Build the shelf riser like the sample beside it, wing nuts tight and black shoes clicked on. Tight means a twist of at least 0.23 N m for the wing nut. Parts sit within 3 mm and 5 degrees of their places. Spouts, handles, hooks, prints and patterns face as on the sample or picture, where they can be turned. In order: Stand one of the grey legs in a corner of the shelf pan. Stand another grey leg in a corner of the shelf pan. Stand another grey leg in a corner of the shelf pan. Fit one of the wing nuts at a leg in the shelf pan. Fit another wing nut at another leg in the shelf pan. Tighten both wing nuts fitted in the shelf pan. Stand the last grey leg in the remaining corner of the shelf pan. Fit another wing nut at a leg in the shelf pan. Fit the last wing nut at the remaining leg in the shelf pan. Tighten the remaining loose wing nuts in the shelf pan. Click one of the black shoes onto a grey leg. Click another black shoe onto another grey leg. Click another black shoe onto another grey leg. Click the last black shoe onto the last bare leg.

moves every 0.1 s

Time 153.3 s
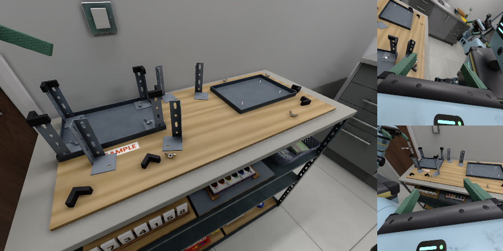C540 R577518275431536563564489576110e643570251 L449516304591540508523467408110e381551251

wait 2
R500499501
R500498501500499501500
R500497502500498502500
R500496504500498503500e498503504
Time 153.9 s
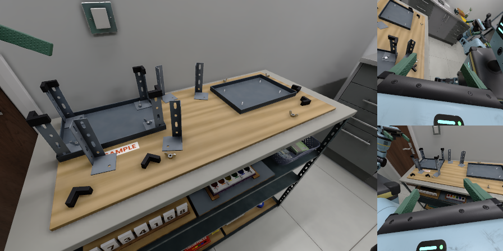C540 R577517275430535562563490577110e643570252 L449516304591540508523467408110e381551251

R500495505500498503500e498503506
R500494505500497504500e497503507
R500493506500496505500e496504507
R501492508500495505500e496504508
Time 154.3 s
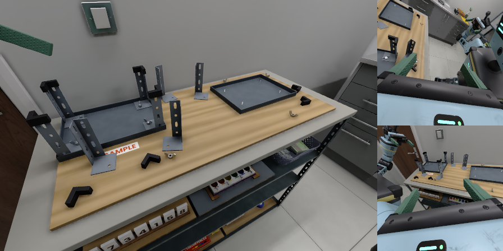C540 R577515277426532559561493579110e642571254 L449516304591540508523467408110e381551251

R501491510500495505500e496504509
R500491511500495506500e495504510
R499490513500495507500e494505511
R499489515500494507500e493504512
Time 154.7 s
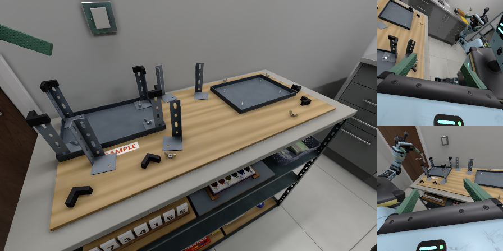C540 R578510283418524553554499584110e640573259 L449516304591540508523467408110e381551251

R499488516500494507500e493504513
R499488518500494508500e492504515
R498488520500494508500e491504516
R496488522500493508500e490502517
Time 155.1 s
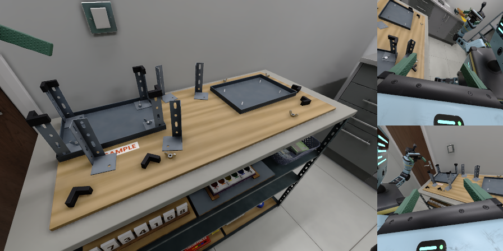C540 R577506290412516545546505588110e636574265 L449516304591540508523467408110e381551251

R494488523500493508500e489501518
R493488525500494507500e489501519
R490489527499494507500e488500519
R487491529498493507500e486501520
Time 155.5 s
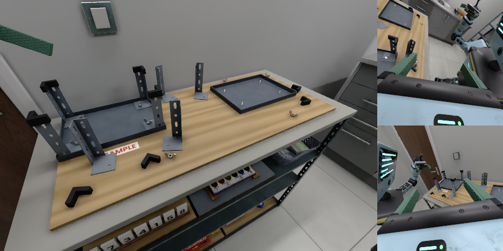C540 R573500302406505535535511593110e631574273 L449516304591540508523467408110e381551251

R483495530498492506500e483501522
R478499530498491505500e481502523
R472501530498490504500e479501523
R467503529497489503500e478500523
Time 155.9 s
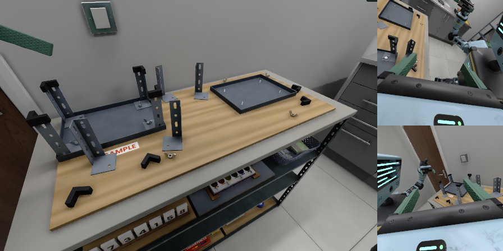C540 R565499314403499523523516596110e623574283 L449516304591540508523467408110e381551251

R462505527497489502500
R457507526497489501500
R453507523497489500500e473496523
R449508520498489499500e474494521
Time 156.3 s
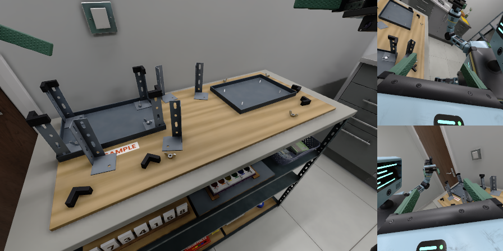C540 R545502326400498504503521598110e611573293 L449516304591540508523467408110e381551251

R446509517499490498500e473492520
R444510513499491497500e473490519
R442512509500491496500e473487518
R441514506500491495500e473487516
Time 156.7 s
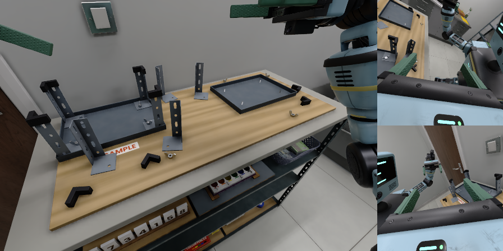C540 R523506332401502490491523597110e599568302 L449516304591540508523467408110e381551251

R442515503501492494500e472486515
R443516501502493493500e473485513
R445518498503494492500e473483512
R447520496503495492500e475483510
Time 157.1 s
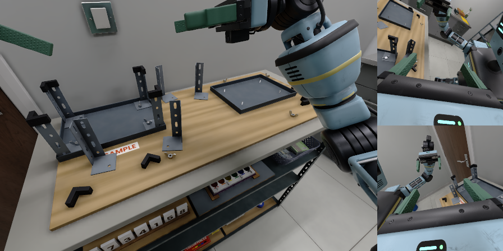C540 R497513333403512478481522596110e586561308 L449516304591540508523467408110e381551251

R450521495504495492500e477483508
R454522494505495491500e476481507
R458523494505496491500e478482505
R462524494505497491500e480483504
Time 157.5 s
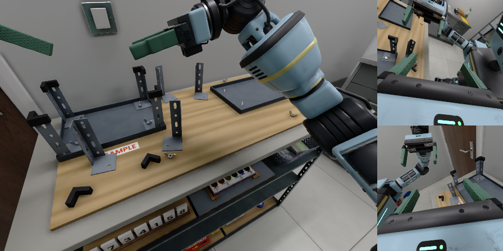C540 R473525330409528471475518595110e575554311 L449516304591540508523467408110e381551251

R466524495506498491500e481484503
R470523496507498492500e482484502
R473522497507498492500e482484501
R477522498506498492500e484485500
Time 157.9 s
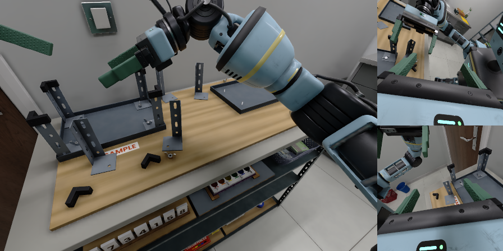C540 R459535328414542471473512596110e566546312 L449516304591540508523467408110e381551251

R481520498506499493500e487486500
R484518499506499494500e487487500
R487517501506499494500e489488499
R489515501505499494500e488489499
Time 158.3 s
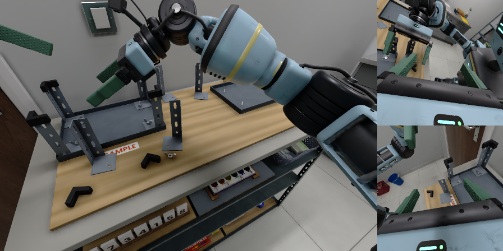C540 R452542327419552473472506596110e561541311 L449516304591540508523467408110e381551251

R491512501505500495500e490492499
R493510501504500496500e492494499
R495508502503500497500e495493499
R496507502503500498500e497495499
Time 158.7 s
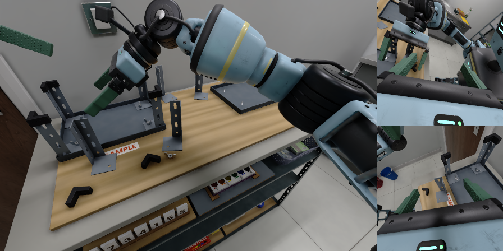C540 R448548328423559476472502596110e557538311 L449516304591540508523467408110e381551251

R497504500502500498500e497498499
Re497498500
R500502500
hold
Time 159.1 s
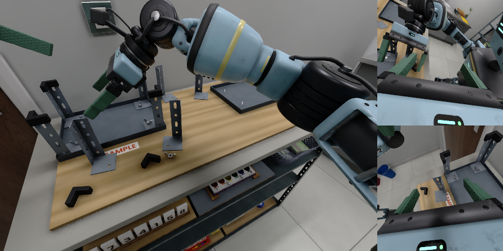C540 R447549328425562478472500596110e556537311 L449516304591540508523467408110e381551251

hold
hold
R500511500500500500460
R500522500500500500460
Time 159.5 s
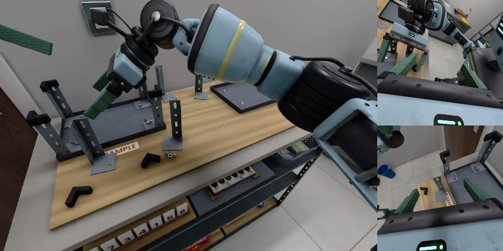C540 R448551328425562478472500596109e557537311 L449516304591540508523467408110e381551251

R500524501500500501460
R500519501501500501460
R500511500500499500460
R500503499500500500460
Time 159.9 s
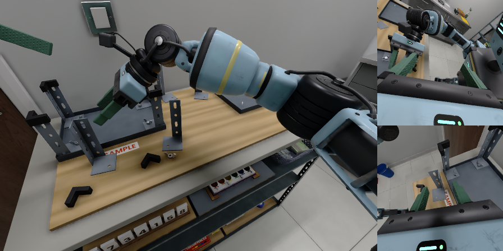C540 R447559328424561478472499596058e558542311 L449516304591540508523467408110e381551251

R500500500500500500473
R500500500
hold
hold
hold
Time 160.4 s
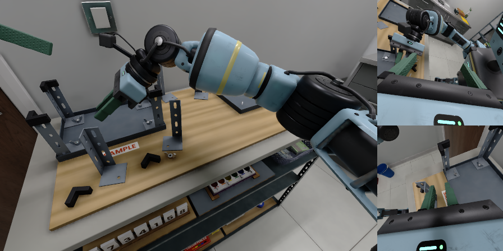C540 R447559328424561478471500596024e558542311 L449516304591540508523467408110e381551251

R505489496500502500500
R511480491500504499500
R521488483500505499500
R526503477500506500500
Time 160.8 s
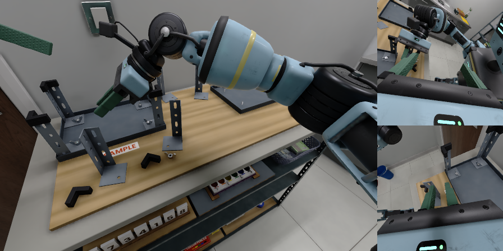C540 R452554324424562481476500597024e565539312 L449516304591540508523467408110e381551251

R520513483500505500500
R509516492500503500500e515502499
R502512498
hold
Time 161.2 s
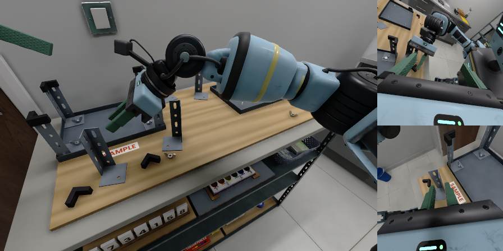C540 R458559319422562486481500598024e574540311 L449516304591540508523467408110e381551251

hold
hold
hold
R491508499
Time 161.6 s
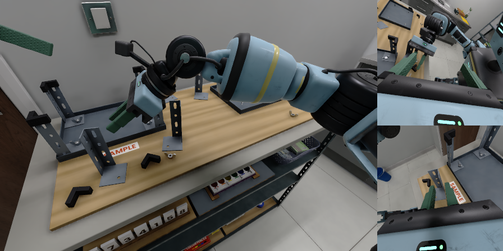C540 R457560319422561486481500598024e574540311 L449516304591540508523467408110e381551251

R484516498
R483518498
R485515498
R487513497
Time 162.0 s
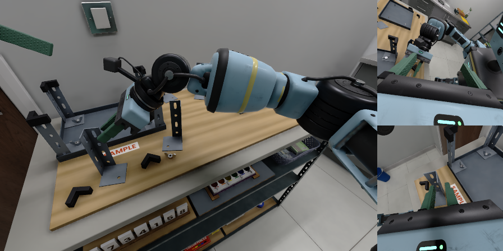C540 R450567318423562485481500598024e568543312 L449516304591540508523467408110e381551251

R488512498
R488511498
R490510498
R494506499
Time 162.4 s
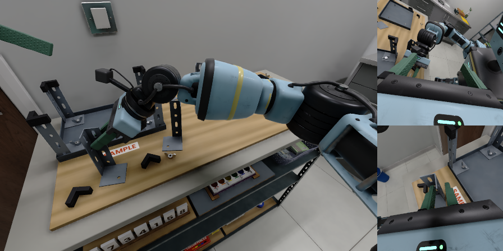C540 R446572317423562485481500598024e564545312 L449516304591540508523467408110e381551251

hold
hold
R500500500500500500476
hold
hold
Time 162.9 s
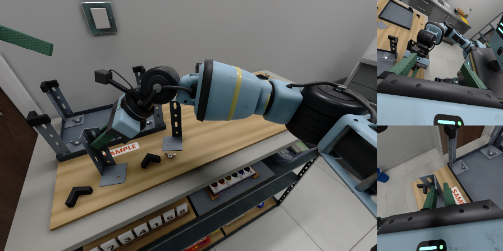C540 R445572317423562485481500598010e563546312 L449516304591540508523467408110e381551251

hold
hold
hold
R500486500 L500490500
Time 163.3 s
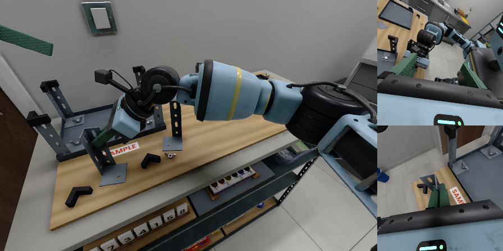C540 R445572317423562485481500598002e563546312 L449516304591540508523467408110e381551251

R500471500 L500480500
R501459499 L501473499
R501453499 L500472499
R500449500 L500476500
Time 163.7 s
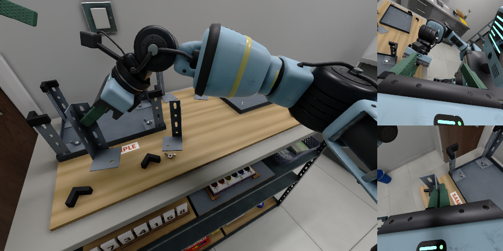C540 R446556317423562485481500598002e562538311 L449505304591540508523467408110e384543254

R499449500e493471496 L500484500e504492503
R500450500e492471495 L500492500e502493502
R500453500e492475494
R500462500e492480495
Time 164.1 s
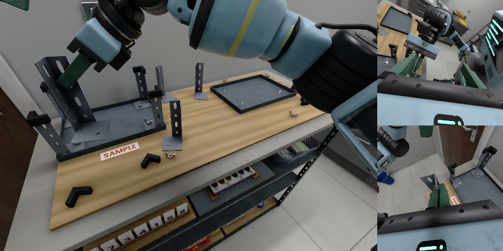C540 R446531317423562485481500598002e558525309 L449501304591540508523467408110e385539255

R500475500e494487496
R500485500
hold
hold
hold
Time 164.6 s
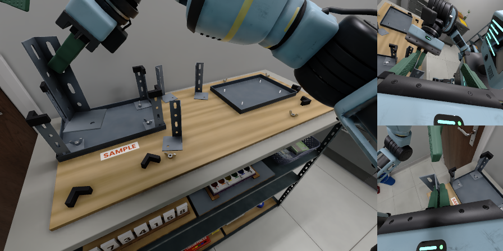C540 R446526317422561485481500598002e557522308 L449501304591540508523467408110e385540255

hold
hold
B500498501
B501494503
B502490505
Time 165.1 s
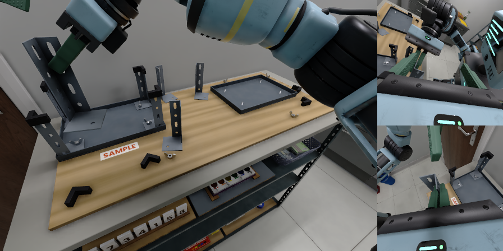C540 R446526317423562485481500598002e557522308 L449501304591540508523467408110e385540255

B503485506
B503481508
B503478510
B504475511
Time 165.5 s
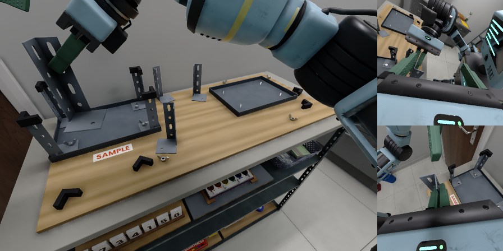C540 R446526317423562485481500598002e557522308 L449501304591540508523467408110e385540255

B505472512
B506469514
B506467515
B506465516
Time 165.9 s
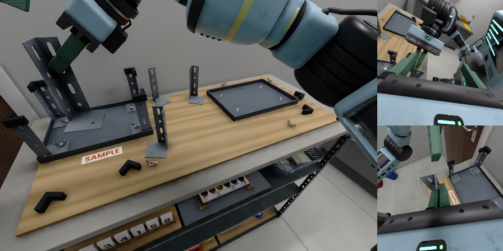C541 R446526317423562485481500598002e556522307 L449501304591540508523467408110e383540255

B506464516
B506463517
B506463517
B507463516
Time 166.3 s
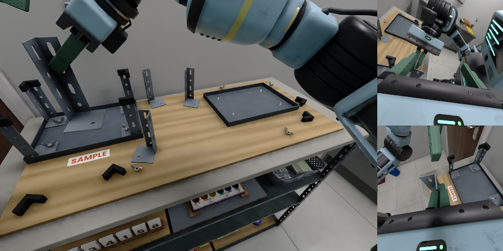C540 R446526317422561485481500598002e556522307 L449501304591540508523467408110e383540255

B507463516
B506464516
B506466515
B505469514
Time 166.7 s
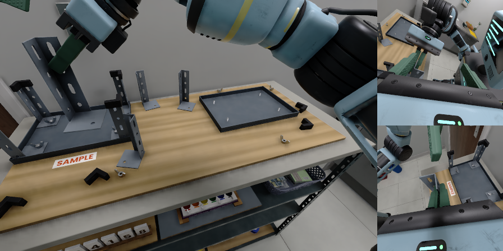C540 R446526317422561485481500598002e557522308 L449501304591541508523467408110e385540255

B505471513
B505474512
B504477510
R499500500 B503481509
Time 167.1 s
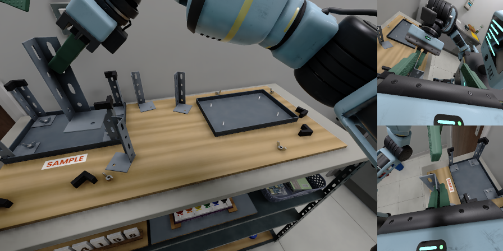C541 R446526317422561485481500598002e556522307 L449501304591541508523467408110e384540255

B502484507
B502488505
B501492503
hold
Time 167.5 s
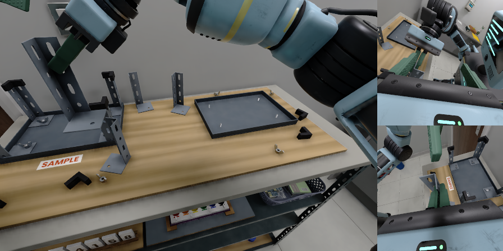C541 R445526317422561485481500598002e556522307 L449501304591541508523467408110e384540255

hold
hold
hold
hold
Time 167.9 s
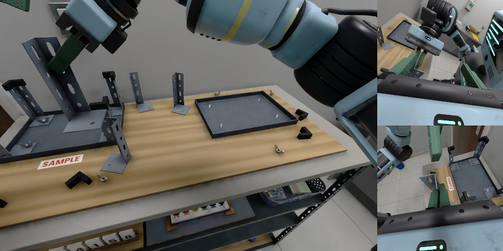C540 R446526317423562485481500598002e557522308 L449501304591540508523467408110e385540255

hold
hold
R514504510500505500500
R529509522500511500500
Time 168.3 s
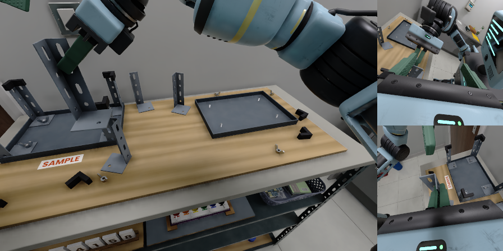C540 R450528320422562490487500599002e560522308 L449501304591540508523467408110e385540255

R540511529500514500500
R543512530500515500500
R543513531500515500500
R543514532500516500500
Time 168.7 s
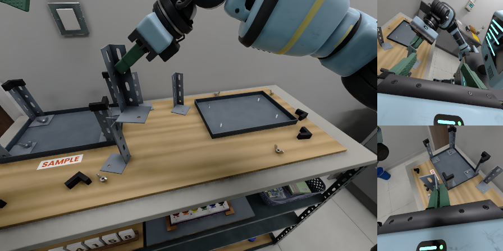C540 R466532332421561506507500600002e578524308 L449501304591540508523467408110e385540255

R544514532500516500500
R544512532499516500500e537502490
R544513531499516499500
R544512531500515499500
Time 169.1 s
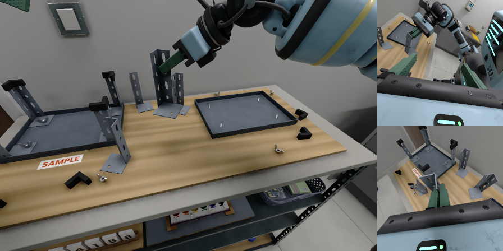C540 R488539348426562526534500594002e594526305 L449501304591540508523467408110e385540255

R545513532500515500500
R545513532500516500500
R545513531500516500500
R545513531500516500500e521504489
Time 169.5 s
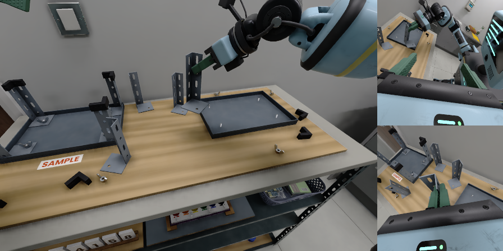C540 R508545362434562543555500584002e606530300 L449501304591540508523467408110e385540255

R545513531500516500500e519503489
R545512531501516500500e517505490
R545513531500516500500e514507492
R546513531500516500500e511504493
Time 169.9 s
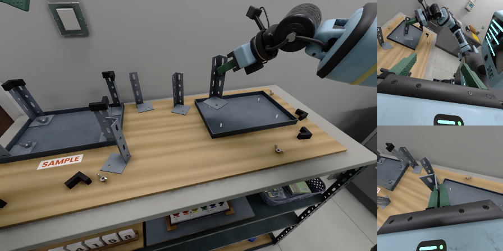C540 R528551376446562558573500568002e614532296 L449501304591540508523467408110e385540255

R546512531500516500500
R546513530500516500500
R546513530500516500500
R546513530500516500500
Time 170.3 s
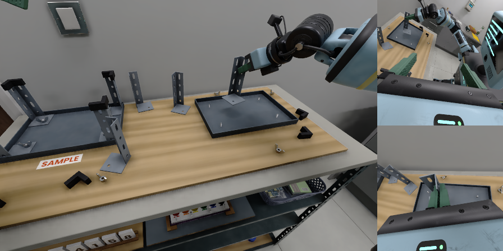C540 R548556390462562569588501548002e617534294 L449500304591540508523467408110e385539255

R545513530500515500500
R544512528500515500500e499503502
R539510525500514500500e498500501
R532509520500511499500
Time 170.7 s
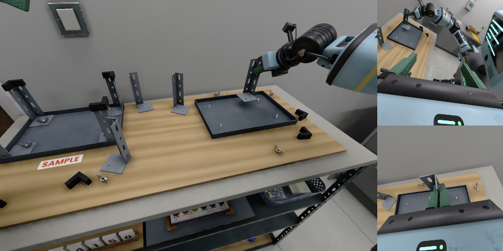C540 R566562402477562575596500528002e617536294 L449501304591540508523467408110e385540255

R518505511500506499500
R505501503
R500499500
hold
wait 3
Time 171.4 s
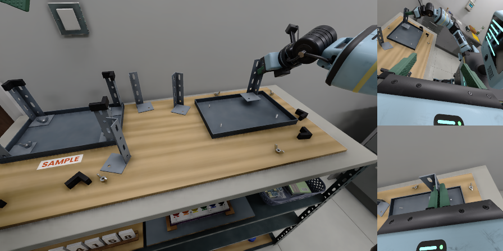C540 R569563404480562576597500525002e617536295 L449501304591540508523467408110e385540255

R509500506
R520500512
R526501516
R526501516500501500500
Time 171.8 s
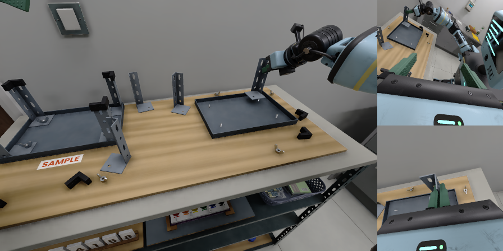C540 R577563408480562576597500525002e616537296 L449501304591540508523467408110e385540255

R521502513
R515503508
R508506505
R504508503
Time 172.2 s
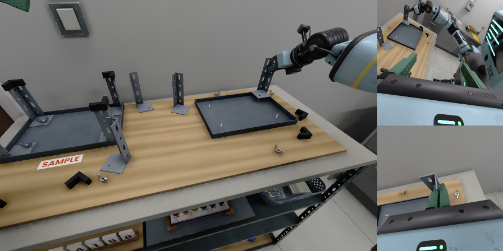C540 R584565412481562576597500524002e614539297 L449501304591540508523467408110e385540255

R502506502
R502502502
R501501502
R501501502
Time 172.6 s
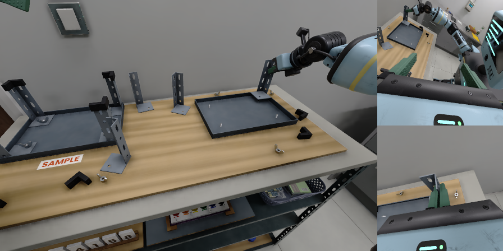C540 R584567413481562576597500524002e613540297 L449501304591540508523467408110e385540255

R501502502
R501503501501500500500
R501504500
R500503500
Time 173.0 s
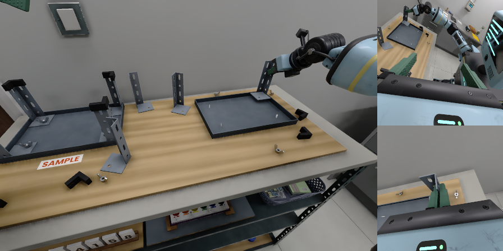C540 R585568414481562576597500524002e613540298 L449501304591540508523467408110e385540255

R500501500
R500500500
R500500500
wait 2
R500502500
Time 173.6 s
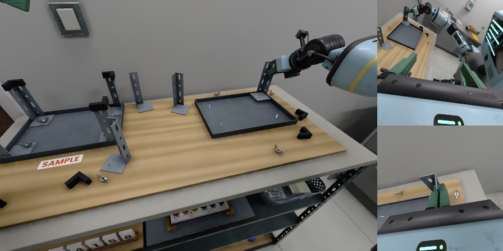C540 R584568413481562576597500524002e614540297 L449501304591540508523467408110e385540255

R500504500
R500506500
R500505500500500500522
R500503500
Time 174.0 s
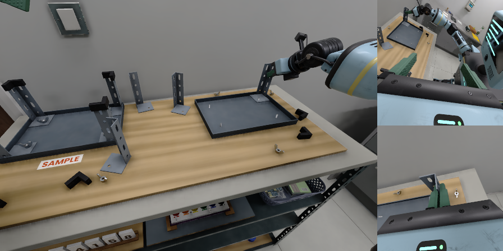C540 R584571413481562576597500524008e614541297 L449501304591540508523467408110e385540255

hold
hold
hold
hold
R502490493
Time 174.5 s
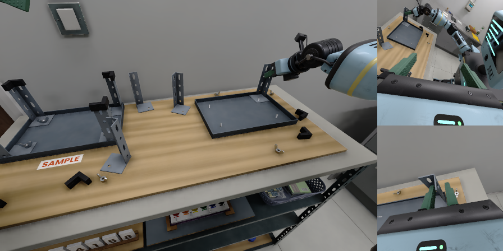C540 R584571413481562576597500524024e614541297 L449501304591540508523467408110e385540255

R503479485
R502470479e517486486
R497469477
R480479481501504500500
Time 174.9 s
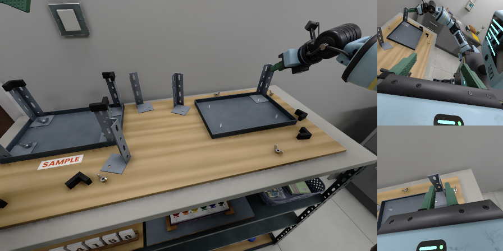C540 R585561407481561577597500524024e620537292 L449501304591540508523467408110e385540255

R462494487501507500500
R452500490501508499500
R451501490501508499500
R452501490501508500500e479491514
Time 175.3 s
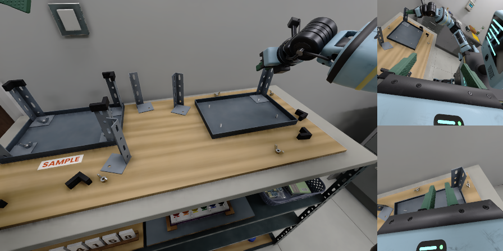C541 R569558400489560579599499515024e616535295 L449501304591540508523467408110e385540255

R452502489501508500500
R452501489502508500500
R452501490502508500500
R452502490501508500500
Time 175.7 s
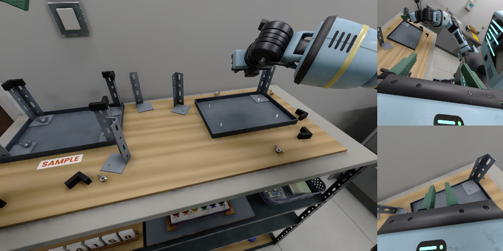C540 R547558395499558581600499503024e604531302 L449501304591540508523467408110e385539255

R451502489501508500500
R452502489502508500500e458495515
R452502489502508500500e456493512
R452501489501508500500
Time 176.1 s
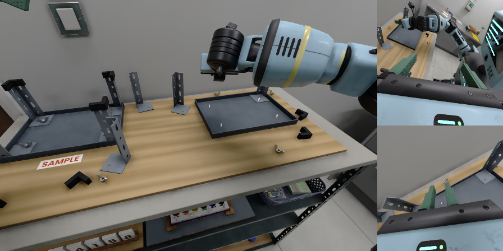C540 R523559390510556582599499489024e585529308 L449501304591541508523467408110e385540255

R452501489501508500500
R452502489501507500500
R452501489502507500500
R452501489502508500500
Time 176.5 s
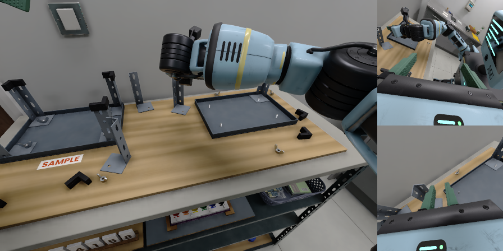C540 R502559385519555582597500477024e562530310 L449501304591541508523467408110e385540255

R453501489501508500500
R460501491501506499500
R470501493501504499500
R485501496501502500500
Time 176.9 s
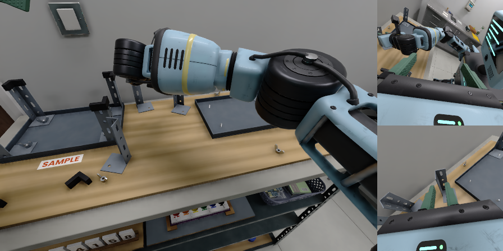C540 R485560381527553580595499468024e540531306 L449501304591540508523467408110e385540255

R496500499
hold
hold
hold
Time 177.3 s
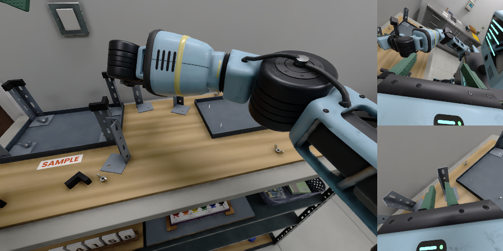C540 R483560380528553580595500468024e539531306 L449501304591540508523467408110e385540255

R503506509
R505513517
R506515519
R505513516
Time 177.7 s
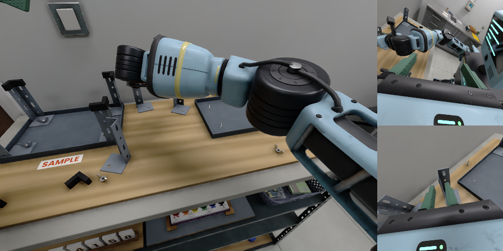C541 R485564386528553580595500467024e538534306 L449501304591540508523467408110e385540255

R505512514500501501500
R504512513
R503510512
R503509510
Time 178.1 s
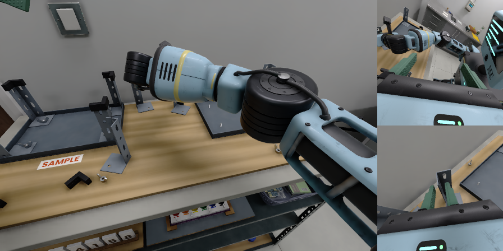C540 R487569391528553580594500467024e535538305 L449501304591540508523467408110e385540255

R503506506
hold
hold
R500499500500500500476
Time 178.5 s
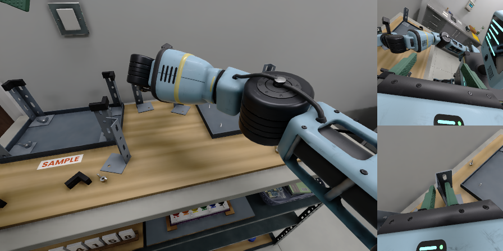C540 R488571393528553580594500467024e535539305 L449501304591540508523467408110e385540255

hold
hold
hold
hold
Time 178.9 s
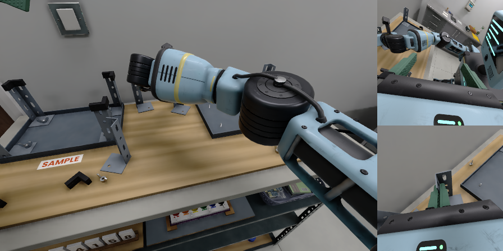C540 R488571393528553580594500467002e535539305 L449501304591540508523467408110e385540255

hold
R500487500
R501476499500499500500
R503476497500494500500
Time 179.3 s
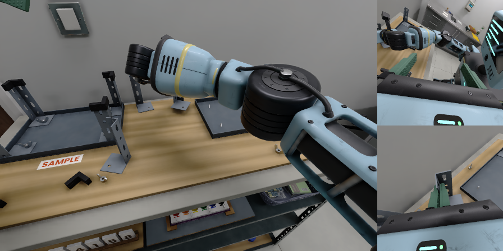C540 R488564393527553580595500468002e536536305 L449501304591540508523467408110e385540255

R505485495500488500500
R506491494500484500500
R506493493500483500500e544490508
R506494492500483500500e542491504
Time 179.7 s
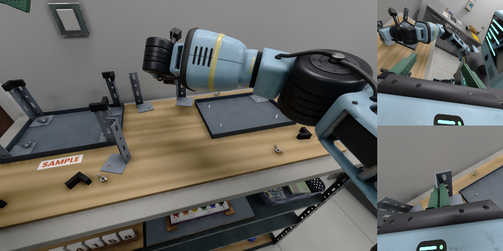C540 R490560390507553585600500492002e553532310 L449501304591540508523467408110e385540255

R506494491500483500500
R507495491500483500500
R507493492500484500500
R506495493500486500500
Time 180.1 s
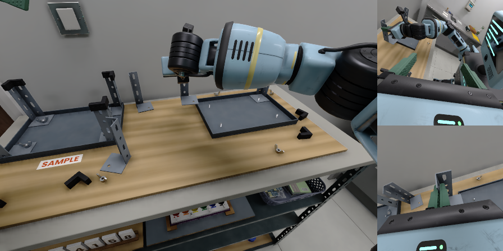C540 R493557386486553584599500517002e570530310 L449501304591540508523467408110e385539255

R503495494500488500500
R502497496
hold
hold
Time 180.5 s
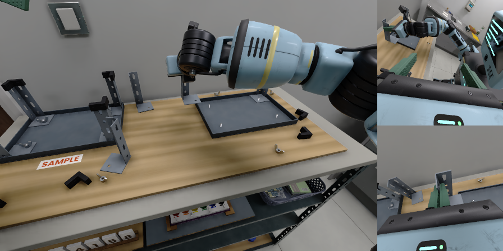C540 R494556385479553582597500524002e576530310 L449501304591540508523467408110e385539255

hold
hold
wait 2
R510504506
R521509513
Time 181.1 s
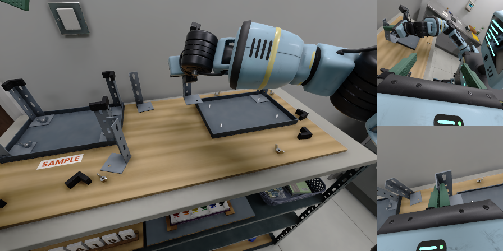C540 R497558387480553582597500524002e577530310 L449501304591540508523467408110e385539255

R529512516
R529512516e519506497
R522510512e515503497
R515509508
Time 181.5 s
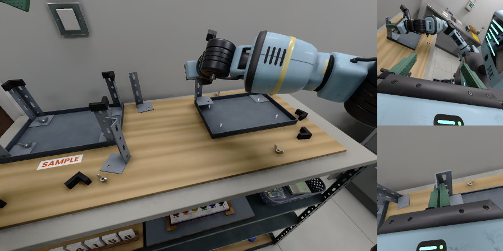C540 R507562393479553582597500524002e585533309 L449501304591540508523467408110e385540255

R508510504
R504509502
R500506502
R497502502
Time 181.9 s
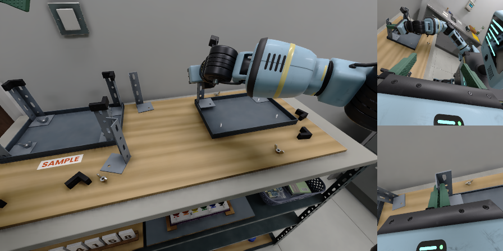C540 R509566394480553582597500524002e586535309 L449501304591540508523467408110e385540255

R496501502
R496501502
R498501501
R499502501
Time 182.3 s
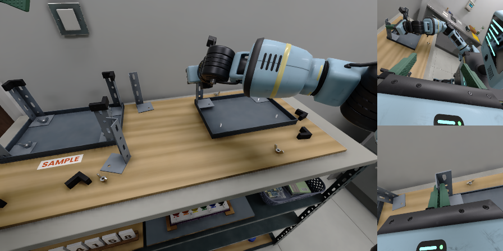C540 R508567395480553582597499524002e584536309 L449501304591540508523467408110e385540255

R500503501
R501503500
R501502500
hold
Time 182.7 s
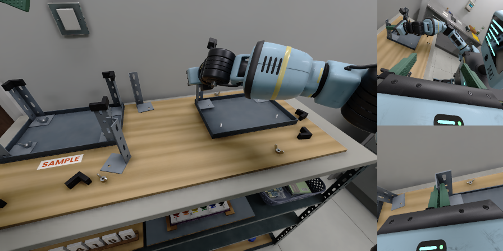C540 R508568395479553582597500524002e585536309 L449501304591540508523467408110e385540255

hold
R500502500
R500504500
R500506500
R500505500500500500522
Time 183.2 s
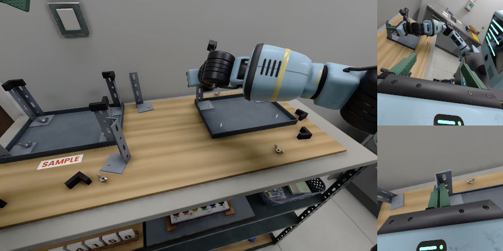C540 R508570395479553582597500524002e585537309 L449501304591540508523467408110e385540255

R500503500
hold
hold
hold
hold
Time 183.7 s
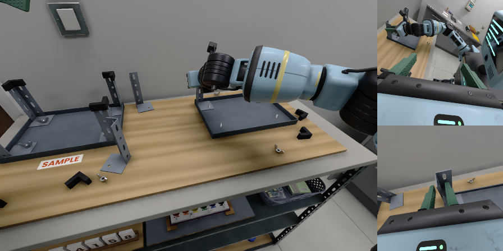C540 R508570395479553582597500524024e585538309 L449501304591540508523467408110e385540255

R502490491
R503479482
R499471477e510483496
R490472477500499500500e501481497 Le499499499
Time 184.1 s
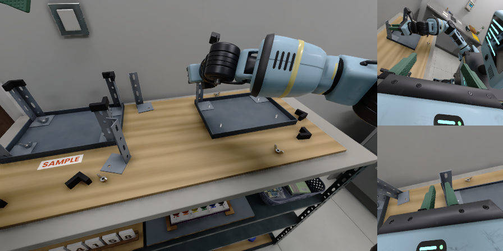C540 R509563388479553582597500524024e588534308 L449501304591540508523467408110e385540255

R470482484500497500500e482488503
R452497491500496499500e466497507
R444502495500495500500e457500508
R444503496500495500500e454501506
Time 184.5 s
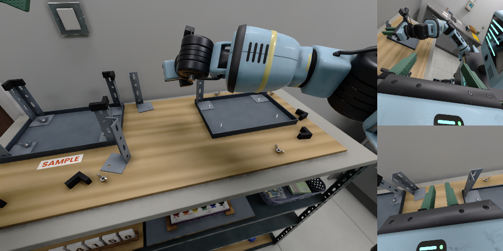C541 R488559382474553581595500531024e576531310 L449501304591540508523467408110e385540255

R445501495500495500500e454501503
R445503494500495500500e455503500
R446502495500495500500e452503498
R448501495500495500500e454503495
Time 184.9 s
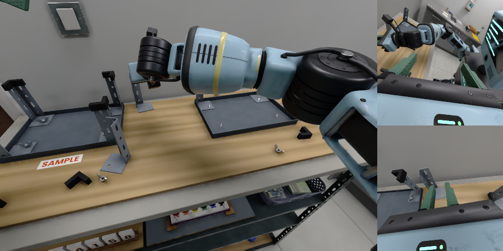C540 R464559380468553578593500538024e555531310 L449501304591540508523467408110e385539255

R457501495500496501500e461504494
R469501497e471502494
R484500499500499500500e484500495
R495500499e496500499
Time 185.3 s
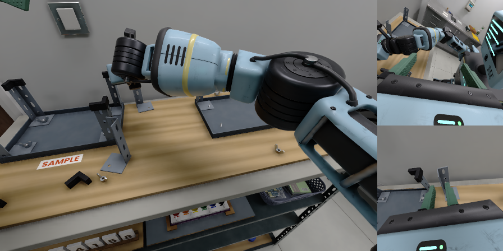C540 R452559379466553577592500540024e542532307 L449501304591540508523467408110e385539255

hold
hold
hold
hold
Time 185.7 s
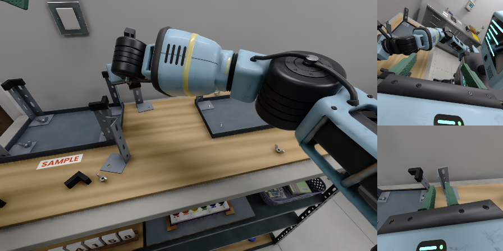C540 R452559379466553577591500540024e542532307 L449500304591540508523467408110e385539255

R496507509
R493513517
R492515517
R493512515501499500500
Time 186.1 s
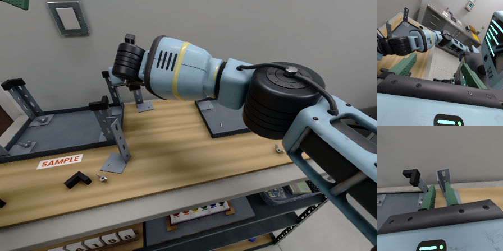C541 R450564385466553577591500540024e537535305 L449500304591540508523467408110e385539255

R494512513
R495511512
R495510511
R495508510
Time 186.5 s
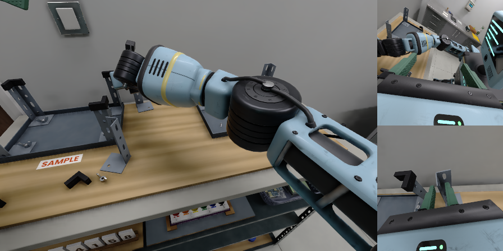C540 R447569390465553577591499541024e529540303 L449500304591540508523467408110e385539255

R497505506
hold
hold
R501500500500500501476
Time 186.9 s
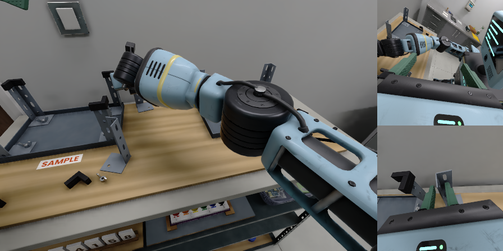C540 R447570391465553577591499541024e527541301 L449500304591540508523467408110e385539255

hold
R500500500
hold
hold
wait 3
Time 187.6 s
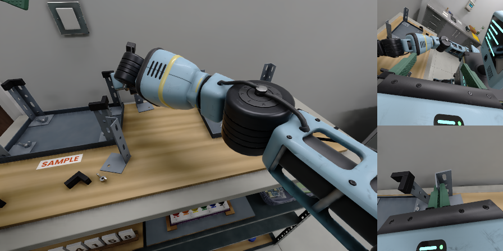C540 R447570391465553577591500541002e527541302 L449500304591540508523467408110e385539255

R499499500
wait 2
R500500500
hold
R500497500 L500503500500499501460
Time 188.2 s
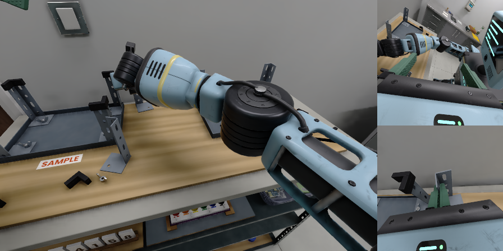C540 R447570391465553577591500541002e527541301 L449500304591540508523467408110e385539255

R500485499 L500517501499496505460
R502472497 L501533501497493509460
R506468491500496499500 L500538501497492511460
R511469484500491499500 L500538501497491512500
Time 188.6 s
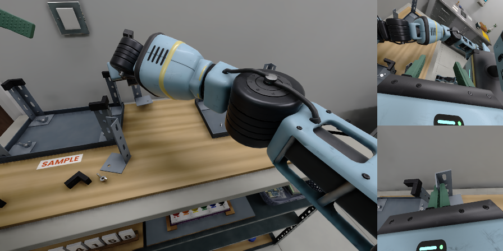C540 R448560389463553577590500543002e531536303 L449512305585551514534467412063e382543251

R516469479500489500500 L501539502497491512500
R519465474500486500500 L501544502496490513500
R521463471500484500500 L500548501496489514500
R526464470500482500500 L499549501496489515500
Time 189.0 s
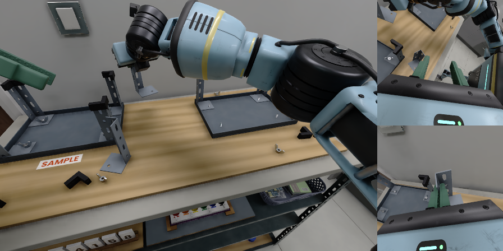C540 R455545378449553568580499560002e552528309 L449532305570568523554471421052e377546246

R532469472499481500500 L499549501496489515500
R540476477499482500500e557495499 L500549501496489515500
R546486482500482500500e557503497 L499549501495489515500
R550494487500482501500e555511495 L499548501496489515500
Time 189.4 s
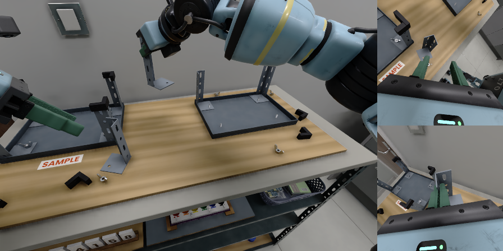C540 R469536369435553554564500577002e576527309 L449551306551581528569479431052e376549244

R552502493499483500500 L499548501496488515500
R553504496500483500500 L499547500496488514500
R553506498500482500500 L499545500496489514500
R553507501500482500500 L498539500496491512500
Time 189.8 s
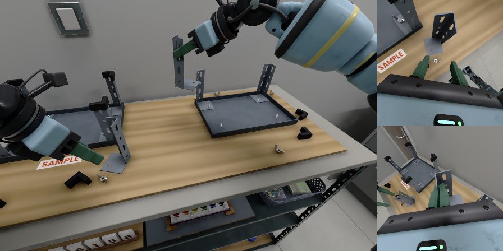C540 R495536366422553533539500592002e596535306 L448575305524593528585494447052e378552247

R551510504500483501500 L499528500497494509500
R546517506500482501500 L499514499499497505500
R538523506500481500500
R527527504500480500500
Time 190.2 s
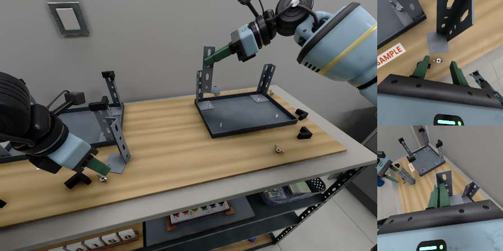C540 R513542368416553514517500599002e602543304 L448582305514595527588500452052e379554249

R518529503500481500500
R513532503500481500500
R510532503500482500500
R506527502500486500500
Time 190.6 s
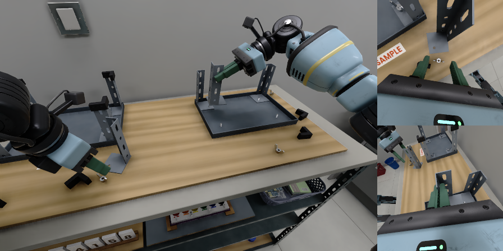C540 R522557370416553486484500599002e593548307 L448582305514595527588500452052e380554249

R503519501500490500500
R502509500
hold
hold
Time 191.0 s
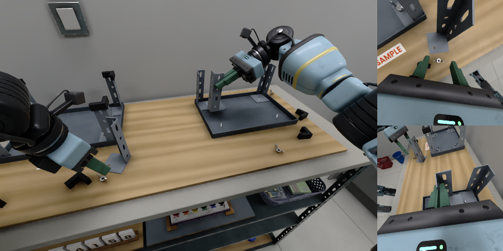C540 R523562370418553479475500597002e588548309 L448582305514595527588500452052e380554249

hold
hold
hold
R500500500
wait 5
R501500500
hold
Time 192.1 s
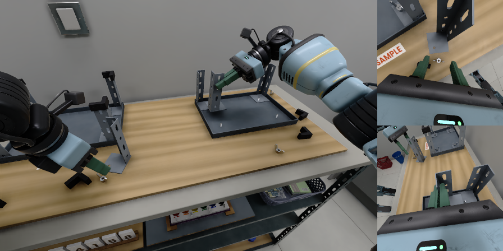C540 R523562370418553479476500597002e588548309 L448582305515595527588500452052e380554249

hold
hold
R500500486
R501501471
R503501462e543512481 L501500500
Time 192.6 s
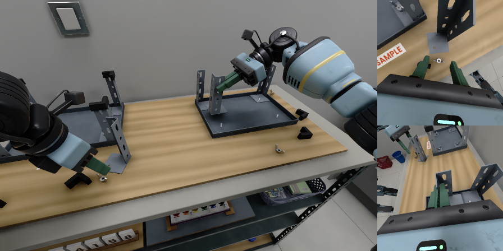C541 R523562364418553479476500597002e597551306 L448582305515595527588500452052e380554248

R503500459e541507479
R501502464500501500500
R501503473
R501505484
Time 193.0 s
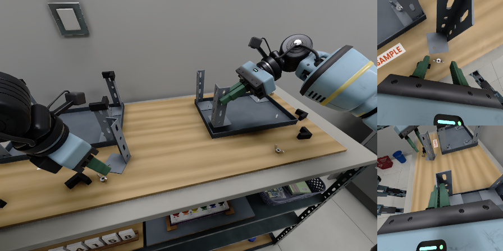C540 R524563349418553481477500597002e611554299 L448582305515595527588500452052e380554249

R500508492
R499507496
R499503497
R499502497
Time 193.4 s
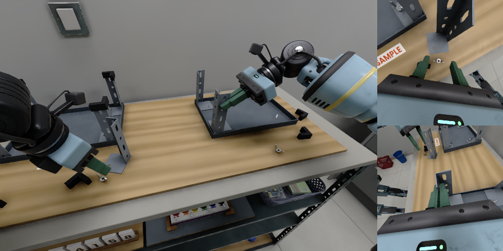C540 R524566346418553480477500597002e613556297 L448582305515595527588500452052e380554249

R498502497
R499502498
R500502499
R500502500
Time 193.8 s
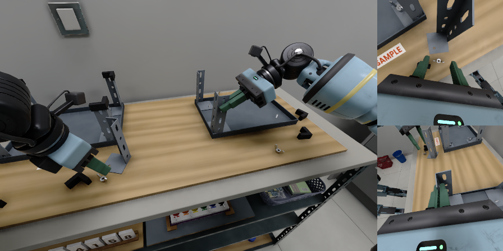C541 R523567346417553481477499597002e613556297 L448582305515595527588500452052e380554249

R501502501
R501502501499500500500
hold
hold
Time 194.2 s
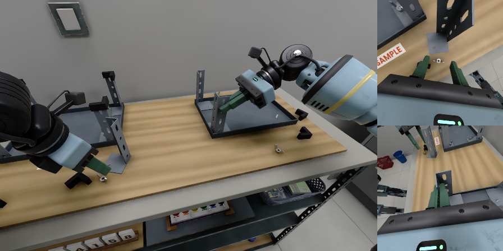C540 R524568346417553480477500597002e613556297 L448582305515595527588500452052e380554249

hold
R500502500
R500504500
R500505500
R500505500500500500522
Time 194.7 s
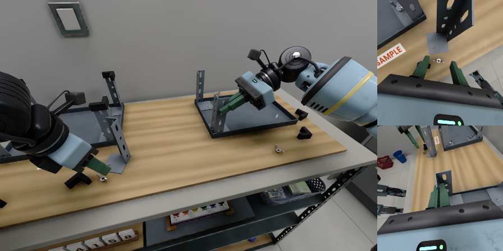C540 R523569346418553480477500597002e613557297 L448582305515595527588500452052e380554249

hold
hold
hold
hold
hold
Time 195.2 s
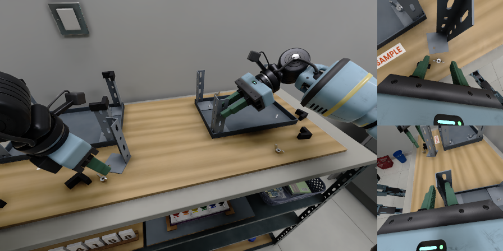C540 R523570346418553480477500597024e613557297 L448582305515595527588500452052e380554249

R509490502 L499509499
R518479505500500500528 L498519498
R522472510500501500500 L499520498
R521472516500503499500 L500517500
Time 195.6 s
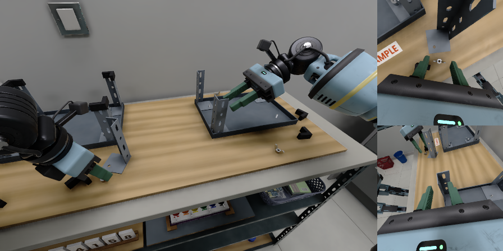C540 R530562349417553481477500597044e614554297 L447588305515595527588500452052e379557247

R512482526499510498500 L500515501
R502494535499516497500 L500513501500500500460
R498500540499518497500 L500508501500500500460
R497500542498519497500 L500503500500500500460
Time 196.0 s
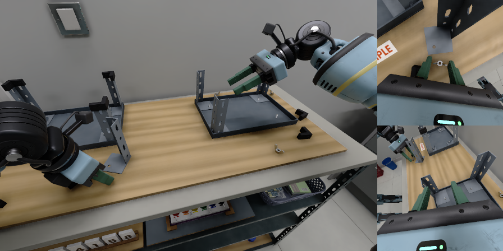C540 R533558363417556497497502600052e611550299 L447594305515595527588500452034e379560246

R498501543498520497500e487488509 L500500500500500500466
R498501543499520497500e486488509
R498501543499520496500
R498502542499519496500
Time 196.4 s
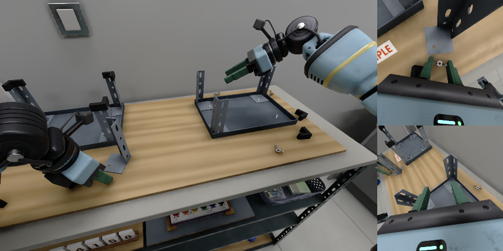C540 R532558379421559516523504597052e604546303 L447594305514595527588500452033e379560246

R499502541499519497500
R500503539498520497500
R500505534498520496500
R500506529499520496500
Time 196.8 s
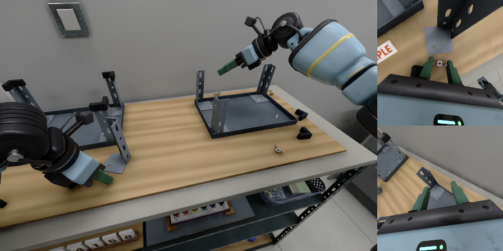C540 R532559398434564538553505584052e594542307 L447594305514595527588500452033e379560246

R501509526499520497500
R502512524499519497500
R502520524499519496500
R502528524499519496500
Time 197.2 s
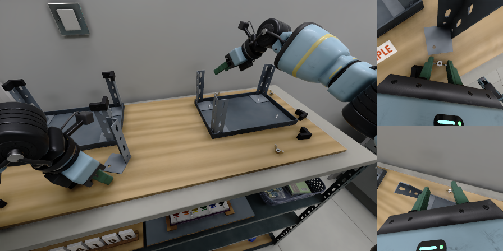C540 R532565409451568554576503565052e587541309 L447594305514595527588500452033e379560246

R502533519498519497500
R503535513498519497500
R503531507499516497500
R501523502500512498500
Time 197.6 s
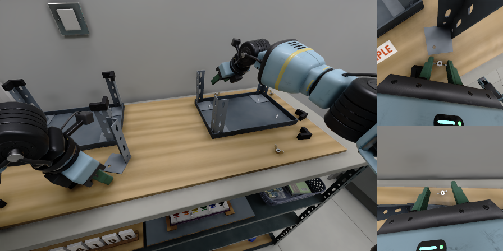C540 R533579415469571563590501543052e582544310 L447594305514595527588500452033e379560246

R501512500500507499500
R501504500
hold
hold
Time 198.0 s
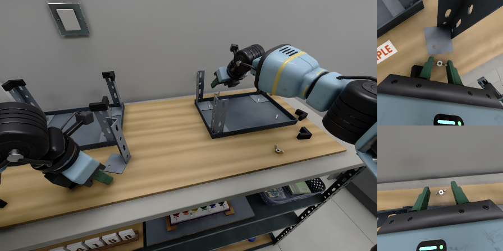C540 R533582415474571565593500537052e581544311 L447594305515595527588500452033e379560246

R499509499 L500491500
R499517499499500500500 L500482500
R499519500 L500481500
R498515502 L500485500
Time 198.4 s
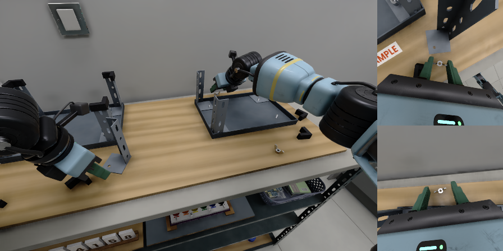C540 R533589415474572564593500537052e581547311 L447587305515595527588500452033e379558247

R498514502 L500492499
R499511502 L500497500
R500506501
hold
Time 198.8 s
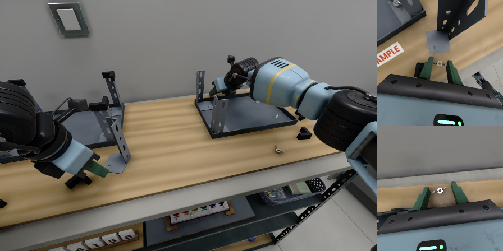C540 R533593416474572564593500537052e579550311 L447586305514595527588500452033e379557248

R500500500
R500500500500500500460
R500500500500500500460
R500500500500500500460
R500500500500500500466
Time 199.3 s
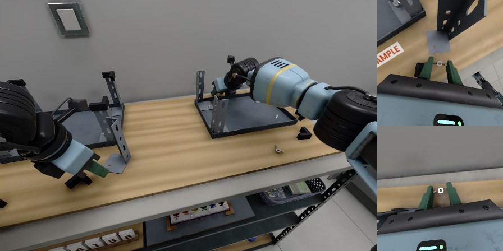C540 R533593416474572564593500538032e579550311 L447586305514595527588500452033e379557248

hold
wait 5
R500486500 L500484500
R501473497 L500467500
R503469484 L500458499
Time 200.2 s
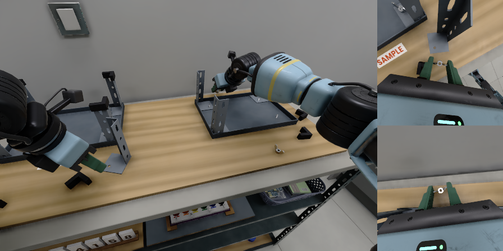C541 R533587415474572564593500537032e580547311 L447579305515595527588500452033e380553249

R505475471 L501457499e505475508
R506476463e542481487 L501454499e505472507
R506475458 L500451500e506464505
R506474455 L500455499e504466502
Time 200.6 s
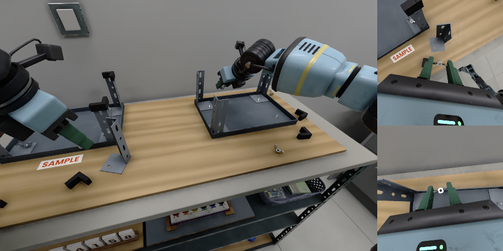C541 R535576400474572565593500537032e598539306 L447559305514595527588500452033e382541252

R507474455 L500465499
R507475455499500499500 L500480500
R506473455 L501491501e500488497
R506474455 L500499500
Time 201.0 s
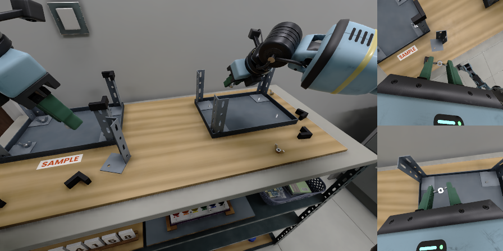C541 R538564380474572565593500537032e612534298 L448548305514595527588500452033e383532252

R506474455
R506475456e520489482
R506475457
R505478462
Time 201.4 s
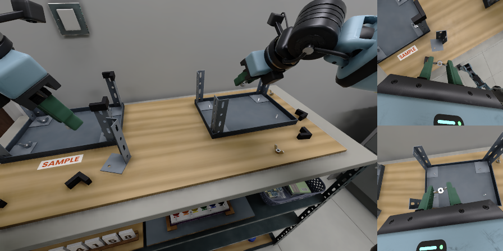C540 R541553361474572565593500537032e621530290 L447548305514595527588500452033e383532252

R504483470
R502489481500500500500
R501495492
hold
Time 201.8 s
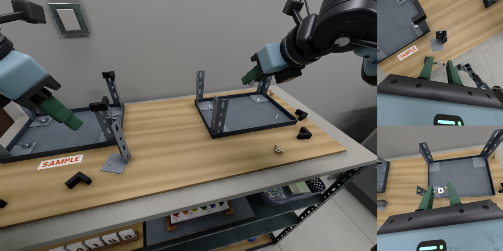C540 R542548352474572565593500537032e624529287 L447549305514595527588500452033e383532252

hold
hold
B500498500
B501495500
B502491500
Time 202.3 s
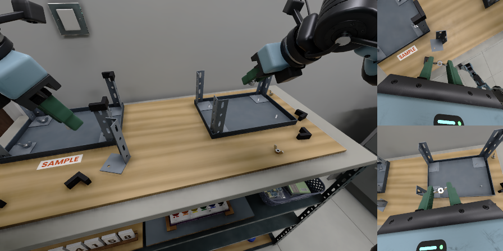C540 R542547352474572565593500537032e624529287 L448549305514595527588500452033e383532252

B503488500
B504484500
B504481500
B505478500
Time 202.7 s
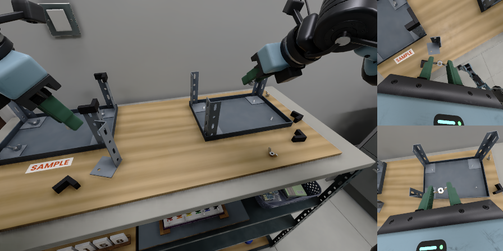C540 R542548352474572564593500537032e624529287 L448549305514595527588500452033e383532252

B506476500
B506473500
B506471500
B507469500
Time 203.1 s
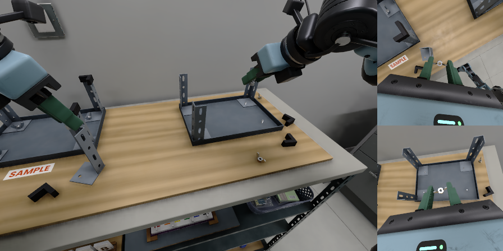C540 R542548352474572564593500537032e624529287 L447549305514595527588500452033e383532252

R500500500 B508467500
B508465500
B508463500
B508462500
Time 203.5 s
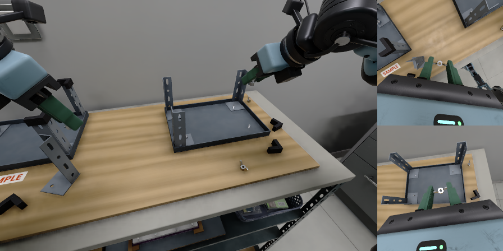C541 R542548352474572564593500537032e626529288 L447549305514595527588500452033e385532252

B508462500
B508462500
B509462500
B509462500
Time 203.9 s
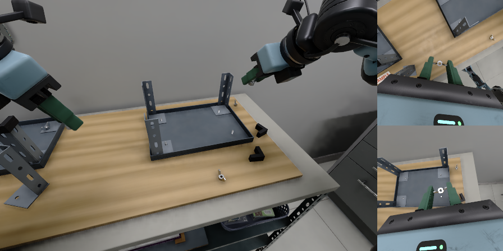C540 R542548352474572564593500537032e624529287 L447549305514595527588500452033e383532252

B508463500
B508464500
B508465500
B508466500
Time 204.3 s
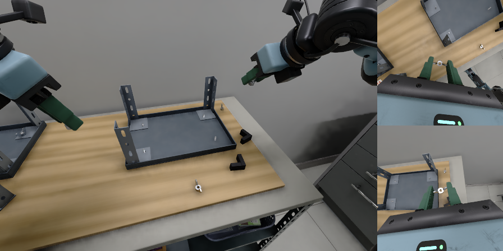C540 R542548352474572564593500537032e624529287 L447549305514595527588500452033e383532252

B507468500
B506470500
B506472500
L499500500500500499500 B506475500
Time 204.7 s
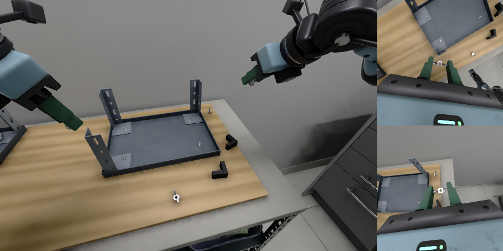C540 R542548352474572564593500537032e624529287 L447549305514595527588501452033e383532252

B505478500
L499500500 B504481500
B504484500
B503487500
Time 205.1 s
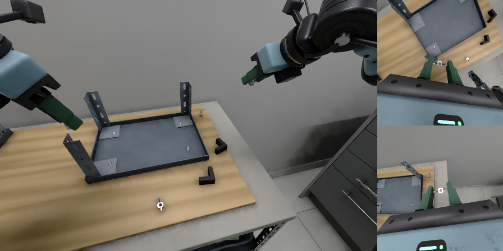C541 R542548352474572564593500537032e624529287 L447549305515595527588500452033e383532252

B502490500
B501494500
hold
hold
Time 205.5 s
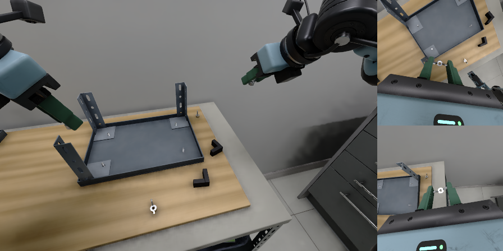C541 R542548352474572564593500537032e624529287 L447549305515595527588500452033e382532251

hold
hold
hold
R488509503500505500500 L499507509500492500500
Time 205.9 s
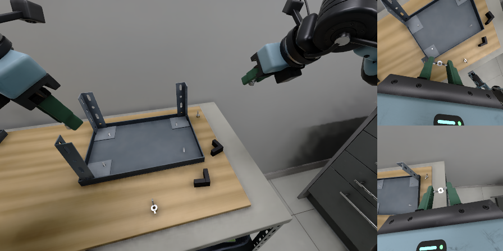C540 R542548352474572564593500537032e624529287 L447549305515595527588500452033e383532251

R475520505500510500500 L497514517500484500500
R465528508500514499500 L496518521500481500500
R462530509500516500500 L496518520500480500500
R460531508501516500500 L496517519500480500500
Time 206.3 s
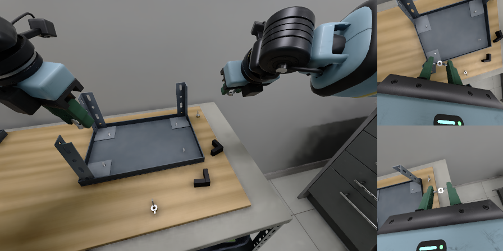C541 R528558355487572568598500519032e609528298 L446556313507595530598500478033e385533254

R460531507501516500500e447501527 L497516519501481500500
R460531507500517500500 L497517520501481500500
R460531507500517500500 L496517519500481500500
R460532507500516500500 L496517519500481500500
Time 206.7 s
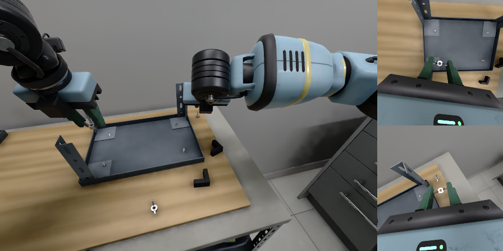C540 R510573358505572569600500493032e583531309 L444563322498595531600500507033e389536259

R462529507501515500500 L496517519500481500500
R468524505501513500500 L497517518500481500500
R476518503500509500500 L497516518500481500500
R488510502500505500500 L497516518501481500500
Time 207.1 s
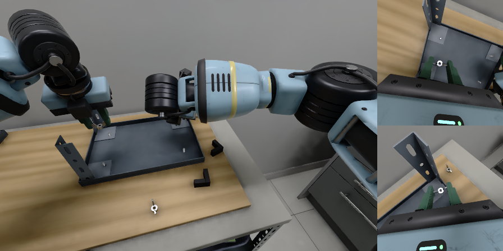C540 R496584361519572567597500474032e562537311 L442571330489595528593500536033e394538263

R496503501 L497517518501481500500
R500500500 L497517518500481500500
L497517518500481500500
L497517518500481500500
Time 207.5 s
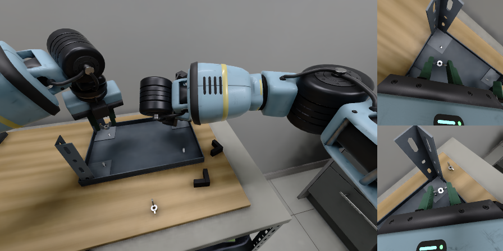C540 R495585361519572567596500472032e560538311 L441579338481595524579500562033e401541268

L497517518500481500500
L498515516501483500500
L498512513501487500500
L499507507500492500500
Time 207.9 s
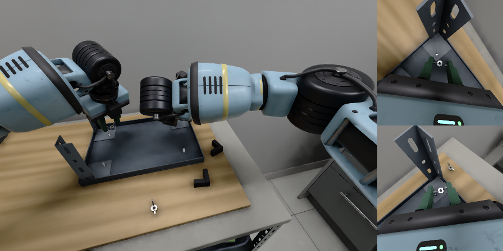C540 R495585361519572567596500472032e560538311 L440585344476595519562500578033e408543272

hold
hold
hold
R492503501
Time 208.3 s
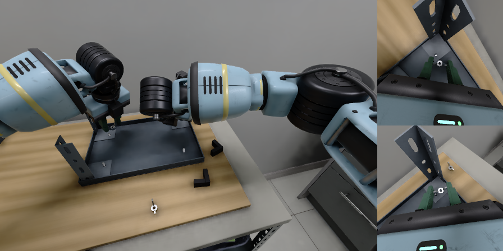C540 R495585361519572567596500473032e560538311 L439586345475595518558500581033e409544273

R485506502
R488508502
R495508501
R499507501
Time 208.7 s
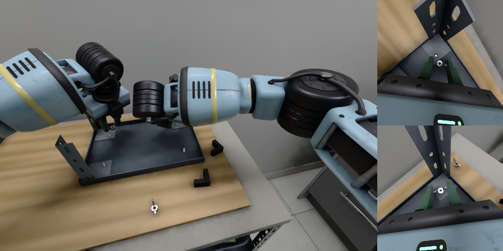C540 R491587362520572567596499472032e555540311 L440586345475595518559500581033e410544273

R499505501
R499504500
R499505500
hold
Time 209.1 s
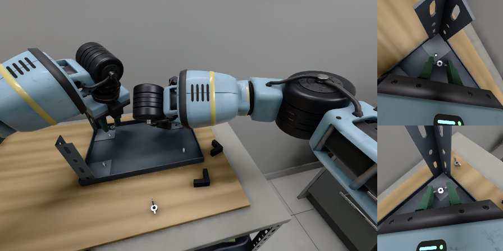C540 R490589362520571567596500472032e554541311 L439586345475595518559500581033e409544273

hold
R500502500
R501499500500500500500
R501498499
hold
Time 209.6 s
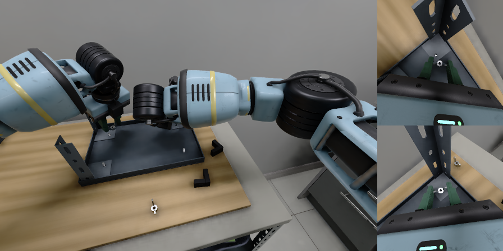C541 R491588362520571567596500472032e555540311 L439586345475595518559500581033e409544273

R500501500
R500503500
R499504500
R499504500
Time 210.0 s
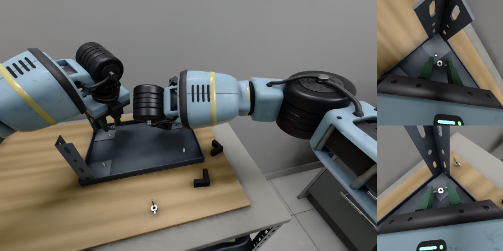C540 R491589362520571568596500472032e555541311 L439586345475595518559500581033e409544273

hold
hold
R500501500
R500499500500500500500
hold
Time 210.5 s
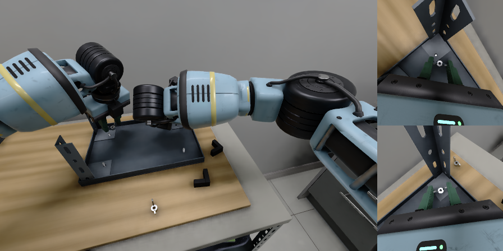C540 R491589362520571568596500472032e555541311 L439586345475595518559500581033e409544273

R499499500
R499500500
R500502500
R500504500
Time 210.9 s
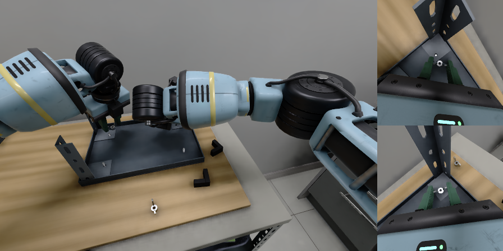C540 R491588362520571568596500472032e555541311 L439586345475595518559500581033e409544273

R500504500
Re499498500
hold
hold
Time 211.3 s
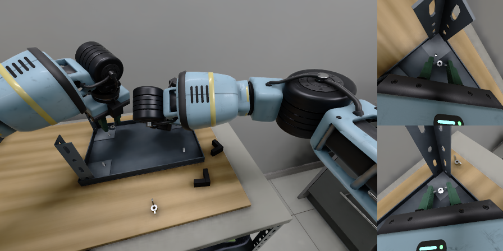C541 R491589361520571568596500472032e555540311 L439585345475595518559500581033e409543273

hold
R500502500499500500500
R500504500498499500500
R500504500
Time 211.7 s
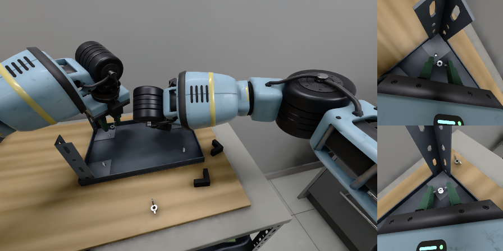C540 R490590361519572567596500472032e555540311 L440585345475595518559500581033e409543273

hold
hold
R500502500500500500515
hold
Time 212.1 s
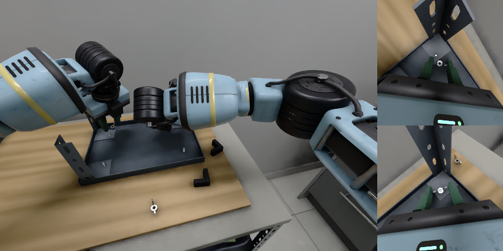C540 R490590361519571567596500473039e555540311 L439585345475595518559500581033e409543273

hold
hold
R500500499496500502500
R500499499489500504500
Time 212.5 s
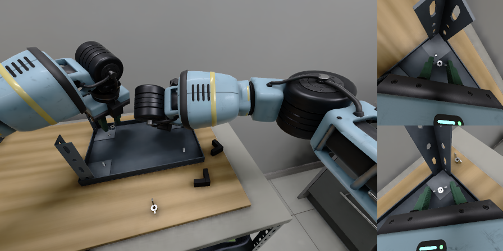C540 R490591361518573566596500473047e555541311 L439585345475595518559500581033e409543273

R500499499484499505500
R500499499483499505500
R499499498483500506500
R499499498483500506500
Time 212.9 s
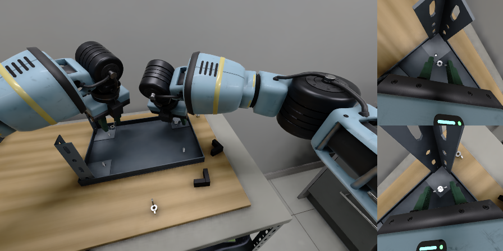C540 R490590361512588545596501473047e556541311 L439585345475595518559500581033e409543273

R499500499485499505500
R499500499488499504500
R499500499492500503500
R500500499496500501500
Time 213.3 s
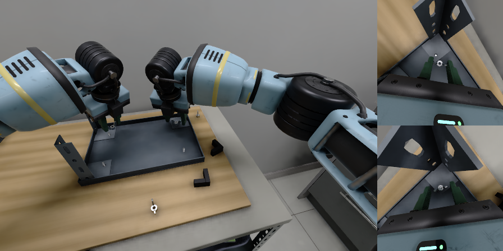C540 R490590360506596528596502474047e556542311 L439585345475595518559500581033e409543273

hold
hold
L492504500
L485508500
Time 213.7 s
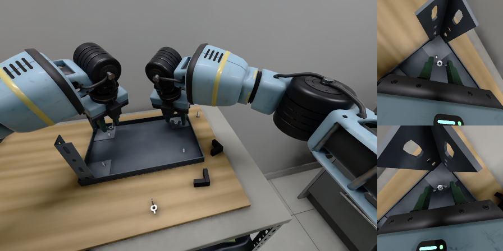C540 R490590360506596527596502474047e555542311 L437586345475595518559500581033e408544272

L487510499
L494509499
L499507500
L500505500
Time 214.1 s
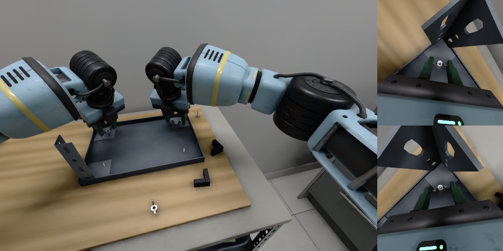C540 R490590360506596527596502474047e555542311 L435590345475595518559500581033e406546271

L500504500
L500504500
hold
hold
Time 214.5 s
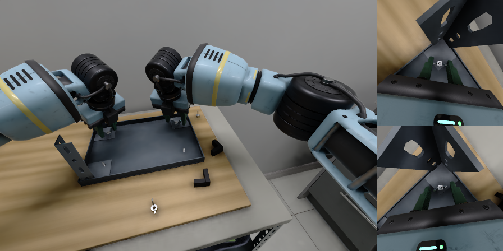C540 R490590360506596527596502474047e555542311 L435591345474595518559501581033e406546271

hold
L501502500
L501504500
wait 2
L500502500
L500499500
L501499501
L502499502
hold
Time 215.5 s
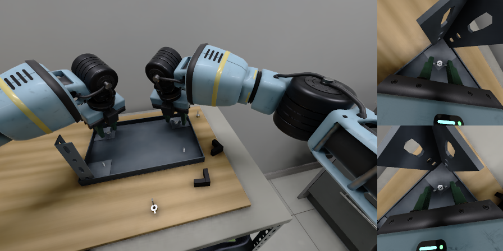C540 R490590360506596527596502474047e555542311 L435591345474595518558501581033e406546271

hold
hold
L501499501
L500499500
hold
L501501500
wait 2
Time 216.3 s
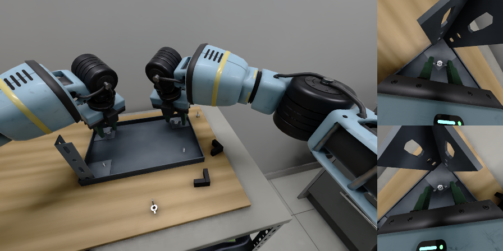C540 R490590360506596527596502474047e555542311 L435591345474595518558500581033e406547271

L501501500500500500514
hold
hold
L499500500
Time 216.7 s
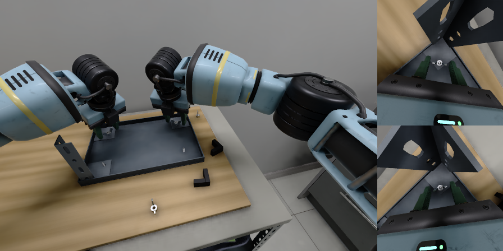C540 R490590360506596527596502474047e555542311 L435592345474595518559501581047e406547271

L499500500501500499500
L501499500502501496500
L502498499502502493500
L500498499502502495500
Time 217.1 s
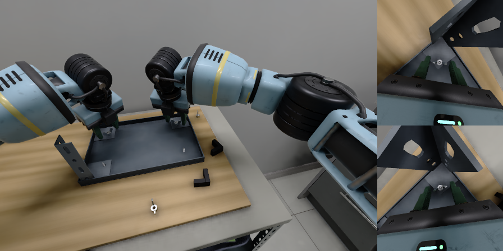C540 R490590360506596527596502474047e555542311 L435591345480596520560495580047e404547270

L500499500501501498500
hold
hold
hold
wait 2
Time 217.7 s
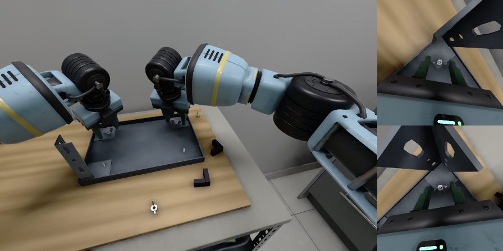C540 R490590360506596527596502474047e555542311 L435591345482596521560494580047e403548269

R501500500499481495500 L500501500497517504500
R501500500498462490500 L501500499494533508500
R501500500497456488500 L501499500493539509500
R500500500497455487500 L500499500493540509500e499491500
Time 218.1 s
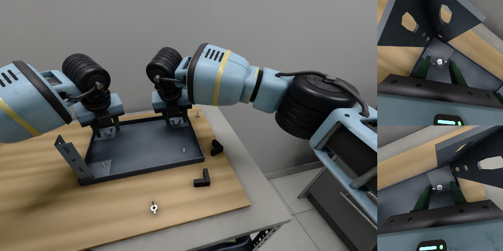C540 R490590360506596527599491510047e556541311 L436591344482596521582503557047e403546269

R500500500497455487500 L500501500492539509500
R500500500497455488469 L500500500492539509469
R500500500497455488500 L500500500493540509500
R500500500497456488500 L500500500493540509500
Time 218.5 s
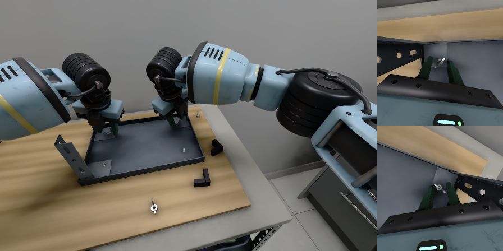C540 R490590360506596527560475576023e556539311 L435591344482596521597520491030e402543269

R499500500497456488500 L500500500493539509500
R500500501497462489500 L500500500493539509500
R501500501500494498500 L500500500493539509500
R501500501502530508500 L500500500493540509500
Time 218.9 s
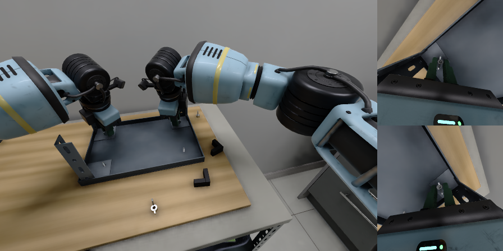C540 R490590360506596527515472595016e556539311 L435591344482596521577527442016e402542269

R500500501503546513500 L500500500492540509500
R500500501504549514500 L500500500492539509500
R500501500504550514500 L501500500493539509500
R500500500503549513500e501500499 L501500500493540509500
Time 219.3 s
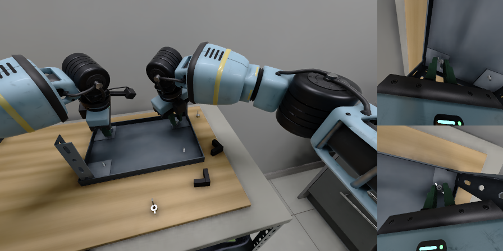C540 R490590360506596527582480554016e556540311 L435591344482596521518524405016e402540269

R500500500503549513500 L500500501493540509500
R500500501503546513500 L500501501493537509500
R500500501502529508500 L500501500496523506500
L500500500
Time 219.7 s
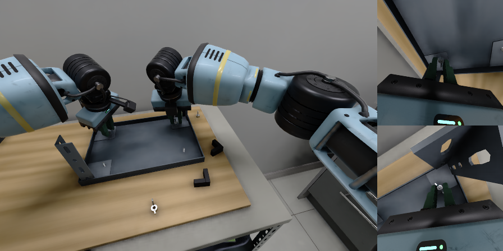C540 R490590360506596527600495496016e556541311 L435591345481596521467515407016e402539269

R500500500
hold
R500500500500496499531 L500500500500496499531
R500500500499478494500 L499500500504478495500
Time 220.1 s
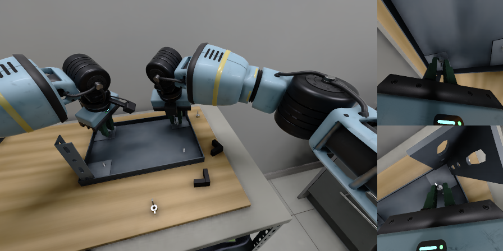C540 R490590360506596527600495496016e556541311 L435591344482596521467515407016e402539269

R500500500497458488500 L498500501508458490500
R500500500496449486500 L498500501509449488500
R500500500496447486500 L499500500509448488500
R500500500497447486500 L501500500510448488500e499501499
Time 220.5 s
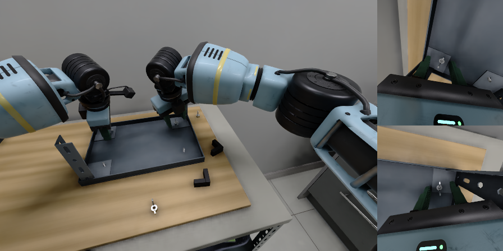C540 R490590360506596527581480554047e556540311 L435591345482596521530525408047e402541269

R500500499497447485500 L500500500510447488500
R500500499497447485500 L500500500510447488500
R500501500496448486500 L500501500510447488500
R500500501496448486500 L500500500510448488500
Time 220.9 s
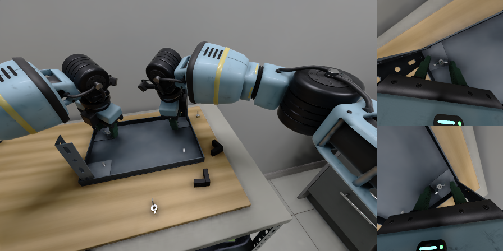C540 R490590360506596527501473596047e556538311 L435591345482596521593524473047e402543269

R500500500497447485500 L500500500510448488500
R500500500497447485500 L500500500510447488500
R500500500496448485500 L500500500509447487500
R500500500496448485500 L500500500510448487500
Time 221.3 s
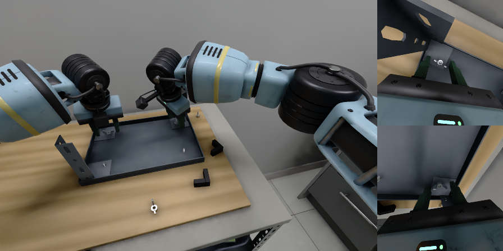C540 R490590360506596527427486567047e556537311 L435591345482596521586504551047e402546269

R500500500496447486469 L499501500510448488469
R500500500496447486500 L500500500509447488500
R500500500497447485500 L501499500509447488500
R500500500497447485500 L500500500509448488500
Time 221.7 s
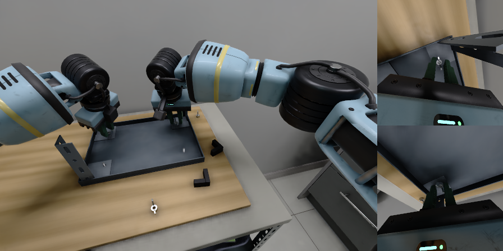C540 R490590360506596528401508493016e556536311 L435591345482596521522483596016e403549269

R500500500497455487500 L499500500509455490500
R500500500499492498500 L500501500502491498500
R500500500502531509500 L500501500494531507500
R501500500503550514500 L500501500490549512500e498489499
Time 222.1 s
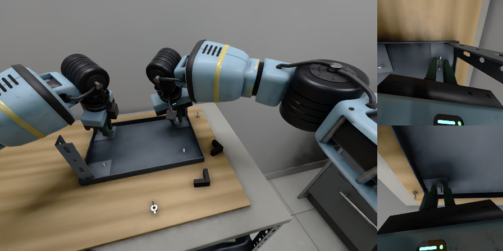C540 R490590360506596528403512479016e556536311 L435591345482596522507479598016e403550269

R500500500503553514500e500498499 L499501500490553513500
R500500500504553514500 L499500500490553512500
R500500501504553514500 L500500500490553512500
R501500500503553515500 L500499500491553512500
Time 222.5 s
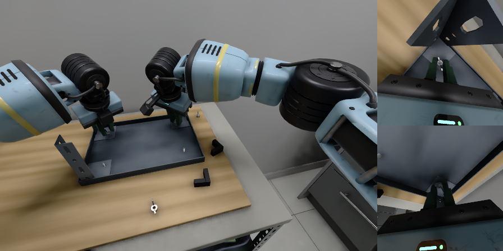C540 R490590360506596527418490556016e555536310 L435591345482596521578501563016e403546269

R501500500504553515500 L500500500491552512500
R500500500504552515500 L500500500490552512500
R500500500504552515500 L500500500490553512500
R500500500503553514500 L500500500490553512500
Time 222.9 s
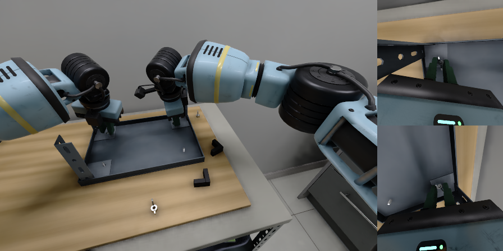C540 R490590360505596528486473595016e556537311 L435591345482596521597521487016e402543269

R500500500503553514500 L500500499490552512500
R500500500504553515497 L500500500491552512500
R500500501504553515496 L499500500491553512500
R500500501504553515500 L499500500490553513500
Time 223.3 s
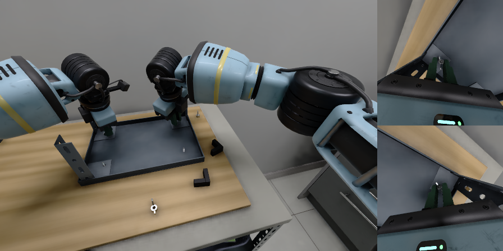C540 R490590360506596527556474579012e556539311 L435591345482596521561528426016e402541269

R499500501504553514503 L500500500490553513500
R500500500503552514500 L500500500490553512500
R500500500503549514500 L500500500491549511500
R500500501502531509500 L500500501495530507500
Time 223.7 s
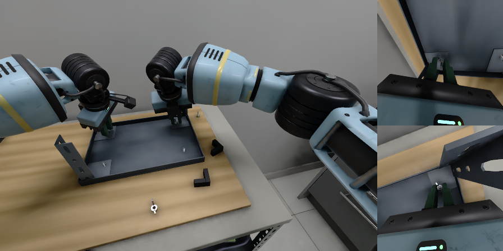C540 R490590360506596527599490513013e556541311 L435591344482596521484518403016e402539269

R500500500
hold
L500500500500500500500
hold
hold
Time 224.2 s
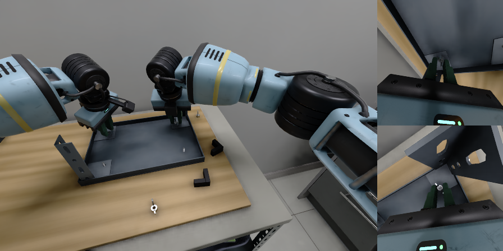C540 R490590360505596527600496495016e556541311 L435591345482596521467514407016e402539269

R500500500499478494531 L500500500504478495531
R500500500498456487500 L500500500508456490500e501500501
R500500500497448485500 L500500500509448488500
R500500500496447485500 L500500500510447487500
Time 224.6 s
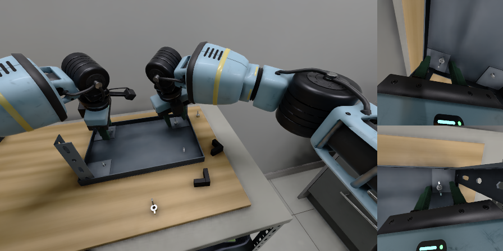C540 R490590360506596528581479555047e556540311 L435591345482596521530526408047e402539269

R500500500496447486500 L500500500510447488500
R500500500496448486500 L500500500510448488500
R501500500497448485500 L501500500510448488500
R500500500497447485500 L500500500509447488500
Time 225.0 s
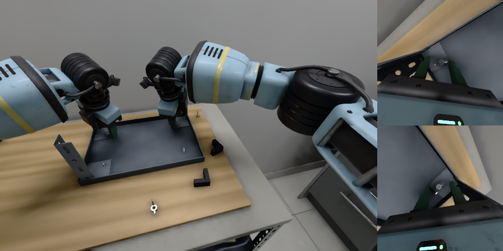C540 R490590360506596528512472595047e556538311 L435591344482596521590525463047e402542269

R500500500496447486500 L500500500510447488500
R500500500496447486500 L500500500510448488500
R500500500497447485500 L500500500510448488500
R500500500497448485500 L499500500510447488500
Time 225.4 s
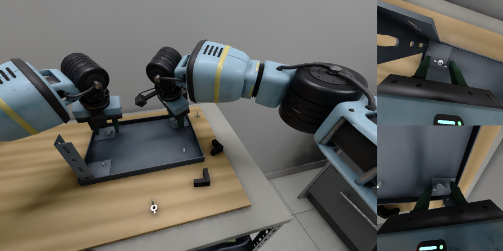C540 R490590360506596528434483573047e556537311 L435591345482596521590508542047e402545269

R500500500496448485500 L500500500510447488500
R500500500496447485469 L500500500509448488469
R500500500496447486500 L500501500509448487500e501505500
R500500500496448486500 L500500500510447488500
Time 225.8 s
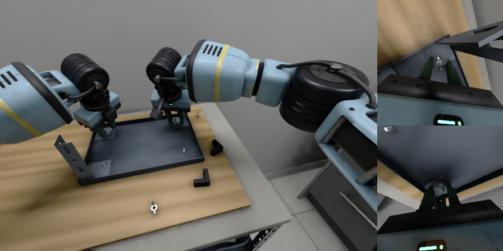C541 R490590360506596527401502513030e556536311 L435591345482596521541488590031e403548269

R500500500497448485500 L500500500510447488500
R500501500497454487500 L500501500508455490500
R500500500499491498500 L499500500501492498500
R500500500502532509500 L500500500494531507500
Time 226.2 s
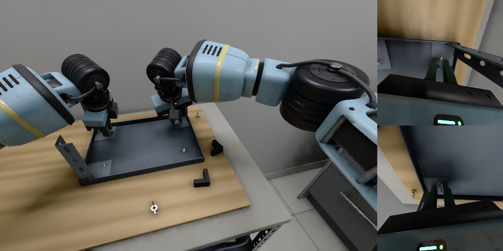C540 R490590360506596527409516463016e556536311 L435591345482596521490477597016e403550269

R500500500503550513500 L500500500491549511500
R500500500503552514500 L500500500491553512500
R500500500504552515500e500499501 L500500500491553512500
R501500501504553515500 L500500500490553512500
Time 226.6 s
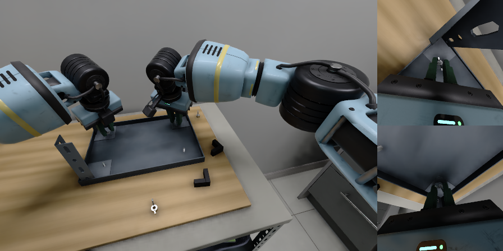C540 R490590360506596527408495538016e556536311 L435591345482596521563495577016e402547269

R501499500504553514500 L500500500490553512500e499490499
R501499500503553514500 L500500500491552512500
R500500500504553515500 L500500500491552512500
R500501500504553515500 L500500499490553513500
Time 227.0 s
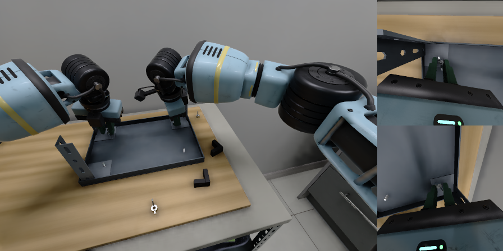C540 R490590360506596528476474594016e556537311 L435592345482596521598519498016e402544269

R500501500503553515500 L500500500490553513500
R500500500503553515500 L500500500490553512500
R499500500504553514500 L500500500490552512500
R499500500504552514500 L499499500491552512500
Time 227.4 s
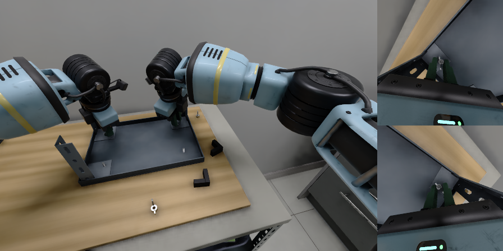C540 R490591360506596527556474579016e556539311 L435592345482596521561528426016e402542269

R499500500504552515500 L499500500491553512500
R500500501504553515500 L499500500490553512500
R500499501503553515500 L500500500490552512500
R500499501503549513500 L500499501491549511500
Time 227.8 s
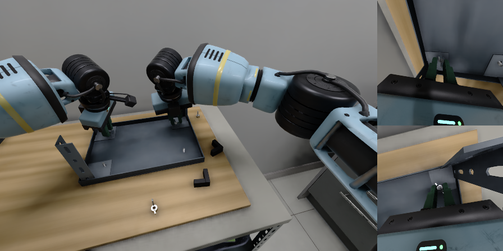C540 R490590360505596527599491513016e556541311 L435592345482596521485518403016e402540269

R500500500502531508500 L500499500494531507500
L500500500
hold
R501500500500500500500 L501501500500500500500
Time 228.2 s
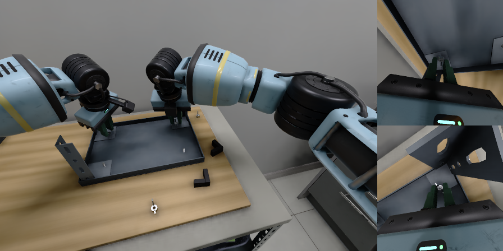C540 R490590360506596527600496495016e556541311 L435591345482596521467514407016e402539269

hold
hold
L500500500
R500500500499488496531 L500500500503488497531
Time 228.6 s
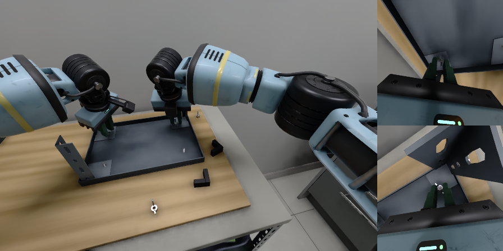C540 R490590360506596527600495497017e556541311 L435592345482596521469515406018e402539269

R500500500498467491500 L500500500506467493500
R500500500497452487500 L500500500508452489500
R500500500497448485500 L500500500510448488500
R500500500497447485500 L499500500510448488500
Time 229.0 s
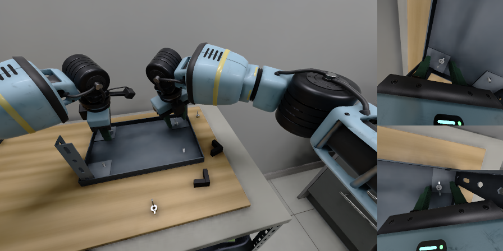C540 R490591360506596528575477562047e556540311 L435592345482596521539527412047e402541269

R500500500496447486500 L500499500510447488500e500501500
R500500500496448486500 L500500500510447488500
R500500500496447485500 L501500500510448488500
R500500500497447485500 L500500500509448488500
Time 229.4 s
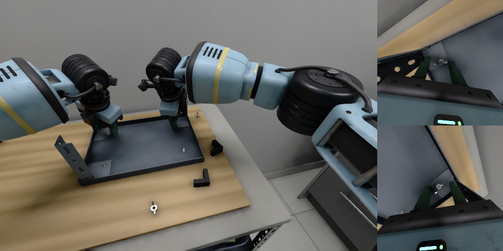C540 R490590360506596527512472595047e555539311 L435591345482596521590525463047e402542269

R500500500497447486500 L500500500510447488500
R500500500496447486500 L500500500510447488500
R500500500496448485500 L499500500510448488500
R500500500497448485500 L499500500510448488500
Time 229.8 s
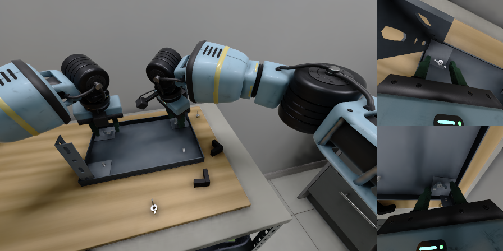C540 R490590360506596527427485567047e556537311 L435591345482596522586505551047e402545269

R500500500497447485500 L500500500510447487500
R500500500496447485469 L501501500509447487469
R500500500496448485500 L500500500509448488500
R500500500496448486500 L500500500510448488500e500505500
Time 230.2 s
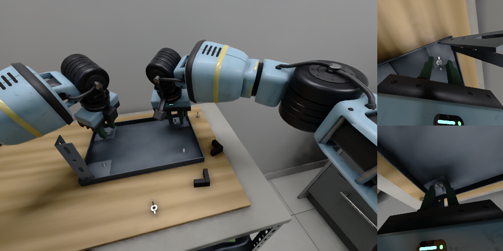C540 R490590360506596527401508494018e555536311 L435591345482596521522483596025e403549269

R500500500496447486500 L500500500510447488500
R500500500498471492500 L499500500505471494500
R500500500501514504500 L500500500497514503500
R500500500503543512500 L500500500492543510500
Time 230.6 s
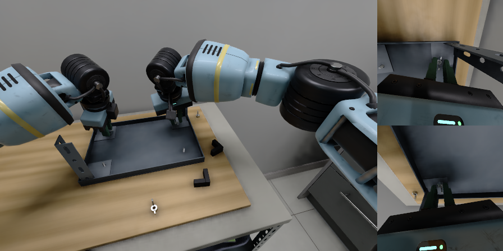C540 R490590360506596527405514470016e556536311 L435591345482596521498478598016e403549269

R500500500503552514500e499500500 L500500500491552512500
R500500500503553514500 L500500500490552512500
R500499500504553514500 L500500500490552512500
R501500500504553515500 L500500501490553512500
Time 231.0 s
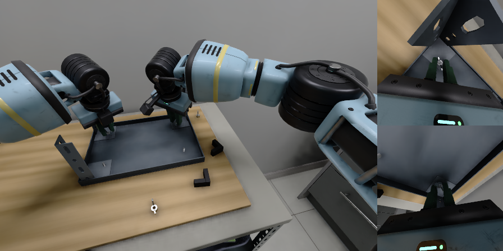C540 R490590360506596527418489556016e555536310 L435591345482596521577501563016e403546269

R501500500504552515500 L500500500491553512500
R501500500504552514500 L500500500491553512500
R500500500503553514500 L500500500490553512500
R500500500503553515500 L500500500490552513500
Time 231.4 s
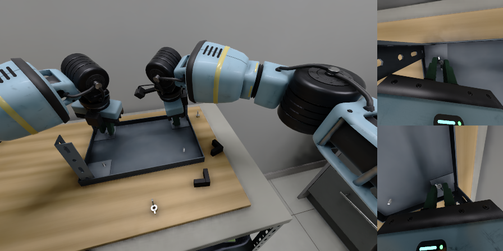C540 R490590360506596527486474596016e556538311 L435591345482596521597521487016e402544269

R500500500504553515500 L500500499491552513500
R500500500504553514500 L500499499490553512500
R500500500504553514500 L499499500490553512500
R499500501504553515500 L500500501491552512500
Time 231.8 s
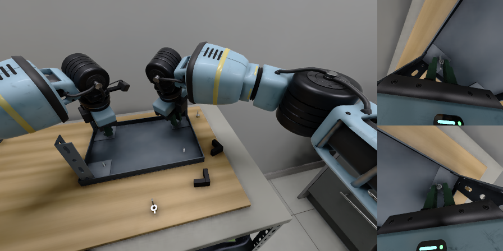C540 R490590360506596527556474579016e556539311 L435591345482596521561528426016e402541269

R499500501504552515500e500500500 L500500500490552512500
R500500500503552515500 L500500500490553512500
R500499500503553515500 L500500500491553512500
R500500500503541511500 L499500500493541510500
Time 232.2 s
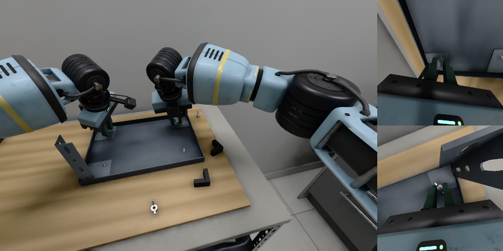C540 R490590360505596527600493505016e556540311 L435591345482596522476517404016e402540269

R500500501502520505500 L500499500496519505500
hold
R501500500
L500501500500500500500
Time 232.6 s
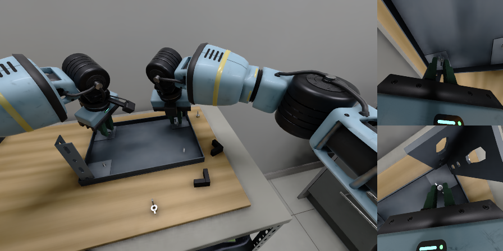C540 R490590360506596527600496495016e556541311 L435591345481596521467514407016e402539269

hold
hold
hold
R500500500498478494531 L500500500504478494531e499498499
R500500500497455488500 L500500500508456489500
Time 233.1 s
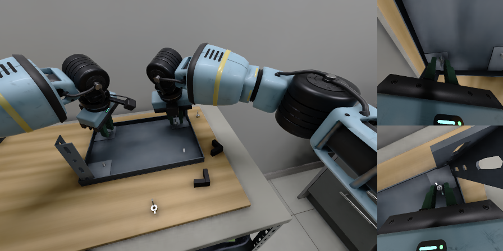C540 R490591360506596527598489518028e556541311 L435591345482596521490519402027e402539269

R500500500497448485500 L500499500510448488500
R500500500497448485500 L500501500510447488500
R499500500496447485500 L500500500509447488500
R500500500496447485500 L500500500509448488500
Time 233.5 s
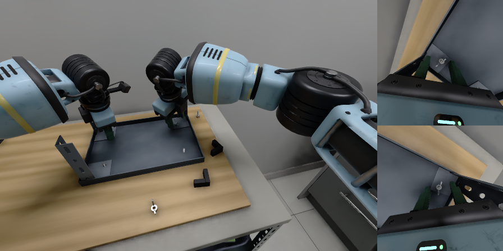C540 R490591360506596527551473582047e556539311 L435591345482596521566527430047e402541269

R500500500496447486500 L500500500510448488500
R500500500496447486500 L500500500510447488500
R500500500497447485500 L500499501510447488500
R500500500497448485500 L500500500510448488500
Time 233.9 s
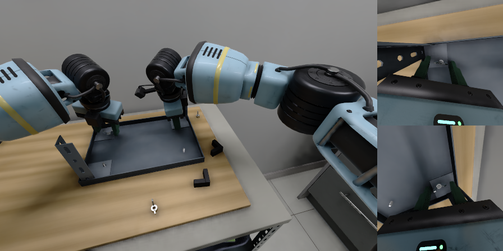C540 R490591360506596527480474595047e556538311 L435591345482596521598520493047e402544269

R500500500496448486500 L500501500510448488500
R500500500496447486500 L500500500509447488500
R500500500496447485500 L500500500509447488500e502503502
R500500500497447485469 L500500500510447488469
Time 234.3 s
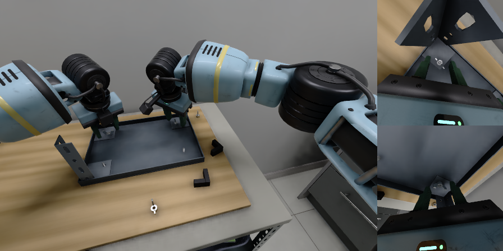C540 R490590360506596527410494542047e555536310 L435591345482596521567496574047e403546269

R500500500497448486500 L499500500510448488500
R500499500496448486500 L500500500510448488500
R500500500496447485500 L500501500510447488500
R500500500497454487500 L500500500508455489500
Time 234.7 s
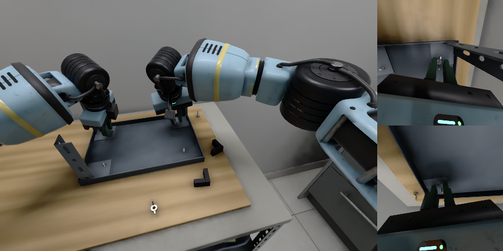C540 R490590360506596527407515466016e556535310 L435591345482596521493477597016e403549269

R500500500500492497500 L500500500501492498500
R500500500502532509500e499498500 L500500500494531507500
R500500499503549514500 L500499500491549511500
R501500500503552515500 L499499500491553512500
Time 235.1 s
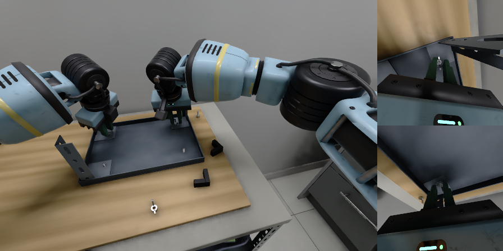C540 R490590360506596527400503509016e556535311 L435591345482596521537487592016e403548269

R500501500503553515500 L500501500491553512500
R501500501504553514500 L500500500491552512500
R501500501504553514500 L500500500490552513500
R500500500504553515500 L500500500490553513500
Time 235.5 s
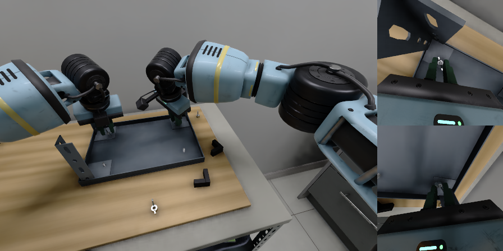C540 R490590360506596528439482577016e556537311 L435591345482596521592509537016e402545269

R500500500503553515500 L501500500490553512500
R500500500503553515500 L500500500490553512500
R500500500504553514500 L500500499490553512500
R500500500504553514500 L500500499490552512500
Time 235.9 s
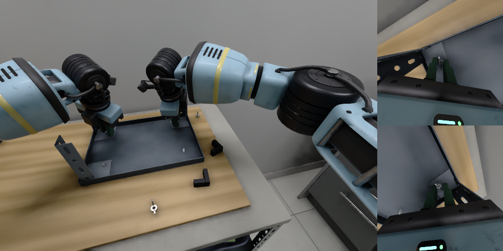C540 R490590360506596527507472596016e556538311 L435591345482596521591524467016e402543269

R499500500504552515500 L499500500491552512500
R499499500504552515500 L499499501491553512500
R500499500503553515500 L499499500490553512500
R500500501503553515500 L500500500490552512500
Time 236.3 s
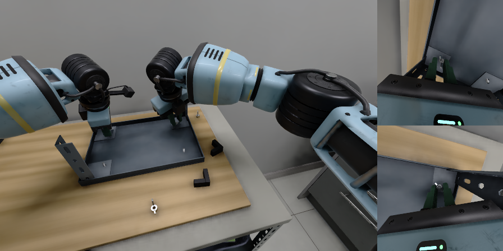C540 R490590360505596527585481550016e556540311 L435591345482596521525525406016e402541269

R500500501504553514500e499502500 L500500500491552512500
R500500500504549513500 L500500500491549512500
R500500500502530508500 L500500500494531507500
R501500501500511503500 L501500501498511502500
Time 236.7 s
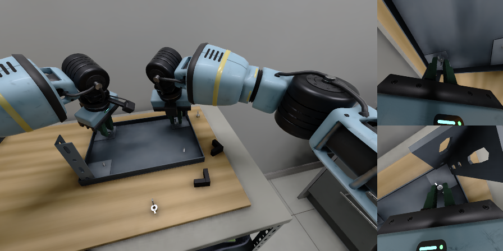C540 R490590360506596527600495495016e556541311 L435591345482596521467514407016e402539269

R500500500
L500500500
R500500500500499500531 L500500500500499500531
R500500500499484496500 L500500500503484496500e500497500
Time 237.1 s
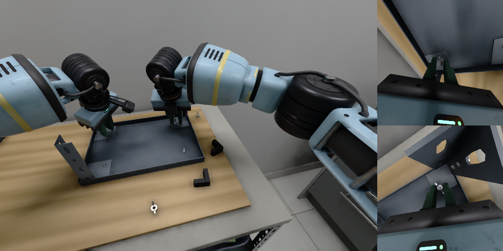C540 R490590360506596527600495495018e556541311 L435591345482596521467514407018e402539269

R500500500498462490500 L500500500507463491500
R500500500497450486500 L500500500509451489500
R500500500497448485500 L500500500509448488500
R500500500497448485500 L500500500510447488500
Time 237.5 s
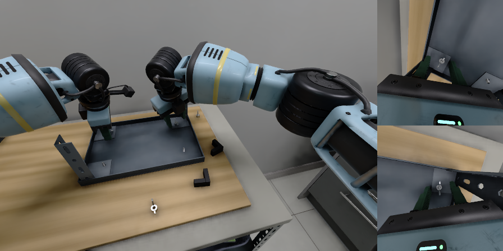C540 R490590360506596527579479558047e556540311 L435591345482596521534526409047e402540269

R500500500496447485500 L500500500510447488500
R500500500496447486500 L500500500510447488500
R500500500496447486500 L500500500510447488500
R500500500496447485500 L500500500509448488500
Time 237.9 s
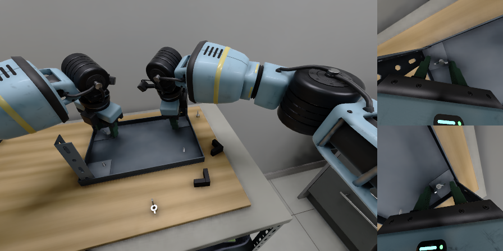C540 R490590360506596527497473596047e556538311 L435591345482596521595523477047e402542269

R500500500497447485500 L500500500510448488500
R500500500497448486500 L500500500510447488500
R500500500496448486500 L500500500510447488500
R500500500496447485500e499494499 L500501500510448488500
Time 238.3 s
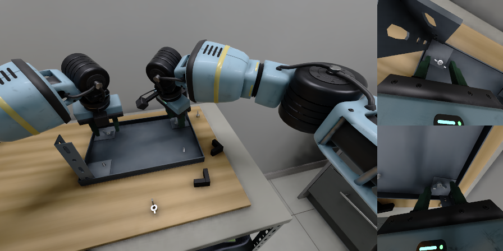C540 R490590360506596527424486564047e556537311 L435591345482596521583504555047e402545269

R500500500496447485469 L500500500510448487469
R500500500497447486500 L499500500509447487500
R500501500497448486500 L500501500509447488500
R500500500496448485500 L501500500510448488500e500505500
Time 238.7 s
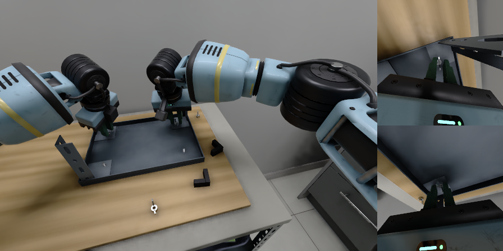C540 R490590360506596528401509490016e556536311 L435591345482596521518482597016e403548269

R500499500496449485500 L500500499509449488500
R500500500499479494500 L499499500504479495500
R500500500502521506500 L500500500496522506500
R500500500503546513500 L500500500491546511500
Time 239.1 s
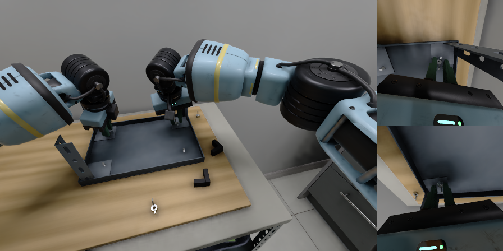C540 R490590360506596528405514474016e556535310 L435591345482596522502478598016e403549269

R500500500503553515500 L500500500490552512500
R500500500503553515500 L500500500491553512500
R501500500504553514500 L500500500491553512500
R501500500504553514500 L500500500490552512500
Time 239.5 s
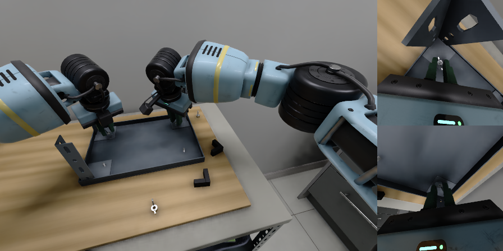C540 R490590360506596527420488559016e556537311 L435591345482596521580502560016e402546269

R500500500504552515500 L500500500490552512500
R500500500503553515500e500500500 L500500500490553512500
R501500500503553515500 L500500500491553512500
R500500500504553514500 L500500500491553512500
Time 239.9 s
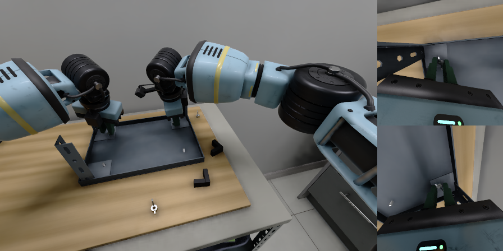C540 R490590360506596527491473596016e556537311 L435591345482596521596521483016e402543269

R500500500504553514500 L500500499490553513500
R500500500504552515500 L500500500490552513500
R499499500504552515500 L500499500490552512500
R499499501503553515500 L499499500490553512500
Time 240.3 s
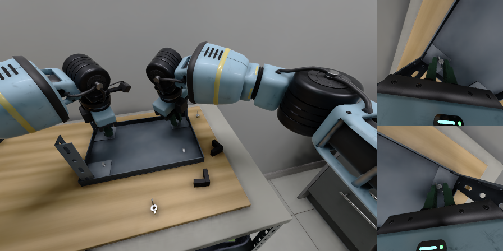C540 R490590360506596527567476570016e556539311 L435591345482596521549527417016e402541269

R499500501503553515500 L499500500491553512500
R500500500504553514500 L499500500491552512500
R501500500504552514500 L500500500490552512500
R500500500503537510500 L500500500493537509500
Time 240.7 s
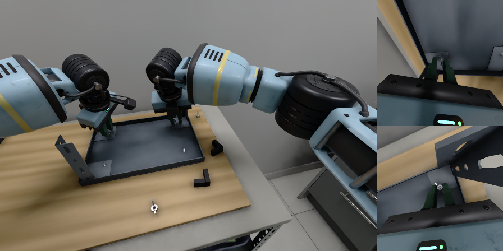C540 R490590360506596527600494502016e556541311 L435591345482596521473516405016e402539269

R500500501501516504500 L501500501497515504500
R500500500500503501500
L500500500
R500500500500499500531 L500500500500499499531
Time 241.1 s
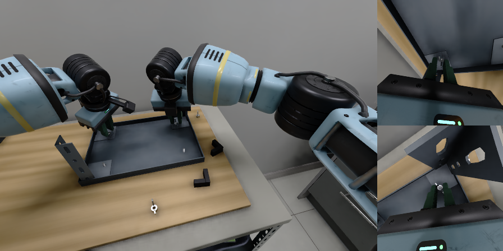C540 R490590360506596527600496495016e556541311 L435591345481596521467514407016e403539269

R500500500499484495500 L500500500503484496500
R500500500497462489500 L500500500507463491500e499499499
R500500500497450486500 L500500500509451489500
R500500500497448486500 L500500500510448488500
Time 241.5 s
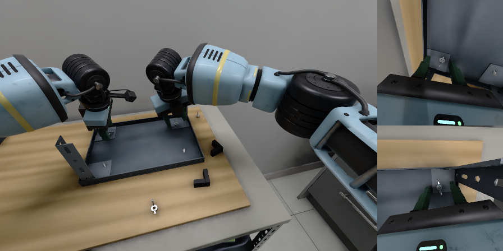C540 R490591360506596528585481550047e556540311 L435592345482596521524525406047e402539269

R501501500496448486500 L501501499510448488500
R500500500496447485500 L500500500510447488500
R500499500497447485500 L499500500510447488500
R500500500497447486500 L500500500510448487500
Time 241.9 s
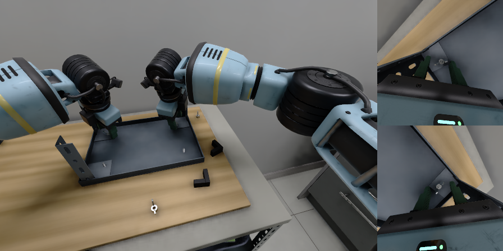C540 R490591360506596528528472592047e556539311 L435592345482596521582527449047e402542269

R500500500496448486500 L500500500510448488500
R500500500496448485500 L500500500509447488500
R500500500497447485500 L500500500509447488500
R500500500497447485500 L500500500510448488500
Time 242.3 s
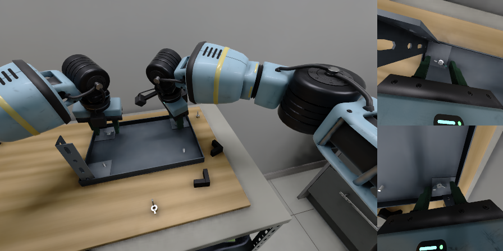C540 R490591360506596528448479583047e556538311 L435592345482596521595512527047e402545269

R500500500496447485500 L500500500510448488500e500503501
R500500500496447486469e500495500 L499500500510447488469
R500500500496448486500 L500500500510447488500
R500499500497448485500 L500500500510448488500
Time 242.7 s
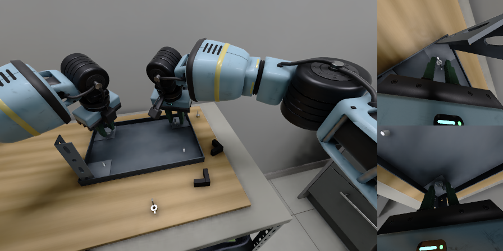C540 R490590360506596527401503510020e556535310 L435591345482596522538486592016e402546269

R500501500496447485500 L500501500509448488500
R500500500496449486500 L500500500509449488500
R500500500499479494500 L500500500504479495500
R500500500502522506500 L500500500496521505500
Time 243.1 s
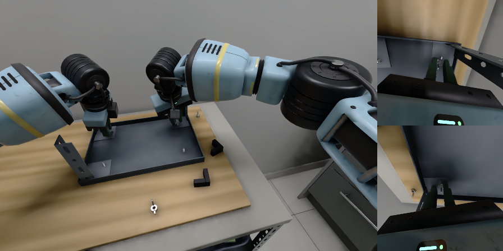C540 R490590360506596528407516465016e556535310 L435591345482596521493477597016e403549269

R500500500503546513500 L500499500492546511500
R500500500503552514500 L500500500491552512500
R500500500503553514500 L500501500490553512500
R500500500504553515500 L500500501490553512500
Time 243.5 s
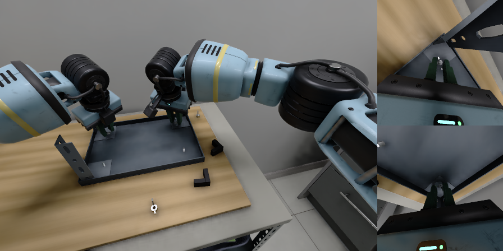C540 R490590360506596527405497533016e555536311 L435591345482596521559493581016e402546269

R501500500504553515500 L500499500490552512500
R501500500504553515500 L501499500490552512500
R501500500504553514500 L500500500490553512500
R500500500503553514500 L500500500491553512500
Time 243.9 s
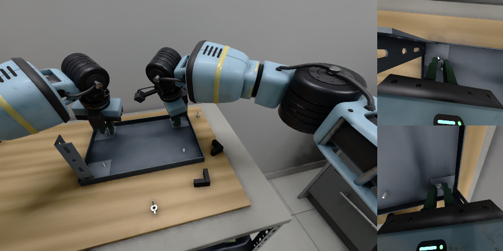C540 R490590360506596527470476592016e556537311 L435591345482596521598518503016e402544269

R500500500503553515500 L500500499491553512500
R500500500504552515500e502499500 L500500499490553512500
R500500500504552515500 L500500500490552513500
R500499501504553514500 L499500500491552512500
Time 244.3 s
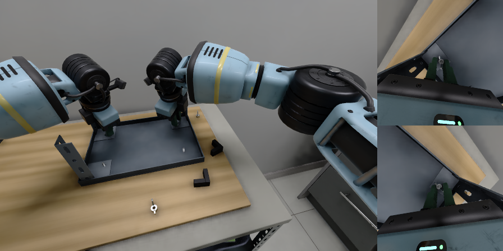C540 R490590360505596527541473587016e556538311 L435591345482596521573528438016e402542269

R500500501503553514500 L499500500490553512500
R499499501504553515500 L499499500490553512500
R500500500504553515500 L500499501491553512500
R500500500504552514500 L500500500491552512500
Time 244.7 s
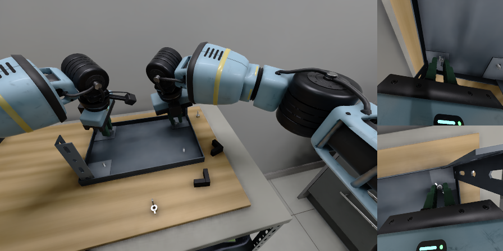C540 R490590360506596527598489518016e556540311 L435591345482596521490520403016e402540269

R500500500502537510500 L500500500493536509500
R500500500501515504500 L500500500497515504500
R501500500500503501500
hold
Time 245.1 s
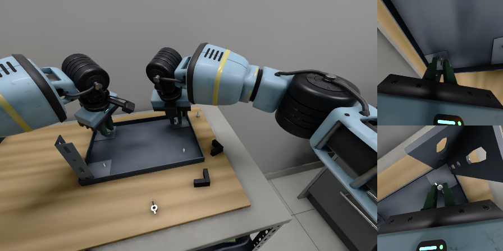C540 R490590360506596527600496495016e556541311 L435591345482596521467514407016e402539269

hold
R500500500499478494531 L500500500504478495531e500499500
R500500500497455487500 L500500500508456490500
R500500500497448485500 L501500500510448488500
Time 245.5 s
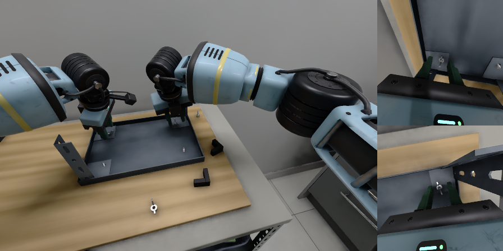C540 R490590360506596527595486528034e556540311 L435591344481596521500521402037e402539269

R500500500497448486500 L500500500510447487500
R500500500496447486500 L500500500510447487500
R500500500496447485500 L500500500509448488500
R500500500497447485500 L500500500509448488500
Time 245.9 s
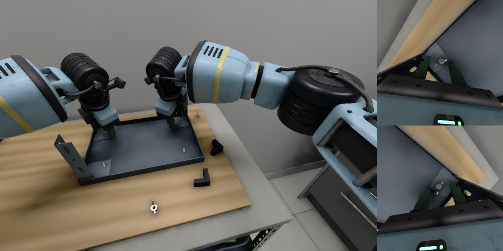C540 R490590360506596527532472591047e556538311 L435591344482596521579527445047e402541269

R500500500497447486500 L500500500510447488500
R500500500496447486500 L500500500510447488500e500502500
R500500500496448485500 L500500500510448488500
R500500500497448485500 L500500500510448488500
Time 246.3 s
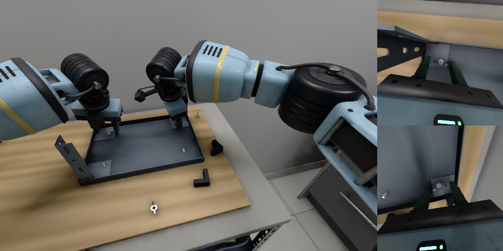C540 R490590360506596527452479585047e556537311 L435591345482596522596513523047e402543269

R500501500497447485500 L500501500509447488500
R500500500496447486500 L500500500509447488500
R500500500496447486469 L500500500510448488469
R500499500497447485500 L500500500510448488500
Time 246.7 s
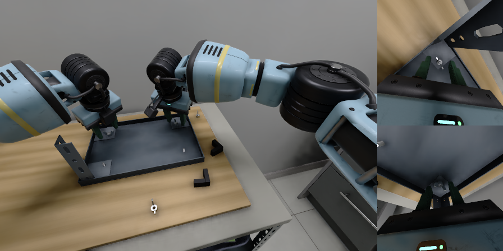C540 R490590360505596527406496533040e556536311 L435591345482596522559493580045e402546269

R500499500497448485500 L500501500510447488500
R500500500496448485500 L500500500510447488500
R500501500497455487500 L500500500508455489500
R500500500499491498500 L500500500501492498500
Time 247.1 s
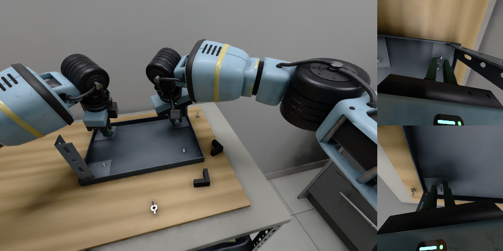C540 R490590360506596528411517458016e556535310 L435591345482596521485476596016e403550269

R500500500502531509500 L500500500494531507500
R500500500503550514500e499498500 L500500500491549511500
R500500500503553514500 L499500500491553512500
R500499500504553514500 L500500500490553512500e498489498
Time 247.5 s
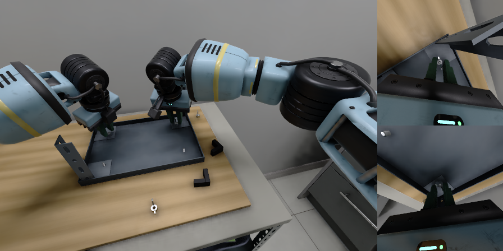C540 R490590360506596527402501519016e555535310 L435591344482596521546489588016e402547269

R500500500504553515500 L500499501490553513500
R501500500504553515500 L501499500491553513500
R501501500503553515500 L501500500491552512500
R500500500503552514500 L500500500490552512500
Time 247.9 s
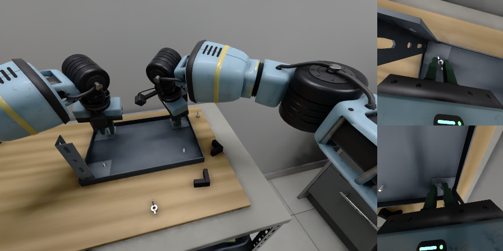C540 R490590360506596527457478587016e556536311 L435591345482596521597514518016e402544269

R501500500504552514500 L500500500490553512500
R500500500504553515500 L500500500490553512500
R500500500503553515500 L499500500490552512500
R500500500503553515500 L499500500490552512500
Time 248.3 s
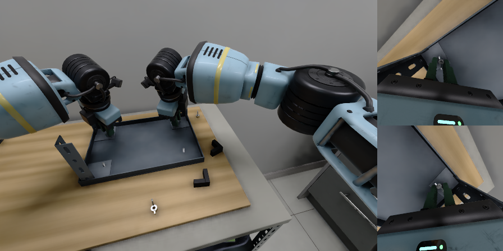C540 R490591360506596527538473589016e556538311 L435591345482596521576527441016e402542269

R499500501504553514500 L499500500491553512500
R499499501504553514500 L500500500491553512500
R499499500504552515500 L500500500490553512500
R500500500504552515500 L500500500490552513500
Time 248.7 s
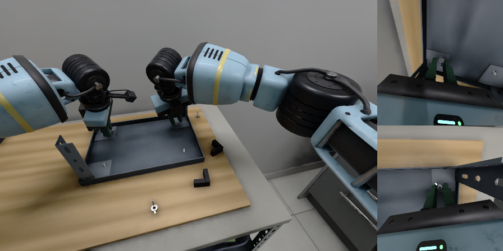C540 R490590360505596527594486532016e556540311 L435592345482596521504522403016e402540269

R501501500503549513500 L500499500491549512500
R501500500502531508500 L500499500495531507500
R500500500501511503500
L500500500
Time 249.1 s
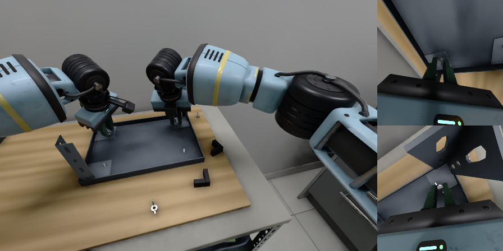C540 R490591360506596527600496495016e556541311 L435591345482596522467515407016e402539269

hold
R500500501499496499531 L500501500500496499531
R500500501498478494500 L500501500503478495500
R500500500498458488500 L500500500508458490500
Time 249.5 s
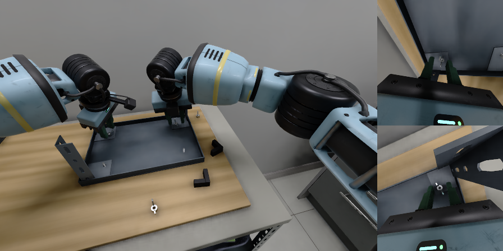C540 R490591360506596527598489518039e556541311 L435591345482596521490519402037e402539269

R500500499497449486500 L500500500510449488500
R500500499496447485500 L500500500509448488500e501501501
R500500500496447485500 L500500500509448488500
R500500500497447486500 L500500500510448488500
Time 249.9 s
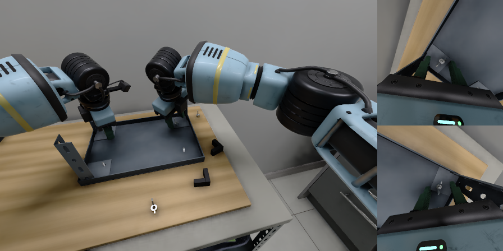C540 R490590360506596527559475576047e555539311 L435591345482596521557527423047e402540269

R500499500497447486500 L500500500510447488500
R500500500496448485500 L500500500510447488500
R500500500496448485500e498492499 L500499500510447488500
R500500500497447486500 L500500500509448488500
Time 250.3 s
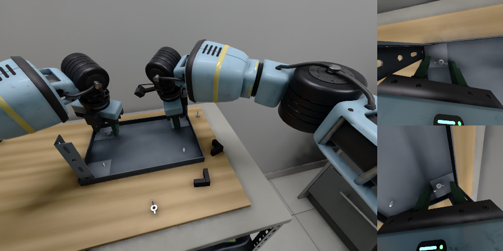C540 R490590360506596527481474595047e555537311 L435591345482596521598520493047e402542269

R500500500496447486500 L500500500510448488500
R501500500496448485500 L500501500510447488500
R500500500497447485500 L499500500510447488500
R500500500497447486469 L500500500509448488469
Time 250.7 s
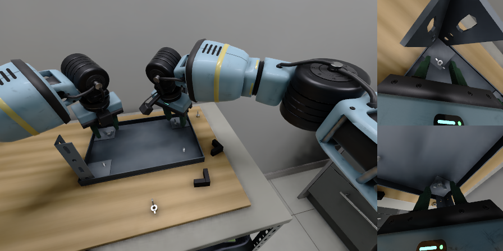C540 R490590360506596528409493542047e556536310 L435591345482596521567496574046e402545269

R500500500496448486500 L501500500510448488500
R500500500496448485500 L500501500510447488500
R500500500496447485500 L499500500510447488500
R500500500497454487500 L500500500508455489500e500504499
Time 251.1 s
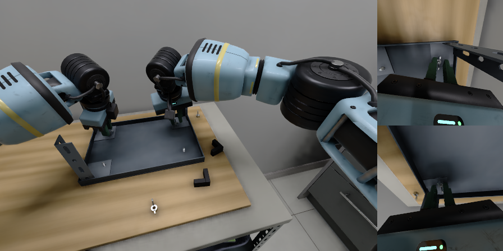C540 R490590360506596527407515466016e556535310 L435591345482596521493477597016e403548269

R500500500500489497500 L500501500502491497500
R500500500502526507500 L500500500495528507500
R500501500503542512500 L500499500491545511500
R500500500503545513500 L500499500491549511500
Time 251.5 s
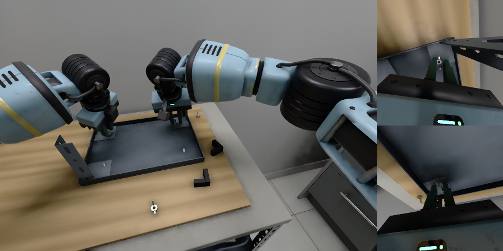C540 R490590360506596528400506501016e556535310 L435591345482596521533486593016e403547269

R500500500503546513500 L500500500491549511500
R500500501503546512500 L500500500491549512500
R500500501503546512500 L501500500491549511500
R501500500503546513500 L500500500491549511500
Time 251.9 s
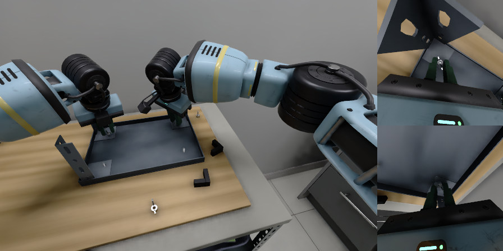C540 R490590360506596527425487565016e555537311 L435591345482596521588506546016e402545269

R501500500503545513500 L500500500491549511500
R500500500503545513500 L500500500491549512500
R500500500503546513500 L500500500491549512500
R500500500503543511497e501499499 L500500500491546510500
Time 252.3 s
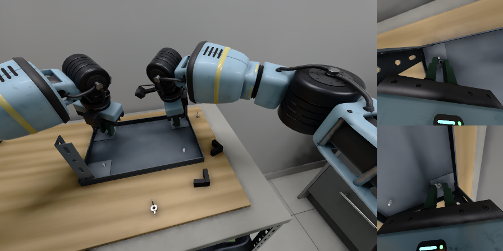C540 R490590360506596527486474596016e556538311 L435591345482596521593524473016e402543269

R500500500502526507509 L499500500495529506500
hold
L499500500500501501500
R500500500500500500500 L500500500
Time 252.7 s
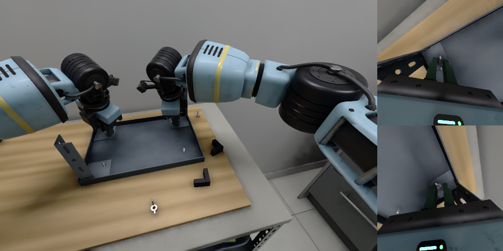C540 R490590360506596527502473596015e556537311 L435591345482596521586526457016e402542269

hold
hold
R500501500501511503494 L500501500498511502493
R500502500501522506500 L500502500496522505500
R500502501502526507500 L499502500495526506500
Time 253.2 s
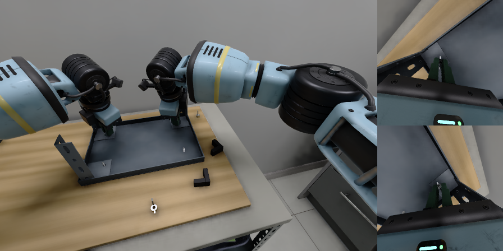C540 R490590360506596527519472594009e556538311 L435591345482596521577527443009e402542269

R500503501502527507500 L498502501495527506500
R500503501502527507500 L498502500495527507500e501494501
R499503501502527507500 L498502500495526507500
R499503501502526508500 L498502501495526507496
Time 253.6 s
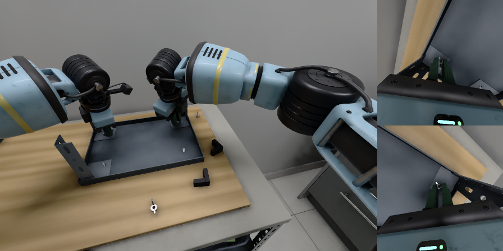C540 R490591360506596527557474578011e555539311 L435592345482596521546527416010e402540269

R499503501502525508500 L498503501495526506497
R500503501501520506500 L498503501496520505500
R499501501500497499500 L499501501500497499500
L500501501502490498500
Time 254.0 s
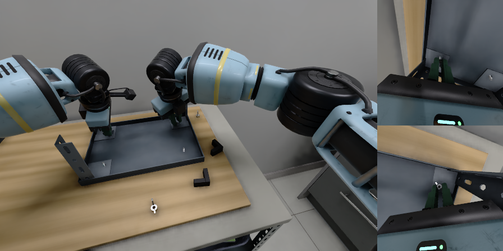C540 R490590360506596527572477565011e556539311 L435591345483596521528525407007e402540269

hold
L500501501500501500503
L500501501500501500500
R500501501500501501500
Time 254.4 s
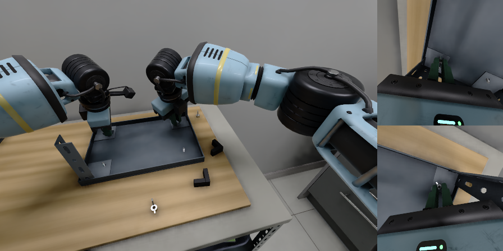C540 R490590360506596528570476568010e556539311 L435591345483596521531526408009e402540269

R500502501501510503500
R500503501501521506500
R500503501501526507500
R500504501502527507500
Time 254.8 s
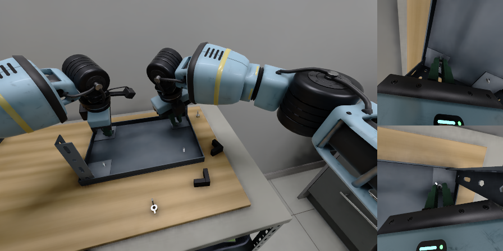C540 R490590360505596527586482549012e556540311 L435592345483596521531526409009e402540269

R500500500500499500500
hold
hold
hold
hold
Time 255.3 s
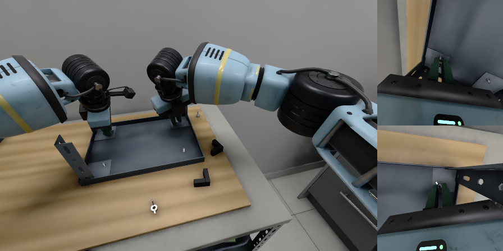C540 R490590360505596527585482550010e556540311 L435592344483596521531526408009e402540269

R500497501500501500537 L500496500500500500538
R500492501 L500492500
R500486500 L500487500
R500480498500499500520 L501481499500500500493
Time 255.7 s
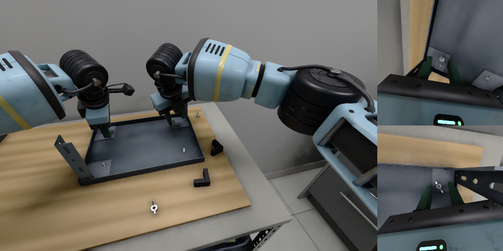C540 R490587360505596527585482549046e556538311 L435588344483596521531526408046e402538269

R499470498500496500500 L501469499502498498500
R499461499499492501500 L501459499503496496500
R498455499498487502500 L500452499505493493500
R499454500498484502500 L498451496506492491500
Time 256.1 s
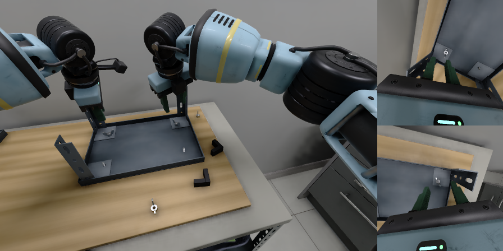C540 R490571359500597526579484560051e557530310 L436571344487596525538528412024e401531267

R501456501498483502500 L489459486506491491500
R503459503498482503500 L480470476506491491500
R508466507498482503500 L476482473507490490500
R514473511498482503500 L476490472508489489500
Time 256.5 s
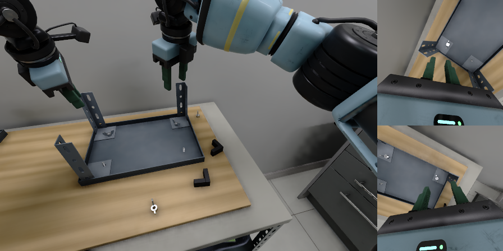C540 R492553361490597522561489579051e558523308 L429557335496594534554530422024e389528257

R523482517498481503500 L474496469508490489500
R529491522498482503500 L470498465507490490500
R529504522498482503500 L468499463506490490500e465510450
R526515519498482503500 L467499462506491490500e469509446
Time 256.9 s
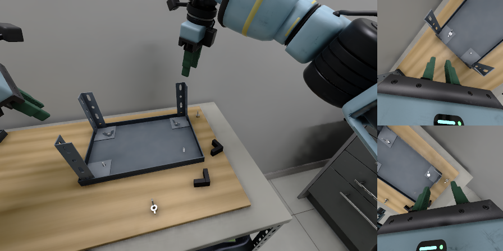C540 R503549370481597514537494593051e562523309 L416556320504589545571529435024e372533236

R520523514498482503500 L467499462507491491500
R513529509499482502500 L467500462507491491500
R508535505499482502500 L467500462506491490500
R504539503498482503500 L467499462506491490500
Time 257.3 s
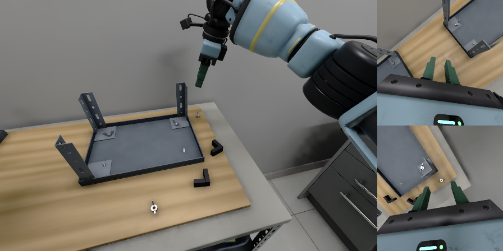C540 R510562374474596506510497599051e566531311 L402556303510583555583524449024e362539210

R502543501498482503500 L467499462506491491500
R500544499498483503500 L467499462506491491500
R499536499499486502500 L467499462507491490500
R499525499499490501500 L468499464507491490500
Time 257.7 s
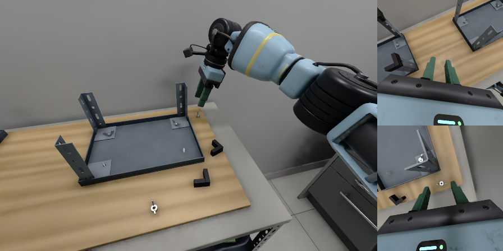C541 R510580374470595496485500599051e565541312 L388555286513575565592516464024e363542180

R500513499500495501500 L472499469507490489500e514507447
L476501474507489489500e515511455
L477504474506491492500
L476508473505494494500
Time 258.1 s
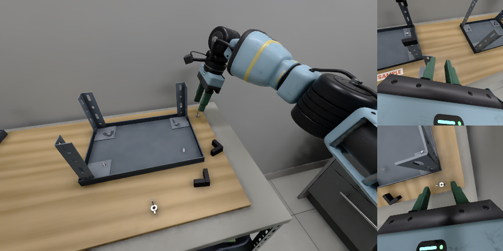C540 R510583374470595495481499598051e566542312 L377555273512565575598505479024e370546159

L481512479503496495500
L489514488502497497500
L496510496
hold
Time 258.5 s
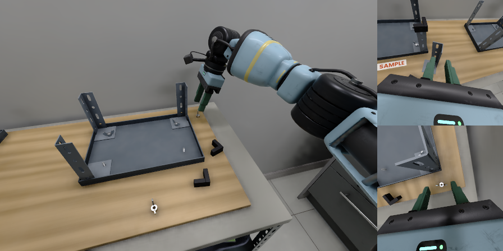C540 R510583374470595495481499598051e566542312 L371560267512561578599501484024e376548150

hold
hold
hold
L502508508500500499500
L504516515
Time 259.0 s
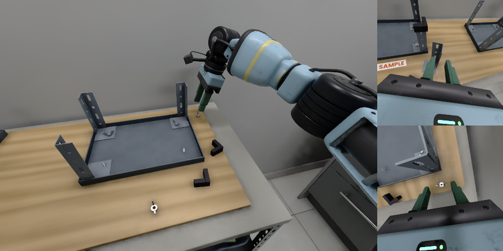C540 R510583374470595495481499598051e566542312 L372562268512562578599500484024e375547151

L504518517
L503516515500501500500
L503514513
L503513513
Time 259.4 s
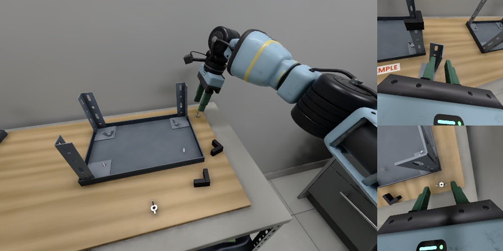C540 R510583374470595495481499598051e566542312 L373569275513561578599500483024e372546156

L502512512
L501510510
L501506506
hold
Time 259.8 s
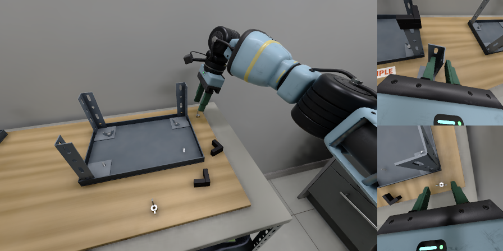C540 R510583374470595495481499598051e566542312 L374573279513562578599500483024e370545159

hold
L500499499500500500476
hold
L500500500
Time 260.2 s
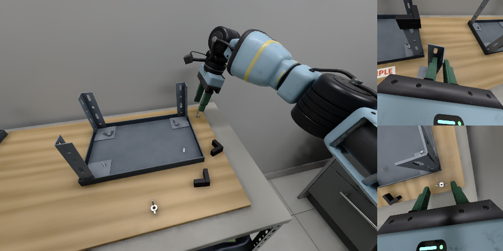C540 R510583374470595495481499598051e566542312 L374573279513562578599500483016e370545159

hold
hold
hold
L500486501
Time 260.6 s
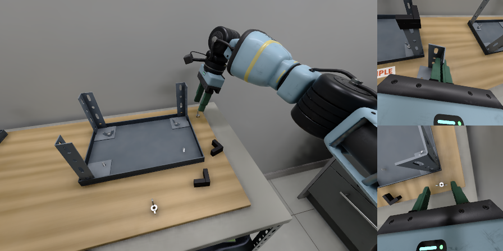C540 R510583374470595495481499598051e566542312 L374573279513561578599500483002e370545159

R500500500499500500500 L503470502e497502506
L512460506500504500500e494501513
L521457510500508500500e490499523
L526455513500510500500
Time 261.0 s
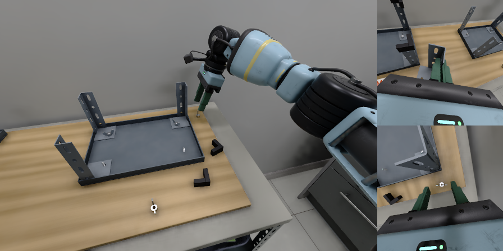C540 R510583374470595494481500598051e565542312 L380555282519562576597500476002e368545165

L528454514501511500500
L529456514501511500500
L530456514501511500500
L532459516500512500500
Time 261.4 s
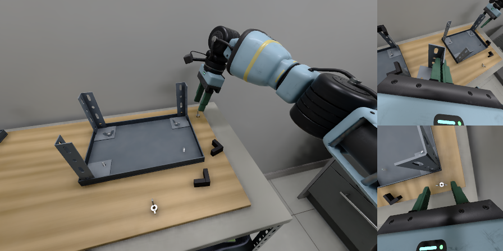C540 R510583374470595494481500598051e565542312 L393535289532562572591500459002e363541182

L535462518500512500500
R500500500 L539468520501512500500
L543474521501512500500e503483543
L545483523500512500500e506482543
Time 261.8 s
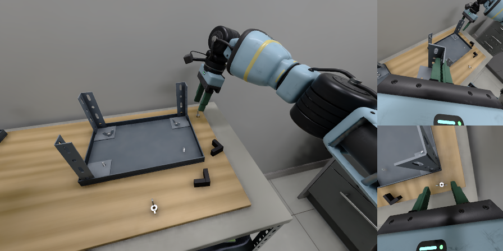C540 R510583374470595494481500598051e565542312 L411523298545562565582500443002e362535202

L547489524501511500500
L548495525501511500500
L548498525500511500500
L547500525500511499500
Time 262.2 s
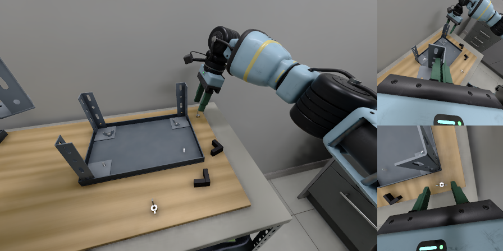C540 R510583374470595494481500598051e565542312 L432521309555562556571500430002e367530222

L547503525501511499500e518491539
L547508524501512500500
L546513522500512500500
L543521521500512500500
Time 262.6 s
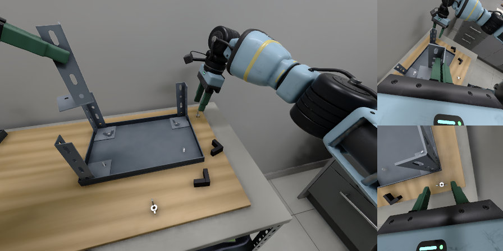C540 R510583374470595494481500598051e565542312 L452526320565562545557500418002e375528239

L539528520501512500500
L534535518500511500500
L531539516500511500500
L529542514500511500500
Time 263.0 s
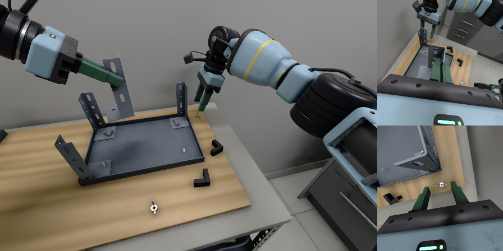C540 R510583374470595494481500598051e565542312 L467542328572562533541500409002e383535252

L527544513500510500500e517521520
L525543513500510500500e517521517
L524540512501510500500e519522517
L520533509500508500500e517518514
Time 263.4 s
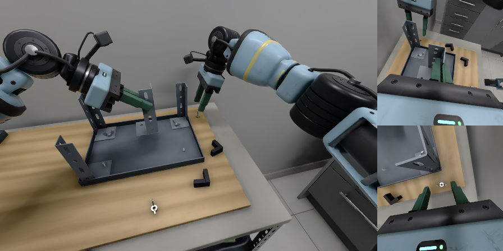C540 R510583374470595494481500598051e565542312 L477558333576561523529501404002e391545261

L514524506500506500500e513513510
L507511503
hold
hold
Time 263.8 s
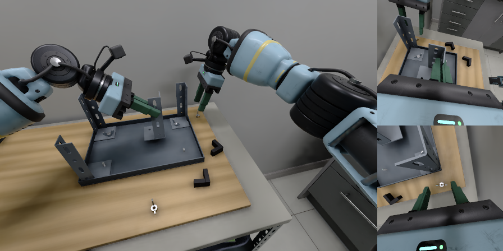C540 R510583374470595494481500598051e565542312 L481565335577561519523500403002e395548264

hold
hold
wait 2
L512500493
L525500486
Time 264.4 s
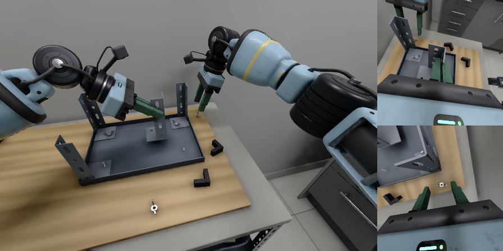C540 R510583374470595494481500598051e565542312 L484565333577561519523500403002e395548264

L533500482500499500500
L536500481
L536501480
L534502481
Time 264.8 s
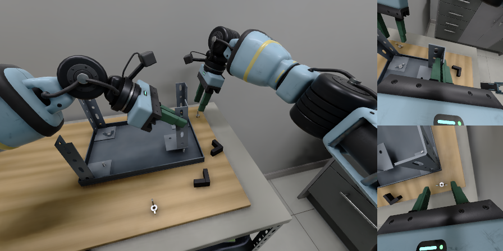C540 R510583374470595494481500598051e565542312 L498565326576562519524500403002e398547266

L527501485
L519503489500499500500
L511506494
L505508497e500500500
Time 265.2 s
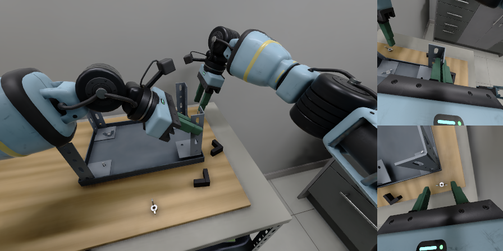C540 R510583374470595494481500598051e565542312 L507567321576562520525500403002e401545269

L503506498
L503503498
L503502498
L503501498
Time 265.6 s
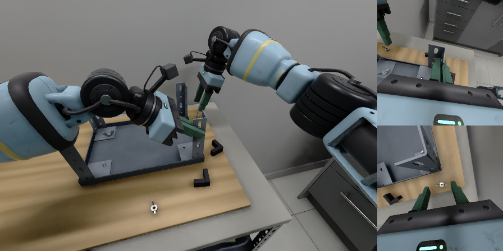C540 R510583374470595494481500598051e565542312 L509569320576562520525500403002e402545269

L502501499
L501502499
L500503500
L499503501
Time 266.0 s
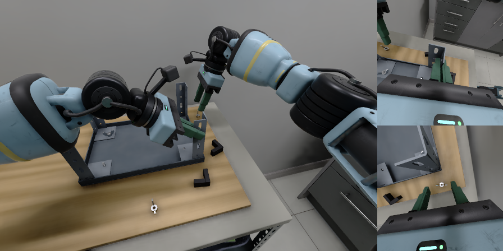C540 R510583374470595494481500598051e565542312 L509570320576562520525501403002e402546269

hold
hold
hold
L500502500
L500505500
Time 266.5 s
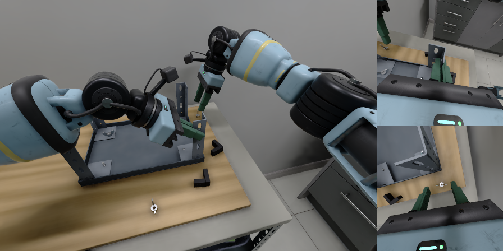C540 R510583374470595494481500598051e565542312 L508570320576562520525500403002e402546269

L500506500
L500505500500500500522
hold
hold
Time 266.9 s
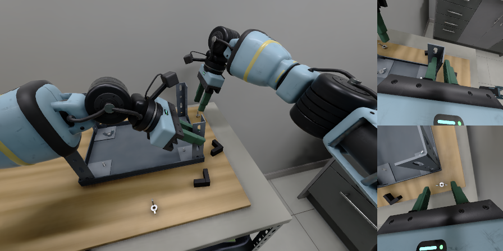C540 R510583374470595494481500598051e565542312 L508573320576562520525500403025e402548269

hold
hold
hold
R499509501 L493490498
R499518502 L485480496
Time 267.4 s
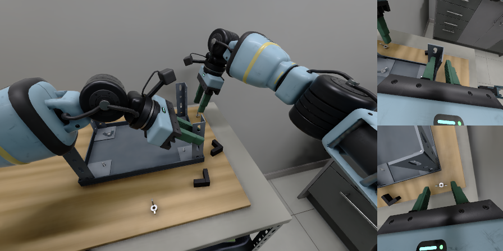C540 R510586374470595494481500598051e565543312 L506570319576562520525500403024e401547268

R498520501 L478473493
R498516500 L477473489500500501528
R499514500 L479489484498499507500
R500512500500500500460 L483509478496498513500
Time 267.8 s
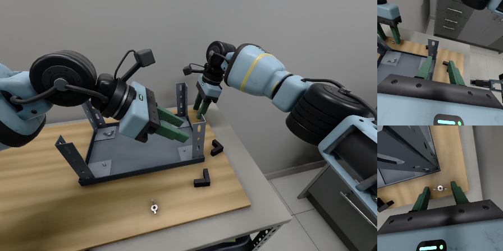C540 R509592374470595494481500598051e565547312 L498562315573565520526500403040e394541263

R500507500500500500460 L484521474495497516500
R499502500500500500460 L483525471495496516500e494482493
R499501500500500500490 L482526470495496516500e495482493
R500501500500500500490 L482525470494497517500
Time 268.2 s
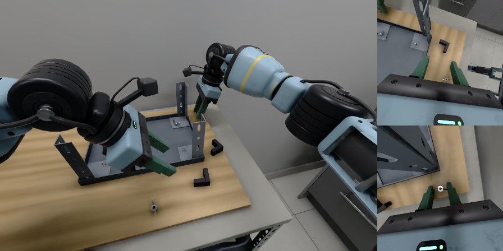C540 R509593374470595494481500598032e564547312 L491572302555582518531500405052e391533260

R500501500500499500490 L483524471494497516500
L483524472495497516500
L485519476496497514500
L490514481497498510500
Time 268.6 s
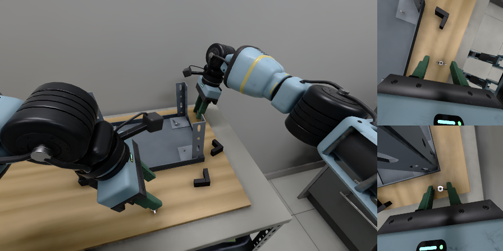C540 R509594374470595494480500598032e564548312 L483582289532594513536500407052e392529260

L495508490498499505500
L498503497499500502500
R500501500
hold
R500499500 L500502500
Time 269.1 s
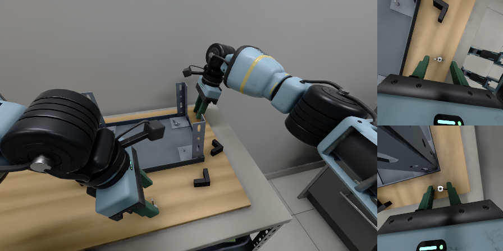C540 R509594374470595494480500598032e564548312 L482584287529595512536500407052e392528260

R500491500 L500509499
R500482500 L500517498
R500481500 L501519499
R500485500 L501517500e503506503
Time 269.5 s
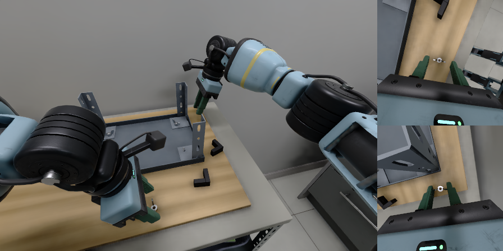C540 R509588374470595494480500598032e564545312 L482590287529595512536500407052e392532261

R500492500 L501515500
R500497500 L501512501
L500507500
L500502500
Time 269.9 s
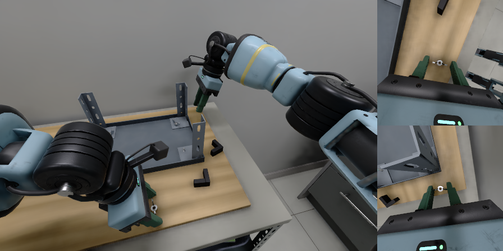C540 R509586374470595493480500598032e563544312 L483595287529595511536500407052e392534261

L500500500
L500500500500500500460
L500500500500500500460
L500500500500500500460
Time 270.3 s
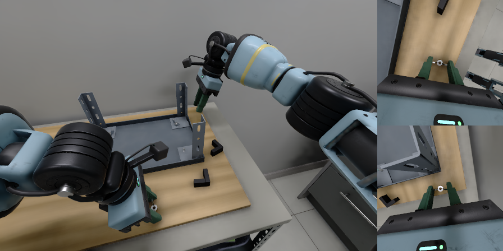C540 R509586374470595494480500598032e563544312 L483595287529595512536500407034e392534261

L500500500500500500463
hold
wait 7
L500490500
L500481500
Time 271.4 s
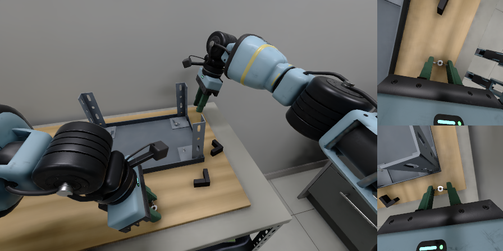C540 R509586374470595494480500598032e563544312 L483594287529595511536500407033e392533261

L500481500
L500486500501503501500
L500492500506521503500
L500497500512540505500e500501500
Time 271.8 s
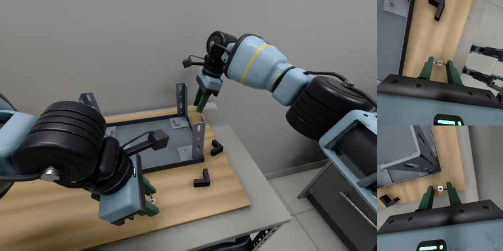C540 R509586374470595494480500598032e563544312 L483587287528595511523505403033e392530261

L500500500514548506500
L500500500515550506500e500501500
L500500500515551506500
L499498500514548506500
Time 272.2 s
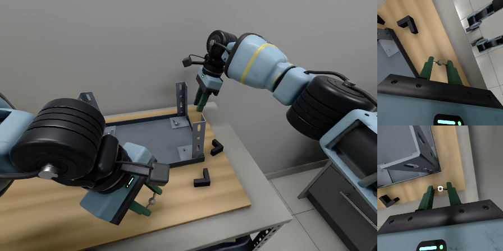C540 R509585374470595494480500598032e563543312 L483586286529595511450525417033e392531260

L497486502507533504500
L493473505500518503500
L485470512496513504500
L477476520494513504500
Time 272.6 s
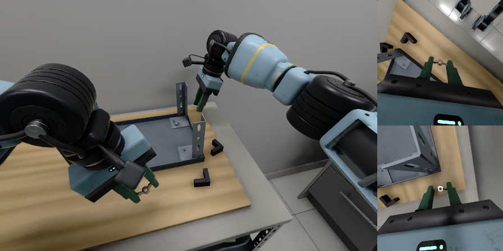C540 R509585374470595494480500598032e563543312 L479577289527596504422524442033e392528260

L471484525493515504500e501497500
L468492527493516505500e504499503
L465497531493516505500e507502506
L463501533493516505500e509505508
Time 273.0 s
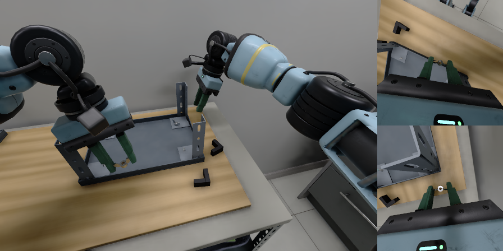C540 R509586374470595494480500598032e563543312 L465573301520597488410513459033e394529261

L465504530493516505500e513503510
L469509526494516506500
L473517524495515505500
L476526522495513504500
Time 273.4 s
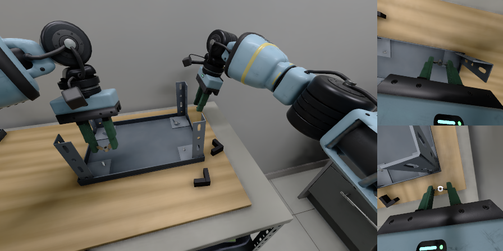C540 R509585374470595494480500598032e564543312 L451576313509596474402504481033e400531266

L484528514496510504500
L493524505498507503500
L498514501500504502500
hold
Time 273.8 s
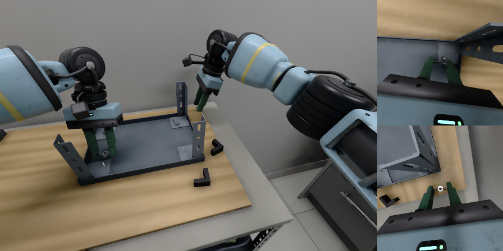C540 R509585374470595494480500598032e564543312 L446586316502595469400500492033e403536269

hold
hold
hold
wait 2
L496502495
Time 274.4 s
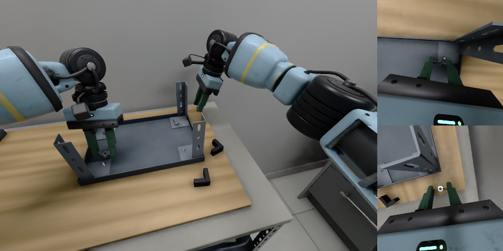C540 R509585374470595494480500598032e563543312 L446586316502595469400500492033e403535269

L492504491
L493507493
L497507497
L499506500
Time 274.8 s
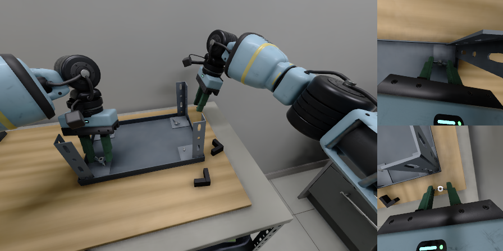C540 R509585374470595494480500598032e564543312 L444588314502595469400500492033e399537267

L500505501
L500505501
L500504500
hold
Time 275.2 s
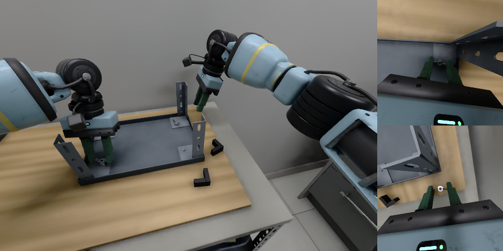C540 R509585374470595494480500598032e564543312 L443590314502595469400500492033e399538267

hold
hold
L500500500
L500498500
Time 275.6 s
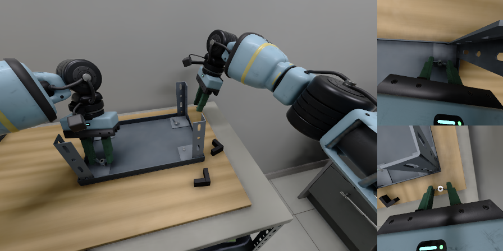C540 R509585374470595494480500598032e564543312 L443590314502595469400500492033e399538267

L499497500
hold
L499500500
hold
hold
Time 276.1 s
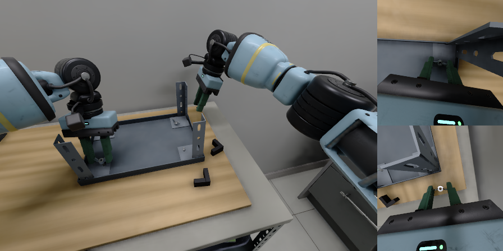C540 R509585374470595494480500598032e564543312 L443590314502595469400500492033e399538267

hold
L501500500
L502500500
L502501500
L501502500
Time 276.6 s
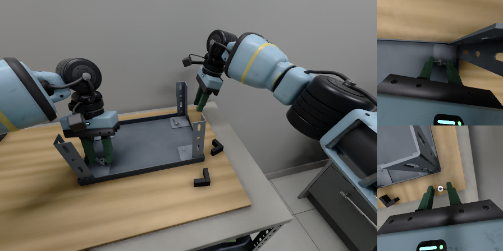C540 R509585374470595494480500598032e564543312 L444590314502595469400500492033e399538267

hold
hold
L500500500
L501498500
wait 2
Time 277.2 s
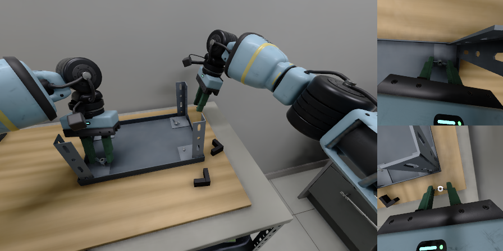C540 R509585374470595494480500598032e564543312 L444589314502595469400500492033e399538267

L500501500
L500503500
L500504500
L500504500
hold
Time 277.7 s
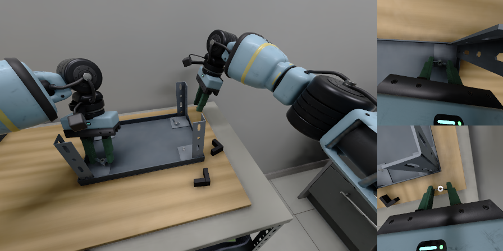C540 R509585374470595494480500598032e563543312 L444590314502595470400500492033e399538267

hold
L499501500
L499499500
L498498499
hold
L499501500
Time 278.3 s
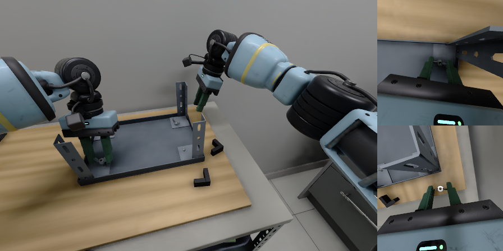C540 R509585374470595494480500598032e564543312 L443589314502595469400500492033e399538267

L500503500
L500504500
L500503500
L500502500
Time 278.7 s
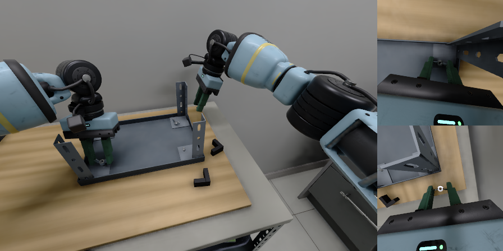C540 R509585374470595494480500598032e564543312 L443591314502595469400500492033e399538267

hold
hold
L500502500
L500504500
hold
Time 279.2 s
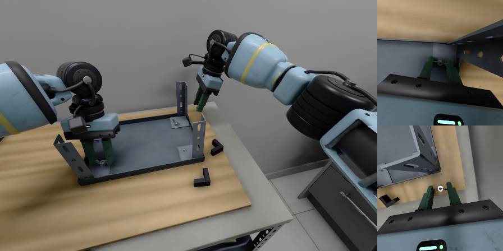C540 R509585374470595494480500598032e564543312 L443592314502595470400500492033e399539267

hold
L500500500
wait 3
L500500500500500500514
hold
hold
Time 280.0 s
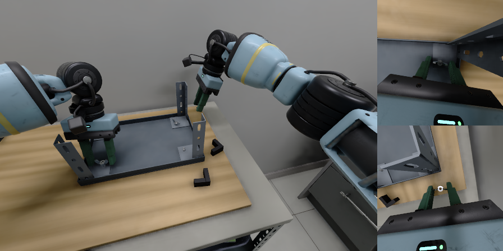C540 R509585374470595494480500598032e564543312 L443592314502595470400500492047e399539267

hold
L500499500501501501500
L499497500502502505500
L499496500503502507500
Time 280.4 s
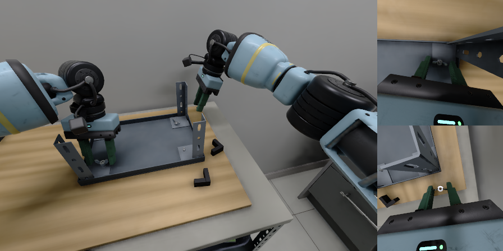C540 R509585374470595494480500598032e564543312 L443591314499596471400497494047e399538267

L500497500502501505500
hold
hold
R500500500506483501500
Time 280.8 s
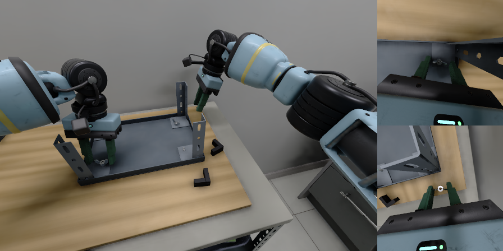C540 R509585374470595494480500598032e564543312 L443590314494596473400492494047e400537267

R500500500512466503500
R500500500513460503500
R500500500512459503500
R499500500513459503500
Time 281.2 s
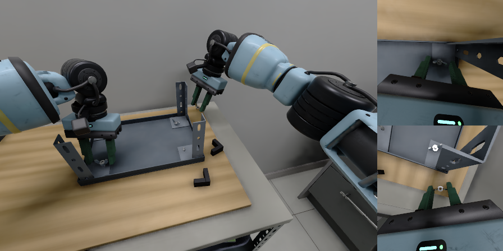C540 R509585374470595494426481564032e564543312 L443590314494596473400493494047e400537267

R500500500513459503500
R501500500513459503500
R500499501513462503500
R502496503516477501500
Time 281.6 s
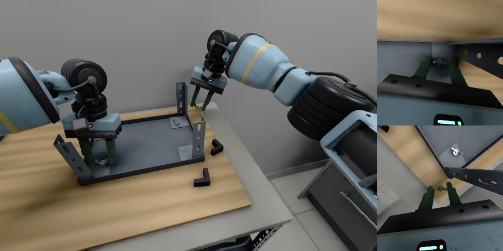C540 R509585374469595496405470509032e564544312 L443590314494596473400493494047e400537267

R504492505518492500500
R506488502517498500500
R505486499514497499500
R503487496509492495500
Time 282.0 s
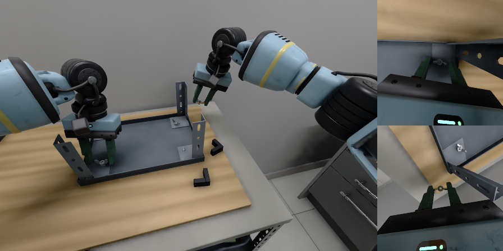C540 R511580375470594517404471495032e578544311 L443590314494596473400493494047e400537267

R503489493505487491500
R502489489503485488500
R502487487502486488500
R499489482502486488500
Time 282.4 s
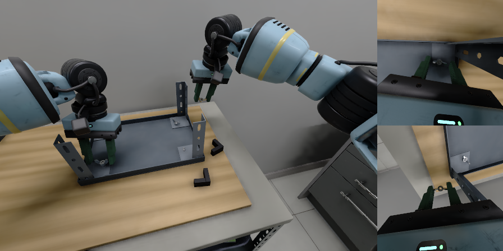C540 R512574370483597516404488473032e577539311 L443590314494596473400493494047e400537267

R496493477502486488500
R489499466499487489500
R482504457495489490500
R478509453492491490500
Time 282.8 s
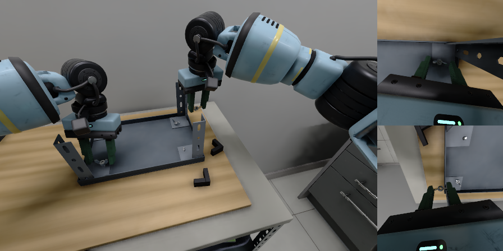C540 R507574357495599513409501458032e574536311 L443590314494596473400493494047e400537267

R477512453492491491500
R481515459490492491500e479500501
R486516466487494491500e476493500
R491515476484496493500e478492499
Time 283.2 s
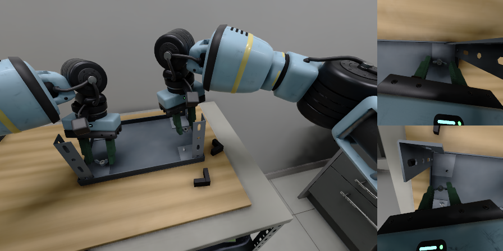C540 R499581337510599495416506446032e565535311 L443590314494596473400493494047e400537267

R495514484483498494500e478498499
R499512491485499495500e481501499
R500508496488499496500e484498498
R500504499
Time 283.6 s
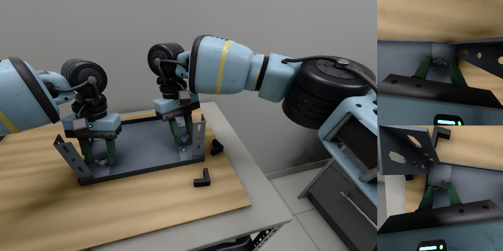C540 R498586333517595475417500444032e557534310 L443590314494596472400492494047e400537267

R500501500 L500500500
R501499501500500500500
hold
hold
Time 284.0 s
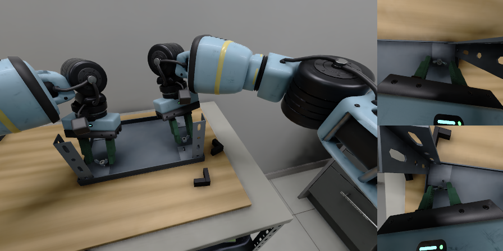C540 R498585333517595474417500444032e556534310 L443590314494596473400493494047e400537267

hold
hold
R500500492501500500500
R500500486
R500503489501500500500
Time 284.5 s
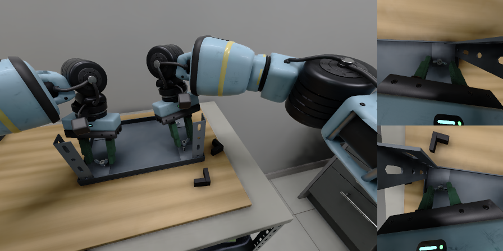C540 R498586330517595476418501443032e558534310 L443590314494596473400493494047e400537267

R499506496
R500507500
R500505501
R500504500
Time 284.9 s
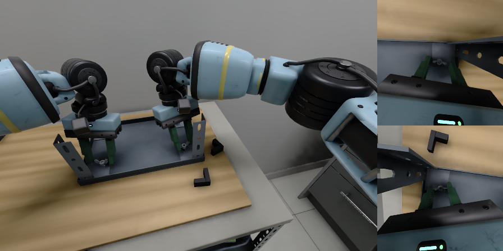C540 R498588329517595476417501444032e558535311 L443590314494596473400493494047e400537267

R500504500
hold
hold
hold
R500502500
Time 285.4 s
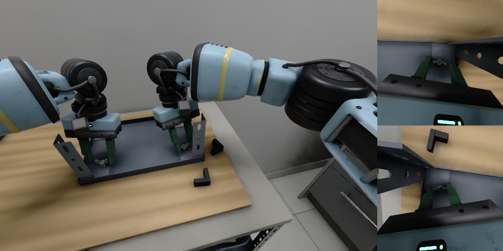C540 R498589329517595476417501444032e558536311 L443590314494596473400493494047e400537267

R500504500
R500504500
hold
hold
R500500500
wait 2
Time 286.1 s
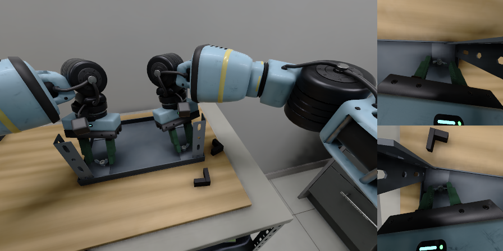C540 R498590329517595476417501444032e558536311 L443590314494596473400493494047e400537267

hold
R500500500500500500515
hold
hold
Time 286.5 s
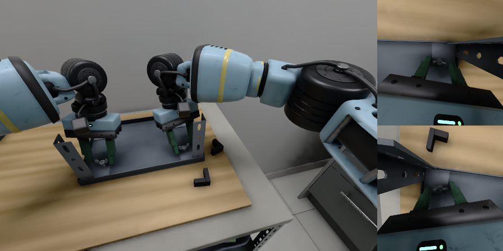C540 R498590329518595476417501444047e558536311 L443590314494596473400493494047e400537267

hold
hold
R500498501502500500500
R500497502503499500500
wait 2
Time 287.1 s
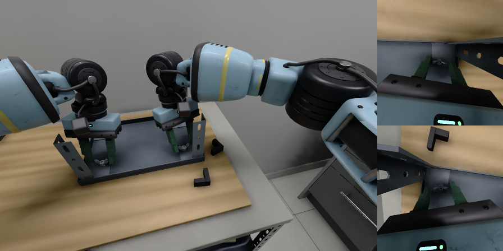C540 R498589330518596479418502443047e559535311 L443590314494596473400493494047e400537267

hold
R499500501505522494500
R499500501509544489500 L501500500
R500500501510552488500
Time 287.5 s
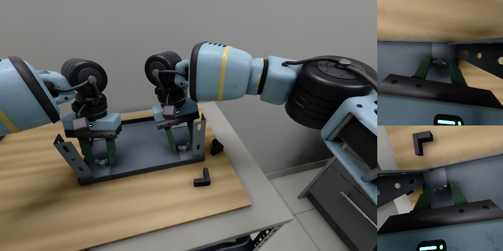C540 R498589330518596479403515483047e558534311 L443590314494596473400493494047e400537267

R500500500510552489500 L500500500500496501500
R500500500510552489500e500490499 L500500500501478506500
R500500500510552488469 L500500500503458512500
R500500500510552488500 L500500500504450514500
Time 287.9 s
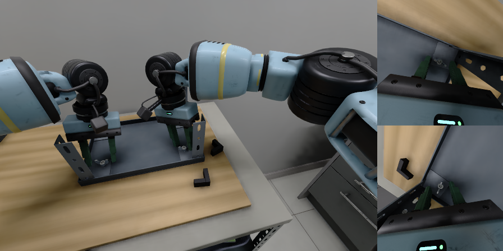C540 R498590330518596479418527551043e557532310 L443591314494596473409484462047e400536267

R500500500510552488500 L500500500503448514469
R500499500510552488500 L500500501503447514500
R500500500510552488500 L500500500503448514500e501492500
R500500500510552488500e498489497 L500500500503448514500
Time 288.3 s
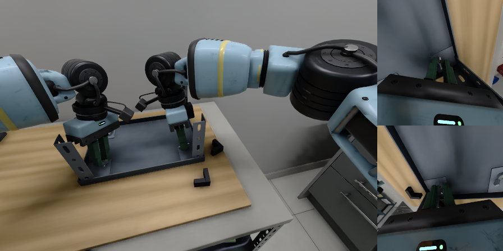C540 R498589330518596479495523597016e557529309 L443590314495596472477472407016e401533267

R500500500510552488500 L500500500503454513500
R500500500511552488500 L500500500501487504500
R500501500511552488500 L500500500499522494500
R500500501510552488500 L500500500498538489500
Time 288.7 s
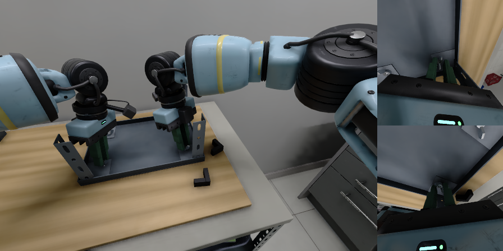C540 R498589330518596479568503573016e556524308 L443590314494596473482472406016e401532267

R500500500510552488500e496489496 L500500500497541489500
R500500500510552488500 L500500500497541489500e500502500
R500500500510552488500 L500500500497541489500
R500500501510553488500 L500501500498541489500
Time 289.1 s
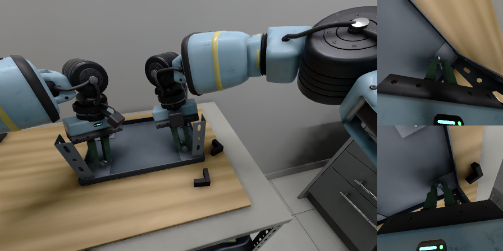C540 R498590330518596479598482501016e554520307 L443590314494596473426477437016e401535267

R500501501510552488500 L500501500498541489500
R500501500510552487500 L500501500497541488500
R501500500510549488500 L500500500497538489500
R501500500506530493500 L500500500498524494500
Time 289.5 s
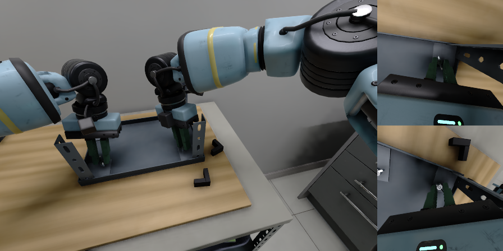C540 R498590330518596479569472433016e552516305 L443590314495596472401491488016e400537267

R500500500502510498500
R500500500 L500500500500501500500
hold
R500500500499496501531 L500500500501496501531
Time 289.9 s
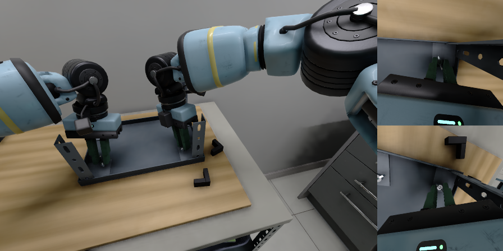C540 R498590330518596479566472431016e551515305 L443591314494596472401491491016e400538267

R500500500496478505500e502503501 L500500500502478506500
R500500500492458509500 L500500500502458511500e500493499
R500500500490449511500 L500500500503449514500
R500500500490448512500 L501499501504447515500
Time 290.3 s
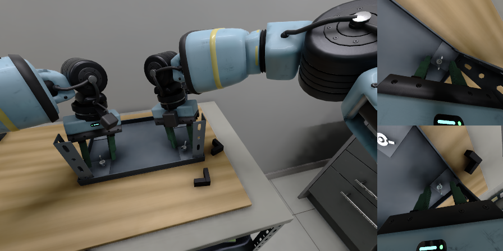C540 R498589330519596479597478487047e553518306 L443590314494596473428477435047e400535267

R500500500490448513500e507509504 L501500500503447514500
R500500500489447512500 L500500500503447514500
R500500500490447512500 L499500500503447514500e500492499
R500500500490448512500 L500500500504448514500
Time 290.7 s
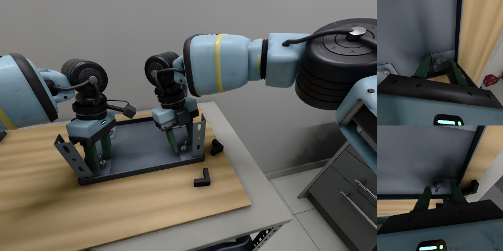C540 R498590330518596479578499563047e555523308 L443590314495596473503473404047e401533267

R500500500490448512500 L501500500504448515500
R500501500490447512500 L500501500503447515500e503492500
R500500500490447512500e502507502 L500500500503447514500
R500500500489448512500 L500499500503447514500
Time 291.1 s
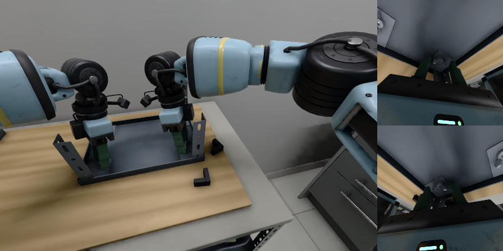C541 R498589330519596479507520598047e556526309 L443590314494596473576486436047e402528266

R500499500489448512500 L500499500503447515500
R500501500490448512469 L500500500504448515469e503490499
R500500500490448512500 L500501500504448514500
R500500500490447512500e502506501 L500500500503447514500
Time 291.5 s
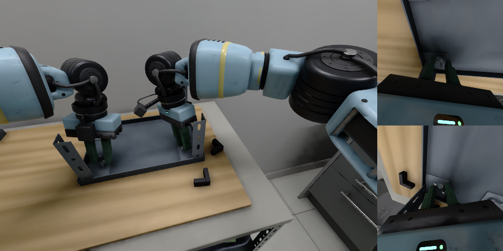C540 R498589330518596479433528569017e557531310 L443590314494596473599509510018e403525266

R500500500490447512500 L500500500503447514500
R500500500491455510500 L501500500503455513500
R500500500498492502500 L500500500500492503500
R500500500506531493500 L500500500498531491500e499502500
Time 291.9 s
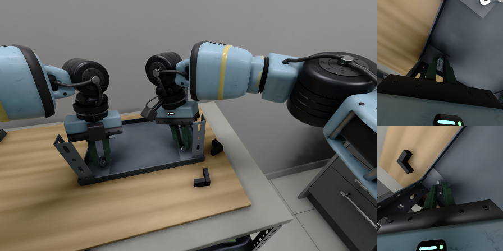C540 R498589330518596479412525540016e558533310 L443590314494596473589518543016e404522266

R500500500510549489500e498490498 L499500500497549486500e498501499
R500500500510553488500 L500500500497553486500e496511501
R500499500510553488500 L500500500497553486500
R500500500510552488500 L500501500496553485500
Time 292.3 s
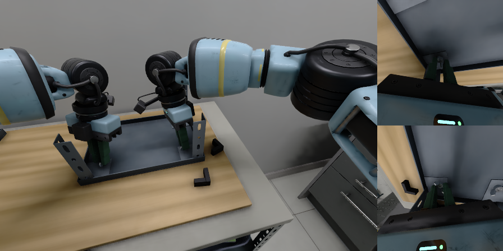C540 R498589330518596479473525593016e557529309 L443590314494596473594496465016e402526266

R499500500510552488500 L500500500496553485500
R499501500510553488500 L500500500497553485500e498507501
R499501500510553488500 L500500500497553485500
R500501500511553488500e497489497 L501500500497552486500
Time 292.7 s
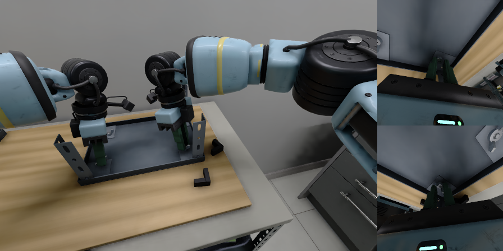C540 R498589330518596479552509585016e556526309 L443590314494596473537477410016e401530267

R501500500511552488500 L501500500497552486500
R501500500510552488500 L500500500496553485500e498506500
R500500500510553488500 L500500500496553485500
R500500501510553488500 L500500500497553486500
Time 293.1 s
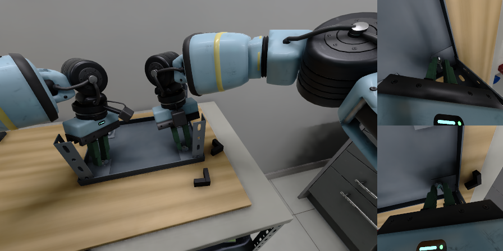C540 R498589330518596479597487522016e555521307 L443590314495596473457473414016e401533267

R500500500510552488500 L500501500497553486500
R500500500510552487500e493489495 L500501500496553485500
R501500500510553487500 L500500500496552485500
R501500501510549489500 L500501500497549487500e500502500
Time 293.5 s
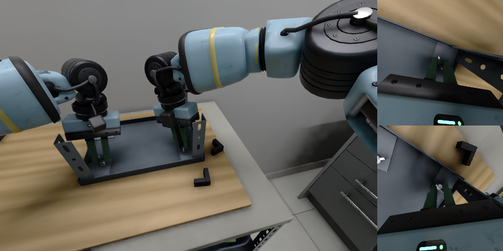C540 R498589330518596478578473444016e552517305 L443590314495596472405487473016e400537267

R501500501506530493500 L500500500498531492500
R500500500
R500501499500502499500
R500500500500500500500
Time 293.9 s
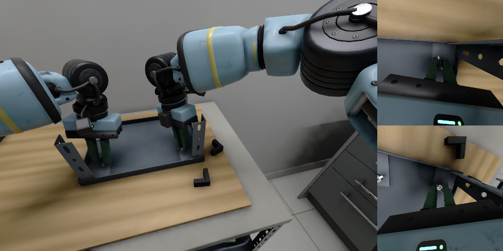C540 R498590330518596479566472430016e551515305 L443591314494596472401491491016e400537267

R500500500499496501531 L500500500501496501531
R500500500496478505500 L500500500502478506500
R500500500492458510500 L500500500503458511500
R500500500490449512500 L500500500503449514500
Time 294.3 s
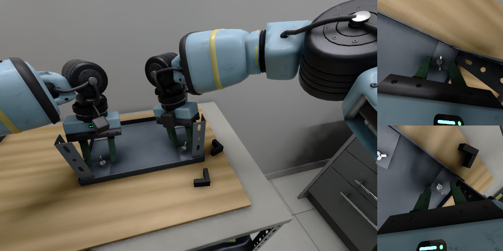C540 R498590330518596479591475467047e553518306 L443591314494596473415481451047e400536267

R500500500490447512500e504510504 L500500500503447514500
R500500500490447512500 L501500500503447514500e501491500
R500500500490448512500 L500500500503447515500
R500499500490448512500e504508503 L500499501503448515500
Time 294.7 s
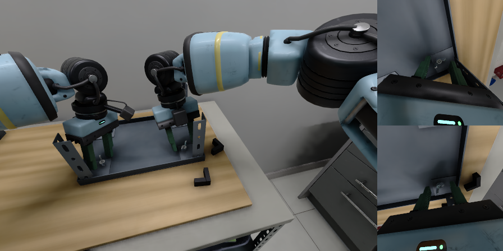C540 R498589330518596479589493546047e555521307 L443590314494596472482472406047e401532267

R500499500490448512500 L500500500504448514500
R500501500489447512500 L500500500504447514500
R500501500489447512500 L499500500503447514500
R500500501490448512500e502507502 L500500501503447514500
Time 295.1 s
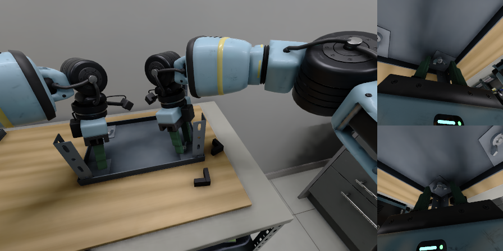C540 R498589330519596479528516595047e556526309 L443590314495596473561481423047e401530266

R500500500490448512500 L501500500503447515500
R500500500490448512500 L500500499503448515500e504487499
R500500500490448512469 L500500500503448515469
R500500500490447512500 L500500500504447514500
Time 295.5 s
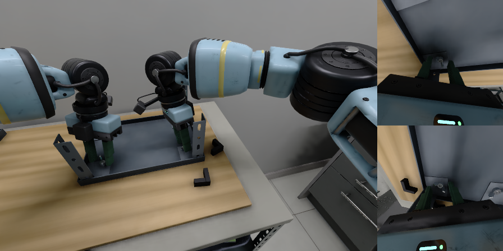C540 R498589330518596479449527582033e557530310 L443590314494596473599503490031e403525267

R500500500489447512500e501507501 L500500500504447514500
R499500500489448512500 L500500500503447515500
R499500500491455511500 L501499501503455513500
R500500500499492502500 L500500500500492502500
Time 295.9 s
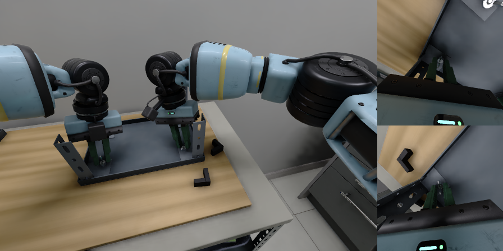C540 R498589330518596479407523528016e558533310 L443590314494596473582520554016e404522266

R501500500506531492500 L500500499498532491500
R500500500509549488500e498490498 L499501499497549486500e496507500
R500500500510553488500 L499500500497552486500
R500500500511553488500 L500499501497553486500
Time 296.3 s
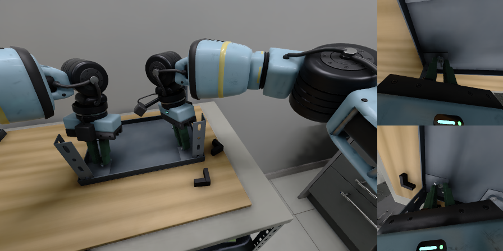C540 R498589330518596479454527585016e557530310 L443590314494596473599502485016e403525266

R500500499511552488497 L501500500496553485500
R499500500510552488496 L500501500497553485500
R499501500510552488500 L500501500497553485500
R500501500510553488503e496488497 L500500500497553486500
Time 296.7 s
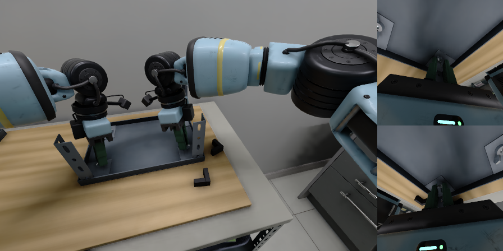C540 R498589330519596479533514593012e556527309 L443590314494596473556481419016e401530267

R500501500511553488500 L500500500497553486500e500506502
R500500501511552488500 L500500500496553485500
R500500500510552488500 L501500500496552485500
R500500500510553488500 L500501500497552486500
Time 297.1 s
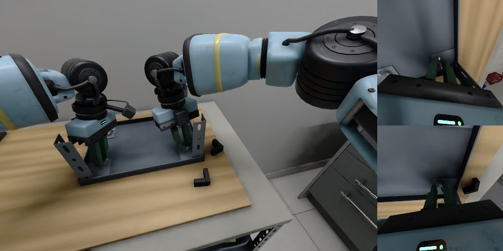C540 R498589330519596479586495550016e555522308 L443590314495596473487472405016e401533267

R501500501510553488500 L500500500497553486500e498505499
R501500501510552488500 L500500500496553486500
R500500500510552488500 L500500500496553486500
R500500500511553487500 L500500500497553485500
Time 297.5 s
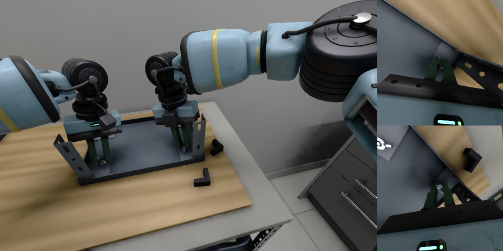C540 R498589330518596478589475462016e553518306 L443590314494596473412482456016e400536267

R500500500510549488500 L500501500497549486500
R500500500506530493500 L500500500498530492500e500501500
L500500500499511497500
hold
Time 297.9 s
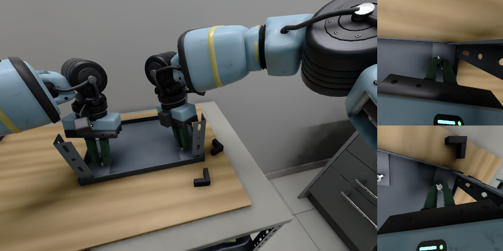C540 R498589330518596479567472431016e552515305 L443590314495596473401492492016e400537267

R500500500500500500500
hold
R501500500499496501531 L500500500500496501531
R501500500495478505500 L500500500501477507500
R500500500492458509500e503507503 L501500500503458512500
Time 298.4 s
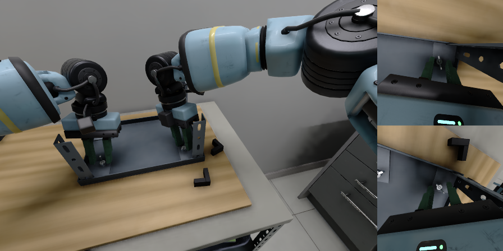C540 R498589330518596478576472442040e553517305 L443590314494596472404488477036e400537267

R500500500490449512500 L501500500504449514500
R500499500490448512500 L500500500503447514500e500493499
R500500500490448512500e504510504 L500500500503447514500
R500500500490448512500 L500500500503447515500
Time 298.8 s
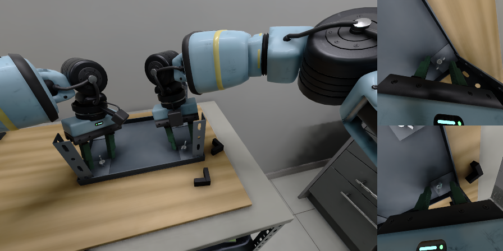C540 R498589330518596479598483507047e554520307 L443590314495596472444474421047e401533267

R500500500490448512500 L500499500503448515500
R500501500490447512500 L500501500503448514500
R499500500490447512500e502507502 L500500500504447514500e500492499
R499500500489448512500 L500500500504447515500
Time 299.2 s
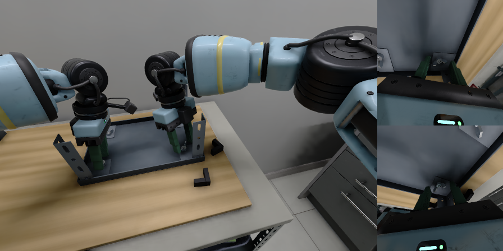C540 R498589330519596479563504577047e556525308 L443590314495596472523474406047e401531267

R500500500489448512500 L500500500503447515500
R501500500490448512500 L500500500503447514500e502491499
R500500500490447512500 L500500500504448514500
R500499500490447512469 L500500500504448515469
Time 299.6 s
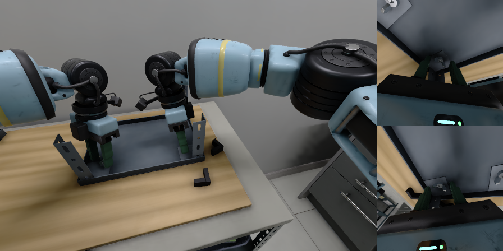C540 R498589330519596479477525594047e557529309 L443590314494596473592494461047e402527266

R500500500490448512500e502505501 L500500500503447515500
R500500500490448512500 L500500500503447514500
R499500500489447512500 L500499500504448514500e505488500
R500501500491455510500 L500500500503455512500
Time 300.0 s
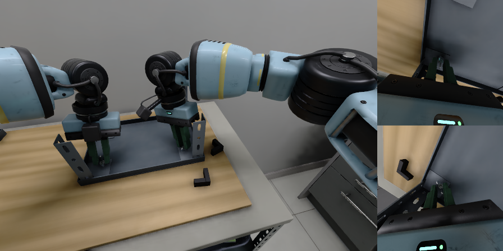C540 R498589330518596479414526544016e558532310 L443590314494596473591517539016e404523266

R500500500498492502500 L500500500500492502500
R500500500506531493500 L500500500498531492500
R500500500510549489500 L500500500497549487500
R500500500510553488500e498490498 L500500500497553485500e496508500
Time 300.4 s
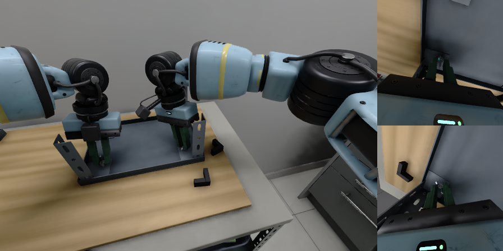C540 R498589330518596479429527565016e558532310 L443590314494596473598510515016e403525266

R500500500510553488500 L499500500497553485500
R500500500510552488500 L500500500497553486500
R499500500510552488500 L500501500496553486500
R499500500510553488500 L500501500496553486500
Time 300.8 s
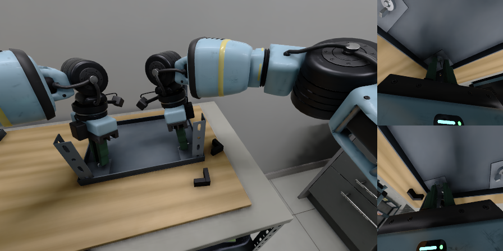C540 R498589330518596479493523597016e557528309 L443590314494596473584491447016e402529267

R500501500510553488500e497489497 L500500500497552485500e497505500
R500501500511552488500 L501500500497552485500
R500500500511552488500 L501500500496553485500
R500500500510553488500 L500500500496553486500
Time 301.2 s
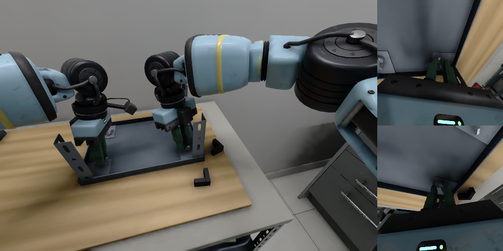C540 R498589330518596479575500567016e556523308 L443590314495596473507473404016e401532267

R501500501510553488500 L500500500497553486500
R501500501510552488500 L500500500497553485500
R500500500510552488500e493487495 L500500500496553485500e500504499
R500500500510553487500 L500500500496552486500
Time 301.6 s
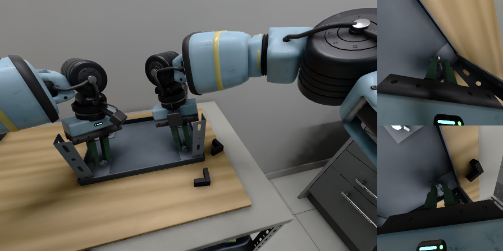C540 R498589330518596479598480492016e554519306 L443590314495596473431477432016e400535267

R500500500510553487500 L500500500497552486500
R501500500510549489500 L500501500497549486500
R501500500506530493500 L500500500498531491500
R500500500502510497500 L500500500
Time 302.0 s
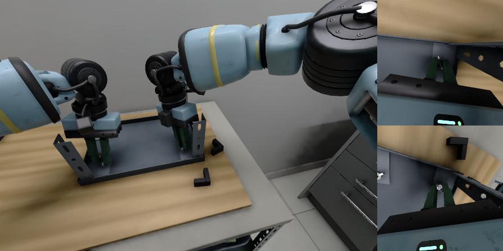C540 R498589330518596479567472431016e552515305 L443590314495596473401492490016e400537267

L500500500500502500500
R500500500500500500500
hold
R500500500499496501531 L500500500500496501531
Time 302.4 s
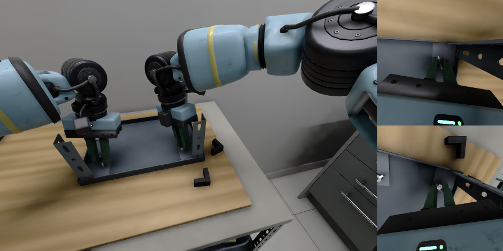C540 R498589330518596479566472430016e551515305 L443590314494596473401492491016e400537267

R500500500496478505500 L500500500501477506500
R500500500492458510500 L500500500503458512500e501493500
R500500500490449512500 L501500500503449514500
R501500500490448512500 L501500500503447514500
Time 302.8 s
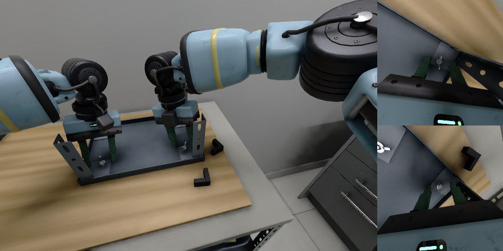C540 R498589330518596479594477477047e553519306 L443590314494596473421479442047e400536267

R500500500490447512500 L500500500503447514500
R500500500490447512500e503508503 L500500500504447515500e501491499
R500500500490448512500 L500500500504448515500
R500500500490448512500 L500500500503448514500
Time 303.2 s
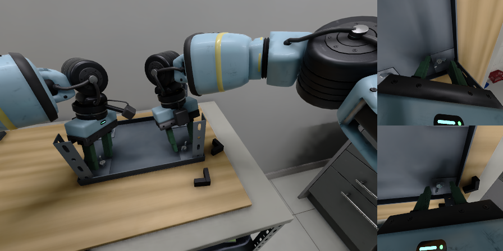C540 R498589330518596479584496555047e555523308 L443590314494596473492473404047e401532267

R500500500490447512500 L500500500503447514500
R500500500490447512500 L500500500503447514500e502489499
R500500500489448512500 L500500500503447515500
R500500500489448512500 L500499500504447515500
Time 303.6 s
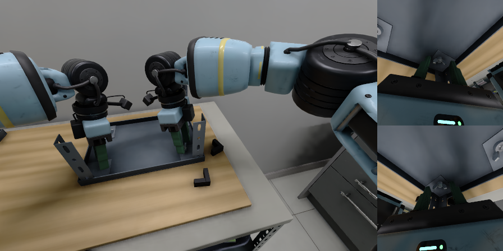C540 R498589330518596479518518597047e557528309 L443590314494596473569484429047e402529267

R500501500490448512500e502505501 L500500500504448515500
R500500501490448512469 L500500500503448514469
R499499500490447512500 L500500500503447514500
R500500500490447512500 L500500500503447514500e504489499
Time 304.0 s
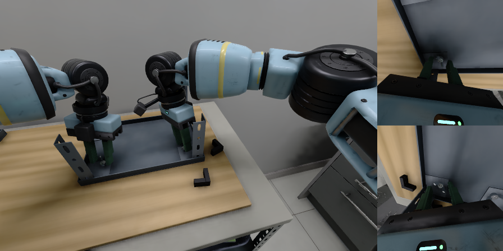C540 R498589330518596479440528575031e557531310 L443590314494596473600506500026e403526267

R500500500490448512500 L500500500504448515500
R500501500491455510500 L500500500503455513500
R500500500498492502500 L500500500500491502500
R500500500506531493500e499493500 L500500500498531491500
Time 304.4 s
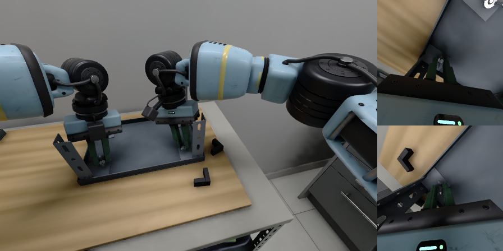C540 R498589330518596479407524528016e558533310 L443590314494596473582520554016e404522266

R500500500510549489500 L500500500497550486500
R500500499510552488500 L500500500497553486500
R500500500510553488500 L499501500497553486500
R500500500510553488500e497490498 L500500500497553485500
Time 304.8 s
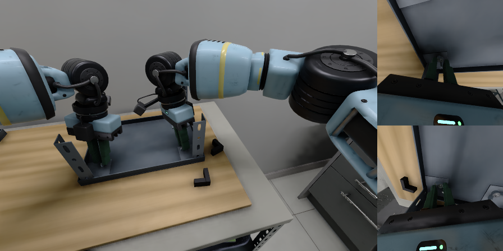C540 R498589330518596479463526589016e557530310 L443590314494596473597499475016e402527267

R500500500510553488500 L500500500496553485500e498506500
R500500500510552488500 L500500500496552486500
R500500501510552488500 L501500501497552486500
R500501501510553488500 L500501500497553485500
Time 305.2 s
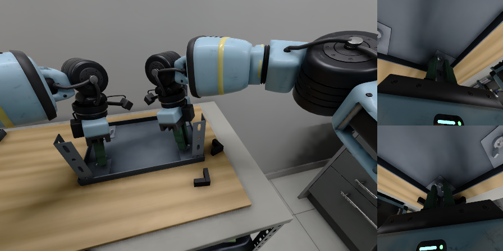C540 R498589330518596479542512590016e556526309 L443590314494596473547479415016e401530267

R500501501511553487500 L500501500497553485500
R500500500511552487500 L500500500496553486500
R500500500510552488500 L500500500496553486500e500506501
R500500500510553488500e496489496 L500500500497553485500
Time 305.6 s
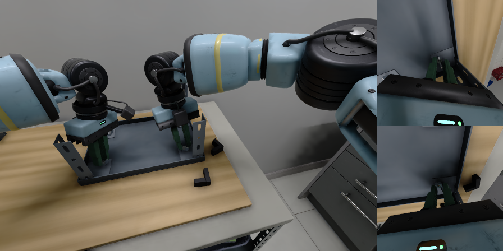C540 R498589330519596479591491541016e555522308 L443590314494596473476472407016e401534267

R500500500510553488500 L500500500497552485500
R500500500511552488500 L500500500496552486500
R501501500510552488500 L500500500496553486500
R501500500509549488500e492489495 L501500500497549486500
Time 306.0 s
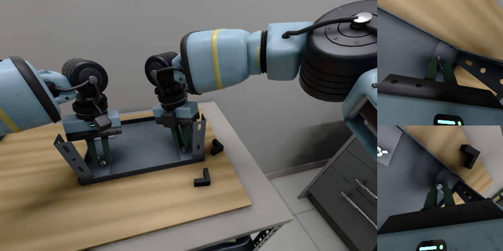C540 R498589330518596479584474453016e553518306 L443590314494596472408484465016e400537267

R500500500506530492500 L500500500498530491500
R500499500502510498500 L500501499499511497500
R500500500500502500500
hold
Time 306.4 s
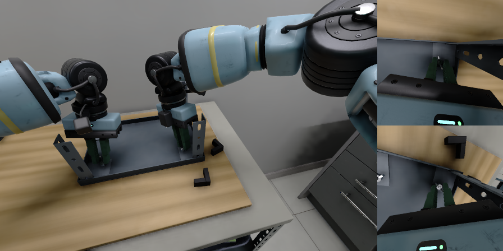C540 R498589330518596478566472431016e552515305 L443590314495596472401492491016e400538267

R500500500
R500500500499496501531 L500500500500496501531
R500500500496477505500 L500500500502478506500e500495500
R500500500492458510500 L500500500503458512500
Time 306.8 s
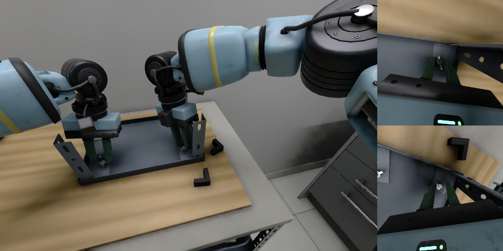C540 R498589330518596479576472442035e552516305 L443590314494596473403488477033e400537267

R500500500490449512500 L500500500503449514500
R500499501490448512500e505509504 L501499501503447514500
R500500500490448512500 L500500501503447514500
R500500500490447512500 L500500500504447515500
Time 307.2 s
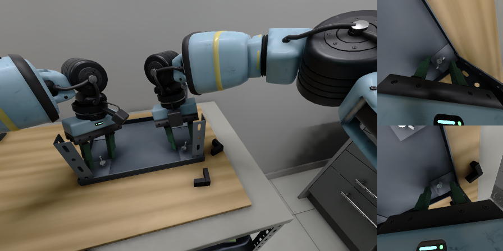C540 R498589330519596479598483507047e555521307 L443590314495596472444474421047e400534267

R501501500490447512500e503508503 L500501500503448515500e500491500
R500500500490448512500 L500499500503448514500
R500500500490448512500 L500499500504447514500
R500501500490447512500 L500500500504447515500
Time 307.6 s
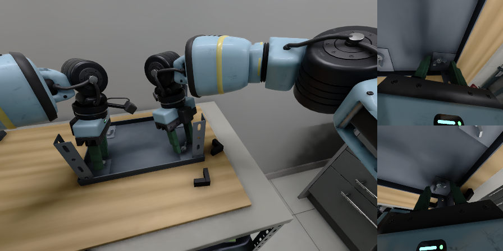C540 R498589330519596479556507583047e556525309 L443590314495596473533476409047e401531267

R500500500489447512500 L500501500503447515500e503492500
R500500500489448512500 L500500500503447514500
R500500500490448512500e503506501 L500499500503448514500
R500500500490448512469 L500500500503448514469e502490498
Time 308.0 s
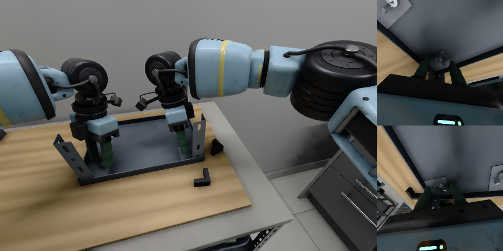C540 R498589330518596479477525594047e557529309 L443590314494596472592494461047e402528266

R499499500490448512500 L500500500504447515500
R500500500490447512500 L500499500504447515500
R500501500489447512500 L501501500503448514500
R500500500491455510500 L500500500502455512500
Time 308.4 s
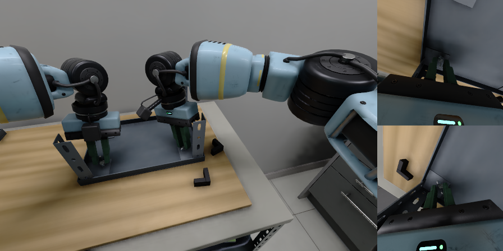C540 R498589330518596479419527552016e558533310 L443590314494596473594514530016e403524266

R500500500499492502500 L500500500500491502500e502496500
R500500500506531493500 L500500500498531492500
R500500500509549489500e498491499 L500500500497550487500
R500500500510553488500 L499500500497553485500
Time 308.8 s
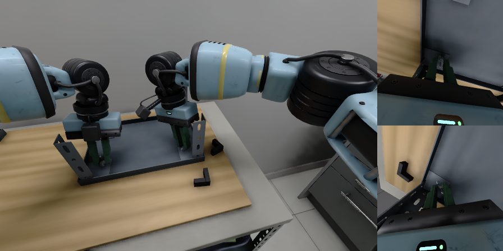C540 R498590330518596479429528565016e558532310 L443590314494596472598511515016e403525267

R500500500510553488500 L500500500497553485500
R500501500510553488500 L500501500497553486500
R500500500510552488500e496490498 L500501500497553486500
R500501500510552488500 L500500500496552485500e498507500
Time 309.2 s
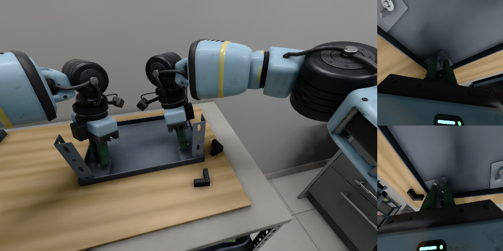C540 R498589330518596479503521598016e557528309 L443590314494596473578488439016e401529267

R499500500511553488500 L500500500496552485500
R500499501511553488500 L501499501497553485500
R500500500510552488500 L500500500497553486500
R500501500510552488500 L500500500497553486500
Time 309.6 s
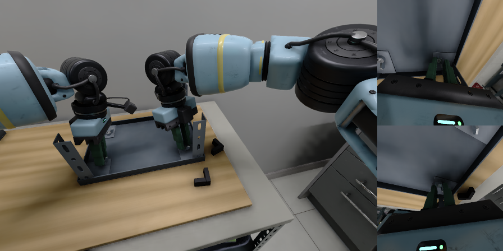C540 R498589330518596479575500566016e556524308 L443590314494596473507474404016e401532267

R500501500510553487500 L500500500496553485500e499505500
R501500500510553487500 L500500500496553485500
R500500501510552488500 L500500500497552486500
R501500501510552488500e495488495 L500501499497552486500
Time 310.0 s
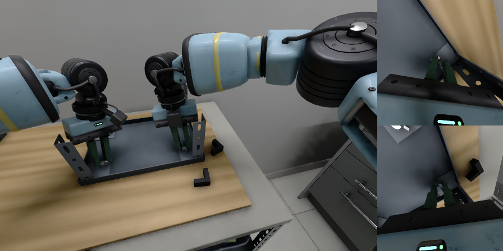C540 R498589330519596478597479492016e554521307 L443590314494596473431477431016e400535267

R500500500511553488500 L500501499496553486500
R500500500510549488500 L500500500496550487500
R501499500506530493500 L500500500498531491500
R501499500502510498500 L500500500
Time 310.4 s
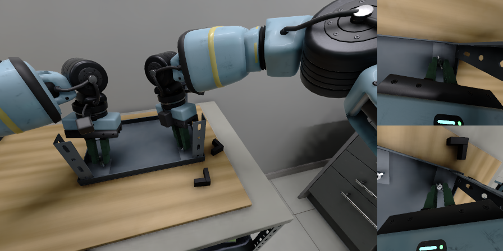C540 R498589330518596479567472432016e552516305 L443590314494596473401491490016e400538267

hold
hold
R500500500495478505531 L501500500501478506531e502483499
R500500500491456510500 L501500500503456513500
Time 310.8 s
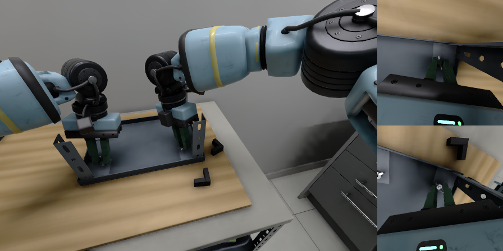C540 R498589330518596479570472434016e553517305 L443590314495596472401491487016e401535267

R500500500490448512500 L500499500504448515500
R500501500490448512500 L500500500503447514500e500493499
R500500500490448512500 L499500500503447514500
R500500500490447512500 L500500500504447514500
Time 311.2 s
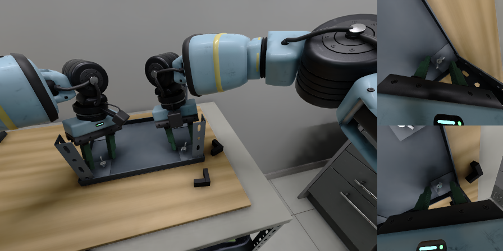C540 R498590330519596479598483507047e555522308 L443591314494596472444474421047e401532267

R500501500490447512500 L500500500504447515500e502490499
R500500500490448512500e504508502 L500499500503447515500
R500500499489448512500 L500500500503447514500
R499499500490448512500 L500500500504448514500
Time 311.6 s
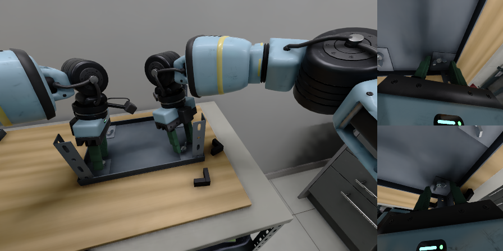C541 R498589330519596479564504577047e556526309 L443590314494596472524475406047e402527266

R500500500490447512500 L500500500503448514500
R500500500490447512500e502506502 L501500500503447514500e505489500
R500500500489448512500 L501500500503447515500
R500500500489448512469 L500499500503448515469
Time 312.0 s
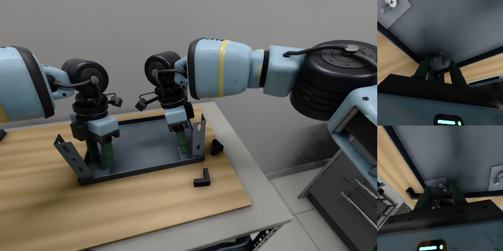C540 R498589330519596479477525594047e557530310 L443590314494596472592494462047e404523266

R500500500490448512500 L499500501504448514500
R500500500490447512500 L500500500504447514500e505488499
R500500500490447512500 L500500499503447515500
R500500500491455510500e501502500 L501500500502455513500
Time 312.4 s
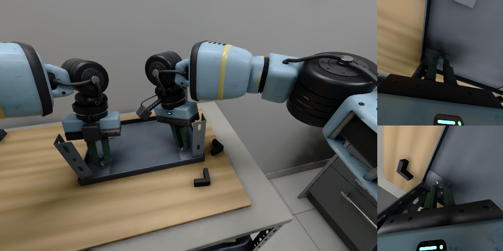C540 R498589330518596479414526544016e558534310 L443590314494596473590517539016e406519266

R500501500498492502500 L500500501501492502500
R500500500506531493500 L499500500498531491500
R500499500510549489500 L499500499497549486500
R500500500510553488500 L500500500497553486500e495510501
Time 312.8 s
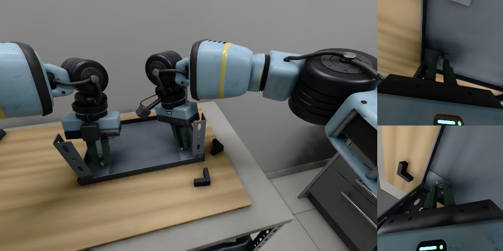C540 R498589330518596479429527565016e558531310 L443590314495596473598510515016e404521266

R500500500510553488500 L500500500497553486500
R500500500510553488500 L501500500497553485500
R500500500510552488500 L500501500496553485500e497507500
R499501500510552488500 L500501500496553486500
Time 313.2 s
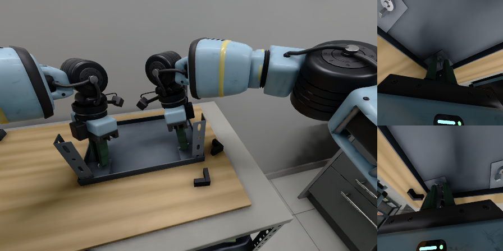C540 R498589330518596479503521598016e557529310 L443590314495596473579487439016e403525266

R499501500510553488500e497489497 L500500500497553486500
R500500500510553488500 L500500500497552485500
R500500501511552488500 L501500500496552485500
R501500501511552487500 L501500500496553486500
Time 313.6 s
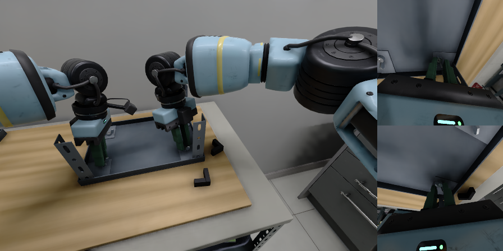C540 R498589330518596479575500566016e556524308 L443590314494596473508473404016e402529267

R501500500510553488500 L500500500497553485500
R500500500510553488500 L500500500497553485500e498505499
R500500500510552488500 L500500499497553486500
R500500500510552488500e494487495 L500500500497553486500
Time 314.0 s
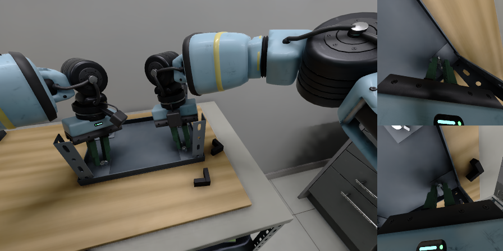C540 R498589330518596479598480491016e554521307 L443590314494596473431477432016e401532267

R501500500510553487500 L500500500496552485500
R501500500509549488500 L500500500496549487500
R500500500506530493500 L500501500498531492500
L500500500
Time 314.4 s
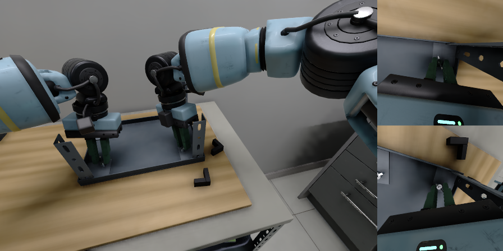C540 R498589330518596478567472432016e552516305 L443590314494596473401491490016e401535267

hold
R500500500500500500500 L500500500500500500500
hold
R500500500499496501531 L500500500500496501531
R500500500496478505500 L500500500501478506500
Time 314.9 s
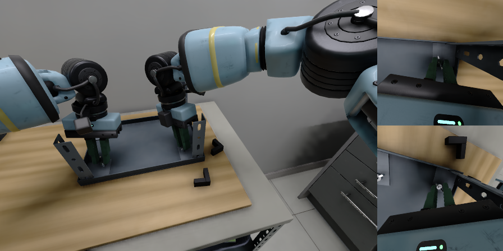C540 R498589330518596479567472431016e552516305 L443590314494596473401491490016e400535267

R500500500492458510500 L500500500503458512500e501491500
R500500500490449512500 L501500500503449514500
R500500500490448512500 L501500500503447514500
R500500500490448512500e503507503 L500500500504447514500
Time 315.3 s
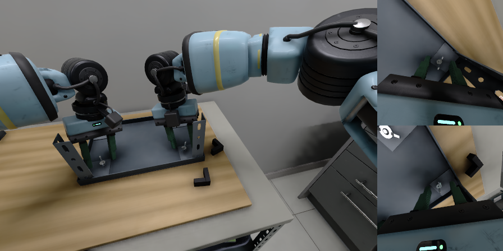C540 R498589330518596479598481497047e555521307 L443590314495596472436475428047e401532267

R500500500490448512500 L499500500504447515500
R500499500490447512500 L499500500503447515500
R500501500490447512500 L501500500503448514500
R500500500490448512500 L501499501503448514500e503490499
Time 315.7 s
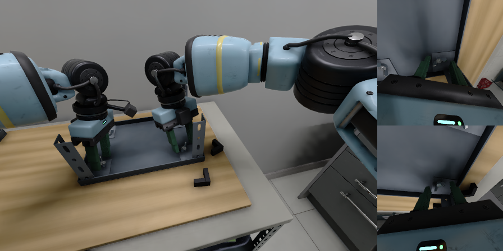C540 R498589330519596479578499563047e556525309 L443590314494596473503473404047e401529267

R500500500490448512500 L500500500504447514500
R500500500490447512500e501507502 L500500500504447515500
R500500500490447512500 L500500500503447515500
R500500500490448512500 L500500500503447514500e504489499
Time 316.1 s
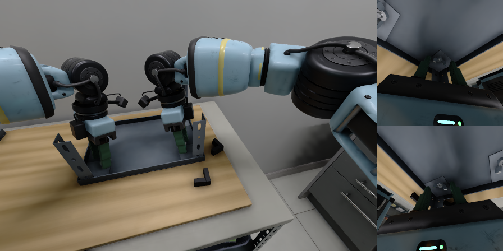C540 R498589330518596479507520598047e557528309 L443590314494596473576487436047e403525266

R500500501490448512469 L500500500503448514469
R500500500489447512500 L500500500503448514500
R500500500489447512500e501506501 L500500500503447515500
R500501500490448512500 L500500500504447515500
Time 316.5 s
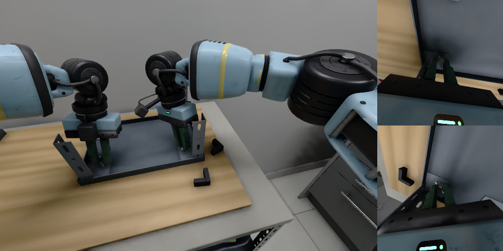C540 R498589330518596479432528568017e558532310 L443590314495596472599509510017e405520266

R500500500492455510500 L501500500503455513500
R500500500498492502500 L500500500500492502500e503496500
R500500500506531493500 L500499500498532491500
R500500500510549488500 L499500500497550486500
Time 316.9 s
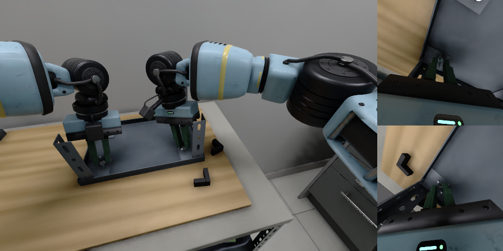C540 R498589330518596479417526548016e558533310 L443590314494596473593515534016e406519266

R499500500510553488500e497491498 L499501500497552485500
R500500500510553488500 L500500500497552486500
R500500500510553488500 L501500500497553486500
R500500500510552488500 L501500500497553485500e497507501
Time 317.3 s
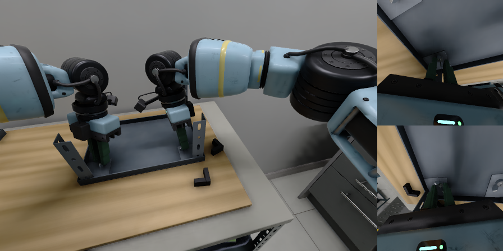C540 R498589330518596479483524595016e557529310 L443590314494596473590493456016e403524266

R500501500511552488500 L500500500497553485500
R499501500511553488500 L500500500497553486500
R499501500510553488500 L500501500496553486500
R500500501510552488500e495489497 L500501500496553486500
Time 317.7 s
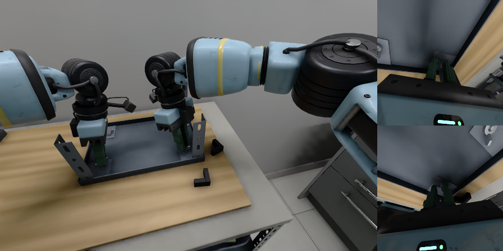C540 R498589330518596479560506580016e556526309 L443590314494596473528476407016e402529267

R501500500510552488500 L500500500496552485500
R501500500510553488500 L500500499496552485500e498507500
R500500500510553488500 L500500500497553485500
R500500500511552487500 L501500500497553486500
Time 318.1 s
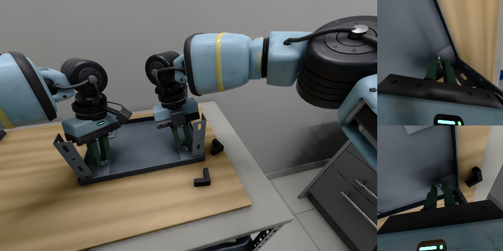C540 R498589330518596478598484511016e555521307 L443590314495596473447474419016e401532267

R500500500510552487500 L500500500497553486500
R501500500510553488500 L500500500496553485500e499506500
R501500501510549489500 L500500500496549486500
R500499500506530493500 L500500500498530492500
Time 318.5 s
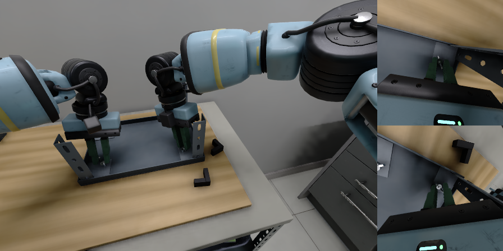C540 R498589330518596479573473437016e553518306 L443590314495596472402489482016e400535267

R500500500502510497500 L500500500500510497500
L500500500500502500500
R501500500500500500500
hold
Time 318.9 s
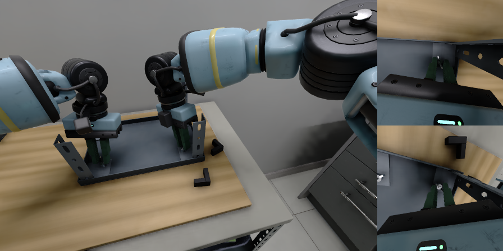C540 R498589330518596479566472431016e553517306 L443590314494596473401492492016e401535267

R500500500499496501531 L500500500500496501531
R500500500496478505500 L500500500502477506500
R500500500492458510500e504505502 L500500500503458512500e500493499
R500500500490449512500 L500500500503449514500
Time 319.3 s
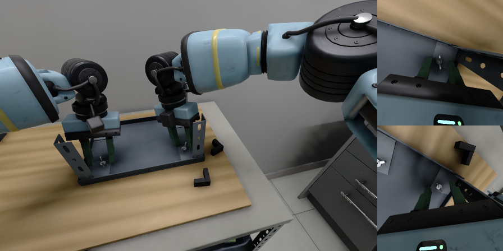C540 R498589330518596479587474458047e554518306 L443590314494596473410483459046e401534267

R500500500490448512500 L501500500503447514500
R500500500490448512500 L500500500503447514500e502490499
R500500500490447512500 L500500500504448514500
R500500500490447512500 L500499500504448515500
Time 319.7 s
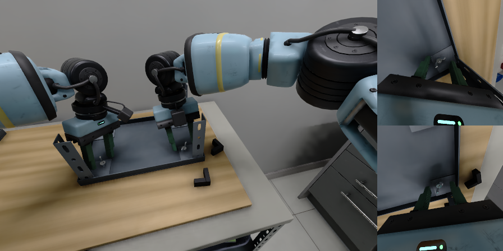C540 R498589330518596479592491537047e556523308 L443590314494596473472472408047e401530267

R499500500490448512500 L500500500503447514500
R500500500490448512500e502506502 L500500500503447514500
R500500500490447512500 L500500500503447515500
R500500500490447512500 L501500500504447515500
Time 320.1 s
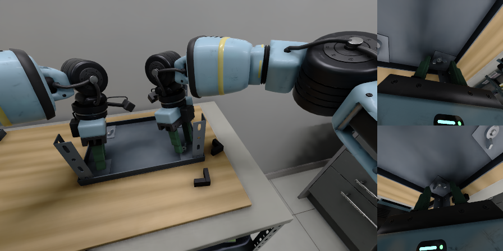C540 R498589330518596479537513592047e557527309 L443590314494596472552479417047e402527267

R500501500490448512500 L500500500504448514500e503489499
R500500500490448512500 L500500500503448514500
R500500499489447512469 L500500500503447514469
R500500500490447512500e500506502 L500500500503447515500
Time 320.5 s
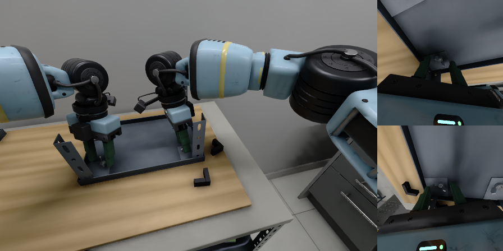C540 R498589330518596479458527586041e558531310 L443590314495596473598500480045e403523266

R500500500490448512500 L500500500503447515500
R500499500490448512500 L500500500504448515500e506488499
R500500500491455510500 L501500500503455512500
R500500500498491502500 L500499500501489503500
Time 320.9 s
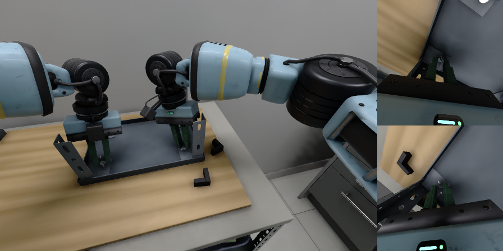C540 R498589330518596479407524529016e558534310 L443590314494596473582520553016e406518266

R500500500506530493500e500493499 L499500500498526493500
R500500500509547489500 L500501500497544488500
R499500500509547489500 L500500500497547487500e496507500
R500500500506529493500 L500500500497547487500
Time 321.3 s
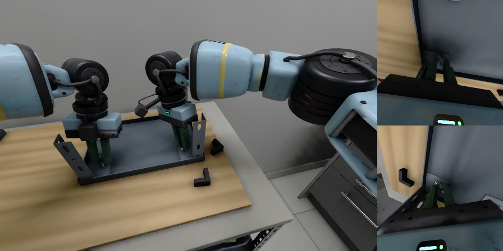C540 R498589330518596479441528576016e558531310 L443590314494596473600507503016e404521266

R500500500502510498500 L500500500497547487500
L500500500497547487500
R500500500500500500500 L500501500497544488500
L500501500498527492500
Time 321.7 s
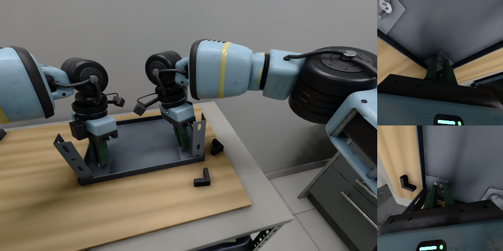C540 R498589330518596479449527581016e558531310 L443590314494596473582489444016e403526266

hold
L501500500500501500500
hold
R500501500500502499494
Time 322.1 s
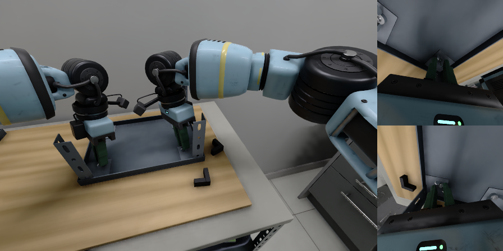C540 R498589330518596479449527581016e558531310 L443590314494596473572485432016e402526266

R500501500502511497500
R500502500504521495500
R500502500505525495500
R500503500505526494500
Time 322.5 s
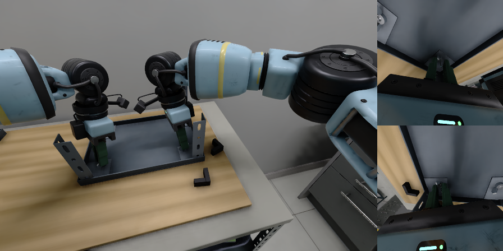C540 R498589330519596479469526591010e557530310 L443590314494596473572485432016e402526267

R500503500505527494497
R500503501506527494508
R499503501506527494500
R499502501505525494500e497493498
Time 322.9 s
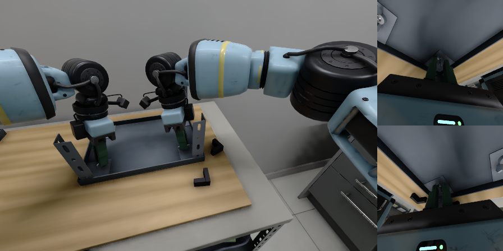C540 R498590330519596479514519597011e557529310 L443590314494596473572485432016e402526267

R499502500504519496500 Le501497500
R499502501503513497500
R500500501500499500500
hold
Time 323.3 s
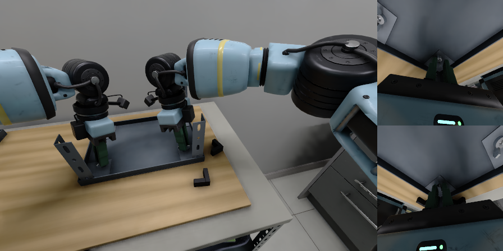C540 R498590330519596479529515594010e556527309 L443590314494596473572485432016e403526267

hold
hold
hold
L499501500499511497493
L499502500499522494500
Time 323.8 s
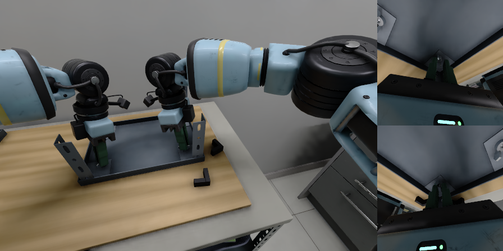C540 R498590330519596479527515595010e557527309 L443590314494596473567484428013e402526267

R499500500500501500500 L500503500498526493500
L501503500498527493500
L501503500498527493500
L500502500498526492500
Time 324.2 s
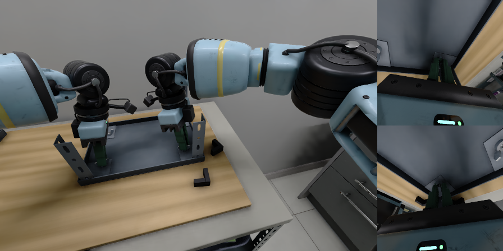C540 R498590330519596479528516595010e556527309 L443591314493596473532476408009e402529267

L500502500498526492500
L500502499498526493500
L500502499498526493500
L500502499498526492500
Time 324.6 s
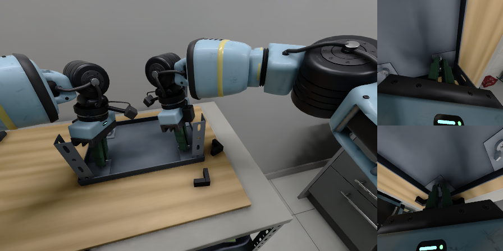C540 R498590330519596479528516595010e556527309 L443591314494596473491472404009e401531267

L500502500498527492500
L500502500498527493500
L500502500498526493500e499501500
L500502500498525492500
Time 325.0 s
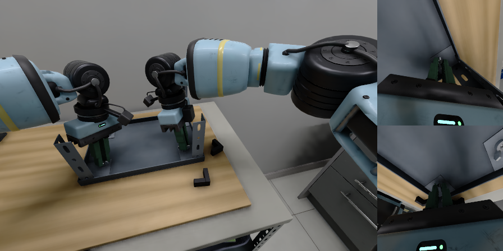C540 R498590330519596479528515595010e556528309 L443591314494596473456473414011e401533267

L499502500499520494500
R500500500500500500500 L499500500500495502500
hold
L499501501
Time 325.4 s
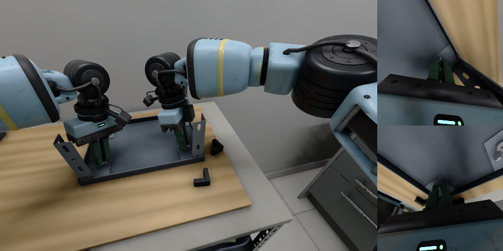C540 R498590330519596479527515595010e557527309 L444591314493596473447473419009e401532267

hold
hold
R500496500500501500537 L499497500501500500538
R499492500 L499492500
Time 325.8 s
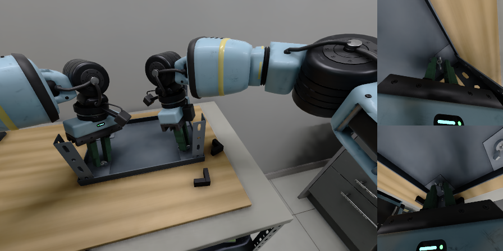C541 R498588330519596479528515595025e557527309 L443590314494596473447474419026e401532267

R499485501 L500485501
R500478501500500500540 L500479501500499500525
R499466501501500504527 L501468501501496499500
R497456501503500509500 L501458501502493497500
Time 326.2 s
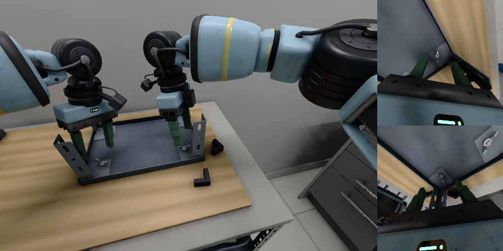C541 R498576330515597480527515595074e558522308 L444578314496597474450476417058e401528266

R497450501505500513500 L501450500503491495500e497475491
R498449501506499516500 L500448499504488494500
R503452501506499517500 L493450495505487494500
R510459501506500518500e541485491 L484457491504488495500
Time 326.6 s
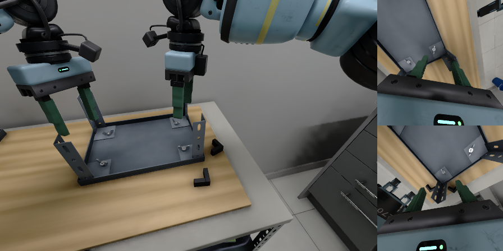C540 R498555331491599489523513596074e569514305 L441556313508598481464485408058e398518261

R522469501506500518500e553494490 L476469488504487494500
R533480501506500518500e562506489 L472481485505486494500
R540494501506500518500e567517486 L467490483505486493500
R541506501506499518500e567525481 L464494481505486493500
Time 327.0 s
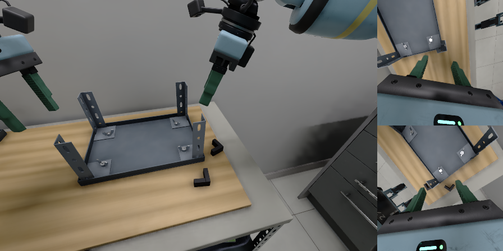C540 R513548332463593499519509598074e596515301 L428549306521598492484495401058e385517248

R533519501506499518500 L459498479505486494500
R522529501506500518500 L456499477505486494500
R512537501506500518500 L454499477505487494500
R505544501506500518500 L454500477504487494500e476513454
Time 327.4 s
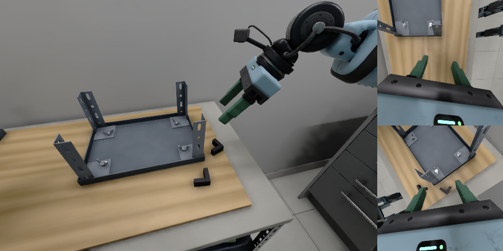C540 R522562332439579507517505598074e619530292 L409548296530595505504504400058e371523228

R501547501506500517500 L454500477504487494500
R499546501505500516500 L454500477505487494500
R498538501504500513500 L454500477504488494500
R498526501503500509500 L454499477504488494500
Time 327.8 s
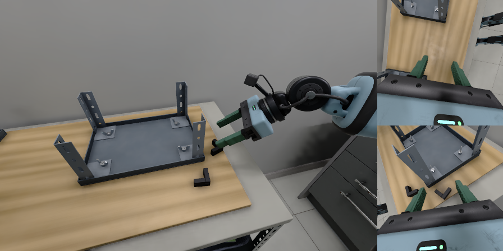C540 R522579332425565511516501599074e628544286 L392548287536592517522509403058e363530208

R499513500502500505500 L454499477504487495500
R499504500 L453500476505487495500
L453500476505487494500
L453499477504487494500
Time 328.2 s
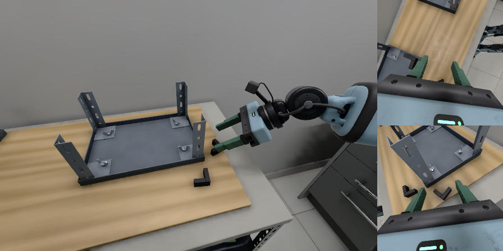C540 R521582333422562513516500599074e629546285 L369548275539586533545513411058e362537193

L454499478504487494500
L454499477505487494500
L453499476505487494500
L453499477504487495500
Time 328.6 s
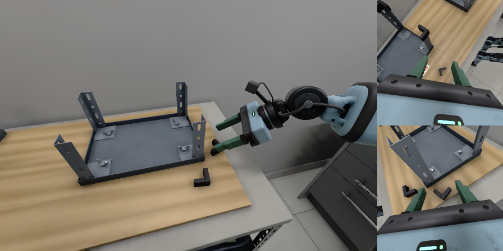C540 R521582333422562513516500599074e629546285 L351547265539580545560515422058e363541183

L453500477504487495500
L454500477505487494500
L454500477505486494500
L455500479505486494500
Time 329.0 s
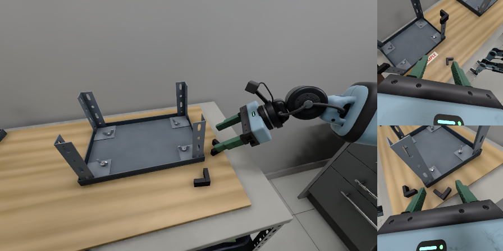C540 R521582333422562513516500599074e629546285 L328547253535572560578513439058e363542179

L462503483505485493500
L468508486506484493500
L469520486505485494500
L469532486504487495500e502509490
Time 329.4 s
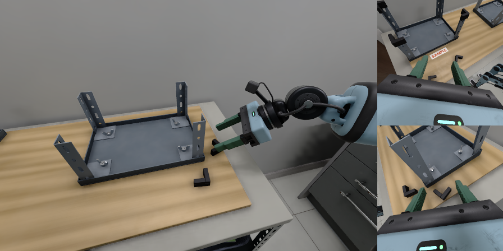C540 R521582333422562513516500599074e628546285 L315551247527564571590510457058e364544176

Re500497499 L476542491505488495500e505514484
L486547496505487494500e507516478
L493548499505487494500e509516475
L497548500504488495500
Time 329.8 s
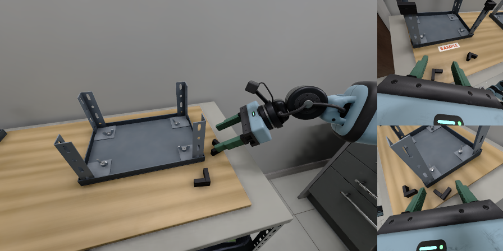C540 R521582333422562513516500599074e629545285 L307571244518557580597504476058e367550168

L499538501503490496500
L499527501502493497500
L500513501
L500504500
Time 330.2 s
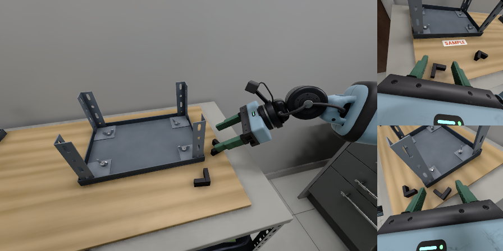C540 R521582333422562513516500599074e629545285 L307584245512553584599500486058e369553163

L500500500500500500500
hold
hold
L501508503
L503515505
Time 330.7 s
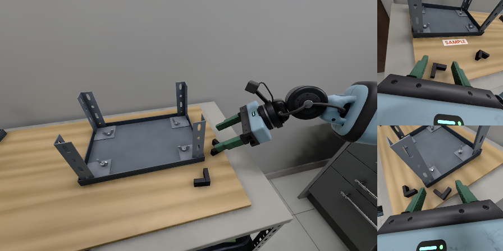C540 R521582333422562513516500599074e628545285 L307586245512553584599500486058e369553163

L503516505
L501514504
L501513504
L500511504
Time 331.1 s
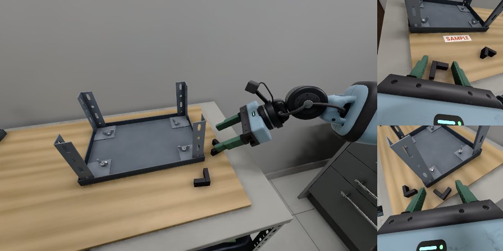C540 R521582333422562513516500599074e629545285 L308592247512553584599500486058e369554164

L500507502
hold
hold
L500500500500499500460
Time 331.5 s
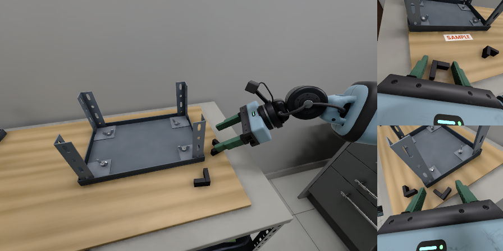C540 R521582333422562513516500599074e629545285 L308593247511553584599500486058e368554164

L500500500500499500460
L500500500500500500460
L500500500500501500460
hold
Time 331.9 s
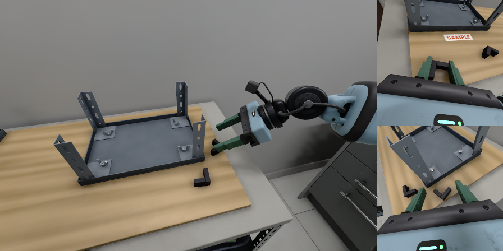C540 R521582333422562513516500599074e629545285 L308593247512553584599500486039e368554164

hold
R498509500500502500500 L501486500e502503497
R495517501500504500500 L503471502500499500500
R495518501 L512464510500498500500
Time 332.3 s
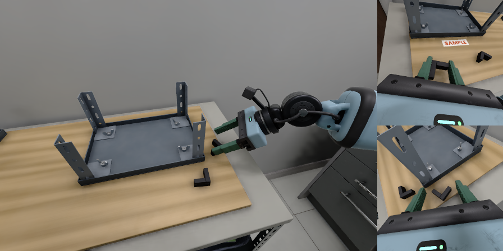C540 R520587333423562515520501598074e628546285 L309585248511553584599500487039e369554163

R496516501500501500500 L521463518500498500500
R497513501 L526462523500497500500
R497511501500501500460 L527463524500496500500
R498507501500500500460 L528464525501497500500
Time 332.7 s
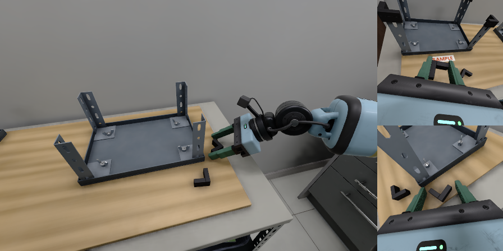C540 R518592333423562516520500598071e627548286 L319571257507554584600501492039e371552159

R499503500500500500460 L528465525501497499500e500497500
R500500500500500500460 L530466526500497499500e498497504
R500500500500500500490 L531469527500497500500e496495507
R500500500500500500490 L533474529501497500500e495493509
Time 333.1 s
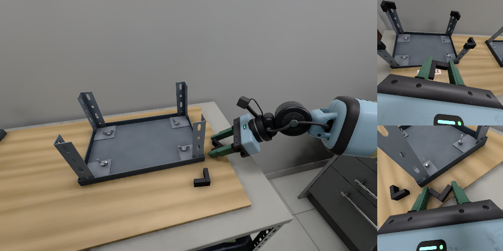C540 R518592333423562516520500598054e627548287 L333554271502553585600500497039e370549161

R500500500500500500490 L535479531500496500500e494494512
L537484533500496500500
R500500500 L538489533501496499500
L538494533501496499500
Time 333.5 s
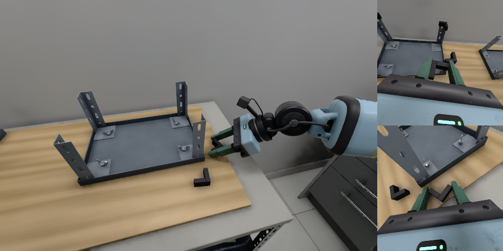C540 R518592333423562516520500598054e627548286 L350548285497553585600500503039e367546167

L539498534500496500500
L539500535500497500500
L539500534500497499500
L539499534500496499500
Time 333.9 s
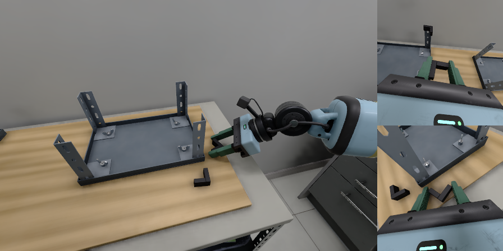C540 R518592333423562516520500598054e627548286 L367548301493553584600500508039e363543179

L538500534500496500500
L538500534500496500500
Re500500500 L539500534500496500500e500491546
L539500534500496500500
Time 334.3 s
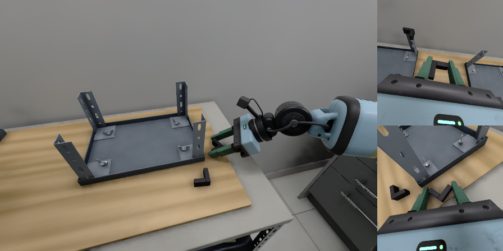C540 R518592333423562516520500598054e627548287 L382548314489553584599500513039e361540199

L539499533501496500500
L539501533500496499500
L539500534500497499500e514491550
L539499534500497500500
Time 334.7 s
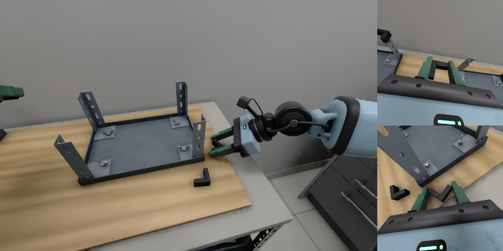C540 R518592333423562516520500598054e627548287 L399548330484553583598500519039e365537222

L539499533500497500500
L538500532500497500500
L535500531501497500500
L528500524501498500500e523494532
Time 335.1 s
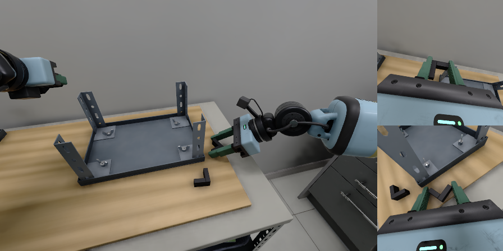C540 R518592333423562516520500598054e627548287 L415548344480553582597500524039e376535243

L520500516500499500500
L510499508500499500500
hold
hold
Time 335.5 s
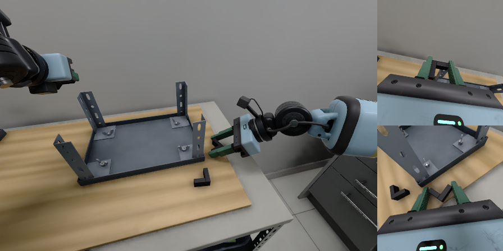C540 R518592333423562516520500598054e627548286 L420548349478553582597500525039e380533248

hold
R500487500
R500474500
R500463500500503500500
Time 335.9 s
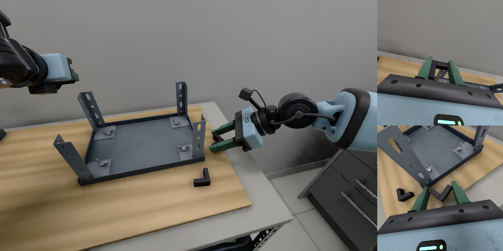C540 R518585333423562516521500598054e627547286 L420548349479553582597500525039e380533248

R501456501500505500500e501481498
R501452501500506500500
R500452501500507500500
R498453501500508500500
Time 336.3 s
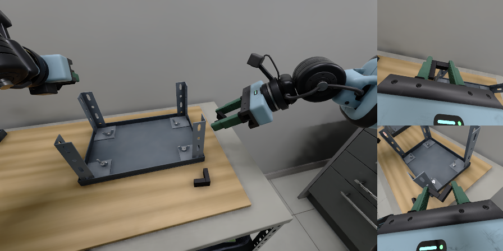C540 R518567334424561523529501596054e628539285 L420548349479553582597500525039e380533248

R495454500500509500500
R486459496500509500500e489477507
R476467492500509500500 L500500500
R469485489500508500500
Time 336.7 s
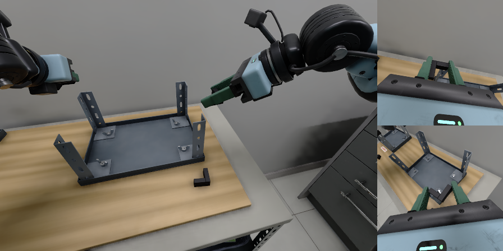C540 R511547331429561534543501590054e623530288 L420548349479553582597500525039e380533248

R467502488500508501500
R478513492500506501500
R490515496500504501500
R498510499
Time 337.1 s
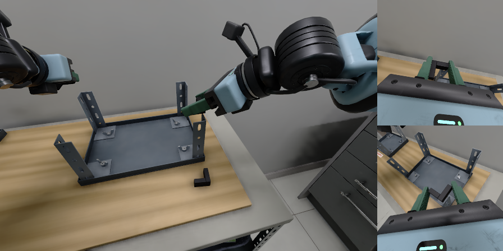C540 R503552328431561539550501587054e616527293 L420548349479553582597500525039e380533248

R500504500
hold
R500500500
L501502501
L507509508
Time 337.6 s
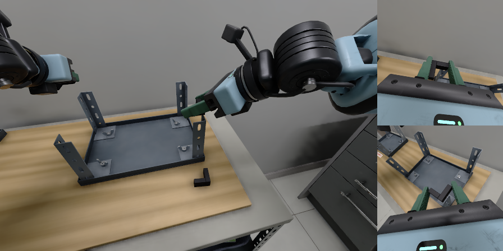C540 R502553328431560539550501587054e616528294 L420548349479553582597500525039e380533249

L513516515
L513517515
L509514510
L504510505
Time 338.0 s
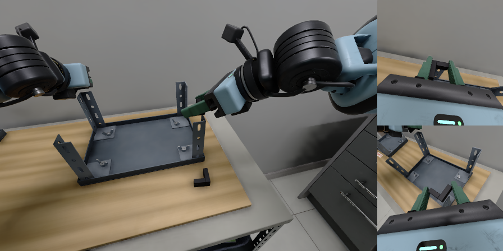C541 R502553328431560539550501587054e616528294 L425555354478553582597500525039e384536254

L501507502
L500506501
L500506501
L500505501
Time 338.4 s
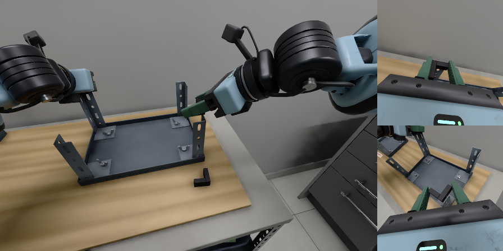C540 R502553328431560539550501587054e616528294 L425558355479553582597500525039e385538254

L500504500
L500504500
hold
hold
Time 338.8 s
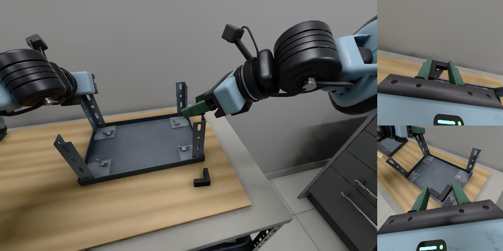C540 R503553328431560539550501587054e616528294 L425559355479553582597500525039e384539254

L500502500
L500505500
L500506500
L500506500
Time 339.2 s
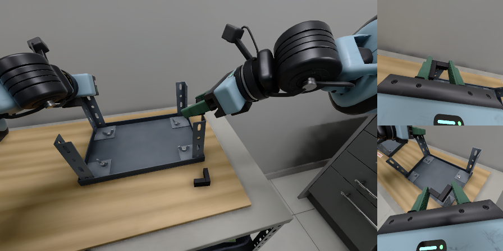C540 R502553328431560539550501587054e616528294 L425560355479552582597500525039e384539254

L500508501
L500511501
L500513501
L500515501
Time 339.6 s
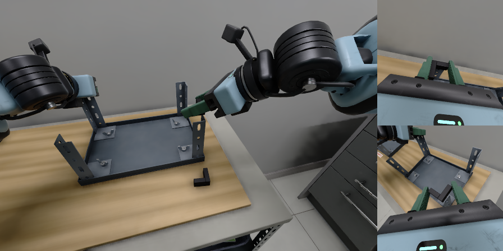C540 R502553328431560539550501587054e616528294 L425561356478552583597501525039e384540255

hold
hold
L500511501e500500500
L500507501
L500503501
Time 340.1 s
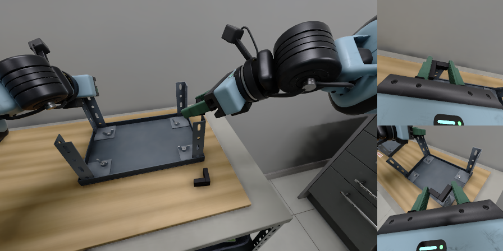C540 R502553328431560539550501587054e616528294 L425561356478552582597501525039e384539255

L500500501
L500499501
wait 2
L500500501
L500501501499500499519
hold
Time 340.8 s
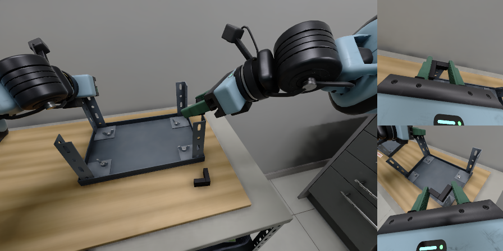C540 R502553328431560539550501587054e616528294 L425561355478553582597501525043e384539254

hold
L500500500500500500500
L501497499
L501486495
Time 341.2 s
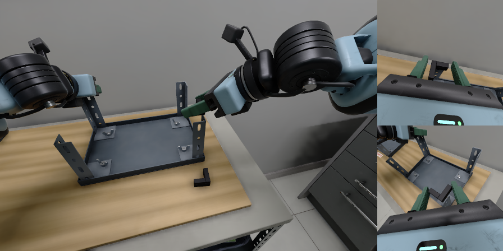C540 R502553328431560539550501587054e616528294 L425561355479553582597500525058e384539254

L499475490500500500517
L488478478
L476488466499500500500
L467496460e470498462
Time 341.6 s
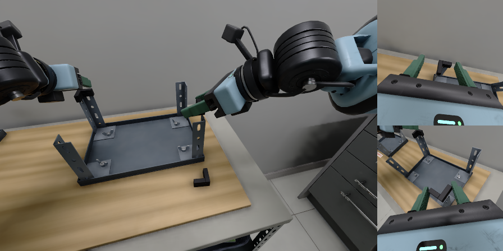C541 R502553328430560539550502587054e616528294 L422553348478553582597501525075e378536247

L466499459499499499500e472501457
L466501459e475502455
L466501460499500500500
L465500459498500500500
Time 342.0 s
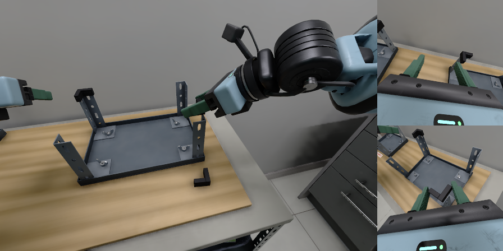C541 R503552328431560539550502587054e616528293 L406552328478554581597500526075e367536226

L465501459
L466501460498499499500
L466501460
L466501459498500500500
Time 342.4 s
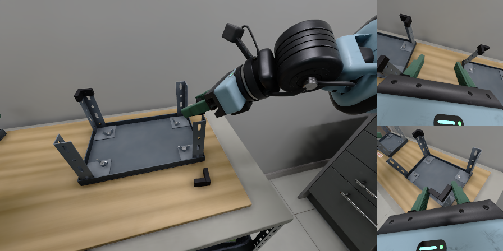C540 R503552328431560539550502587054e616528294 L391552309478556580596500527075e362540203

L465501459
L465503459499499500500
L466506459499499500500
L467511460498500500500
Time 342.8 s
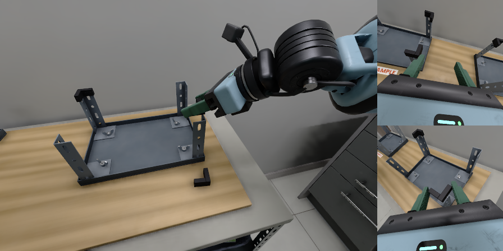C540 R503552328431560539550502587054e616528294 L376553291478558579596500527075e364543178

L467516462498500499500e514511450
Re500496499 L469522464498499499500e517513454
L470527465e520511457
L472532467e521508461
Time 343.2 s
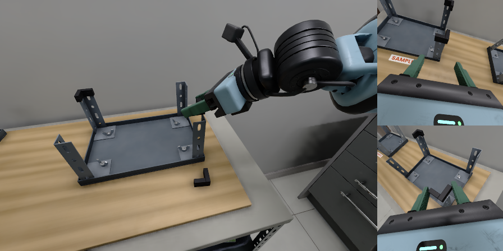C540 R503553328431560539550501587054e616527293 L362562274478560577596500528075e372548157

L474536470498500500500e520506466
L476536472e518504474
L478535474499499500500e517503477
L482528478499499500500e513502484
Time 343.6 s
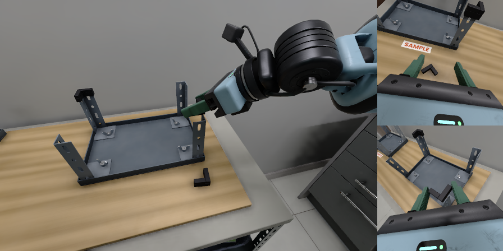C540 R503553328431560539550501587054e616527293 L352578261478561576596500528075e380550144

L488520484
L493510492
hold
hold
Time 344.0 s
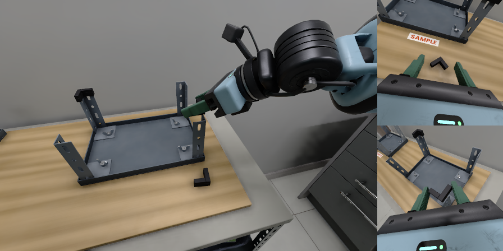C540 R503553328431560539550501587054e616527293 L348583257477561576596500528075e383551141

hold
hold
R504503496500501500500
R508506492500502500500
R506507494
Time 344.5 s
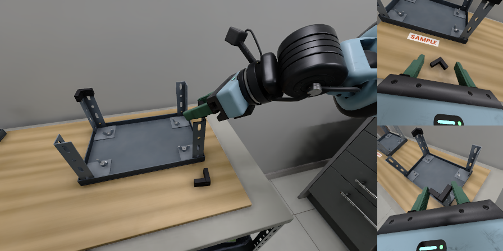C540 R504554326431560540551501586054e618528292 L349583257477561576596500528075e383551141

R502507498
R499506501 L500501500
R499505500
R500504500
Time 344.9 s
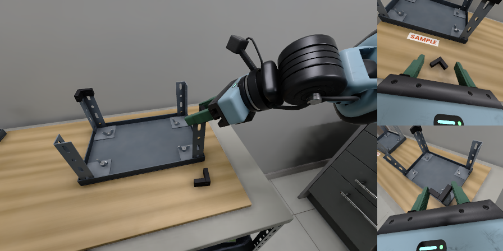C540 R504556326431560540551501586054e618529292 L349583257477561576596500528075e383551141

R500505500
R499503500
hold
hold
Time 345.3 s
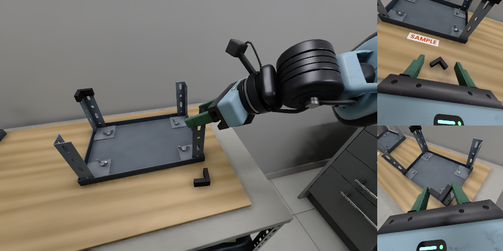C540 R504558326431561540552501586054e618529292 L349583257477561576596500528075e383551141

R500503500
R500506500
R500508500
R499508500
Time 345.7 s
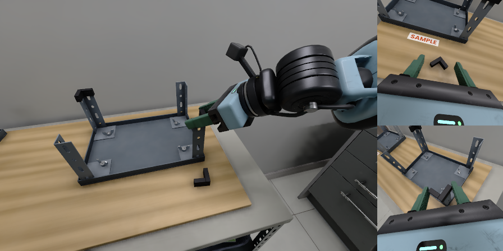C540 R505559326431560541551501586054e618530293 L349583257477561576596500528075e383551141

R499511500
R499513500
hold
hold
R499510500
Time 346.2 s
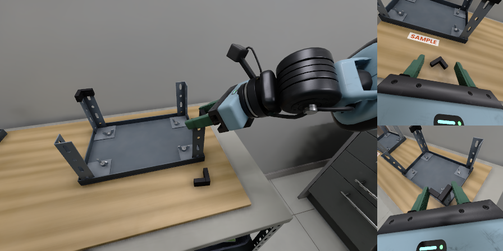C540 R505559326430559541552501586054e619531293 L349583257477561576596500528075e383551142

R499506500
R499503500
R499500500
R499499500
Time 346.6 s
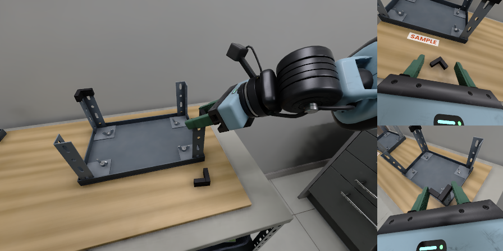C540 R505559326431559541552501586054e618531292 L349583257477561576596500528075e383551141

hold
hold
R499500500 L500509503
R499500500499500499520e499495500 L500517506
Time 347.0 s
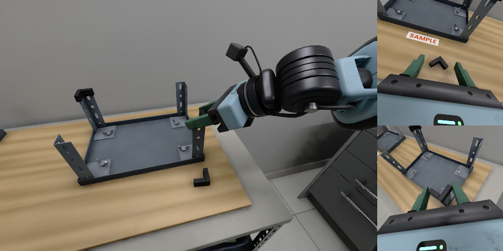C540 R504559326431560541552501586054e618531293 L349586258477561576596500528075e382550142

R499501500 L499518507500499500500
R500499500 L499516505
R503487499 L499514504
R506474497500499500484 L499511503499500500460
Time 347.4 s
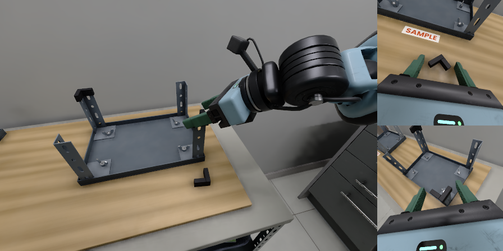C541 R505556325431561540551501586074e618529292 L348592260477561576596500529075e381551144

R505462496500496500500 L500506501499500500460
R504456493500492500500 L500502500500500500460
R509462482500488499500e509490489 L500501500500500500460
R515476471500485499500e516497484 L500501500500500500490
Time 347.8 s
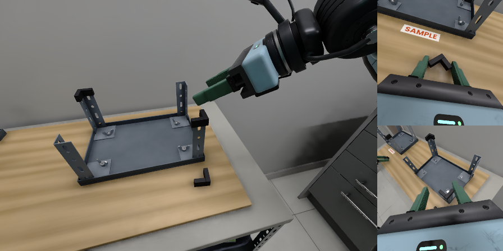C540 R508540321428561532542501591058e621524288 L348593260477562575596500529054e380551145

R516502469500485500500 L500501500500500500490
R513528474500486500500 L500501500500500500490
R508542483500485500500
R503547490500484500500
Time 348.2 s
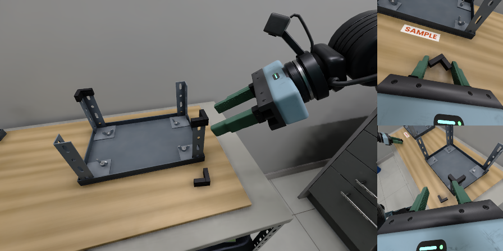C540 R514550310422561514517500598058e629532283 L348593260477561575596500529054e380551145

R501550494499485500500
R500551496500486500500e501519502
R500549497500487500500e498516503
R500545498500489499500
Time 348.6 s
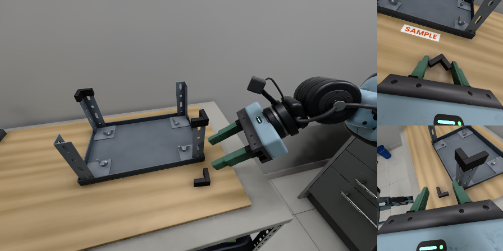C540 R514573308421561497497501600058e630541283 L348593260477561575596500529054e380551145

R500537498500491499500
R500526499500493500500
R500513499
R500504500
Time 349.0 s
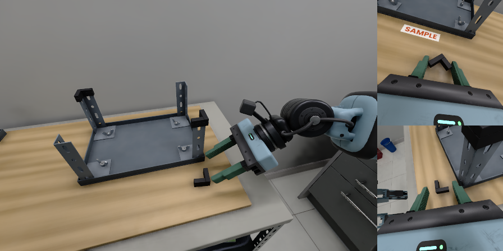C540 R514582307422561491489501599058e628546285 L348593260477562575596500529054e380551145

hold
hold
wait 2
L501487500e500502499
L504472502
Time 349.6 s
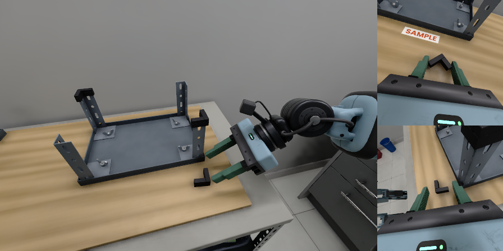C540 R514582308422562491489501599058e629546285 L349589260477562575596500529054e380551144

L516466511500503500500
L528467521500506500500
R500500500 L534469526500506500500
L536470527500506500500e484498523
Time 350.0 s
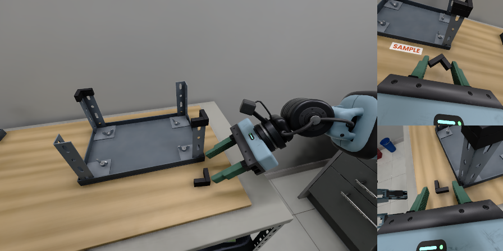C540 R514582308422562491489501599058e628546285 L361575269482562577598500522054e376549149

L537470527500507500500e482499527
L537471526500507500500e482497531
L538473527501506499500
L539475528501506499500
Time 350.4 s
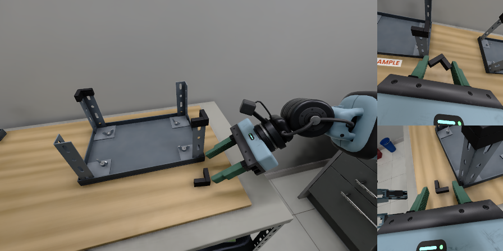C540 R514582308422562491489501599058e629546285 L377563282490562578599500512054e369547163

L540478529500506500500
L541482530500506500500
L542486531500507500500
L543490531500508500500
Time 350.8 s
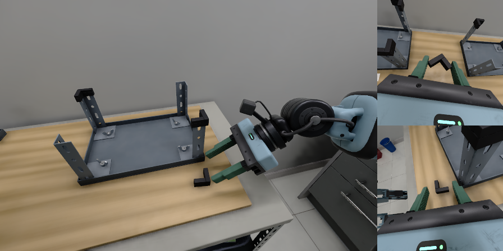C540 R514582308422562491489501599058e629546285 L395555295498562578600500502054e362543183

L544494531500507500500
L544498531501507500500e501489549
L544499531501507500500e504488548
L544499531500507500500
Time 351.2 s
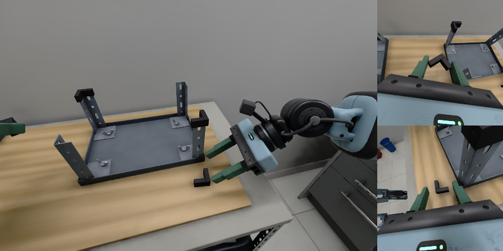C540 R514582308422562491489501599058e629546285 L414554309507562578600500491054e362538206

L544500531500506500500
L543500531500506500500
L543500531500507500500e517492546
L544500531501507499500e520493544
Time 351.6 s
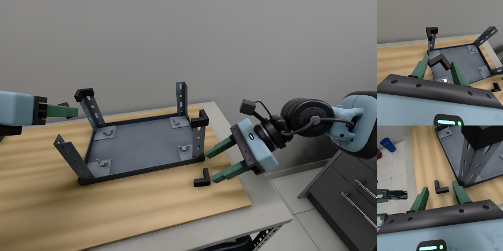C540 R514582308422562491489500599058e629546285 L433555324514562577598500482054e368535228

L544499531501506499500e523495543
L544500531500506500500e526495542
L544499530500507500500e528495539
L544499530500508500500e529497536
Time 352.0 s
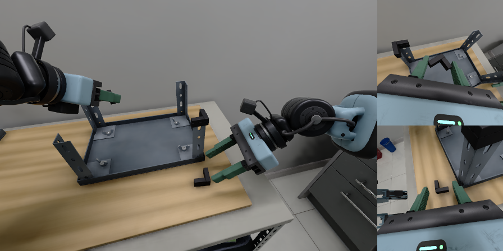C541 R514582307422562491489501599058e628546284 L453554337522562575596500472054e379532247

L543500530501507500500e532499535
L543500531501506500500e534500533
L543500531500506500500e538499532
L543500531500506500500e539500529
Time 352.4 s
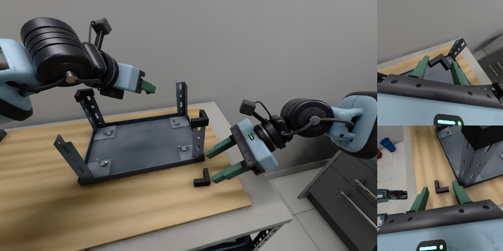C540 R514582308422562491489501599058e629546285 L469555350529562573593500464054e394532262

L543500530501506500500e540500525
L543500530501506500500
L542499530500506500500
L540499528500506499500
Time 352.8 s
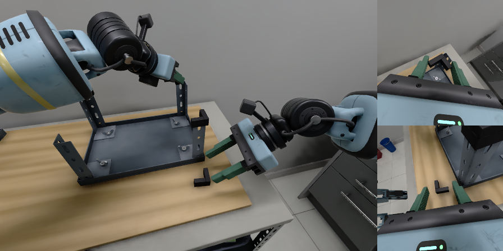C540 R514582308422562491489501599058e629546285 L488554364535562570589500455054e413532273

L532500522501504499500
L521500516501503500500
L510499508
hold
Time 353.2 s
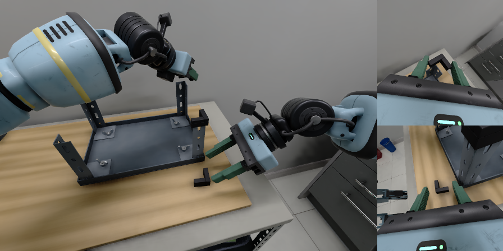C540 R514582308422562491489501599058e628546285 L499554371539562568587500450054e426533277

hold
L499500500
hold
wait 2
L493503497499500501500
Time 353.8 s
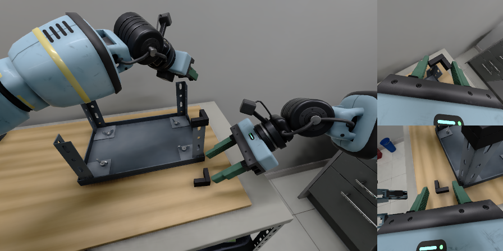C540 R514582308422562491489501599058e629546285 L498554371539562568587500450054e426533277

L488506493498500503500
L491507495
L498507499
L500507501
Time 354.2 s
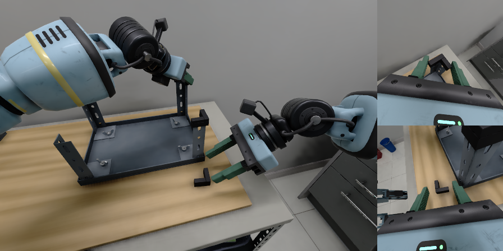C540 R514582308422562491489501599058e629546285 L495557369537564567587502450054e423534277

L501506501
L500505500
L500507500
hold
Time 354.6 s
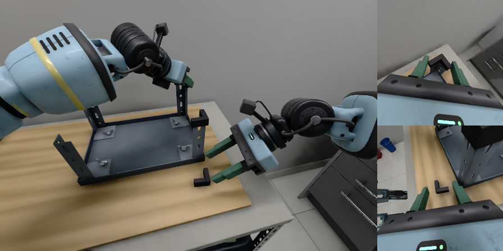C541 R514582308422562491489501599058e629546284 L495560369537564567587501450054e422535277

hold
hold
L500503500
L500506500
L500507501
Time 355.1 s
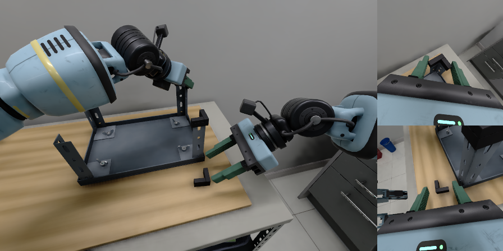C540 R514582308422562491489500599058e629546285 L496560369538563568587501450054e422535277

L500509501
L500511501
L500514501
L500517501
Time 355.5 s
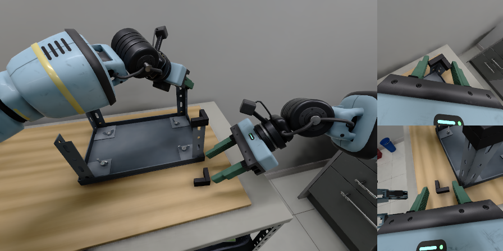C540 R514582308422562491489500599058e629546285 L496561370538562569587501450054e421536277

L500518501
L500519501
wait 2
L500514501
L500509501
L500504501
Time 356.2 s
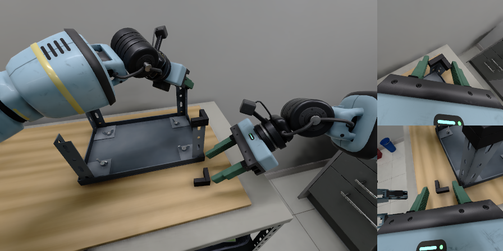C540 R514582308422562491489500599058e629546285 L496560369538562568587501450054e421536277

L500500501
L500499501
hold
hold
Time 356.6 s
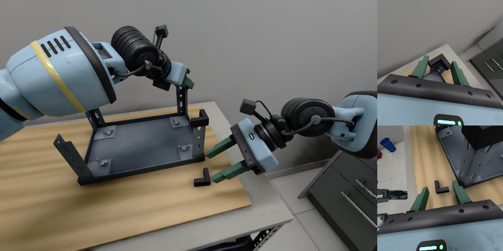C540 R514582308422562491489500599058e629546285 L496560369538563568587501450054e422536277

R497508500501500500500 L500500501
R493516500 L500500501500500501520
R493517500
R495516500 L499499500
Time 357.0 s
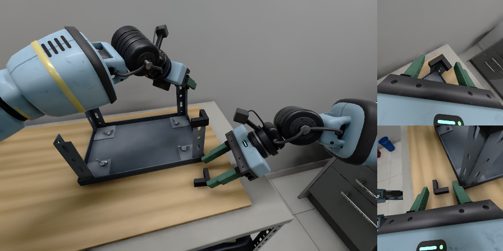C540 R512587307422562491489500599058e627548286 L496560369538563568587501450073e422536277

R496513500500501500500 L499490497
R497511499500501500460 L498480495
R498507499500500500460 L497478495e498486498
R500503500500500500460 L498483496e498488497
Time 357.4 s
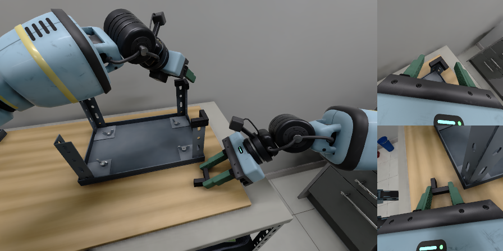C540 R510592307422562492490500599039e626550287 L494553368537563568587502451074e421532276

R500501500500500500461 L499490498
hold
hold
hold
hold
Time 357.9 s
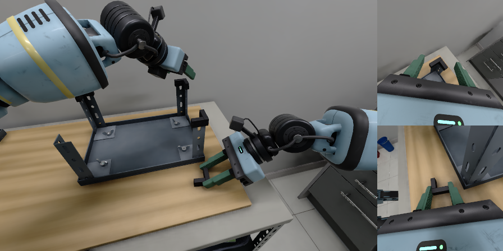C540 R510592307422562492490500599038e626549287 L494551367537564568587502450074e421530276

R500491500 L500492500
R500482500e501489500 L500483500
R501481500 L500481499
R501485500 L500487499
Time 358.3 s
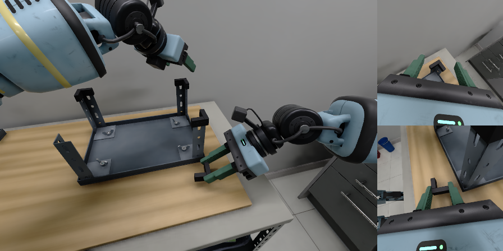C540 R511586307422562492490500599038e626546287 L494545367537564568587502450074e422527275

R500491500 L500493500
L500498501
hold
hold
hold
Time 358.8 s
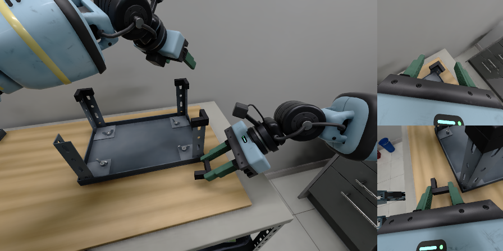C540 R511584307422562492490500599038e626545287 L494544367537564568587502450074e423526275

B499503500
B497507500
B496512500
B494517500
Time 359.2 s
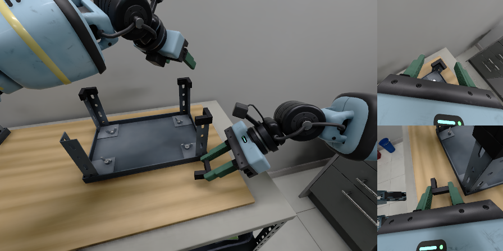C541 R511584307422561492490500599038e626545287 L494544367537564568587502451074e422526275

B492522500
B491526500
L499499499 B490529500
B489532500
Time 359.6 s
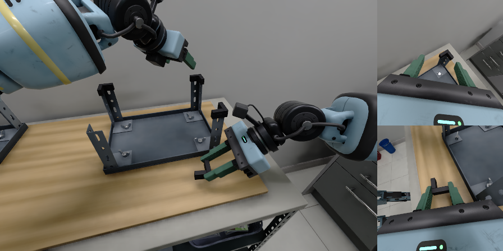C541 R511584307422562492490500599038e628545288 L494544367537564568587502451074e424526276

B488534500
B487535500
B487536500
B487536500
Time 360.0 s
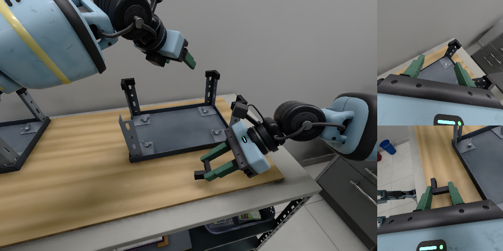C540 R511584307422562492490500599038e628545288 L494544367537563568587502451074e424526277

B488535500
B488534500
B489532500
B490529500
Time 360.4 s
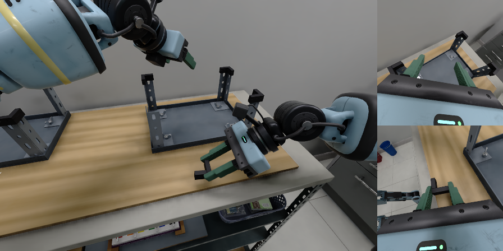C540 R511584307422562492490500599038e626545287 L494544367537563568587502450074e423526275

B491525500
B492521500
B494517500
B496512500
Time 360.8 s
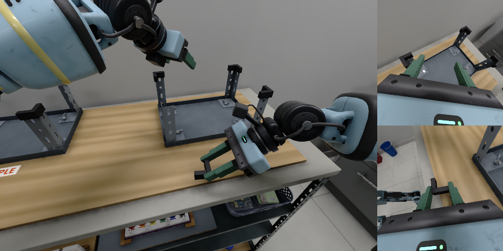C540 R511584307422562492490500599038e627545288 L494543367537563568587502450074e423527276

B497507500
hold
hold
hold
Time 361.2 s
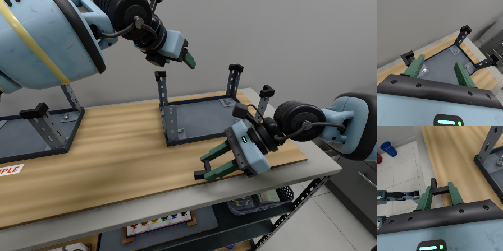C540 R511584307422562492490500599038e626545287 L494544367537564568587502450074e422526275

hold
hold
hold
hold
R500487502500508500500 L489501491
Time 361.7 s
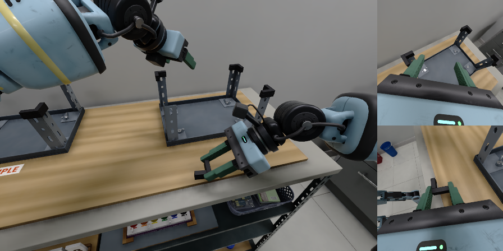C540 R511584307422562492490500599038e626545287 L494544367537564568587502450074e423526275

R500474503500516500500 L476502480
R499468503500518500500 L466502472
R499469505500519500500 L462503469
R498470508500520500500 L461504468
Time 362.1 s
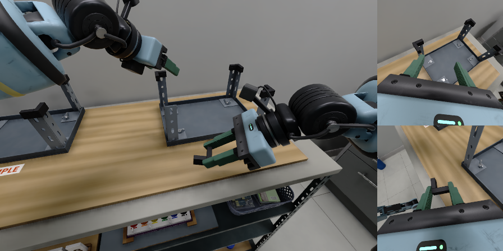C540 R511571309422561512515500599038e628539285 L481545356537563568587502451074e405528269

R497472509500520500500 L461504468
R495475511500520500500 L461504468e460502471
R493478513500520500500e485482512 L461504468
R492481515500520500500e481480514 L461503468
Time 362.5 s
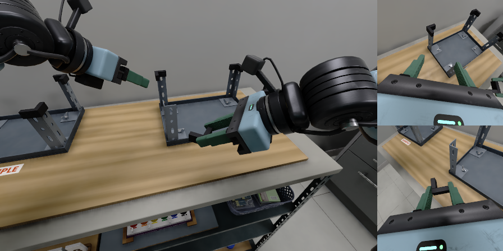C540 R509561313428561532540500592038e624531288 L466546343537563568587502451074e387529255

R491484517500519500500 L463503470
R490488518500519500500 L470504475
R488489519500520500500 L478502482
R487492521500520500500 L488502491
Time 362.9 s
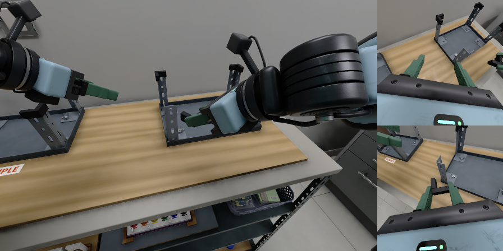C540 R504554320440561551565500576038e612525295 L452547331537563568587501451074e376532242

R486495522500520500500
R484498524500520500500e460484516 L501500500
R482499525500519500500
R482499526501519500500
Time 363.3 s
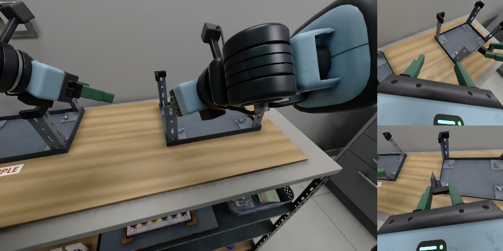C540 R496552332460562568586500550038e594518302 L450547329538564567587501450074e375532242

R482500525501519500500
R484500521500516500500
R488500517500512500500
R494500509500507500500
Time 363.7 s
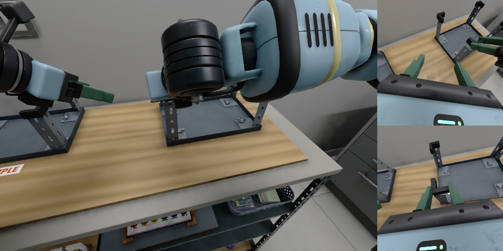C540 R489552341478562576596500528038e578517306 L450547329537564567587501450074e375532242

hold
R500500500
hold
hold
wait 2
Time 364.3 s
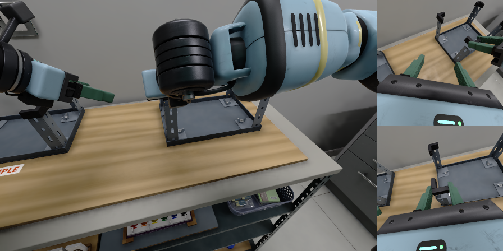C540 R489552342480561576597500526038e576517306 L450547329538564567587501450074e375532242

R500503495
R499506491500500501500
R499506493
R499506498
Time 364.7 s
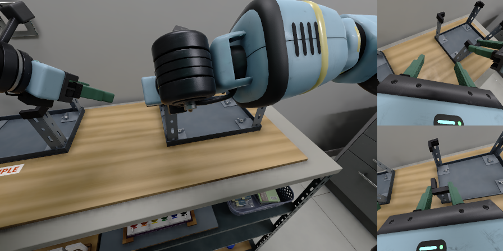C540 R489554339479561576597501526038e576518306 L450547329538564567587501450074e375532242

R499505500e499499500
R499505501
R499504500
R500506500
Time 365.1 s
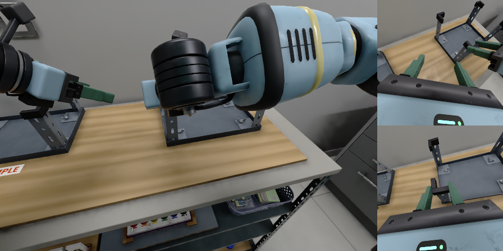C540 R488555340479561577597501526038e576518307 L450548330538564567587501450074e375533242

hold
hold
R500502500
R500499500500500500500
R500498500
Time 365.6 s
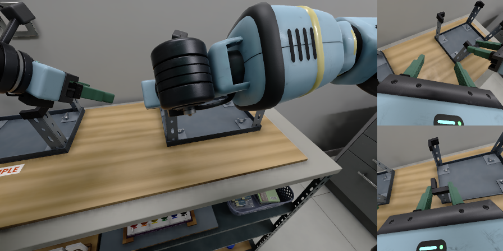C540 R488555339479561577597501526038e576518306 L450548329538564567587501450074e375533242

hold
R500501499
R500504500
R500505500
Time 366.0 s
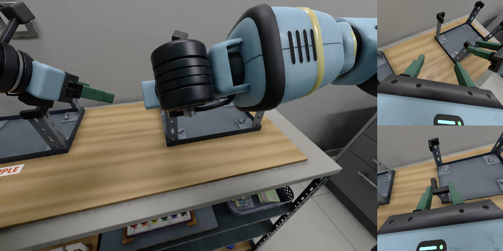C540 R488555339479560577597501526038e576518307 L450548329538564567587501450074e375533242

R500506500
hold
hold
R501502500499500500500
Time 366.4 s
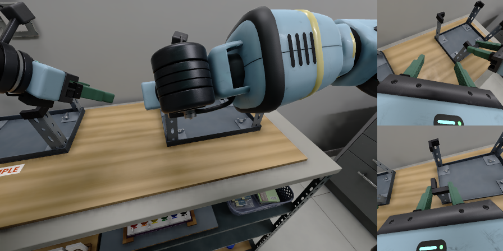C540 R488555339479559578597501526038e576518307 L450548330538564567587501450074e375533242

R501499500
R501498501500500500500
hold
R500501500
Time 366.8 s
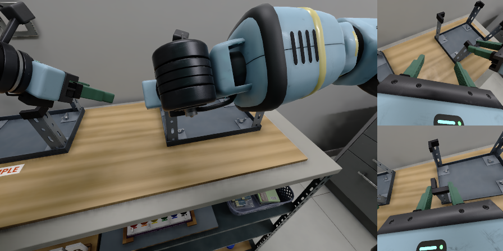C540 R488555339479559578597501526038e576518307 L450548329538564567587501450074e375533242

R500504500
R500505500
R500506500
hold
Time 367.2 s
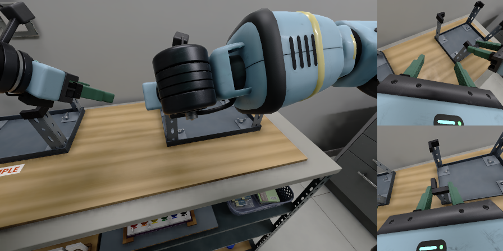C540 R488555340478558578597501526038e576518307 L450548330538564567587501450074e375533242

hold
R500502499499500500500
R499499498500500500500
R499498497
hold
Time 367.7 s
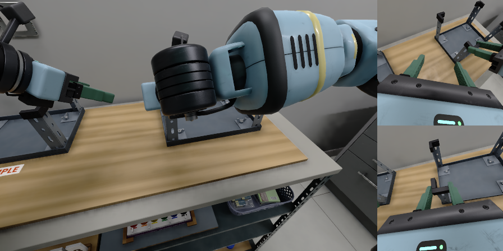C541 R488555339478558578597501526038e576518307 L450548329538564567587501450074e375533242

R500501499
R500504500
R500505500
R500505500e498498499
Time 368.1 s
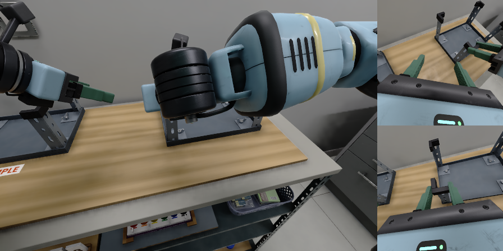C540 R488556338478558579597501526038e576519307 L450548329538564567587501450074e375533242

Re498498499
hold
hold
hold
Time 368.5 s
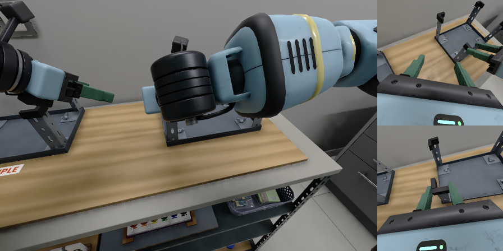C541 R488557338479558578597501526038e575518306 L450547329538564567587501450074e375532241

R500503500499500500500
R500507500
R500508500498500500500
R500508499
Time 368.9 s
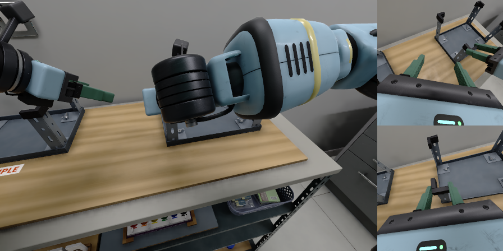C540 R488558339479559578597502525038e575519307 L450547329538564567587501450074e375532242

R500511499497499499500
R500514499
R500514499497499499500
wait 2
R500510499 L499500501
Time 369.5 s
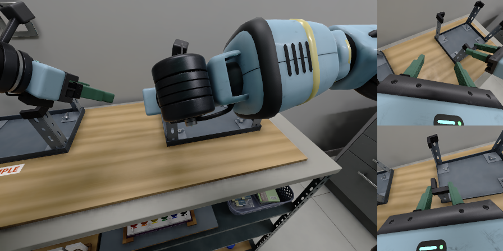C540 R488558339479559578597501525038e575519307 L450547329538564567587501450074e375533242

R500507499
R500503499
R499500498
R499499498
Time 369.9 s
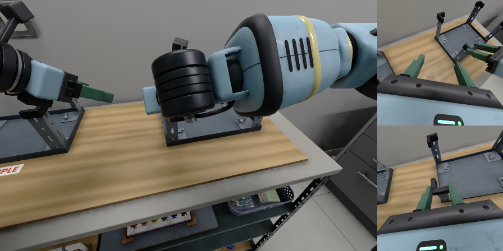C541 R488558338479561576597501525038e576519307 L450547329538564567587501450074e375532241

hold
hold
hold
R499500498500499500519
hold
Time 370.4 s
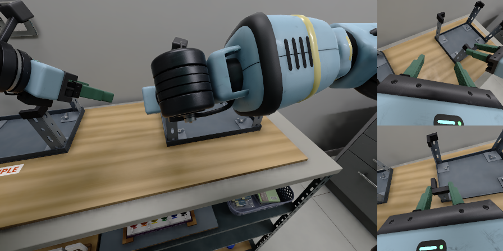C541 R488558338479561576597501526047e575519307 L450547329538564567587501450074e375532241

hold
R500500500500500500500
R501498500
R501487497
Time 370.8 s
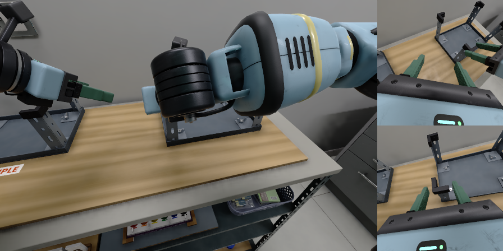C541 R488557338479561576597501526057e575519307 L450547329538564567587501450074e375532241

R504476494500499500500
R512474493500495500500e521487492
R521478494501489500500
R528482495501485500500
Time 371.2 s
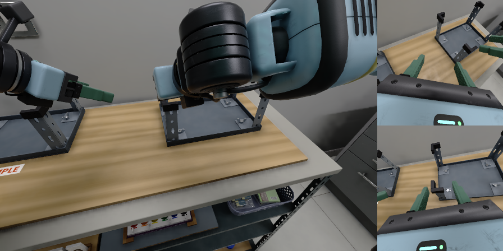C540 R493548335473561575594501534057e585515304 L450547329538564567587501450074e375532242

R531486495501483501500
R532487494501482501500
R532488494501482501500
R532487494501482501500e551513471
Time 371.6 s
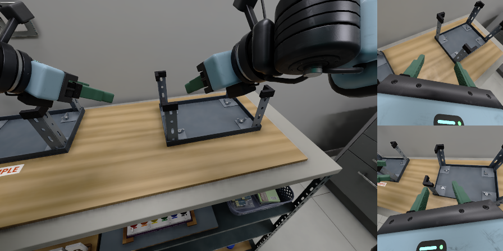C540 R507541333453559566582501558057e609520296 L450547329538564567587501450074e375533241

R532488494501482500500
R527489494501484500500
R521492496501488500500
R511495498501493500500
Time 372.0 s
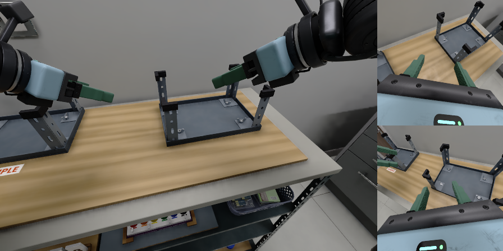C540 R520537331439557554566500575057e625526285 L450547329538564567587501450074e375532241

hold
hold
hold
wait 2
R501501501
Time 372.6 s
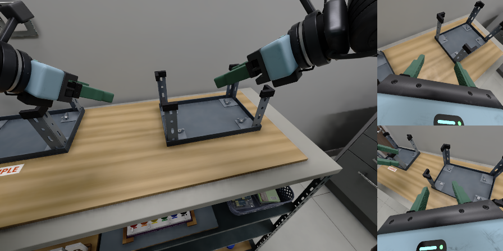C540 R520536331438557553565500576057e626527284 L450547329538564567587501450074e375532241

hold
hold
hold
hold
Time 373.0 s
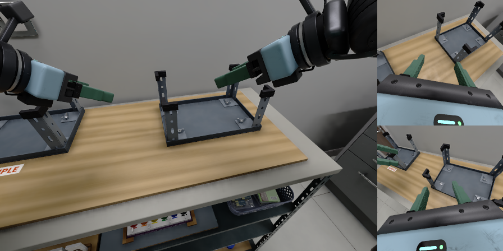C540 R521536331438557553565500576057e626527284 L450547329538564567587501450074e375532241

hold
hold
hold
hold
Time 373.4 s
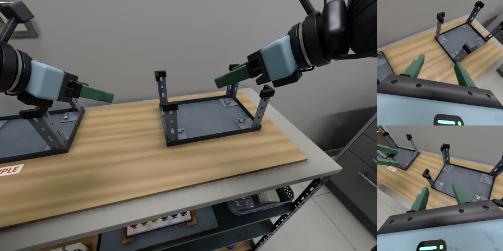C540 R521536331438557553565500576057e626527284 L450547329538564567587501450074e375532241

done
